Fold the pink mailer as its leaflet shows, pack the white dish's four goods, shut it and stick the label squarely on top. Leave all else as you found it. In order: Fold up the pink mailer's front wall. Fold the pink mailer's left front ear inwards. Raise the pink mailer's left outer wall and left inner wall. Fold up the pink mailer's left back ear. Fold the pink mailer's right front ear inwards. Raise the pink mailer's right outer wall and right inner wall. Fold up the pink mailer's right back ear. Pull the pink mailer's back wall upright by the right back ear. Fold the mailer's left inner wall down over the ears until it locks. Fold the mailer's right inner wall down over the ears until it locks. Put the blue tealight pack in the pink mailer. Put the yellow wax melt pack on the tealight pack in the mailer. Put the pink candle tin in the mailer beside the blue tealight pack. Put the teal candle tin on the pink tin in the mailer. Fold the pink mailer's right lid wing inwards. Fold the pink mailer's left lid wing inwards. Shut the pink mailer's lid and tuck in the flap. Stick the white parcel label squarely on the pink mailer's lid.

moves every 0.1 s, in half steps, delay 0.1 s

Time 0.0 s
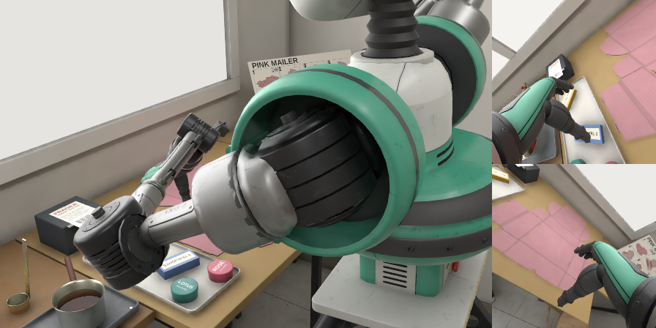C524 R544615538500600499414501551096t515488623i521606624m504606625r487607622l472604602e617508496 L457630484499600501586501449096t515512623i521394624m504394625r487393622l472396602e460591387

hold
B500498500
B500494500
B500487499
B500480498
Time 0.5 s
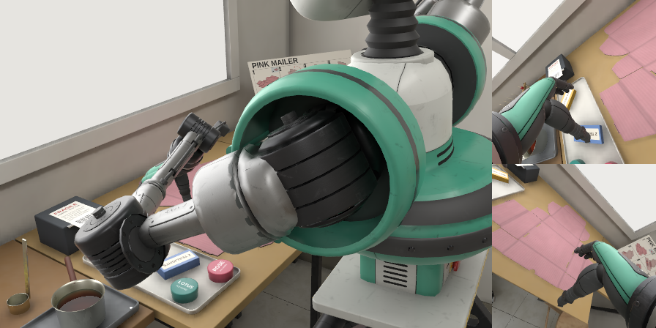C524 R544615538500600499414501551096t515488623i521606624m504606625r487607622l472604602e618508497 L458630485500600501586501449096t515512623i521394624m504394625r487393622l472396602e461591387

B499473498
B499467497
B499461497
R502500501 B500456496
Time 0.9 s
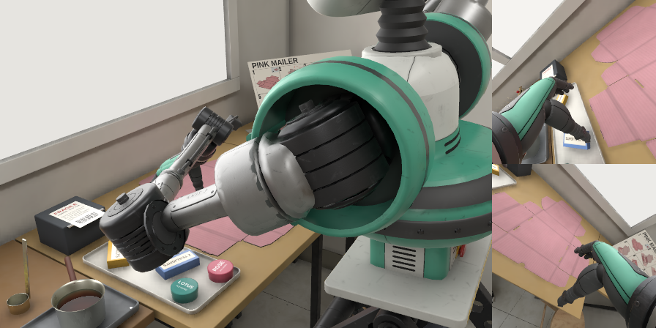C524 R552615548500600499415500552096t515488623i521606624m504606625r487607622l472604602e624508505 L465630496500600501586501448096t515512623i521394624m504394625r487393622l472396602e466591396

B499452497
B499449496
B499446496
B499444495
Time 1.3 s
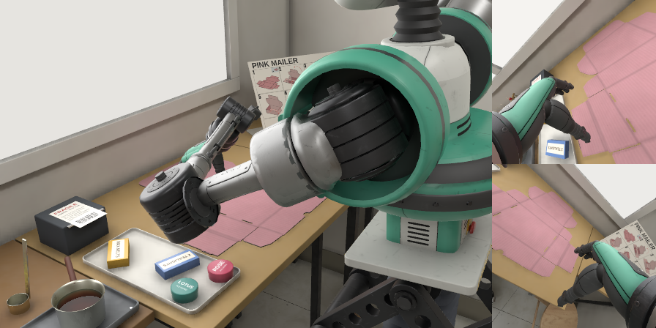C524 R564615565500600499415501553096t515488623i521606624m504606625r487607622l472604602e635508520 L476630513500600501585501447096t515512623i521394624m504394625r487393622l472396602e476591414

B499442496
B499442496
B499443496
B499444495
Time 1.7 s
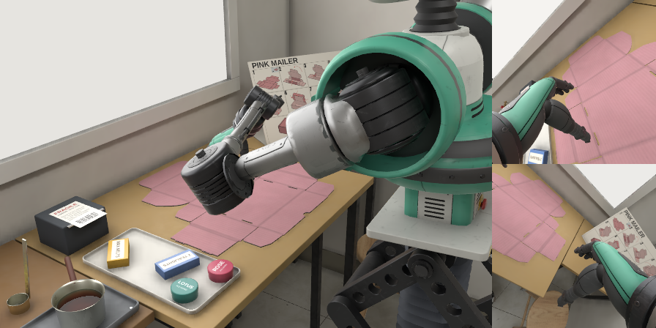C524 R578615585500600499416500554096t515488623i521606624m504606625r487607622l472604602e649508539 L490630534499600501584501446096t515512623i521394624m504394625r487393622l472396602e488591434

B499446495
B499450496
B499454497
B499458497
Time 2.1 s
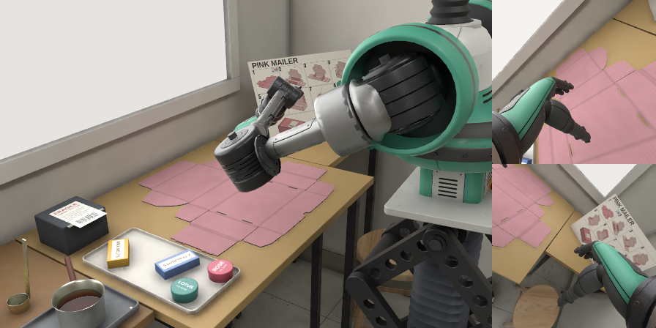C524 R592615603500600499417500555096t515488623i521606624m504606625r487607622l472604602e662508556 L503630554499600501584501445096t515512623i521394624m504394625r487393622l472396602e500591454

B499463497
B500469497
B500476498
B500482499
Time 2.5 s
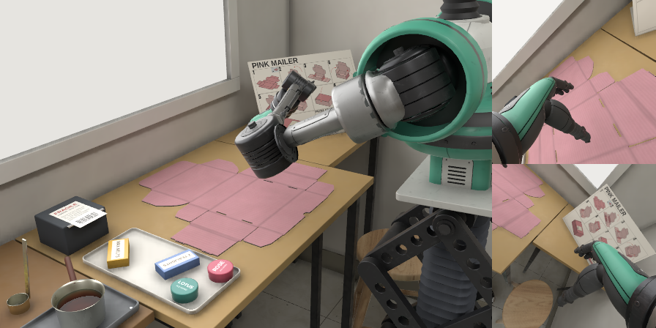C524 R601615615500600499417500556096t515488623i521606624m504606625r487607622l472604602e671508568 L512630566499600501583501445096t515512623i521394624m504394625r487393622l472396602e509591467

B499489499
hold
hold
hold
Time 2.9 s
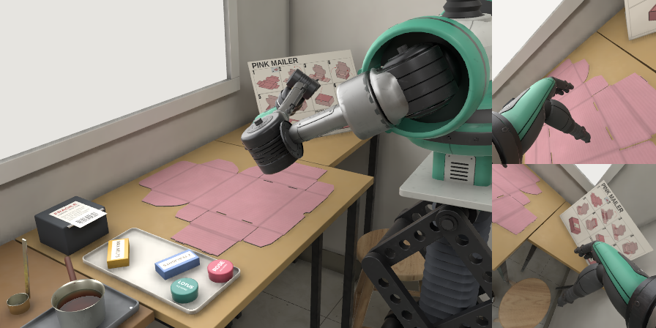C524 R604615618500600499417500556096t515488623i521606624m504606625r487607622l472604602e675508573 L514630570499600501583501444096t515512623i521394624m504394625r487393622l472396602e512591472

hold
hold
hold
hold
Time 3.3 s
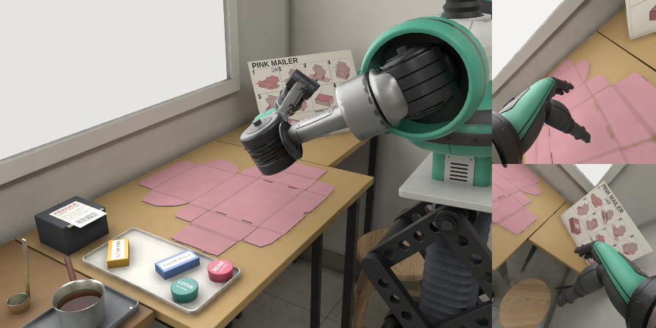C524 R603615618500600499417501556096t515488623i521606624m504606625r487607622l472604602e675508572 L514630569500600501583501444096t515512623i521394624m504394625r487393622l472396602e512591472

hold
hold
E510500
E534498
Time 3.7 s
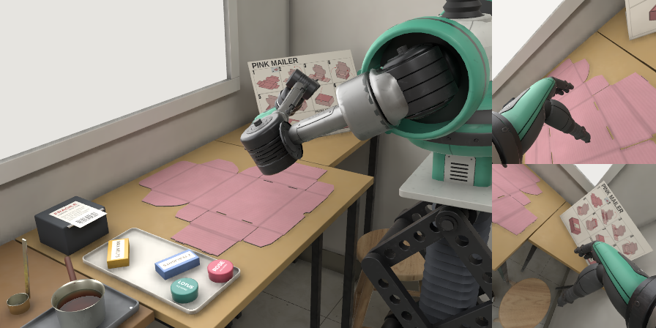C524 R603615618500600499417500556096t515488623i521606624m504606625r487607622l472604602e675508572 L514630569499600501583501444096t515512623i521394624m504394625r487393622l472396602e512591472

E563497
E583496
E582496
E559497
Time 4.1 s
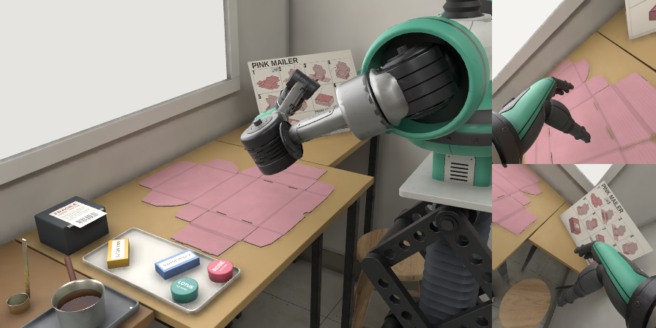C524 R604615618500600499417500556096t515488623i521606624m504606625r487607622l472604602e675508572 L514630569499600501583501444096t515512623i521394624m504394625r487393622l472396602e512591472

hold
hold
hold
hold
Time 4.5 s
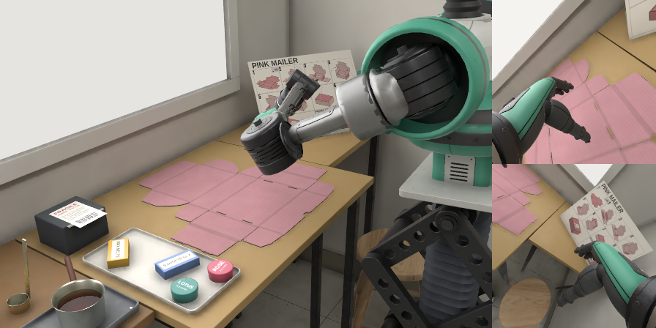C524 R604615618500600499417500556096t515488623i521606624m504606625r487607622l472604602e675508572 L514630569499600501583501444096t515512623i521394624m504394625r487393622l472396602e512591472

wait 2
R469510482500486500500e516534520 L479504487503510501500
R435520464502470499500e515556543 L459508472504520502500
R414524454503462501500e501562559 L447512464504524502500
R414524454503462501500e486556562 L448510465504524502500
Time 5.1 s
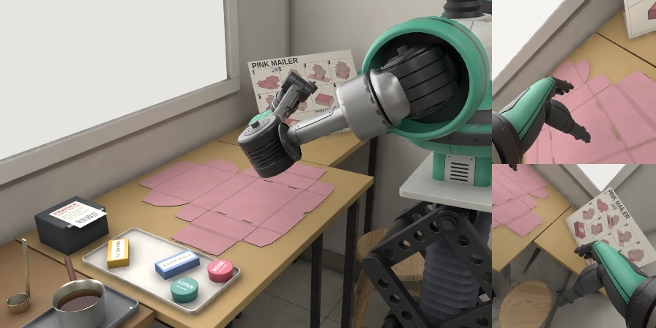C524 R597617615500600499412500547096t515488623i521606624m504606625r487607622l472604602e677514577 L510631567499600502579502439096t515512623i521394624m504394625r487393622l472396602e510591467

R415524456500464500500e485562563 L446510466506524501500
R417524455500464500500 L448510465507524503500
R417524455503462501500 L448510465507524503500
R418524457503462501500 L448510465504524502500
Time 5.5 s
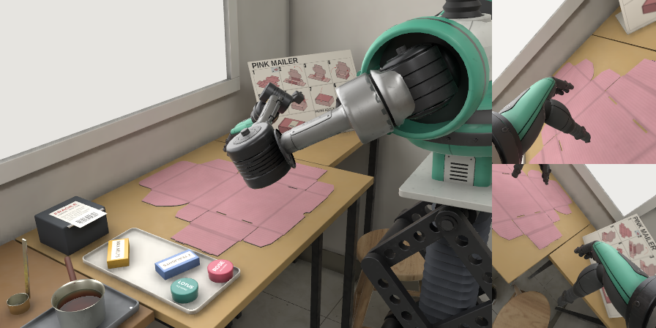C524 R580622606501600500403501523096t515488623i521606624m504606625r487607622l472604602e673527589 L500633560498600506568506426096t515512623i521394624m504394625r487393622l472396602e506589453

R418524457503464501500 L448512465504524502500
R418524457501464502500 L446510466506524501500
R418526457501464502500 L448510465507524503500
R418526457501464502500 L448508465507524503500
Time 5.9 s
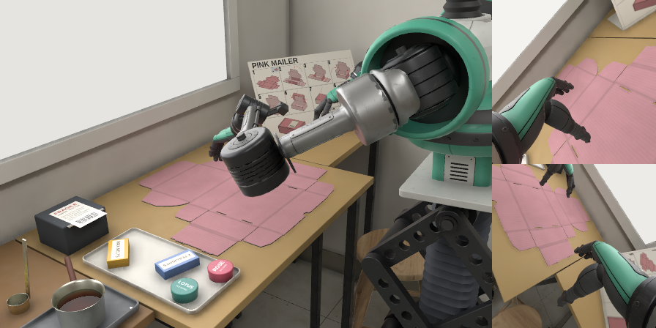C524 R563627597501600502400501496096t515488623i521606624m504606625r487607622l472604602e668552600 L489636553497600509554509416096t515512623i521394624m504394625r487393622l472396602e504587442

R418524457503464501500 L448510465504524502500
R417524455503464501500 L446510466504524502500e493476471
R415526453503464501500 L446512466504524502500
R415526453502462499500 L448512465506524501500
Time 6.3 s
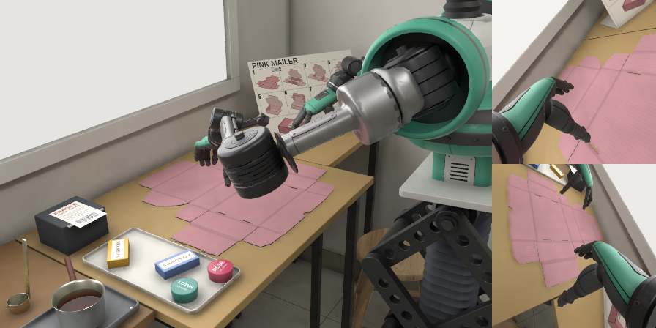C524 R547632588499600503405501470096t515488623i521606624m504606625r487607622l472604602e653583600 L478638547497599513538513408096t515512623i521394624m504394625r487393622l472396602e503584435

R417524455502462499500 L448510465507524503500
R417524455501464502500 L448510465507526503500
R417524455501464502500 L446510466505526504500
R417524455501464502500 L447510468505526504500
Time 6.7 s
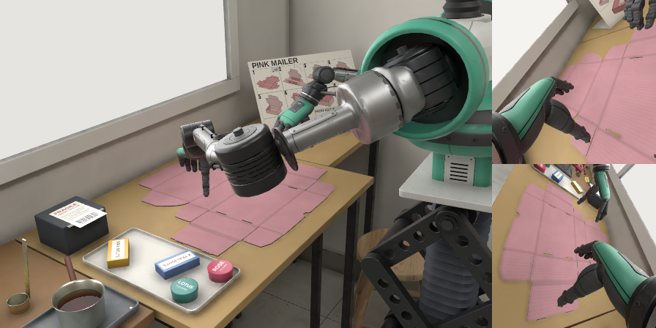C524 R529637579499600504416501446096t515488623i521606624m504606625r487607622l472604602e632596597 L467640540498599517522517404096t515512623i521394624m504394625r487393622l472396602e503581431

R417524455503462501500 L449510467505524504500
R423524458503466501500 L453510469504522502500
R451514473501478502500 L469506480503516501500
L488502493
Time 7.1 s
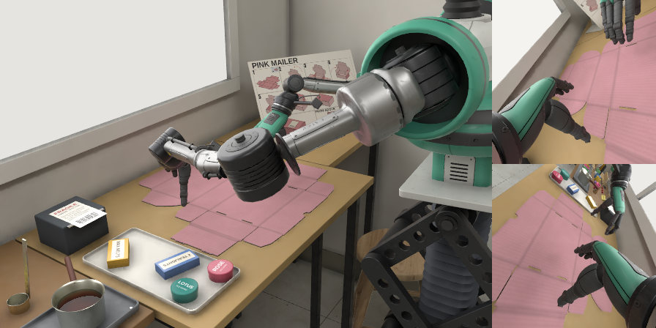C524 R512642569498600505433502426096t515488623i521606624m504606625r487607622l472604602e611599591 L457642533499598520505520402096t515512623i521394624m504394625r487393622l472396602e504584433

hold
R504498502500500500500
hold
R499500498
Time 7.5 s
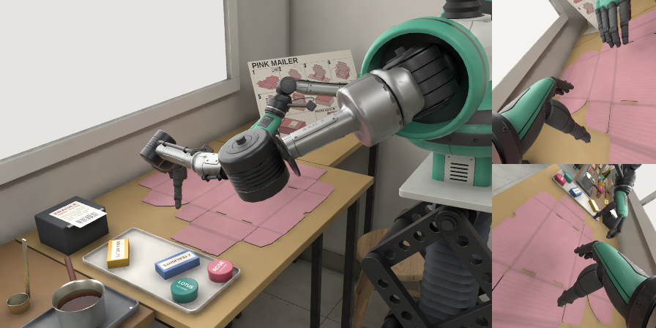C524 R510642568497600505436502423096t515488623i521606624m504606625r487607622l472604602e608599590 L455643533500598521502521402096t515512623i521394624m504394625r487393622l472396602e504585434

hold
hold
R503504501 L503504501e508522502
R503516501e499532488 L503516501e523566509
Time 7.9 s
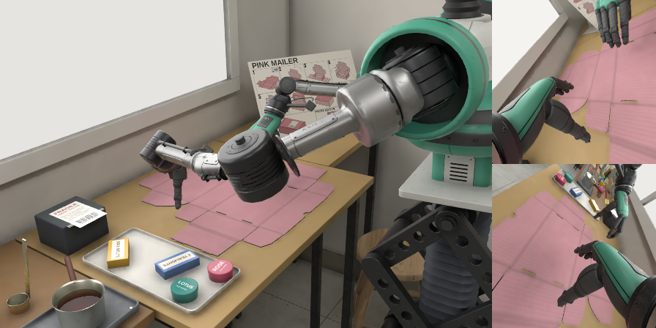C524 R510643568497600505436502423096t515488623i521606624m504606625r487607622l472604602e608599590 L455643532500598521502521402096t515512623i521394624m504394625r487393622l472396602e504585434

R500528500e498554482 L503528501e533598516
R499528498e498556482 L499526498e533596521
R498510501e497534488 L497510499499500503500e526566521
Le517530515
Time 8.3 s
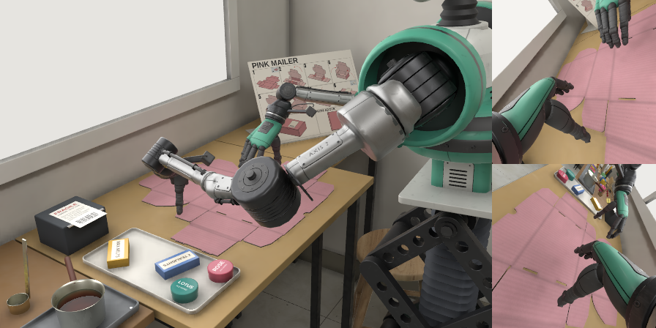C524 R510647568497600505436502423096t515488623i521606624m504606625r487607622l472604602e608608587 L456648532501598521502521402096t515512623i521394624m504394625r487393622l472396602e509601437

L500494500
hold
hold
L501520502502498499500
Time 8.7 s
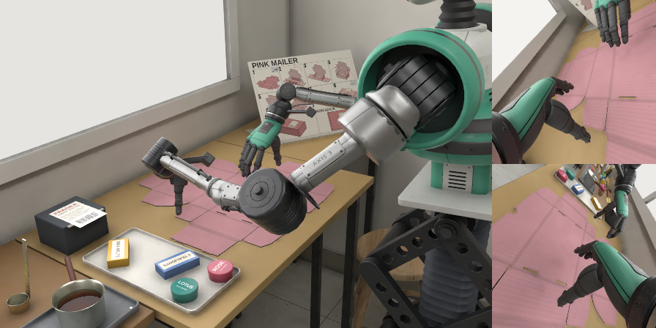C524 R510647568497600505436502423096t515488623i521606624m504606625r487607622l472604602e608609586 L455647532499598521502521402096t515512623i521394624m504394625r487393622l472396602e511605439

L503536501
L504544499
L500536500
L500522500
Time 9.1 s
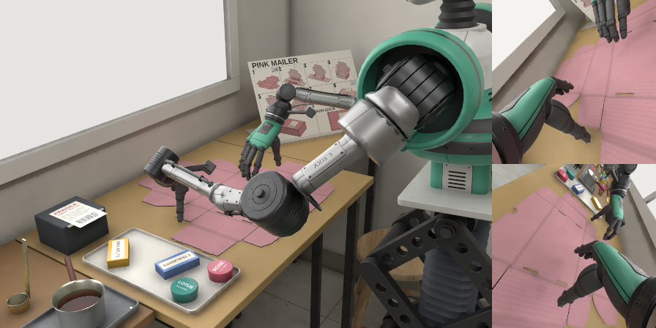C524 R510647568497600505436502423096t515488623i521606624m504606625r487607622l472604602e608609586 L456653532500598521503521402096t515512623i521394624m504394625r487393622l472396602e513606439

L502512499
hold
hold
L496506498t501498501
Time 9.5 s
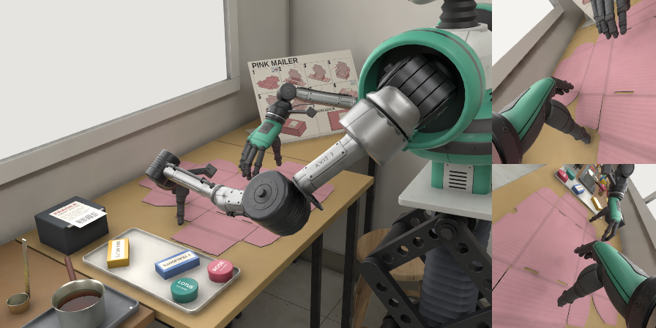C524 R510647568497600505436502423096t515488623i521606624m504606625r487607622l472604602e608609586 L456655533499598521503521402096t515513623i521394624m504394625r487393622l472396602e513607440

L497502499
L509500499
L522502500
L526502509t500498501
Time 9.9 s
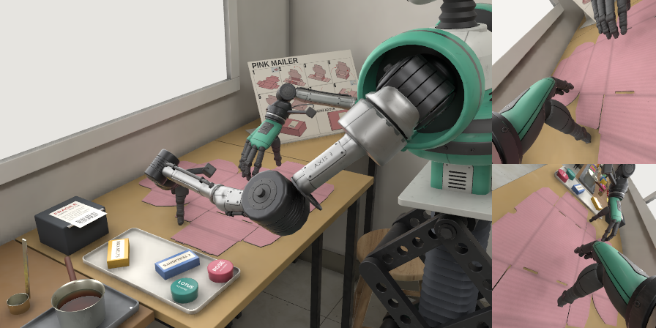C524 R510647568497600505436502423096t515488623i521606624m504606625r487607622l472604602e608609586 L456655533500598520503520402096t515513623i521394624m504394625r487393622l472396602e513607440

L522502519
L520502525
L518502527t502498501
L518502527
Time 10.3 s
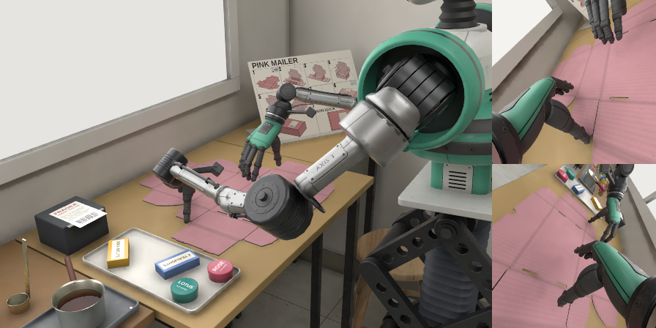C524 R510647568497600505436502423096t515488623i521606624m504606625r487607622l472604602e608609586 L460655536499598521503521402096t514513623i521394624m504394625r487393622l472396602e514608440

L520500525t503497501
L520502525
L517502525
L511502517
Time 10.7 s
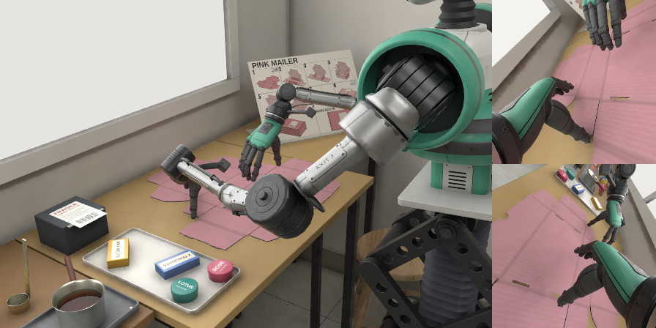C524 R510647568497600505436502423096t515488623i521606624m504606625r487607622l472604602e608609586 L464654541499598521503521402096t514513623i521394624m504394625r487393622l472396602e514609442

Lt503496502
hold
hold
Lt502496501
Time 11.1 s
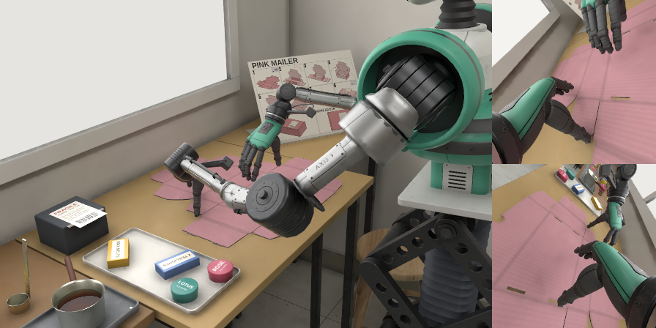C524 R510647568497600505436502423096t515488623i521606624m504606625r487607622l472604602e608609586 L465654543499598521503521402096t515513623i521394624m504394625r487393622l472396602e514609443

hold
L496498501
L490488499t501497501
L491460501
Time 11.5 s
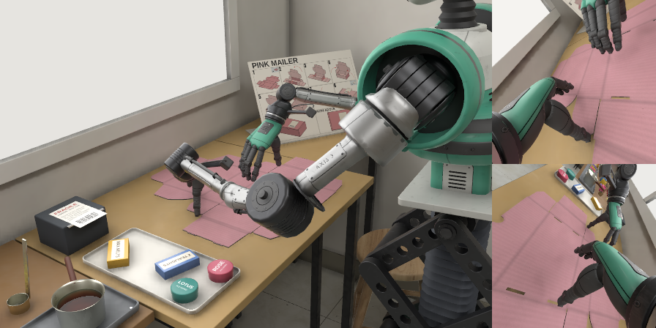C524 R510647568497600505436502423096t515488623i521606624m504606625r487607622l472604602e608609586 L465654543500598521503521402096t516511623i521394624m504394625r487393622l472396602e514609443

L496436501t499501500
L499446498t498503499
L501476497
hold
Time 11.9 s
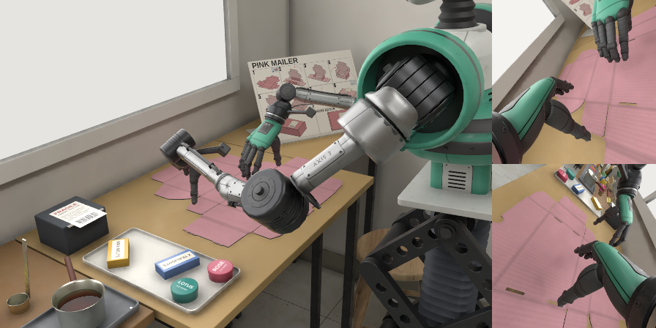C524 R510647568497600505436502423096t515488623i521606624m504606625r487607622l472604602e608609586 L464645543499598521503521402096t516511624i521394624m504394625r487393622l472396602e512606442

hold
hold
Li499500500m500507500r500502500
Li497500500m500533494r500520501l501508504
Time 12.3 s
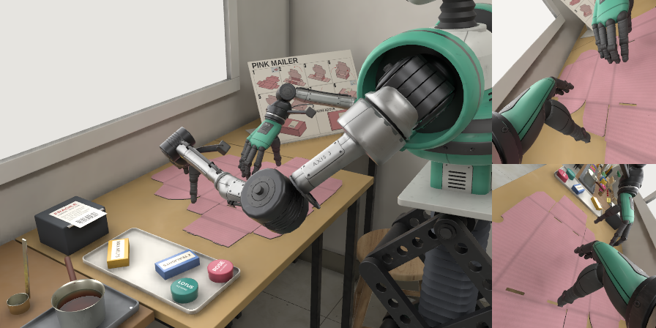C524 R510647568497600505436502423096t515488623i521606624m504606625r487607622l472604602e608609586 L464645543499598521503521402096t515512623i521394624m504394625r487393622l472396602e512606442

Li495500499m501556473r501552487l503537506
Lm502551457r502562457l507561486
Li497500499m502528460r502542447l506554460
Lm501508478r502515460l505527455
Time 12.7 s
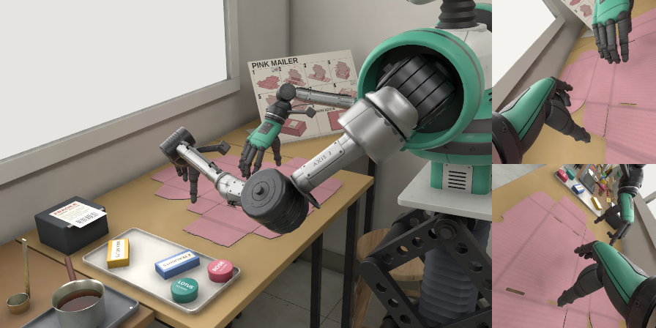C524 R510647568497600505436502423096t515488623i521606624m504606625r487607622l472604602e608609586 L464645543499598521503521402075t515512623i517397625m505448600r488445607l474434608e512606442

Lm501503492r501502487l501504473
Lm500501495r500500498l500500491
Lm500500496r500500498
L509500499499498498500t500491501i500503500r500499496l500500496
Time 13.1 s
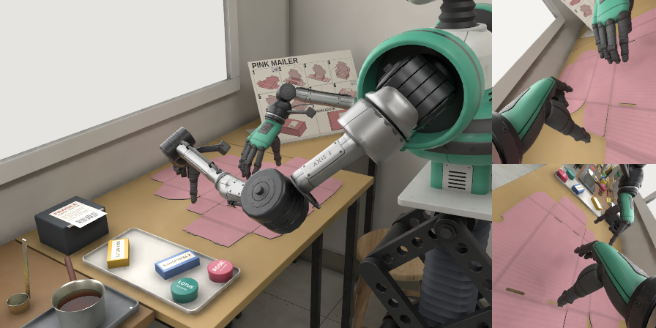C524 R510647568497600505436502423096t515488623i521606624m504606625r487607622l472604602e608609586 L464645543499598521503521402069t515512623i515399625m506457577r490460570l479461563e512606442

L533504495497490499500t500486501i500508500
R501500497 L558506490497484499500t500485500i500509500
L570506486500482500500t500488494i500506499
R501498494 L572506488500482500500t501487486i500508491
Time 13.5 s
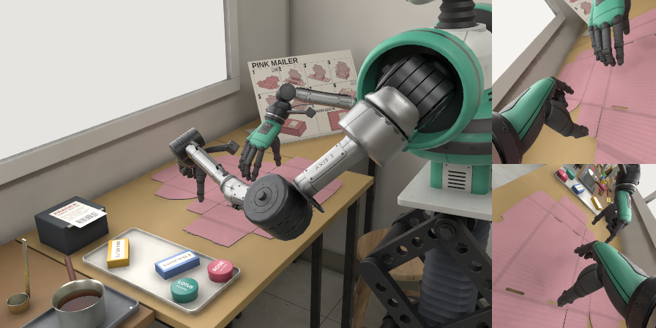C524 R510647568497600505436502423096t515488623i521606624m504606625r487607622l472604602e608609586 L469645542499598520509520402052t515499624i515408626m506456575r490460566l479461560e514608437

L572508488499482498500t501489484i500510485
R501500497 L570506489497482499500t500496491i501510483
L569506487497482499500t500497495i500503493
R501500497 L570506486499482498500t499500500i499499501
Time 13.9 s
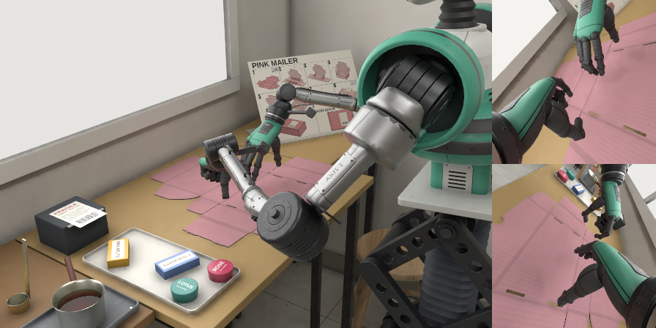C524 R510647567497600505436502423096t515488623i521606624m504606625r487607622l472604602e608609586 L484647539496598519521520404032t516486609i516420612m506456575r490460566l479461560e520612428

R501500497 L572508488499482498500t500494498i500503501m500500498r500500499l500500499
R502500496 L570508489497482499500t500500499i500501498m500500499r500500501l501500500
R501500497 L570508489497482499500t500496499i501505498m500500499r500500499l500500499
R501500497500502500500 L570508489499482498500t500492499i501508498m500500497r500500497l500500498
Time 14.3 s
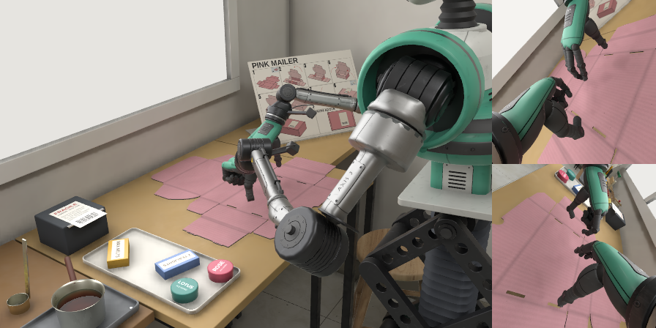C524 R510647567497600505436502423096t515488623i521606624m504606625r487607622l472604602e608609586 L498648537494598518534519408028t516482607i516423610m506456573r490460565l479461559e527616423

L570506489499482498500t500501500i500499499m500500501r500500501l500500501
R501500497 L569506487497480499500i500497498r500500502l500500501
L570506486497480499500r500500502
R501500497 L572508488497482499500e547522498
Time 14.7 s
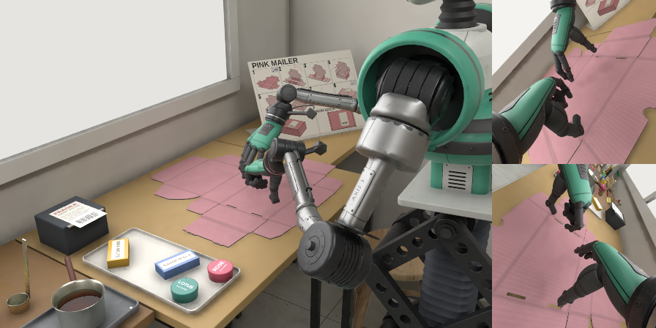C524 R510647566497600505435502424096t515488623i521606624m504606625r487607622l472604602e608609586 L511649534492598516546518413026t516481607i516424608m506456574r490460566l479461559e537622422

L570508489497482499500
R501500497 L569508487497482499500
R501498497 L569506487497482499500
L561504490497484499500
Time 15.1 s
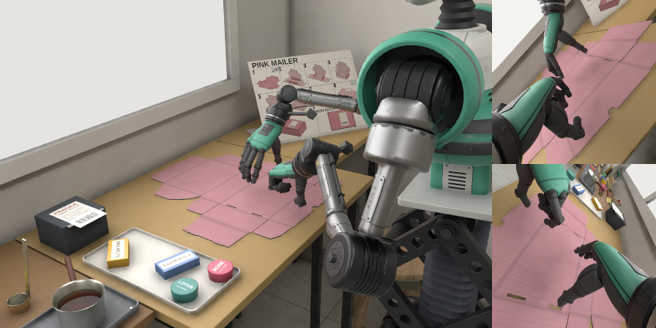C524 R510647566497600505435502424096t515488623i521606624m504606625r487607622l472604602e608610585 L526651531491599514557516420029t516484607i516422608m506456574r490460566l478461559e548626421

L537502494
L513502498500496500500
hold
hold
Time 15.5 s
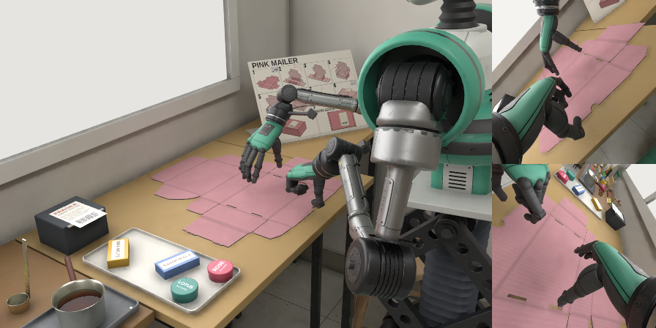C524 R511647566497600505435502424096t515488623i521606624m504606625r487607622l472604602e608610585 L534652530490599512563516424029t516484607i516422608m506456574r490460566l478461559e555628422

R501522502 L502522499496500498500
R503542505 L504544499495500496500
R502550503 L503550501
R501542502 L500540500499500498500
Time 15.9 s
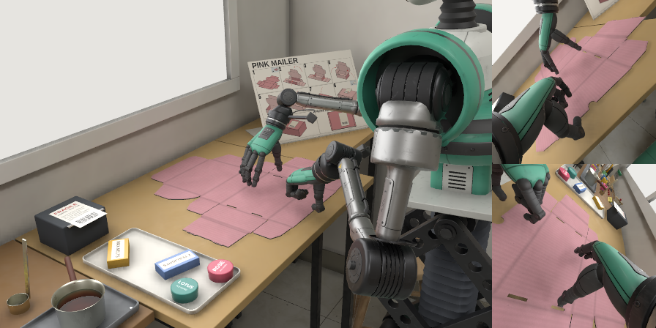C524 R511652566497600505435502424096t515488623i521606624m504606625r487607622l472604602e609611585 L534656530491599510564513424029t516484607i516422608m506456574r490460566l478461559e555628422

R502538499 L499522498499500498500
R503540501
R503540501 L498510501
hold
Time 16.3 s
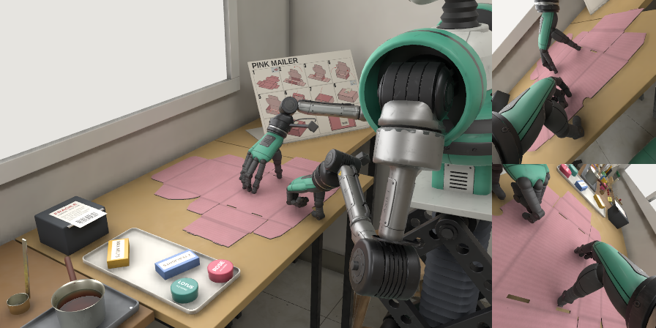C524 R510656566494600503435498424096t515488623i521606624m504605624r487607622l472604602e609612583 L535660530492599510564512424028t515482607i516422608m506456574r490460566l478461559e556628421

Rm500502503 Lt501503500
hold
Lt502504500
R504534502t500502501m499503503 L494508502
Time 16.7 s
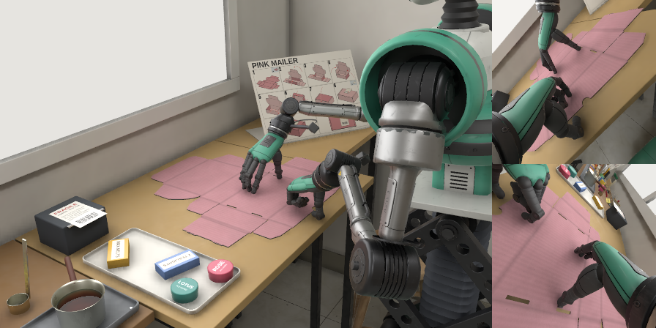C524 R510656566492600502435497424096t515487623i521606624m504605624r487607622l472604602e610612583 L535660530493599510564512424028t515482606i516422608m506456574r490460566l478461559e556628422

R504532502m499504503 L491506504t502504501
R503532501 L485506510t502504501
R503532501m499504502 L478506515
L477506513
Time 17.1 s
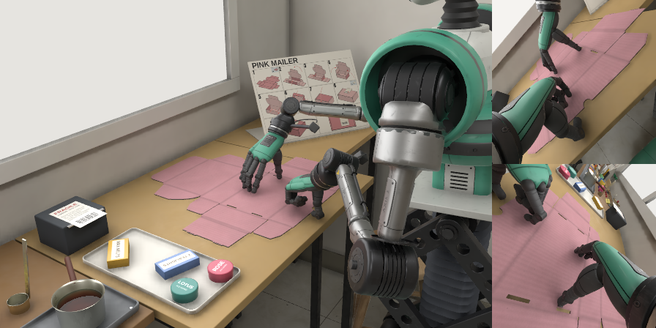C524 R510656566492600502435497424096t515488623i521606624m504605625r487607622l472604602e610613583 L533660531493599509564512424031t516486607i516422608m506456574r490460566l478461559e555628422

Rm499505502 L482506510
Rm499505501 L488504503t501500500
Rt501501501 L491500501t500499499
L491494501501500502500t500498499
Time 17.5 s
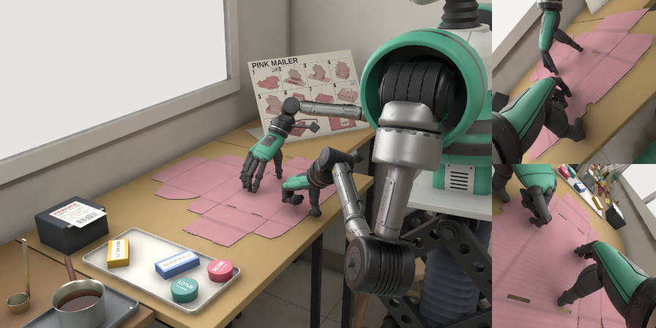C524 R510656566492600502435496424096t515488623i521606624m504605626r487607622l472604602e610613583 L532660532493599509564512424033t518487608i516422608m506456574r490460566l478461559e554629424

L492486503502500503500t499497499
Rm499506501 L491476504
L487470506t498496498
Rm498506500 L482462510e482498512
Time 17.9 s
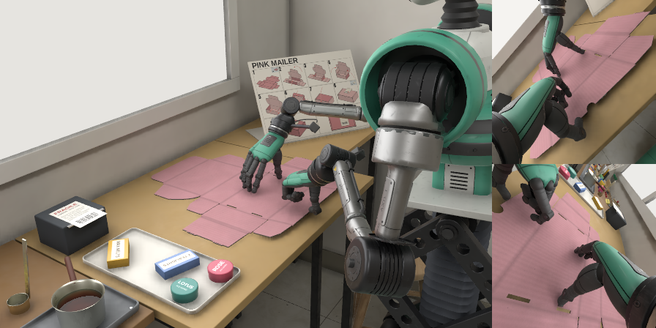C524 R510656566492600502435496424096t515489623i521606624m504606626r487607622l472604602e610613583 L531657532491599510564514424031t517485608i516422608m506456574r490460566l478461559e554629424

L481460511t499499500e480500516
Rm498506500 L477460513t500501500
L474468515
L482480512t500501500
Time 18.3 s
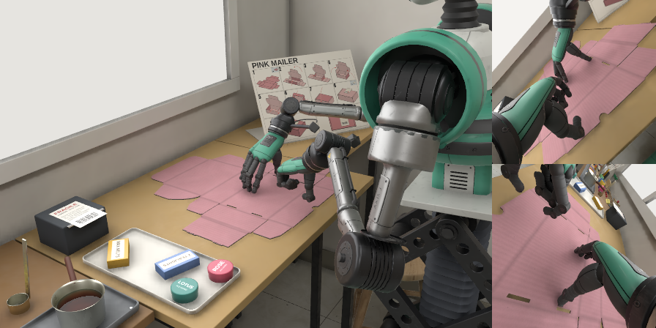C524 R510656566492600502435497424096t515489623i521606624m504606625r487607622l472604602e610612583 L528649534491599510564514424029t516483607i516422608m506456574r490460566l478461559e551629427

Rt501500500
Rt500499499
Rt500498499
Rt500497498m498507500
Rt500495498
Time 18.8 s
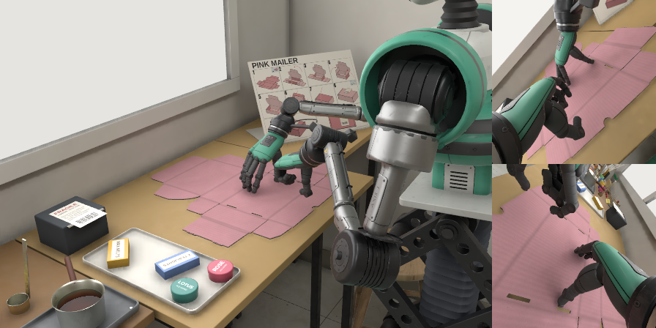C524 R510656566492600502435497424096t515488622i521606624m504606625r487607622l472604602e610612583 L527647535491599510564514424029t516484607i516422608m506456574r490460566l478461559e550629430

Rt500496498 L494502502
L491504504
Rm498506501
Rt500501501
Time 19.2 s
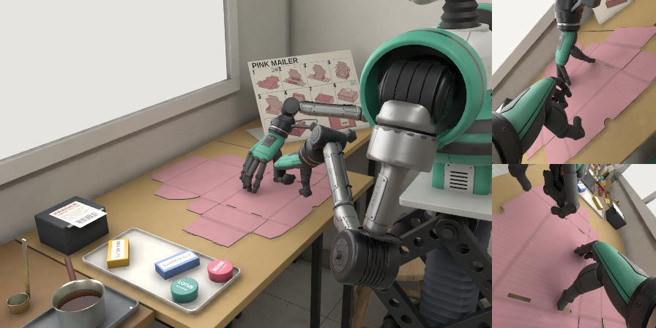C524 R510656566492600502435496424096t515483620i521606624m504607625r487607622l472604602e610613583 L526647536491599510564514424029t516484607i516422608m506456574r490460566l478461559e549629430

Rt500503502
Rt500504503
Rt500504502 L499506498
Rt501505502 L515526487
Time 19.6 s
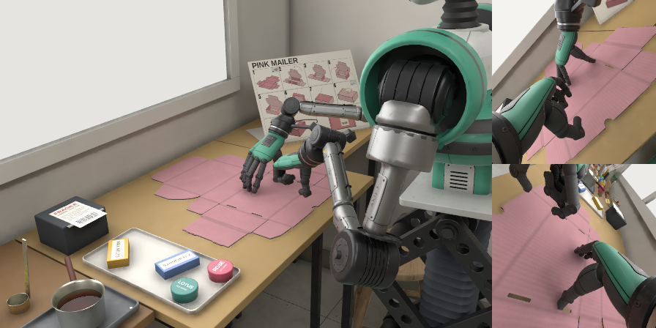C524 R510656566492600502435496424096t515484621i521606624m504607625r487607622l472604602e610613583 L526647536491599511564514424029t516484607i516422608m506456574r490460566l478461559e549629430

Rt501505502 L530544477
Rt501506502m498506502 L534552475
L524548482
Rt501506501 L509546492499500498500
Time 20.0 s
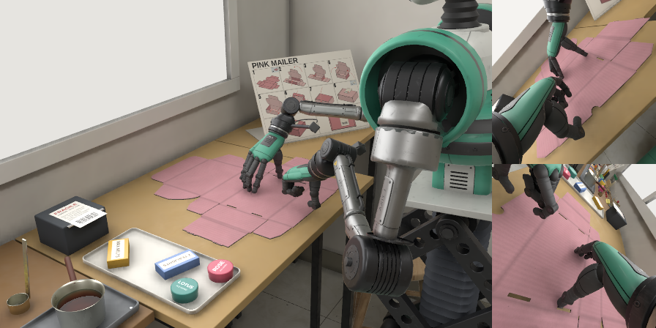C524 R511656566492600502435497424096t515487623i521606624m504607625r487607622l472604602e610612583 L532655531491599511564514424029t516484607i516422608m506456574r490460566l478461559e553628424

L496538501498502497500
Rm498506500 L481522511
L472508516
L476508514
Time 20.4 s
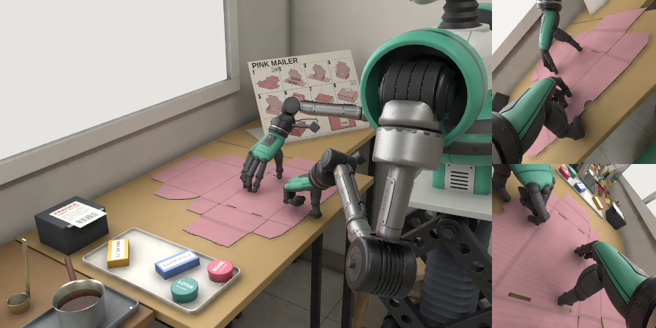C524 R511656566492600502435497424096t515490623i521606624m504607626r487607622l472604602e610612583 L532660532492599510563512424030t516484607i516422608m506456574r490460566l478461559e554628423

Rt501501501 L480508509
Rm500503500 L484504508
Rt503500501m501502500 L486500507t499497499
Rm502502500 L487494506502498503500t498497499
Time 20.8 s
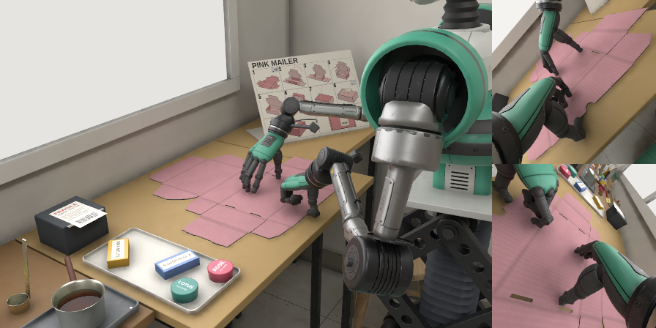C524 R510656566493600503435497424096t513490623i521606624m501609625r487607622l472604602e610612583 L531660532493599509563512423032t517487608i516422608m506456574r490460566l478461559e553629424

Rt504499500m502501501 L487488506504498502500t498496499
Rt504499500m503500501 L487478506504500502500t498495498
Rt504499500 L486468507
Rt504498500m504499502 L482462512t498494497
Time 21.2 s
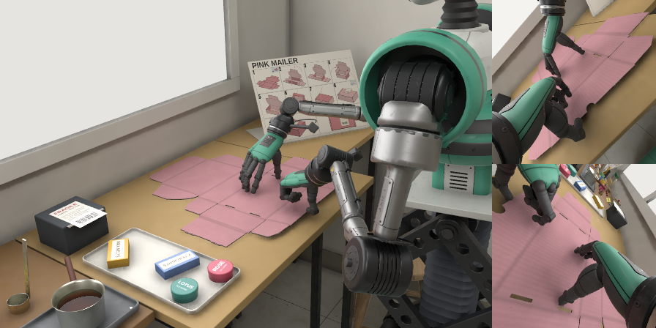C524 R510656566493600503435498424096t514490623i521606624m502610624r487607622l472604602e610612583 L530657532492599511563514424032t517487608i516422608m506456574r490460566l478461559e553629424

R504530499503498491500t505498500m504498502 L477458516
L472458519t498494497e475502527
Rt504498499m505497502 L468462521t498494496
Rt504498499 L475478517t498494496
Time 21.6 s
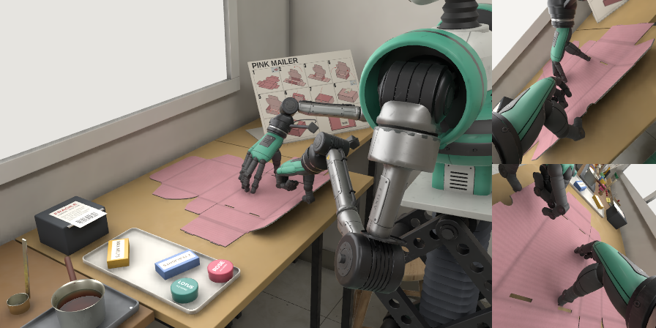C524 R510656566493600503435498424096t515489623i521606624m502609625r487607622l472604602e610612583 L528650534491599511563514424031t516485608i516422608m506456574r490460566l478461559e551629427

Rt504498499m506496502
hold
Rt502499500m506495503
Rm506494503 Lt499499499
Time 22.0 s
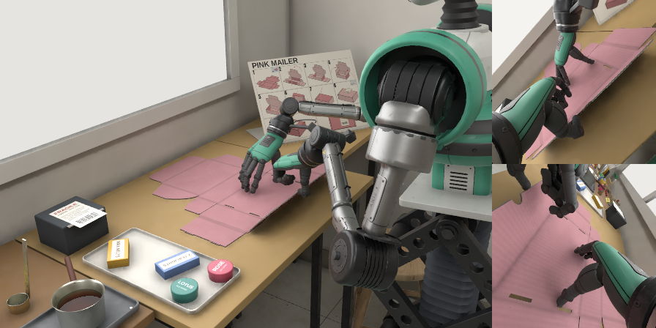C524 R509656566492600503435497424096t517487622i521606624m503609625r487607622l472604602e610613583 L526647535492599511563514424027t515481606i516422608m506456574r490460566l478461559e549629430

L491504501500498500500
Rt502500500m506493502 L490506478502492503500t499500499
Rt501500500 L489506452504484507500
Rm505492502 L490504432507480507500t498501500
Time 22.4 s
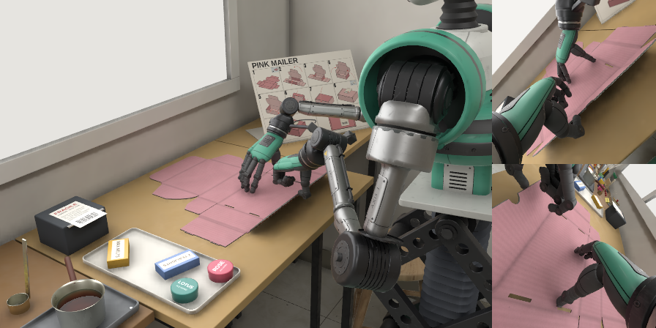C524 R509656567492600503435497424096t517487622i521606624m504609625r487607622l472604602e610613583 L526648533490599512566515426027t516481606i516422608m506456574r490460566l478461559e550629428

Rt500501500m505491503 L495508431507482507500
L504540452505488504500t501503501
Rt500502501m505491503 L510570476
Rt501503501 L507564496
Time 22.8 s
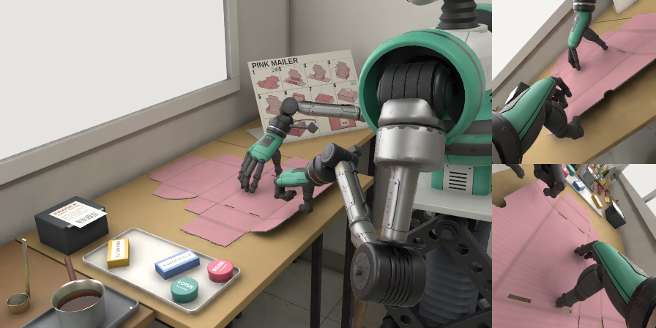C524 R509656567492600503435497424096t517486622i521606624m504609625r487607622l472604602e610613583 L525653521485598515573521435028t515483606i516422608m506456574r490460566l478461559e555625414

Rt500503501m504490503 L493536504
Rt499504501 L478512515
Rm504489503 L468500521501500502500
Rm504488503 L463474525503500505500e475504520
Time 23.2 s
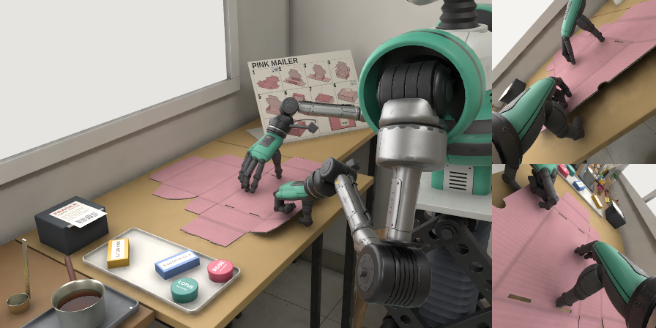C524 R509656566492600503435497424096t517486622i521606624m504609625r487607622l472604602e610613583 L524659522485598515573521435029t516484607i516422607m506456574r490460566l478461559e557625413

Rt498505501 L460448527506500506500
L454438528503500505500
Rt498506502m504487503 L447444536
Rt498507502 L435462544
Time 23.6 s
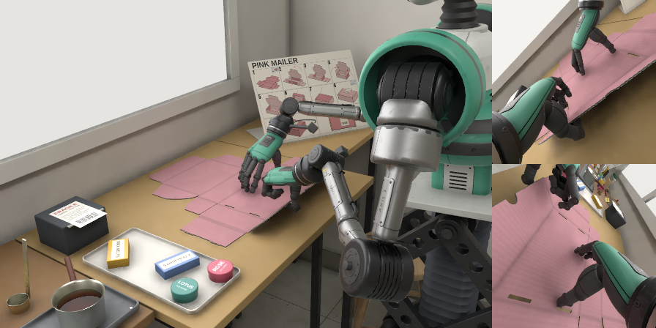C524 R509656566492600503434497425096t516487622i521606624m504609625r487607622l472604602e610612583 L516650527481597517572526435031t517485607i516422607m506456574r490460566l478461559e552626418

Rm505486503 L429480548
Rt499507502 L426506547t499498499
Rt499508502m505485503 L433522543
L454520528t498497499
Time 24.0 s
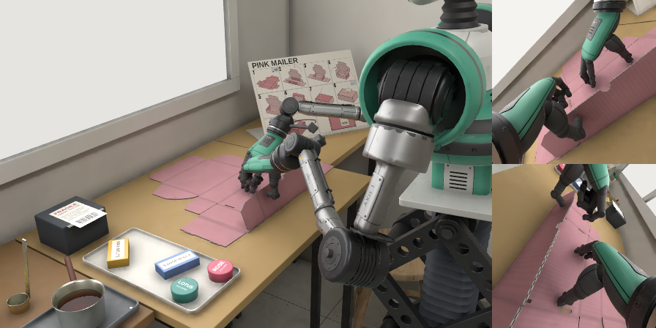C524 R509656566492600503434497425096t515488623i521606624m504609625r487607622l472604602e610612583 L503648536481597517572525435031t517486608i516422607m506456574r490460566l478461559e545627429

Rm505484503
Rt499508502 L491506504
R509532499 Lt498497499
Rm505483503
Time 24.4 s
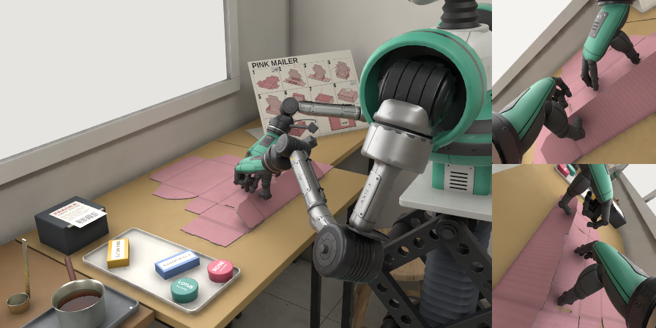C524 R509656566492600503434497425096t515489623i521606624m504609625r487607622l472604602e610612583 L500649538481597517572525435031t516485607i516422607m506456574r490460566l478461559e543627432

L492506503
Rt500508501m505482503 L499500496501512502500t498497499
L508492487501526502500
Rt500507501 L516490477500538500500e463468438
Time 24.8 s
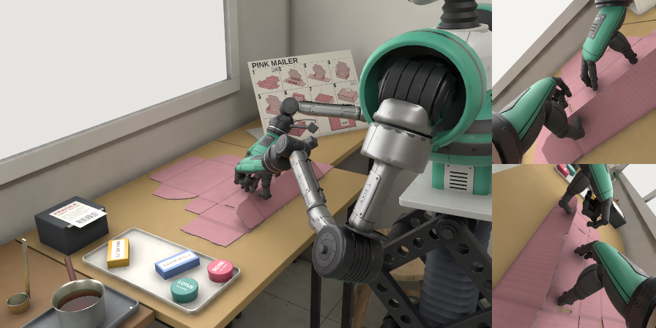C524 R509656566492600503434497425096t515489623i521606624m504609625r487607622l472604602e610612583 L501648538482597518568526432028t516483607i516422607m506456574r490460566l478461559e542627431

Rt499506501m505481503 L523490473502540499500e460460433
Rt499503500 L524496472502540499500e464454432
Rt499502500 L525500469502542499500e468450435
Rm504481503 L520506465503542501500t500501500e467442433
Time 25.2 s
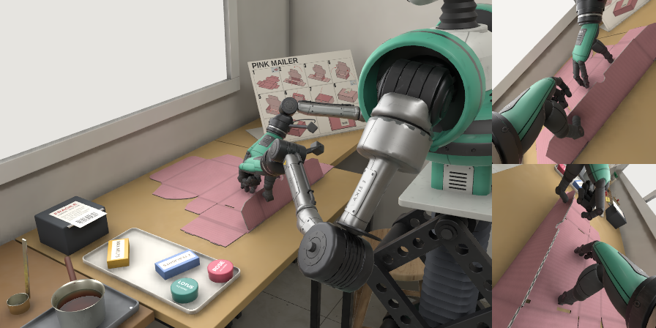C524 R509656566493600503435498424096t515490623i521606624m504608625r487607622l472604602e609612583 L505646533487596523547527416028t515482606i516422607m506456574r490460566l478461559e535620419

Rm504480503 L516510460504540499500
L509512453504540499500
L501514448507540500500t500501500
Rt500503500 L486510454510538501500t500502500
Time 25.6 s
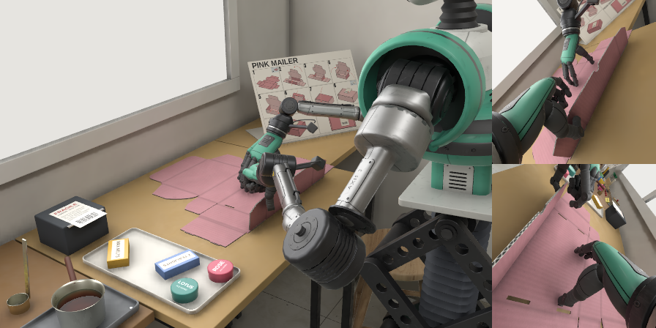C524 R509656566492600503435497424096t515489622i521606624m504607625r487607622l472604602e610612583 L509648524493595529522530407028t515483606i516422607m506456574r490460566l478461559e529607406

L469504468511534502500
L458496495510530508500
Rt500503501 L457490519510530515500
L470488537510532518500
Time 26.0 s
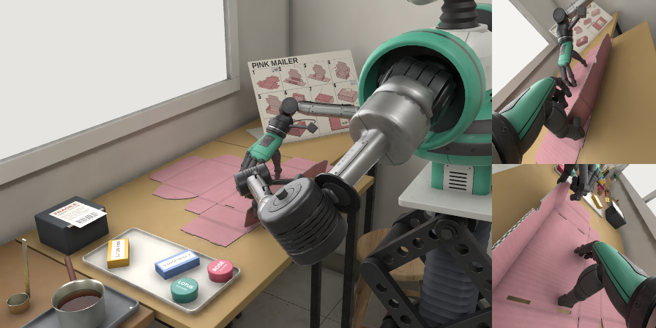C524 R509656566492600503435497424096t515489622i521606624m504607625r487607622l472604602e610612583 L503648520497593537498537407030t516484607i516422607m506456574r490460566l478461559e520592400

Rm504480502 L484488544510532518500
L506488552506534516500
L522488555501536509500t500499500
L544494555496532505500
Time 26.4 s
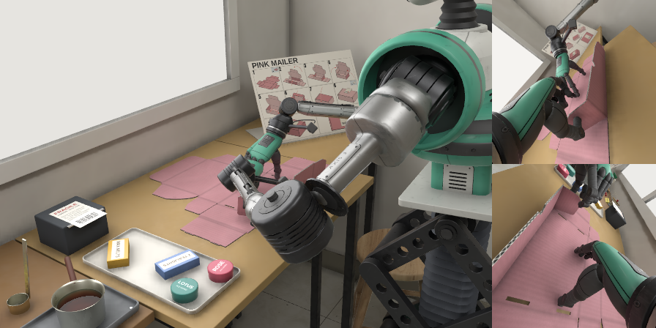C524 R509656566492600503435497424096t515488622i521606624m504606625r487607622l472604602e610612583 L502645529495590542473540412030t516485607i516422607m506456574r490460566l478461559e517596407

Rm504482502 L561500548497526502500
L572510531497522502500e495512528
Rm503486503 L577520514498518501500
Rt501503500m502488503 L557518503498512501500
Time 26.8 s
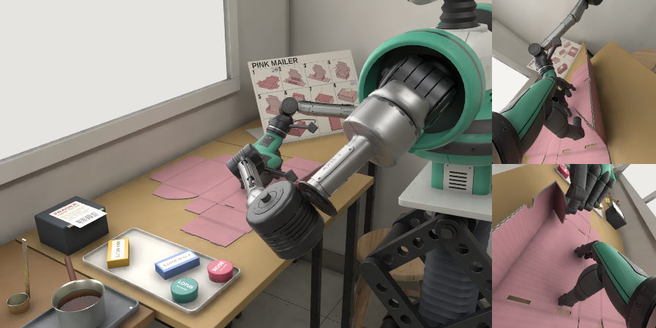C524 R509656566492600503435497424096t514490623i521606624m506600625r487607622l472604602e610612583 L515646537501591541456537418029t516484607i516422607m506456574r490460566l478461559e515601417

Rm502491503 L527510501
Rm501493503
Rt502502501m501494503
Rm501495503 L498502501
Rm500496503
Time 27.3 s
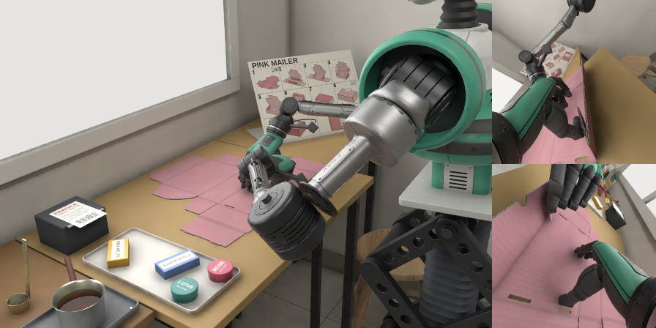C524 R509656566492600502435497424096t515490622i521606624m506600626r487607622l472604602e610612583 L520647537502592540453536420029t516484607i516422607m506456574r490460566l478461559e516602417

Rm500498503
Rm500499503 L490498499500498500500
Rm500500503 L461484495501490497500
Rt503501500m500501502 L434470484501482497500
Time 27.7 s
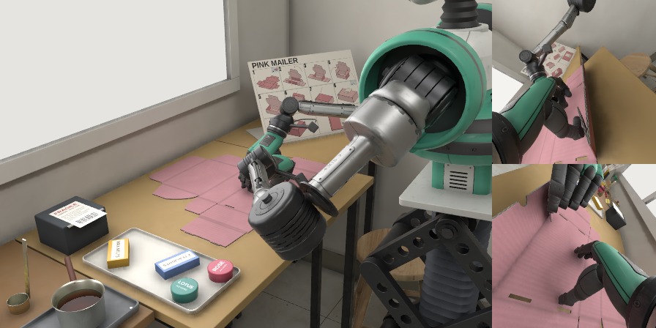C524 R510655566492600502436497424096t514491623i521606624m505601626r487607622l472604602e610612583 L520647537502591540454536419029t516484607i516422607m506456574r490460566l478461559e516602417

Rt503500500m500502502 L423464465503474498500
Rm500503502 L430466450502474496500
Rt503500500m499504501 L428476454496482493500
Rt503500500m499505501 L417486467489492491500
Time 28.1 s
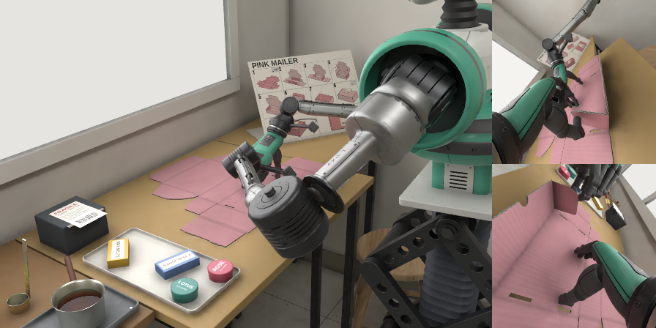C524 R510655566492600502436497423096t515491623i521606624m505601626r487607622l472604602e610612583 L506639529497591541469539413029t516484607i516422607m506456574r490460566l478461559e516595409

Rm500506501 L406498479484498487500
Rm500507501 L401506482481502486500
Rt503500500m500508501 L409514479482504488500
Rt503500500m499508500 L418526471482504491500
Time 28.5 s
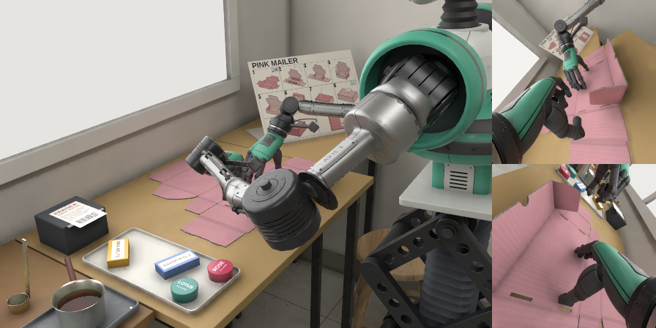C524 R510656566492600502436497423096t515492623i521606624m505602626r487607622l472604602e610612583 L488639524504595531472531409029t516484607i516422607m506456574r490460566l478461559e513594412

Rm499509500 L436544459483502497500
Rm499510500 L448558448484498501500e496494501
Rm499511500 L456564443484498506500
Rm498511500 L457562447486498504500
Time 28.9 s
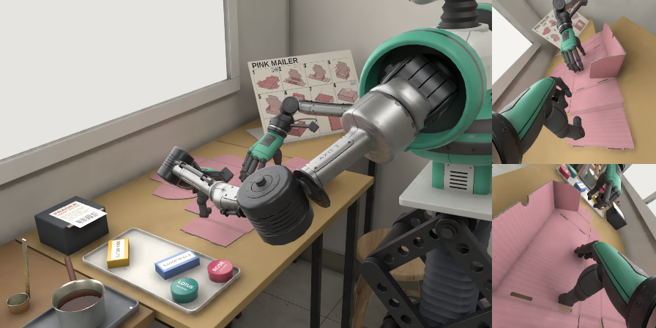C524 R510656566492600503436497423096t515492623i521606624m505603626r487607622l472604602e610612583 L476648514507598520472521406029t516484607i516422607m506456574r490460566l478461559e511594416

Rt503499500m498512499 L469558461488498503500
Rm498513499 L479550476491498501500
L489542491494500502500
Rm499511499 L494536499
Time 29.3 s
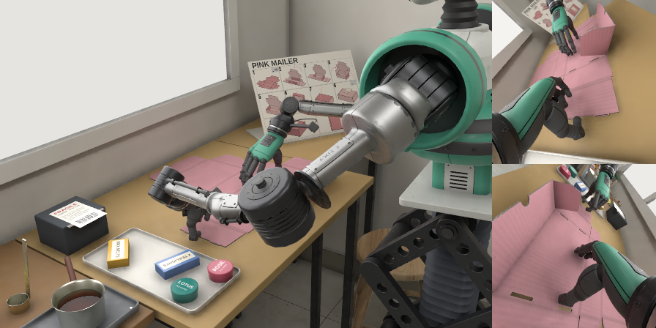C524 R510656566493600503436498423096t516492623i521606624m504607625r487607622l472604602e610612583 L471659506504599513473514405029t516484607i516422607m506456574r490460566l478461559e511595416

L498524504498500501500
Rm500506500 Lt499501500
Rm501502500
Rt504500500m501500500 L498516501
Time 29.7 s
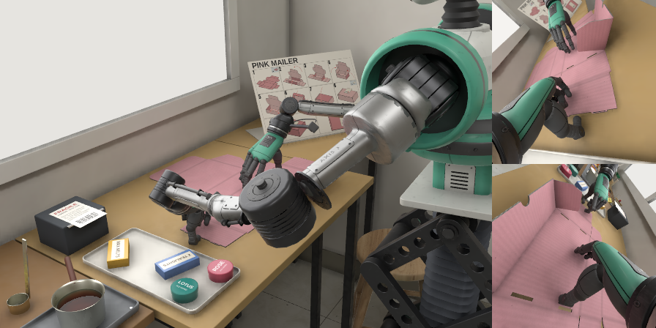C524 R510656566493600504436499423096t515491622i521606624m502613624r487607622l472604602e609612583 L470660506503599512473512405029t516483607i516422607m506456574r490460566l478461559e511596417

Rm502499501
Rm502497501 Lt499502501
Rt504500501m502496502
Rm502495502
Rm502493502
Rt505501500m502492503 L497514502
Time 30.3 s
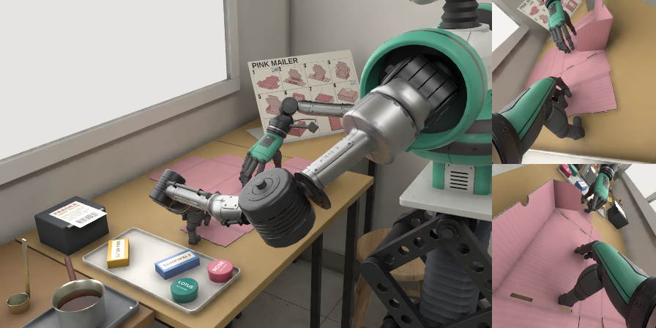C524 R510656566494600504436499424096t515491623i521606624m503613624r487607622l472604602e609612583 L471660506503599512473512404029t516483607i516422607m506456574r490460566l478461559e511596417

Rm503491503 L492512503501502497500
Rm503491503 L494510509t499502500
Rm503489503 L503510519
Rm502488503 L508510523
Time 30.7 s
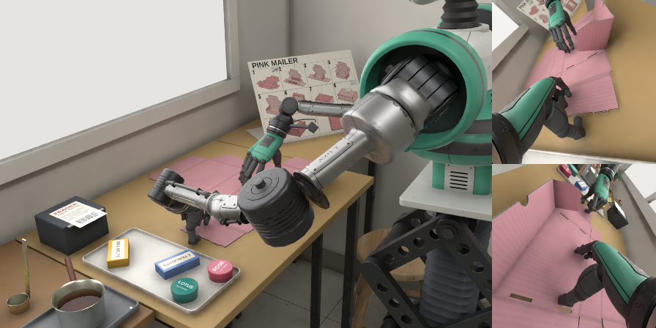C524 R510656566494600504436499423096t516490622i521606624m503612624r487607622l472604602e609612583 L470660507503599511473512405030t517484607i516422607m506456574r490460566l478461559e511596418

Rm502487503 L508510519t498501500
Rm502486503 L505508511
Rt503502501m502485504 L504504509
Rm502484504 L503500508503502498500t500498500
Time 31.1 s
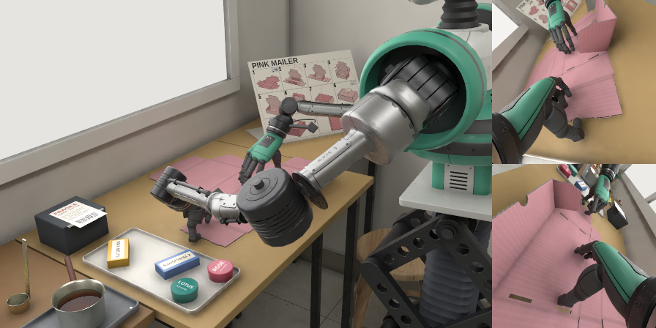C524 R509656566493600504436498423096t516489622i521606624m504611624r487607622l472604602e609612583 L471660509503599511473511405032t515486607i516422607m506456574r490460566l478461559e511596419

L503494508506500498500
Rt503503500m502484503 L503486508t501497499
Rm502483503 L504476509503500498500
L506466516t502496498
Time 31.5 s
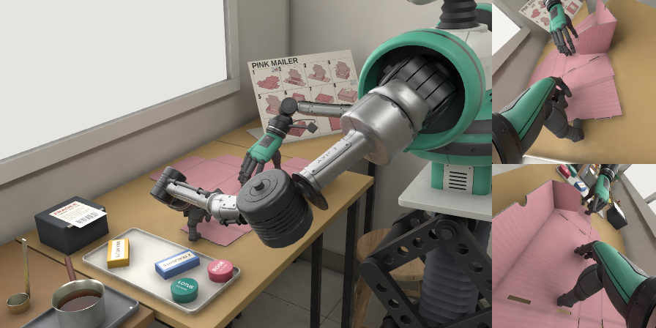C524 R509656566493600503436498423096t516488622i521606624m504610624r487607622l472604602e609612583 L471659509503599513472514405032t514487608i516422607m506456574r490460566l478461559e511596418

Rm502482503 L512458521
Rt502503501m502482503 L516456528500502500500t502495497
L520458533
Rm502483504 L518470531
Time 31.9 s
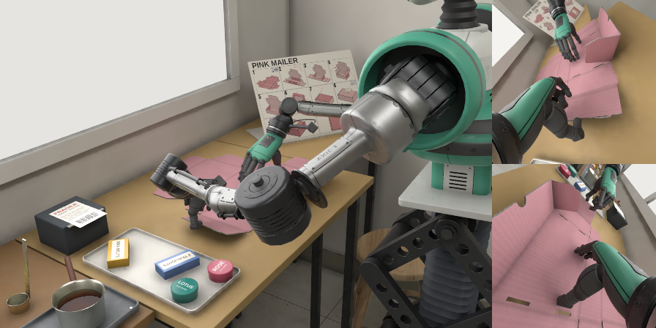C524 R509656566493600503436498424096t517489622i521606624m504607624r487607622l472604602e609612583 L473651511504599513472514405031t516485607i516422607m506456574r490460566l478461559e510594417

Lt500497498
Rt501504501
Lt500499499
Rt500503501 L502506511
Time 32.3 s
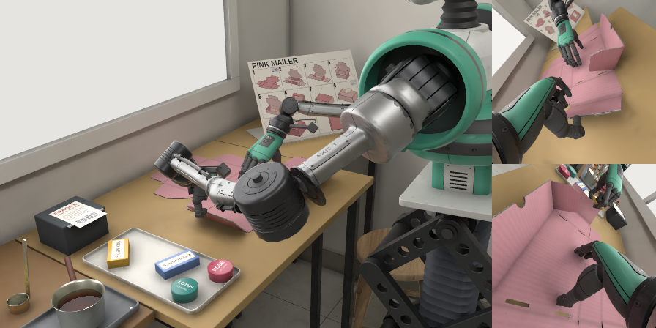C524 R509656566492600503435497424096t517489622i521606624m504606625r487607622l472604602e610612583 L475647513504599513471514405028t516482606i516422607m506456574r490460566l478461559e510593417

hold
L496508501503500498500t499500500e499498496
L479512476511500495500t499501500e506498484
Rt500504500 L467528457514500496500
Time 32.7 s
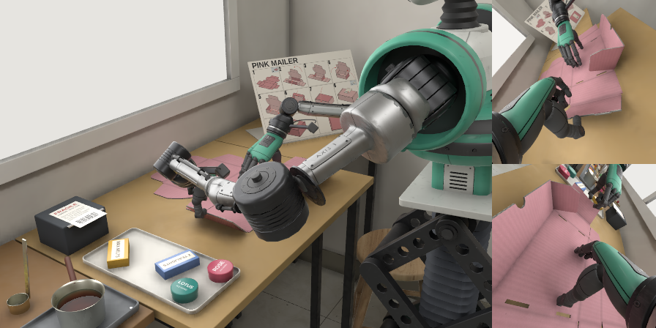C524 R509656566492600502435497424096t517488622i521606624m504606626r487607622l472604602e610612583 L474647513505599515471515405028t516482606i516422607m506456574r490460566l478461559e509593417

Rt499503500m502485502 L469556461511498498500
L484572480t500501500
L496556498
L503526512
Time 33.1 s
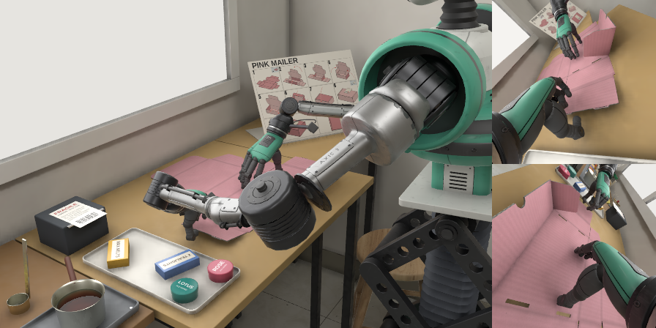C524 R509656566492600502435497424096t517489622i521606624m504606625r487607622l472604602e610612583 L470658506506598521472522406029t516483607i516422607m506456574r490460566l478461559e512596416

L513504527502500499500t500501500
L522482536
L524448539500500500500
Rt498503501 L522418540497502502500
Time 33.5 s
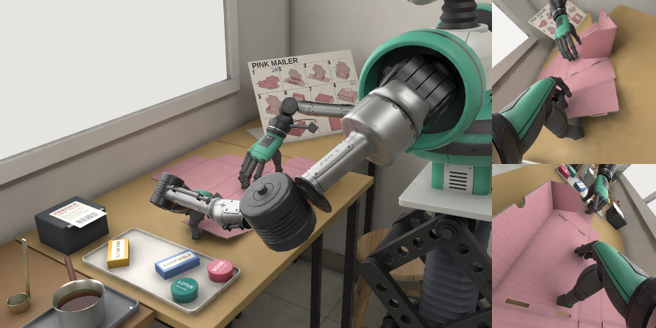C524 R509656566493600503435497424096t517489622i521606624m504606625r487607622l472604602e610612583 L473657511507597522472523407029t516484607i516422607m506456574r490460566l478461559e512598418

L525408544e480468499
L532414551499504498500e481472508
L537424559
L544434569
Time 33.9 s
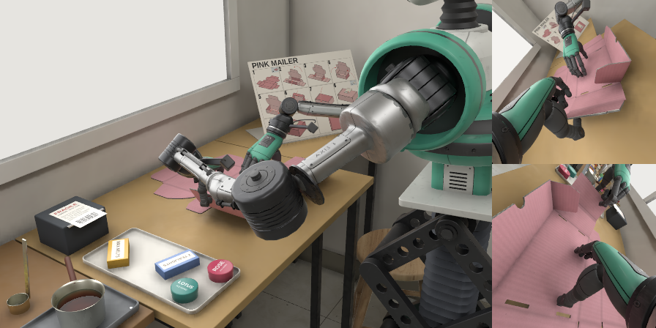C524 R509656566493600503435497424096t517489622i521606624m504606625r487607622l472604602e609613583 L479639520506598520470521407030t516484607i516422607m506456574r490460566l478461559e509592417

Rt498504500m502486503 L549450576499502498500
Rt497504500 L553464582
L554480587
L555494589
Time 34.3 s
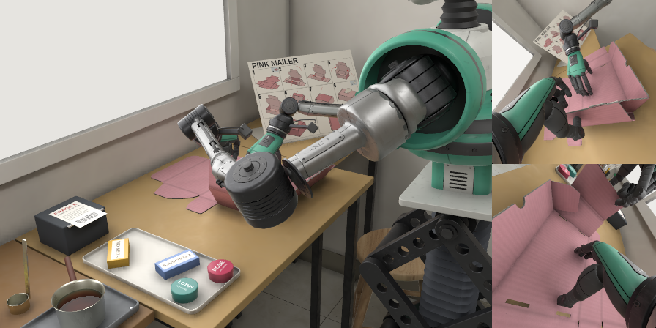C524 R509656566493600503435497424096t517489622i521606624m504606625r487607622l472604602e610612583 L490629535507598520469521407030t516484607i516422607m506456574r490460566l478461559e506592425

Rm503486503 L555510589
L547518574
L527514544e498506530
hold
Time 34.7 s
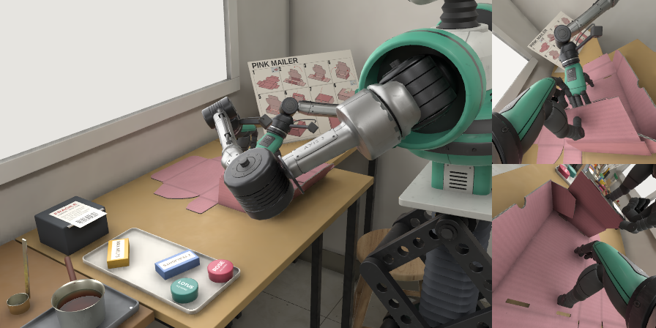C524 R509656566493600503435497424096t517490622i521606624m504607625r487607622l472604602e610612583 L500630551507598520469521407030t516484607i516422607m506456574r490460566l478461559e505595438

Rt497503501m502485503
hold
L497504502t501500500
Rt496503500 L496504501
L479498476
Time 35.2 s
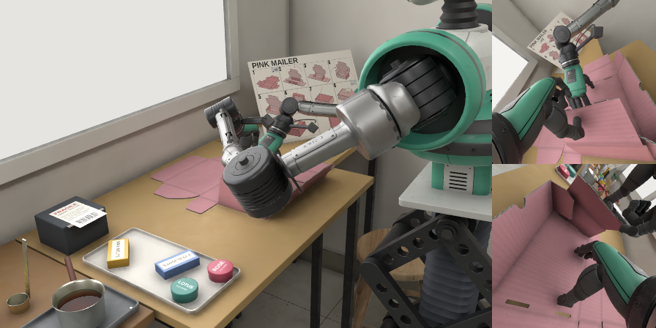C524 R509656566493600503435497424096t516489622i521606624m504606625r487607622l472604602e610612583 L501630551507598520469521407029t516484607i516422607m506456574r490460566l478461559e505595439

L456490443
L442488421
L438494414
L437504414t499500500
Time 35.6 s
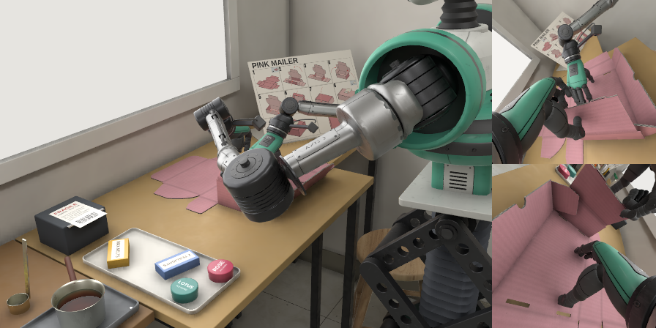C524 R509656566493600503435497424096t515490622i521606624m504607625r487607622l472604602e610612583 L494628542507598520470522407029t517484607i516422607m506456574r490460566l478461559e505593431

Rm502486502 L437510417
L437506432e506482462
L435500450
L430496496498500501500
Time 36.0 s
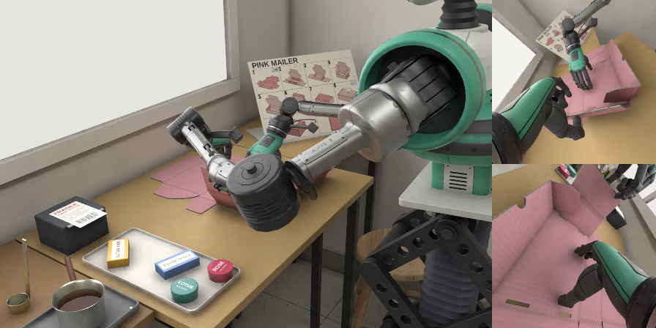C524 R509656566493600503435497424096t515490622i521606624m504606625r487607622l472604602e610612583 L482629525507598520470522407029t516484607i516422607m506456574r490460566l478461559e507590420

L428498544496502501500
L428498575494502502500
Rm503486503 L428500580
Rt498502501 L445524566495500503500
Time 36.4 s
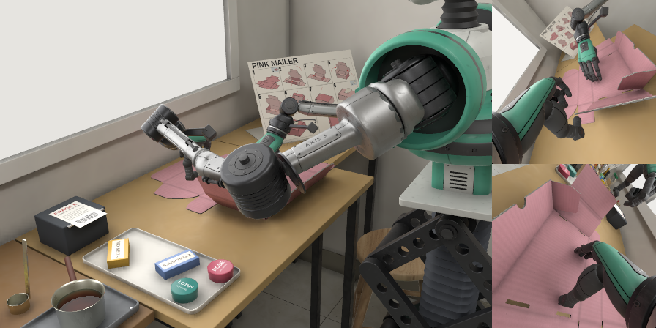C524 R509656566493600503435497424096t515490622i521606624m504606625r487607622l472604602e610612583 L468628529507598519469520407029t516484607i516422607m506456574r490460566l478461559e503590432

L466554547493500504500
L486582529
L496598519495498503500e511522534
Rt498502500 L502604511e513526527
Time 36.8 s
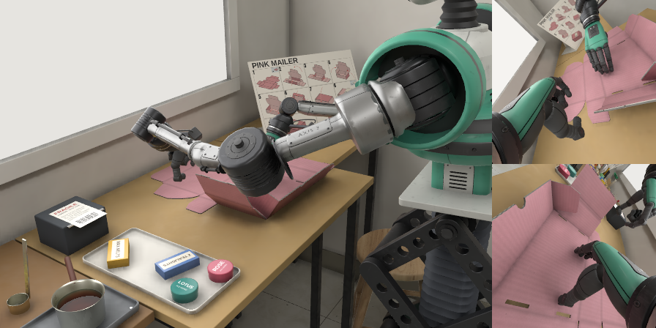C524 R509656566493600503435497424096t515490623i521606624m504606625r487607622l472604602e609612583 L460637539506599515468516407029t516484607i516422607m506456574r490460566l478461559e502590449

L503600508e516526530
L502586506498500501500e517522532
Rm502487503 L500568507497500502500
L503540512497500502500
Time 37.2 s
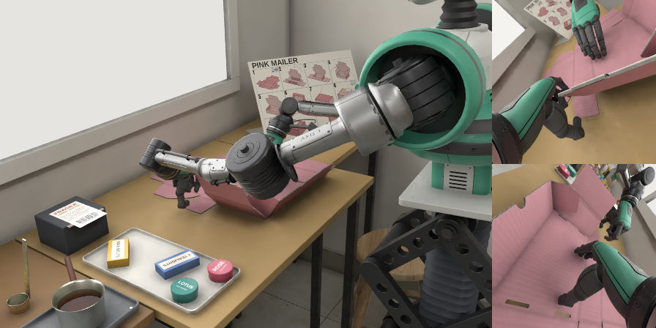C524 R509656566493600503435497424096t515490622i521606624m504606625r487607622l472604602e610612583 L461656540505599514468514406029t516484607i516422607m506456574r490460566l478461559e506595456

Rt499502500 L508518519
L510512518
L510510515t501500500
L509508513
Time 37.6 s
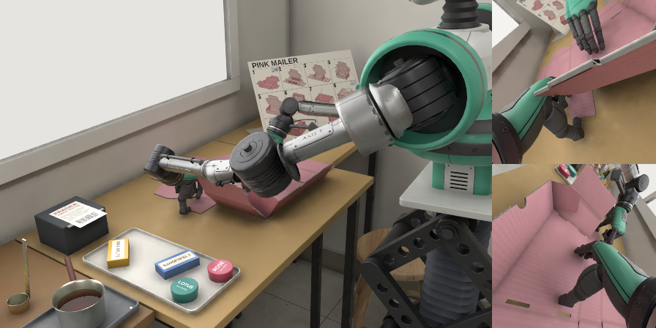C524 R509656566492600503435497424096t515490622i521606624m504606625r487607622l472604602e610612583 L462660542503599512469512406031t515485607i516422607m506456574r490460566l478461559e507596459

L508504512t502498500
L507498510
L505492511505500497500t503497499
L506484513t503496498
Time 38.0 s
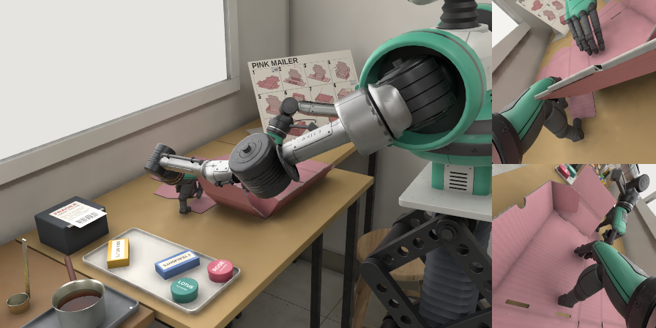C524 R509656566493600503435497424096t515490622i521606624m504606625r487607622l472604602e610612583 L462660542503599512468512406032t514486608i516422607m506456574r490460566l478461559e506596458

Rm503488503 L507472514
L512464518t503495497
L515460522
Rm502490503 L519460528
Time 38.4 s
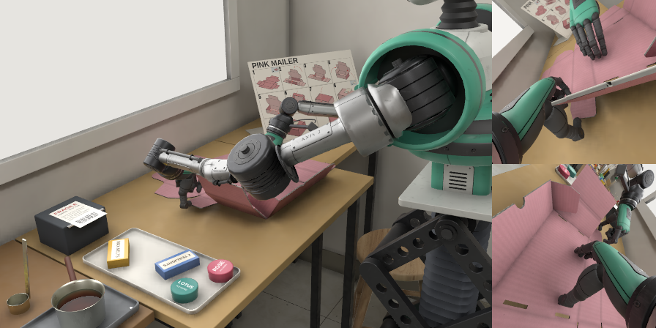C524 R509656566492600503435497424096t515490622i521606624m505604625r487607622l472604602e610612583 L463655543504599513468514406031t515485608i516422607m506456574r490460566l478461559e506595456

L520464533t503497498
Rt500502500m501493502 L516478528
hold
Rm501494502
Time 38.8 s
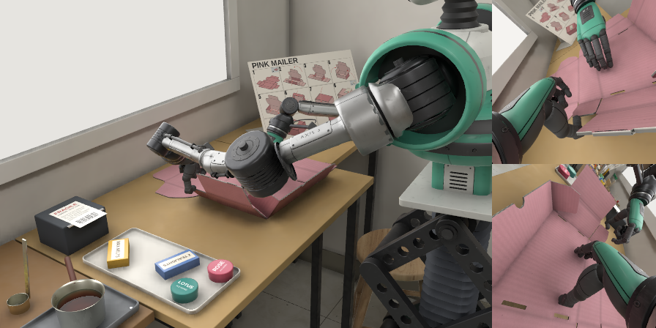C524 R509656566492600502435497424096t515491622i521606624m505603626r487607622l472604602e610612583 L465647547504599514468514406027t517482606i516422607m506456574r490460566l478461559e505594455

Lt501501500
Rt501501501m501495503
Lt501502500
Rm501496503 L493512490505500497500t501502500
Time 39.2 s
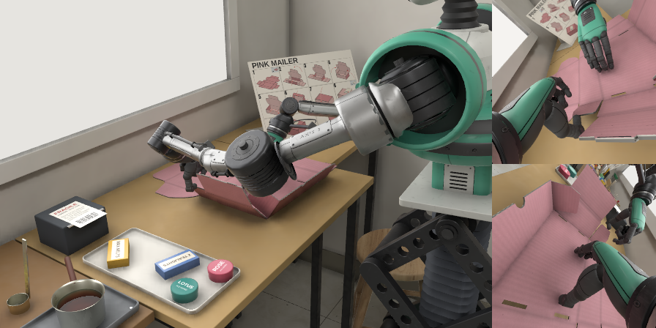C524 R510656566492600503435497424096t515491622i521606624m505604625r487607622l472604602e610612583 L465647547504599514468514406027t517482606i516422607m506456574r490460566l478461559e505594455

Rm501497502 L478516467513500494500t501502500
L470540460513498494500
Rt501500500m501497502 L474566469t499501500
L488570489
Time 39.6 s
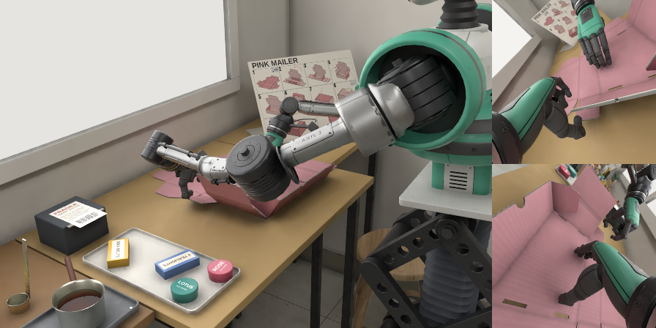C524 R510656566493600503435497424096t515492623i521606624m505604626r487607622l472604602e610612583 L462650542507598519469521407029t518483607i516422607m506456574r490460566l478461559e505596453

Rt502500500m500498502 L498546504
Rm500499502 L508518519500500500500
L515506526503500501500e501502504
Rm500499502 L522484536506500498500t499501500
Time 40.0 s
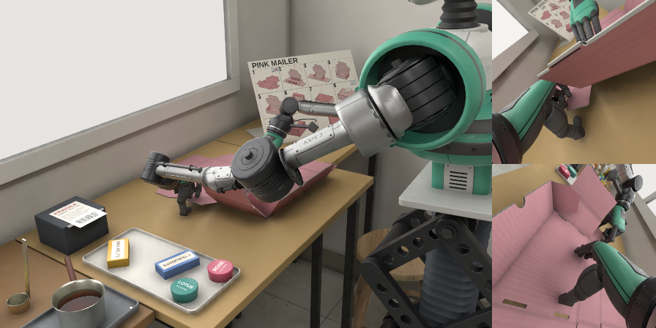C524 R510656566493600503436497424096t515492623i521606624m505604626r487607622l472604602e610612583 L462659542507598520469522407029t516483607i516422607m506456574r490460566l478461559e507598457

Rm500500502 L521458539508500497500
L525444544
Rt502500500m500501501 L528446549503500498500
L535462556
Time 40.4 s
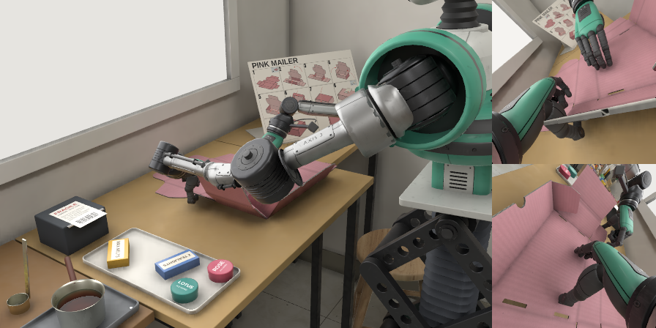C524 R510656566493600503436497423096t515492623i521606624m504604626r487607622l472604602e610612583 L467652549508597524469526408030t516484607i516422607m506456574r490460566l478461559e507598456

Rm500502501 L540482563
Rt503500500 L539506565t500499500
L539524565
Rm500502501 L532544555
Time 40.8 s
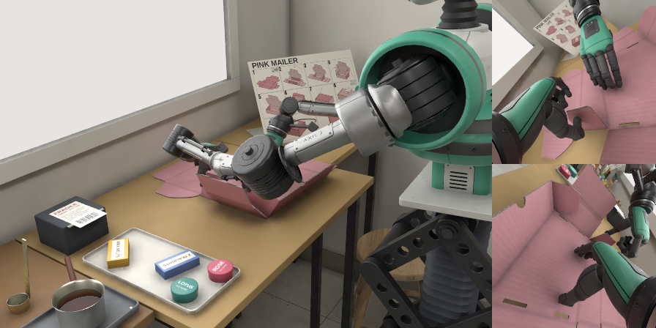C524 R510656566493600503436498423096t515492623i521606624m504605625r487607622l472604602e610612583 L475647561509596525469526409030t516484607i516422607m506456574r490460566l478461559e508597460

Rm500502501 L527560544
Rt503499500m500503501 L516552528t501500500
L506528513
hold
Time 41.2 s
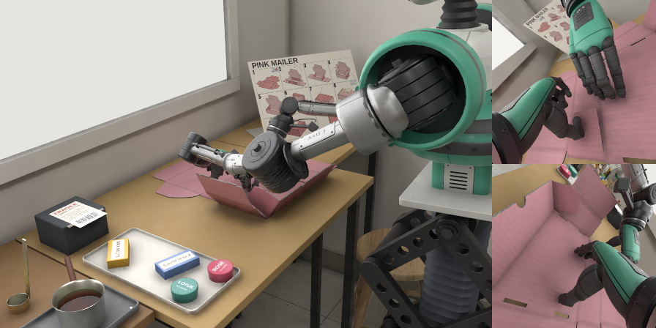C524 R510656566493600503436498423096t515493622i521606624m504605625r487607622l472604602e609612583 L482656570509596525469527409029t516484607i516422607m506456574r490460566l478461559e513599470

hold
Rm500504502
L496504498
L487476485e483492471
Rt503499500 L478446467500502500500t501501500
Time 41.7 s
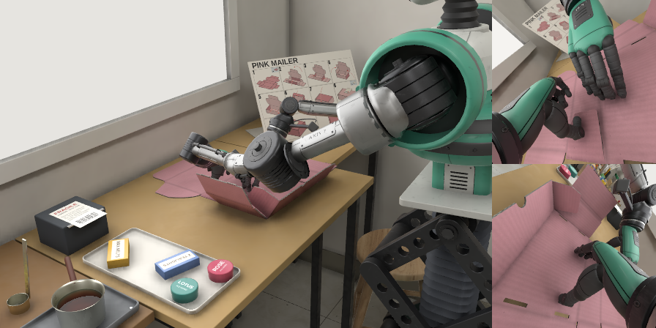C524 R510656566493600503436497423096t515492622i521606624m504605625r487607622l472604602e610612583 L482656570508597525469526408029t516483607i516422607m506456574r490460566l478461559e513599470

Rt503499500m499504501 L461434446
Rm499504501 L458444437499502498500t499503502i499497503
L475454437494504502500t498507510i499492511
Rm499505500 L505458446489508505500t499510515i500490517
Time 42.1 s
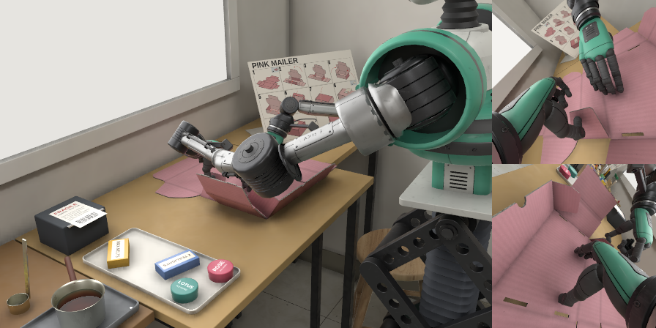C524 R510656566493600503436497423096t516492623i521606624m504605626r487607622l472604602e610612583 L476645560508597524468526409031t517485607i516422608m506456574r490460566l478461559e507597459

L542464455481514511500t499514514i500486513
R508528497 L569468463476518514500t500517508i500487507
R516510494 L583470466473520518500t501516502i500488501e483470461
R524486489503502491500m500505501 L578474469474518515500t501511499i500490498
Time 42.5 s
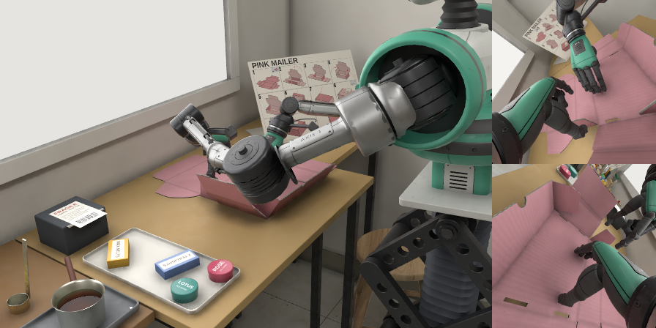C524 R510656566493600503436498423096t516492622i521606624m503606625r487607622l472604602e610612583 L482637550502599513459513409056t515501624i515404625m506456574r490460566l478461559e504593448

R533456485t499498501 L549482479482512510500t500506498
R543426488502504496500t497497501m501499500
R557424505t497497500m501496499
R565436521
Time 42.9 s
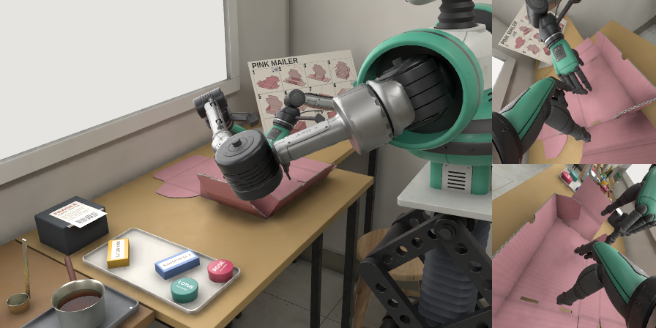C524 R516648564496600504435501424096t517489623i521606624m503611626r487607622l472604602e615611586 L492633545494600501452498413070t516512623i515397624m506456574r490460566l478461559e502589444

R569444535m500497500
R565450536m500499500
R542468523
hold
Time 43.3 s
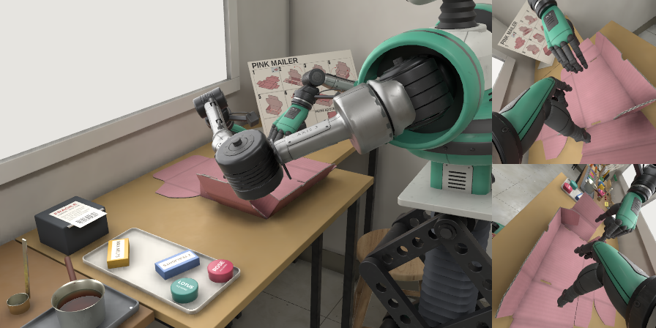C524 R530636570497600505434501425096t515488623i521606624m504607625r487607622l472604602e627607592 L493633545495600501451498413071t515513623i515396624m506456574r490460566l478461559e502589444

hold
hold
hold
hold
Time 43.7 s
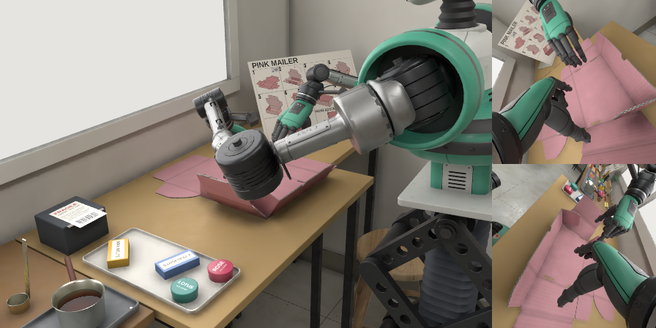C524 R532635571497600504434502425096t515488623i521606624m504606625r487607622l472604602e628606593 L492633545495600501451498413071t515513623i515396624m506456574r490460566l478461559e502589444

L504500499
L506498498
L504498499
hold
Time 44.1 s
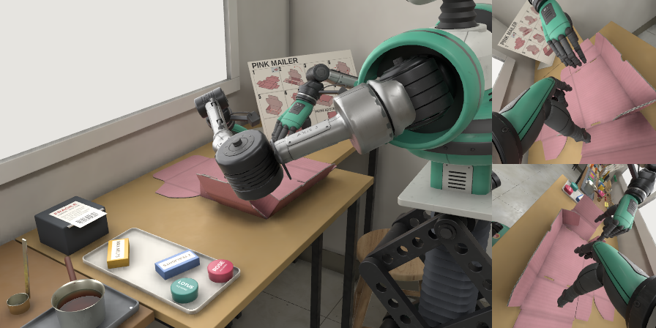C524 R532635571497600504434502425096t515488623i521606624m504606625r487607622l472604602e628606593 L493633545495600501451498413071t515513623i515396624m506456574r490460566l478461559e502589444

hold
Rm500499500
Ri498500500m500488501r500494501l500499500
Ri496500499m500457488r500467498l502482507
Ri495500499m502442464r502438474l505451500
Rm502456455r502444453l507437474
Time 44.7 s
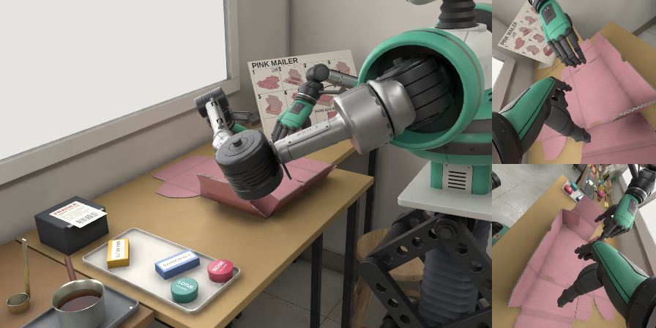C524 R532635571497600504434502425095t515488623i519605624m504589625r487596623l472600604e628606593 L493633545495600501451498413071t515513623i515396624m506456574r490460566l478461559e502589444

Rm502480465r503469452l505456455
Ri499504499l503484459
Rm500498493
Rm500499495l501500496
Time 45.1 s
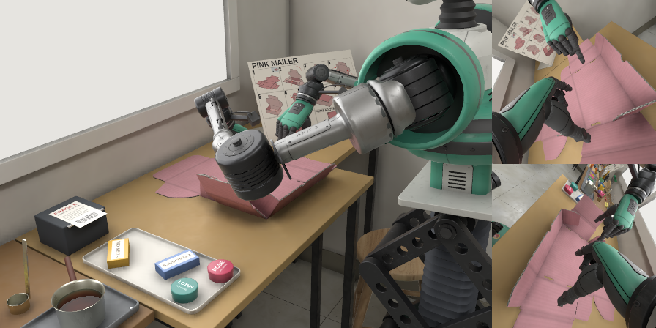C524 R532635571497600504434502425070t515488623i516602625m506544579r490540572l478538567e628606593 L493633545495600501451498413072t515513623i515396624m506456574r490460566l478461559e502589444

Rr501500498l501500498
Rr501500498 Li502499500m500500510r500501504l501500501
Rr500500498l500500498 Li504498500m499492529r499501521l501503511
Rr500500498l500500499 Li505498500m498465546r497476549l499493536
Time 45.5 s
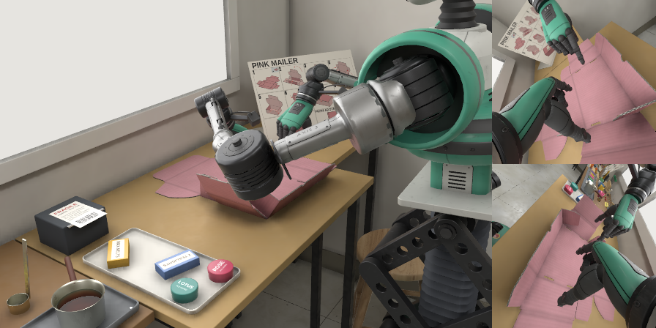C524 R532635571497600504434502425072t515488623i515606624m506543574r490539569l479539561e628606593 L493633545495600501451498413071t515513623i515396624m506457576r490460567l479461560e502589444

Li504499500m498446539r497445551l494462547
Lm499451521r498434531l491435530
Rr500501499 Lm500474504r500461509l493446509
Lm500485500r501483498l499474496
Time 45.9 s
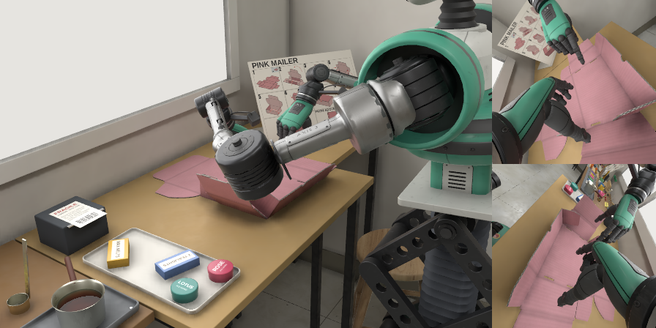C524 R532635571497600504434502425072t515488623i515606624m506543574r490539567l479539560e628606593 L493633545495600501451498413096t515513623i521394624m504408626r487413624l473428609e502589444

Lr500493498l501492496
R502500499t500508502i500493502 Ll501494497
R511502498498508504500t500513502i500487502 L503500501l500496498
R521504495494516509500t500515500i500484498 L508502504r500499500
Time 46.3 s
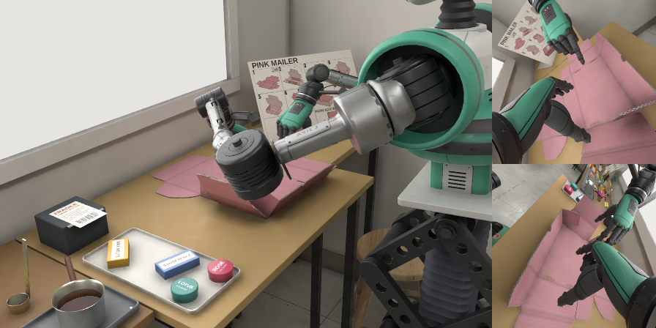C524 R532635571497600504434502425070t515489623i515604624m506543574r490540566l479539560e628606593 L493633545495600501451498413096t515513623i521394624m504394626r488394621l472399604e502589444

R528506495492520513500t500512496i500488495 L530508516l500499499
R530506494490520514500t500510490i500490488 L553516529
R530506494491522511500t501512484i501490485 L569526538l500499500
R529506493491522511500t501508488i500496493 L567534539l501501501
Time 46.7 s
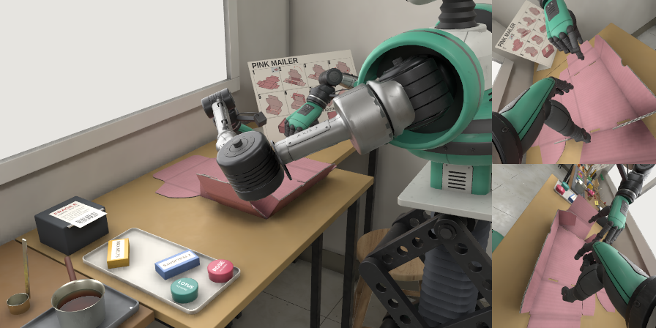C524 R536636570490600500425493434042t515507620i515585620m506543574r490540566l479539560e639607592 L499635548495600501451499413096t515513623i521394624m504394626r487393621l472396602e502591446

R527508494491522511500t500504492i500497494 L548554528
R529508493489520512500t499503499i499498500r500500499l500500499 L524572515l500499500
R529508493491520511500t500500499i500499498 L507574503
R528506491491520511500t500503499i500497499 L503560501
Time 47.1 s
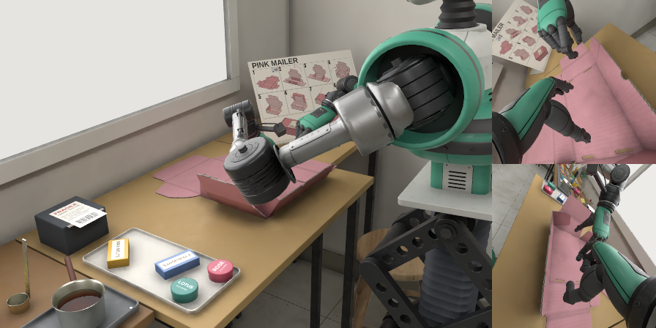C524 R542637568482598495417482447030t516516608i516578609m506543574r490540566l479539560e652605590 L509645554495600501451498413096t515513623i521394624m504394626r488393621l473397603e505596450

R528508491491522511500t500507498i501493497m500500497r500500497l500501498 L499546498e507510500
R529508493491522511500t500499500i500501500m500501500r500500501l500500501 L502540499e506508501
R525512495491522511500t500498499i500502499m500500501r500500501l500500501 L500534500
R523516494491520511500t500496500 L502536499
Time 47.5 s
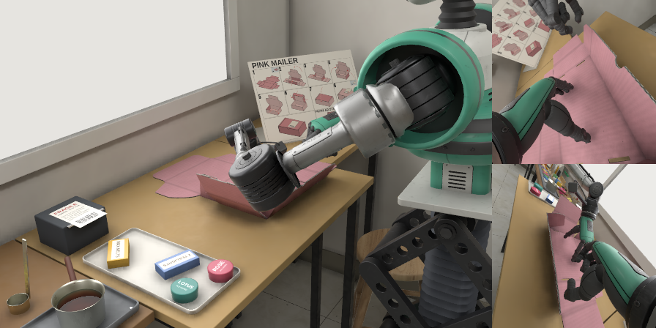C524 R547639567473596491412472462024t516520607i516574608m506543572r490540564l479539558e665602586 L509656554495600501451499413096t515513623i521394624m504394625r488393621l472397603e507599451

R517522496494514509500i500501499 L499536496
R509526499 L499534496
R502532503 Lt500499501
R498538504 Lm499497502
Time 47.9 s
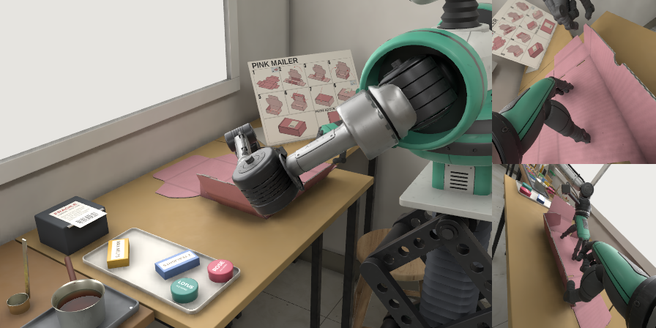C524 R551642565466594490410465473029t516516607i516577607m506543574r490540566l479539560e672601581 L509657555495600505451502413096t515513622i521394624m504395624r488393621l472397603e508600450

R497538502
R498536504 Lt500498501
R498524504 Lm499496503
Lt500497501m499495503
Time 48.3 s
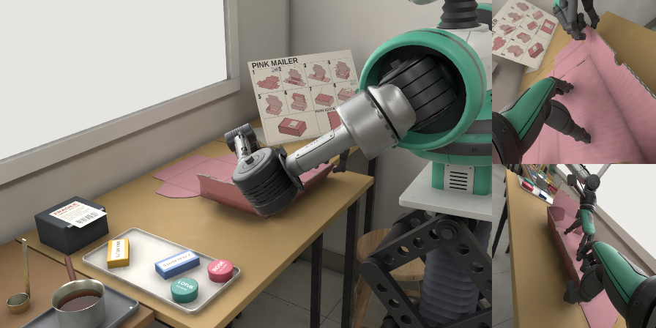C524 R551650565467594490410465473029t516516607i516578607m506543574r490540566l479539560e671603579 L509657555495600506451503413096t515513623i521394624m504396624r488393621l472397603e508600450

R497502502
Lm499494502
Lm498494501
hold
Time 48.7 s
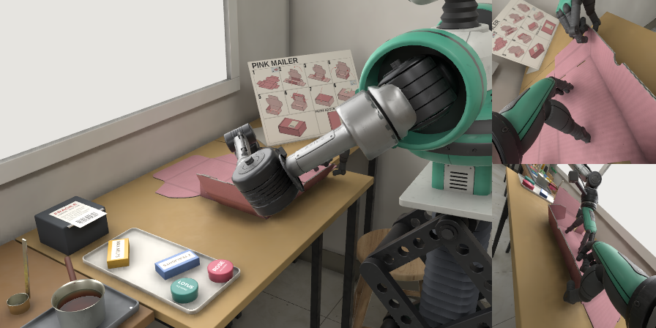C524 R551651565467594491410465473029t516516607i516578607m506543574r490540566l479539560e671603579 L509656555496600506451503413096t515512623i521394624m505395626r488393621l472397603e508600450

R496502505 Lm498493500
R494502509
hold
Lm498493500
hold
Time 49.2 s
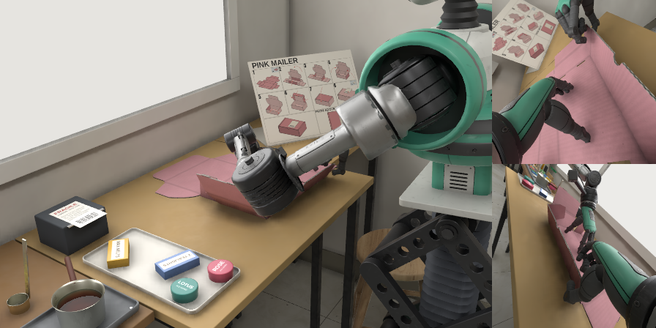C524 R551651566467594491410465473029t516516607i516578607m506543574r490540566l479539560e671603580 L509656555496600506451503413096t515512623i521394624m504395625r488393621l472397603e508600450

Lm498492500
R494500509
R476486526501496502500
R459476540503492505500 Lm498492500
R449476539508482509500
R451484528512474511500 Lt501499500m498491500
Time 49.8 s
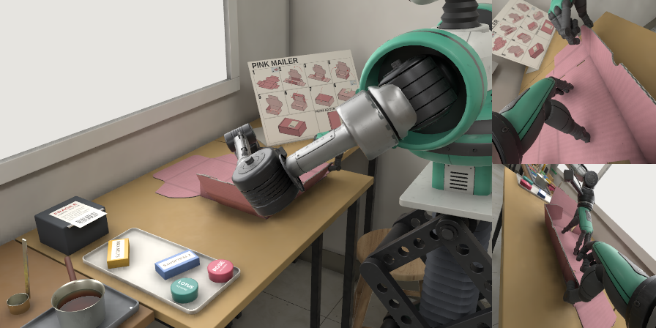C524 R547648569465593491412464470029t516516607i516578607m506543574r490540566l479539560e668604582 L509656554495600506451503413096t515512623i521394624m504395625r488393621l472397603e508600450

R453488512513468513500
R455488494513468513500
R455490472510466508500
R458492456506468501500t499501499
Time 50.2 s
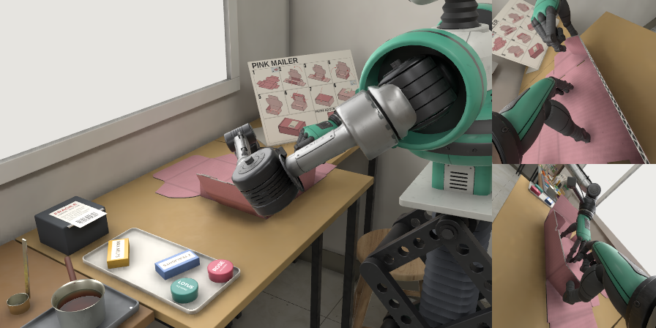C524 R538645571459591491423461449030t516515607i516578607m506543574r490540566l479539560e658606586 L509656555495600506451503413096t515512623i521394624m504395625r488393621l472397603e508600450

R468498437503472498500 Lt501498500m498490500
R481506429502478496500 Lt501497500
R500516425501482497500
R514520435501486497500 Lt501496501
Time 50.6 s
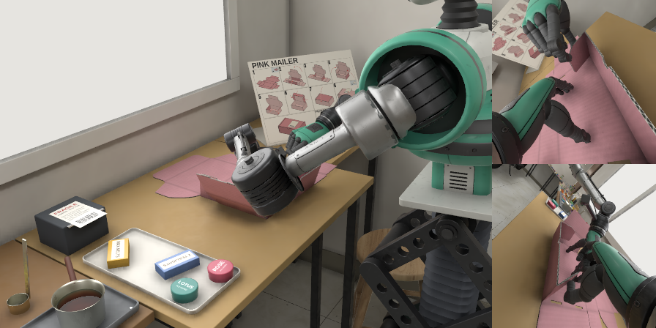C524 R532644559461591487435463433029t515516607i516578607m506543574r490540566l479539560e648611586 L509656554496600506451503413096t515512622i521394624m504394625r488393621l472396603e508600450

R515518461 Lt501496501
R505508489500496500500 Lm497491500
Rt501500500
hold
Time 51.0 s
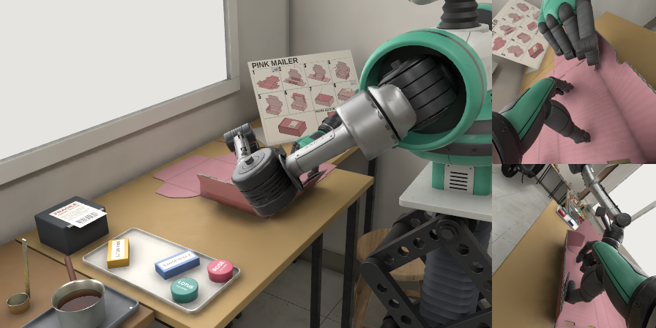C524 R534646549463592485440464429029t515517607i516578607m506543574r490540566l479539560e648612585 L509656554495600506451503413096t515512622i521394624m504394625r488393621l472396603e508600450

hold
R489488537497508499500t501499500
R481472568496516501500
R495462585497524502500
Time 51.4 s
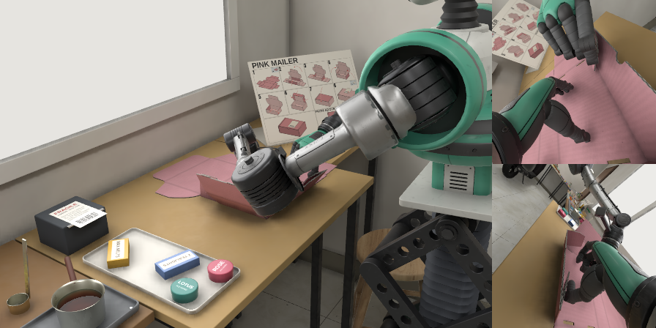C524 R534645551462592486439464430029t516517607i516578607m506543574r490540566l479539560e648612585 L509656554495600506451503413096t515512622i521394624m504393625r488393621l472396603e508600450

R515464584497524502500
R521474585495518496500
R509484588494512487500 Lm498497500
R492496595494504480500 Lm499500501
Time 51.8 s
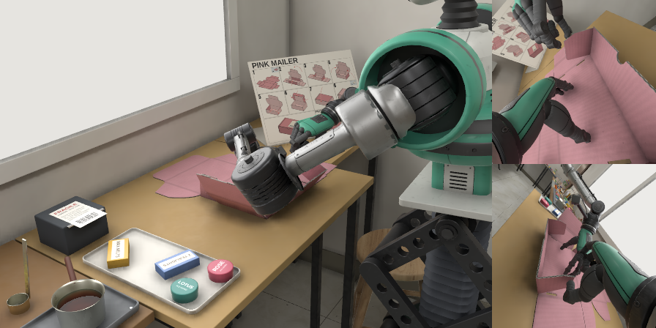C524 R536638568460591489429462441029t516516607i516578607m506543574r490540566l479539560e653606589 L509657555495600505451502413096t515512622i521394624m502386625r488393621l472396603e508600450

R483504600493498476500 Lm500503501
R487516595494496477500 Lm501505502
R499526588497498478500 Lm501507502
R517542575502500482500 Lt500495501m501509503
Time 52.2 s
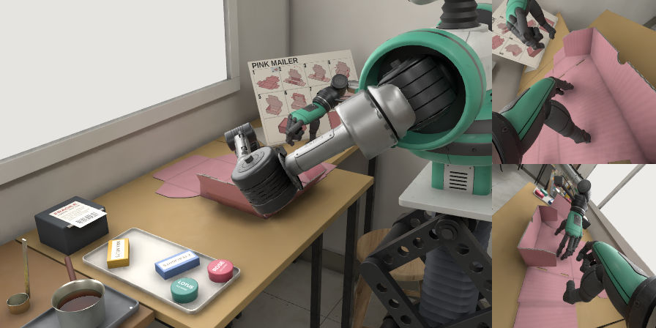C524 R534638586474595485424470442029t516516607i516578607m506543574r490540566l479539560e645604593 L509657555495600504451501413096t516513622i521394624m502384624r488393621l472396603e508600451

R531554568507500486500 Lm501511503
R540564562508502487500 Lm502513503
R539564558509502489500 Lm502515503
R530558545508502490500 Lt499495501m502516503
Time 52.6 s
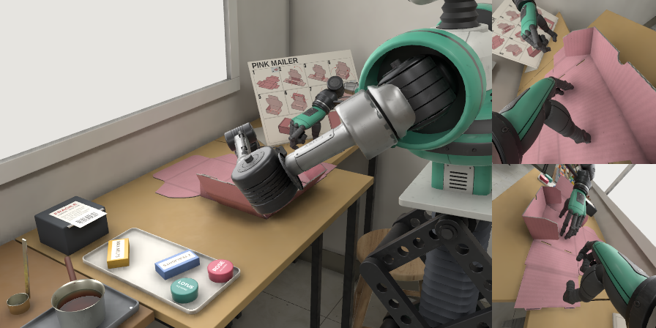C524 R540648600484598488421480442029t516516607i516578607m506543574r490540566l479539560e643603594 L509657555495600504451501413096t516513622i521395624m502385624r488393621l472396603e508600451

R517550529506502491500 Lm503518503
R505542514 Lm503519503
R499536506503500498500 Lt499494501m503520503
R498524501 Li501498499m503520503
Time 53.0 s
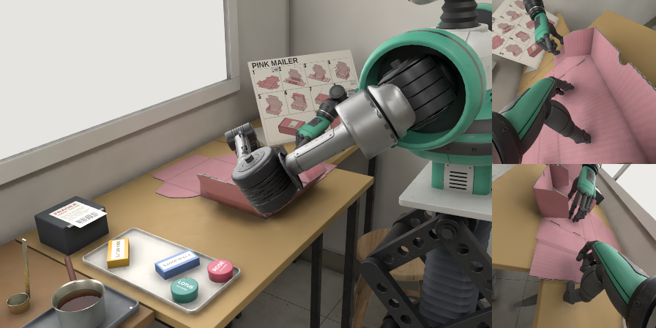C524 R545658607489599492420487442029t516516607i516578607m506543574r490540566l479539560e643604594 L509657555495600504452501413096t516514622i521395624m503387623r488393621l472396603e508600451

R497512499 Lm503520503
Rt499500500 Lm503521504
Lt499495501m503520504
Rt499499500 Lm502519504
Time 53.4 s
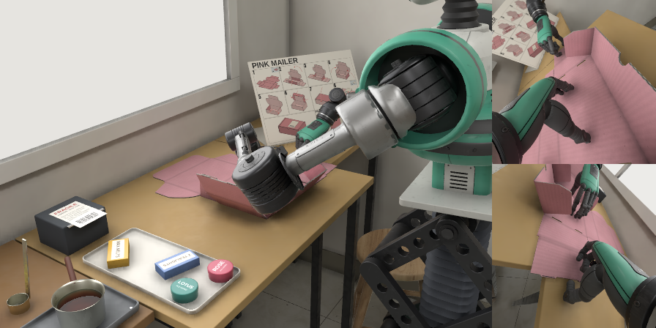C524 R545660607490599494420488442029t516516607i516578607m506543574r490540566l479539560e643604594 L509657555495600505452502412096t515513622i521396625m504392624r488393621l472396603e508600451

Li500496498
Li500495498m502515503
hold
R498510501 Li500497499
R499510503 Lm503514503
R498508501
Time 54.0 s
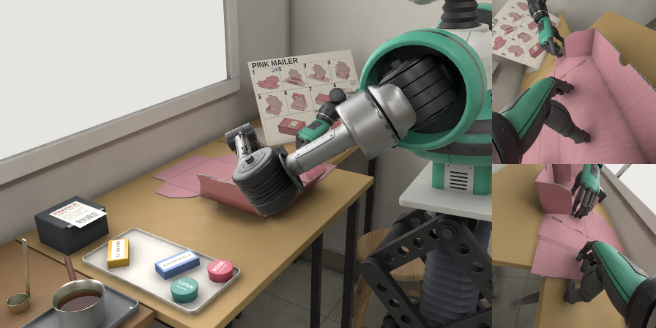C524 R545660607490599494420488442029t516516607i516578607m506543574r490540566l479539560e643604594 L509656555495600506452503412096t515512622i521396625m504396625r488393621l472396603e508600451

R491508494
R487508487 Lm503513504
R487508487 Li500499500
R492506491t501499500
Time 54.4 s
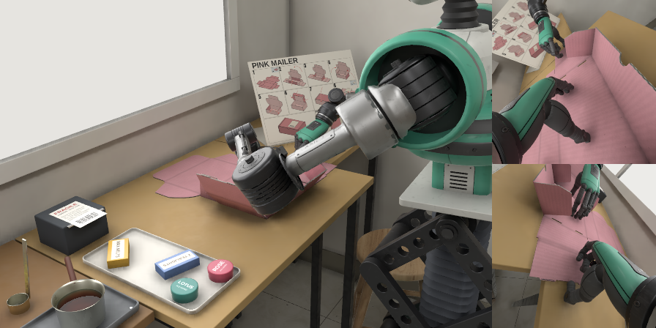C524 R544660606490599494420488442030t515515607i516578607m506543574r490540566l479539560e642605593 L509656556495600506452503412096t515512622i521395624m504396626r488393621l472396603e508600451

R493504493t501500500 Lm502512503
R494500494 Lm502511503
R494494494496500501500t502502500 Lm502510502
R494486494495500503500
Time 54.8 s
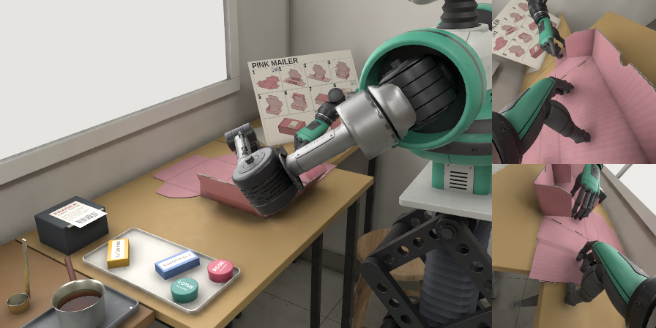C524 R544660605490599494420488442032t514514608i516578607m506543574r490540566l479539560e642605593 L509656556495600506452503412096t515512622i521394624m505396626r488393621l472396603e508600450

R491476494t503503499 Lm502509502
R489468491t503504498
R484460484 Lm501508502
R480458477t503505497
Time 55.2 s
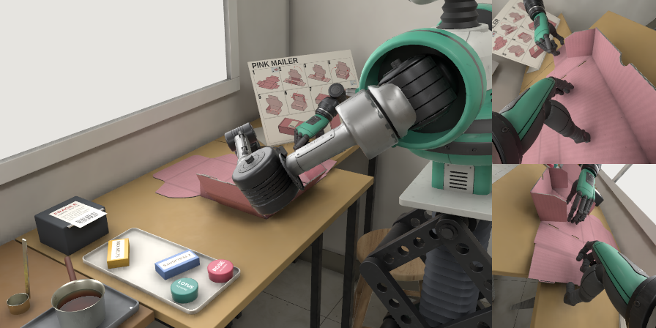C524 R543654605489599492420486442032t515514608i516578607m506543574r490540566l479539560e643604594 L509656556495600506452503412096t515512622i521394624m505396626r488393621l472396603e508600450

R475458471497498499500 Lm501507503
R474466469t503505497 Lt499496501
R480484475 Lm502506503
hold
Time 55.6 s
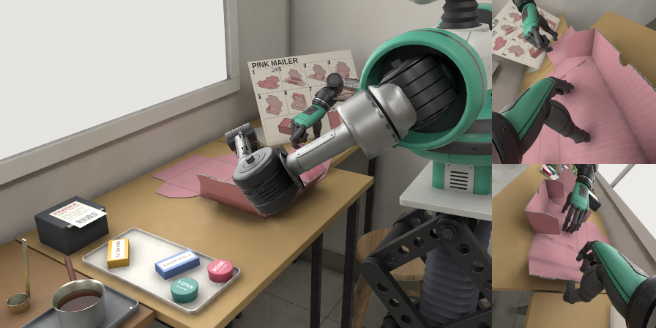C524 R541646601489599492421486441028t517517606i516578607m506543574r490540566l479539560e642602595 L509656555495600506452503412096t515511622i521394624m504396626r488393621l472396603e508600450

Lm502506502
Lm502505502
Rt501499500
R496510498498500501500t501498500
R510516518494500506500 Lm502504502
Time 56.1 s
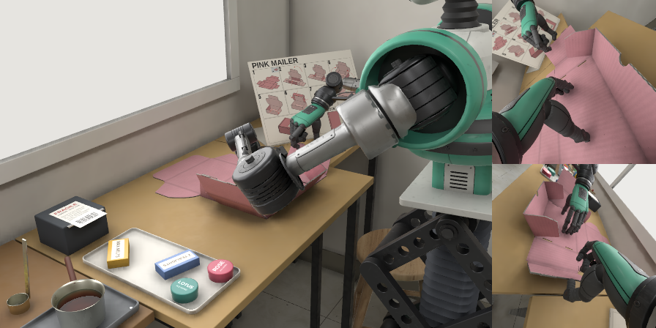C524 R540645600489599492421486441027t517519606i516578607m506543574r490540566l479539560e642602596 L509656555495600506452503412096t515511622i521394624m504395626r488393621l472396603e508600450

R527524540491500511500t501498500 Lt500497501
R530550545492502510500 Lm502504502
R521572534t499498500
R506568513 Lm502504502
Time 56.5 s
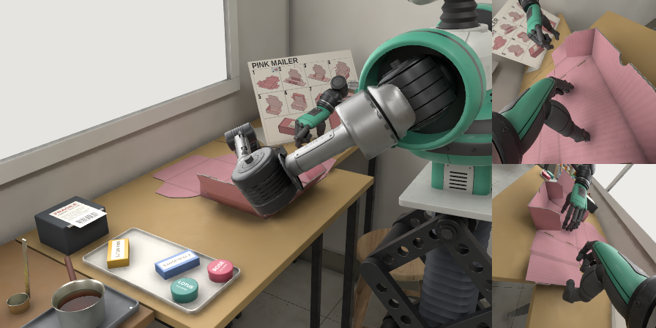C524 R544650606484598488422480441028t517517606i516578607m506543574r490540566l479539560e645603594 L509656555495600505452502412096t515510623i521394624m504395625r488393621l472396603e508600451

R494538499500502500500t499499500 Lm502503502
R483510482 Lt500497500
R475494471498500501500
R470462467
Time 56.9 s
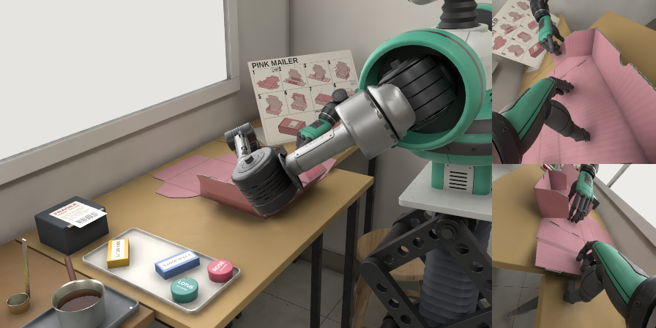C524 R544659606483598488421479443029t516516607i516578607m506543574r490540566l479539560e643606592 L509656555495600505452502412096t515510623i521394624m504395625r488393621l472396603e508600451

R470428467500498500500 Lt500497501m501503502
R468410464502498499500 Lm501503502
R464412457t499500500
R457420450499498498500 Lm501502502
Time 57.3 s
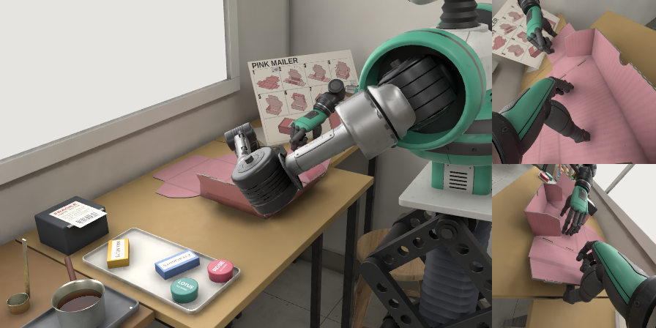C524 R539647599483598488422479441029t516516607i516578607m506543574r490540566l479539560e643604594 L509656555495600505452502412096t515510623i521394624m504395625r488393621l472396603e508600451

R451430441498496501500e467492512
R445444433
R441456426
R438472422 Lm501501502
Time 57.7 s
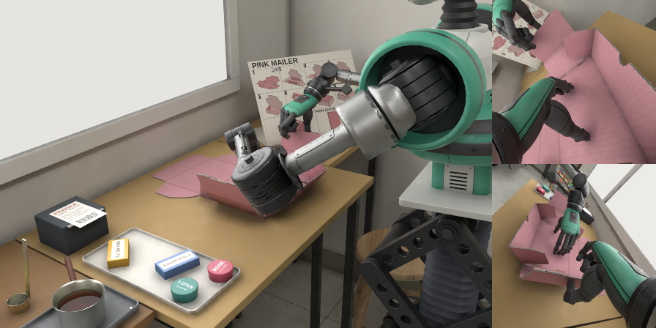C524 R530632587483598488423479440030t516516607i516578607m506543574r490540566l479539560e637603596 L509656555495600505452502412096t515510623i521394624m504395625r488393621l472396603e508600451

R436488420
R435506418
R438518422 Lt501498500
R458518449 Lm501501502
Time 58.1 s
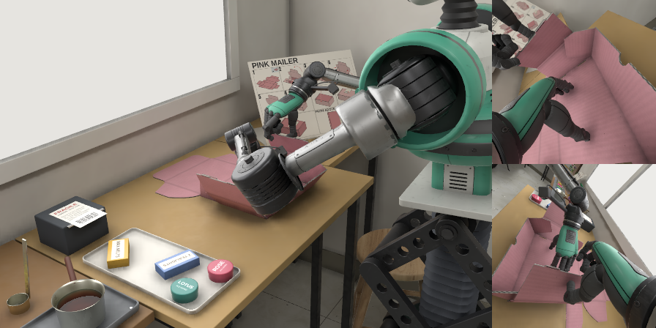C524 R518628570483598488423479440030t515516607i516578607m506543574r490540566l479539560e625606593 L509656555495600505452502412096t515510623i521394624m504394625r488393621l472396603e508600451

R481508482t501501500
Lt501497501m501501502
R498502504 Lm501501502
hold
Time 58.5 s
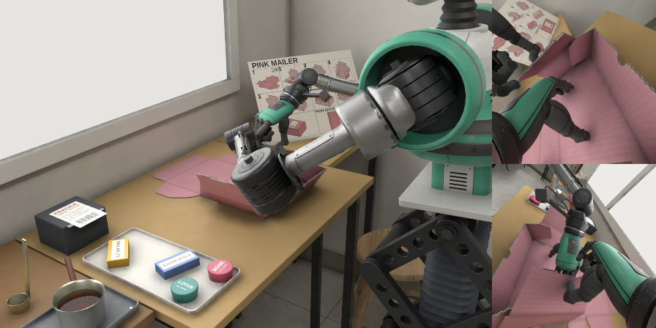C524 R513630563483598488423479440029t516516607i516578607m506543574r490540566l479539560e619608591 L509656555495600505452502412096t515510623i521394624m504394625r488393621l472396603e508600451

Lm501500502
R497504502
R497506502t501499500
hold
Rt500499500
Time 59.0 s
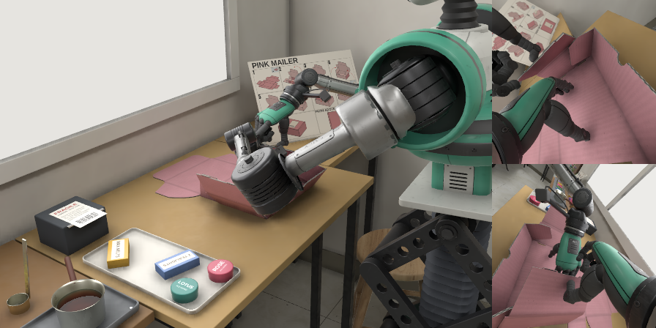C524 R513630563483598488423479440029t516517607i516578607m506543574r490540566l479539560e620608591 L509656555495600505452502412096t515510623i521394624m504394625r488393621l472396603e508600451

hold
Lm501500501
hold
R502500511
R524494539
R547488570 Lm501499502
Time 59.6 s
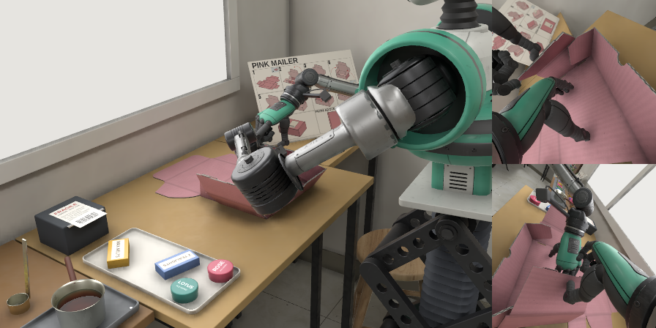C524 R514630564483598488423479440030t516516607i516578607m506543574r490540566l479539560e620608591 L509656555495600505452502412096t515510623i521394624m504394625r488393621l472396603e508600451

R558490586
R560496590 Lt501498500
R560504590
R555508589 Lt501498501
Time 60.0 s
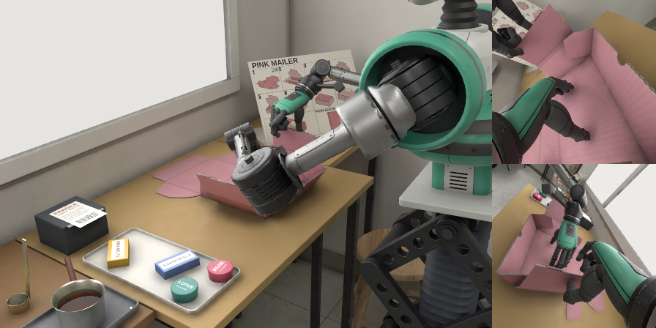C524 R526628580483598487423479440030t516516607i516578607m506543574r490540566l479539560e631604595 L509656555495600505452502412096t515509623i521394624m504394625r488393621l472396603e508600451

R539504582501500497500
R514500578
R468498567499498496500 Lm500499501
R426498559501498494500 Lt501498500
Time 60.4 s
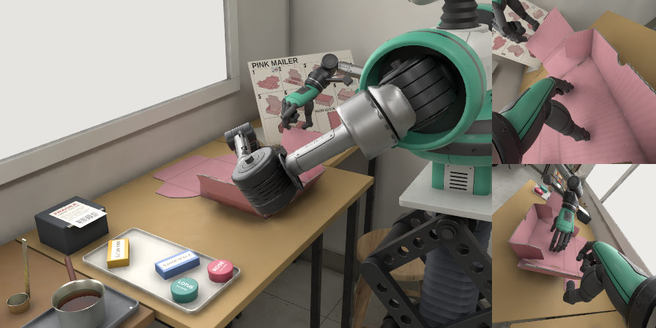C524 R533628596483598488423479440030t516516607i516578607m506543574r490540566l479539560e637600597 L509656555495600505452502412096t515509623i521394624m504394626r488393621l472396603e508600450

R405498552
R407506548504500495500
R429534534504500495500
R453562517505500497500
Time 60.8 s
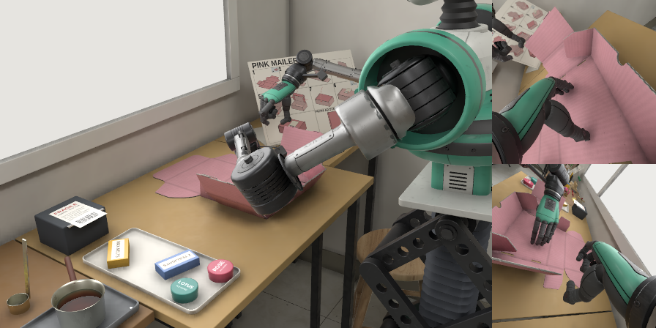C524 R516628606486598488423482439030t516516607i516578607m506543574r490540566l479539560e617598597 L509656555495600505452502413096t515509623i521394624m504394625r488393621l472396603e508600451

R476590504505500497500 Lt502499500
R487602499505500497500
R493608497
R493602497502500499500
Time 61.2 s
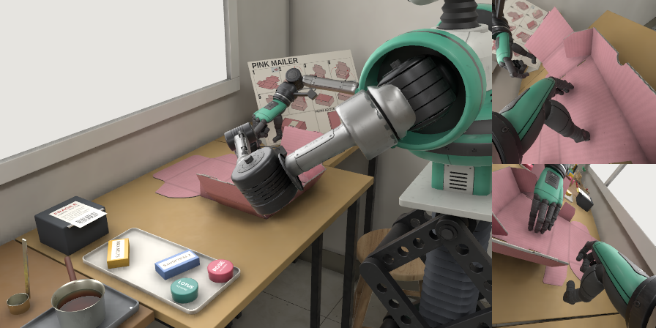C524 R511645607489599491423485438030t516516607i516578607m506543574r490540566l479539560e608600594 L509656555495600505452502413096t515510623i521394624m504394625r488393621l472396603e508600451

R496582498503500498500
R495560496 Lm501499502
R490534492
R486514486
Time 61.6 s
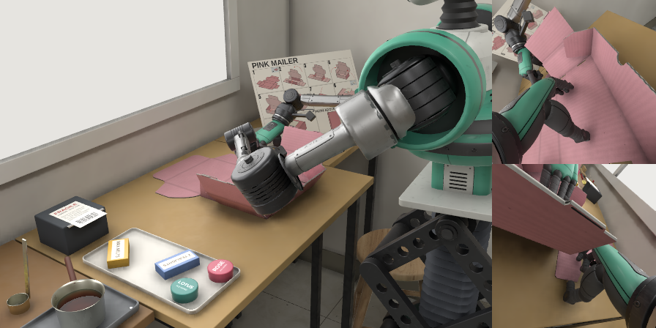C524 R510659606489599492423487438030t516516607i516578607m506543574r490540566l479539560e605604589 L509656555495600505451502413096t515510623i521394624m504394625r488393621l472396603e508600451

R487514485499500498500
R489512488
R489510491t501502499
R490506492t502503499
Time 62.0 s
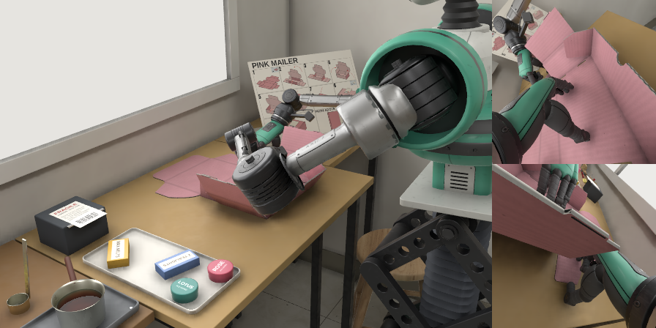C524 R510659605490599494422489438032t515514607i516578607m506543574r490540566l479539560e604604589 L509656555495600506452502413096t515510622i521394624m504394626r488393621l472396603e508600450

R490500492497500502500t502504499
R490492492495500503500 Lm501498501
R489480491t502505498
R487470487e507494507 Lm501497501
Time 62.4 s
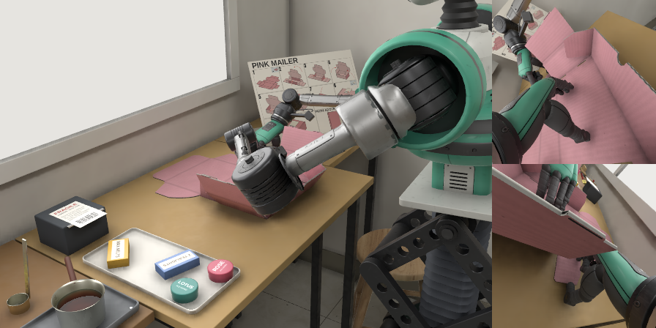C524 R510658605490599492423487438032t515513608i516578607m506543574r490540566l479539560e605604589 L509656555495600506452502413096t516510622i521394624m504394625r488393621l472396603e508600450

R483462482t503506497e507492510 Lm501497501
R479460476t503506497e502492506
R474462469t503507496
R473470467
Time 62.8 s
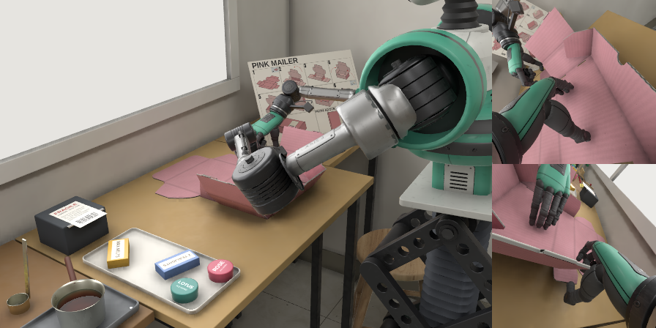C524 R508650603489599492423487438031t515515607i516578607m506543574r490540566l479539560e606602591 L509656555495600505452502412096t516511622i521394624m504395625r488393621l472396603e508600450

R479488473 Lm501496501
R486504483
hold
Rt501499500 Lt501498501
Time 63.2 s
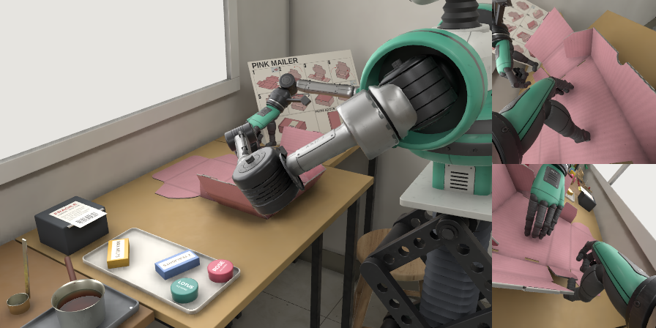C524 R506645600489599492423487438025t517521605i516578607m506543574r490540566l479539560e605601591 L509656555495600505452502412096t516510622i521394624m504394625r488393621l472396603e508600450

Rt501497501
R498518501497500502500 Lm501496501
R513520523491500508500t501496501
R526532538488500511500t501497501 Lt500498500
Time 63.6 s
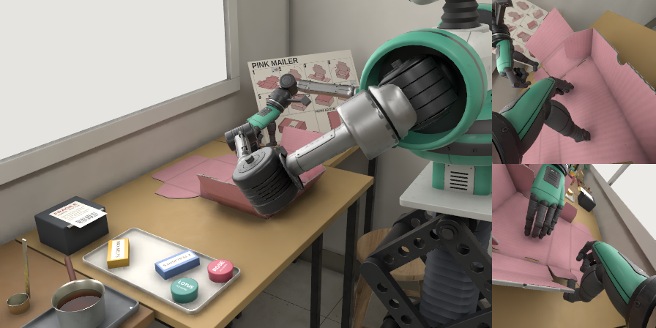C524 R507646600488599492423486438027t516518606i516578607m506543574r490540566l479539560e605601591 L509656555495600505452502412096t516510623i521394624m504394625r488393621l472396603e508600450

R526560538 Lm501495501
R515574526t499499500
R503560508
R491530494
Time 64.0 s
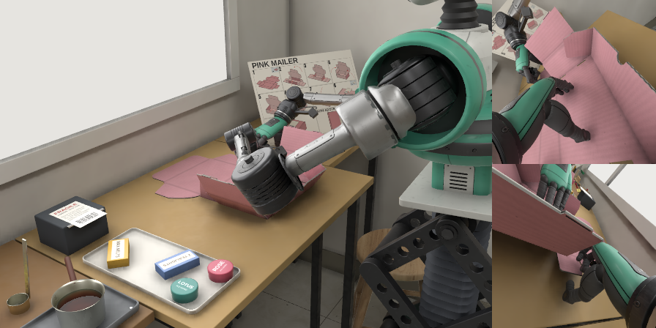C524 R511657606484598487424479439029t517516607i516578607m506543574r490540566l479539560e606604590 L509656555495600505452502412096t516509623i521394624m504393625r488393621l472396603e508600450

R483510482499500503500t499500500
R477498472498500504500
R473474467494500506500 Lt499498500
R469452465494500506500
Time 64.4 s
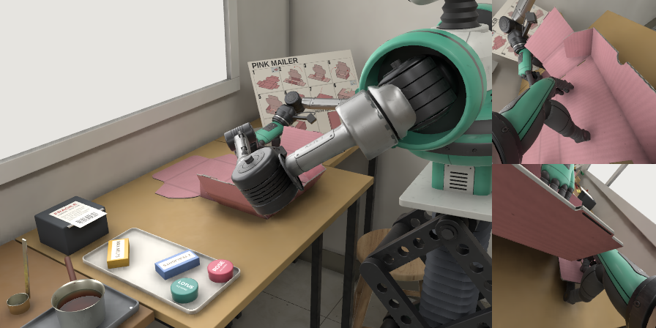C524 R508658601482597486424477439029t516516607i516578607m506543574r490540566l479539560e605605588 L509656555495600505452502412096t516510622i521394624m504394625r488393621l472396603e508600450

R467444462 Lm501496500
R462454454
R453472445498500501500
R451492441
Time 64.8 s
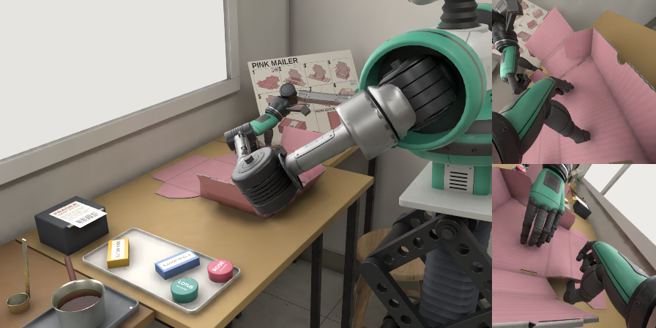C524 R501647592480597484425474439030t516516607i516578607m506543574r490540566l479539560e605606588 L509656555495600505452502412096t516510622i521394624m504393625r488393621l472396603e508600450

R453514440e472504480
R457536447e471506478 Lt498498500
R464556457e471510471
R473560467e475510471 Lm501497502
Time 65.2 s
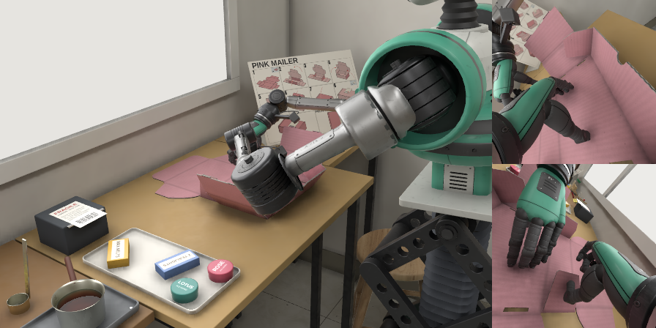C524 R492651580480597484425474439030t516516607i516578607m506543574r490540566l479539560e599606584 L509656555495600505452502412096t516510622i521394624m504393625r488393621l472396603e508600451

R486540483 Lt498498501
hold
Rt501500500
hold
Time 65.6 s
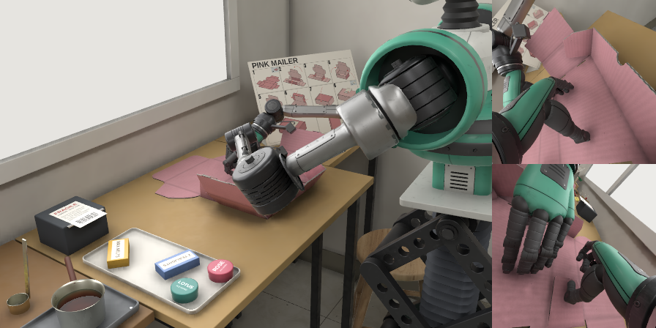C524 R490655577479597485425474439029t515516607i516578607m506543574r490540566l479539560e596607581 L509656555495600505452502412096t515510622i521394624m504394625r488393621l472396603e508600450

hold
hold
Rt502499500 Lm501495501
hold
Lm502495501
Rt503499500
Lt499498500
Lm502495500
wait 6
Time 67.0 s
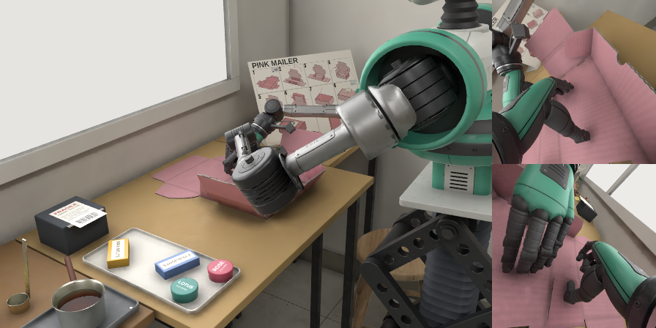C524 R490655577480597485425475439029t516516607i516578607m506543574r490540566l479539560e596607581 L509656555495600505452502412096t516510622i521394624m504393625r488393621l472396603e508600450

hold
hold
hold
hold
Lm502496501
hold
Rt503499501
hold
hold
hold
hold
hold
hold
Rt503499500
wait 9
Lt498498500
hold
hold
Lm501496502
hold
hold
hold
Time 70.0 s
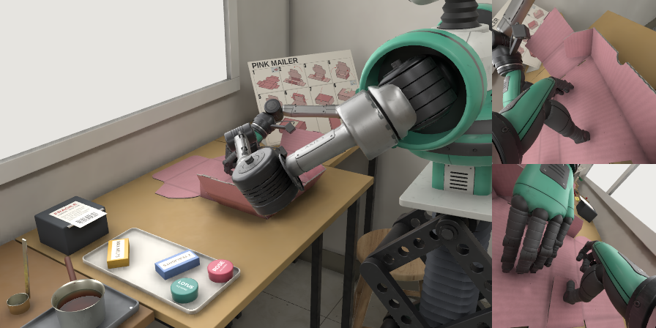C524 R490655577480597485425475439030t516516607i516578607m506543574r490540566l479539560e596607581 L509656555495600506452503412096t516510622i521394624m504393626r488393621l472396603e508600450

hold
Lm501496500
hold
hold
Lm502496500
hold
Rt502499500
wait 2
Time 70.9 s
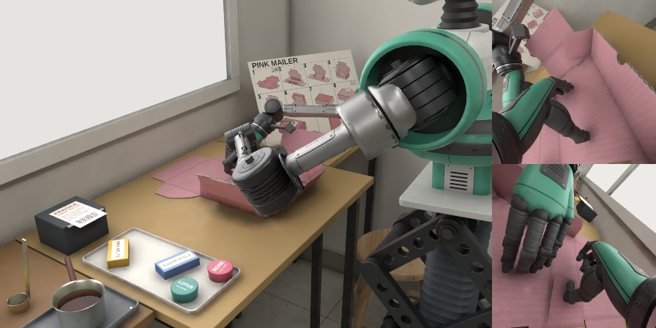C524 R490655577480597485425475439030t516516607i516578607m506543574r490540566l479539560e596607581 L509656555495600505452502412096t515510622i521394624m504393625r488393621l472396603e508600450

Lm502497501
hold
hold
hold
Rt503499500
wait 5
Lm502497502
hold
hold
hold
Rt503500500
Lm501497501
hold
hold
hold
Rt503499500 Lm502497500
hold
hold
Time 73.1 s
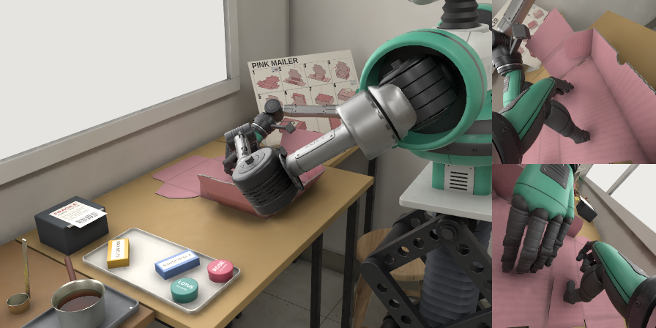C524 R490655577480597485425475439029t516516607i516578607m506543574r490540566l479539560e596607581 L509656555495600505452502412096t515510622i521394624m504394626r488393621l472396603e508600450

hold
hold
hold
hold
hold
hold
hold
Lm502498502
hold
hold
hold
hold
Lm501498501
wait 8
R510484518
R523454538
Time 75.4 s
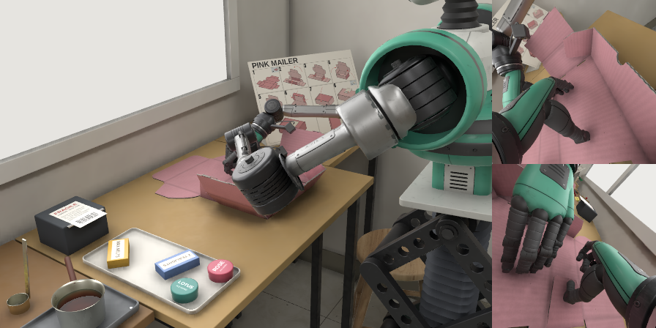C524 R490655577480597485425475439029t516516607i516578607m506543574r490540566l479539560e596607581 L509656555495600505452502412096t515510622i521394624m504394625r488393621l472396603e508600450

R535436563t500499500 Lm502498501
R544444569t498500500
R541456564501496497500
R533464550504490492500t498501500
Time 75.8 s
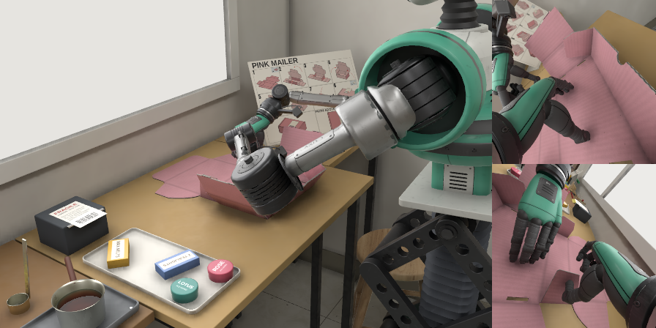C524 R497645587479597484425474439030t518515607i516578607m506543574r490540566l479539560e602605587 L509656555495600505452502412096t516510622i521394624m504393625r488393621l472396603e508600450

R523472530511482488500
R517480515515476483500 Lm501498502
R512484504517472482500
R509486503515472483500
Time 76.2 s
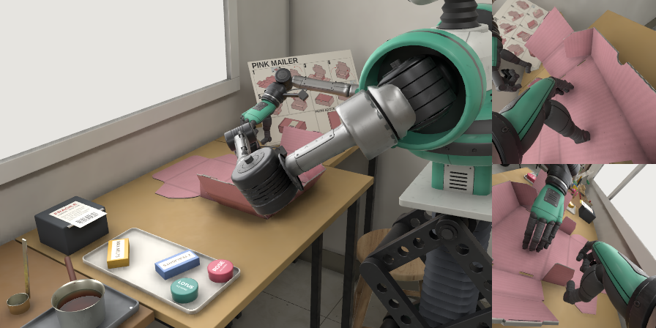C524 R503639594488599490431484430029t516516607i516578607m506543574r490540566l479539560e602600591 L509656555495600505452502412096t516510622i521394624m504393625r488393621l472396603e508600450

R506492506509482489500
hold
hold
R497502502499500498500
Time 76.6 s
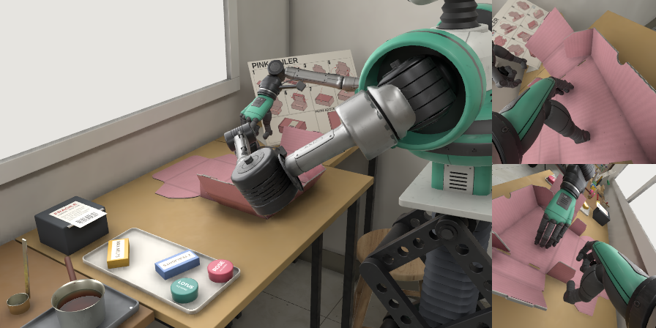C524 R505636594496600496440495420029t516516607i516578607m506543574r490540566l479539560e598596592 L509656555495600505452502412096t516510622i521394624m504394626r488393621l472396603e508600450

R497502502 Lt497498500
Lm501498501
hold
Rt501498504i500503506m500500504r500500501
Rt502491512i500512514m499503520r500498511l501499504
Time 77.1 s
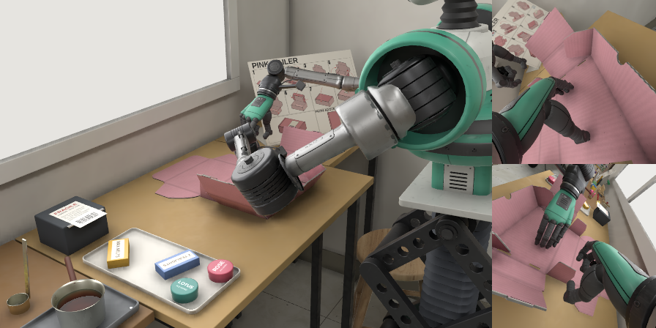C524 R506636594497600496440495420029t516516607i516578607m506543574r490540566l479539560e597595591 L509656555495600505452502412096t516510622i521394624m504394625r488393621l472396603e508600450

Rt501482516i502523516m498524542r498512541l501501526
Rt496477511i504524509m498555544r496544553l497524546
Rt499482505i505514503m499553529r496561542l492559539
Rt500489500m500536509r499550516l492562517 Lm501498501
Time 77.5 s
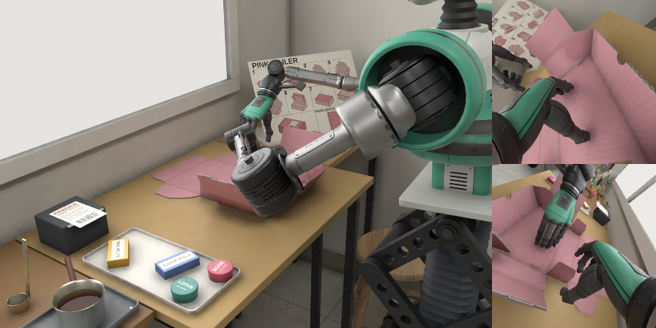C524 R506636594497600496440495420069t516499623i518601624m504565617r488550607l479540587e597595591 L509656555495600505452502412096t516510622i521394624m504394625r488393621l472396603e508600450

Rt501496499i502500500m500518500r501526501l497537499
Rt499498499r501513498l500513495
Rl500506497
Rl500505497
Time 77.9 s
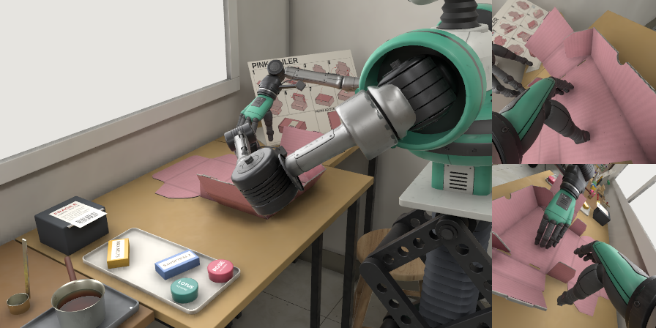C524 R506636594497600496440495420096t516489623i521602625m504605625r488603623l472599605e597595591 L509656555495600505452502412096t515510622i521394624m504393625r488393621l472396603e508600450

hold
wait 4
R498508504t500508502i500501500m500497500r500498500l500497502
R498510504499500498500t500514502i500495500m500491501r500493500l500493504
R498512504498500497500t500517502i500491500m500487501r500489500l500490505
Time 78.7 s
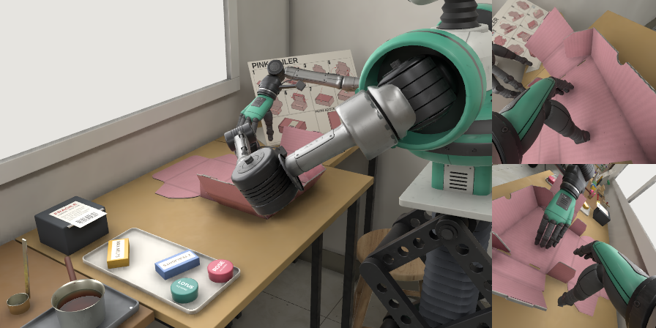C524 R506636594497600496440495420096t515489623i521602626m504606625r487606622l473601604e597595591 L509656555495600505452502412096t516510622i521394624m504393625r488393621l472396603e508600450

R498510504498498497500t500512500i500489499m500488500r500489500l500490504
R498512504498498497500t500510500i500490500m500489500r500489500l500489502
R498512504498500497500t500510500i500489500m500489500r500489500l500489501
R498512504498500497500t500513500i500488500m500488500r500489500l500488500
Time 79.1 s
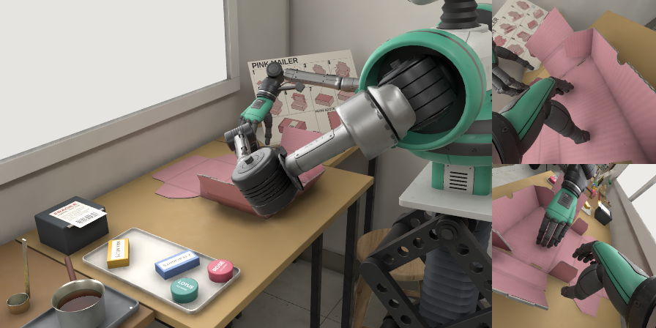C524 R506638594499600495440495420069t515507625i521590625m504591625r487593622l473588609e596595591 L509656555495600505452502412096t516510622i521394624m504393625r488393621l472396603e508600450

R498512504498500497500t500511500i500489500m500488500r500489500l500489500
R498512504496500498500t500509500i500488500m500488500r500488500l500490500
R498512504496500498500t500508500i500489500m500488500r500488500l500495500
R498512504498500497500t501504499i500497499m500498499
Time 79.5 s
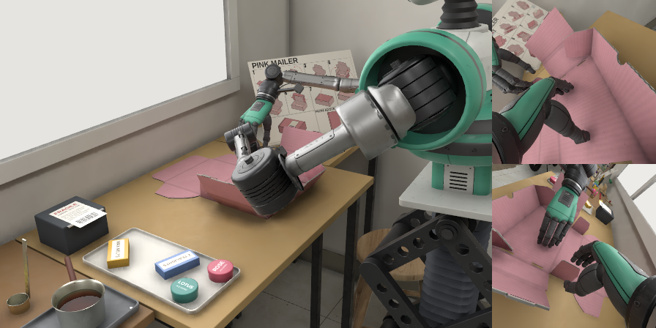C524 R506640594500600493440495420041t515520625i521575626m504576626r488578622l472574609e595595590 L509656555495600505452502412096t515510622i521394624m504393625r488393621l472396603e508600450

R498512504498500497500t500500499i500498500m500498500r500498500l500498500
R498514504t500500499i500499500m500499500r500497500
R498514504t500508499i500494500m500495500l500499500
R498516504t500500501i500498500m500498500
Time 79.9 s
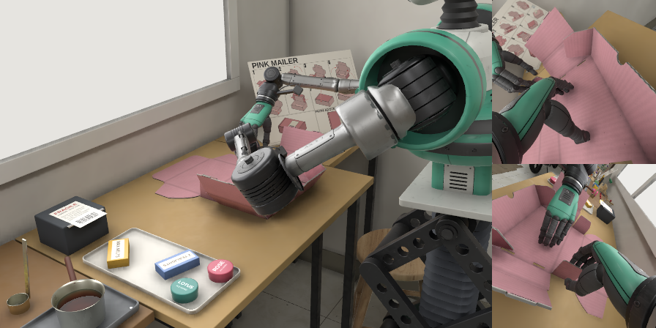C524 R506641594502600492440494420032t515523624i521570625m504571625r488571622l472570609e594595589 L509656555495600505452502412096t515510622i521394624m504393625r488393621l472396603e508600450

R498516504t500500501i500498500m500499500
R498516504t500498501i500501500m500499500
R498514504m500499500
R498516504
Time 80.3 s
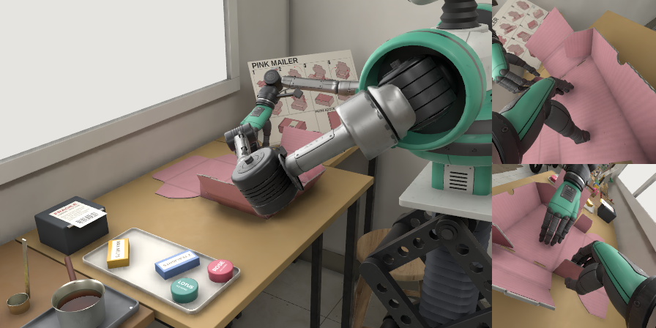C524 R506644594502600492440495420027t515525625i521567625m504568625r488569622l472570609e593595589 L509656555495600505452502412096t515510622i521394624m504393625r488393621l472396603e508600450

R497514502
R497512502
hold
R498504504
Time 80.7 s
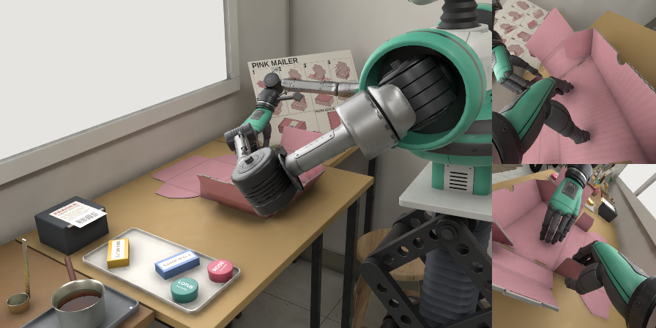C524 R506646594502600492440494420027t515526625i521567625m504568625r488569622l472570609e593596588 L509656555495600505452502412096t515510622i521394624m504393625r488393621l472396603e508600450

Rt500504500i500498500m500497500r500496500l500497500
Rt500506500i500495500m500495500r500494500l500495500
Rt500506500m500495500r500494500l500495500
Rt500505500i500495500m500495500r500494500l500495500
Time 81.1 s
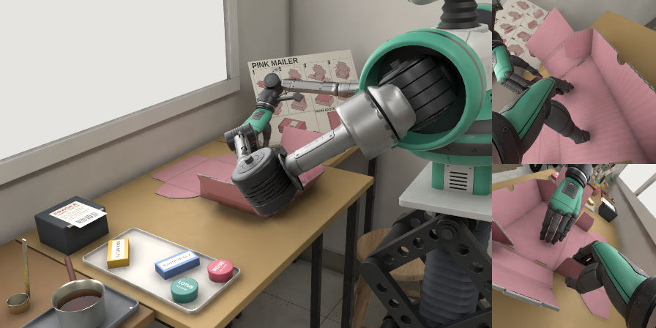C524 R506646594502600492440494420022t515529625i521565625m504565625r488565622l472568609e593596588 L509656555495600505452502412096t515510622i521394624m504393625r488393621l472396603e508600450

Rt500505500i500495500m500495500r500494500l500494500
Rt500505500i500495500m500495500r500494500l500494500
Rt500505500i500495500m500495500r500494500l501494500
Rt500505500i500495500m500495500r500494499l501494500
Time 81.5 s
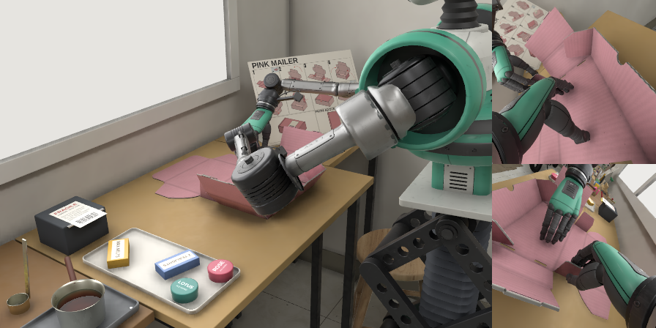C524 R506646594502600492440494420009t515535625i521559625m504559625r487558622l472561609e593596588 L509656555495600505452502412096t515510622i521394624m504393625r488393621l472396603e508600450

Rt500505500i500495500m500495500r500494499l500494500
Rt500501500i500494500m500495500r500499499 Lm501499501
Rt500506498i500498499m500499499r500498499l500496500
Rt501514495i500495497m500498498r501497499
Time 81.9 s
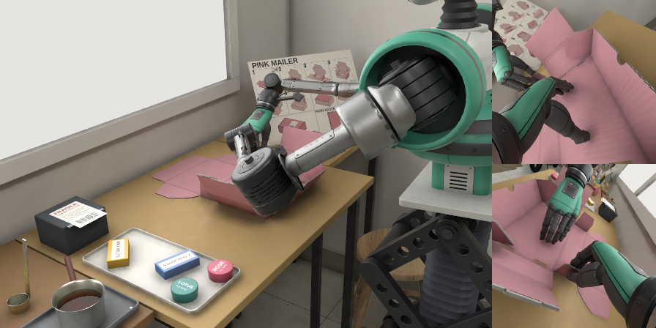C524 R506646594502600492440494420001t515537625i521553626m504554626r487554622l472554609e593596588 L509656555495600505452502412096t515510622i521394624m504393625r488393621l472396603e508600450

Rt502521491i499493496m500496497r501498499
Rt502521491i499491496r501497499
Rt502520492m501494497r500496498
hold
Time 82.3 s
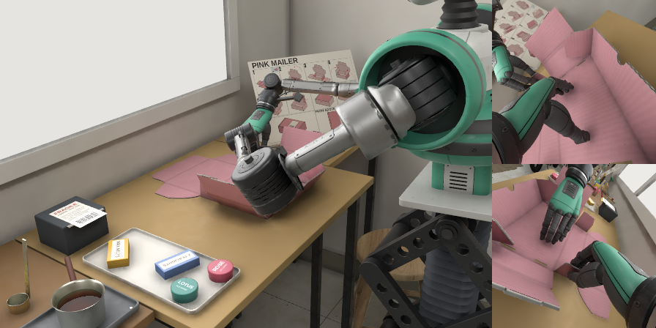C524 R506646594502600492440494420000t515540624i521553625m503554625r488555622l472551609e593596588 L509656555495600505452502412096t515510622i521394624m504394625r488393621l472396603e508600450

hold
R508496497509500510500
R521492488518502524500 Lm502499502
R533490480523502530500
R538492477521502527500e604528522
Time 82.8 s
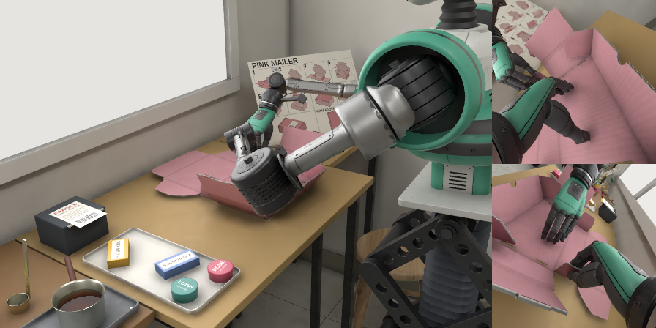C524 R507646593494600498440495420000t515540624i521553625m504554625r487554622l472551609e601600591 L509656555495600505452502412096t516510622i521394624m504394625r488393621l472396603e508600450

R539498472512500518500 Lt496497500m500499502
R540504470506500508500
R539514472
R538526474t507520493 Lt496498501m498500502
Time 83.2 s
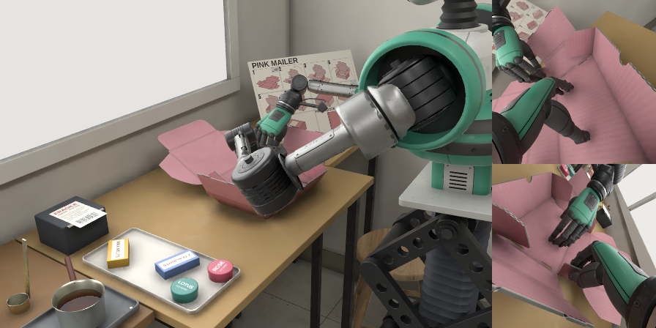C524 R514644588479597509440495420000t512540624i520553625m504553625r487554621l472551610e618604594 L509656555496600505452502412096t516510622i521394624m507393625r488393621l472396603e508600450

R535536477 Lm497500502
R533544480t509520492m500495498r501497499l504497499
R520538491 Lt497498500m497500502
R509526499 Lt498498500
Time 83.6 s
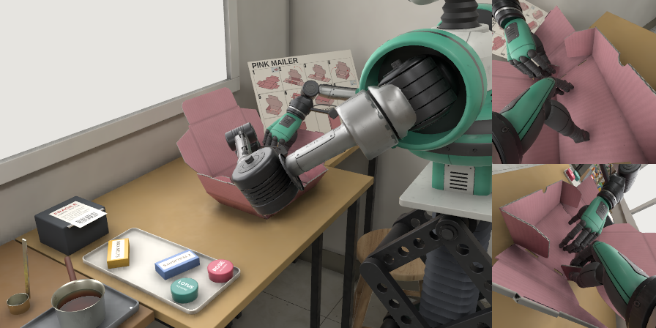C524 R521648583479597510441495420000t512540624i520553625m504553625r487553621l472553610e626606593 L509656555495600505452502413096t514509623i521394624m505393625r488393621l472396603e508600451

Rt509519492l500496499
hold
Lt499498500
Lm497500501
hold
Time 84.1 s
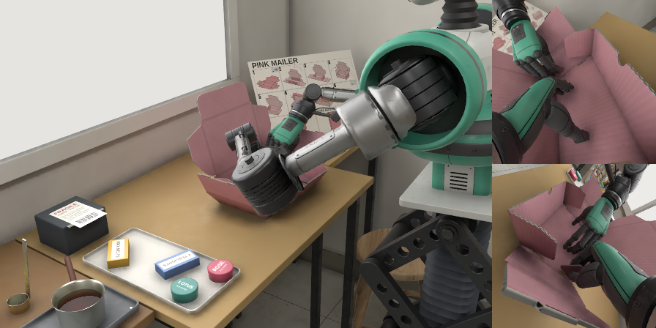C524 R522649582479597509441495419000t514540624i520553625m504553625r488553621l473552610e627606593 L509656555496600505451502413096t514509622i521394624m505393625r488393621l472396603e508600450

Rm500496498r500498499l499497499 Lm497501501
Lt500499501
hold
hold
Rt509520492 Lm497501502
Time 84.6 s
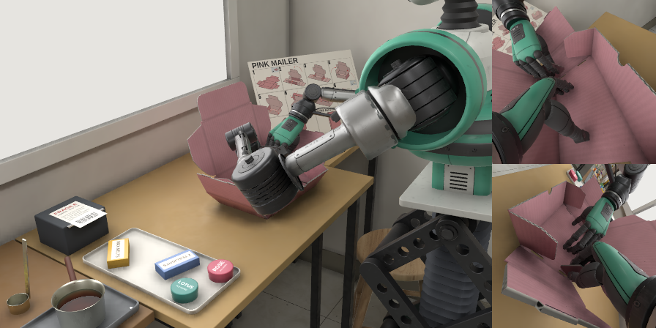C524 R522649582479597509441495419000t514540624i520553625m504553624r487553621l472552610e627606593 L510656555495600505451502413096t514510623i521394624m504393625r488393621l472396603e508600451

Lt501498500
hold
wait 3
R505520504503502505500t509523490i500489495
R508524502510502515500t509527487i499487494m501494498 Lt501499501m497502502
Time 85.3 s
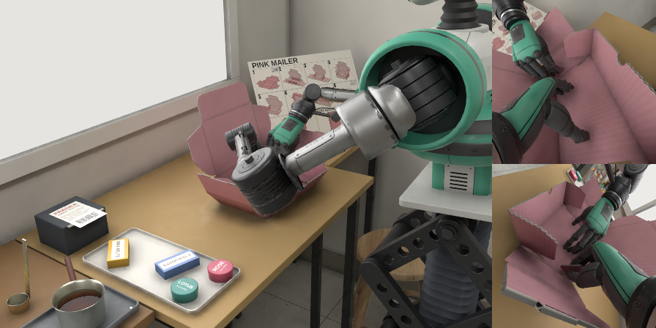C524 R522649582479597510441495419000t515540624i521553625m504553624r487553621l472552610e627606593 L509656555495600505451502413096t515509622i521394624m504393625r488393621l472396603e508600451

R512526499513502520500t509528487
R510524501514502517500i499486494
R507520503508502509500m500493497l500496498 Lt502498500
hold
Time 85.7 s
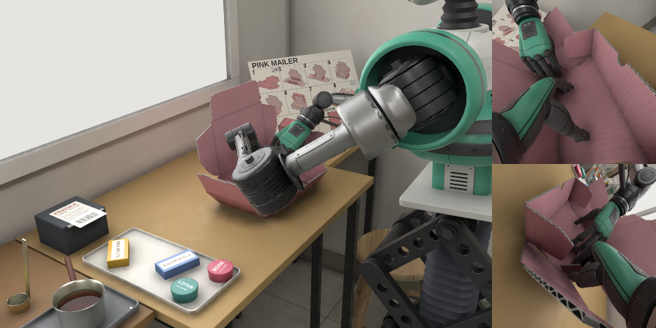C524 R523651581466592519441495419000t515541624i521553625m505553625r487553621l472552610e634607592 L510656555495600505451502413096t515510623i521394624m504394625r488393621l472396603e508600451

R502514506
hold
Lm496502502
hold
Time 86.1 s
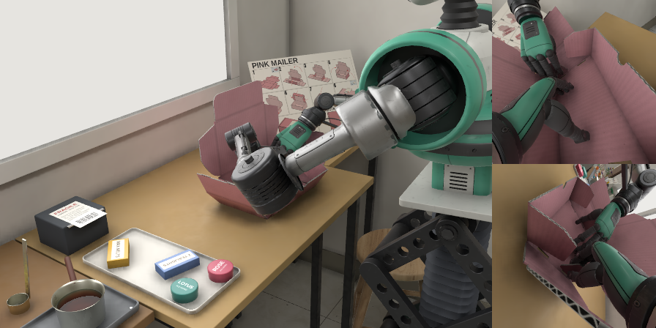C524 R523652581465592520441495419000t516541624i522553625m504553625r487553621l472552609e636608592 L509656555495600505450502413096t515509622i521394624m504393625r488393621l472396603e508600451

hold
Lt502499501
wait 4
R500512507495502496500
L497532495t503499500
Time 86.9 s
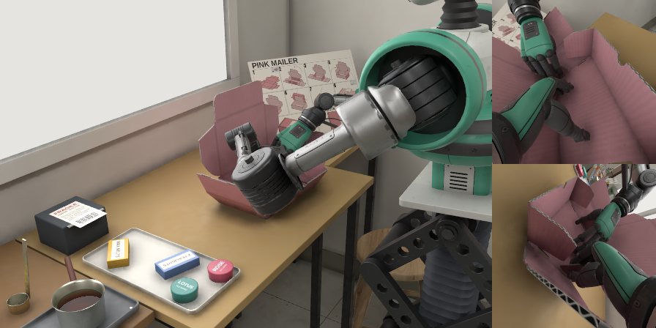C524 R523652581465592520442495419000t516541624i522553625m504553625r487553621l472552609e636608592 L510656555495600505450502413096t515510623i521394624m504394625r488393621l472396603e508600451

L496524493
L498498489
L500464486491500501500
L500428486t500502501m499505501
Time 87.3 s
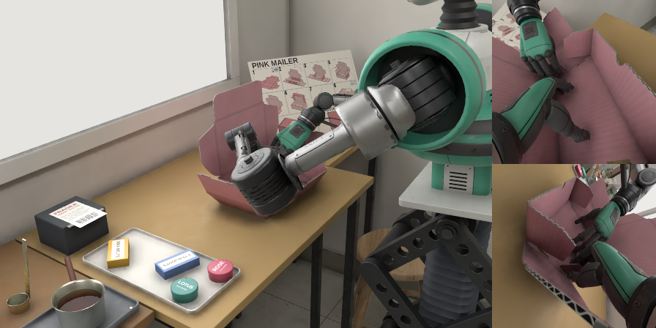C524 R523652581465592519442494419000t516541624i522553625m504553625r487553621l473552609e635608592 L510656554496600504450501413096t517509623i521394624m502391626r488393621l472396603e508600450

L502404482498502501500t498503500m501501499
Rt506526488i497484493l500497499 L502400474m502499499
L499404469m502498499e479458473
L495410467t499500500m502499499
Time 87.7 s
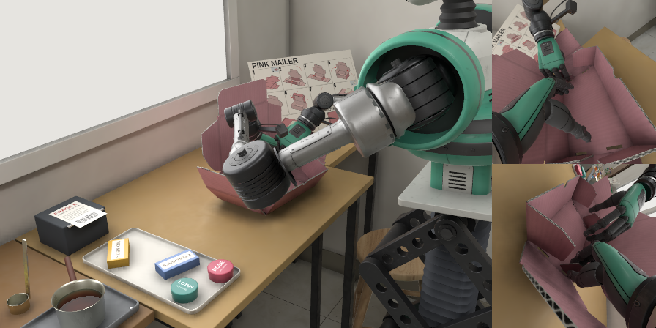C524 R523652581466592518441494419000t517542624i521554625m504553625r487552621l473550609e635608592 L510639550495600503450500414096t516512623i521394624m502395626r487394621l472396603e504594446

L490418463498496497500
Rt506524488i503482492r501499500 L484444451502484492500
L476468439504474488500
L471484432506468484500
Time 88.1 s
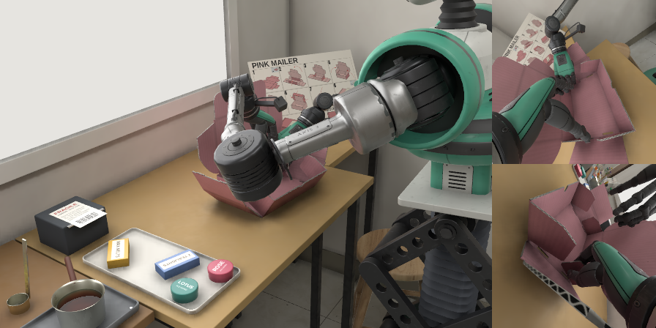C524 R523652581466592518441494419000t517543624i517555625m504553625r488552620l473549608e635607592 L508623542496600503453501412096t515512623i521394624m504394625r488394621l472396603e501587438

Rt504524488r500499499l499500500 L470488431505466482500
L469490429505466482500
L470488431506466484500
L470488431506466484500
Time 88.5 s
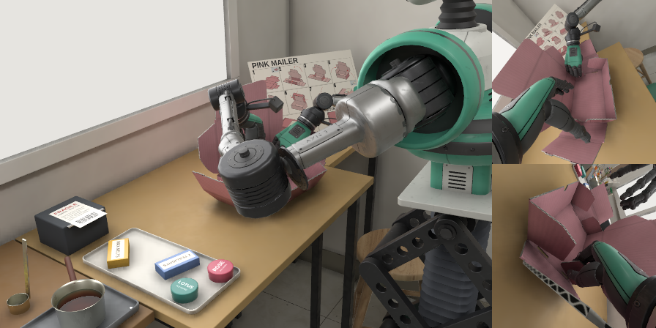C524 R523652582466592518441494419000t517543624i519555626m504553625r488551620l472549608e635607592 L502620528507599507476509403096t515512623i521394624m504394625r488394621l472396603e505585419

Rt503523489l501499500 L471490435504468485500
L481494457503480491500
hold
hold
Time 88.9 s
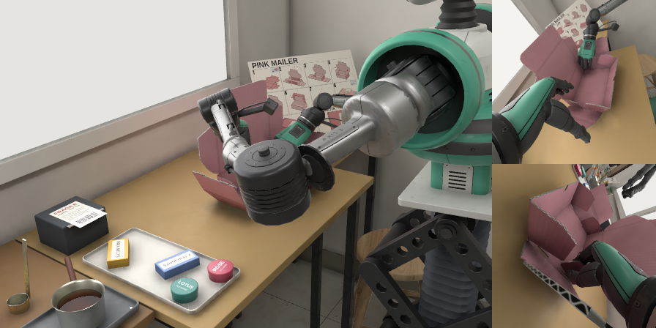C524 R523652582466592518441494420000t517543624i519555626m504553625r488551620l472549609e635607592 L497618516514598514497514401096t515512623i521394624m504394625r488394621l472396603e511578404

Rt502523489 L499502503499500498500
hold
hold
hold
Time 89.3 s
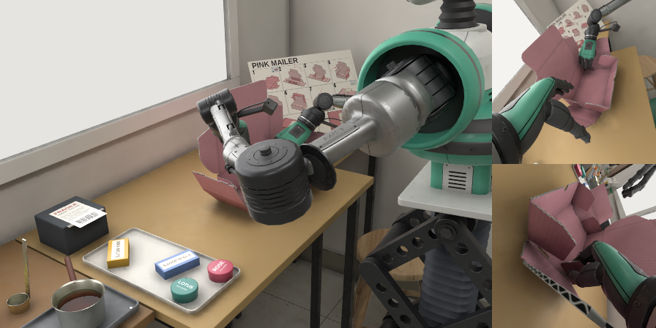C524 R523652582466592518441494419000t517543624i519555626m504553625r488551620l472549609e635607592 L497618515515598514498514401096t515512623i521394624m504394625r488394621l472396603e511578404

hold
Rt501523489i500481491 L498500501
hold
Ri498482492
Rt498525489i494487494
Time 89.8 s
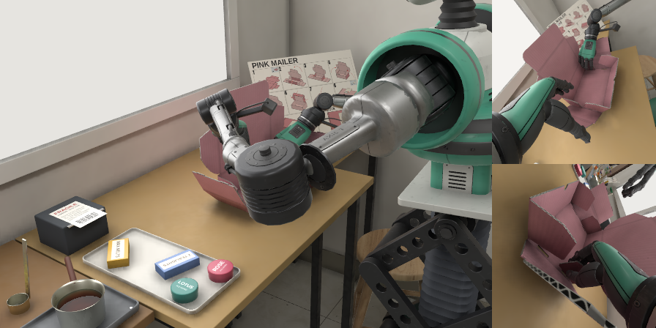C524 R523652582466592518441494420000t519540624i527553625m504551624r488551620l473549609e636607592 L497618516515598514498514401096t515512623i521394624m504394625r488394621l472396603e511578404

hold
Ri497484493l501500499
Ri497482492
L499502498500498500500t500496501i500504501m500503500r500503500l500502501
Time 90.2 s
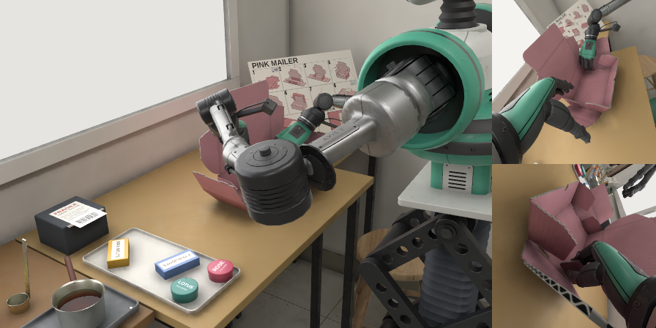C524 R523652582466592518441494420000t517542624i522555626m504552625r488551620l472549608e636607592 L497618515515598514498514401096t515512623i521394624m504394625r488394621l472396603e511578404

R499502506496500493500 L486510483501488494500t500494502i500505502m500501500r500504500
R496498508491500487500t501522490i503480491m501493496l501499500 L472518466501476487500t500497501i500503501m500503500r500503500
R494498506492500488500 L464522454502470482500
L463524452501468480500
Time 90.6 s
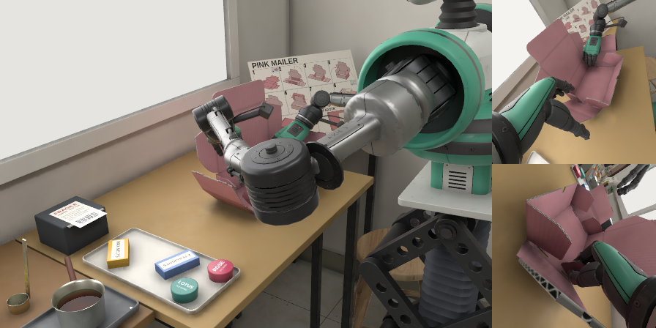C524 R523652582471594515441494420000t517542624i521555626m504553625r488551620l473549608e633607592 L494620511519597516509515402095t515507624i521398625m504396625r488397622l473401605e512577401

Rt497523489i497483492 L463524452501468480500
L463524452502468482500
L468528456502470482500
L473536463503472483500
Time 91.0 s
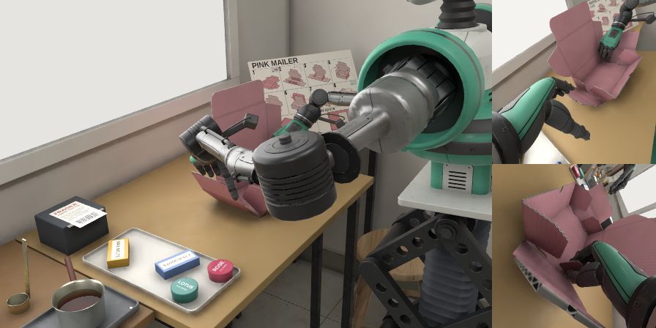C524 R523651582472595514441494420000t518542624i524554626m504552625r488551620l473549608e632607593 L487625502528593523533514406096t515509624i521398625m504397625r488397622l473401605e517571394

L486556483502482489500
L504572502501492497500
L528546527504492509500
Rt495523489m500494497 L545500545509488520500t500502499i500498499m500499500r500498500l499496498
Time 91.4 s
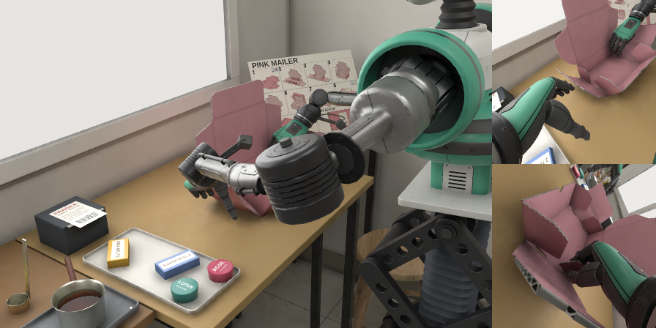C524 R523651582472595514441494420000t518542624i524554626m504552625r488551620l473549608e632607593 L485637500530591528544512411096t515509624i521398625m504397625r488397622l473401605e519572393

L548474547513486523500t500503499i500497499m500497500r500497500l499495497
L542478541513488520500
L534486533512488518500
L531494528511486517500i500499500
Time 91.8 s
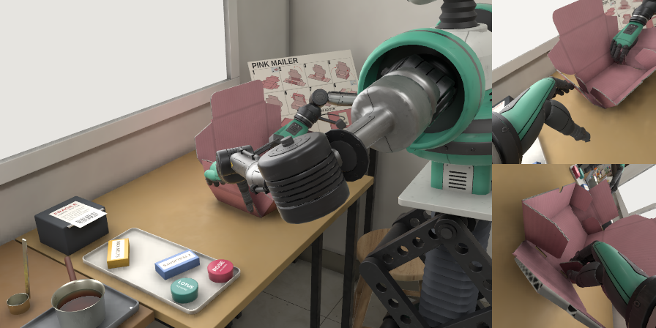C524 R523651582472595514441494420000t518542624i524554626m504552625r488551620l473549608e632607593 L494633509514592537549526417096t515511623i521396625m504395625r488394622l472399604e519571392

L529500522512486514500
L527506523512484514500
L530506526514482517500e526568499
L531506528516478520500
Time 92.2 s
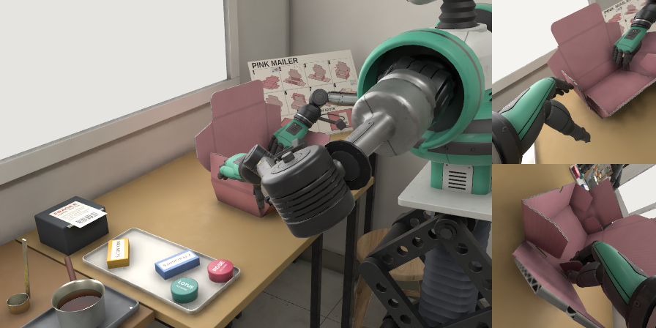C524 R523651582472595514441494420000t518542624i524554626m504552625r488551620l473549608e632607593 L499633514500589545554538425096t515512623i521395624m504394625r488394622l472399604e521576392

Rt494523489i496482491l502499500 L531508525517474522500
L531508525515474522500
L530508523508474523500
Rt498522490i502481491r500498499l500499499 L527508523501472523500
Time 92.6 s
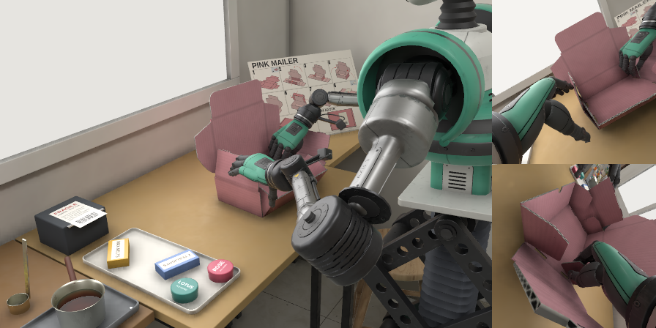C524 R523651582472595514441494420000t514542624i517555625m504553625r488551620l474549609e632607593 L505634519479582553559554440096t515512623i521395624m504394625r488394621l472399604e531595393

L526508521497472524500
L526508521497472524500e561576548
Rl499500500 L526510521497472524500
L525508519498474523500
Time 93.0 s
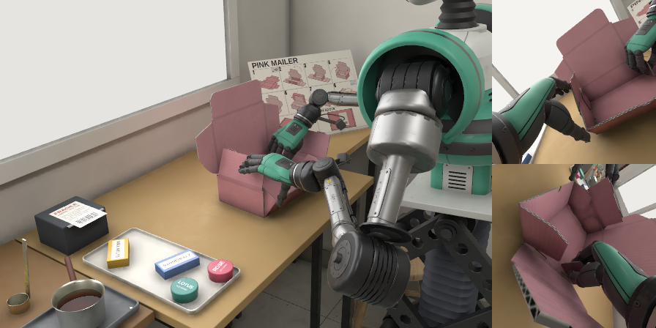C524 R523651582472595514441494420000t515542624i520555625m504553625r488551620l474549608e632607593 L509636523456577546561563452096t515512623i521395624m504394625r488394622l472399604e545613401

L516504513498484516500
L506502506
hold
hold
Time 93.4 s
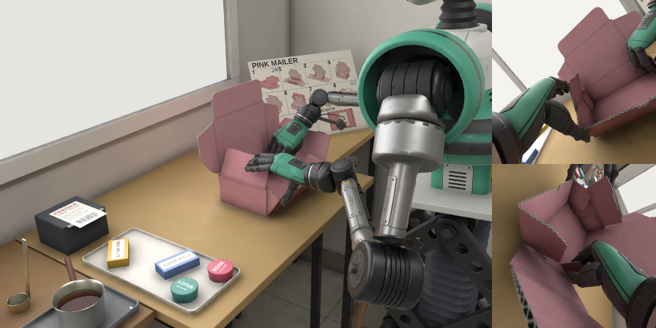C524 R523651582472595514441494420000t515542624i520555625m504553625r488551620l473550608e632607593 L511636524445573540560568457096t515512623i521395624m504394625r488394622l472399604e553621408

hold
L508500502501500502500t500493501i501503501m500503500r500503500l500504502
Rt498522490l498499500 L516500502504500502500t500490501i500508501m500509500r500509500l500505503
L514502503507506503500i500511501m500511500r500511500l500505502
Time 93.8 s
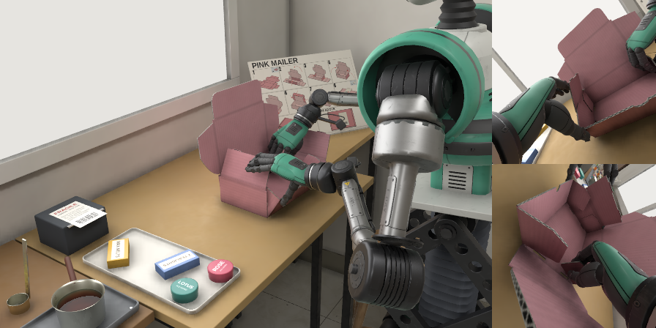C524 R523651582472595514441494420000t515542624i520555625m504553625r488551620l473550608e632607593 L512636525445573541559569458096t515508624i521396625m504396625r488396622l473402605e553621408

L506504506507512503500t500493502i500503501m500500501r500504500l500499499
L500504507507516503500t500483503i500505502m500499501
L498504508507516503500t501472502i500510503m500501501
L496502508508516504500t501472500i500513502m500505500
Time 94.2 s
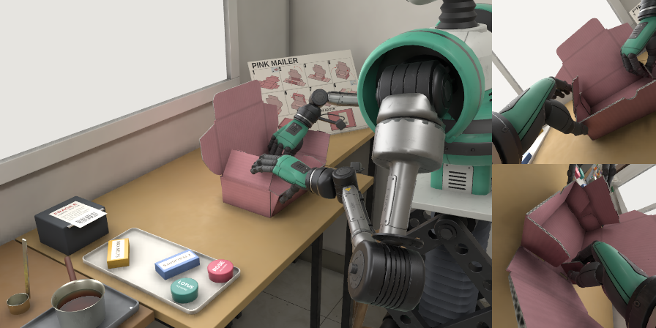C524 R523651582472595514441494419000t515542624i520555625m504553625r488551620l471549609e632607593 L514637526447570548555572457079t515496626i520403627m504400626r488402622l473403605e553620406

Rt497521490r501497499l501500500 L496504508508516504500t501483499m500505500r500501500l500501501
L497504507504516502500t500497499i501504500m500502500r500503500l500502501
L498504508500516500500t501492496i501514497m500514499r500507500l500506503
L497504509496516498500t501498498i502510498m500512499r500512500l500510503
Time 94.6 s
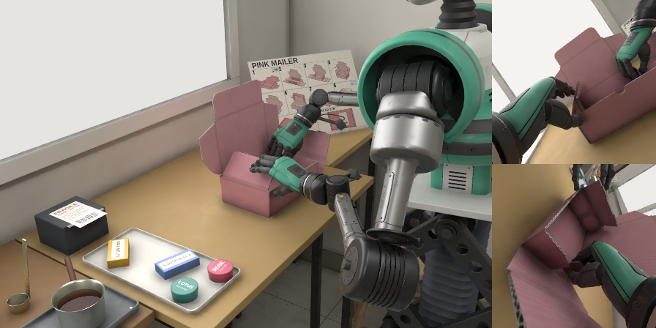C524 R523651582472595514441494420000t515542624i520554625m504553625r488551620l472550609e632607593 L513637527451566556548575454056t515480626i519411628m504406626r488404622l473404606e549617403

L497504509495516496500t501500498r500515500l500514503
L497504509493516497500t500499499i501505499m500504499r500514500l500513501
L497504509493514497500t501497500m500503500l500509500
L496504508489514498500t501496500l500504500
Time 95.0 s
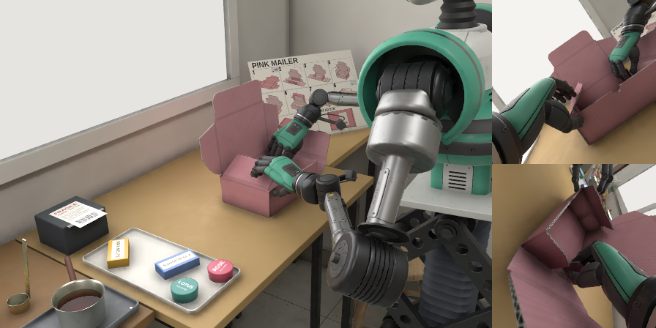C524 R523651582472595514441494420000t515541624i520554625m504553625r488551620l472550609e632607593 L513638529458569559544572446046t515479624i520419625m504418625r488421622l473419609e544614402

L496506508485514496500i501504500r500502500
L497506509478514496500i501505500m500502500r500502500l500502500
L497508509472514495500t500496499r500502500
L495510511468514495500r500502500
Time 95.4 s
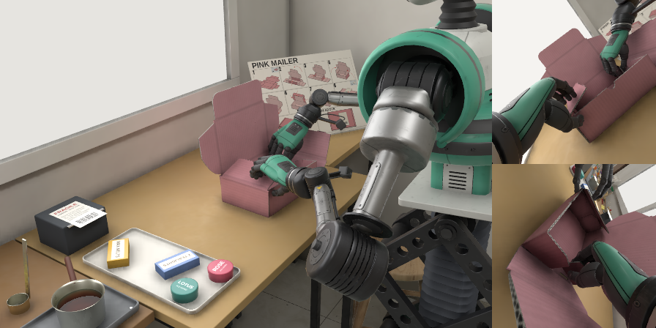C524 R523651582472595514441494420000t515541624i520554625m504552625r488550620l472550609e632607593 L513639530466577554540564435042t516478624i520421625m504421625r488424622l472423609e537610402

L496510508465514495500t500496500i500504500m500502500r500502500l500502500
L496510508462510497500i500504500r500502500
R500506500 L496510508460506498500t499498500
L497512507457504497500t499500500i500502500
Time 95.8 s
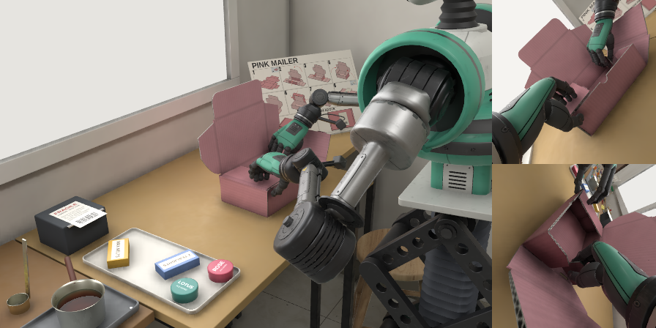C524 R523651582472595514441494420000t515541624i520554625m504552625r488550620l472549609e632607593 L512641531471589537536545419038t516476624i521423625m504423625r488427622l472425609e525605407

L497512507457504497500
L496514505456504499500
Rt498522491i499482492m500495498r500497498 L496516505456502499500t499497500i500502500m501501501r500502500l500502500e470504566
L495520503456498499500e473506571
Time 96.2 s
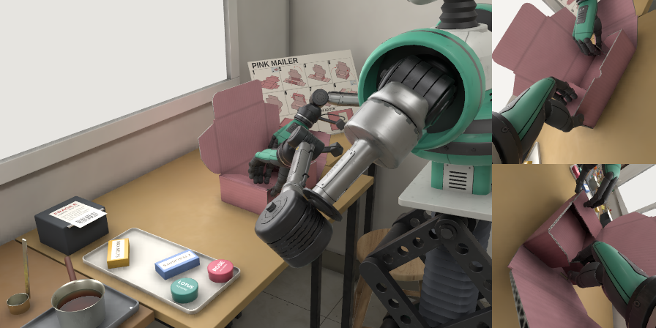C524 R523651582472595514441494420000t515541624i520554625m504552625r488550620l472549609e632607593 L512642531472595512535521409038t517477624i521424625m503424624r488427621l472425609e518605417

Rt498522490i497483492 L495526503455496501500i500502500m500501501
Rt498526488i492489494 L494530502455494501500t498497500
L493530500458492499500m500501500r500502501l500502500
Rt501524489i498485493l502499500 L494520499473494499500i500501500m500501500r500503501
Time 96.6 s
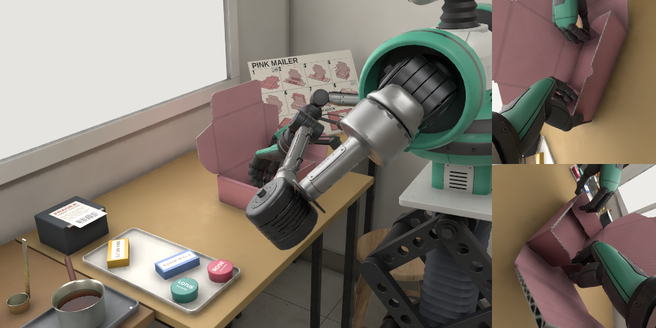C524 R523652582472595514441494420000t513541624i521554625m503552625r488551620l471550609e632607593 L511644532470594484537496407035t516475624i521427625m504425625r488428621l472427609e514607432

Rt502523490i499483492 Ll500502500
L498506494494500499500t500499500m500501500
hold
Ri503482492l501499499
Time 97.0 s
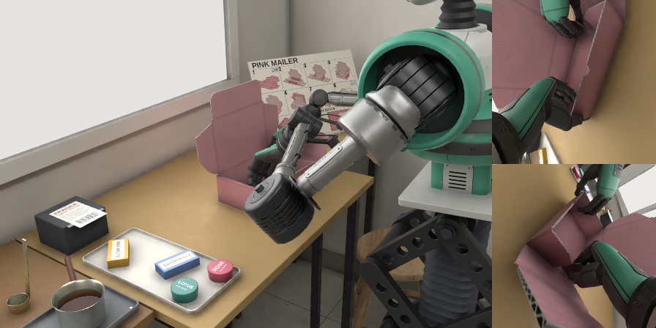C524 R523652582472595514441494419000t513541624i516554624m503553625r488551620l472551610e632607593 L511645531470592476539489408033t515475625i521427625m504426625r488429622l472429609e514608438

Lt500501500i500499500
L499506496498504497500t499503500i500497500m500498500r500499500l500497500
Rt502523490i499485493l500498499 L499506496496510493500t499509500i500493500m500494500r500494500l500493500
L500504493493514493500t500512500i500491500m500492500l500488500
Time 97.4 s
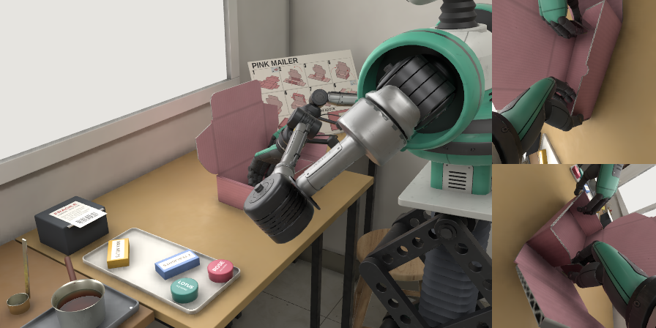C524 R523652582472595514441494419000t514540624i522553625m503552625r488551620l473551609e632607593 L511646531470592476536488408037t515477625i521426625m504425625r488428622l472428609e514608438

L498504494493516493500t500511500r500489500l501491500
L499504496494516494500l501494500
L499504496496516493500t500501500i500501500m500501500r500493500l500499500
L496502493498522489500t500504500i500496500m500496500r499491500l500494500
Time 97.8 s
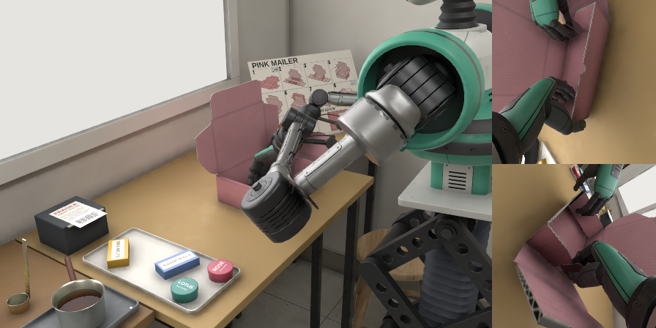C524 R523652582472595514441494419000t514540624i522553625m503552625r488551620l472550609e632607593 L511646531471592475525483405056t515489625i521418625m504418625r488418622l473416609e512606437

L490502492500528486500t500507500i500493500m500493500r499488499
L486502493504532481500r499489499
L484502491505532479500t500498500i500502500m500502500r500501500l500502500
L484504491505534479500t500491500i500506500m500504500r500510501l500504500
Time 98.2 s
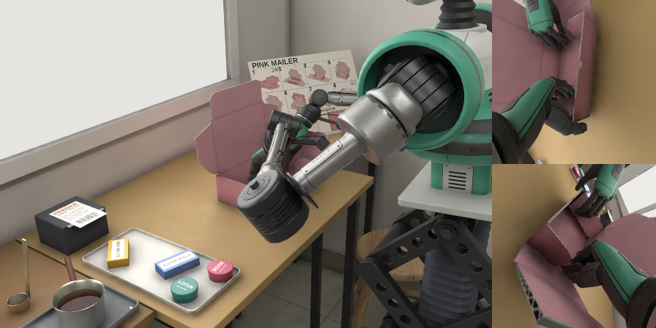C524 R523652582472595514441494419000t514540624i522553625m503552625r488551620l472550609e632607593 L510647529476595481504482402068t515495625i521412625m504412625r487405621l473411609e511603432

Rt503524490i498486494l499499500 L486504493507534481500t501480499i500511500m500507500
L488504496510530486500t502473495i500514499m500509499
L491506497513526491500t500504500i500499500m500502500
L493506500517522493500t499510500r501503500
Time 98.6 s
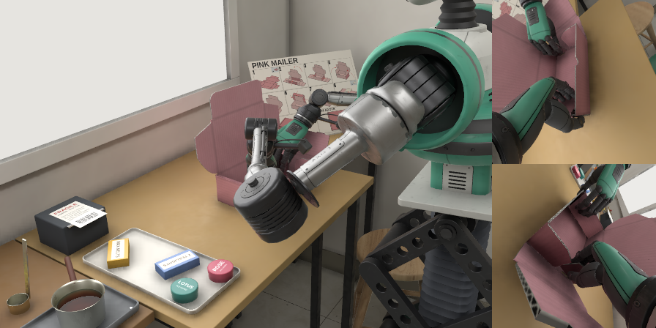C524 R523652582472595514441495419000t515540624i523553625m503552625r488551619l472550609e632607593 L507647528484598491480488403042t516479624i521425625m504418625r487415622l473415609e510599426

L494508502517522493500t499505500i500499500l500502500
L492508503513524494500t500491499i500508499m500502500r500507500l500508500
Rt501519492i498488495m501496498 L493506504508526494500t500488499r500510500l500509500
Rt500507497i499495498m500499499r500499499 L492506506502526496500r500501500
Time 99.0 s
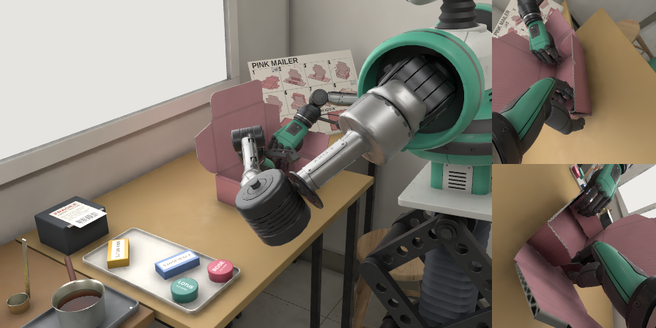C524 R523652582472595514441494420000t515540624i523553625m504552625r488551619l471550609e632607593 L506649529487599504464499407045t515481624i521424625m504418625r488420622l473420609e511598422

Rt500499500i500501500m500501500r500501500l500501500 L490504507501528497500t500495500i500503500r500501500
Rt500499500 L491506508498528497500t500494499i500503500m500501500r500501500l500501500
R501506497497502499500t500499500i500502500m500502500r500502500l500503500 L491506508498526497500t500492499i500504500m500502500r500502500l500501500
R495504479492506491500t500499500i500502500m500503500r500503500l500503500 L494508509499520498500t500491499i500505500m500503500r500502499l500502500
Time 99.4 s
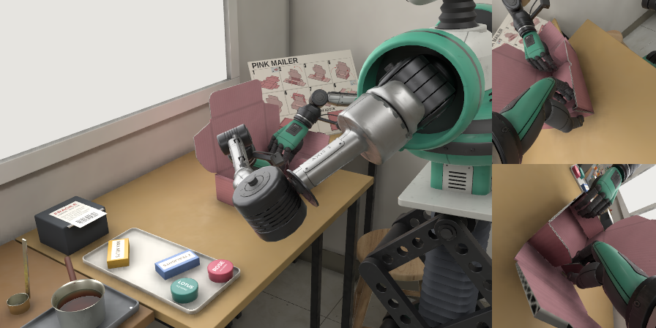C524 R523652582472595514441494420001t515538625i523555625m504553625r488552619l472551609e632607593 L504650531491599506446500416039t516478624i521428625m504420625r488423622l473424609e510599426

R491502455484510484500t501496500i500505500m500506500r500506501l500505500 L497510509501510502500t500490499i500505500m500503500r500502499
R486502440479512480500t501495500i500507500m500507501r500507501l500508500 L502512511503506505500t500490498i500507499m500504500l500503500
R485504438478512478500t501495499i499506500m500505500r500506502l500509500 L503514508503504505500t500489498i500507499m500504500l500503500
R475506437484508484500t500498500i499502500l500507500 L503510505t500492498l500504500
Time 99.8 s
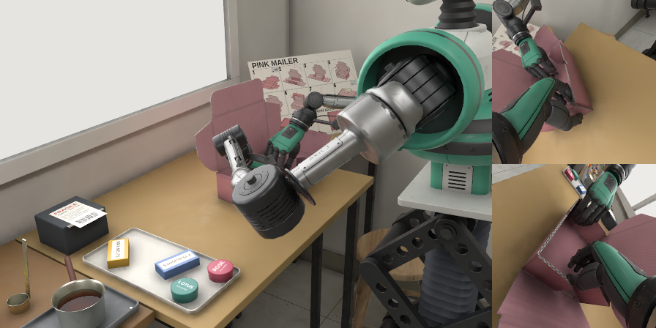C524 R522653573483598505435493424012t515533625i523561625m504560625r488558620l472558609e628609591 L504651533490599508440501420029t516472623i521432625m504424625r488425621l472427609e509599429

R465510441i499499500r500502501 Lt500497500i500503500
R469518454i499498500l501502500 Lt500500501i500501500l500503500
R480524475500500500500t500501500 Lt500502501
R492530488 Ll500502500
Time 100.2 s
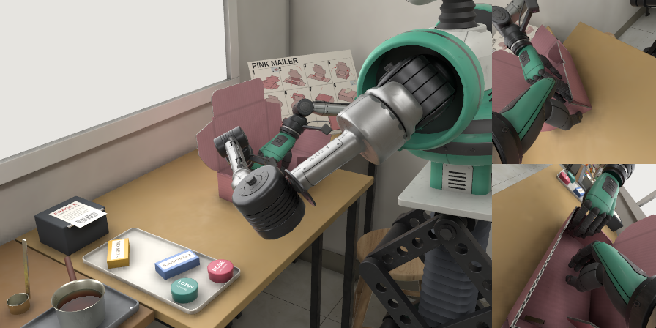C524 R516655562489599501433493426016t515530625i521561625m504561625r488561622l472563609e620612587 L504652533489599509439501421026t515471624i521434625m504426625r488425621l472431609e509600430

R499542496 Li500501500r500499501
R502544499t501502500 Lt501500500
Lt501500500i500500501
Rt503498501
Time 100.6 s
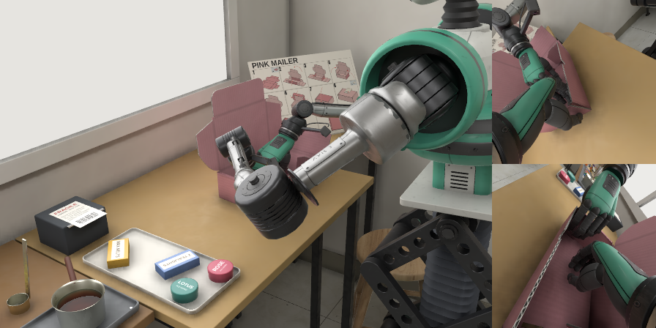C524 R515655561488599502432493427010t513536623i521560625m504561625r488561622l473564609e618612586 L505652533489599509439500420029t515473624i521432625m504426625r488424622l472432609e510600430

Rt503496502 Lt500501500i500501500r500501500
Rt503494503i500502501 L493502504
Rt503492503i500503501 L483502514503502505500
Rt503490503i500504501 L472502526508502509500t500504500i500497499m500503500r500504500l500494500
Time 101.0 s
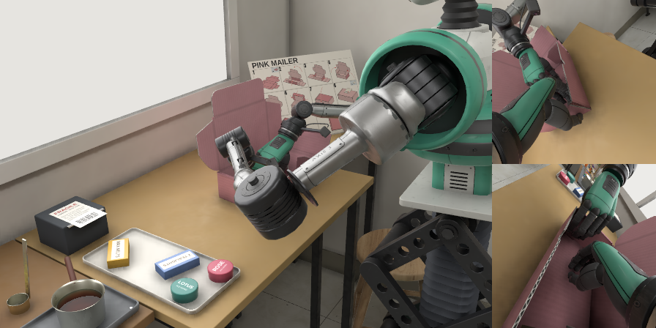C524 R515655561487599501433492427006t514539622i521559625m504561625r488561622l473564609e618613586 L505652533489599509439500420030t515474624i521432626m504426625r488425622l472432609e509600430

Rt504488503 L464502536511502512500t500506500i500494499m500500501r500501500l500491500
Rt504487504i500504502 L462504537512502514500i500494499
Rt504486504i500505502 L464504536510504515500i500496500m500499500e495498521
Rt504484504 L464504536510502515500
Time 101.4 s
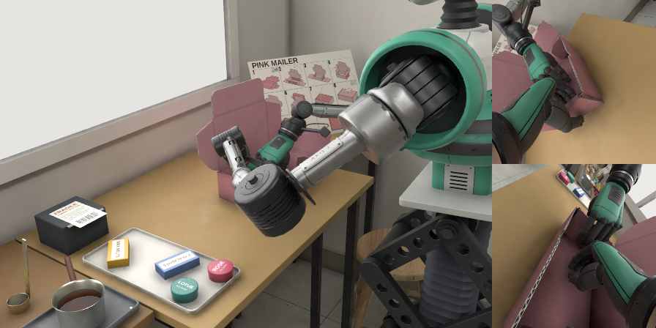C524 R515655561487599501433492426006t514539622i521558625m504561625r488561622l473564609e618613586 L498652540480597517438501422039t515479624i521425625m504426626r488426622l472424609e509601434

Rt505483504i501506502 L464502536511502512500
Rt505482504i501507502 L467504534511502512500t500498500i500498500r500503500l500502500
Rt505481505i501508502 L474504522508502509500t500495500i500499500r500506500l500505500
Rt505480505 L484504508
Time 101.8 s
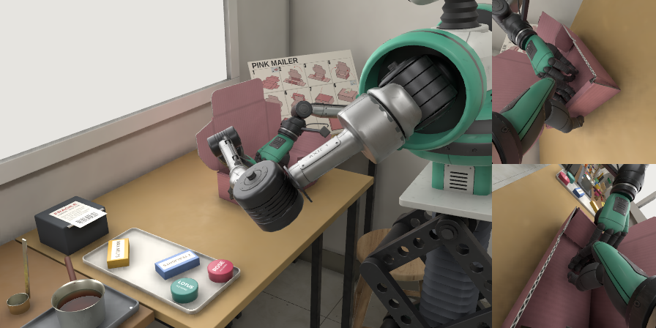C524 R515655561487599501433492426006t515538622i521558625m504561625r488561622l473564609e618613586 L492652547472593524436501423040t515479624i521422625m504426625r488427622l472425609e509601438

Rt505479505i500508502 L491504501502500499500i500503500m500502499r500501500l500502500
Rt504478504i500506501 L492504498t501486497i500509499m500505499
Rt504477504i500503501 L493506497501500497500t502476493i499515498m500509498
Rt505476503i500501500 L493506497t502474491i499515497m500509498
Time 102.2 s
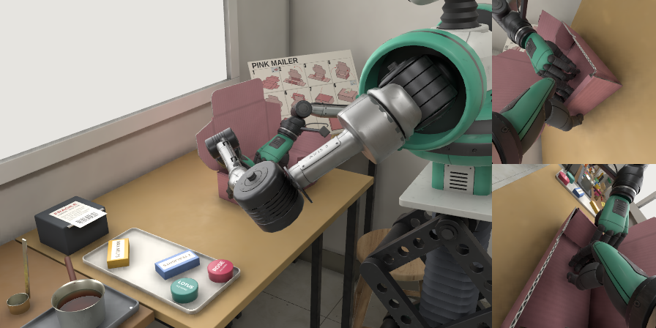C524 R514655561487599501433492426011t515537624i521565626m504561625r488561622l473564609e618613586 L490652546472593525436502423031t516473624i521426625m504428625r488430622l472428609e509602438

Ri499499500 L496508501t502476491i500514497m500510498r500501500l500501500
Rt505476503 L499508503502500499500t502479492m500508498r500505500l500505500
Rt505476504i500499500 L499510503503500498500t502481493i500510497
Rt502491502i500496499 L498514501t502480493i499510498m500508498r500505500l501504500
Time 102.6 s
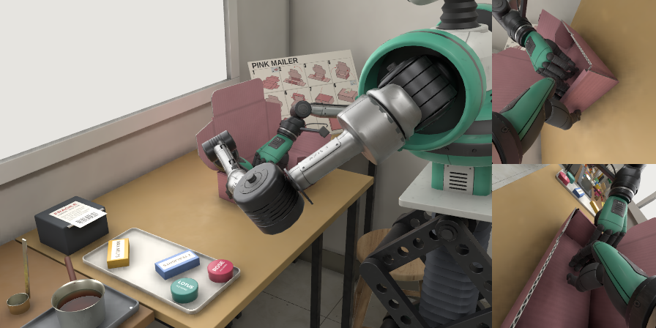C524 R514655560487599501433492426013t515535623i521564626m504561625r488561622l473564609e618613586 L489653545472592526436503423016t515465622i521434624m504434624r488432622l472431609e509602437

Rt501501500i500493498m501498500 Lt503480493i499511498l501502500
Rt501506498i500491497m501497499 L497514502m501509498r500505498l500502500
Rt502507498 Li500511497r500506498
L497514502
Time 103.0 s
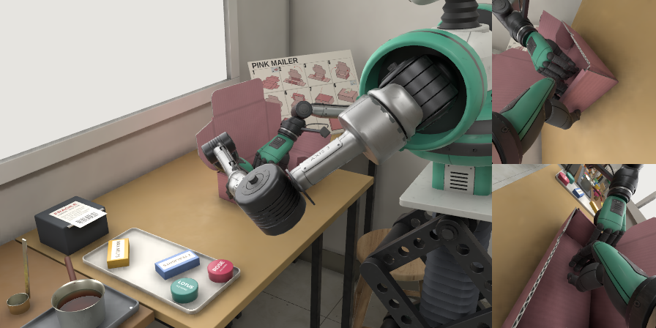C524 R515655560487599500433491427010t514537623i521565626m504559624r488561622l473564609e618613586 L489653545473592528436504423014t515465622i520435624m504435624r487436622l472434609e509602436

Rt501503499
hold
Ri500493499 L498514501
L496514501t503479492i500510497m500508498l500502500
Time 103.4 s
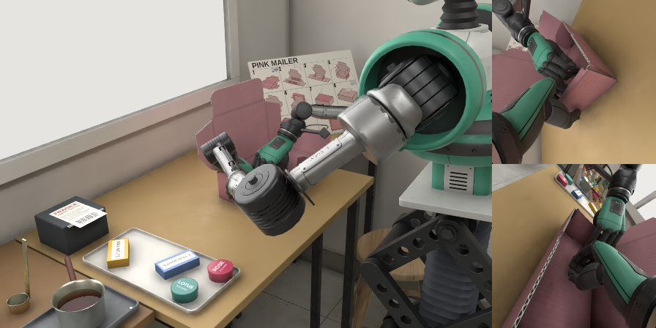C524 R514656560486599499433489427003t516542621i521562625m505558624r488561622l473564609e618613585 L489653545473592528436504423012t515463622i520436624m505437624r487437621l472434609e509602436

hold
Rt500499501
Rt499491503i501499500m499503501
Rt499491503 L498514501
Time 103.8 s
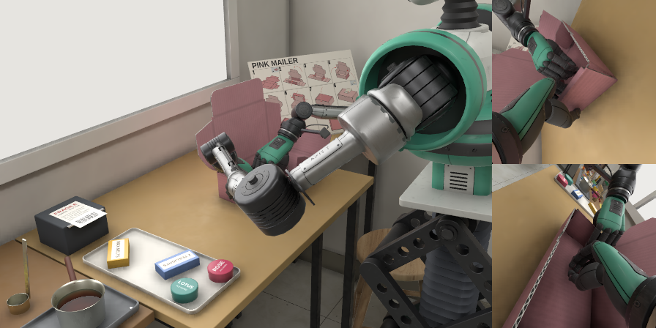C524 R514656560486599498433489427004t516542621i520562625m505558624r488561622l473564609e618613585 L489653545473592528436504423009t515462622i521437624m504437624r487437621l472436609e509602436

Rt499489503i501498500
Rt499487504i501497501
Rt499485504 Lt503482493m500508497r501504499
Rt499484504
Rt498483504i501497500
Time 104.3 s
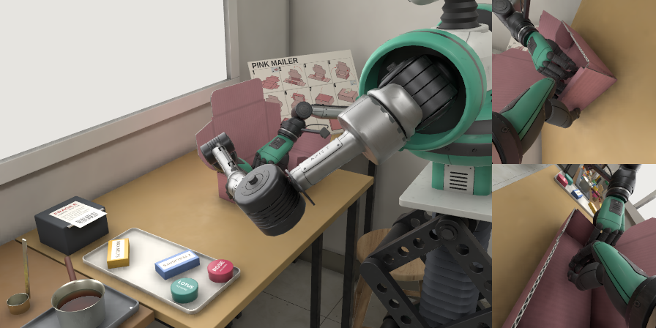C524 R514655560486599499433489427006t516540622i521562626m504561625r488561622l473564609e618613586 L489653545473592528436504423009t515461622i521438624m504437624r487437621l472436609e509602436

Rt498482504 Lt503482493i500510497m500509497r500504498l501502500
Rt498481504
Rt498480504
Rt498479504i501496499
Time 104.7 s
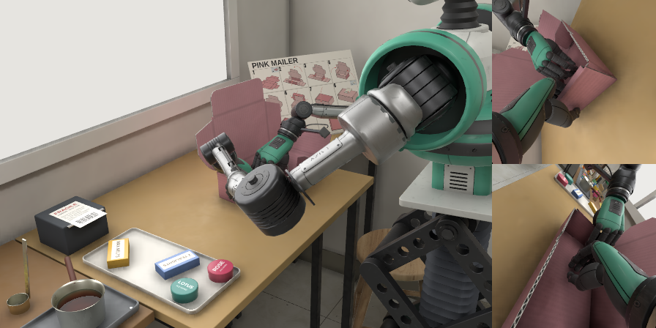C524 R514655560486599499432490427008t516538623i521562626m504561625r488561622l473564609e618613586 L488653544473592528436504423005t515460622i521440623m503439624r488438621l473437609e509602436

Rt498478504 Lt503482493l500502499
Rt498477504
Rt498476504
Rt498475504i500497499
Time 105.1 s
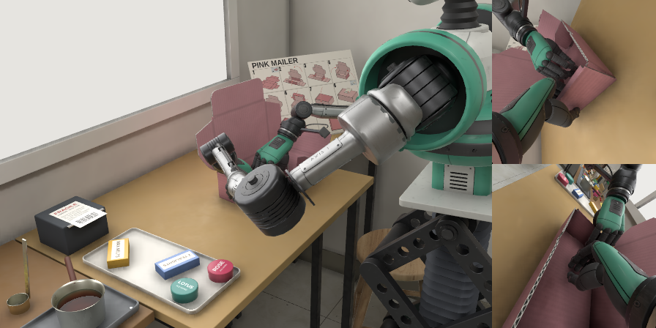C524 R514655560487599500433491427008t515538623i522561626m504561625r488561622l473564609e618613586 L488654544473592527436504423004t515460622i521441623m503440624r488439620l472438609e509602436

Rt499474504
Rt499473504i499498499
Rt500471504
Rt500470504
Rt500469504i500501500
Rt501467504
Rt501466504i500502501
Rt501465504
Rt502465503 L501514504508500504500
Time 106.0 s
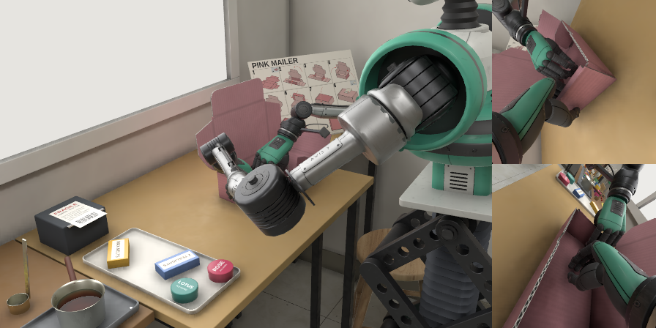C524 R514655560487599501433492426008t514538623i521560625m504561625r488561622l473564609e618613586 L488654544473592527436504423004t515459622i521441623m503440624r488439620l472438609e509602436

Rt502465503 L501514502517498510500
Rt502465503 L500516500523498516500
Rt503465503 L500518500522498519500
Rt503464503 L501522502519498518500
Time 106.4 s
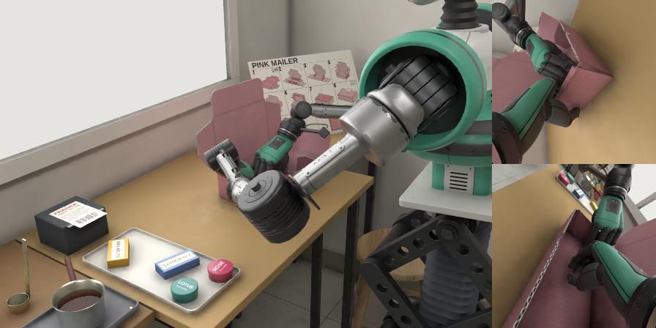C524 R514655559487599500433492426009t514537623i521561626m504561625r488561622l473564609e618613586 L488654544467587536436507423004t514460622i521441623m503440624r487438620l472437609e511603431

L501524502515496519500
L499528503510496518500
Rt504463503i500501500 L499532503506498516500
L499534503503500512500t504479491m501506499r500501500l501502500
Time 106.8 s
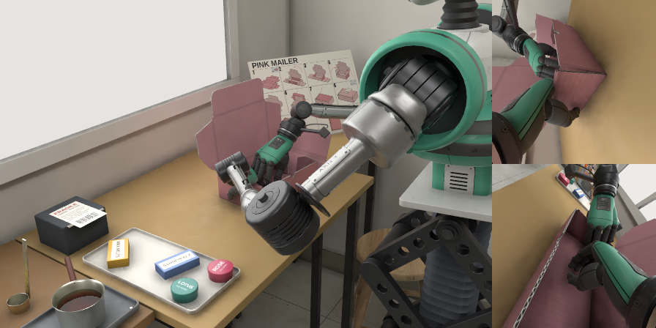C524 R514655559487599501433492426009t514537623i521561626m504561625r488561622l473564609e618613586 L488654544455577545437508423004t514460622i521441623m503440624r487438621l472437609e514605426

hold
Rt505462502
L499534503
Rt506462502 Lt503482492i499506498m500505497
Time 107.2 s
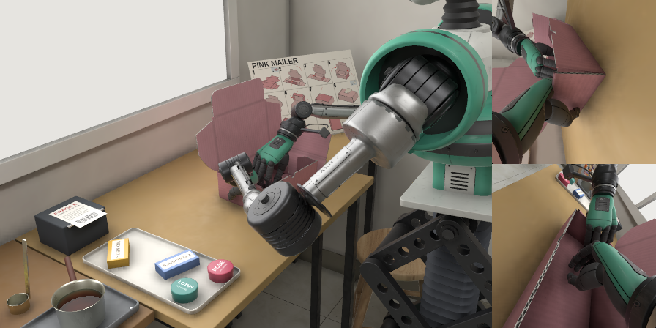C524 R514655559487599501433491426010t514536623i521561626m504561625r488561622l473564609e618613586 L488654544453576544437506423004t514460622i521441623m504440625r487438621l473437609e515606426

L499536503t503488495i499503499m500503498
Rt506466502 L499540503503502508500t502492497i500501500m500502499r500501500l500501500
L499542503504502509500t502494499i500500501
Rt505471502 L501544502503502512500t502496499i500499501m500501500
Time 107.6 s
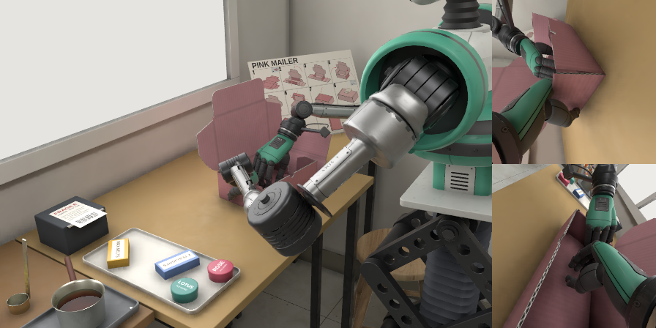C524 R515655560487599501433492426017t516529624i521561626m504561625r488561622l473564609e618613586 L488655544452576544437505422005t514460622i521441623m504439624r487438621l472437609e515606426

Rt504474502 L501546502503502512500t502497500i500498501
Rt503477502 L500548500503502512500t502497499l500501500
Rt502480502 Lt502497499i500498500
Rt501483502 Lt501497499m500499500
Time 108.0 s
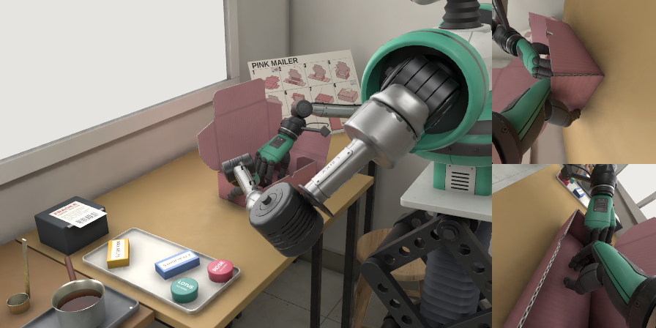C524 R515655560488599502433493427022t517524625i521561626m504561625r488561622l473564609e618613586 L489655545450575543438503422009t514463623i521439624m504440624r487439621l473438609e515606427

Rt501486502 Li500499500r500499500
Rt500488502 L496546498t501497499
Rt499490502 Li500499500
Rt499492502 Ll500501500
R504540509t499488501i500504500m500505501r500505500l500505500
R504508517497502499500t498482500i500510500m500510501r500509500l500510500 L497542499506504506500t502501500i500498501m500498501r500497501l500497500
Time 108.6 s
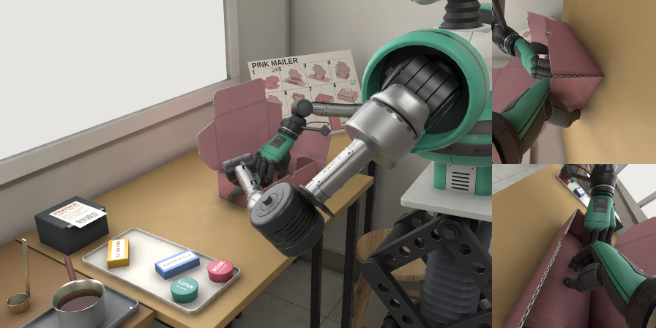C524 R515654560489599502432494427021t517525626i521561626m504561625r488561622l473564609e617612586 L489655545449575543438503422011t514464623i521437624m504439624r487438621l472439609e515607427

R506468523497504499500t498489500i500501500m500502500r500502500l499501500 L496536501509504503500t501508501i500494501m500493501r500493501l500492500
R506430530497506502500t499486499i500504500m500503500r500504500l499503500 L497532502511504502500t501512501i501491501m500490501r500491500l500491500
R508406530496506505500t499500498i500507500m500507500r500508500l500507500 L497526502511504502500t500511501i501489502r500493500l500491500
R520412540493506504500t500499498i500514500m500513500r500511500l500513500 L498522501510504501500t500507500i501490502m500495500l500493500
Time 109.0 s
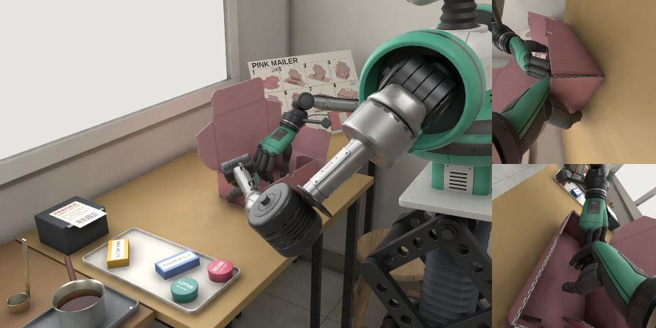C524 R517648564489599502431494428038t515513626i521566626m504567626r488566622l472568609e620611589 L489655546451575544438506422021t515471624i520436624m504433625r487432622l473433609e515607426

R530424552492504503500t500499499i500513500m500513500r500511500l500513500 L497518502509502499500i501492501
R541436561491504504500r500508500 L498514504509502499500
R546442565489504505500t500499500 L499510506508502497500
R554450570484506508500 Li500501500
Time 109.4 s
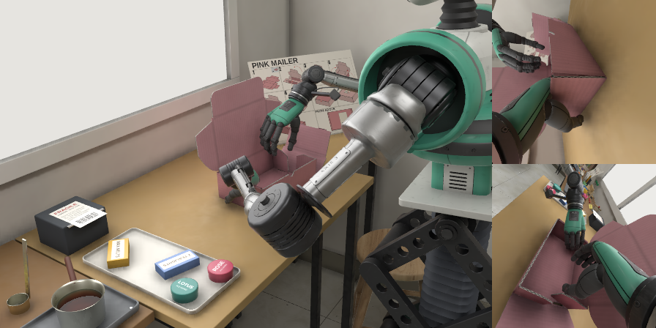C524 R523631573486599497428488431054t515512625i521581626m503581626r488580622l472583609e627605594 L489655546454575547437510423036t515478624i521426626m504428625r487428622l473426609e515606426

R556458573476508511500 Li499503500
R560464575473508513500 L498510501
R563470576473508513500 Li500502500
R564476577475508512500 Li500501500
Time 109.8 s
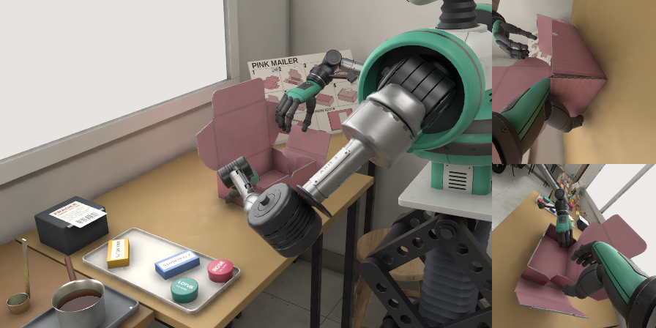C524 R534621587477596484427472438056t515511625i521582626m503582626r488582622l472584609e641600597 L489655547455575549437512423035t515478624i521427626m504428625r487428622l473426609e515606426

R564484577475508512500
R564496577474512515500
R565512575473514518500
R561532565475514520500e535522469
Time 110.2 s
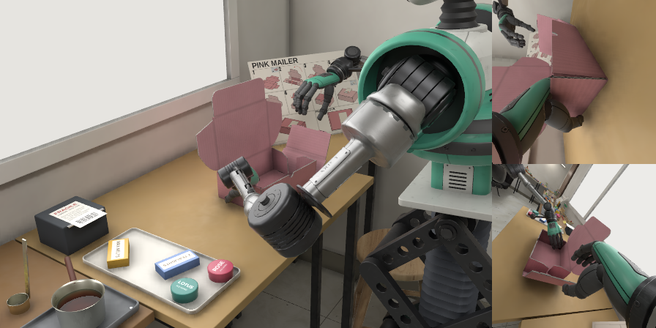C524 R547616602466589469427454449056t515511625i521582626m503582626r488582622l472584609e653599595 L489655547455575549437513423035t515478624i521428626m504428625r487428622l473426609e515606426

R552548549476512518500e524530467
R530568516485508513500e511536466
R509578484491502508500e503538464
R497558478498500504500
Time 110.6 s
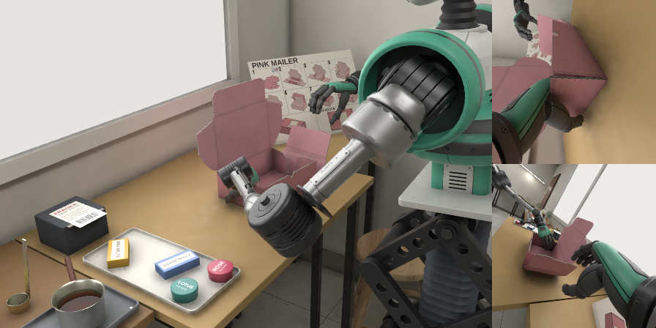C524 R557624611451577459431437464056t515511625i521582626m503582626r488582622l472584609e658604588 L489655547455575549437513423035t515478624i521428626m504428625r487428622l473426609e515607426

hold
hold
hold
hold
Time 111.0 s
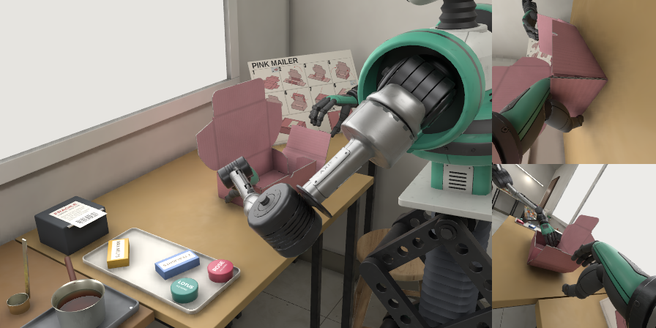C524 R557631609449576459432435465056t515511625i521582626m503582626r488582622l472584609e658608585 L489655547455575549437513423035t515478624i521428626m504428625r487428622l473426609e515606426

hold
R499500498
hold
R499500498
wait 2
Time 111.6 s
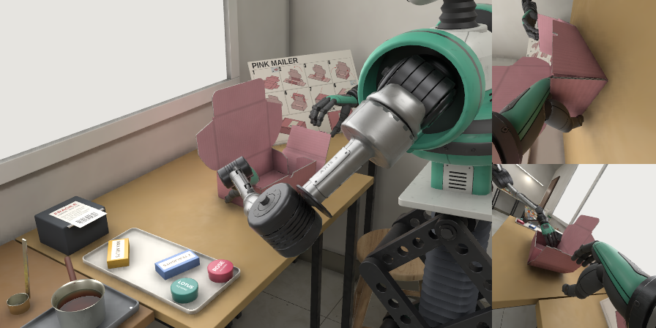C524 R557631608450576459432436465056t515511625i521582626m503582626r488582622l472584609e658608585 L489655547455575549437513423035t515478624i521428626m504428625r487428622l473426609e515606426

R490534492
R479560483t500499500i500501500m501501500r500502500l500501500
R463538467507498496500
R453490455514494493500t500498500i500502500m500502500r500503500l500502500
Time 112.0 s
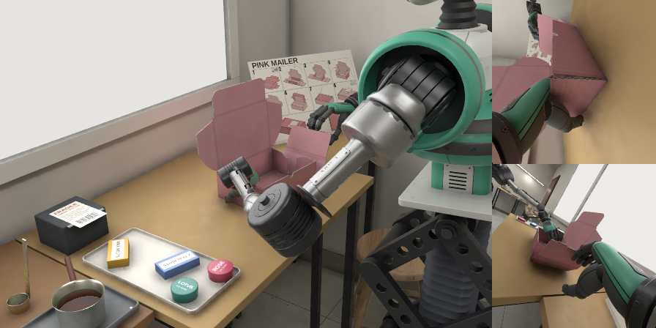C524 R554638606450576459432436465056t515511625i521582626m504582626r488583622l472585609e656610584 L489655547455575549437513423035t515478624i521428626m504428625r487428622l473426609e515607426

R441462441519490489500t500498500i500502500m500503500
R434460434518486488500t500498500i500503500r500503500l500503500e474480532
R428470433520484487500t500498500m500503500
R428486433521482488500
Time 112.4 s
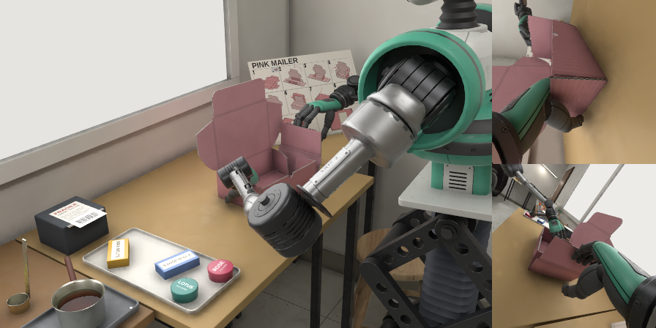C524 R543632594459585465430447452061t515509625i521585626m504585626r488586622l472588609e653608587 L489655547455575549437513423035t515478624i521428626m504428625r487428622l473426609e515606426

R430512439522484493500
R438536448522484497500t500502500i500498500m500497500r500497500l500497500
R453544466524488496500t500504500m500498500
R469538482526494492500t501512499i500495500m500496499r500494500l500494500
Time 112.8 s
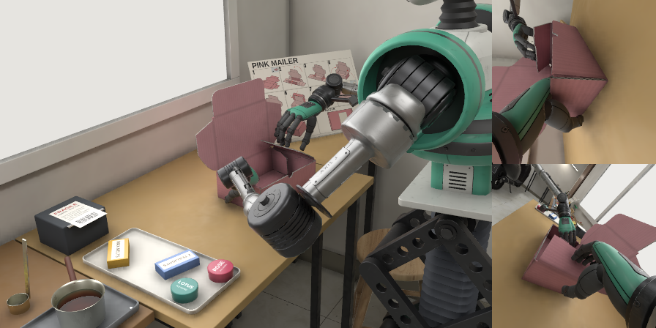C524 R530636582467591475435459436060t515509625i521582626m504585626r488585622l472587609e641609590 L489655547455575549437513423035t515478624i521428626m504428625r487428622l473426609e515606426

R481530493527498489500t501522497i500490499m500494499r500494500l500494500
R486526497525500490500t502530494i499484498m500490498
R489522498525502490500t502525494i499483498m500489499
R489518498525504490500t499492502i500501501m500499501r500498500l500497500
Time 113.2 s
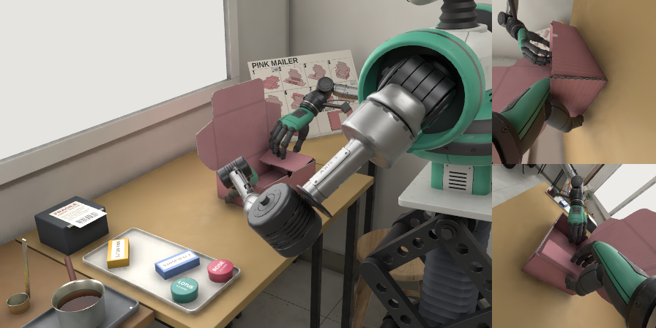C524 R527641581474596492434476429031t516529622i521574625m504577624r488579622l472580609e636608591 L489655547455575549437513423035t515478624i521428626m504428625r487428622l473426609e515606426

R489520495523502492500i500505501m500498502r500495500l500495500
R491520497523500494500t500497501i500501500m500501500r500491500l500492500
R494516499521500495500t500505499i500494499
R497514502521502495500
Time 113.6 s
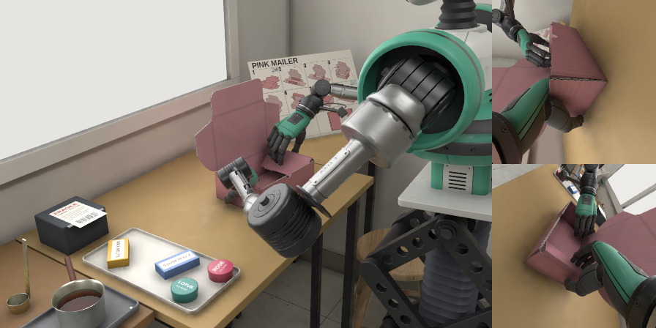C524 R525645581479597508432491427036t515524624i521575625m504574625r488572622l473574609e633608592 L489655547455575549437513423035t515478624i521428626m504428625r487428622l473426609e515607426

R495514503518502498500t500502500i500497500r499500500l500500501
R495516503513500501500t500497501i500500501m500500501r500503500l500503500
R495516503508498504500t500494501i500502500r500504500l500504500
R497518502507498507500t500494501
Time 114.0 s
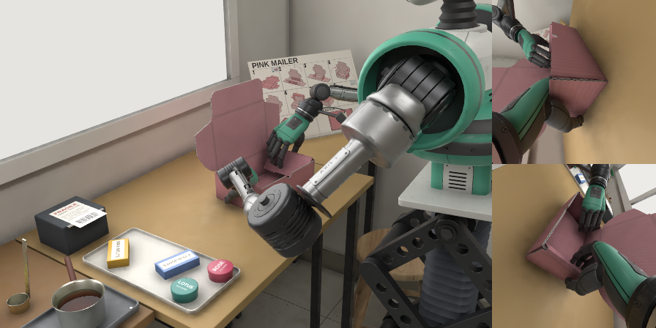C524 R525648582480596519431500427034t515525624i521573626m504574625r488572622l473574610e632608592 L489655547455575549437513423035t515478624i521428626m504428625r487428622l473426609e515607426

R498518504507498507500t500496500m500499500r500502500
R498518504507498507500
R497518502506498506500
R497516502506500506500t500504500i500501500m500497500r500497500l500498500
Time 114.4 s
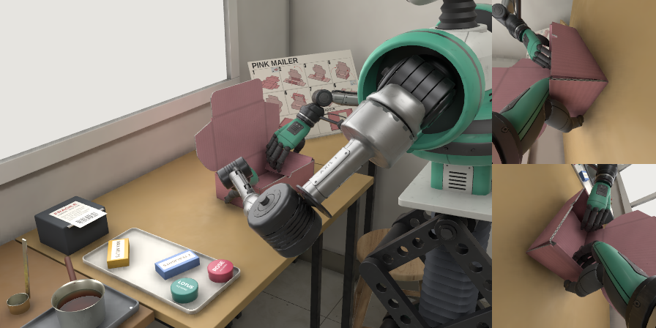C524 R524651583474594523432500426040t515520624i521575625m504574625r488574622l473576609e634608592 L489655547455575549437513423035t515478624i521428626m504428625r487428622l473426609e515607426

R499512503t500505500m500495500r500495500l500496500
R501506504501500502500t500505500m499500500r500495500l500496500
R503504505t501500500m500499500l500497500
R503502505498500501500t501505499i500497500m500499500l500498500
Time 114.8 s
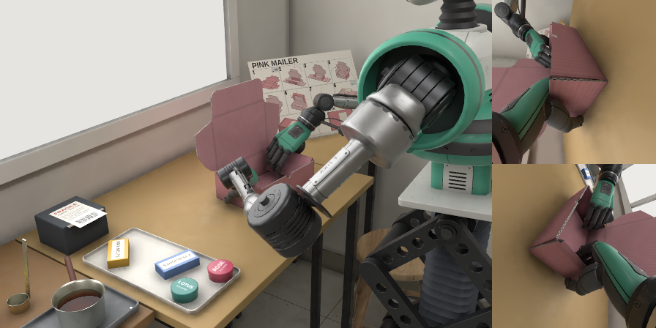C524 R524653583472593525432500426035t515525624i521576625m504572625r488569622l473572609e635609591 L489655547455575549437513423035t515478624i521428626m504428625r487428622l473426609e515607426

R503504505t501514496i500492499m501495499r500498499
R502504506498500501500t502524493i500487498m500492498r500496499
R503506508498500501500t502523491i500487497m500492497
R503508505t502520493i499486497m500490498r500497499l500499500
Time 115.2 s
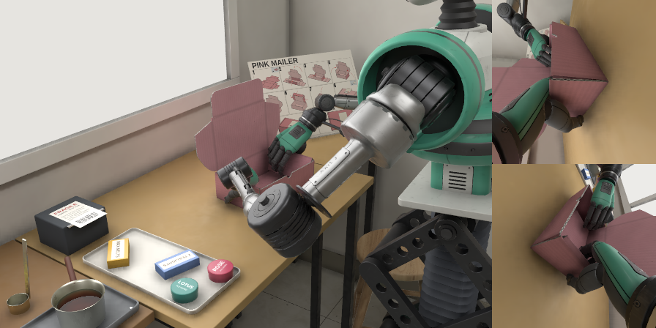C524 R525653584472593524432498426020t516535622i521570625m504569625r488568621l473571609e636609591 L489655547455575549437513423035t515478624i521428626m504428625r487428622l473426609e515607426

R503508505499500503500m500491498r500496499l500496500
R503510505498500501500i499487497m500491498
R502508503498500501500t503517494i500487497m501490497l500496500
Rm501490497r501496499l500497500
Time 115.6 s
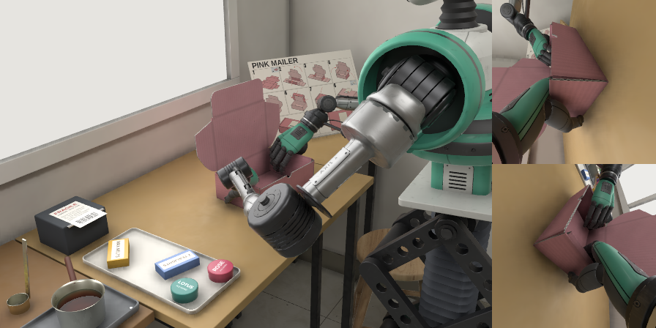C524 R525654585470593523433497426012t515540621i520566624m504566625r487566621l473567609e638609591 L489655547455575549437513423035t515478624i521428626m504428625r487428622l473426609e515607426

Ri500488496m501490497r501496499l500497500
Rt503516494i499488496
hold
R501506502
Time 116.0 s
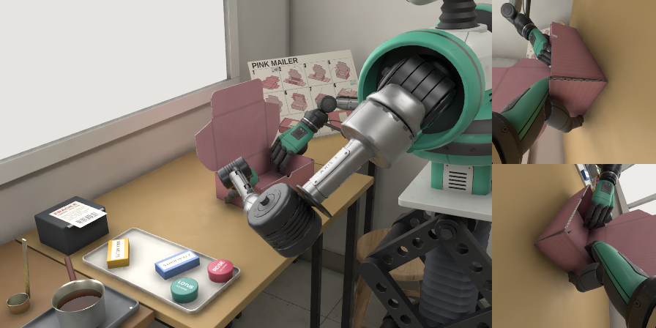C524 R525654585470592523433496426010t515540621i521565624m504565625r488565621l473565609e638609591 L489655547455575549437513423035t515478624i521428626m504428625r487428622l473426609e515607426

hold
Rt504517493i500488496m500490496r500496499l500498499
R502506503
hold
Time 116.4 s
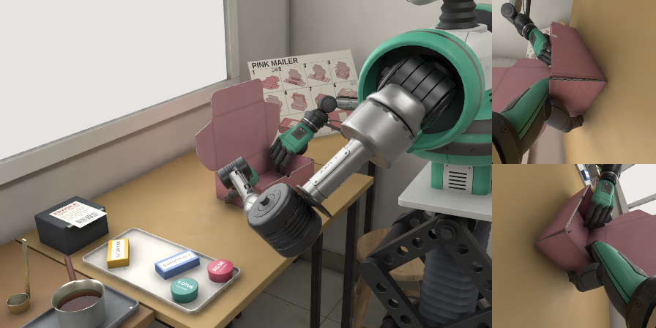C524 R526654585470592523433496426009t515541621i521564624m504565625r488565621l473564609e638609591 L489655547455575549437513423035t515478624i521428626m504428625r487428622l473426609e515607426

hold
R502506503
hold
hold
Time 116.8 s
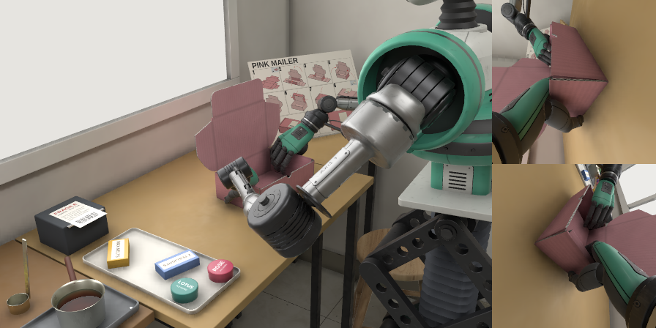C524 R526655585470592523433496426008t515541621i521564624m504565625r488565621l472564609e638609591 L489655547455575549437513423035t515478624i521428626m504428625r487428622l473426609e515607426

Rt504515494i500488496m500489496r500496499l500499500
hold
hold
hold
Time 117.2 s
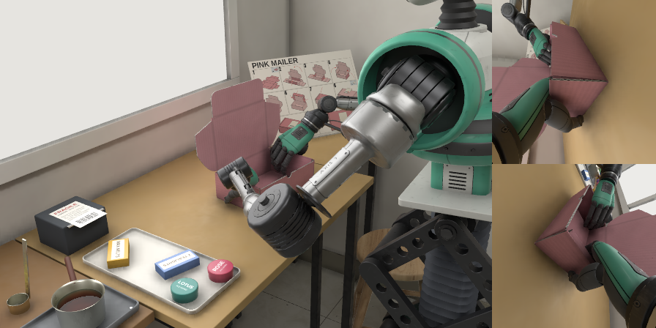C524 R526655585470592523433496426007t515541621i521563624m503564625r488564621l472564609e638609591 L489655547455575549437513423035t515478624i521428626m504428625r487428622l473426609e515607426

hold
hold
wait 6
R501504504497502502500
R501502504495502503500
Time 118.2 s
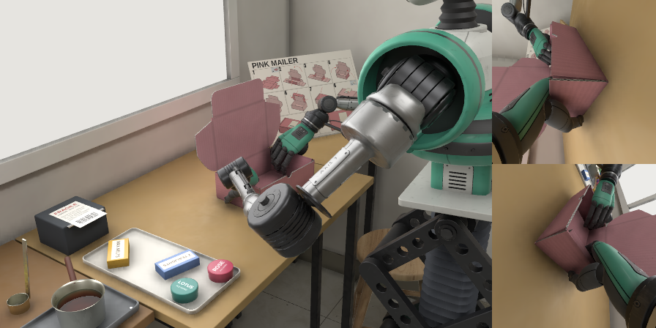C524 R526655585470592523433496426007t515541621i521563624m503564625r488564621l473564609e638609591 L489655547455575549437513423035t515478624i521428626m504428625r487428622l473426609e515607426

R502502503493500504500t505515494r500496499l500498500
R501502504493500504500
R501500504493502504500
R501500504493502504500
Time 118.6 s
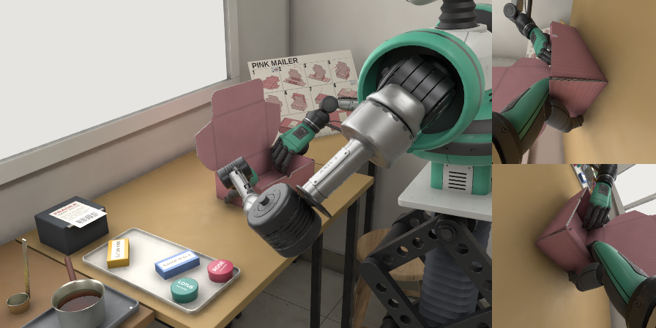C524 R526655585467592519433492426007t515541621i521563624m503563625r487564621l473564609e639609591 L489655547455575549437512423035t515478624i521428626m504428625r487428622l473426609e515607426

hold
hold
R499500503
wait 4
Rt505514495m501490496r501495498l500497499
hold
hold
Rt502508498i499495499m500495498r500498499l500499500
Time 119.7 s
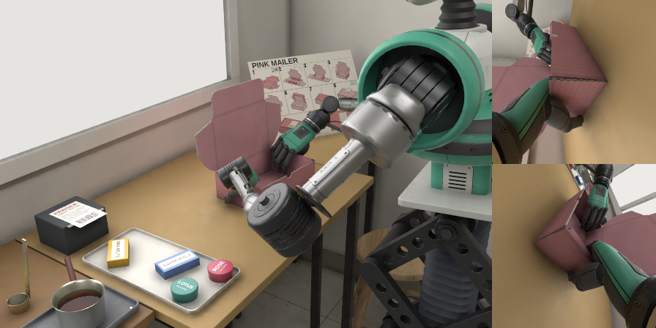C524 R526654585466592517434489426007t516541622i521562624m504563625r488564621l473564609e640609591 L489655547455575549437512423035t515478624i521428626m504428625r487428622l473426609e515607426

Rt499500500i500501500m499500500r499500500l500500501
R498500501t500499499i500501500m500501500r500501500l500501500
Ri500501500m500502500r500502500l500502500
R498502501500500500500t500500499
R498500501499500498500m500499500l499500500
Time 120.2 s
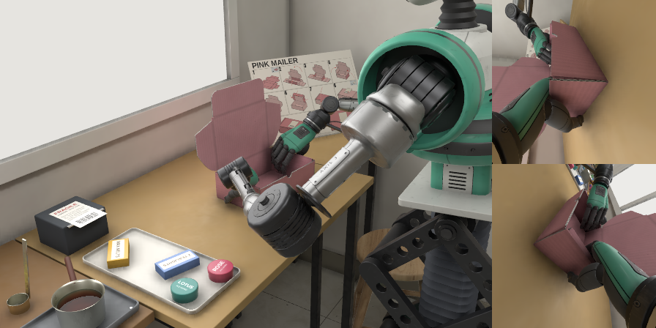C524 R526654585465592517433488426012t516538621i521565624m504565626r488566621l473566609e640609590 L489655547455575549437512423035t515478624i521428626m504428625r487428622l473426609e515607426

R497500499496498491500t500501500m500499499r500499500
R493500497492498481500m500498499
R490502499489498476500i500498499
R489502498486498476500t500502500
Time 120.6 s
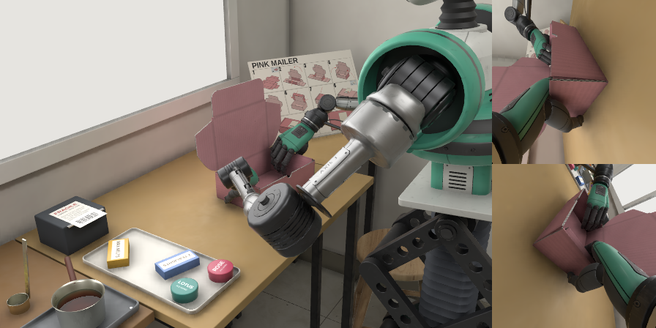C524 R526654585471595514434491426013t515538622i521565625m504566625r488566621l472566609e637609591 L489655547455575549437512423035t515478624i521428626m504428625r487428622l473426609e515607426

R491502497486498476500t500503499
R491502497489498476500t500498501i500502501r500499501l500497500
Rt501510497i499497500m500497499r500496501
R497502499498500494500t503521492i499491498m500495498l500498500
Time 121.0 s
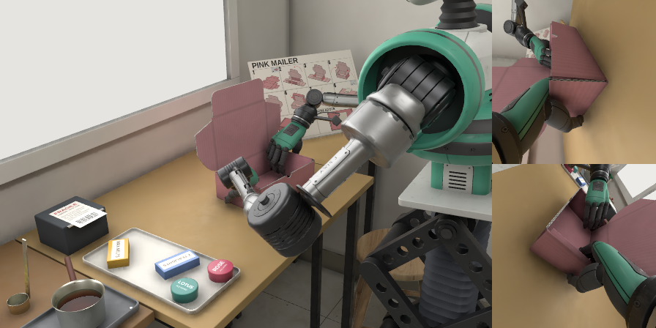C524 R525655585487599505434496425015t515535623i521565624m504565625r488566621l472566609e627608592 L489655547455575549437512423035t515478624i521428626m504428625r487428622l473426609e515607426

R501502502t503526489i499488496m500494498
R501500502i500490497m501494499r500495498
R500498500498500501500t503520492i500490497m501494499r500494498l500498500
R499496498497500502500i500490497
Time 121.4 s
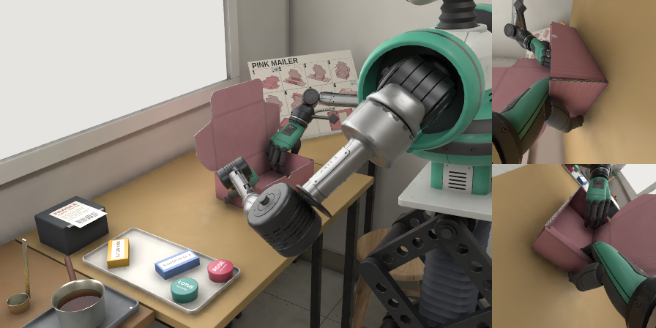C524 R525655585490599505434497425006t515541621i521561624m504562624r488563622l472564609e626608592 L489655547455575549437513423035t515479624i521428626m504428625r487428622l473426609e515607426

Rt503519492i499489497m500494498l500497500
R500498500498500504500t503520491m500493498 Lt501499500
R500498500498500504500t503521491
Rl501498499
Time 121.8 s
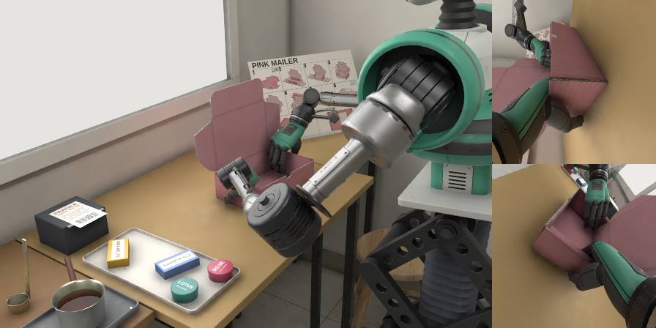C524 R525655585489599503434495425004t515541622i520560624m504561625r487561621l472562610e627608592 L489655547455575549437513423035t515479624i521428626m504428625r487428622l473426609e515607426

R498498501498502501500i500489496l501497499
hold
Rr501495498l500499500 Lt500499501
hold
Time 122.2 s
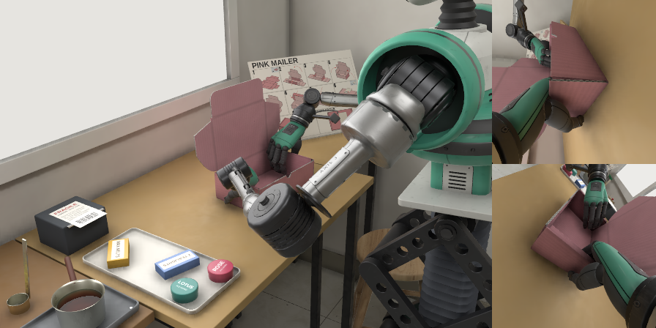C524 R525655585488599502434494425004t515541622i521560624m504561625r488561621l472562609e627608592 L489655547455575549437513423035t515478625i521428626m504428625r487428622l473426609e515607426

Lt500498500
hold
R500498500
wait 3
R502502499509502513500
R503506498517502525500
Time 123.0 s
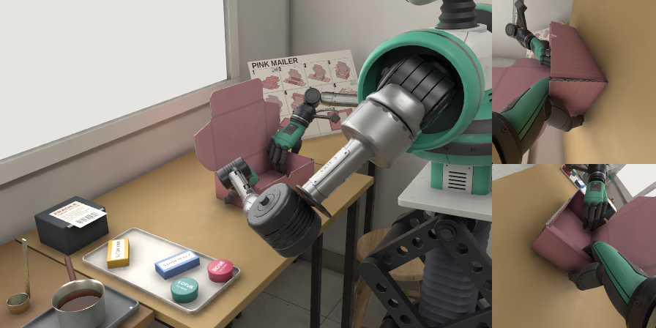C524 R525654585488599502434493425004t515541622i521560624m504561625r488561621l472562609e627608592 L489655547455575549437513423035t515478625i521428626m504428625r487428622l473426609e515607426

R505508497523502530500
R504506495526502531500
R504506495526504531500t504521490i500490496m500493496r500496499l501497499
R504508495525504529500
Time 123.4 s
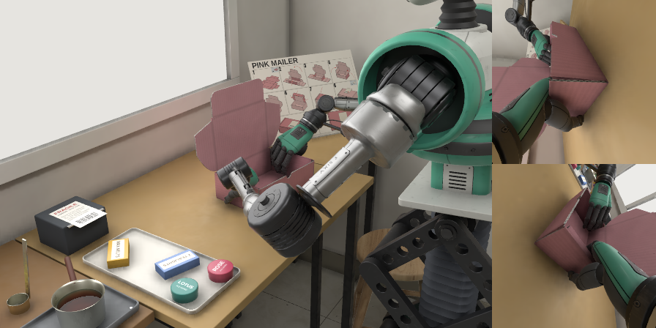C524 R526655585468593518434492425004t515541622i521559624m504561625r488561621l472563610e637609591 L489655547455575549437513423035t515478625i521428626m504428625r487428622l473426609e515607426

R504510495526504528500 Lt501499499
R504514495527502525500
R504522495527502523500
R504530495524500518500i499492497m500495498r500495498l500499500
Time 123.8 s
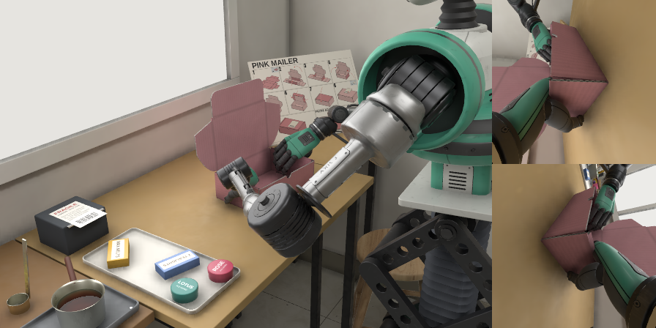C524 R525655585453581534434492426004t517540623i521558624m504560624r488561622l473562609e646610588 L489655547455575549437513423035t515478624i521428626m504428625r487428622l473426609e515607426

R505534497518498512500t501523489i499491497m500495498r500496499l500499500 Lt500499500
hold
R506532498l500499500
Rr501496499
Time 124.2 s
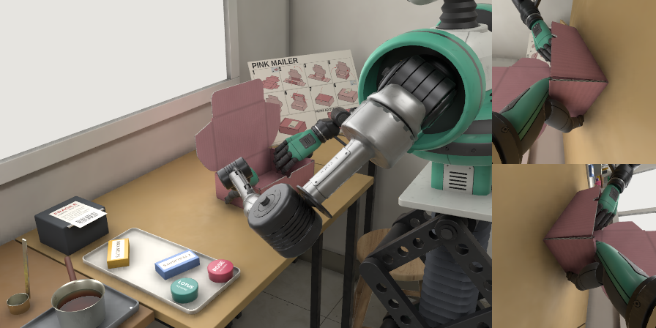C524 R525655585451578540433495426005t517539623i521558624m504559624r487560622l473561609e647611587 L489655547455575549437513423035t516478624i521428626m504428625r487428622l473426609e515607426

Rt501521491i500493498
R504534499509496510500t500515494i500496499m500497499r500497499 Lt499498500
R506538498511496509500t499511496i500498499m500499500
R506542498513496508500t499509497i500500499r500498499
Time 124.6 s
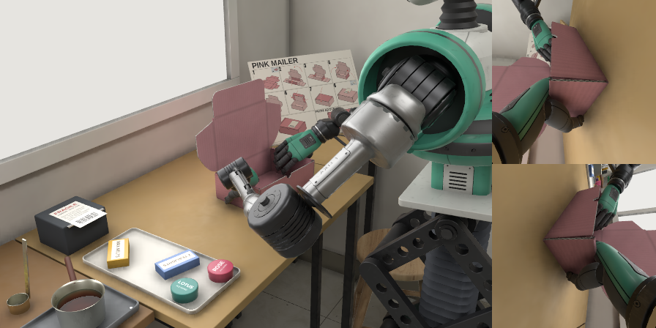C524 R525655585451577540433495426005t517538623i521558624m504559624r487560622l473561609e647611586 L489655546455575549437513423035t515478624i521428626m504428625r487428622l473426609e515607426

R506546498513496508500t499507498i500501500
R507548500514496510500t499506498i500502500m501500500
R506550501t500505498i500502501r500499500
R507550503t500505498m500501500
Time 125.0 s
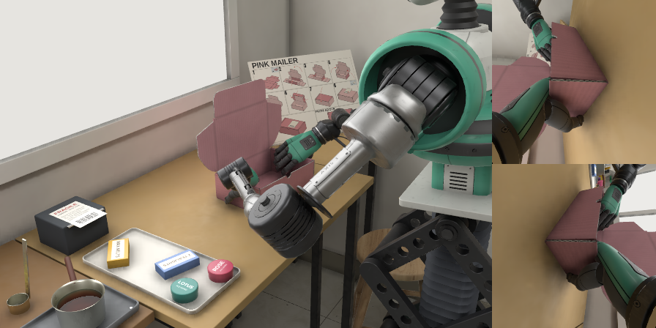C524 R525655584450576542433497426008t516536624i521559624m504559624r488558621l473560609e647612585 L489655546455575549437513423035t515478624i521428626m504428625r487428622l473426609e515607426

R508550504510496508500 Lt500499500
Rt500505499i500502501
hold
R508548504i500503501 L499502503500502500500t500501500i500498500m500498500r500498500l500498500
R506542506508496509500t500502499i500505501m500503500r500502500l499503500 L494476502490504492500
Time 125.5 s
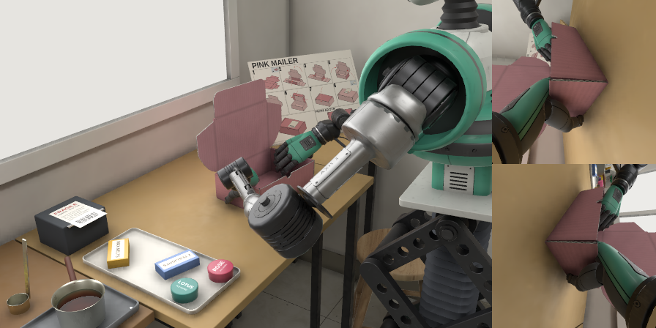C524 R525655584450576543433498426009t515535624i521558624m504560624r487558621l473560609e647612585 L489655546455575549437513423035t515478624i521428626m504428625r487428622l473426609e515607426

R503536505t500495500i500508501m500506501r500507500l499507500 L487444499477504484500t500502500i500498500m500498500r500497500l500498500
R502528503508498512500t500491500i501510501m500508501r500509500l500508500 L489418498469504480500t500504500i500497500m500497500r500497500l500497500
R501522504506498513500t500491501i501510502m500506501r500509500l500508500 L499416491467502479500t500503500i500498500m500498500r500498500l500498500
R501514504505498511500i501507501 L509420484468500478500t500508500i500493500m500493500r500494500l500493500
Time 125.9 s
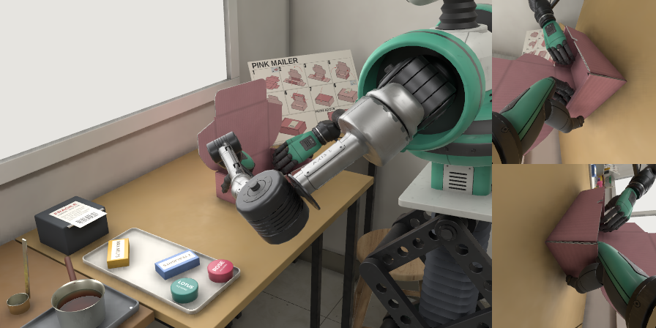C524 R525655584449575542433496426022t515529624i521566625m504566625r487565621l472568609e648612585 L488644545465586537436507423041t515481624i521425626m504425625r487424622l473423609e511602429

R501508504504498509500 L512430478471496478500t500512500i500489500m500489500r500489500l500489500e473458513
R499502503t500499500 L506454469481484479500i500490500m500489500r500489500
R498494504502500506500t500499500m500502500r500501500l500501500 L496476462491472480500
R496476505492498496500t500495500i500504500m500506500r500505500l500505500 L489492455497466481500l500499500
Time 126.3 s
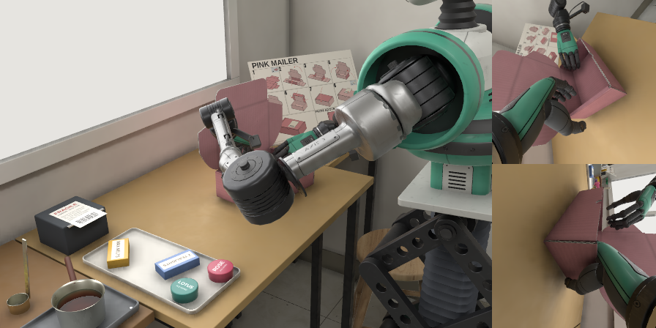C524 R524654584447574542433494426029t515525625i521570625m504568625r487569621l472571609e649612585 L490633539476595520443503418063t515492624i521414626m504414625r487413622l472411609e505594431

R496456505482498483500t500498500i500501500m500502500r500502500l500502500 L486494454497466481500i500499500
R499442506478498474500t500494500i500505500m500505500r500506500l500506500 L486496454497466481500
R503438501477498472500r500504500 L484496455497464481500
R510432493480500470500 L486496454497464481500
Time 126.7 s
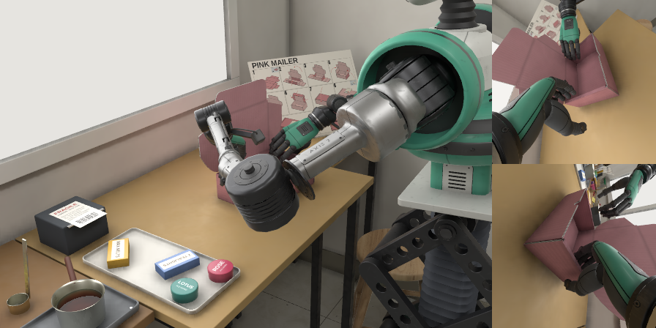C524 R525646585456584532434494425038t515520625i521574625m504573625r487574621l472576609e645608590 L487631529486598513465508407065t515493624i521413626m504413625r487412622l473411609e507592422

R518430488483502468500t500499500i499500500l500501500 L485496452498464479500
R528442491483508471500t500494500i500505500m500506500r500505500l500505500 L484498448499466481500
R533460499480514477500i500505500 L482500445498466482500
R541478511477520484500 L478504438497464488500
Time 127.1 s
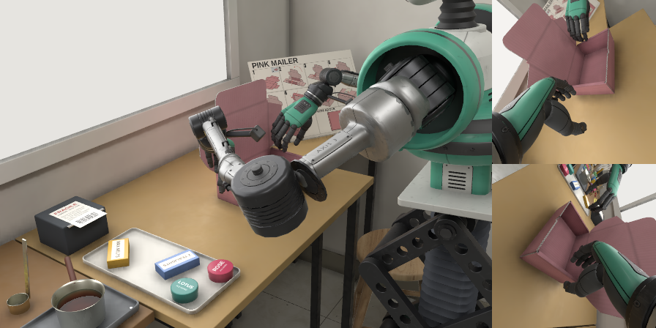C524 R530633582475594521431498428047t514516625i521578625m504578626r487579621l472581609e639603595 L484631519496599510490510401066t515493624i521413626m504413625r487412622l473411609e509588413

R544486519478524488500 L470508431498462494500
R547490519478528488500 L465514423501462497500
R546492518478528488500 L462516415499460498500
R544492519475526488500 L460518411500460500500
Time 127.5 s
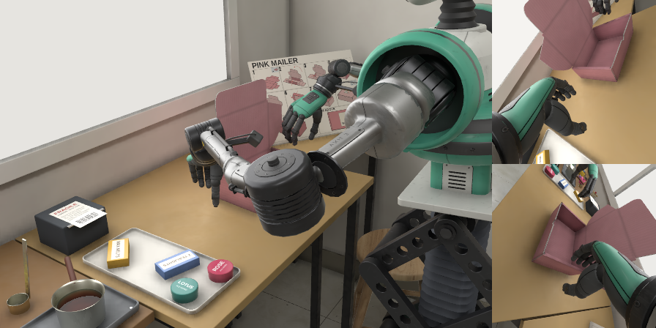C524 R539631585487599509419495442053t514513625i521581625m504581626r487581621l473583609e645600597 L478633504499600509517509402066t515493624i521413626m504413625r487412622l473411609e514581401

R544492519476526490500 L458520413498460501500
R545492520476528490500 L458520413498460501500
R545492520478526488500 L458518413500460500500
R545492520477526487500 L460518411500460500500
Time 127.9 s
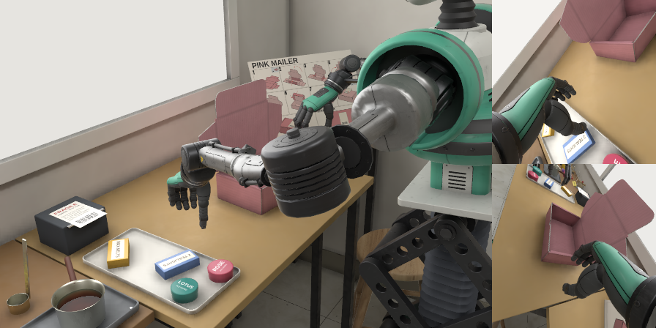C524 R548629589494600494409493459053t514513625i521581625m504581626r487581621l473583609e654594597 L470636486496600508545509411066t515493624i521413626m504413625r487412622l473411609e520568391

R547492519477526487500 L460518416499464498500
R547492519475526488500 L474512447497476499500
R545492520478526488500 L490506478
R545494520478526488500
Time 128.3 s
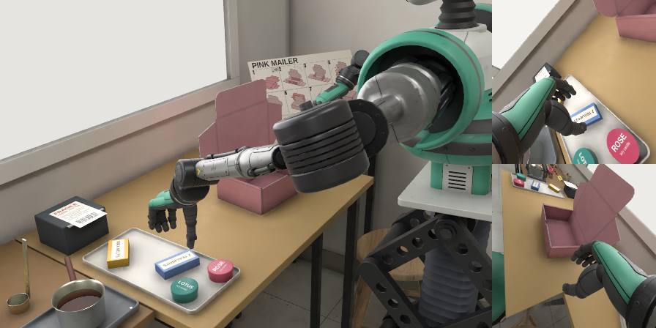C524 R558627592500597478403495478053t514513625i521581625m504581626r487581621l473583609e663587597 L463639473495600507562509422066t515493624i521413626m504413625r487412622l472411609e524559387

R544494519478526488500
R529496512486516493500
R512498504495506496500
hold
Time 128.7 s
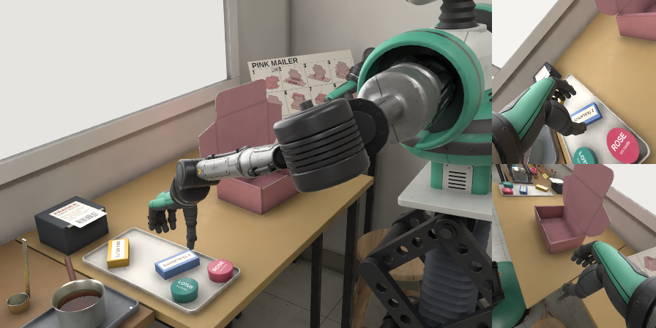C524 R565626595502594466400499493053t514513625i521581625m504581626r487581621l473583609e669583594 L463640472495600507562508422066t515493624i521413626m504413625r487412622l472411609e524558387

hold
L491534494
L485566488501502502500
L488580489
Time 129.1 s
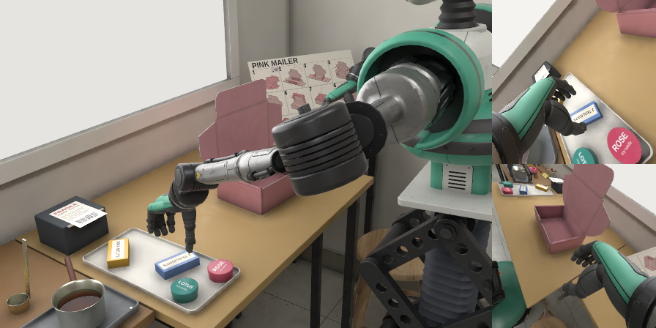C524 R565626595503594466400500493053t514513625i521581625m504581626r487581621l473583609e669583595 L462644472495600507562508422066t515493624i521413626m504413625r487412622l472411609e524560387

L493564493
L499536498500500500500
R501500502 L500512500
hold
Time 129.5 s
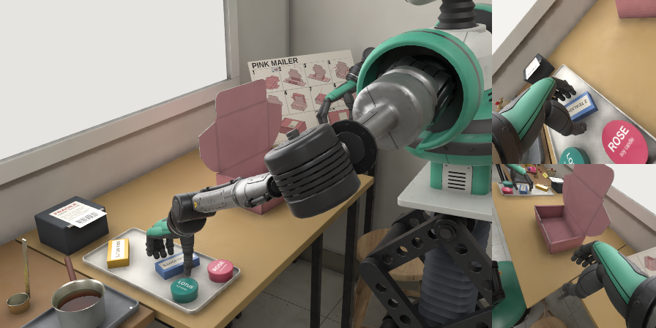C524 R565626595503594466400500492053t514513625i521581625m504581626r487581621l473583609e669583595 L461655471495600507561509422066t515493624i521413626m504413625r487412622l472411609e522567389

Lt500497500i500502500m500503500r500503500l500501500
Lt500495500i500504500m500505500r500505500l500503500
Lt500495500m500505500l500503500
Lt500495500i500504500m500505500r500505500l499500499
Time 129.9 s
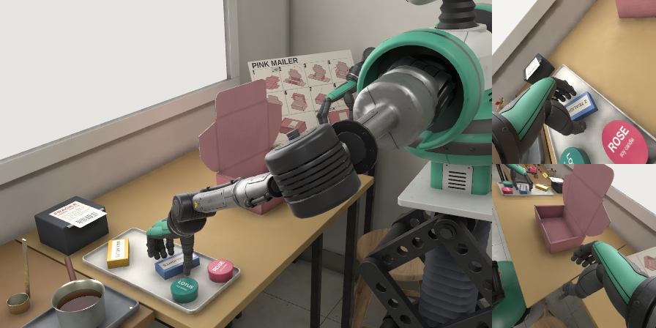C524 R565626595503594466400500492053t514513625i521581625m504581626r487581621l473583609e669583595 L461655471495600507562509422059t515490624i521416626m504416625r487416622l473416611e522568389

Lt500496500i500505500m500505500r500505500l499497498
Lt500496500m500505500r500505500l499496498
Lt500496500i500505500m500505500r500505500l499492498
Lt500496500i500505500m500505500r500505500
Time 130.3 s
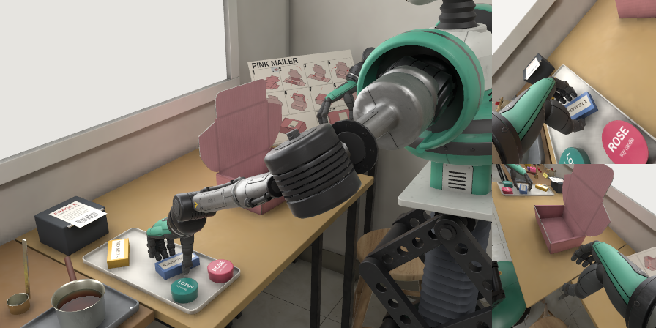C524 R565626595503594466400500492053t514513625i521581625m504581626r487581621l473583609e669583595 L461655471495600507562509422049t515485624i521421626m504422625r487421622l473417611e522568389

Lt500496500i500506500m500505500r500505500
Lt500496500i500506500m500505500r500505500
Lt500496500i500506500m500506500r500505500
Lt500499500i500501500m500501500r500506500
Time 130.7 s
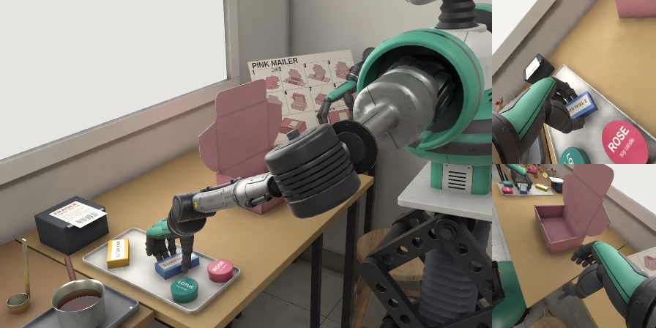C524 R565626595503594466400500492053t514513625i521581625m504581626r487581621l473583609e669583595 L461655471495600507562509422041t515483624i521427626m504427626r487427622l472410609e522568389

Lt500493499i500502499r500501500
Lt500488498i500504499m500501499r500501499
L502496499t500485497i500506498m500503498r500502499
L500476500t500487498r500502499
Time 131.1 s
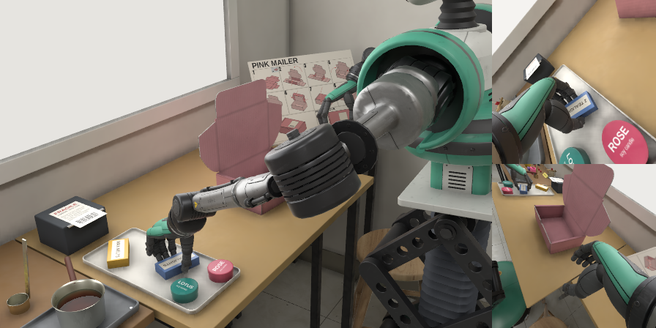C524 R565626595503594466400500492053t514513625i521581625m504581626r487581621l473583609e669583595 L461655471495600507562509422039t515482624i521428625m504427626r487428622l472410609e522568389

L500450500t500487498i500508499m500505499
L499424498
L500414500
L501440502m500504499r501501500
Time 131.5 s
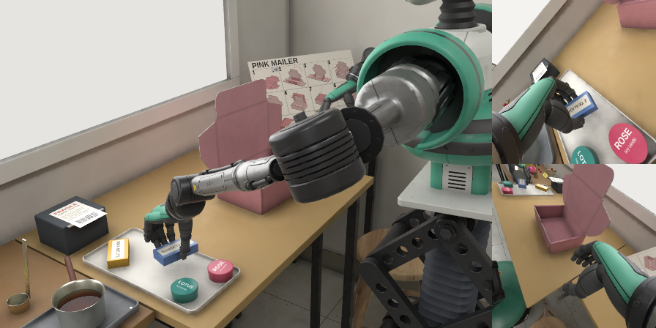C524 R565626595503594466400500492053t514513625i521581625m504581626r487581621l473583609e669583595 L461643471494600507562509422038t516481624i521428626m504428625r487428621l472410609e523562388

L501476502
L500498500
hold
hold
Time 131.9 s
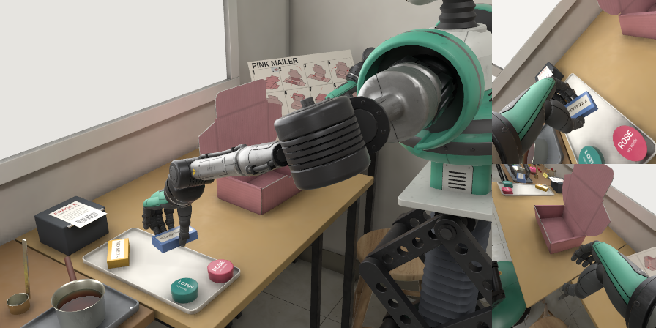C524 R565626595503594466400500492053t514513625i521581625m504581626r487581621l473583609e669583595 L461638471495600507561509422038t515481624i521428626m504428625r488428622l472410609e524558387

hold
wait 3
L522492540499498498500
L543484582499494498500
L554480608500492500500
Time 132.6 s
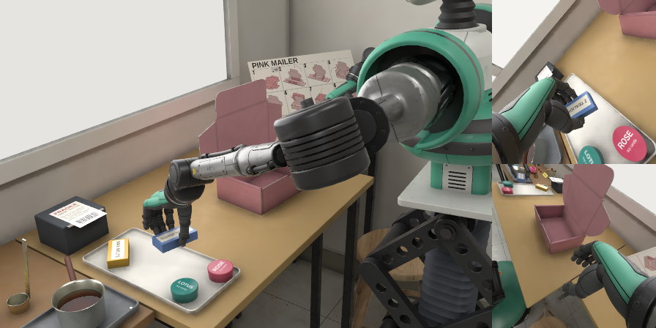C524 R565626595503594466400500492053t514513625i521581625m504581626r487581621l473583609e669583595 L462638473495600507562508422038t515482624i521428626m504428625r488428622l472410609e524559387

L554480608501492502500
L553480607501494502500e468578546
L554480606500494500500e464580558
L553480607500494500500
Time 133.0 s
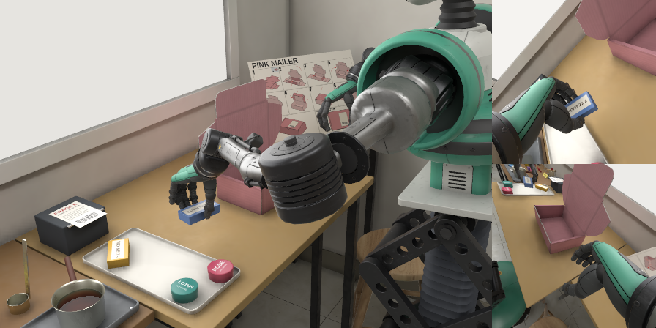C524 R565626595503594466400500492053t514513625i521581625m504581626r487581621l473583609e669583595 L473634495495600507566508425038t515481624i521428626m504428625r488428622l472410609e519573393

L554484606500494500500
L553486607501492502500
L553492607500492500500
L554496606500492500500
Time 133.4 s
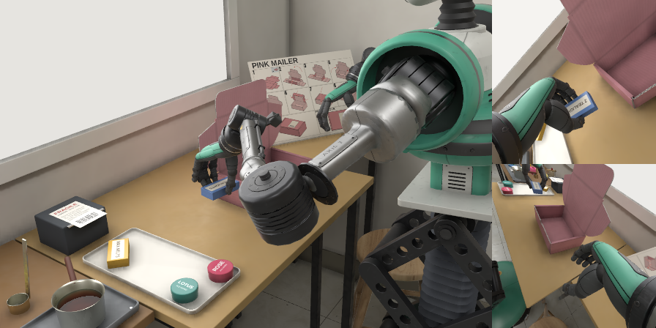C524 R565626595503594466400500492053t514513625i521581625m504581626r487581621l473583609e669583595 L484630516494600507570509429038t515481624i521428626m504428625r488428622l472410609e512590410

L554498606500494500500
L557502606500494500500e496538619
L559504605500494500500
L562506603501496502500
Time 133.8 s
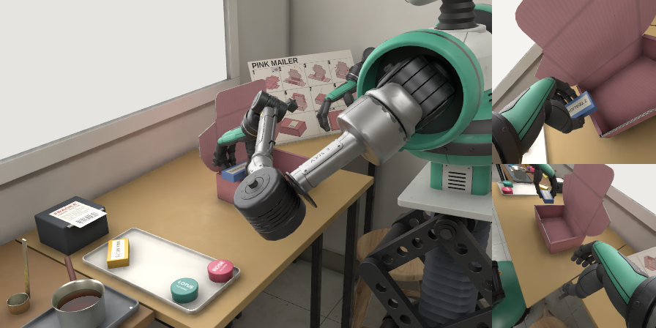C524 R565626595503594466400500492053t514513625i521581625m504581626r487581621l473583609e669583595 L495630538494600506573508433038t515481624i521428626m504428625r488428622l472410609e510602434

L564510599501496502500
L564510599500496500500
L564512595500496500500e530506605
L555528581e530504581
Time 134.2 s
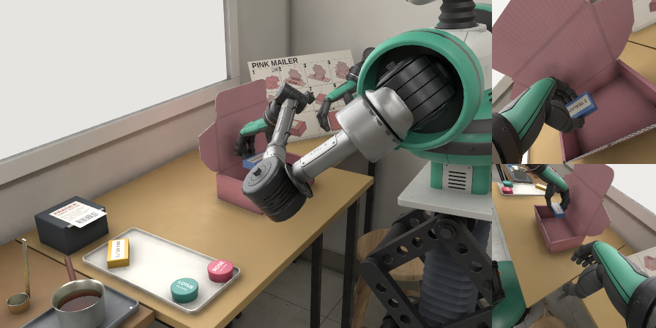C524 R565626595503594466400500492053t514513625i521581625m504581626r487581621l473583609e669583595 L507632559494600506576508435038t515481624i521428626m504428625r488428622l472410609e514606457

L540548560501498502500e530510555
L521572532e527518523
L508588509e522524497
L501584497502500499500e517522489
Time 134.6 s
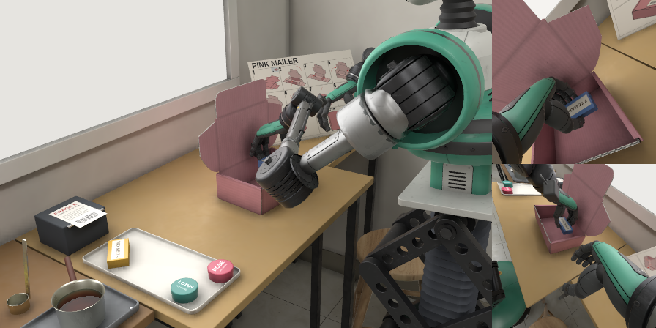C524 R565626595503594466400500492053t514513625i521581625m504581626r487581621l473583609e669583595 L516641572493600505577509436038t515481624i521428626m504428625r488428622l472410609e520608470

L501566497e513518491
L499536498e507508496
L500512500
Lt499486497m501503499r499501500
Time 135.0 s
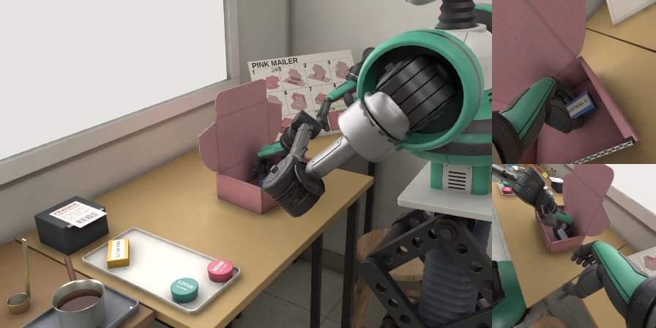C524 R565626595503594466400500492053t514513625i521581625m504581626r487581621l473583609e669583595 L516654572494600506577509436038t515482624i521428626m504428625r488428622l472410609e522612468

hold
Lt499490499i500505499m501502500
Lt500497500i500502500m500501500r501500500
Lt500501500i500499500m499500500
Lt500501500i500499500m499499500r501498500l500499499
Lt500502500i500498500m499498500r500498500l500498499
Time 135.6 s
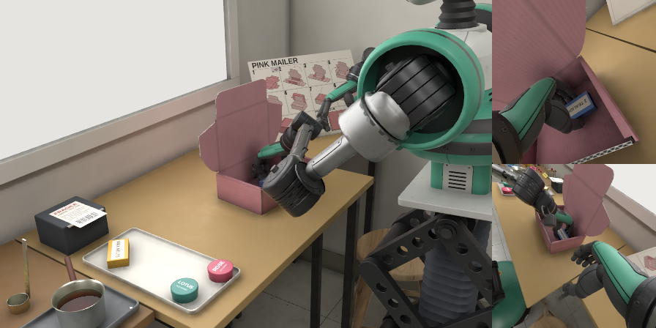C524 R565626595503594466400500492053t514513625i521581625m504581626r487581621l473583609e669583595 L516654572494600506577509436041t515483624i521427626m504428626r488428622l472410609e522612468

Lt500502500i500497500m500497500r500497500l500496499
Lt500505500i500493500m500493500r500493500l500493498
Lt500508500i500492500m500492500r500492500l499493497
Lt500508500l500497499
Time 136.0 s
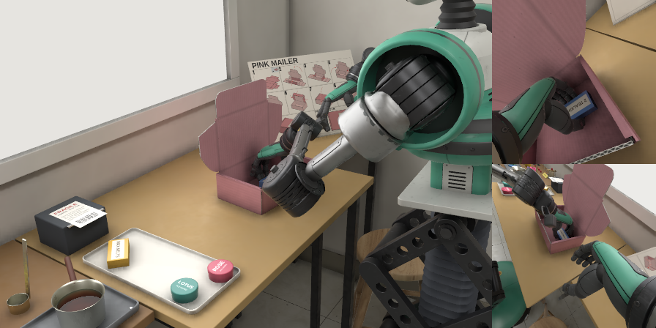C524 R565626595503594466400500492053t514513625i521581625m504581626r487581621l473583609e669583595 L516655572494600506577509436049t515486624i521422626m503422626r488422622l473406607e522612468

Lt500507500m501497500l500499500
Ll499500500
Lt500502500l500502501
Ll500503501
Lt500499500l500504501
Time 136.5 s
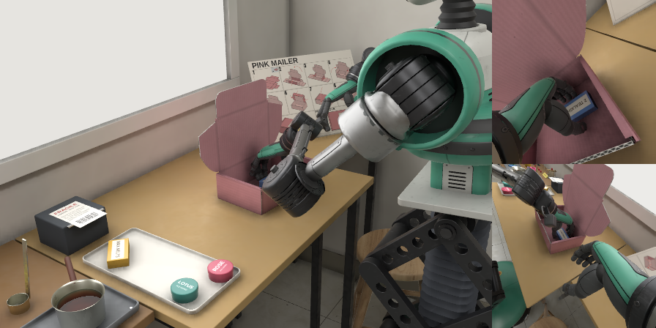C524 R565626595503594466400500492053t514513625i521581625m504581626r487581621l473583609e669583595 L516655572494600506577509436060t515493624i521418626m504418626r488418622l472406608e522612468

Ll500504501
Lt500498500l500504501
L500492500l500504501
L500452500t500497500l500503500
L499410498t500503500i500495500m500495500r500495500l500498500
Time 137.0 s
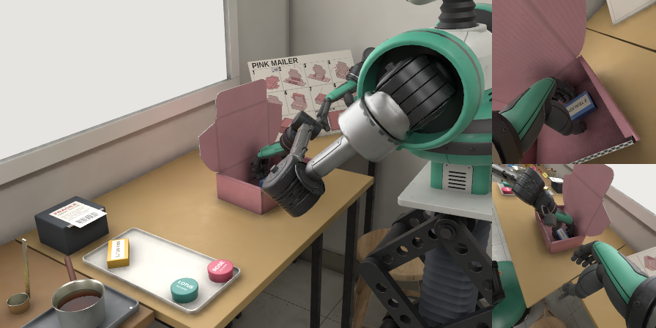C524 R565626595503594466400500492053t514513625i521581625m504581626r487581621l473583609e669583595 L516654572494600506577508436059t515492624i521418626m504418626r488418622l473413609e522612468

L489394488500496500500t500503500r500494500l500498500
L477410470500494500500
L458442441498490501500m500498500l500499500e468484459
L441470417497486499500e467490433
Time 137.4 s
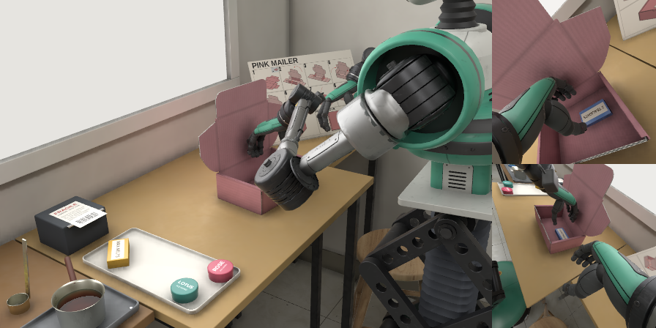C524 R565626595503594466400500492053t514513625i521581625m504581626r487581621l473583609e669583595 L513634568493600506578509439066t515494624i521413626m504413626r488412622l473412609e518608468

L432484403499482498500e471494418
L431486402500482500500e478494414
L430490403498480501500e482492416
L428490404498476501500e487488420
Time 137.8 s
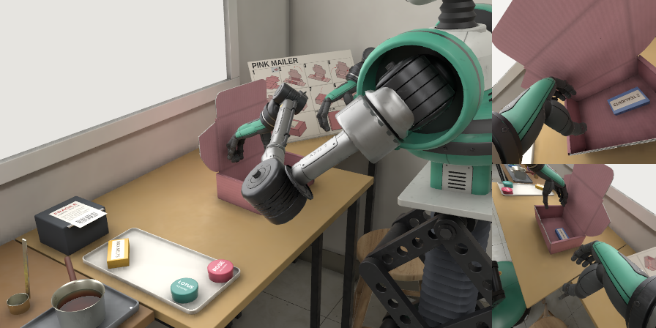C524 R565626595503594466400500492053t514513625i521581625m504581626r487581621l473583609e669583595 L500631548493600505585509448066t515494624i521413626m504413626r488412622l472410609e513606452

L428496404499472498500e492486423
L427496407500468500500e495484428
L426502408498466501500
L421504411498468501500
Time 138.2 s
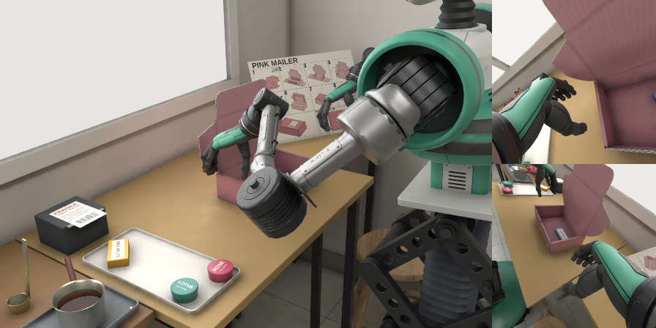C524 R565626595503594466400500492053t514513625i521581625m504581626r487581621l473583609e669583595 L485630529492600504594509467066t515494624i521413626m504413626r488412622l472410609e511604436

L417508416499470498500
L411512422500472500500
L408516427498474501500
L404518429498476501500e497480471
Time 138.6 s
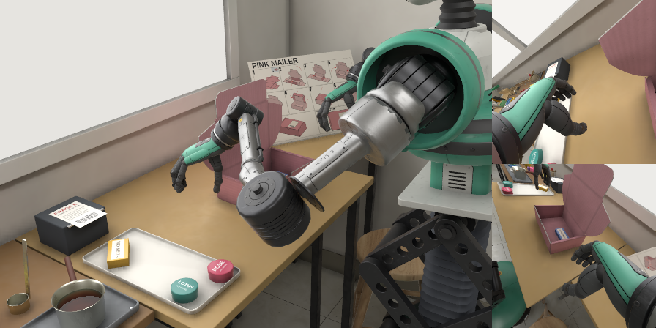C524 R565626595503594466400500492053t514513625i521581625m504581626r487581621l473583609e669583595 L467632512492600502599508487066t515494624i521413626m504413626r488412622l472410609e511601425

L405516431500474500500e496480476
L404516429500474500500
L404516429498474501500
L404518429499474503500
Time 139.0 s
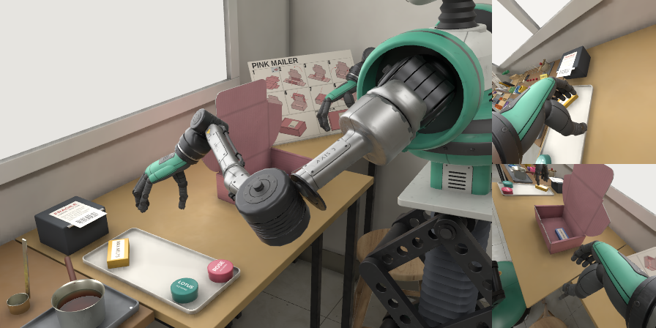C524 R565626595503594466400500492053t514513625i521581625m504581626r487581621l473583609e669583595 L448636498492600500600508505066t515494624i521413626m504413626r488412622l472410609e511597420

L405516431501474502500
L410516435501476502500
L442510457498486501500
L477504484498494501500
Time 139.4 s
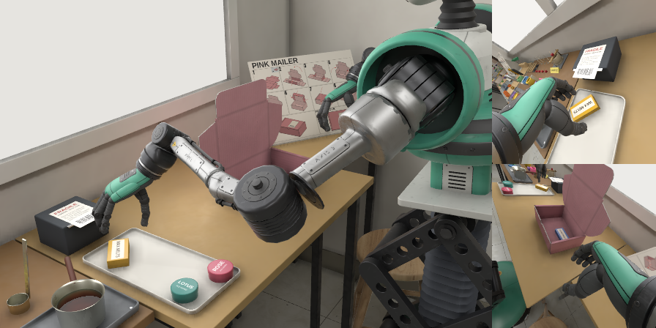C524 R565626595503594466400500492053t514513625i521581625m504581626r487581621l473583609e669583595 L429639484492600499597508522066t515494624i521413626m504413626r488412622l472410609e510596421

hold
hold
hold
hold
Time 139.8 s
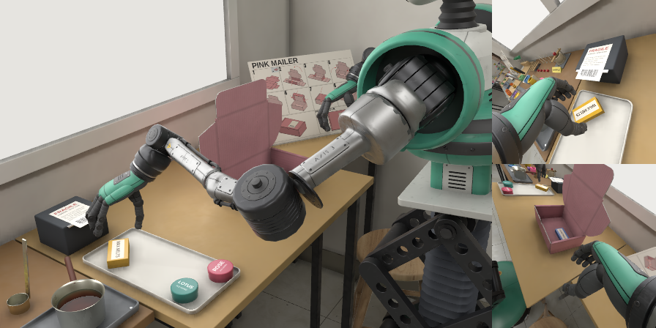C524 R565626595503594466400500492053t514513625i521581625m504581626r487581621l473583609e669583595 L428639483492600498597508523066t515494624i521413626m504413626r488412622l472410609e509596421

L496520501489500498500
L489540502477498494500
L488552503471498493500
L491550504472498495500
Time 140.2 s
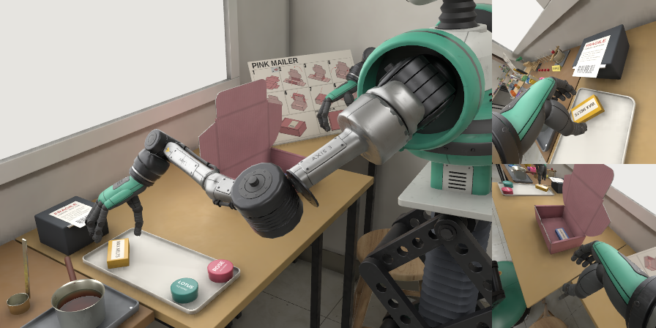C524 R565626595503594466400500492053t514513625i521581625m504581626r487581621l473583609e669583595 L427645483495599488597508523066t515494624i521413626m504413626r488412622l472410609e509597426

L496550501e495504535
L497544499
L499526498
L500510500
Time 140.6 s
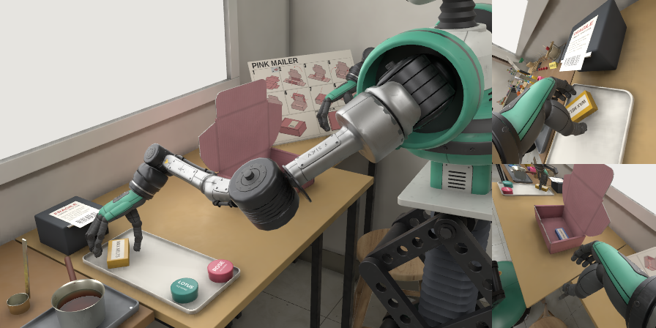C524 R565626595503594466400500492053t514513625i521581625m504581626r487581621l473583609e669583595 L426654483497598478597508522066t515494624i521413626m504413626r488412622l472410609e508598433

L500500500
Lt500497500i500501500m500503500r500502500l500502500
Lt500495500i500503500m500505500r500505500l500504500
Lt500495500l500504500
Lt500495500i500504500m500505500r500505500l500505500
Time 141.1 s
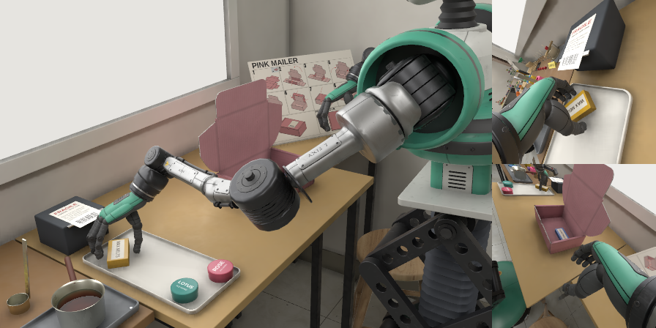C524 R565626595503594466400500492053t514513625i521581625m504581626r487581621l473583609e669583595 L426655483497598479597508522061t515492624i521415626m504416626r488415622l472414609e508599434

Lt500495500i500504500m500505500r500505500l500505500
Li500504500m500505500r500505500l500505500
Lt500496500i500504500m500506500r500505500l500505500
Lt500496500i500505500m500506500r500505500l500505500
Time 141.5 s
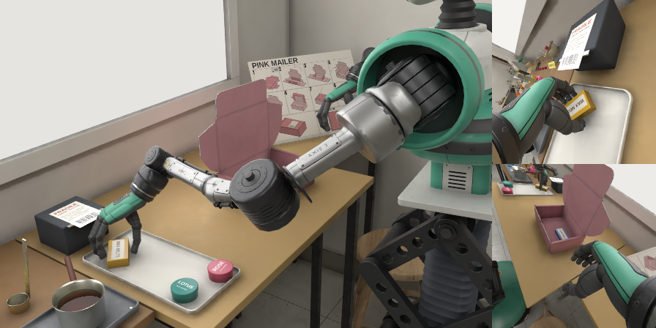C524 R565626595503594466400500492053t514513625i521581625m504581626r487581621l473583609e669583595 L426655483497598479597508522051t515487624i521419626m504422626r488421622l472420609e508599434

Lt500496500i500505500m500506500r500505500l500505500
Lt500496500i500506500m500506500r499505500l500505500
Lt500501500i500506499m500501499r499505500l500505500
Li500507499r500505500l500505500
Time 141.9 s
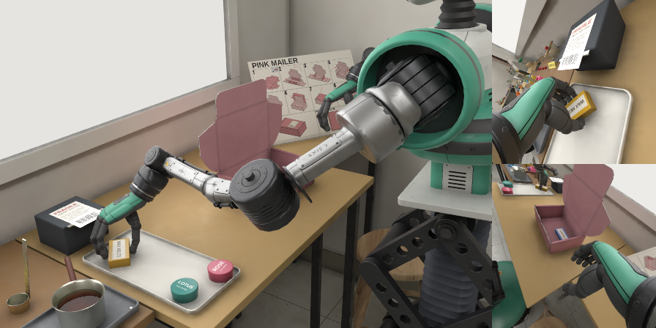C524 R565626595503594466400500492053t514513625i521581625m504581626r487581621l473583609e669583595 L426655483497598479597508522043t515485624i521426626m504427626r487427622l472426609e508599434

Li500506500r500501500l500505500
Lt501493500i500501500m500502500r500501500
Lt501487499i500501500m500504500r500501500
Lt501482498i499504499m500505500r500503499
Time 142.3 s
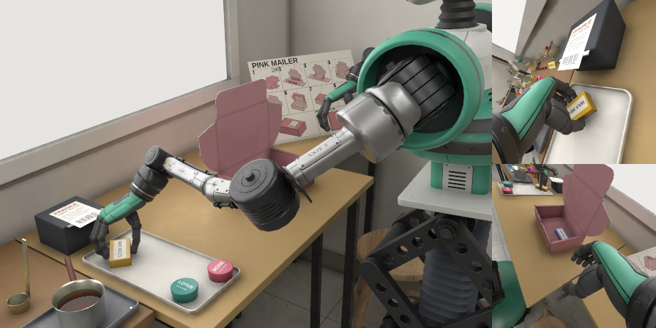C524 R565626595503594466400500492053t514513625i521581625m504581626r487581621l473583609e669583595 L426655483497598479597508522042t515486625i521429626m504428625r487429622l472431609e508599434

L500496500t501485498m500504499
L500476500t501485497i500508498m500506498l500501500
L500452500
L500424500t499486497
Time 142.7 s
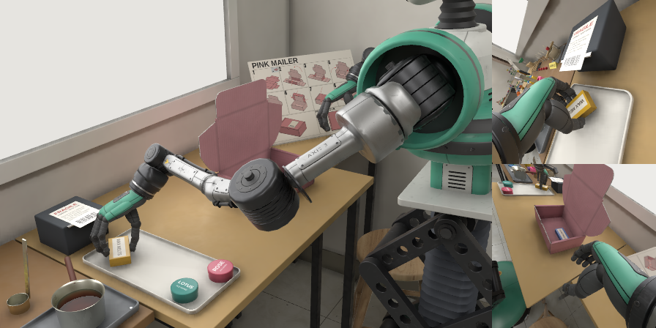C524 R565626595503594466400500492053t514513625i521581625m504581626r487581621l473583609e669583595 L426652483497598479597508523040t516483624i521428625m504429625r487430621l472432609e508598433

L500414500t499485498r501501500l500501500
L500436500
hold
L500498500499500498500
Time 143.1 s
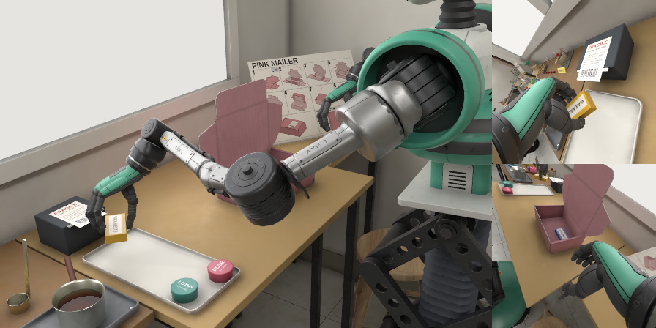C524 R565626595503594466400500492053t514513625i521581625m504581626r487581621l473583609e669583595 L426638483496598479597509522040t515484624i521429625m504429625r488429622l472433609e506595431

hold
hold
L538492528503510501500
L576486552507520500500
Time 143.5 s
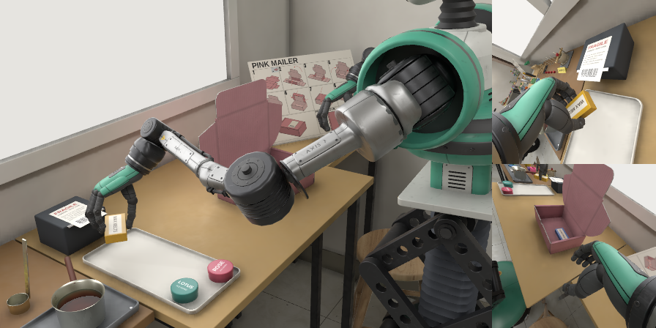C524 R565626595503594466400500492053t514513625i521581625m504581626r487581621l473583609e669583595 L426638483497598478597508522040t515484624i521429625m504429625r488429622l472433609e506594431

L598484567510526501500e513510469
L597484565512524499500e510508476
L596486568512524499500e509508484
L595486566511524498500
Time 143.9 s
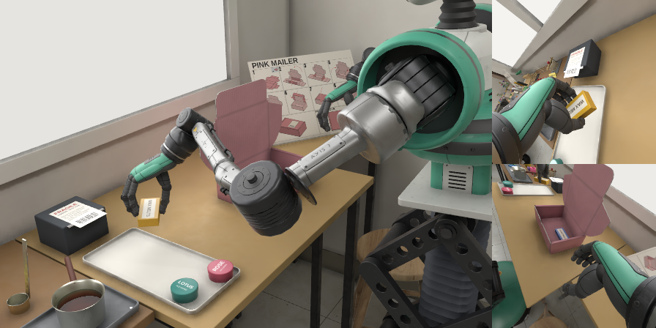C524 R565626595503594466400500492053t514513625i521581625m504581626r487581621l473583609e669583595 L445635497493599486599508506040t515484625i521429625m504429625r488429622l472433609e508596426

L595484566511524498500
L598484567511524498500
L595486566512524499500
L593486567512526499500
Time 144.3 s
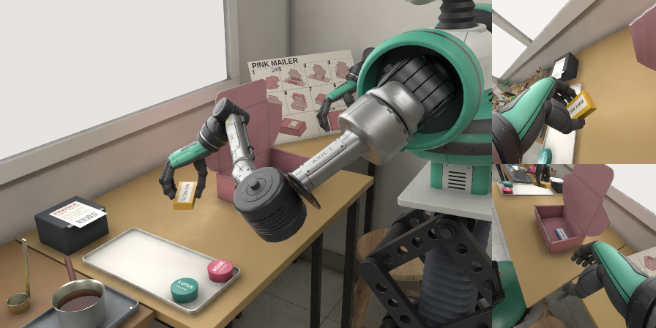C524 R565626595503594466400500492053t514513625i521581625m504581626r487581621l473583609e669583595 L464632510492600495599508490040t515484625i521429625m504429625r488429622l472433609e510599426

L590490572509526499500e503516527
L583490577506528498500e501514540
L579494585503530498500e500514553
L576498588502532499500e501516559
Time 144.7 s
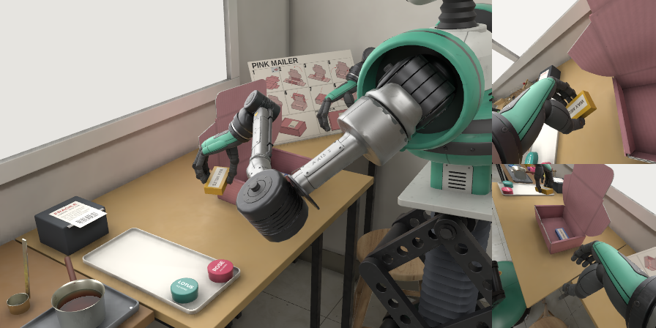C524 R565626595503594466400500492053t514513625i521581625m504581626r487581621l473583609e669583595 L482630526492600502595509472040t515484625i521429625m504429625r488429622l472433609e511603432

L571500592502532499500e503514568
L570502593500530500500e506510573
L568504594493524504500e510506590
L568506597488518508500e514502604
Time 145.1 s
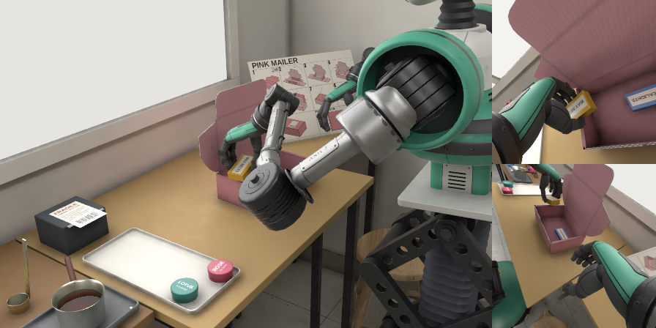C524 R565626595503594466400500492053t514513625i521581625m504581626r487581621l473583609e669583595 L497630544492600503587508452040t515484625i521429625m504429625r488429622l472433609e511606445

L569510598485516510500e522496611
L568510597485516510500e529490611
L565514593486516512500e534486605
L559524584488514511500
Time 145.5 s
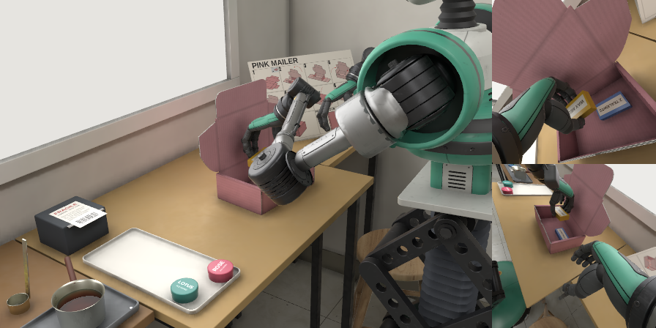C524 R565626595503594466400500492053t514513625i521581625m504581626r487581621l473583609e669583595 L510632564485599494580508441040t515484625i521429625m504429625r488429622l472433609e516605468

L537548555492508506500
L516574523497504502500
L502578503
L501562497
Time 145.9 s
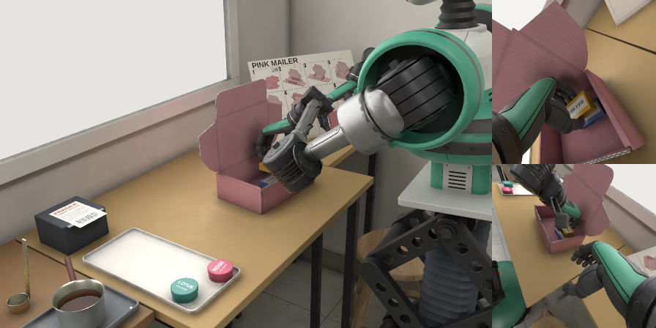C524 R565626595503594466400500492053t514513625i521581625m504581626r487581621l473583609e669583595 L517644574480597489577508436040t515484625i521429625m504429625r488429622l472433609e523605480

L501534497
hold
hold
hold
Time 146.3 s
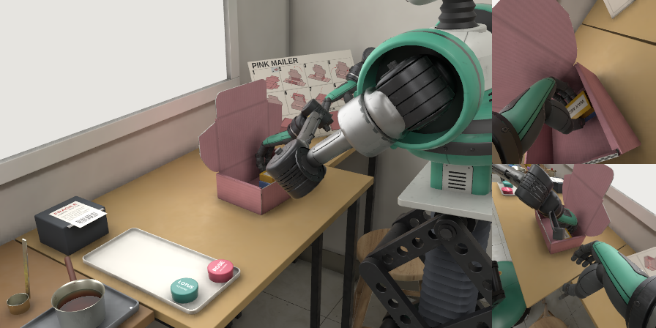C524 R565626595503594466400500492053t514513625i521581625m504581626r487581621l473583609e669583595 L517650574480597489577509436040t515484624i521429625m504429625r488429622l472433609e524607479

Lt499489498i500505499m500505499r499501500
Lt500496500i500502500m500502500r500501500
Lt500501500i500499500m500499500r500499500l500499500
Lt500501500i500499500m500498500r501498500l500498500
Lt500501500i500498500m500498500r500497500l500497500
Lt500502500i500497500m500497500r500497500l500497500
Lt500505500i500493500m500493500r500493500l500493500
L500500500i500492500m500492500r500491500l500487500
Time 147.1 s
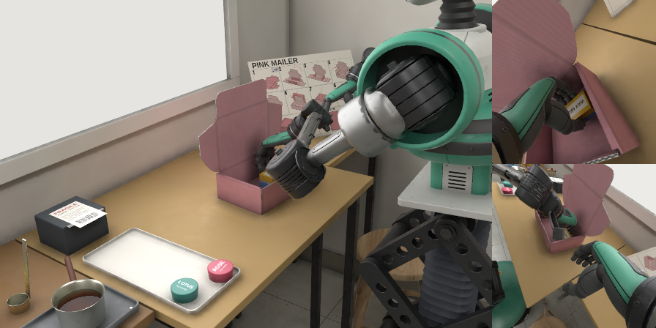C524 R565626595503594466400500492053t514513625i521581625m504581626r487581621l473583609e669583595 L517650573480597489577509436046t515487625i522425625m504425625r488426622l472430609e524607479

Lt500501500l501489500
Ll501493500
Ll500496500
Lt500499500
hold
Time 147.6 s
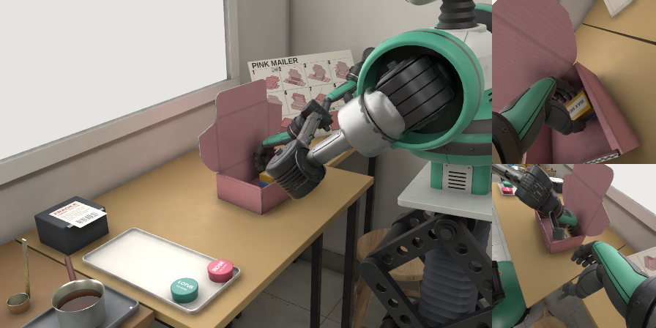C524 R565626595503594466400500492053t514513625i521581625m504581626r487581621l473583609e669583595 L517650573480598490577509436055t515489625i522418625m504418625r488417622l472415609e524607479

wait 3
L500492500
L500452500e487482506
L497412495t500502500i499497500m500497500r500497500l500498500e476472504
L483412468504510495500t500508500i499492500m500492500r500492500l500494499
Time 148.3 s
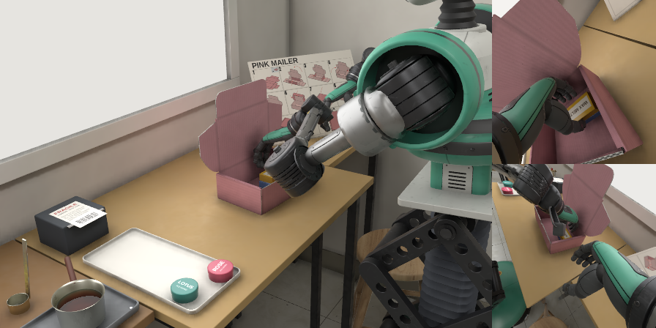C524 R565626595503594466400500492053t514513625i521581625m504581626r487581621l473583609e669583595 L517644574480598490577509436055t515489625i522418625m504418625r488417622l472415609e524606479

L468442435508520490500t500510500i500490500m500490500r500490500l500492498
L452468404510528486500m500492500
L446478392512532485500i500496500l500496499
L447486389512534485500e460484337
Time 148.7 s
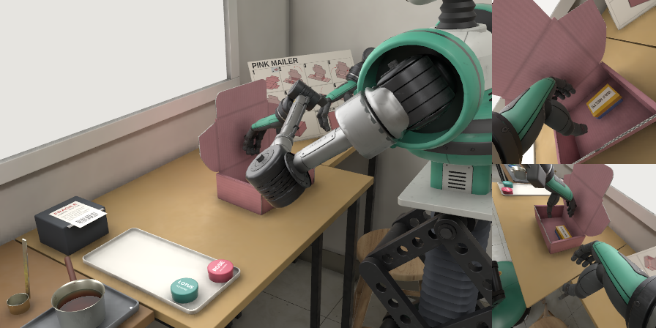C524 R565626595503594466400500492053t514513625i521581625m504581626r487581621l473583609e669583595 L510633560486599498567508426075t515498625i521408625m504408625r488407622l472407608e514605465

L452486393512534485500e472468340
L460488397509536489500
L465492401506538491500
L472498405502540496500
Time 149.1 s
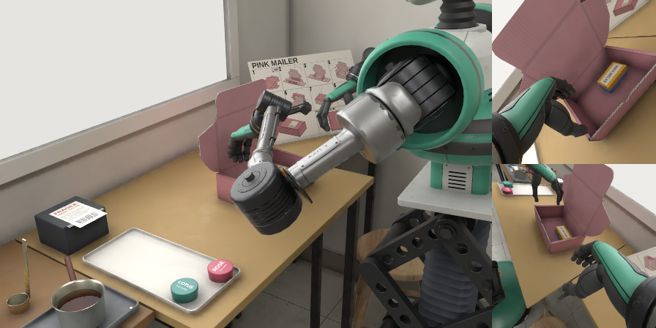C524 R565626595503594466400500492053t514513625i521581625m504581626r487581621l473583609e669583595 L501630539495600507547509412076t515499625i521407626m504407625r488407622l472406607e508600433

L479500408501540497500
L483500410499540498500
L483500410499540498500
L482502413499540498500
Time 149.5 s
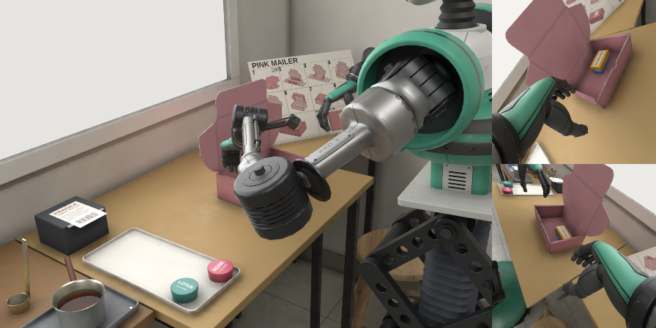C524 R565626595503594466400500492053t514513625i521581625m504581626r487581621l473583609e669583595 L497630520498600508521509403076t515499625i521407626m504407625r488407622l472406607e511588410

L483504417501540497500
L482508420501540497500
L482510423502540499500
L484514426500540500500
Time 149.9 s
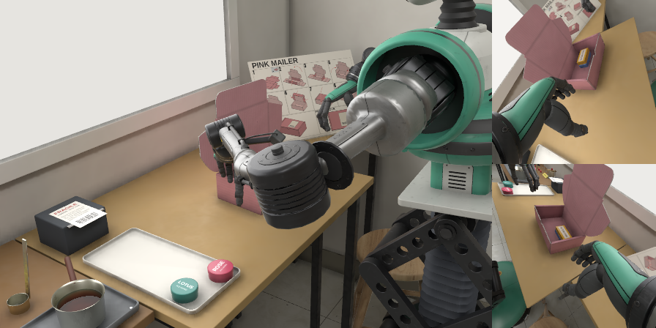C524 R565626595503594466400500492053t514513625i521581625m504581626r487581621l473583609e669583595 L494631504501600509493509401076t515499625i521407626m504407625r488407622l472406607e515576397

L484514429500542500500
L485514431499542498500
L485514431499542498500
L486514432500542500500
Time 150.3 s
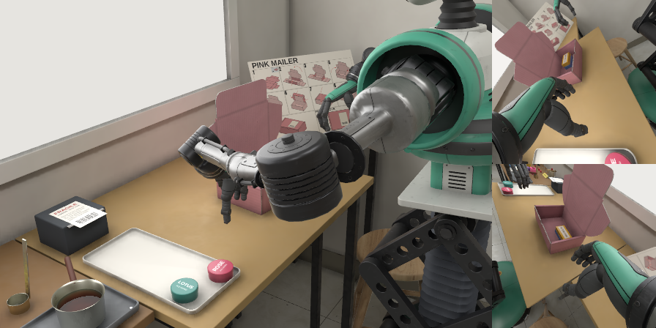C524 R565626595503594466400500492053t514513625i521581625m504581626r487581621l473583609e669583595 L491634489503600508465509407076t515499625i521407626m504407625r488407622l472406607e518571393

L485514431500540500500
L486516430500540500500
L486516430500542500500
L485516431500542500500
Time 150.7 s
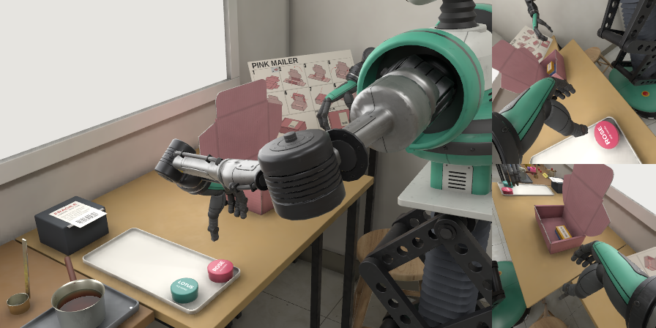C524 R565626595503594466400500492053t514513625i521581625m504581626r487581621l473583609e669583595 L488637475505600508440509420076t515499625i521407626m504407625r488407622l472406607e519570392

L486514437500538500500
L492508460497524499500
L498504482497510499500
L499500498
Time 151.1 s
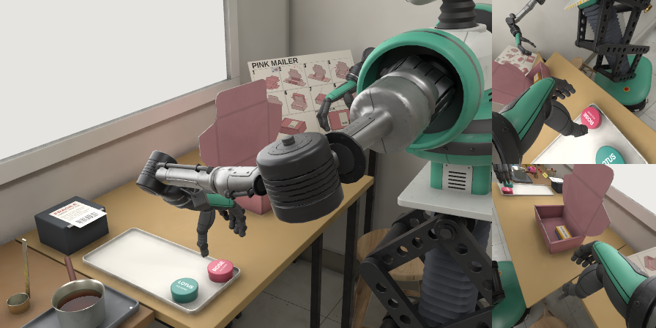C524 R565626595503594466400500492053t514513625i521581625m504581626r487581621l473583609e669583595 L486639464507600506424510435076t515499625i521407626m504407625r488407622l472406607e519571393

hold
L500500500500498500500
L499510498500486500500t500496500i500502500m500501500
L499518496498472501500t500499500i500501500
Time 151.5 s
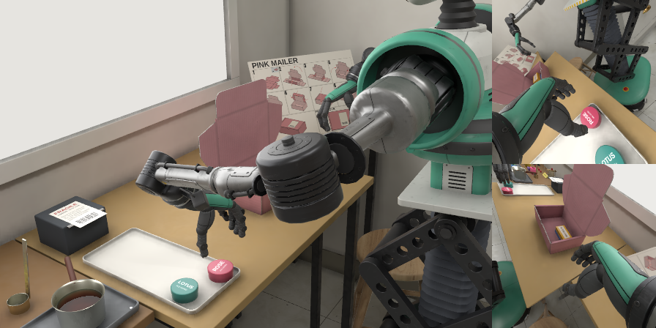C524 R565626595503594466400500492053t514513625i521581625m504581626r487581621l473583609e669583595 L486639464507600506425510435076t515499625i521407626m504407625r488407622l472406607e519571393

L498522494498464501500
L498522494500462500500t500502500
L498524494500462500500
L497524495500464500500
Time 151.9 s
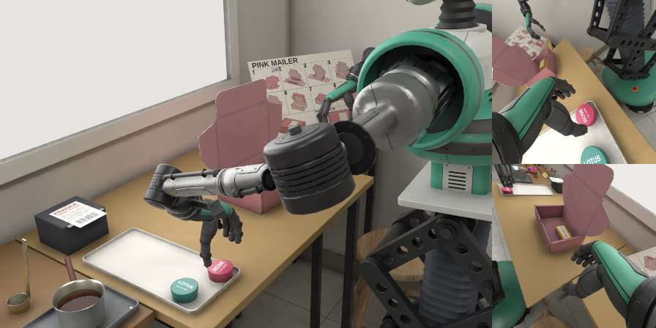C524 R565626595503594466400500492053t514513625i521581625m504581626r487581621l473583609e669583595 L486644463506600507443509418075t515498625i521408626m504408625r488407622l472406607e521567390

L496524493501464502500
L498526494501466502500
L499534496500478500500
L502540499500492500500
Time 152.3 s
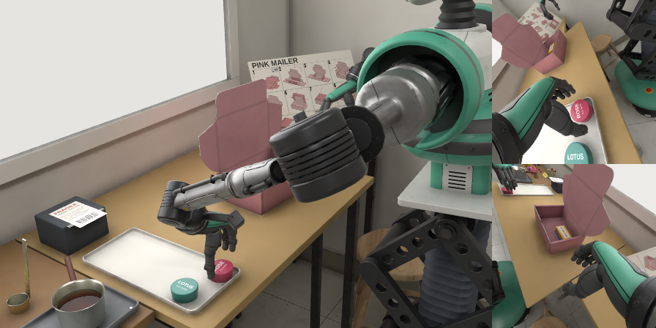C524 R565626595503594466400500492053t514513625i521581625m504581626r487581621l473583609e669583595 L485649462503600508465509407075t515498625i521408626m504408625r488407622l472406607e523562387

L500530500
hold
hold
Lt500498500i500502500m500503500r500502500l500502501
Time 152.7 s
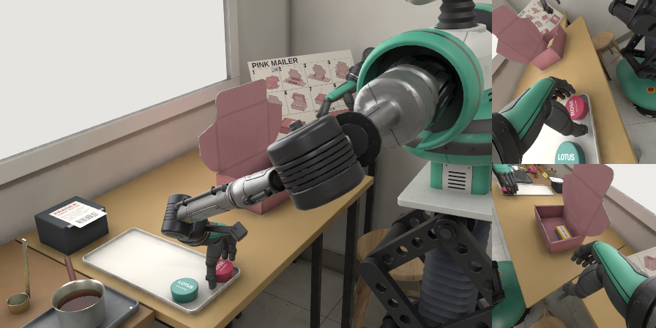C524 R565626595503594466400500492053t514513625i521581625m504581626r487581621l473583609e669583595 L485654462503600508466509406075t515498625i521408626m504408625r488407622l472406607e523564388

Lt500496500i500504500m500505500r500504500l500504502
L500500500i500504500m500505500r500504500l500504502
Lt500496500i500504500m500505500r500505500l500504501
Lt500496500i500504500m500505500r500505500l500505500
Lt500496500i500504500m500505500r500505500l500503500
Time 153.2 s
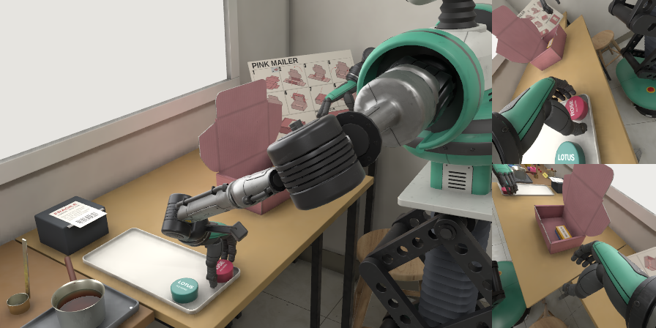C524 R565626595503594466400500492053t514513625i521581625m504581626r487581621l473583609e669583595 L485654462503600508466509406065t515494625i521413626m504414626r488412622l473413610e523564388

Lt500496500i500504500m500505500r500505500l500500499
Lt500496500i500505500m500505500r500505500l499497498
Lt500496500i500505500m500505500r500505500
Lt500496500i500505500m500505500r500505500l499495498
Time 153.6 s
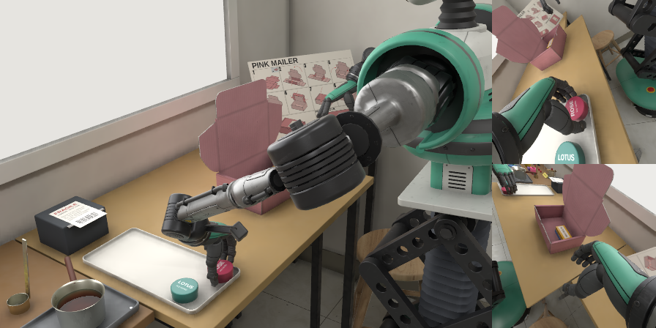C524 R565626595503594466400500492053t514513625i521581625m504581626r487581621l473583609e669583595 L485654462503600508466509406055t515489625i521419626m504421626r488419622l474418611e523564388

Lt500496500i500505500m500506500r500505500l499492498
Lt500501500i500505500m500501500r500505500
Li500505500r500505500
Lt500497500i500501500m500502499r500506500
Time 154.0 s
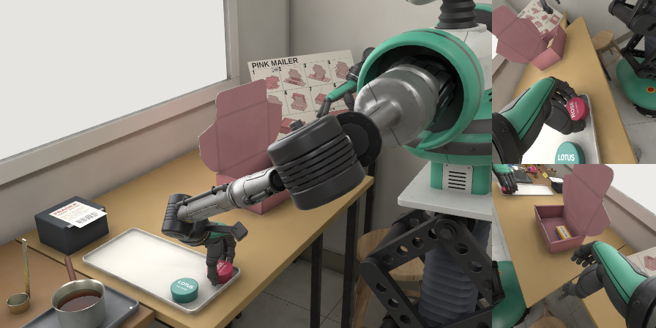C524 R565626595503594466400500492053t514513625i521581625m504581626r487581621l473583609e669583595 L485654462503600508466509406050t515489625i521424626m504423626r488425622l473411609e523564388

Lt500490499i500502499m500503499
Lt501485498i500504499m500504499
L500496500t501485498i500506499m500505499
L500476500i500507499m500506499
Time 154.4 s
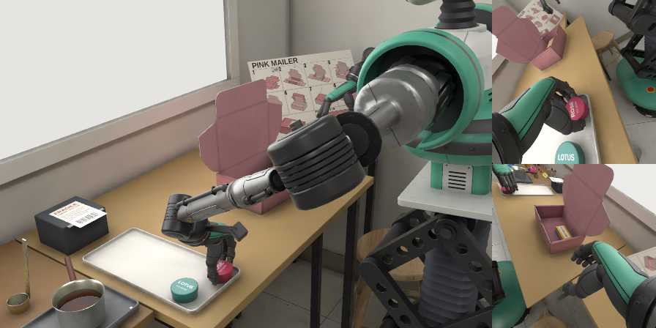C524 R565626595503594466400500492053t514513625i521581625m504581626r487581621l473583609e669583595 L485654462503600508466509406048t515486624i521424625m504423625r488430622l472410609e523564388

L500450500i500508499m500507499
L498424501
L501414502
L501440502
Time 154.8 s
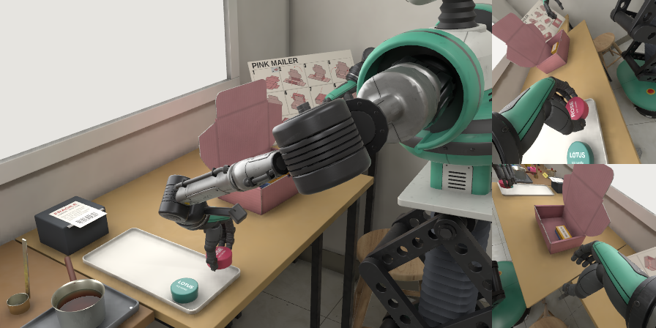C524 R565626595503594466400500492053t514513625i521581625m504581626r487581621l473583609e669583595 L485643462503600508466509406047t516486624i521424625m504424626r488430622l472410609e524559387

L500474500
hold
hold
hold
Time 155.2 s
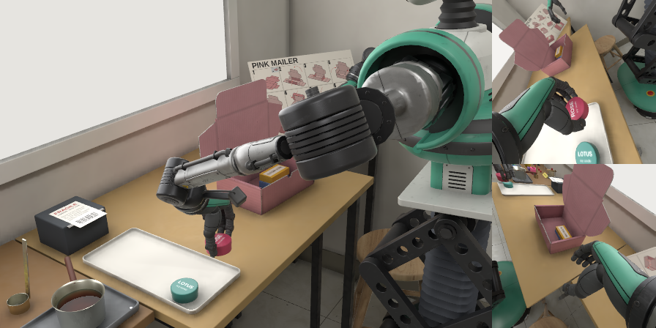C524 R565626595503594466400500492053t514513625i521581625m504581626r487581621l473583609e669583595 L485638462503600508466509406047t516486624i521424625m504424626r488430622l472410609e526554386

hold
L511492541500492500500
L520486583500484500500
L527480608500480500500
L527480607500478500500
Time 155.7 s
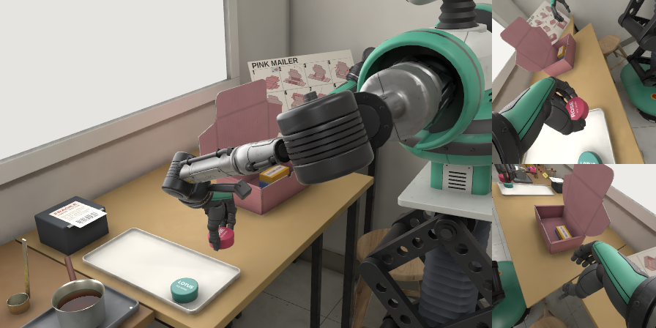C524 R565626595503594466400500492053t514513625i521581625m504581626r487581621l473583609e669583595 L487637470503600508471509405047t516486624i521424625m504424626r488430622l472410609e525557386

L527480607500478500500
L527480605500478500500
L525480606501478502500e469564540
L525484606501478502500t499487499m501506498
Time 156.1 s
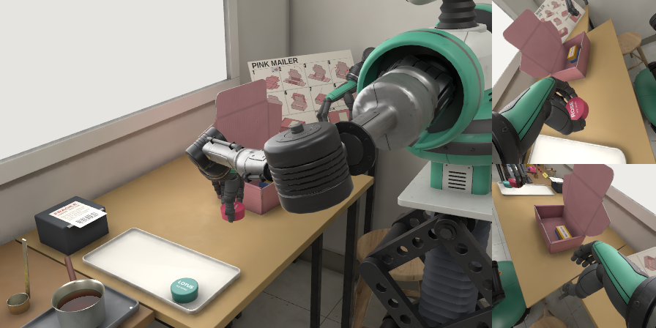C524 R565626595503594466400500492053t514513625i521581625m504581626r487581621l473583609e669583595 L492633491502600508485508401047t516486624i521424625m504424626r488430622l472410609e520569391

L524486607501480502500
L525492606500480500500
L524496607500482500500
L524500607500482500500
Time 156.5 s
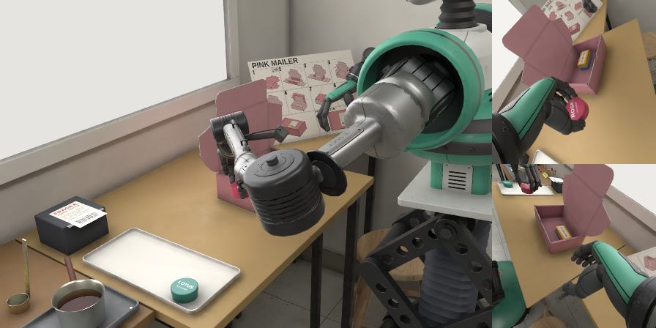C524 R565626595503594466400500492053t514513625i521581625m504581626r487581621l473583609e669583595 L497630513500600508499508400047t515487624i521425625m504424625r488430622l472410609e513583403

L524502607500482500500
L525504606501480502500
L528510602501478502500
L529520596501476502500t502487498
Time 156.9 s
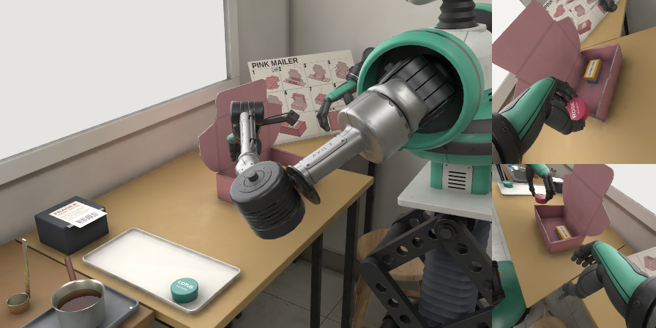C524 R565626595503594466400500492053t514513625i521581625m504581626r487581621l473583609e669583595 L502630535500600508512508401047t514487624i521425625m504424625r488430622l472410609e509595423

L523544574500480500500
L514566546500488500500
L507584517500494500500
L504588502e518524498
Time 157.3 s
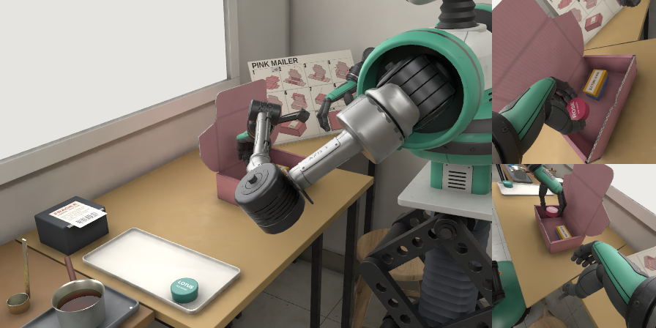C524 R565626595503594466400500492053t514513625i521581625m504581626r487581621l473583609e669583595 L506638551498600508525508404047t516486624i521425625m504424625r488430622l472410609e510604439

L501576497e514516493
L499558498
L499532498
hold
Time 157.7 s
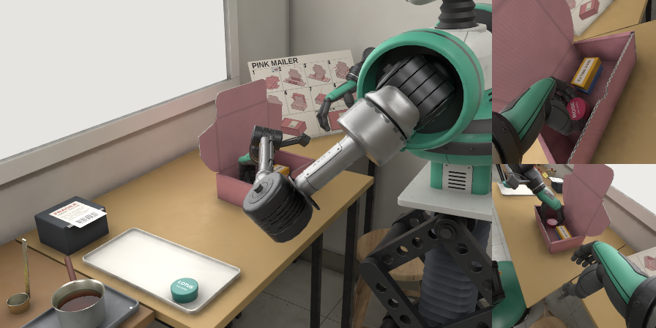C524 R565626595503594466400500492053t514513625i521581625m504581626r487581621l473583609e669583595 L507653552498600508526508404047t516486624i521425625m504424625r488430622l472410609e514608439

hold
hold
Lt500490499i499505499m500504499
Lt500497500i500502500m500501500
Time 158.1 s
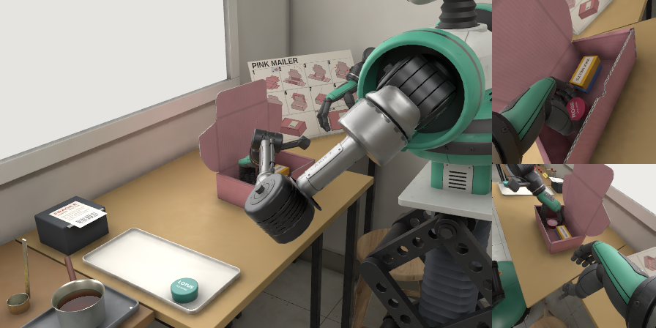C524 R565626595503594466400500492053t514513625i521581625m504581626r487581621l473583609e669583595 L507654552498600509526509404047t516487624i521425625m504424625r488430622l472410609e514608439

L501508497t500501500i500499500m500499500
Lt500501500i500499500m500499500r500498500l500499499
Lt500502500i500498500m500498500r500497500l500498499
Lt500502500i500498500m500498500r500496500l500496499
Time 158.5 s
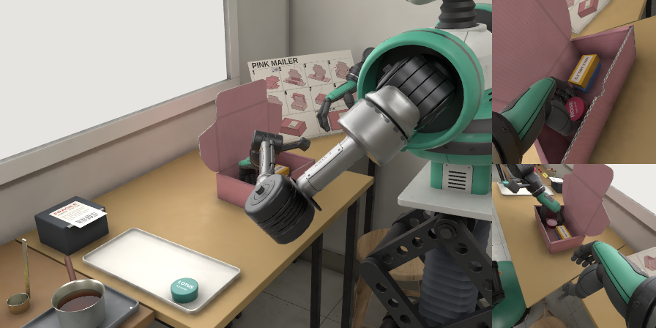C524 R565626595503594466400500492053t514513625i521581625m504581626r487581621l473583609e669583595 L507655552498600508526509404051t515488624i521423625m504422625r488429622l473410609e514608439

Lt500505500i500493500m500493500r500493500l499493498
Lt500505500i500491500m500492500r500488500l499493497
Lt500503500r500488500l500497499
Lr500491500l500499500
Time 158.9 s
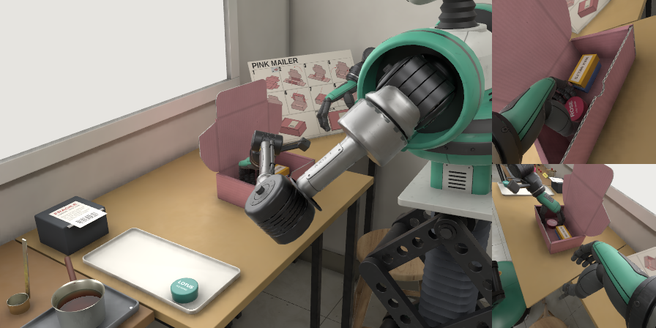C524 R565626595503594466400500492053t514513625i521581625m504581626r487581621l473583609e669583595 L507655552498600508526508404063t515493624i521415625m504415625r488419622l472406607e514608439

Ll499500500
Ll500502501
Ll500502501
Ll500502501
Ll500503501
hold
L500492500
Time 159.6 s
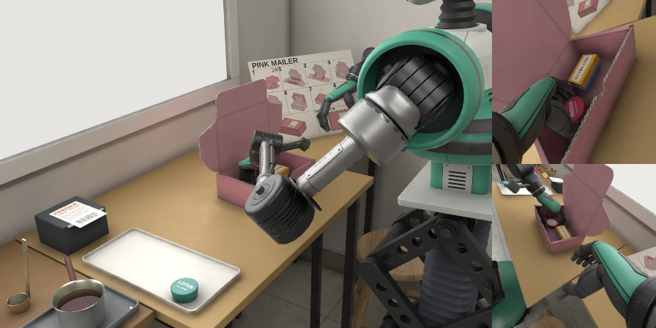C524 R565626595503594466400500492053t514513625i521581625m504581626r487581621l473583609e669583595 L507655552498600508526509404065t515493624i521413625m504414625r488413622l472410609e514608439

L500454500
L497412499t500502500i500498500m500497500r500498500l500498499
L493394490500504500500t500506500i500494500m500494500r500494500l500495498
L485404474500510500500
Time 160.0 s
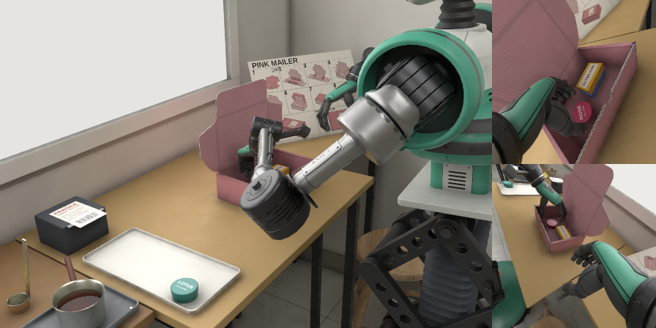C524 R565626595503594466400500492053t514513625i521581625m504581626r487581621l473583609e669583595 L506643551498600509526509404067t515494624i521412625m504412625r488412622l472410609e512606439

L468430445500522500500
L454456418500530500500t500501500l501500500
L452478397502530499500l500501500
L458492391501528497500l500500501
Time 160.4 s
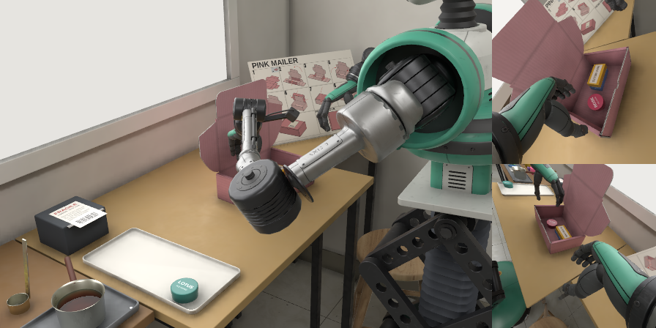C524 R565626595503594466400500492053t514513625i521581625m504581626r487581621l473583609e669583595 L500630539499600509510509401076t515499624i521408625m504408625r488407622l473406607e508597429

L463498388499526498500
L464502389499526498500l500499500
L466506388497524499500
L464508389497524499500
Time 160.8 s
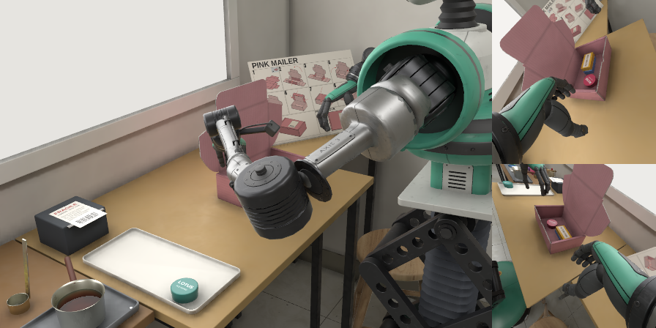C524 R565626595503594466400500492053t514513625i521581625m504581626r487581621l473583609e669583595 L492630517501600509492509401076t515499624i521408625m504408625r488407622l473407608e511587410

L463512388494522502500
L463514388492520503500
L464516389491520501500
L465518391491520501500
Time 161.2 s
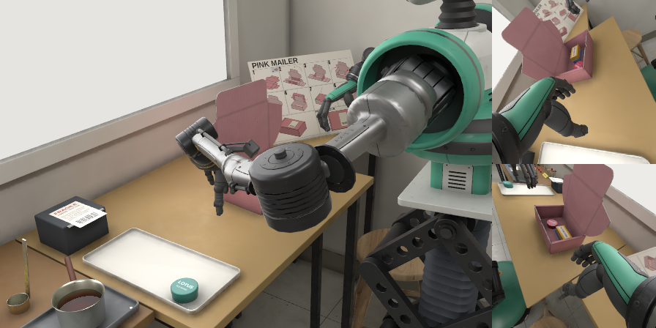C524 R565626595503594466400500492053t514513625i521581625m504581626r487581621l473583609e669583595 L485632494500600505477505403076t515499624i521408625m504408625r488407622l473406607e516577397

L463518392491520501500
L464518389492520503500
L464516389492520503500
L465516391491520504500
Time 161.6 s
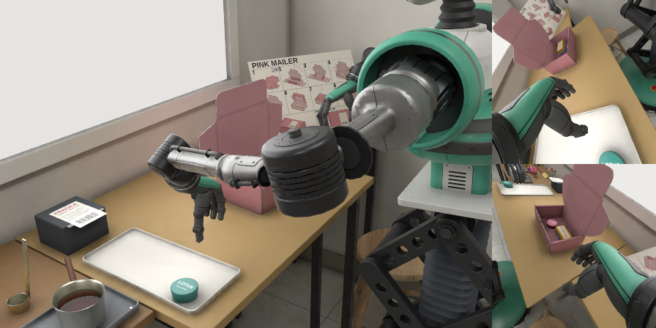C524 R565626595503594466400500492053t514513625i521581625m504581626r487581621l473583609e669583595 L478636471499600500464500407076t515499624i521408625m504408625r488407622l473406607e520568391

L465516391489522502500
L468516399491520501500
L478510435496512501500
L492504474
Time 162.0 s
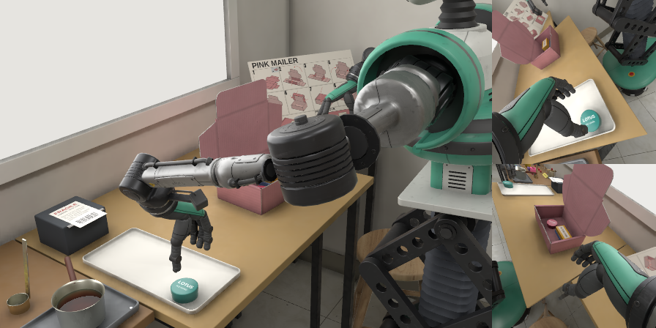C524 R565626595503594466400500492053t514513625i521581625m504581626r487581621l473583609e669583595 L471639450497600495451494413076t515499624i521408625m504408625r488407622l473406607e522564389

hold
hold
hold
hold
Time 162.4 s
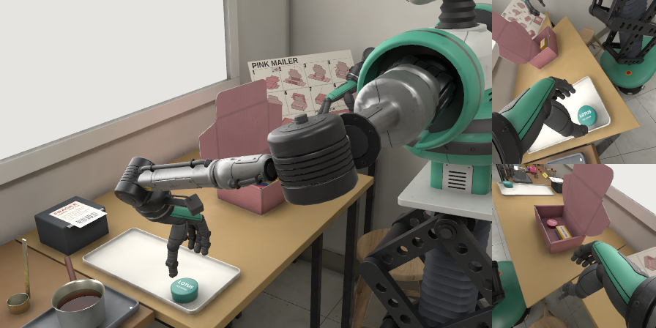C524 R565626595503594466400500492053t514513625i521581625m504581626r487581621l473583609e669583595 L470639449497600495451494413076t515499624i521408625m504408625r488407622l473406607e522563389

L491534494507500496500i500501500r500501500
L483568490514500493500
L486580490512500492500
L491562494
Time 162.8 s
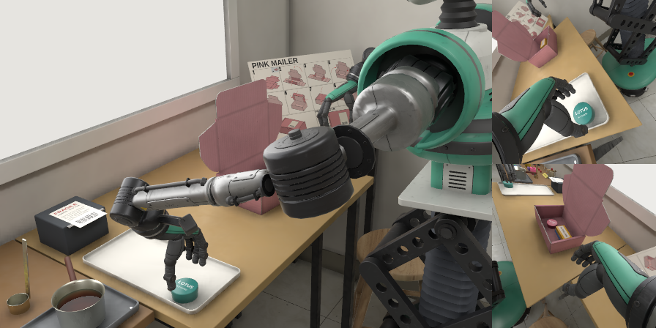C524 R565626595503594466400500492053t514513625i521581625m504581626r487581621l473583609e669583595 L469648448501600501451501413076t515499624i521408625m504408625r488408622l473406607e521569390

L497534499
L500512500501500502500
hold
Lt500496500i500503500m500503500r500502500l500502501
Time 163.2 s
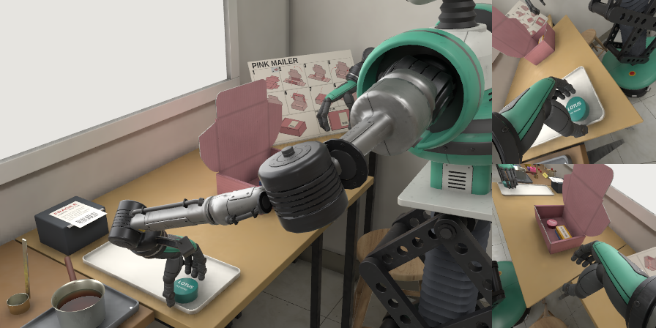C524 R565626595503594466400500492053t514513625i521581625m504581626r487581621l473583609e669583595 L468655447501600502451502413076t515499624i521408625m504408625r488408622l473406607e520575392

Lt500493500i500505500m500505500r500504500l500504502
Li500505500m500505500r500504500
Lt500499500i500505500m500505500r500504500l500504501
Li500505500m500505500r500504500l500506500
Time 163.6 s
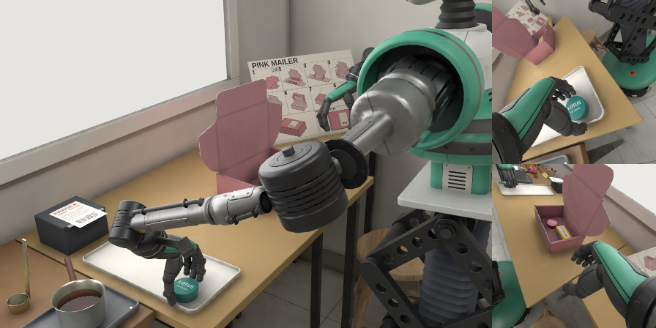C524 R565626595503594466400500492053t514513625i521581625m504581626r487581621l473583609e669583595 L468655447501600502451502413066t515494624i521413625m504413625r488412622l473410609e520574392

Li500505500m500505500r500504500
Li500505500m500505500r500504500l500505500
Li500505500m500505500r500505500l500506500
Li500505500m500505500r500505500l500506500
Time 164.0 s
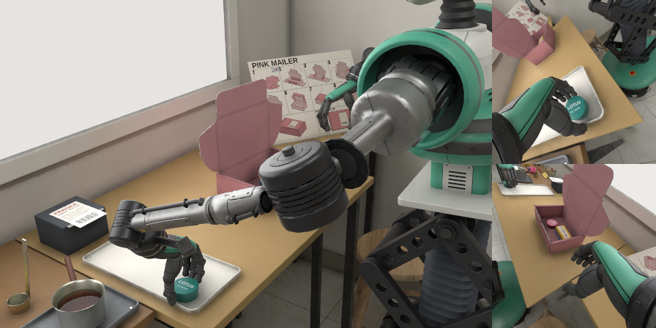C524 R565626595503594466400500492053t514513625i521581625m504581626r487581621l473583609e669583595 L468655447501600502451502413061t515495624i521419625m504419625r488416622l473417609e520574392

Li500505500m500505500r500505500l500505500
Li500505500m500505500r500505500l500506500
Li500505500m500505500r500505500l500506500
Li500505500m500505500r500505500l500505500
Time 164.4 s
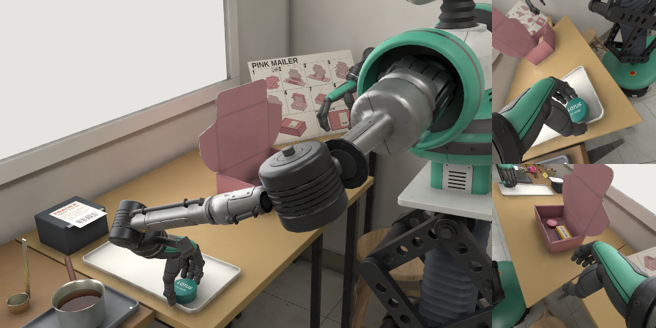C524 R565626595503594466400500492053t514513625i521581625m504581626r487581621l473583609e669583595 L468655447501600502451502413055t515495624i521425625m504425625r488423622l473424609e520574392

Li500505500m500505500r500505500l500505500
Li500505500m500505500r500506500l500505500
Li500501500m500505500r500506500l500505500
Lt500495501i500501500m500500499r500507500
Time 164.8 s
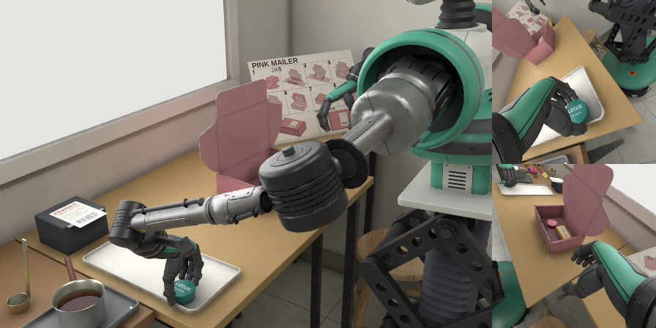C524 R565626595503594466400500492053t514513625i521581625m504581626r487581621l473583609e669583595 L468655447501600502451502413050t515496624i521430626m504430625r488429622l473431609e520574392

Lt500488500i499503499m500500499
Lt500483499i499506498m500501499
Lt500484499i499507498m500503499
L501496502t501485499i500510498m500506499
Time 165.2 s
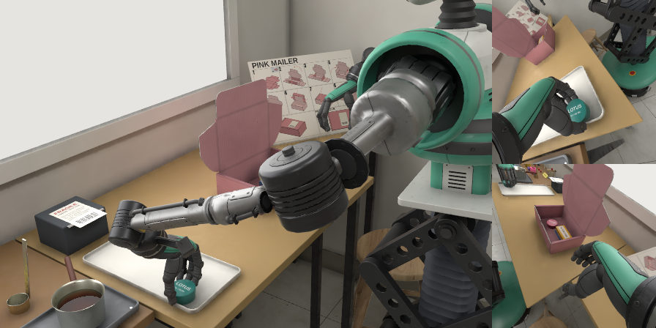C524 R565626595503594466400500492053t514513625i521581625m504581626r487581621l473583609e669583595 L468655447501600502451502413048t515492624i521429625m504429625r488435622l473433609e520574392

L501476502r500502500l500502500
L500450500
L499424498
L500414500
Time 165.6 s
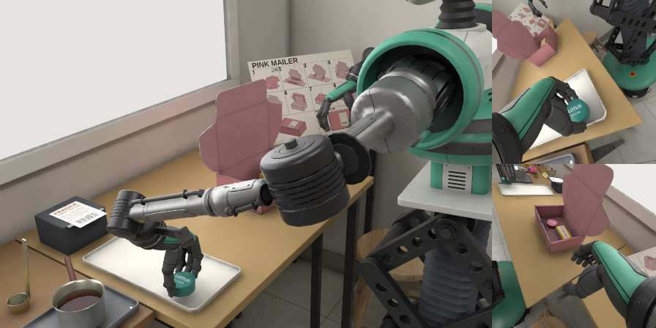C524 R565626595503594466400500492053t514513625i521581625m504581626r487581621l473583609e669583595 L468648447501600502451502413047t515492624i521430625m504430625r488437622l472435609e520572391

L501438502
hold
hold
L499500498
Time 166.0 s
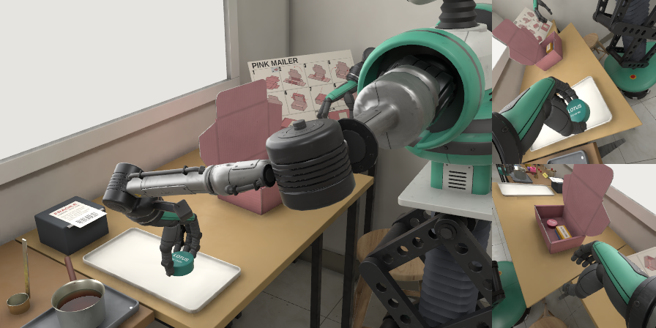C524 R565626595503594466400500492053t514513625i521581625m504581626r487581621l473583609e669583595 L468638448501600502451502413047t515492624i521430625m504430625r488437622l473435609e521565389

hold
hold
L516494542502492499500
L530490584502486499500
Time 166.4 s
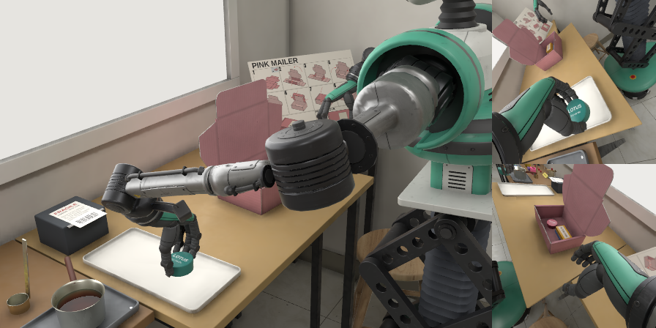C524 R565626595503594466400500492053t514513625i521581625m504581626r487581621l473583609e669583595 L468638448501600502451502413047t515492624i521430625m504430625r488437622l473435609e521566389

L538486607502482499500
L537486608503480501500
L537486608504480499500
L537486605504482499500e485522517
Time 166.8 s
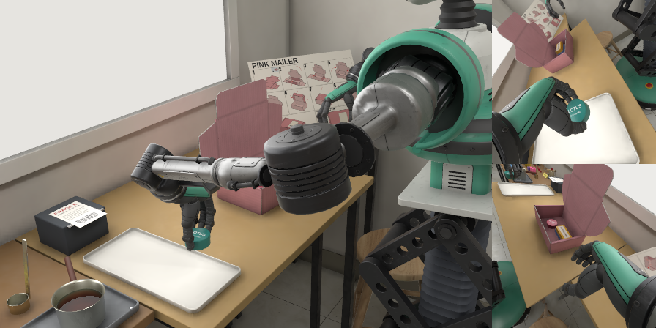C524 R565626595503594466400500492053t514513625i521581625m504581626r487581621l473583609e669583595 L475636469501600503463504407047t515492624i521430625m504430625r488437622l473435609e521567390

L537486605504482499500
L535484606504480499500
L537486605503480498500
L537486605504482499500
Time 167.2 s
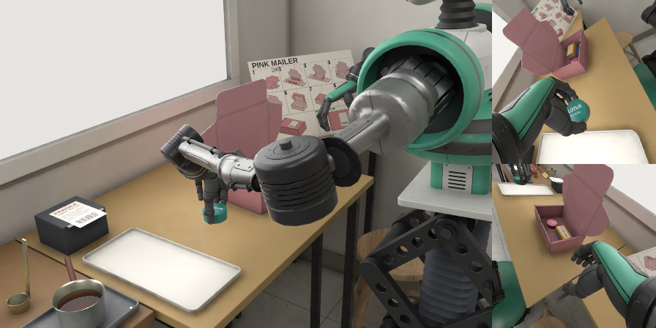C524 R565626595503594466400500492053t514513625i521581625m504581626r487581621l473583609e669583595 L483633491502600506475506403047t515492624i521430625m504430625r488437622l473435609e517573394

L537488605504482499500
L537490605504480499500
L535492606502478499500
L535494606502476499500e473540571
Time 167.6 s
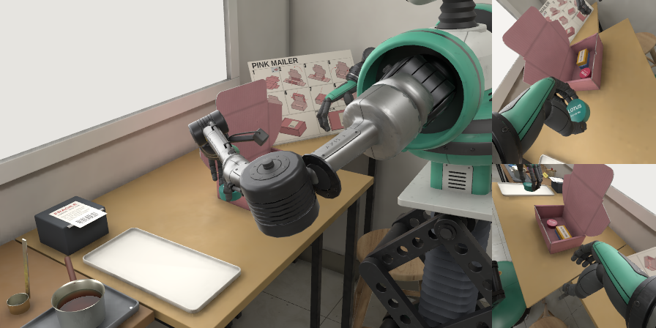C524 R565626595503594466400500492053t514513625i521581625m504581626r487581621l473583609e669583595 L490631512501600508488508401047t515492624i521430625m504430625r488437622l473435609e513583404

L535498606501474502500
L537500605501474502500
L540504606497474499500
L540510603494472499500
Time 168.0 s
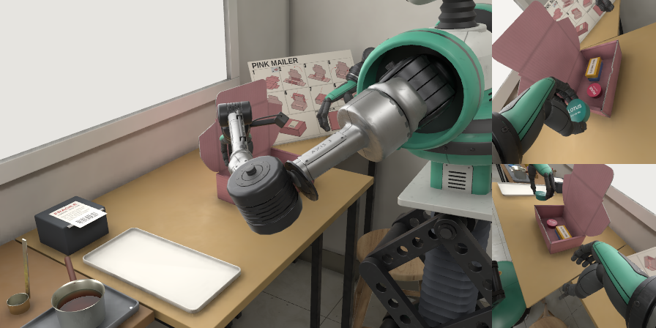C524 R565626595503594466400500492053t514513625i521581625m504581626r487581621l473583609e669583595 L497630534500600509506509401047t515492624i521430625m504430625r488437622l473435609e508592420

L543522596490470499500t499485499
L541536583490472499500
L527558551493482500500
L511578519
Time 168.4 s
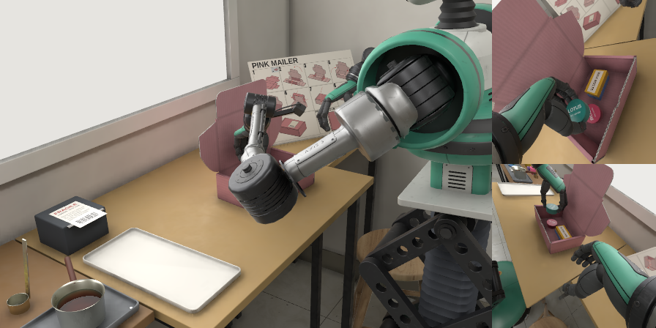C524 R565626595503594466400500492053t514513625i521581625m504581626r487581621l473583609e669583595 L506635553500600503524503403047t514492624i521430625m504430625r488437622l473435609e507599441

L501580497
L499562496500498500500
L501534497
Lt502485499m501506498
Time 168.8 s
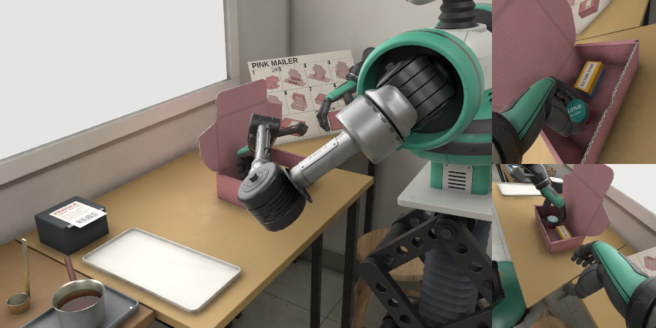C524 R565626595503594466400500492053t514513625i521581625m504581626r487581621l473583609e669583595 L506649554500600502526502404047t514492624i521430625m503430625r488437622l473435609e511605444

hold
hold
R469502511489508502500t501498500i500502500m500502500r500502500l500502500e476502514 Lt502488500i499506499m500504499
R437504525479516505500i500503500m500503500r500503500l500503500e448538516 Lt500496500i500502500m500501500
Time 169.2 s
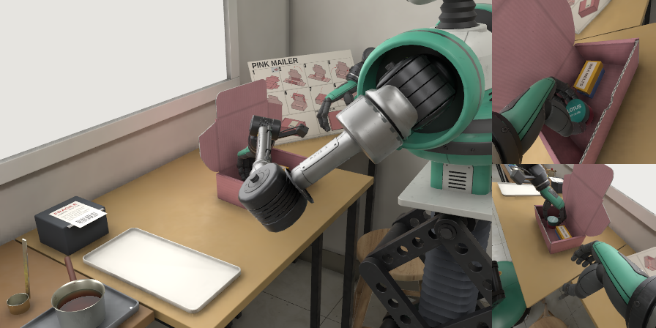C524 R565626595503594466400500493053t514513625i521581625m504581626r487581621l473583609e669583595 L506649554500600502527502404047t514492624i521431625m504430625r488437622l473435609e511605444

R417504534475520505500t500498500e425570510 Lt499500500i500499500m500499500r500499500l500499500
R410506534472522505500m500501500e415580502 Lt500501500i500499500m500499500r500498500l500498500
R407504534470522506500 L499502498t500502500i500498500m500498500r500497500l500497500
R408504531470522506500 Lt500502500i500497500m500497500r500497500l500497500
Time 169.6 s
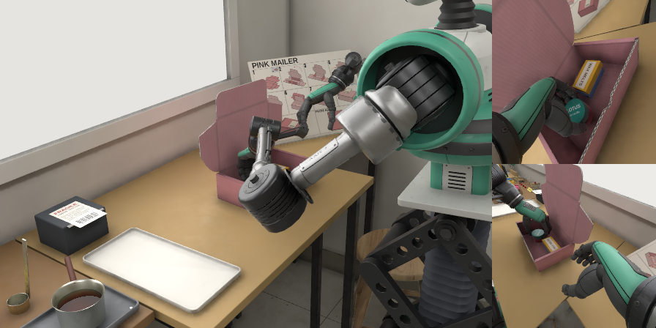C524 R548627601494586449400497507058t515511625i521583625m504584626r487584621l473586609e656593597 L507650554500600502527502404050t514494624i521429626m504429625r488436622l473434609e511606444

R408504531473522506500 Lt500505500i500493500m500493500r500493500l500493500
R409506533473524506500 L499498498t500503500i500488500m500488500r500487500l500488500
R410508534470524506500 L500466500t501499500r500488500l500483500e488484501
R410510534470524506500 L500420500t501496500i500502500m500501500r500497500l500492500
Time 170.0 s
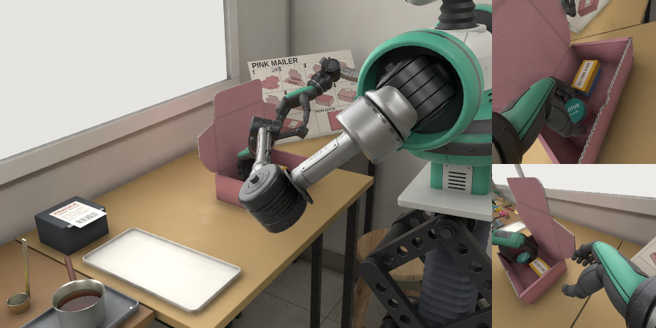C524 R528627606483573434402497522058t515511625i521583625m504584626r487584621l473586609e637602596 L506650553500600502527502404063t514498624i521420626m504419626r488426622l472424609e511606444

R409508533472524505500 L504410495502494496500t501491500i500504500l500503500
R410508531473524506500 L510438486504484492500t500487500l500505500
R435506522481518503500 L516470477505472487500t500487500i500505499m500506499l500504500
R471504510 L518486473507466486500t500494500m500503499l500502500
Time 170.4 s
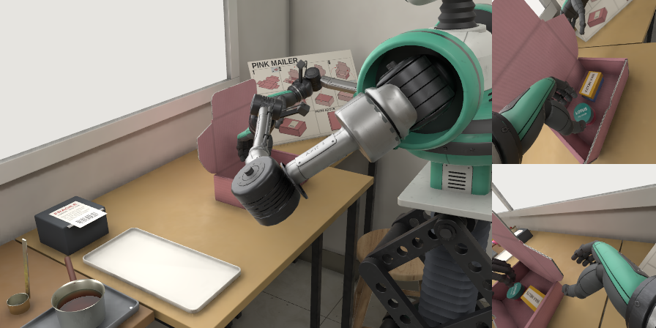C524 R509627612470557424407499536058t515511625i521583625m504584626r487584621l473586609e618604594 L508635552503600504534503406050t515487624i521422626m504422626r488425622l472422609e508601443

R496502505498504501500 L522496471509464484500t500501500i500501500m500501500l500500499
R504500502 L523496473509464484500t500498500i500501500m500501500l500501500
L524498472508466483500t501489499i499504500m500502500
L522498471508466483500t500499500i499500500m500501500
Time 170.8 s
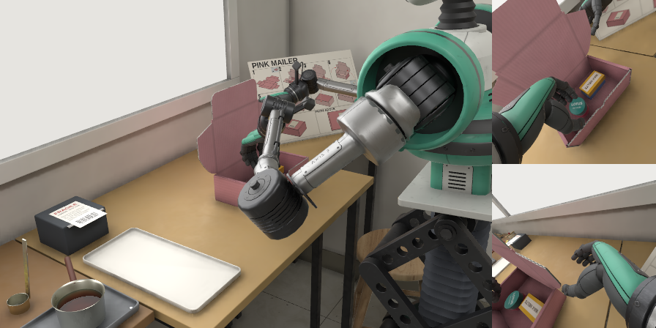C524 R507628613468556423408500538058t515511625i521583625m504584626r487584621l473586609e614604593 L512633547512598513557503418043t515483624i521425625m504425625r488425622l472423609e511605437

L520502472508464483500t500498500i500501500m500501500
L519506475509464484500r500502500l500501500
L515532480507474488500t500496500i500504500m500504500r500506500l500505500
L509564489i500504500m500504500
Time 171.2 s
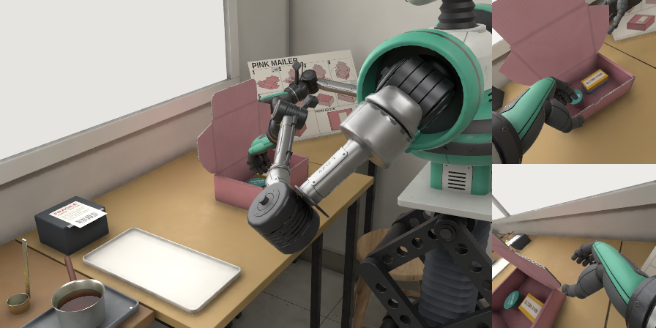C524 R507628613468556423408500538058t515511625i521583625m504584626r487584621l473586609e615604593 L516634541519595523575500434037t515479624i521427625m504427625r488426622l472424609e516608431

L504562495t500496500i500504500m500504500r500505500l500505500
L502532499500500500500t500496500i500504500m500504500l500504500
L500506500i500502500m500501500
Lt500501500i500500501r499501500l500501500
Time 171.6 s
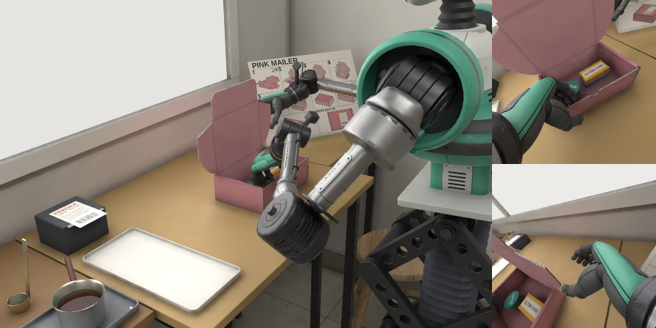C524 R507628613468556423408500538058t515511625i521583625m504584626r487584621l473586609e615604593 L517644541520595524577500436027t515474624i521432625m504432625r488432622l472430609e519611428

Lt500496500i500504500m500504500r499506500l500505500
Li500505500l500505500
Li500507499r500506500l500505500
Lt500496500i500505500m500505500r500506499l500506500
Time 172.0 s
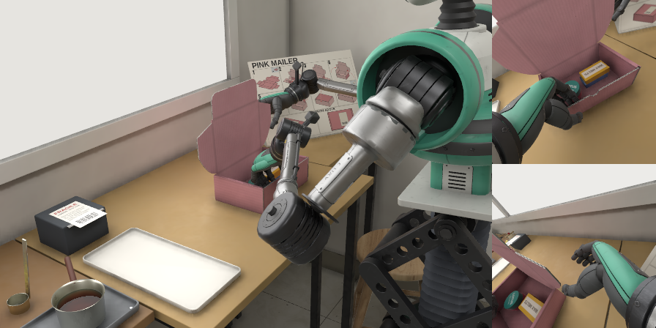C524 R507628613468556423408500538058t515511625i521583625m504584626r487584621l473586609e615604593 L517644541520595524577500436020t515471624i521436625m504435625r487438622l472435609e519611428

Lt500496500i500505500r500506500l500506500
Li500504500m500505500r500506500l500506500
Lt500496500i500505500m500505500r500505500l500506500
Lt500496500i500501500m500505500r500505500l500506500
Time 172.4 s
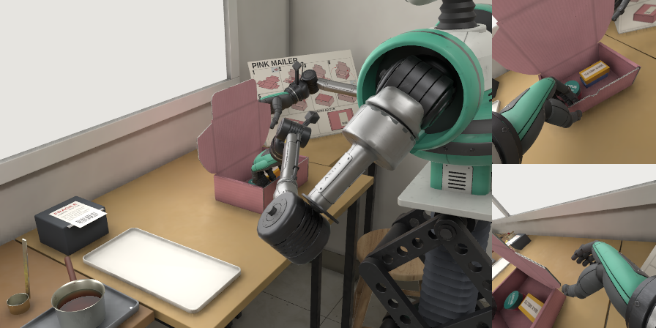C524 R507628613468556423408500538058t515511625i521583625m504584626r487584621l473586609e615604593 L517644541520595524577500436011t515467624i521441626m504440625r487444622l472442609e519611428

Lt499496500m500505500
Lt499496500m500505500r501502500
Lt500496500m500505500r501501499
Lt500495500m500500499
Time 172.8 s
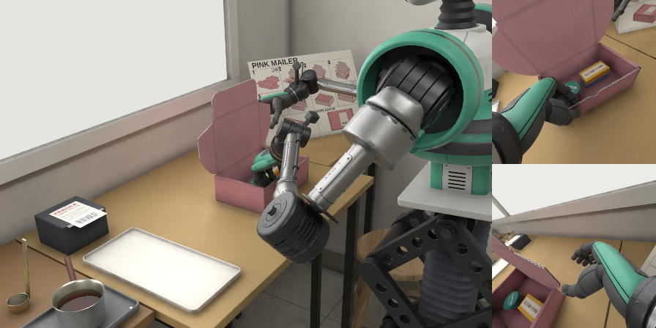C524 R507628613468556423408500538058t515511625i521583625m504584626r487584621l473586609e615604593 L517644541520595524577500436003t515462624i521442626m504446626r487448622l472447609e519611428

Li500501500m500501500r500501499
Lt501488496i500507498m501504498l500501500
Lt503479490i499512495m501509496r500503499
Lt504473486i499515494m501510495r501504498
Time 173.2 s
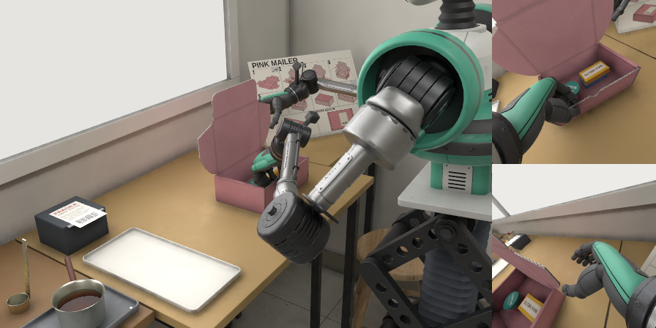C524 R507628613468556423408500538058t515511625i521583625m504584626r487584621l473586609e615604593 L517644541520595524577500436000t515459624i521444625m504446626r487448622l472448609e519611428

Li499513494m500510495r501505498
Li499513494m500510495l500501500
Lt503474487r500503498
Li499513495
L502498496500498500500e496494498
L503498493500494500500
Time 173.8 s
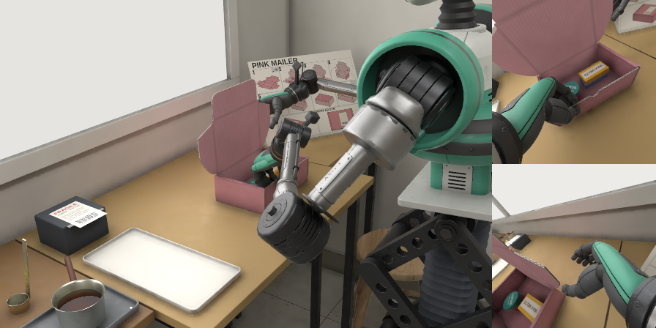C524 R507628613468556423408500538058t515511625i521583625m504584626r487584621l473586609e615604593 L517644541520595524577500436000t515458624i520446624m503447625r487448621l472449609e519611428

L505498489500492500500
L507500488500490500500
L507498488500490500500
L506500491500492500500
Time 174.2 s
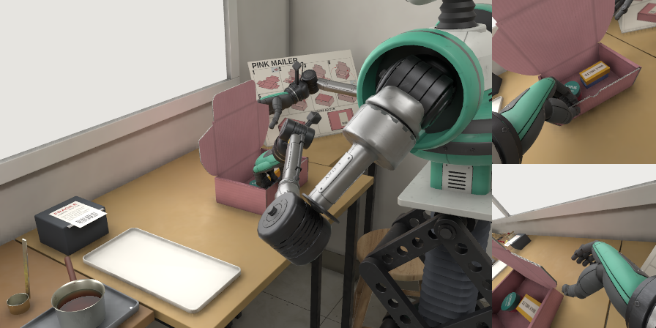C524 R507628613468556423408500538058t515511625i521583625m504584626r487584621l473586609e615604593 L518644539519595525580500440000t515458624i520446625m503447625r487448621l472449609e520611427

L504508492499494498500
L502518496
L502520496
L502518496497500499500
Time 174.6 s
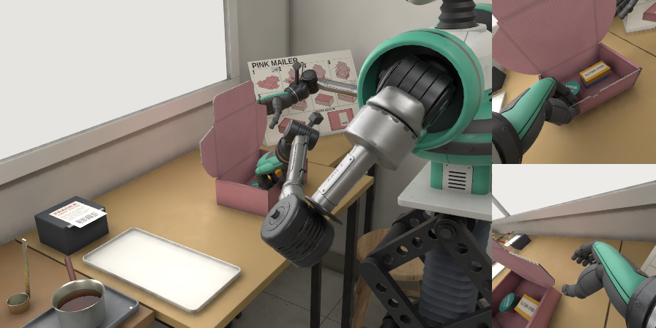C524 R508628613468556423408500538058t515511625i521583625m504584626r487584621l473586609e615604593 L519644538518595526582500443000t515458624i520446625m503447625r487448621l473449609e521612426

Lt503474487r501502500l499500500
hold
hold
R477500498500494500500
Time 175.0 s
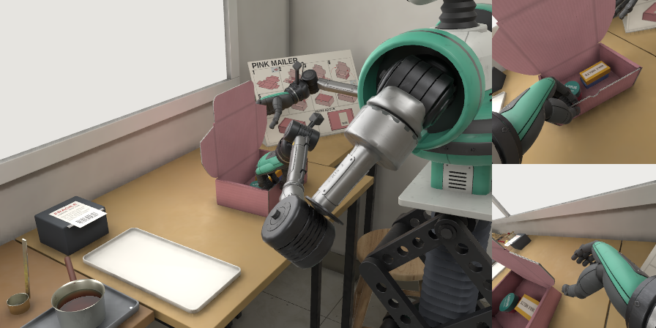C524 R508628613468556423408500538058t515511625i521583625m504584626r487584621l473586609e615604593 L519644538517595526582501443000t515458624i520446625m503447625r488448621l473449609e521612426

R446502495500484500500
R439500481500482500500
R456500467 L501518497
R483500461502494499500
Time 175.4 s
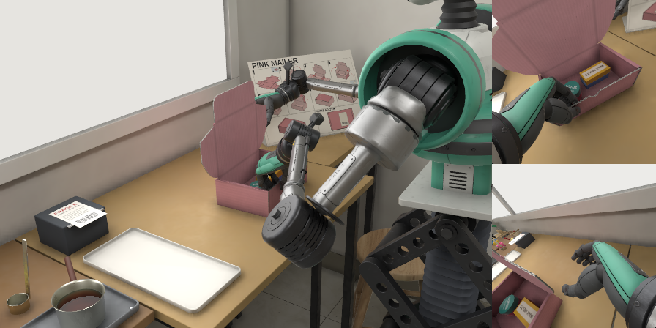C524 R500627611474555421405499531058t515511625i521583625m504584626r487584621l473586609e602599592 L519644538517595526582501443000t515458623i520446625m503447625r488448621l473449609e521612426

R502500460500494500500
R517500464500490500500
R529502468499486498500
R532502469500480500500
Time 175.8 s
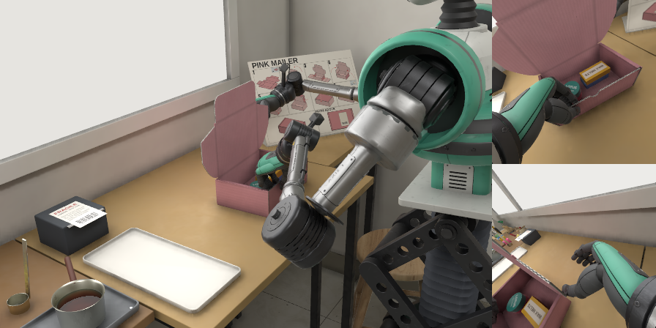C524 R500628603478556420403500526058t515511625i521583625m504584626r487584621l473586609e604602591 L519644538517595526582501443000t515458623i520446625m503447625r488448621l473449609e521612426

R529504464500474500500t501498500
R521506457499470498500
R513506451499466498500t502495500i500499500m500499500r500499500l500499500
R504504449499466498500
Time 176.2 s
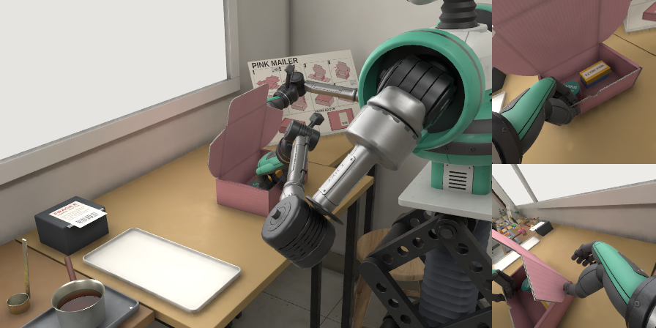C524 R506628596492556418400500510054t514514624i521583625m504584626r487584621l473586609e605603590 L519644538517595526582501443000t515458623i520446625m503447625r488448621l473449609e521612426

R494498448500466500500t502498500
R489492455500476500500t502500500r500495500l500495500
R483488463500488500500t502510499i500495500m500497499
R484488477500504500500t503521497i500490499m500495499
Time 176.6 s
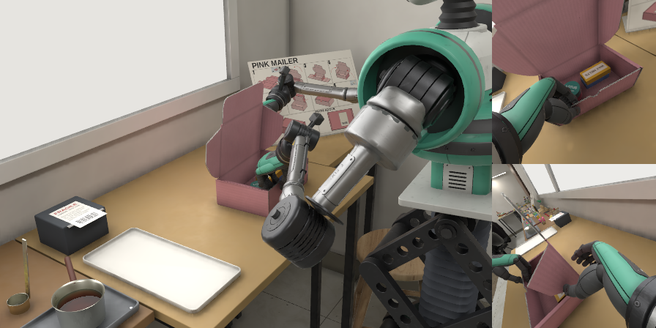C524 R507628587510556418401500487056t513512624i521583625m504583626r487582621l473584609e598600589 L519644538517595526582501443000t515458623i520446625m503447625r488448621l473449609e521612426

R488490486500516500500t503513499i500494500m500497500r500498500l500498500e525518505
R493492493500520500500t503505500m500497500r500496500l500496500e541522506
R493492493498520501500t501501500i500496500m500497500r500494500l500494500e537520504
R491494494498520501500m500496500r500494500
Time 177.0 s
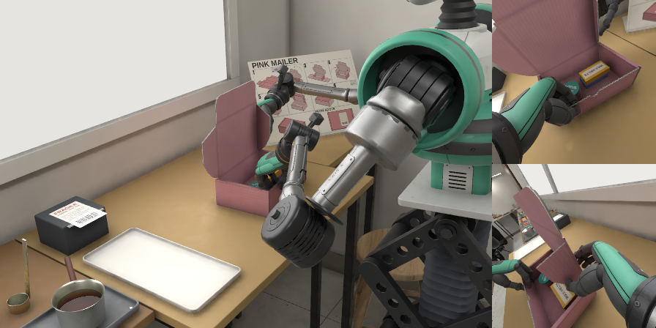C524 R505626583505557418400500494040t513523623i521577625m504579625r487577621l473579609e602603589 L519644538517595526582501443000t515458623i520446625m503447625r488448621l473449609e521612426

R492496496500520500500t502504500l500496500
R495496496500520500500t503505500i500498500m500498500r500497500
R495496496500520500500i500498500m500498500l500498500 Li500514494m502509496r500503499l500501500
R495496496500520500500t503505500i500498500m500498500r500498500l500498500
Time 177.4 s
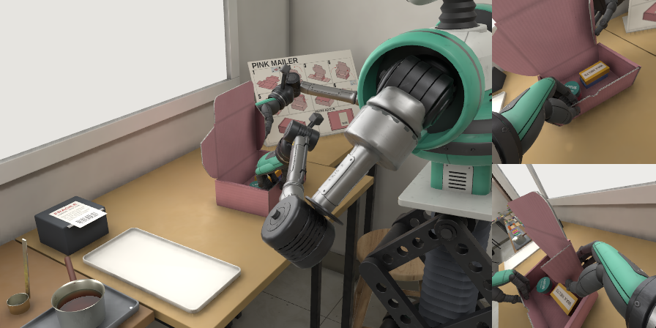C524 R503625582494556418400500508036t513523624i521573625m504575625r487571621l473573609e608606589 L519644538517595526582501443000t515458623i520446625m503447625r488448621l473449609e521612426

R496496498500520500500t502505500i500497500m500498500r500498500l500498500
R496498498498520501500m500498500r500498500l500498500
R494498499498520501500t502506499i500497500m500497500r500498500l500497500
R494498499500520500500t502507499i500496500m500497500r500497500
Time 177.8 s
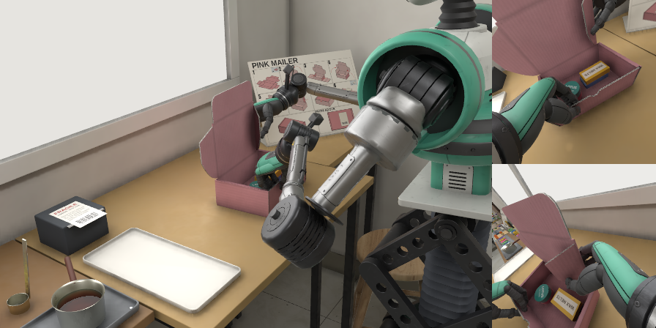C524 R502624582482556419402500522031t514526624i521571625m504572625r487569621l473571609e614609589 L519644538517595526582501443000t516458623i521446625m505447625r488448621l473450609e521612426

R494498499500520500500t502508498i500496499m500497499l500497500
R496500498500518500500t502509498i500495499m500497499r500497500
R496500498500518500500t502509498i500495499m500497500l500498500
R496500498500518500500t502508498i500495499
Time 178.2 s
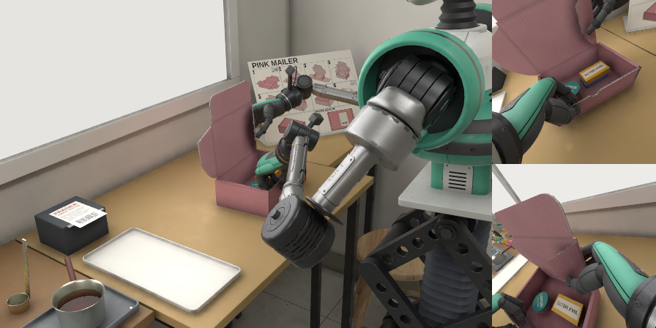C524 R501624581471556422406500535023t514530623i521567625m504569624r487566621l473568609e619611588 L519644538517595526582501443000t516458623i521446625m505447625r488448621l473450609e521612426

R497500499501518502500t501507498i500495499m500498500r500499500l499498500
R497500499501514502500t501507499i500495499m500497500r500498500l499498500
R497500499500510500500l500498500
R497500499500506500500r500498500l500498500 Lr501504498l501500500
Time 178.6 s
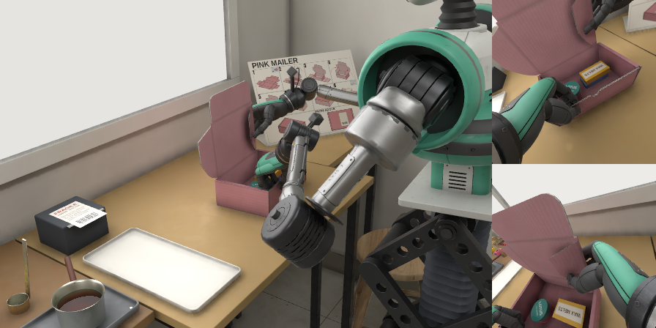C524 R500624581462556426411499546015t515535622i521563624m504566624r487564621l472566609e623612587 L519644538517595526582501443000t516458623i521446625m505447625r488448621l474450609e521612426

Rt501506498i500496499m500498499r500497500l500497500
Ri500495499m500497499
Rt500505499 Lr500503499l498500500
Rt500505499
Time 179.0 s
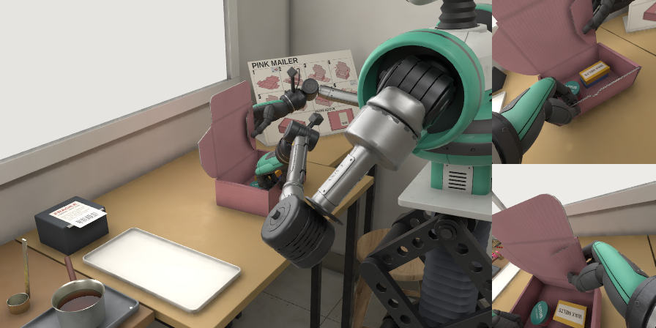C524 R500624581460556428412499548009t515538622i521561624m504563624r487561622l472563609e624612587 L519644538517595526582501443000t516458623i521446625m505447625r488449621l474450609e521612426

Rt500504499
Rt500505498i500496499m500499500r500498500l500498500
hold
Rt500504499
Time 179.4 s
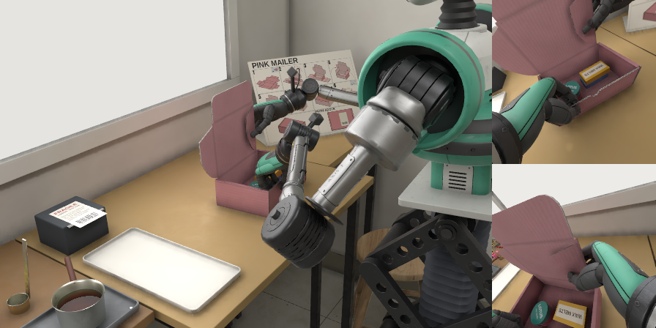C524 R500624581460556428412499548007t515539622i521560624m504561624r487560622l472562609e623612587 L519644538517595526582501443000t516458623i521446625m505447625r488449621l473450609e521612426

Rt500506498i499495499m500499500r500498499
Rt500508498r500497499 Lr501504498l500500499
Rt500504499i500498499r500499500
R499500503499498498500t500499500i501501500m500501500r500501500
R501500504499496498500i501502500m500502500r500502500l500501500
R502500506500496500500t500498500i500502500m500503500r500502500l500503500
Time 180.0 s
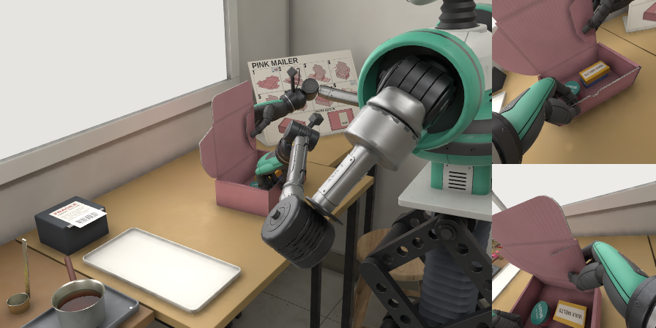C524 R500624581460556427412500548006t514539622i521560624m504560624r487559622l472560609e623612587 L519644538517595526582501443000t516458623i521446625m505447625r488449621l474450608e521612426

R502500506500496500500t500499500i500502500m500503500r500503500l500504500
R502502506t500500499m500501500
R501500504500498500500i500501500l500501500 L503516501
R501502504500496500500t500502499i500499500m500499500r500499500l500499500 Lt503476489i499512495r500503499
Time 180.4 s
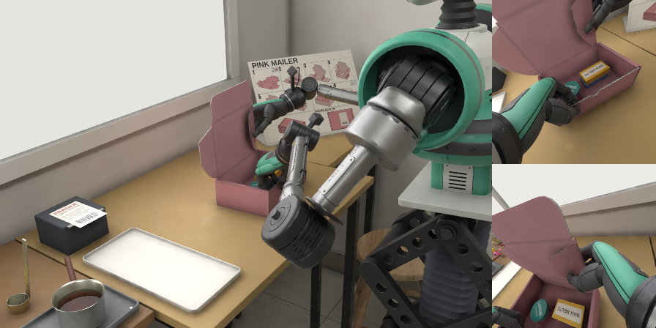C524 R501624582462556426411500545014t514535623i521563624m504564624r487563622l473564609e623612588 L519644538517595526582501443000t516458623i521446625m505447625r488449621l474450608e521612426

R502502506t501494500i500506500m500505501r500507500l500507500 L503514501499498498500t501489496i500506498m500504499r500501499
R503502508500496500500t501485501i500514500m500511501r500513500l499514500 L504512502499494498500t500501500i500499500m500499500r500499500
R504502507t501482501m500511501l500513500 L504512502497492499500l500499500
R504502507499496498500t501484501i500507501 L503508505497490499500t500501500i500498500m500498500r500498500l500498500
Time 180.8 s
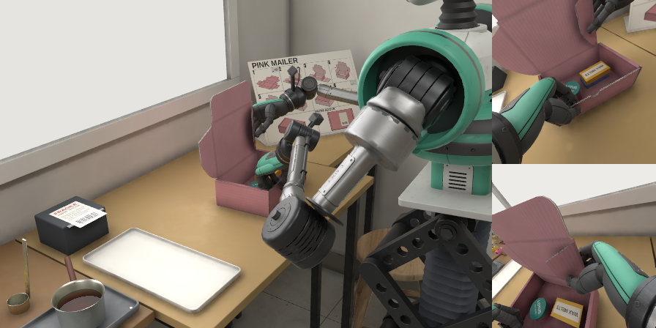C524 R501624583464556425410499543026t515528623i522569625m504568624r487569622l472571610e623612588 L519644538517595527583501444000t516460624i521445625m505447625r488448621l474449608e521613426

R506502506t501489500m500503501 L502502503499490498500t500501500i500498500m500498500r500498500l500498500
R508500504500498500500t500493500m500502501r500502500l500501500 L502496503502492499500t500503500i500496500m500496500r500496500l500497500
R512502507500498500500t500494500i500502500m500504500r500504500l500504500 L501492504500492500500t500511500i500491500m500490500r501492499l499487501
R512504511500496500500 L501488504500492500500t500505500i500497500m499496500r500496500l499493501
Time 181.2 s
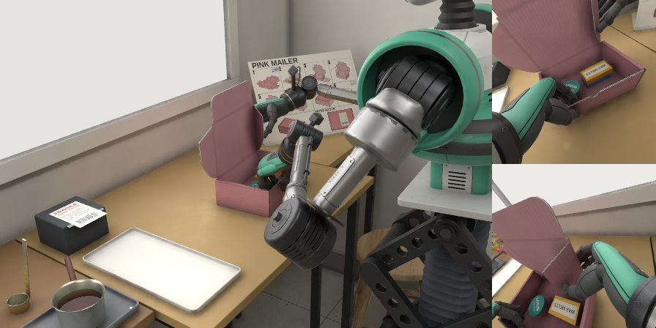C524 R503625584466556424409500541050t515511624i521576625m504575626r487576622l473578609e623611588 L519645539516595527586500450004t516462624i521443625m505444625r488445621l474447608e522614428

R517508522t500498500 L497468502500492500500t500506500i500496500m499495500r500493500l500493500
R526508531t500501500i499500500m501500500r501500500l500500499 L493442497t500501500i500499500m499499500l499496500
R536504536509504496500t500504500m500499500l500499500 L472438476507502496500t500507500i500493500m500493500r500491500l500492500
R545498538520508491500t500512500i500495500m500498500r500499500e548474525 L444456449517508489500t499512500i500488500m500488500r500488500l500489501e481448411
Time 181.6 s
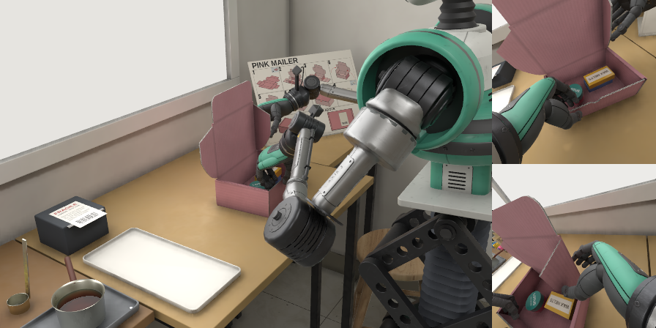C524 R506626588467556424408500540056t515508624i521578625m504578625r487579622l473581609e625611589 L518639539515595528589500454017t516469624i521437625m504437625r488437621l474437609e522614431

R552494523530510487500t500506500i500499500m499500500 L422474427523510484500t499516500i500484500m500484500r500486501l500485500e489424370
R560498500530508484500t500506500i500498500m500499500 L414478418528512484500t500513500m500488500r500488500l499486500e498404364
R568502471529504485500t500500501i500502500m500501500 L412480419529512483500m500493500r500492500
R575506450527502487500 L409482426528512481500
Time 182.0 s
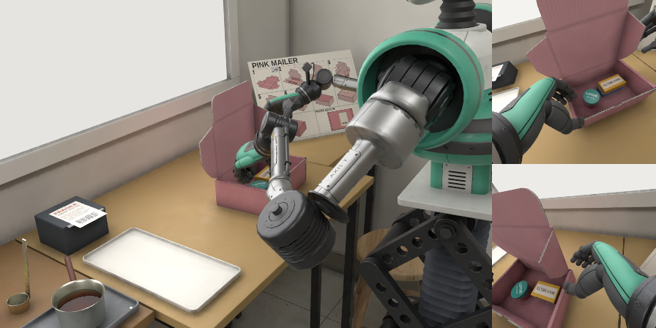C524 R516626593468571437411500545046t515516624i521576625m504577625r487579622l473581609e636605594 L505632527525588539585499448047t515484624i521422625m504422625r488422622l473421610e519601410

R572510432527500487500t500499500 L405482445527510482500
R564514423526498485500t500501500i500499500m500499500r500499500 L397484466528510481500
R540516416523498484500t500506500i500495500m500495500r500495500l500496500 L390488490528510481500
R512516410524498486500t500505500 L385490512529510478500i500499500l500499500
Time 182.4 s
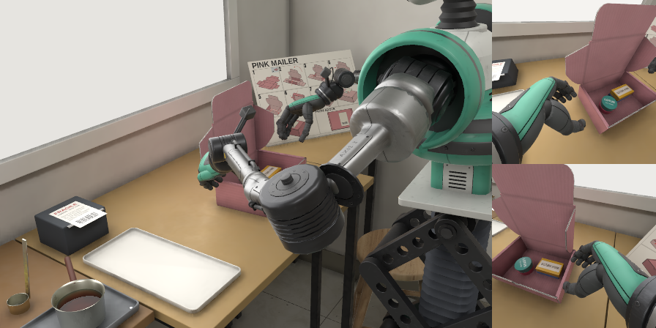C524 R532629582474584453412499547046t515516624i521577625m504578625r487578622l473580609e651599595 L486628516539576552581499441053t515487624i521420625m504419625r488419621l473417610e519585397

R488518407523500487500t500504500i500496500m500495500r500495500l500496500 L391494535527510479500t500502500i500497500m500497500r500497500l500497500
R475522406523500487500t500505499i500497500m500499500r500494500l500493500 L398498549524510482500
R476540422518500490500t499500500i500499500r500497500l500497500 L413508568515504490500t500502500
R485564452513500494500t500504500i500495500m500495500r500495500l500496500 L432516585507496496500
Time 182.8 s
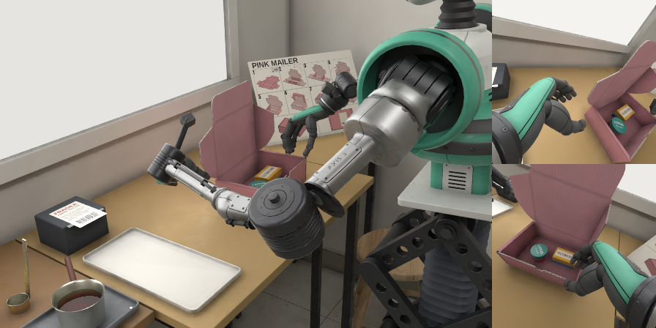C524 R532633564483593468411500547035t515522624i521572625m504572625r487572622l473575609e643607591 L465626521553558561576499435056t515489624i521418625m504417625r488416621l473414610e515598413

R495558479t500503500i500495500m500495500r500496500l500496500 L460516570
R501530494t500505500i500495500m500495500 L483508536
Rm500499500l500497500
Rt501514497i500493498m500497499r500495500l500495500
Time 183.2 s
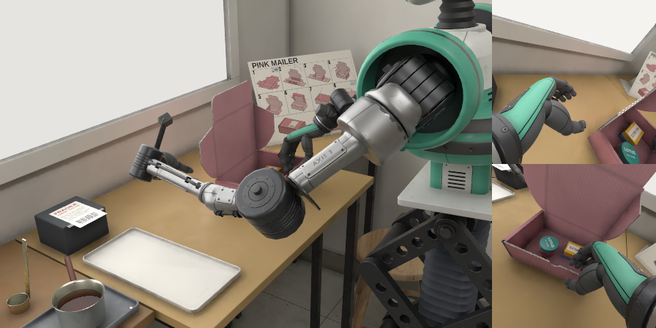C524 R530643558486595473412500547027t515526624i521566625m504568625r487567622l473569609e639613587 L455628534554555564576499435058t515489624i521417625m504416625r488416621l473414610e510601431

Rt500502500i500497500m500497500r500496500l500497500
Rt500503500i500496500m500496500r500495500l500495500
Rm500496501r500495500l500495500
Rt500502500i500496500m500496500r500495500l500494500
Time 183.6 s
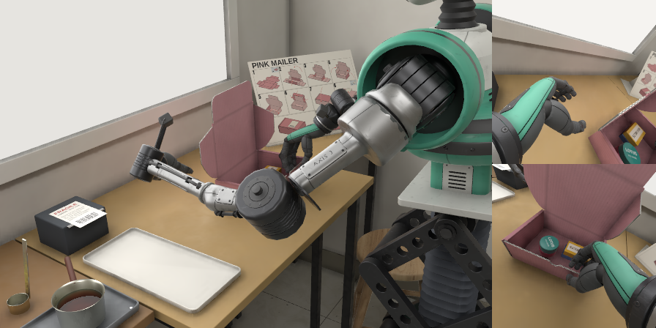C524 R530643558486595473411500547017t515532624i521562625m504565625r487562622l473565609e639613587 L455628534554555564577500436058t515489624i521417625m504416625r488416621l473414610e510601431

Rt500503500i500496500m500495500r500494500l500494500
Rt500503500i500496500m500495500r500494500l500494500
Rt500503500i500496500m500495500r500494500l500494500
Rt500503500i500496500m500495500l500495500
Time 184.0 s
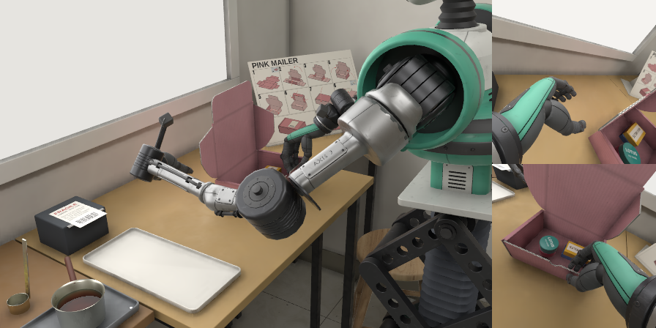C524 R530643558485595473411500547009t515534624i521557625m504559625r487555622l473558610e639613587 L455628534553556564577500436058t515489624i521417625m504416625r488416621l473414610e510601431

Rt500503500i500496500m500495500
Rt499499500i500495500m500495500
Rt500506498i500497499m500499499r500497500l500498500
Rt501517494i499493497m500497498r501497499
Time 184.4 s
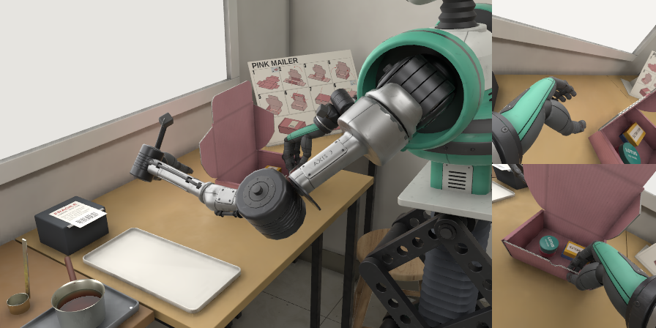C524 R530643558485595473411500547002t515536624i521553625m504553626r487552622l473553610e639613587 L455628534553556564577500436058t515489624i521417625m504416625r488416621l473414610e510601431

Rt503527488i499488493m500495496r501495498
Rt503527488i499488494r501495497
Ri499487494m501494497r501494497l501497499
hold
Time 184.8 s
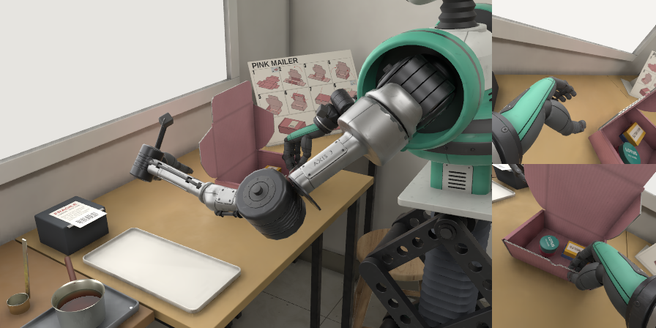C524 R530643558486595473411500546000t515539623i521551624m504552624r487551622l472552610e640613587 L455628534553556564577500436058t515489624i521417625m504416625r488416621l473414610e510601431

R500500500500500500500t503526488
hold
Rl500499499
hold
R500508500
R500522500
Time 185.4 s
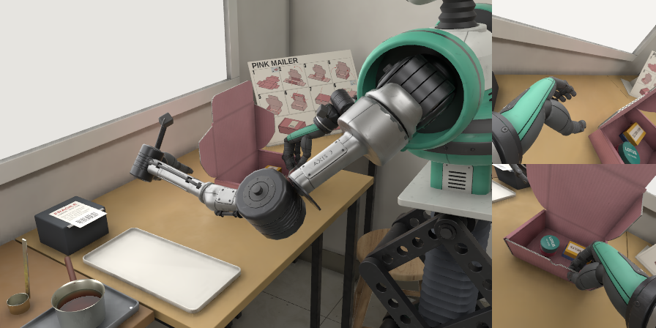C524 R530643558486595473411500546000t515539623i519551624m505552624r487551622l472551609e640613587 L455628534553556564577500436058t515489624i521417625m504416625r488416621l473414610e510601431

R500524500
R503524501
Rt503526488r501497498
hold
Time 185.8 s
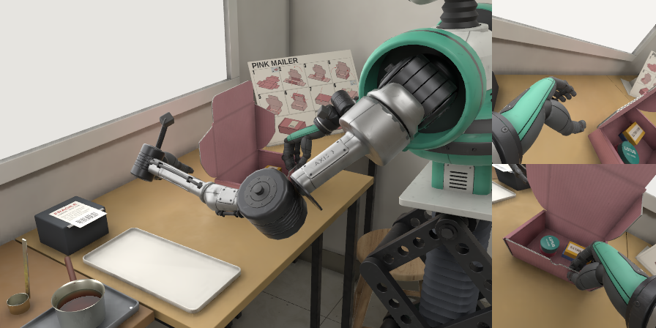C524 R530644558484595473411498546000t516539623i519551624m505551624r488550621l473550609e640613587 L455628534553556564577500436058t515489624i521417625m504416625r488416621l473414610e510601431

hold
hold
Rr500498499
L495500503
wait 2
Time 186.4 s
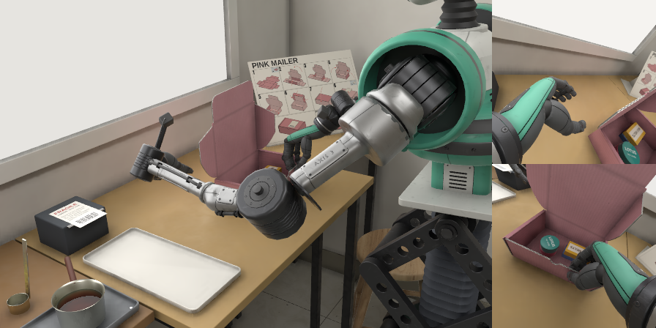C524 R530644558484595473411498546000t516539623i519551624m505551624r488551621l473550609e640613587 L455628534553556564577500436058t515490624i521417625m504416625r488416621l473414610e510601431

hold
L508502519
L522502536500502500500
L531500542
L532500534500504500500
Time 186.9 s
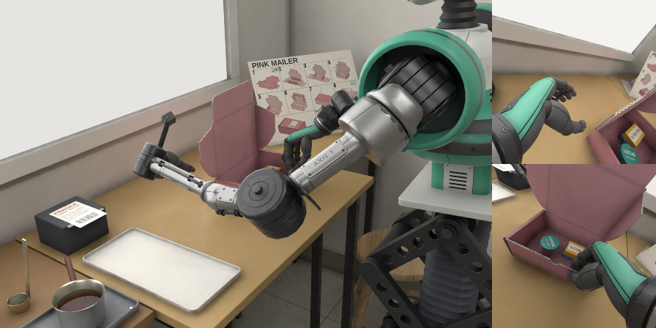C524 R530644558484595473411498546000t516539623i519551624m505551624r488551621l473550609e640613587 L457628537554555564577500436058t515490624i521417625m504416625r488416621l473414610e510602432

L534502515500510500500
L539504500500516500500
L543504493500520500500
R502522499 L546504493500526500500
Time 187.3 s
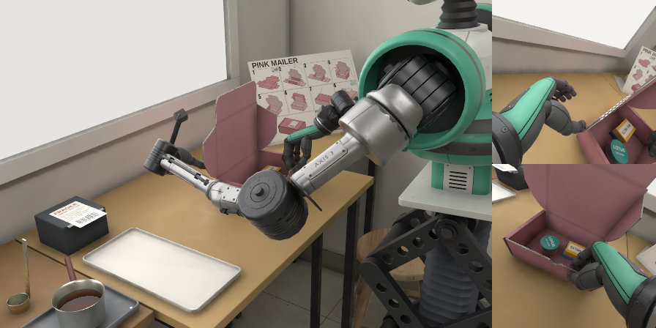C524 R530644558484595473411498546000t516539623i519551624m505551624r488551621l473550609e640613587 L465628541557556560572500431057t515489624i521417625m504416625r488416621l473414610e511603432

L547506502500530500500
L547506512499532498500m500501500r500501500l500501500e493498522
L546502522499534498500t502505501e489494534
L541496528500534500500t502500501i500503501m500503500r500503500
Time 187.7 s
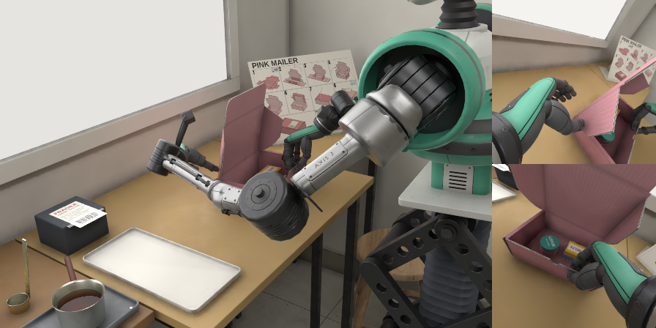C524 R530644558484595473411498546000t516539623i519551624m505551624r488551621l473550609e640613587 L474629540568556548557500418054t514486624i521417625m504416625r488416621l473414610e511604434

L532484534500528500500i500501501m500501500r500505500l500505500
L522478533500518500500t502490499i500505500m500502499
L513474527500502500500t503480497i500509499m500504499
L508476519500486500500t503478496i500511498m500505499r500503500l500502499
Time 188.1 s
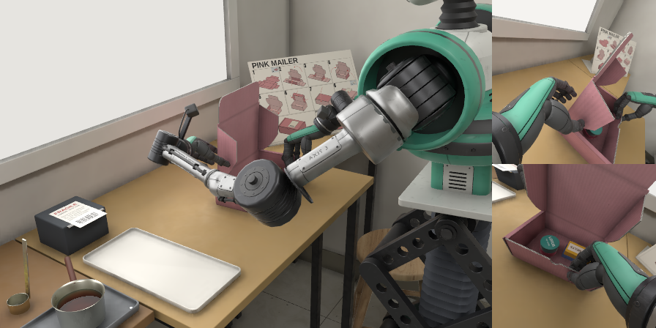C524 R530644558484595473411498546000t516539623i519551624m505551624r488551621l473550609e640613587 L482626545576556533540500408052t513486624i521419626m504419625r488420621l473419610e509602443

L504480514499478498500t503490499i500505500m500502500
L503482512501478497500t502499500i500505499m500503500r500507500l500506500
L499484510500478500500t501502501i500504500m500503501r500507500l499506500
L499488510500478500500t502500501i500504500
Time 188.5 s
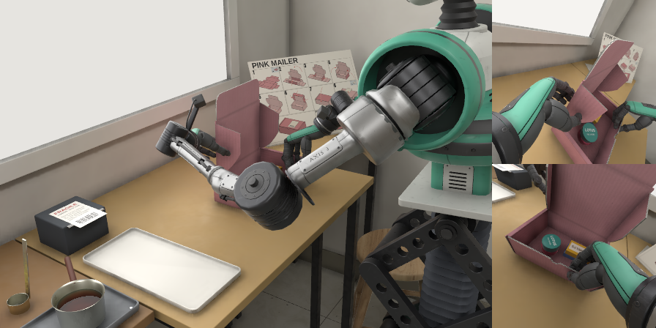C524 R529644558484595473411498546000t516540623i519552625m505551624r488551621l473550609e640613587 L483622548572556542550500414034t513473623i521426625m504423625r488424621l473422609e509602439

L500488507500480500500t502497500i500502500m500502500l500503500
L502488506500480500500t503495500m500502500r500502500l500502500
L500488507500480500500t503494499i500502500m500502500r500502500l500502500
L500488507502480499500m500502500l500502500
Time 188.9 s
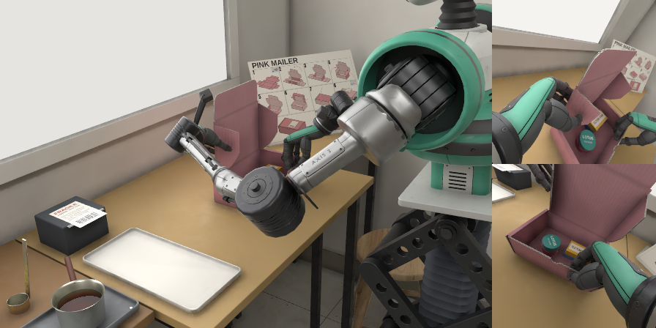C524 R529644558484595473411498546000t516540623i519552625m505552624r488551621l473550609e640613587 L483619550565556551562500422033t513476624i520428625m504426625r488430621l473428609e510602434

L500488507502480499500t502495499i500503500m500502500r500502500l500502500
L499490506500478500500i500504500
L499492506500478500500
L499494506500480500500t502496500m500501500r500501500l500501500
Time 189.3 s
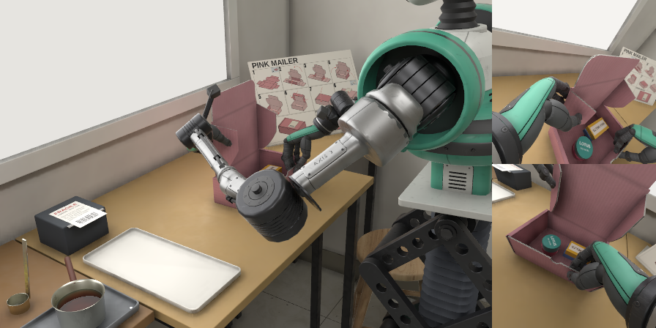C524 R529644558484595473411498546000t516540623i519552625m505552624r488551621l473550609e640613587 L482617551557556560573500431029t513473623i520429625m504428625r488432621l472430609e510602429

L499498506499480498500t502495500m500502500r500501500l500502500e498490487
L499498506499482498500i501503499r500502500
L499500506500482500500t501495499i501503499m500502499l500502500
L499502506500482500500t501495499i500504499m500502500r500503500l500502500
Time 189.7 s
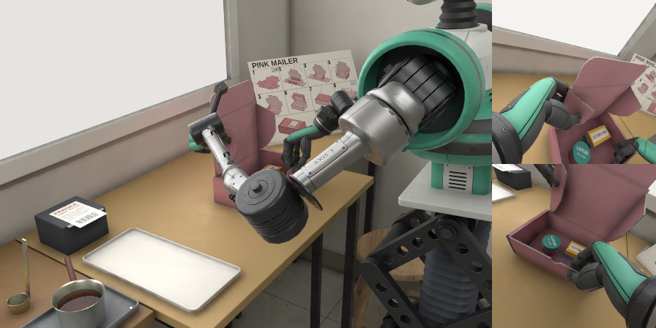C524 R529644558484595473411498546000t516540623i519552625m505552624r488551621l473550609e640613586 L482616552548556568581500442025t513471624i521431625m504430625r488433621l472432609e510600426

L501500504500484500500t502494499m500502500
L501500504500488500500t502493499i500504500r500501500
Lt502492498i500504499m500502499r500502499l500501500
Lt502492498i500505499m500503499r500503499l500502500
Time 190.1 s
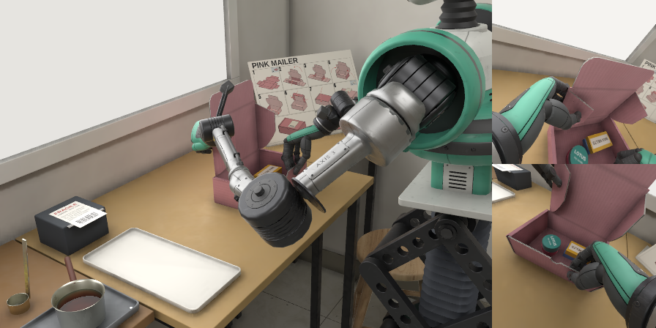C524 R529644558484595473411498546000t516540623i519552625m505552624r488551621l473550609e640613586 L482616553541556573587500451020t513468623i521434625m504432625r488434622l473433609e512601425

Lt501491498i500506499
Lm500502500
Lt501491498i500506499m500502500r500503499l500501500
Lt501491497i500507498m500503500r500503499l500502500
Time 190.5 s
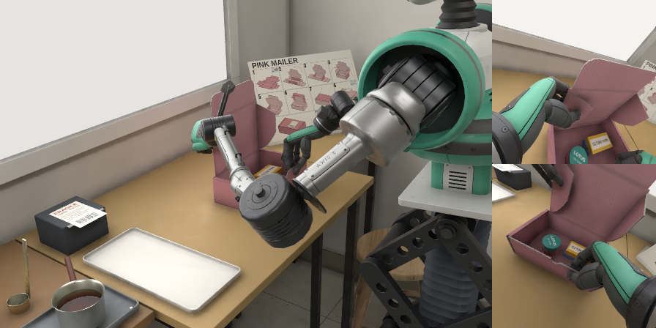C524 R529644558484595473411498546000t516540623i519552625m505552624r488551621l473550609e640613586 L482616553540555573588500452013t514464623i521437625m504435624r488436621l473435609e512602426

Lt501490497i500507498m500504500r500503499l500503500
Lt500490497i499507498r500503499
Lt500491497i499507498m500503499l500502500
Lt500491497i499508498m500504499r500503499l500502500
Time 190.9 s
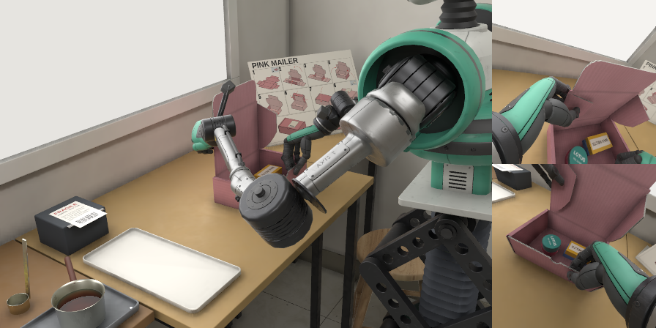C524 R529644558484595473411498546000t516540623i519552625m505552624r488551621l473550609e640613586 L482616553540555573588500452004t514459622i521440624m504439624r488438620l473438609e512602426

Rt501519492i500489496m500496498 Li500508498
R504518499499502496500t500507498i500496499m500499500r500499500 Lt501490496
R503516501499504496500t500499500i500501500m500501500r500501500l500501500 Lt501489496i500508498m500503499l500501500
R504512502499506498500t500498500m500501500r500501500 Ll500501500
R504504502499506498500t500498500i500502500m500502500r500502500l499502500 Lm500503499
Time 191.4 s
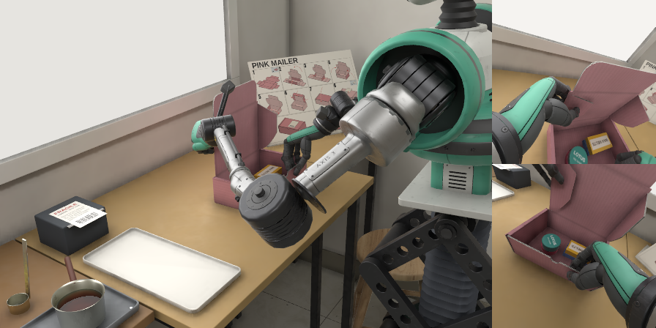C524 R529645558485595473412499547000t517539623i519553625m505553624r488552621l473550609e640613586 L482616553540555573588500452003t514459622i521442624m504440624r487439620l473440609e512602426

R504496502500506500500t500498500i500502500m500502500r500503500 Lt500488496m500504499l500501500
R501490502500504500500i500502500m500502500l500503500 Li500508497l500501500
R499480503500504500500t499492500i500509500m500509500r500511500l500510500 Li500509497
R501468504500504500500t499497500i501505500m500505500r500506500l500510500 Lt500487495m500505498r501502500l500502500
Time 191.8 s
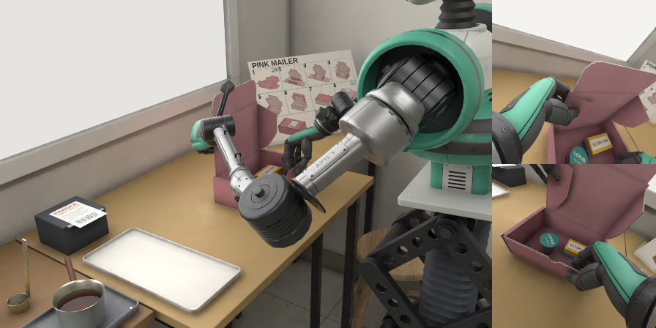C524 R530645559484595473413500550004t517536623i519555625m505555624r488555621l472553609e640613586 L482616553540555573588500452003t514459623i521442625m504440624r487440620l473441609e512602426

R503444512t499492501i501509500m500509501r500509500l500510500
R510426525501500497500t499489501i501511500m500511501r500510500l500511501
R518420548504498495500t499484501i501516500m500513501r500512500l500512501
R527426569507496493500t500482500i500518500m500514500r500516501l499518501e511446545 L501502502
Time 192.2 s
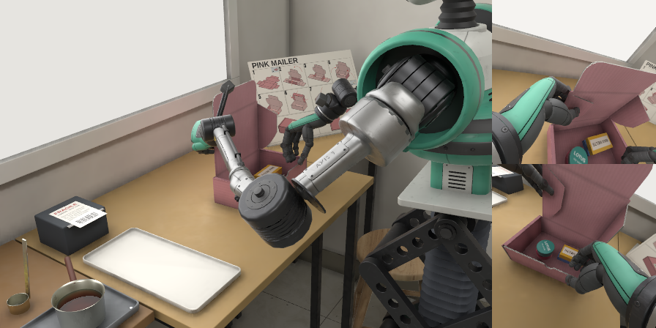C524 R531634561484595474414500552023t515528624i520566625m504565625r488565621l472566609e639611588 L482616553540555573588500452002t514459623i521442625m504441624r488440621l473443609e512602426

R530430581509496492500t500481500i500518500m500515500r500519500l500518500 L508504497501500504500
R530432581506496491500t500501500i500498500m499500500r500501500l500508500 L516508492503500508500
R520436569506498491500t500501500i500497500m500501500r500500499l500501499 L528514484507500510500t500484493i499510496m500506497r500503499
R505442554508498490500t500498500i500501500m500505500r500503500l500502499 L535522481509500513500t500481492i499512496m500507497
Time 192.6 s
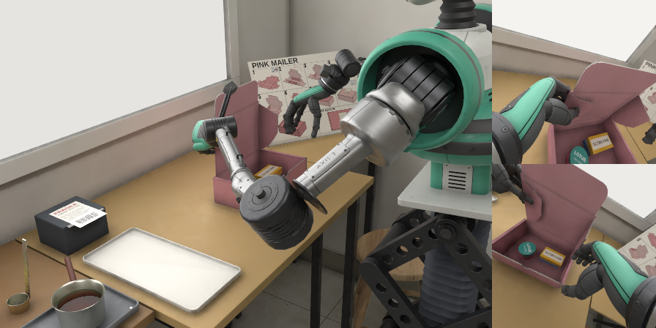C524 R537620576490597478413502549059t515509625i521584625m504581625r488584622l472586610e642600597 L483616552539556574588503452002t514459623i521442625m504441624r488440621l473443609e513602424

R489448537508498490500t500488500i500512500m500513500r500513500l501507499 L539528479508500516500t500479490i499513495m500508496r500504499
R475454524507500488500t500484500i500516500m500517500r500516500l501511497 L539536479508500516500l500501500
R466460513507500488500t500483499i500517500m500517500r500516500l500511496 L538542482508500516500t501478490i499511495
R462464504507500488500t500489499r500511500l499510496 L537548483507500514500t506475489m501506498r500502499
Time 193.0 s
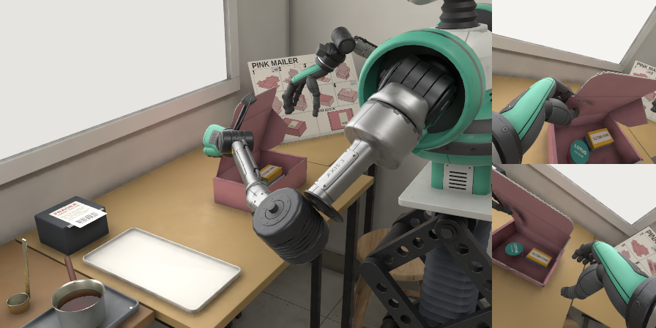C524 R536609585497599483413506548073t515502625i521590626m504590626r488591622l473591608e635596600 L489618548532554578587517453002t513460623i521445624m504441624r488438621l473441609e518605417

R458476485506500491500r500506500l499507497 L535552484509500513500
R454490468507500496500 L530554487508500512500
R453502455505500497500 L520544494t506473488r499503499
R451506449505500497500
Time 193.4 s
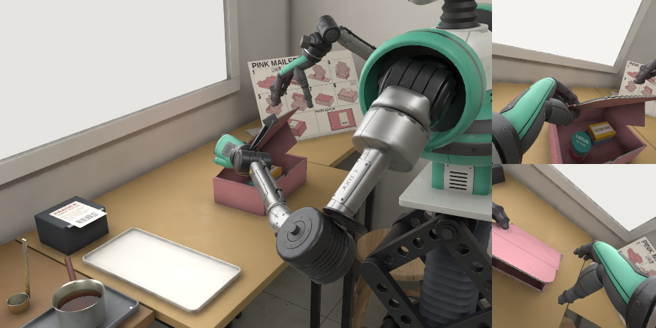C524 R529604582503599488413509548096t515491624i521602625m504602625r487602622l472601604e620595600 L495624544524552582583533455003t512463624i521448622m505440624r488435621l474438610e527611412

R449508445503498498500
R448508444503498498500
R450508444505500497500
R450508444506500498500
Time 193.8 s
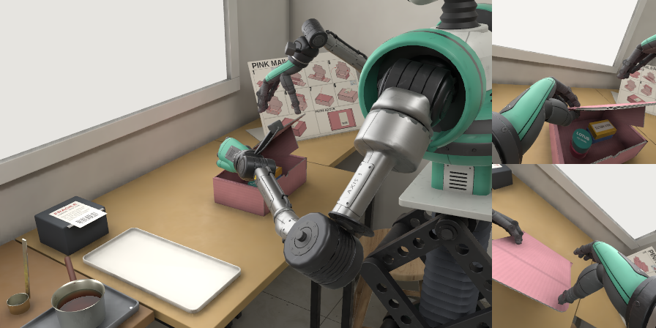C524 R519605571505599491413509548096t515491624i521602625m504602625r487602622l472602604e606596596 L496625543523552582582535455004t512463624i521449622m505440625r488434622l474437610e529612412

R450508444506500498500
R453506448
R469504468502500499500
hold
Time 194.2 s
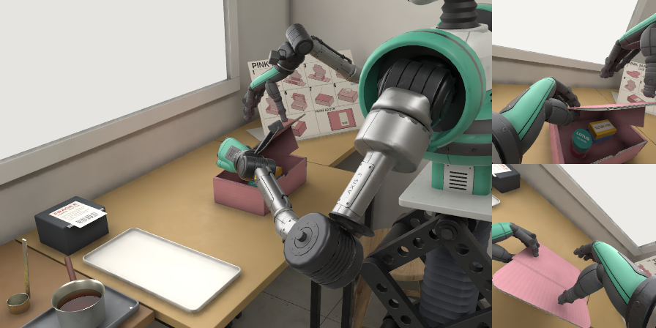C524 R510606559507600496413508549096t515491624i521602625m504602625r487602622l472602604e593595589 L496625543523552582582535455004t512463624i521449622m505440625r488434622l474437610e529612412

hold
hold
hold
Lt507471487r500504499
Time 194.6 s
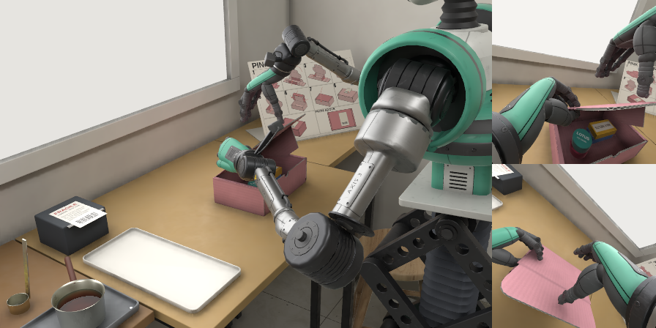C524 R509606558507600496413508549096t515491624i521602625m504602625r487602622l472602604e592595588 L496625543523552582582535455004t512464624i521449622m505440625r488434622l474437610e529612412

R496504505
R494504506
hold
hold
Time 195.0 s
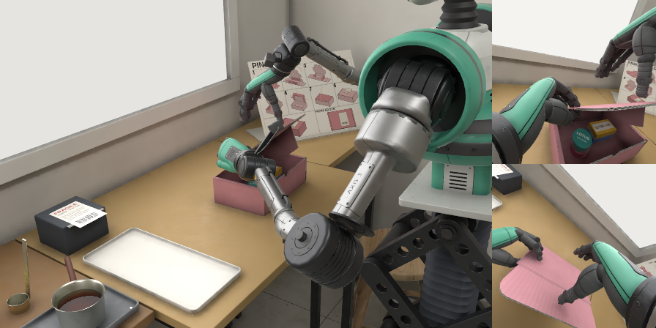C524 R508606558507600496413508549096t515491624i521602625m504602625r487602622l472602604e592595588 L496625543523552582582535455004t512463624i521449622m505440625r488434622l474437610e529612412

hold
R513520494
R526540485
R534556482e535524505
R529558485
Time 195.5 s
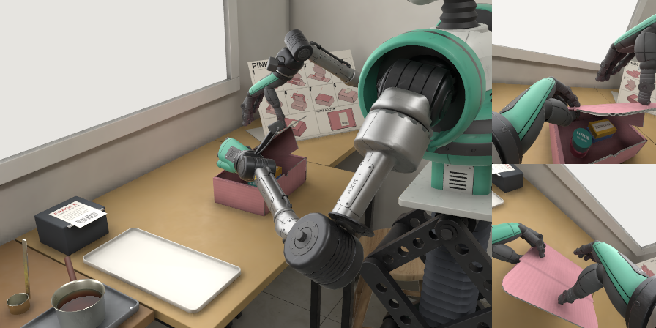C524 R511610556507600496413508549095t515492624i521602625m504602625r487602622l472602604e594598588 L496625543523552582582535455004t511464624i521450622m505440625r488434622l474437610e529612412

R518564490499498498500 L499512506i499502499r499504499
R508566494502498499500t499502500m500498500r500498500l500498501 Lm499509497r499506498l500502499
R496562501504502502500i500497500m500496500r500496500l500497502 L498504501498500494500t512471487m499510496
R484554506504506507500 Ll500501500
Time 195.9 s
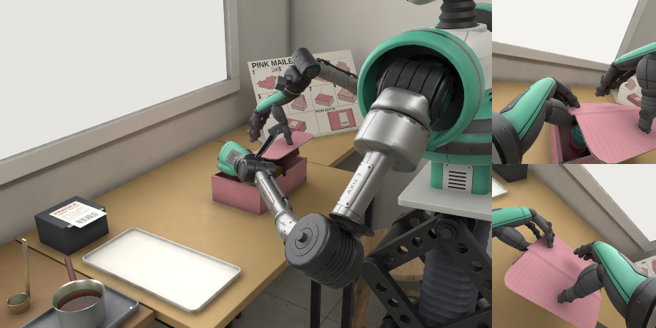C524 R515621554508600496413509548094t516493624i521602625m504602625r487602622l472601604e600602588 L497627544523552582583534455004t508463624i520451621m505438625r489430622l473444609e530613412

R483538507506506508500i500497500
R486524505507502510500t500508502i500500501r500496500l500498501
R491512504507500510500t501512502i500499501r500497500 Lt514472487r499506498
R493510504505500511500
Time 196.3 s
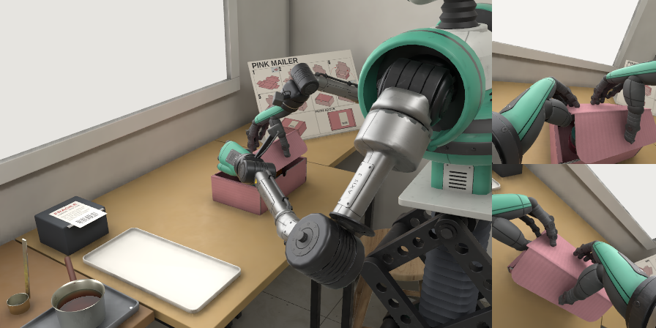C524 R512628555503600498414504551092t514491623i521599626m504598625r488598622l472597606e602604587 L497627544524551583583534455004t508463623i520450621m505438625r488430622l473445609e530613412

hold
hold
hold
hold
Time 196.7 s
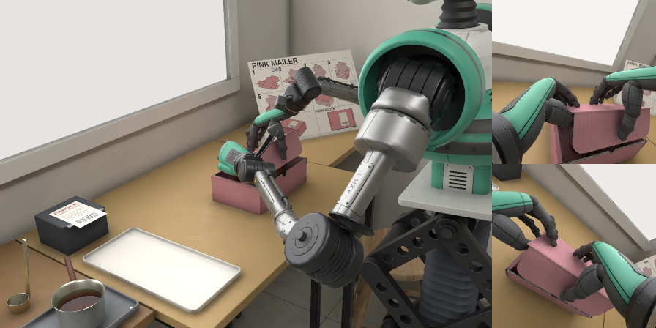C524 R512628555499600500414499551086t514497625i521598627m504598625r488596622l472597606e603605587 L496627544524551583583534455004t508462623i520450622m505437625r488429621l473445609e530612412

R493506507502504503500 L500510500t515473488i500504499m500512496r499506499l500499500
R491508511504508507500 L500514500
R492512513507508510500 L502520499498500497500
R493514512508508512500 L502524499
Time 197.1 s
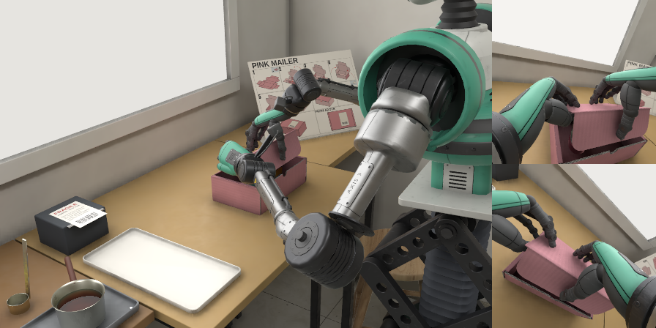C524 R511629556497600501415497553086t514497625i521598627m504598625r488596622l472597606e603605587 L496627544524551583583534455004t509462623i520450622m505437625r488429622l473444609e530612412

R497518507509504513500t501507501 L503528498497500499500
R501520502508502516500t500510501i500498500m500498500r500499500l500499501 L505534497498500501500
R504524499508500516500t500511501i500497500 L507538496498500501500
R504522499508500512500t501512501i500497500m500497500r500498500 L507540496499500498500t516472488m499511496l500501500
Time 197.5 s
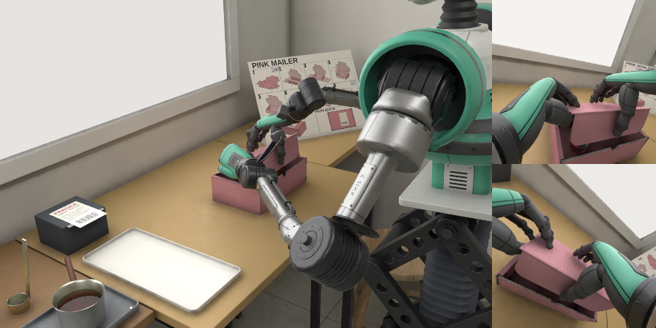C524 R511632557489599507418487555084t515498625i521597627m504598625r488596622l472596607e607607587 L497629543522549584581539456004t509463623i520450622m505437625r488428622l473444609e532614412

R501516502504500507500t501513501i500496500m500497500r500498500l500499501 L504536499
Rt500513501i500496500m500497500r500498500 L503530501t509472488i500505498r499504499
Rt500511500i500495500m500497500r500498500l500498501
R495504503t500508500i500495500m500497500r500498500
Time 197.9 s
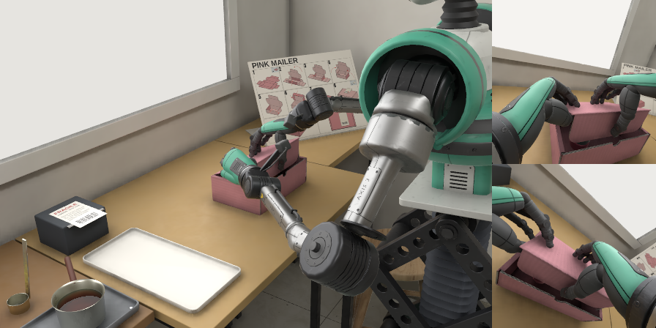C524 R512634556483598510419480555076t515504625i521594626m504595625r488594622l472594607e610608587 L498631543520547586579544458004t508462623i520449622m506436625r489426622l473444609e535616412

Rt500506500m500497500r500498500 Li500506497m499512497r499503499
Rt500501500i500498500m500498500r500498500l500499500
R495502503499500498500r500499500 Lt507481493i500504498m499509498r499503500
R495498503496500493500t500501500i500499500m500499500r500501500l500501500 L497522502t502495499i499501500m499503500r500501500
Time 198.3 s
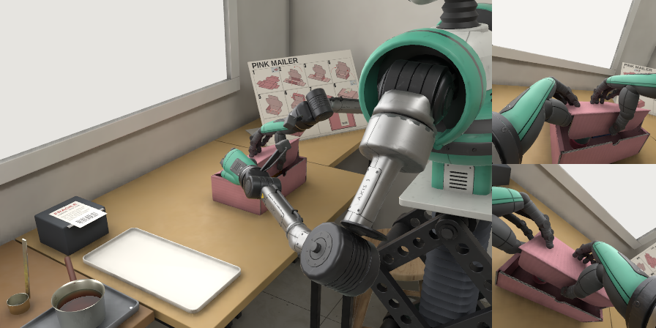C524 R511635556482598510419480555073t515505625i521593626m504594625r488591622l472593608e610608587 L498631543520547586580543458004t508461623i521449622m506435625r489425621l473445609e536616412

R495496503494500487500t500502500i500501500m500501500r500502500e483490504 L496520501t500501500i499499500m499500500r500500501l500499500
R495496503 L494518502t500502500i500499500m500499499r500499500l500498500
Lt501502500i500498500m500499499r499499500l500497500
L494510499
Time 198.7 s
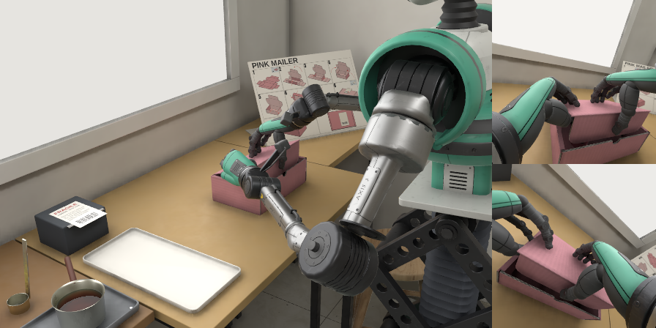C524 R512634556488599508418486555079t515501625i521594626m504594625r488592622l472594608e608607588 L498632543521548585580541457009t505464623i520447623m506432626r490422622l473444609e535616412

L497508495t502501500i500497500m500499500r499499500l500496500
Rt501506501 L496508493496500498500t506509500i500488501m499495499r498495500l499490500
Rt501507501 L494508492t509511501i500485502m498494500r498495500l499489500
Rt501507501 L493506490t511511500i500486502m498495499r497496500
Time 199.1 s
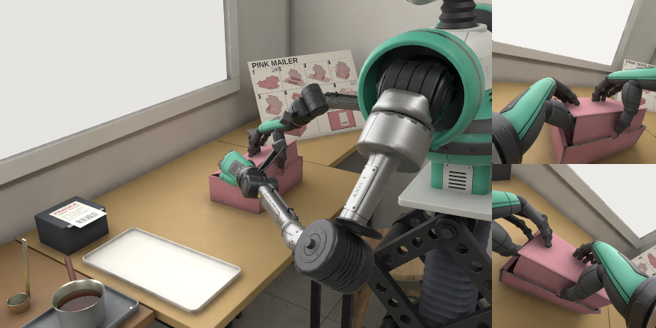C524 R511634557488599508418486555079t514501625i521595626m504595625r488593622l472594608e607607588 L497633542522549584581540456018t506468623i521442623m506428625r490418622l473438609e533614411

Rt501508501 L492504488t510509500m498495499r497497500l500493500
Ri500499501 L489502483t508507500m498496500r496497500l500495500
Rt502508501 L484500477t503501500m499498500r498499500l500498500
Rt502508501 L480500470t499491499i500503499m500503500r500501500l500501500
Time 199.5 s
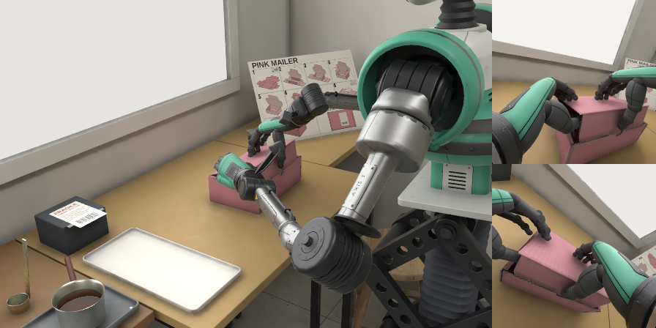C524 R511634557488599507418486555078t514502625i521595626m504596625r488593622l472594608e607607588 L496633540522550584581539456040t517480624i521429625m504421625r487411621l473427609e532612409

Rt501498499i500502499r500501500l500501500 L475498466t498488499i500504500
Rt501502500i500499500m500498500r500499500l500499500 L469494458t498490499l500498500
Rt501508500i500496500m500496500l500499500 L465488451t499494500i500502500m500502500r501502500l500498500
Rt501511500i500494501m500496500 L463484445t499507502i500496501r501503500
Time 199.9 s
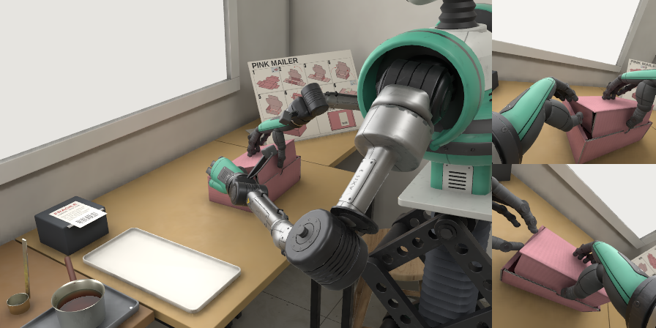C524 R511634557488599508418486555078t514503625i521596626m504596625r488593622l473593608e607607588 L491633533522550584581539456028t516471623i521432625m504424625r487412621l473428609e529606404

Rt501507500i500497500m500497500 L465486449m500504501r500508500
Rt501504500m500496500r500498500l499502499 L476490468r500512500
Rt501501500i500499500m500497500 Li500499500r500512500
Rt501500500i500501500
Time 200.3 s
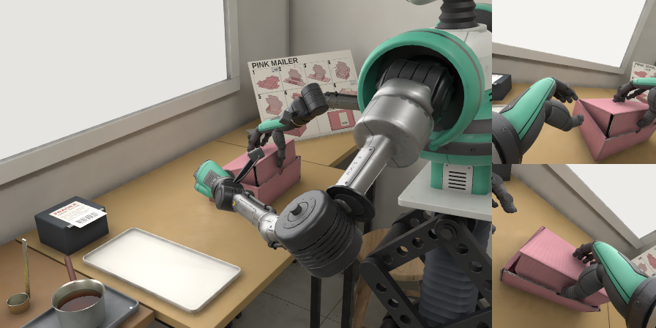C524 R511634557488599508418485555075t514505625i521595626m504596625r488591622l473589609e607607588 L484630523522550584581539456034t515477625i521428626m504427625r487420622l473426609e525595398

Rt501500500
Rt500499500m500499501
Ri500501500
Rm500498500 L502502499
Rt501499500 L503502498
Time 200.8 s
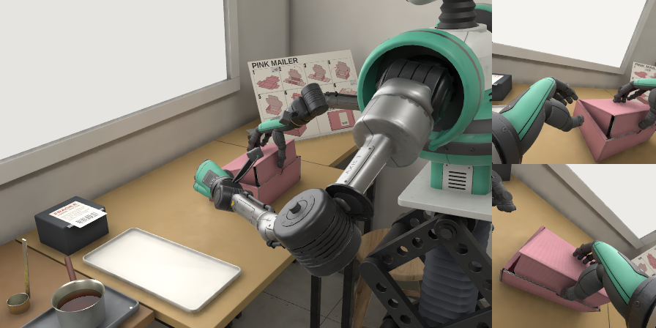C524 R511634557488599508418485555079t514502625i521596626m504595625r488590622l473588609e607607588 L484630523522550584581539456035t515478625i521428626m504428626r488427621l473426609e525595398

hold
hold
R500502500
R498502504498498497500t500499500m500499501r500501500l499504499
R494502509496494493500i500499500r500503500l499506498
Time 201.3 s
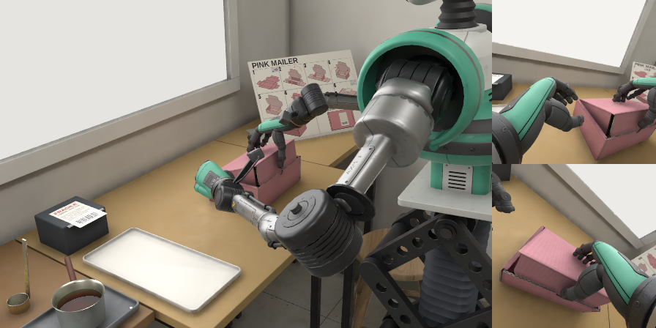C524 R511634557488599508418485555080t515501625i521597626m504595625r488590622l473588609e607607588 L485631523522550584581539456035t515478625i521428626m504428626r488427621l473426609e526595397

R495502513496492493500t500498500i500498500r500504500l499507498
R495502513496492493500i500499500m500498500
R497504509494496492500t499504500i500501500m500499500r500499500l500499500
R499508506494500492500t499513501i500497500m500497500
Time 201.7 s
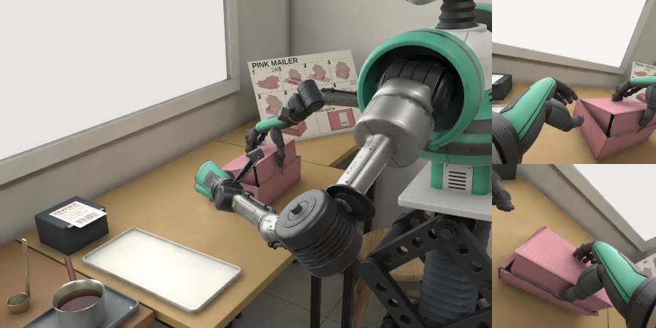C524 R510634558491600504414490551083t516497624i521595626m504595625r488594622l472594608e607606589 L485631523522550584581539456035t515478625i521428626m504428626r488427621l473426609e526595397

R501514502494500487500t500521501i500493501m500496501
R501520502492500484500t500518501i500494501r500499500
R499524503489500476500t500512501i500497501r500498500
R501528504485500471500t500507500i500499500m500496501l499503499
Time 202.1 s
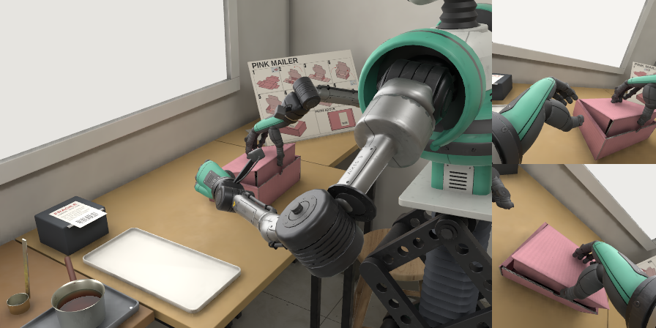C524 R510634558498600501414498551078t515502625i521594626m504596624r488592622l473589609e606605588 L485630523522550584581539456035t515478625i521428626m504428626r488427621l473426609e526595397

R499526506487500477500t500505500i500499500m500496501
Rt500507501
Rt500492499i500503499m499502500r500505500l499507497
hold
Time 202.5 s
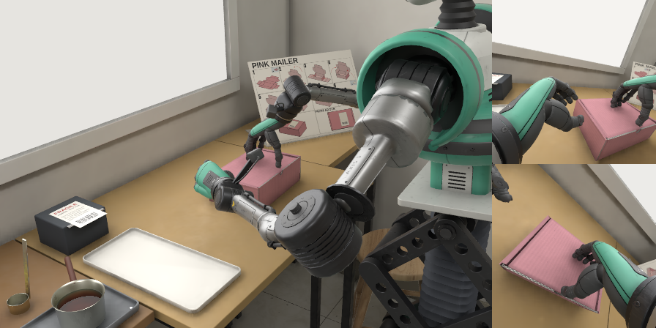C524 R510637558508600495414509550070t515507625i521591626m504592625r488590622l473590609e603605587 L484631523522550584581539456035t515478625i521428626m504428626r488427621l473426609e526595397

R503502501t500499499i500502499m499497500r500497500l500497501 L495498496498498501500t500496500i500504500m500503500r500503500l500503500
R502478506499496496500t500509500i500495500m500491501r500488500l500490501 L468498481491494511500t500495499i500503499m500502499r500504500l500504500
R503452512499490496500t500513500i500488500m500488500l499487501 L437496460484488523500t501486497i500508499m500504499r500504500
R506452523500478500500t500512500i500488500m500488500r500488500 L421494447480486528500t500497499i500502499m500501499
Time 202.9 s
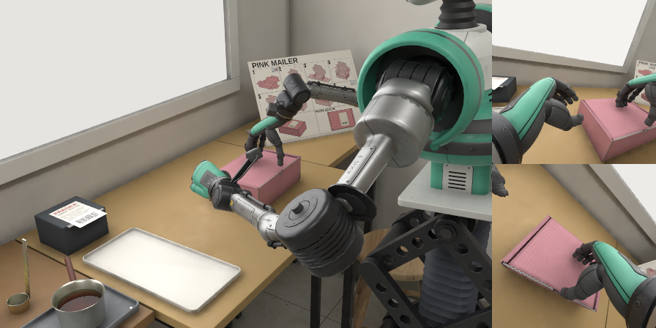C524 R511634559510599495413511549068t515506624i521591625m504588626r488586622l473584610e602605587 L480630520517554582580541457028t515474624i521432625m504430625r488431621l473429609e526595397

R511476531500468500500t500509500i500489500m500494500r500495500l499498499 L420494445478484529500t500491498i500505499m500503500
R515492536500462500500t500503500i500495500m500495500r500495500l500499500 L419494448478484529500t499506502i500498501m500501501
R516496538502460499500t500503500i500495500m500496500 L420494450478484529500t499505501i500498501
R513496537502460499500i500498500m500498500 L419494448478484529500
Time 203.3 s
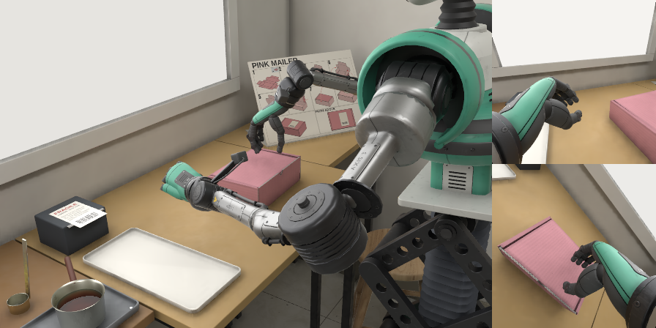C524 R513629565511599498405511528048t515516624i521578626m504578625r488578622l472579609e607601592 L463630509496567574576551458021t515470624i521434625m504433625r488432621l473430609e527591394

R513496537501462497500t500512498i500493499m500496499 L418496447477484530500
R513494537499462498500t500502500i500498500m500499500 L418498447477484530500
R513494537500462500500t500499500i501500500 L419494448478486529500
R514496539500460500500 L419496448478484529500
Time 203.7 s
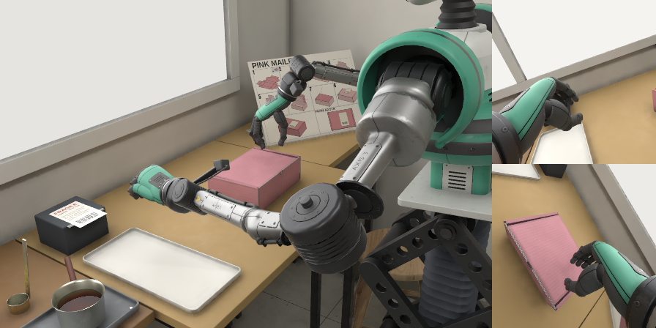C524 R516629573512599501401512501037t515522624i521574625m504575625r488577622l473578609e613598597 L446629498474575561569559458026t515474624i521433625m504433626r488432621l473430609e527591394

R514496539502460499500i500501500 L419496448478484529500
R513496537502460499500 L419498448478484529500
R513496537502462499500 L424496452480486528500
R514496539500462500500 L452500467486490519500
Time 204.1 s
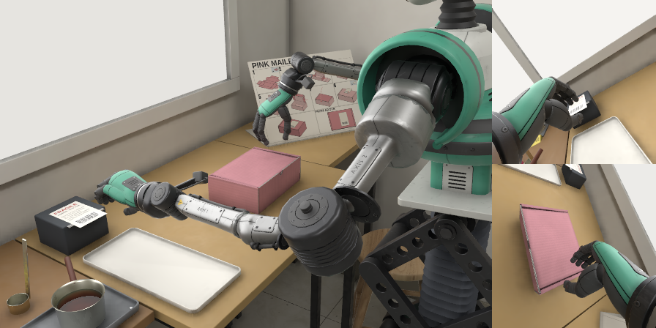C524 R518628581512599505404513473042t515518624i521575625m504576625r488577622l473578609e617595600 L428629486453575546561565455026t515474624i521433625m504433626r488432621l473430609e526594396

R516496538500462500500
R515496536501460497500
R515496536501460497500 L501498502
R513494537502460499500
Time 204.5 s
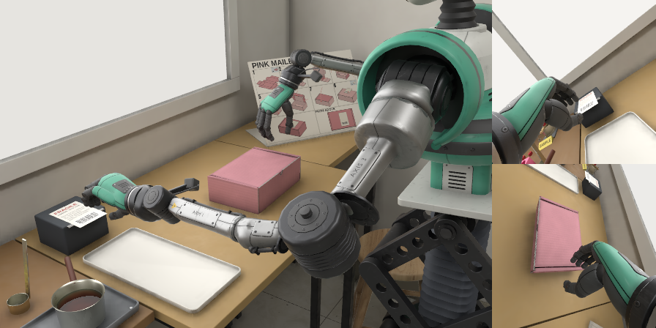C524 R521627588510599508415513448042t515518624i521575625m504576625r488577622l473578609e618592601 L424629483447574541559567454026t515474624i521433625m504433626r488432621l473430609e526596398

R516496538502460499500
R516496538502460499500
R513496534501464497500
R507498522500476500500
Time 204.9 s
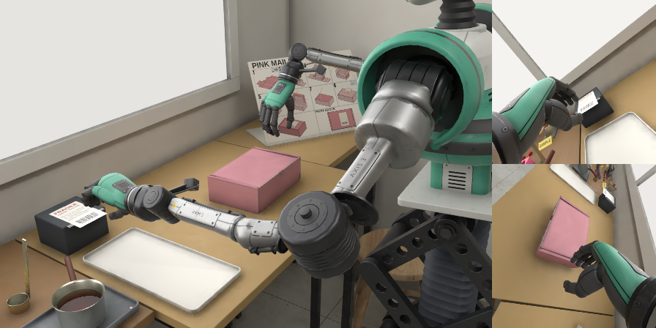C524 R524626596507599511433513427042t515518624i521575625m504576625r488577622l473578609e616590602 L424629483447574541559567454026t515474624i521433625m504433626r488432621l473430609e526596398

R503500508500490500500
hold
hold
hold
hold
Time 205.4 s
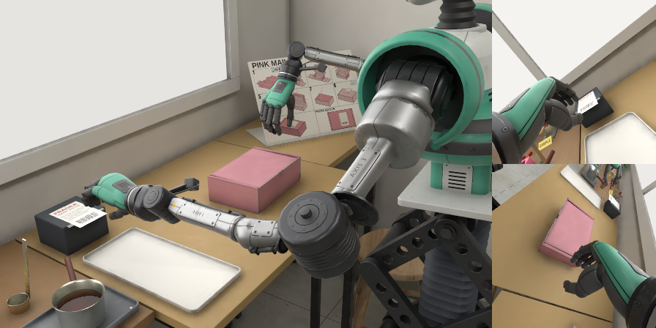C524 R524626598507599512439514422042t515518624i521575625m504576625r488577622l473578609e615589602 L424629483447574541559567454026t515474624i521433625m504433626r488432621l473430609e526596398

R502498499
R503498498 L500498500
hold
hold
hold
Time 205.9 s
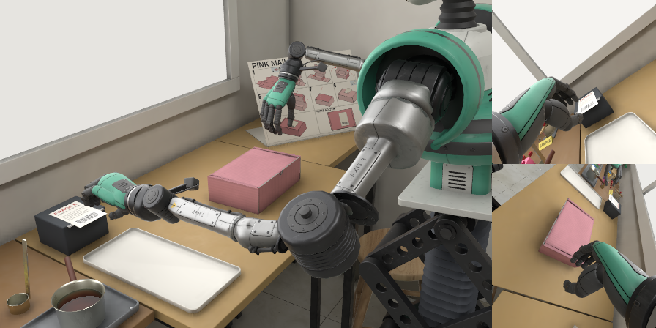C524 R525626598507599512438514422042t515518624i521575625m504576625r488577622l473578609e615589602 L424629483447574541559567454026t515474624i521433625m504433626r488432621l473430609e526596398

L490518507509498513500
L480540513520494525500
L476560518524492532500
L473558518522492533500t500498500i500503500m500503500r500502500l500503500e543608625
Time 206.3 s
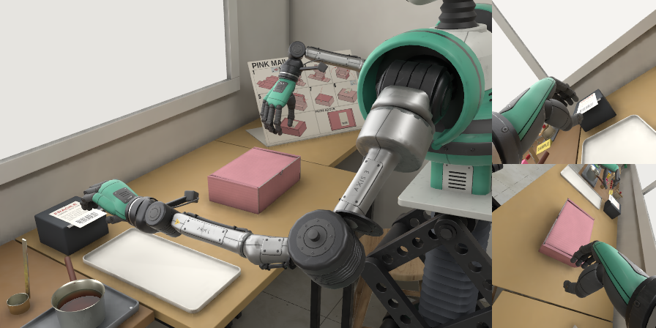C524 R525626598507599512438514422042t515518624i521575625m504576625r488577622l473578609e615589602 L421633485439565546552576462026t515474624i521433625m504433626r488432621l473430609e530606404

Re501492504 L471548522518492527500t501497500i500502500m500502500r500503500e519568618
L469536526514494517500t501492499i500504499m500503499
L459514528508496512500t500499500i500501500
L457506529t500497499i500503499m500502499
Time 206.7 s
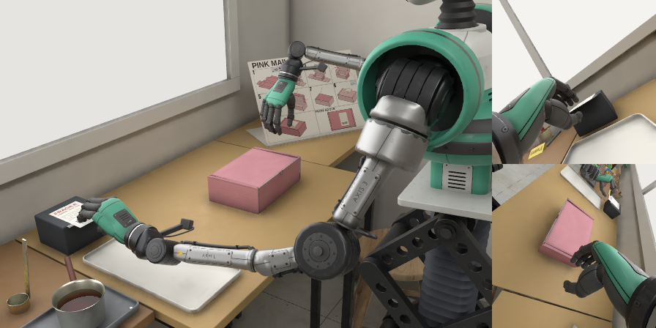C524 R525626598507599512438514422042t515518624i521575625m504576625r488577622l473578609e615588602 L414641490428548550540588473018t515469624i521436625m504435625r488435621l473433609e534621426

L469498518t500502500i500499500m500500501
hold
Lt500502501
L502498499t500500501i500501501m500503500r500502500l500503500
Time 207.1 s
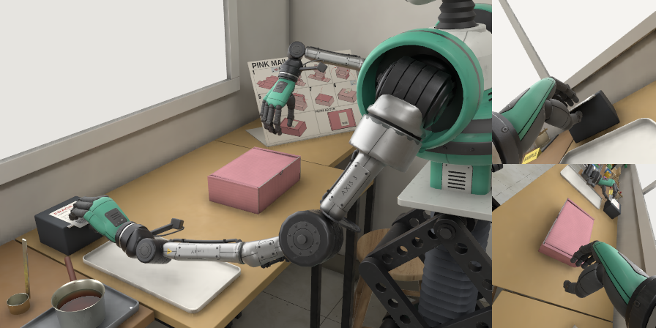C524 R525626598507599512438514422042t515518624i521575625m504576625r488577622l473578609e615588602 L409642494427547550539588474019t515470624i521436625m504436626r488435621l473433609e528620434

Lt500497501i500503501m500506500r500505500l500505500
Lt500495500i500504500m500506499
Lt500495500i500507500m500506500r500505500l500505500
Lt500495500i500506500m500506500r500505500l500505500
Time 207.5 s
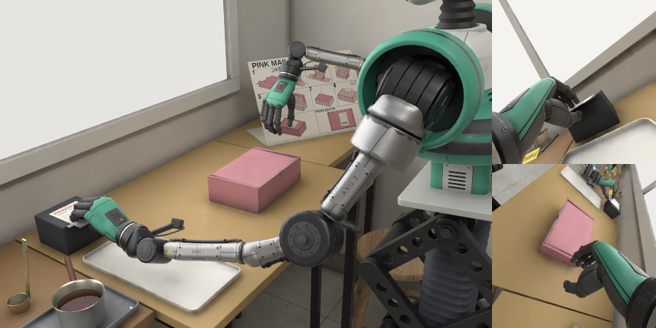C524 R525626598507599512438514422042t515518624i521575625m504576625r488577622l473578609e615588602 L409642494427547550539588474012t515467625i521439626m504441625r488439621l473437609e528620434

Lt500495500i500506500m500505500r500505500l500505500
Lt500495500i500507500m500500499r500505500l500505500
Lt500495500i500506500r500505500l500505500
L500500500t500495500i500502499r500504500l500504500
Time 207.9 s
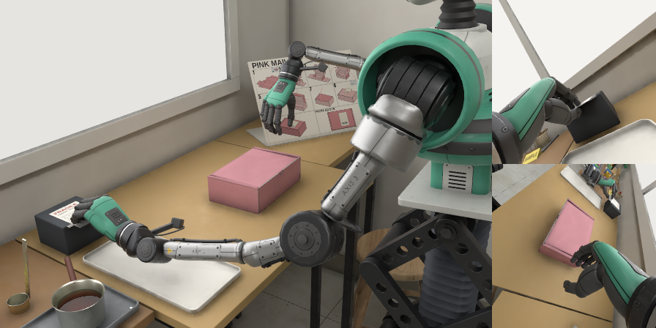C524 R525626598507599512438514422042t515518624i521575625m504576625r488577622l473578609e615588602 L409641494427547550539588474003t515462625i521444627m504444626r488445622l473444609e528620434

L500488500t500496499i500506498m500503500r500506500l500506500
L498474501t501492497i499508497m500504499r500501499
L500460500t501488495i499508497m500504499r500503499
L505450497t501487495i500504498
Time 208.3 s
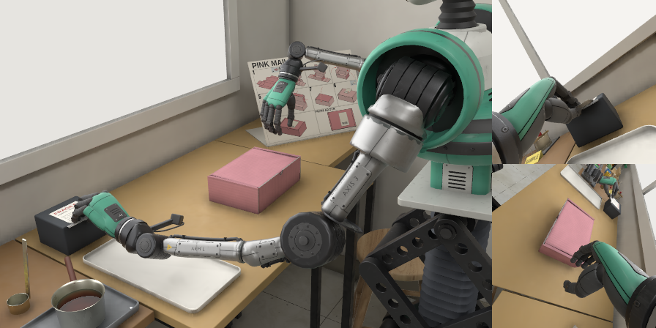C524 R525626598507599512438514422042t515518624i521575625m504576625r488577622l473578609e615588602 L409638494427547549539588474000t515461625i521450625m504446625r488449621l473450609e528620432

L510440493t501485495i500505498m500503499r500501500l500501500
L511434495t502488496r500501500
L511432495m501504499
L509436496
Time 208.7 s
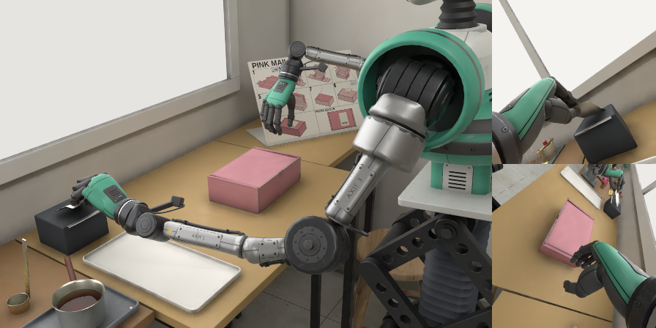C524 R525626598507599512438514422042t515518624i521575625m504576625r488577622l473578609e615588602 L411626493427547549539588474000t515460624i521451625m504447625r487451621l473451609e529619426

L505460497
L502484499
hold
hold
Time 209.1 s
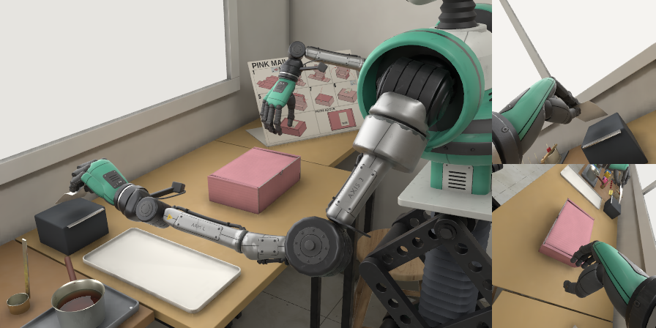C524 R525626598507599512438514422042t515518624i521575625m504576625r488577622l473578609e615588602 L412619492427547549539588474000t515460624i521451625m505447625r487451621l473451609e529617421

hold
Le502504503
Li500503499m500504498r500501500e504508509
L500498500e506510513
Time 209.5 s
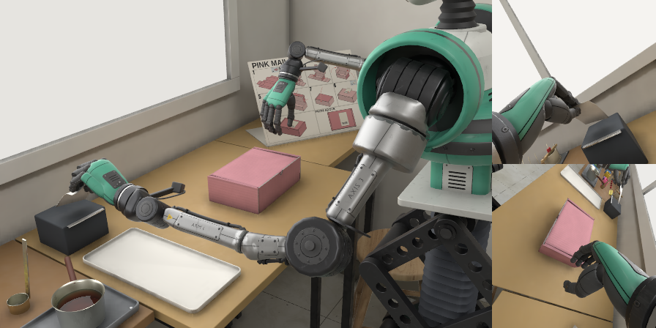C524 R525626598507599512438514422042t515518624i521575625m504576625r488577622l473578609e615588602 L412619492427547549539588474000t515460624i521451625m505447625r487451621l473451609e530617422

R500498500 Le507508514
Le507508514
Le507510517
L506500501e510512515
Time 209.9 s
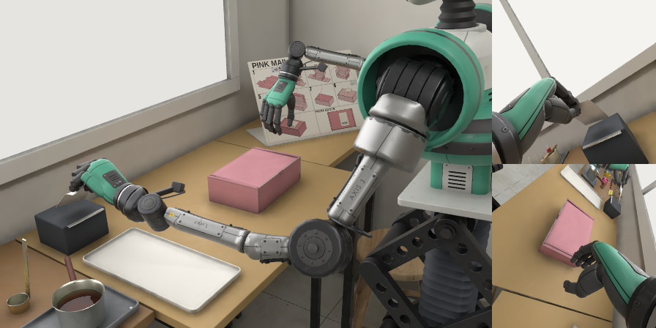C524 R525626598507599512438514422042t515518624i521575625m504576625r488577622l473578609e615588602 L412619492427547549539588474000t515460624i521450625m504447625r487452621l473451609e531619424

L534498523502500499500e528518505
L570496542503498498500e547524495
L594496557503496498500
L598494559503494498500t502488496m500505498r500501500
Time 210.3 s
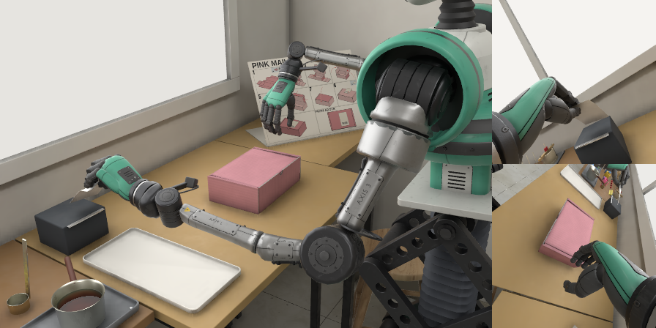C524 R525626598507599512438514422042t515518624i521575625m504576625r488577622l473578609e615588602 L421619497427547549540588475000t515460624i521450625m504447625r487452621l473451609e536623426

L597494562503496498500
L595494562503496498500e556522511
L595496562503496498500
L595496559503496498500
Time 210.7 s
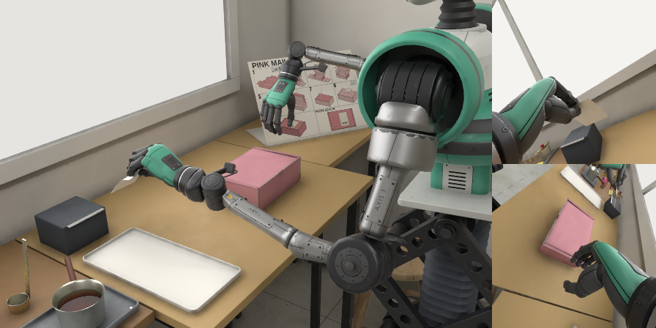C524 R525626598507599512438514422042t515518624i521575625m504576625r488577622l473578609e615588602 L440617510426547548542588479000t515460624i521450626m504448625r487453621l473451609e548628426

L595496559503496498500
L595494559503496498500e559514527
L596494561503496498500e539506512
L595496559503496498500e518502498
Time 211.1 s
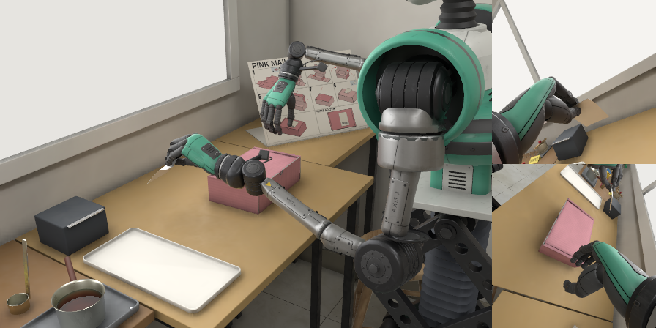C524 R525626598507599512438514422042t515518624i521575625m504576625r488577622l473578609e615588602 L460616522425547546544588482000t515460624i521450626m504448625r487453621l473451609e562632433

L595496559503496498500e505500497
L593496560503496498500e499500503
L592496561503496498500e488500511
L588500566503496498500e484502523
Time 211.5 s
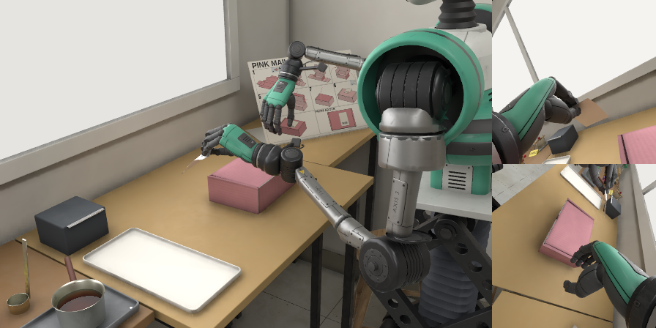C524 R525626598507599512438514422042t515518624i521575625m504576625r488577622l473578609e615588602 L479615534424547545546588486000t515460624i521450626m504448625r487453621l473451609e564632433

L580502572e473502535
L572502579e462500547
L565506586e448496559
L561510591e448492573
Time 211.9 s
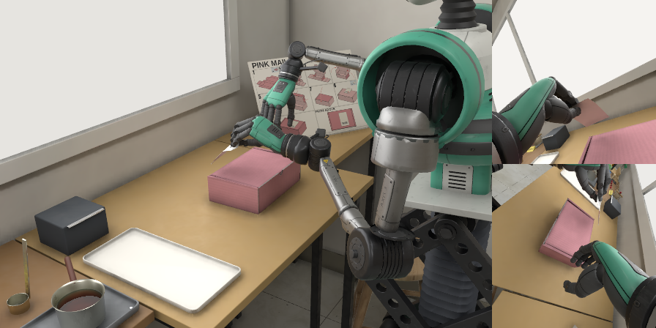C524 R525626598507599512438514422042t515518624i521575625m504576625r488577622l473578609e615588602 L495615549423547544547588488000t515460624i521450626m504448625r487453621l473451609e559632440

L558510593499500498500e474492583
L554510591e502492585
L537504562
L517500525
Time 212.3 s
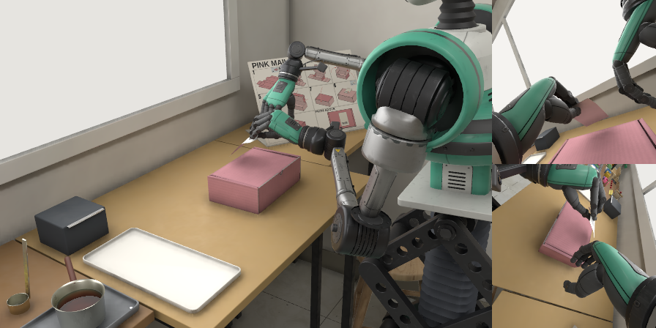C524 R525626598507599512438514422042t515518624i521575625m504576625r488577622l473578609e615588602 L507617567423547544547588488000t515460624i521450626m504448625r487453621l473451609e554631456

hold
hold
hold
hold
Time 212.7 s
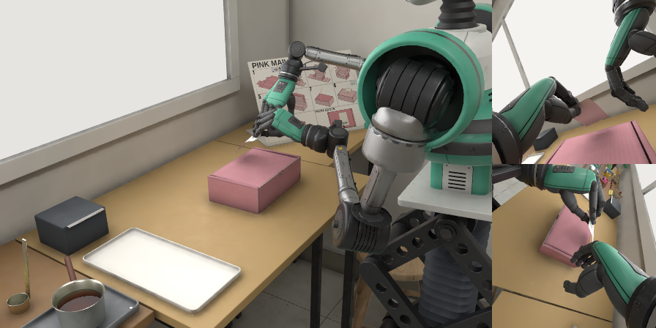C524 R525626598507599512438514422042t515518624i521575625m504576625r488577622l473578609e615588602 L507617568424547544547587488000t515460624i521450626m504448625r487453621l473451609e555630459

L506508494497502502500
L510516486492504506500
L512520482488506508500
L512520482490504507500
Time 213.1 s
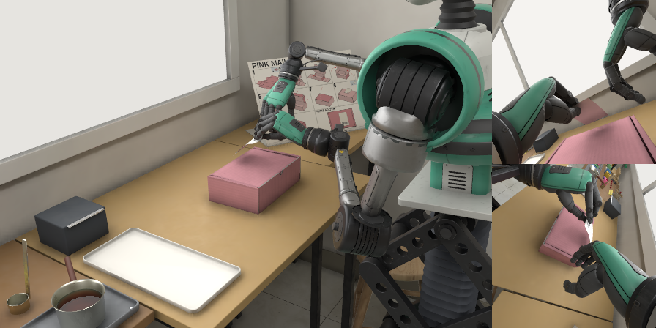C524 R525626598507599512438514422042t515518624i521575625m504576625r488577622l473578609e615588602 L509619567423547544545588484000t515460624i521450626m504448625r487453621l473451609e554631457

L509526489492502503500
L508532494
L510536493
L513536491t503488496m500504497r500501500
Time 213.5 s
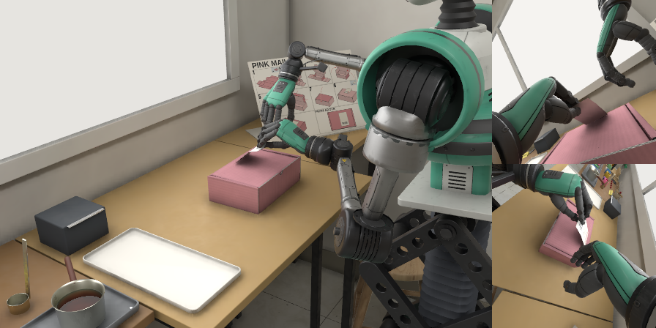C524 R525626598507599512438514422042t515518624i521575625m504576625r488577622l473578609e615588602 L511625565423547543543588479000t515460624i521450626m504448625r487453621l473451609e554631453

L517534489
L517530489
L512518492
hold
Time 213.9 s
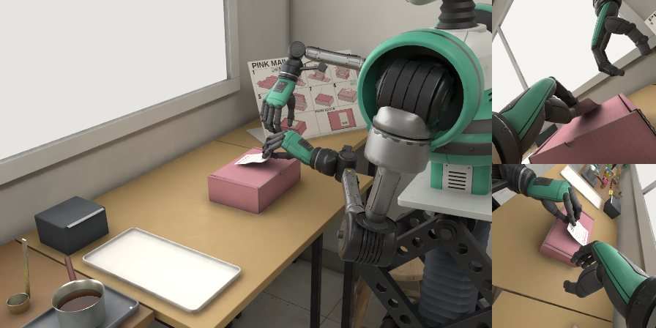C524 R525626598507599512438514422042t515518624i521575625m504576625r488577622l473578609e615588602 L514632563423547543543588479000t516460624i521449626m504449624r487454621l473451609e556632451

hold
hold
L493488504
L487478509
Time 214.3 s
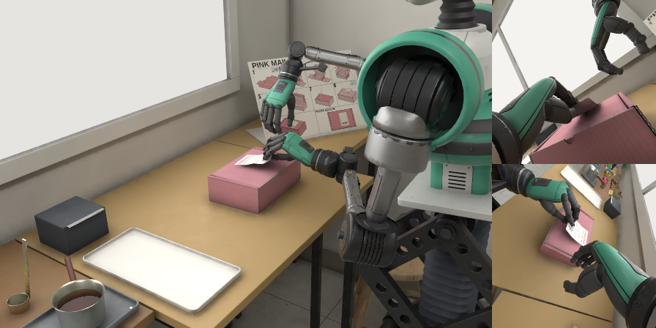C524 R525626598507599512438514422042t515518624i521575625m504576625r488577622l473578609e615588602 L514632563423547543543588479000t516460624i521449626m504449624r487454621l473451609e556632450

L485470510
L487470509
L488468508
L489472505
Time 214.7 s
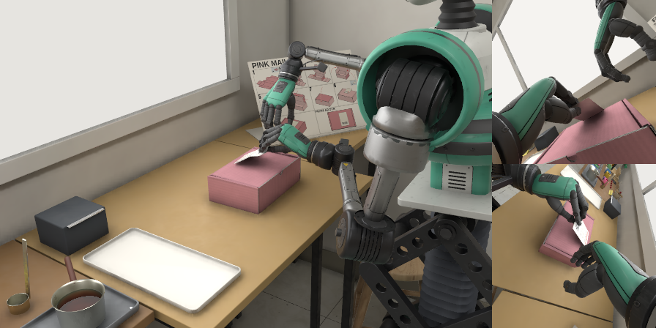C524 R525626598507599512438514422042t515518624i521575625m504576625r488577622l473578609e615588602 L511626565423548543543588479000t516460624i521449626m504449624r487454621l473451609e555632452

L494480502501504502500
L501488497501508502500
L503494493500510500500
L504498492500510500500
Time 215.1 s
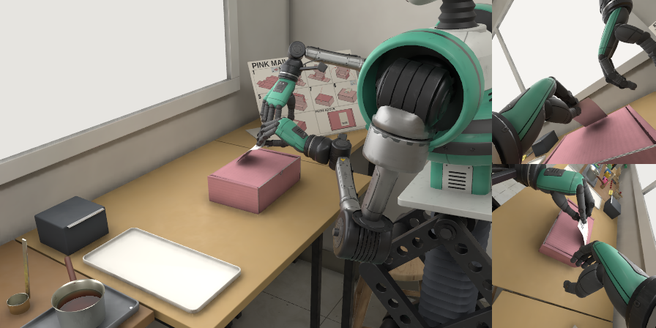C524 R525626598507599512438514422042t515518624i521575625m504576625r488577622l473578609e615588602 L510623565424547545542588478000t516460624i521449626m504449624r487454621l473451609e554631452

L506512494
L507526493
L512532492
L515532490
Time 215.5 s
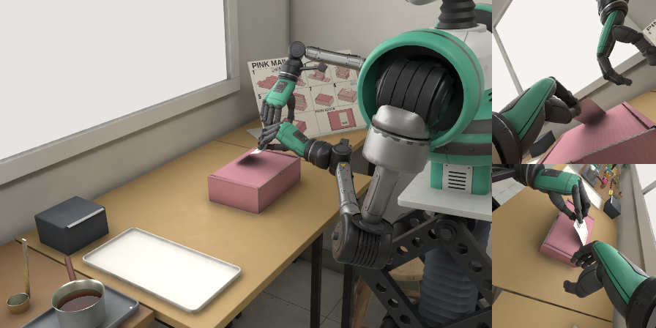C524 R525626598507599512438514422042t515518624i521575625m504576625r488577622l473578609e615588602 L511626564426547548541588477000t516460624i521449626m504449624r487454621l473451609e553631448

L517532489
L515526490
L510516493
hold
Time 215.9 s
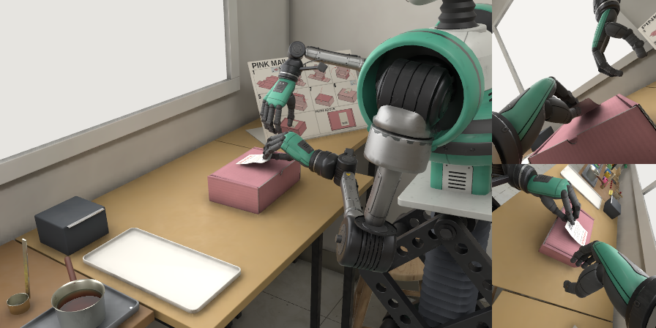C524 R525626598507599512438514422042t515518624i521575625m504576625r488577622l473578609e615588602 L515632562426547548541588477000t516460624i521449626m504449624r487454621l473451609e554632446

hold
hold
L503510498
L507520496t501487495r500501500
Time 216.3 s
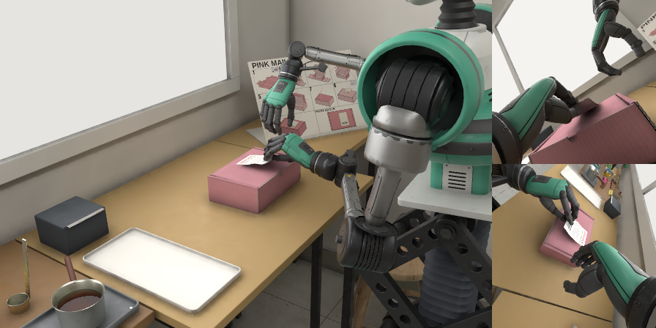C524 R525626598507599512438514422042t515518624i521575625m504576625r488577622l473578609e615588602 L515632561426547548541588477000t516460624i521449626m504449624r487454621l473451609e555632446

L507526493
L506522494
L503514498
L502506499
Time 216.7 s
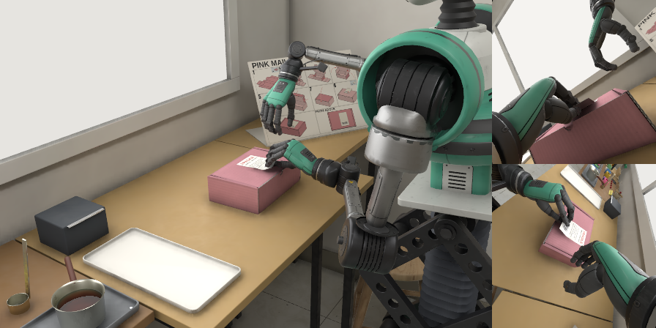C524 R525626598507599512438514422042t515518624i521575625m504576625r488577622l473578609e615588602 L516637561426547548540588477000t516460624i522449626m504448624r487453622l473451609e555632445

hold
Lt501488496r501503498
R497500492
R482506462
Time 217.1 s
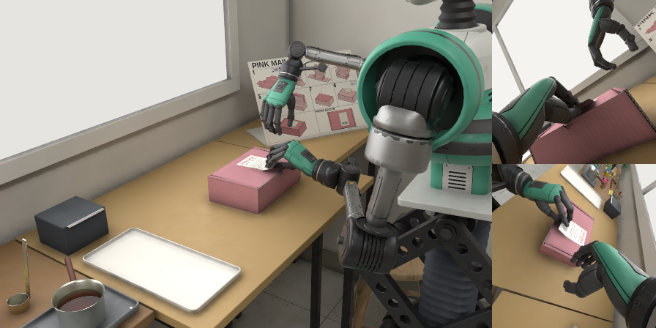C524 R525626598507599512438514422042t515518624i521575625m504576625r488577622l473578609e615588602 L516637561426547548540588477000t516460624i522449626m504449624r487453622l473451609e555632445

R463512426
R450516408
R448516405 Lt501491497i499503499m500503499r501502499
R453518409500502500500 L498498501t500497499i500501500m500501500r500501500
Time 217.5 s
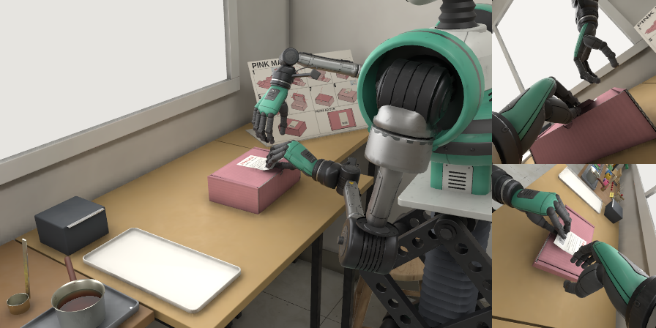C524 R517628583507599512439514422042t515518624i521575625m504576625r488577622l473578609e610591600 L516637560426547548541588477000t516460624i522449626m504449624r487453621l473451609e555632445

R460520419 Lt500501500i500499500m500499500r500499500l500499500
R474526447 L497496502t500501500i500499500m500498500r500499500l500498500
R489532476 L497494502t500502500i500498501m500498500r500497500l500497500
R497538495 L497494502t500502500i500497501m500497500r500497500l500497500
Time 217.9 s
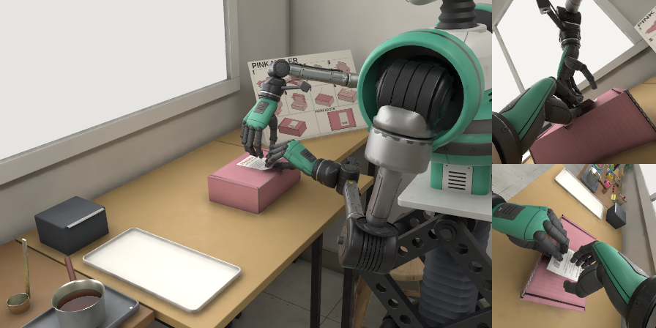C524 R511633570508599512438514423042t515518624i521575625m504576625r488577622l473578609e602594595 L516637561426547548541588477000t516462625i521448626m504447624r487452622l473450609e555632445

R500536500 L497494502t500506500i500492501m500494500r500493500l499493500
R501522502 Lt500508500i500493499m500493501r500492499l500489500
R502514503 Lt499507499i500493499r500493499
R502498503i500503501m500502501 Li500496499r500493500l500493500
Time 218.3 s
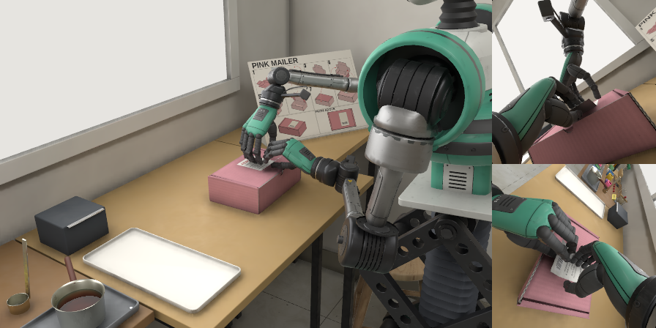C524 R510637569506599511438513423040t515518624i521573625m504574625r488577622l473578609e602596593 L515636561426547548541588477011t516468624i521441626m504441624r487444621l473441609e555632446

R501480504i500504501
R488478511m500502501 L502502499t499504500
R477486516i500501500
R482506512i500499500 Lt499505501i500501500
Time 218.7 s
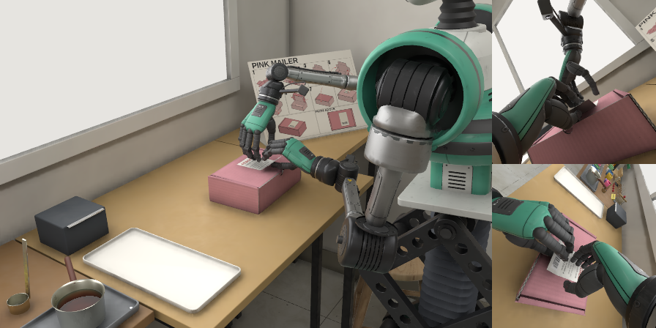C524 R509634570507599512438514423043t515518624i521577626m504576626r488577622l473578609e601595594 L515635561426547548541588477014t515468623i521438626m504439625r487439621l473436609e555632446

R493518504m500500499
R500524500 Lt499505502
R500522500
R501520502
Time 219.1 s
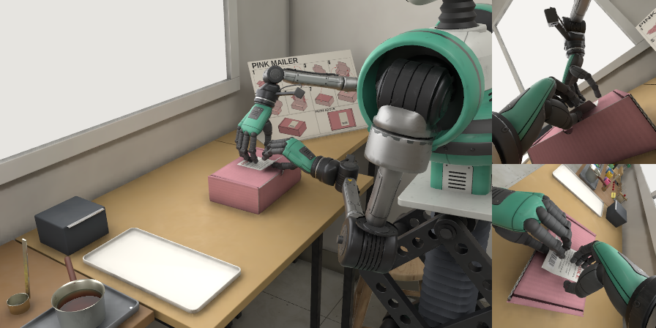C524 R507637571507599512438513423042t515518624i521574625m504576625r488577622l473578609e599595592 L515635561426547548541588477015t515469624i521439626m504439625r487439621l473436609e555632446

hold
Ri500503501m500500501
Ri500504501
Ri500505501
Ri500506501 Lt498504501
Rm500501501 L500502500
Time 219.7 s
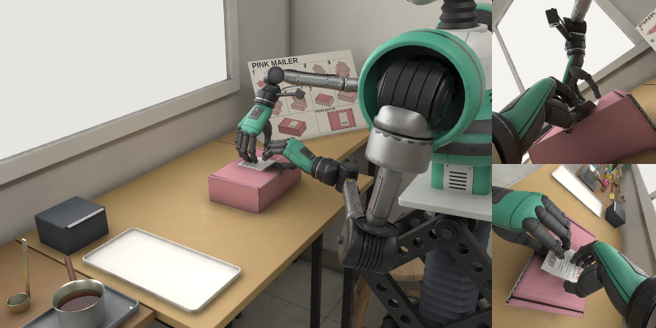C524 R506637571506599511438512423041t515518624i521573625m504575625r488577622l473578609e599596592 L516635561426547548541588477014t515469624i521439626m504439625r487439621l473436609e555632446

Ri500507501 L505500497
L510496493
Ri500508501 L519494489
L528494484t498503500
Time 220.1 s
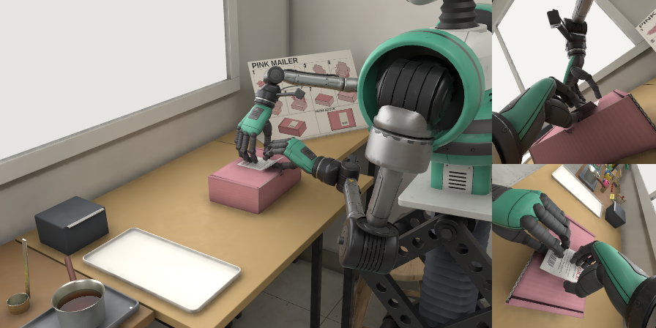C524 R506637571506599511438512423041t515518624i521573625m504575625r488577622l473578609e599596592 L516635560426547548541588477016t516471625i521439626m504439625r487439621l473436609e555632445

Ri499509501 L535494481
Rm499503501 L535494481t500501499
Ri498509501 L527496487t500499499
L507500496t501495500
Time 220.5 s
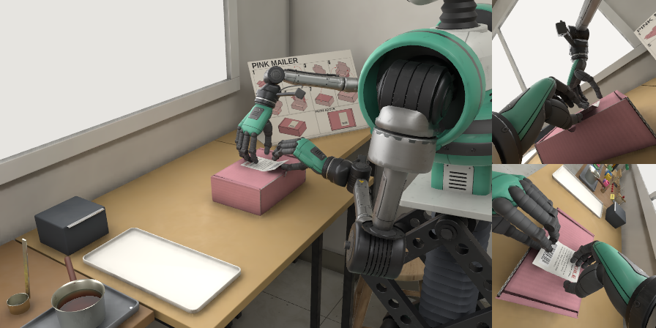C524 R507637571506599511438512422042t515518624i521575625m504575625r488577622l473578609e599596592 L523634556426547548541588477018t514473625i521439626m504439625r487439621l473436609e558632442

Lt501495500
Rm500503501
Ri499509502m500503502
hold
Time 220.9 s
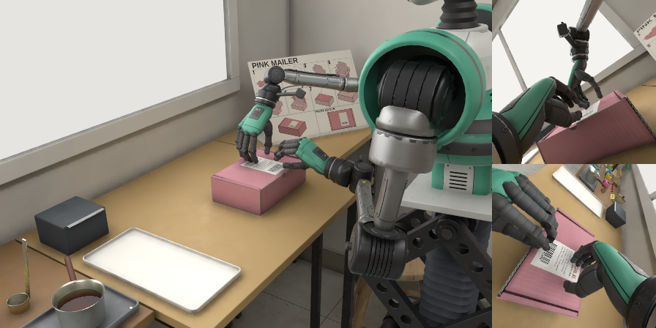C524 R507637571506599511438512422042t515518624i521575625m503575625r488577622l473578609e599596592 L523634556426547548540588477013t515468625i521439626m504439625r487439621l473436609e558632442

L495502503
Rm501503501
hold
hold
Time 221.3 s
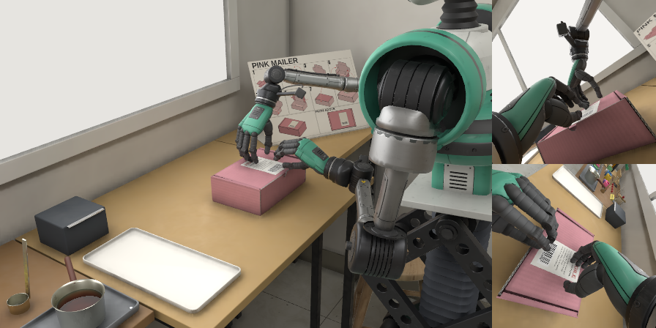C524 R507636571506599510438512422042t515518624i521575626m504575626r488577622l473578609e599596592 L523634557426547548540588477013t515468625i521439626m504439625r487439621l473436609e558632442

R501500504i499510500m500504500 L490480475t500501500i500498500m500498501r500498500l500499500e487496473
R504484499 L483460446t500507500i500493500m500492501r500492500l500493500
R527480482503502498500m500502500e524492518 L468456430t500512500i500487500m500487500r500487500l500490500
R555484460502504499500i500496499m500498499 L458464427r500490500l500490500
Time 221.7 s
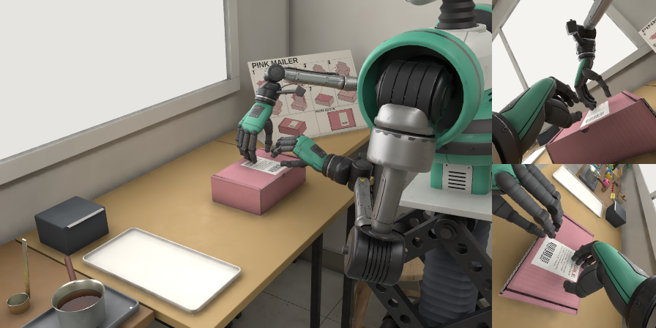C524 R507635571507599511438513423048t515518624i520584626m504579626r488577622l473578609e599595593 L520629550426547548541588476021t515471625i521435626m504435626r487434621l473432609e556632437

R576494449500506500500i501492499m500497499 L454468428r500494500
R574498453500506500500 L452468429l500497500
R548510470500504500500 L448470429
R517520489i500498500 L446472430
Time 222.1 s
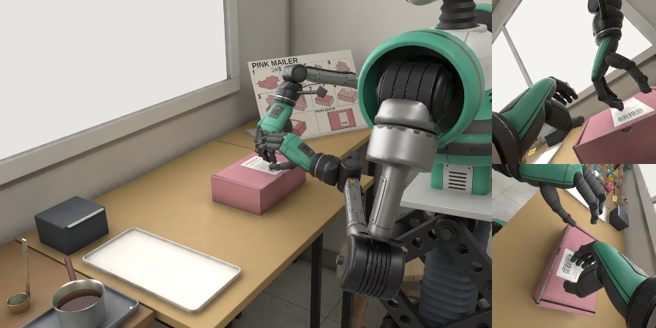C524 R522634562507599512435514425043t515518624i521577625m504576625r488577622l473578609e610596597 L511623535426547548541588476038t515479625i521426626m504426625r487426621l473424609e550627422

R499528498 L446472430
R498526501 L451472434e465448434
R500516500 L469482458
R504508502i500502501 L487492485
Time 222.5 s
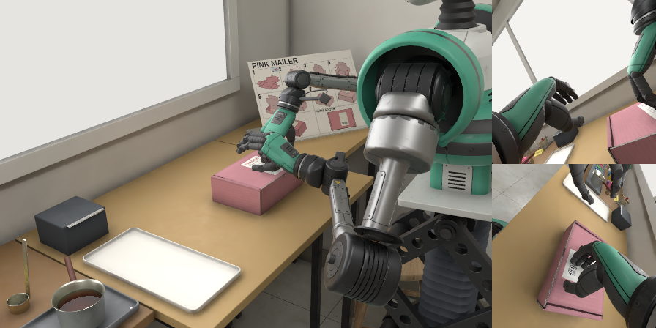C524 R522637561507599511435513425042t515518624i521574625m504575625r488577622l473578609e613598597 L500617521426547548541588477038t515480625i521426626m504426625r487426621l473424609e544618407

R502476503
R506442508t500496500i500506501m500504501r500503500l500503500
R520430525t500491500i500510500m500509500r500509500l500509500
R539444544t500486500i500514499m500514500r500514500l500512499 L502500499
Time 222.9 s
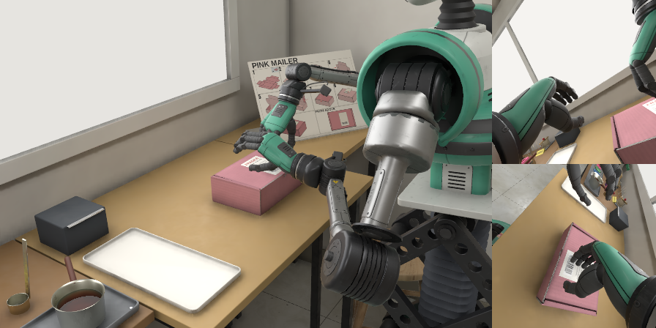C524 R523630562507599512435513425046t515517624i521578626m504578625r488578622l473580609e612596598 L500617521426547548541588477038t515480625i521426626m504426625r487426621l473424609e543616405

R553460561t500485500i500514500m500515500r500515500l500513498
R557466567i500509500m500510500
R559470569l500504498
R559468566
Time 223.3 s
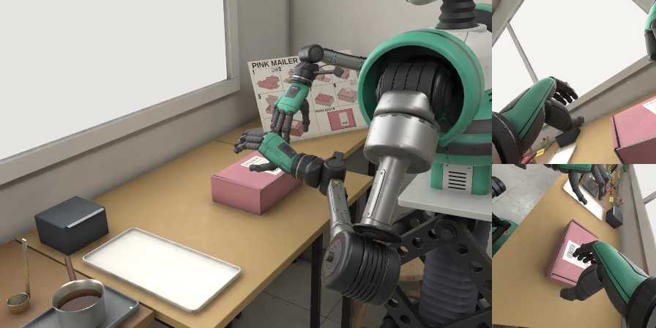C524 R533622574507599512435513425078t515501624i521593626m504594625r488594622l473593608e622591602 L500617521426547548541588477038t515480625i521426626m504426625r487426621l473424609e543616405

R559468566
R555470564
R535482541
R514492517
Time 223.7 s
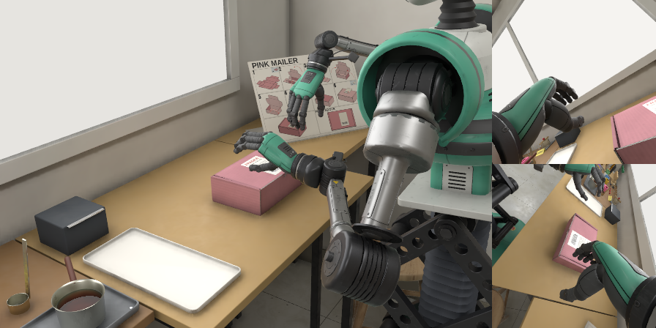C524 R545616587507599511435513425079t515500624i521594626m504594625r488595622l473592608e635585605 L500617521426547548541588477038t515480625i521426626m504426625r487426621l473424609e543616405

hold
L499500498
hold
hold
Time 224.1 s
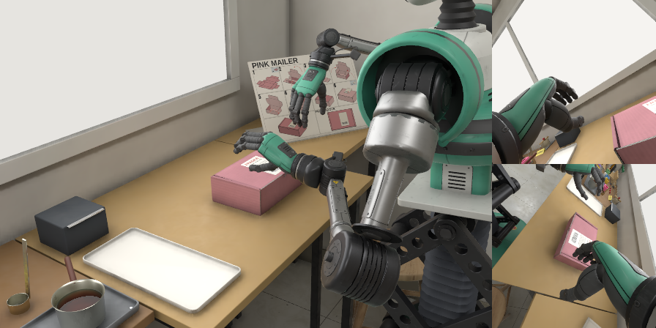C524 R545616588507599511435514425079t515500624i521594626m504594625r488595622l473592608e636584606 L500617521426547548541588477038t515480625i521426626m504426625r487426621l473424609e543616405

L502500499
L503498498
hold
hold
hold
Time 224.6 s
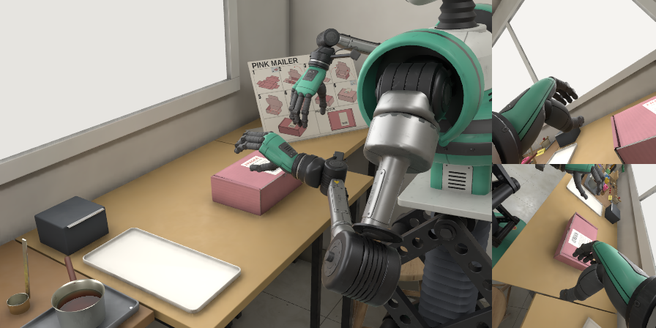C524 R545616588508599511435514425079t515500624i521594626m504594625r488595622l473592608e636584606 L500617520426547548541588477038t515480625i521426626m504426625r487426621l473424609e543616405

hold
hold
hold
hold
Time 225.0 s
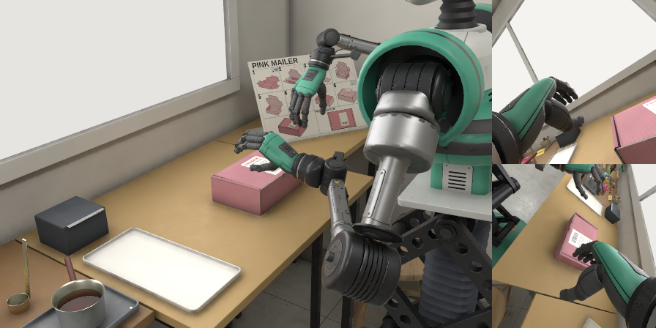C524 R545616588508599511435514425079t515500624i521594626m504594625r488595622l473592608e636584606 L500617520426547548541588477038t515480625i521426626m504426625r487426621l473424609e543616405

hold
hold
hold
hold
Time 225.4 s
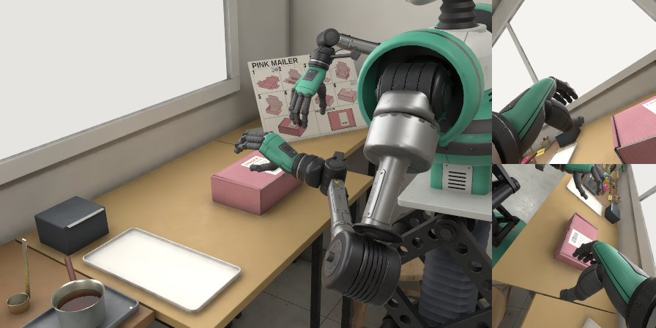C524 R545616588508599511435514425079t515500624i521594626m504594625r488595622l473592608e636584606 L500617520426547548541588477038t515480625i521426626m504426625r487426621l473424609e543616405

done
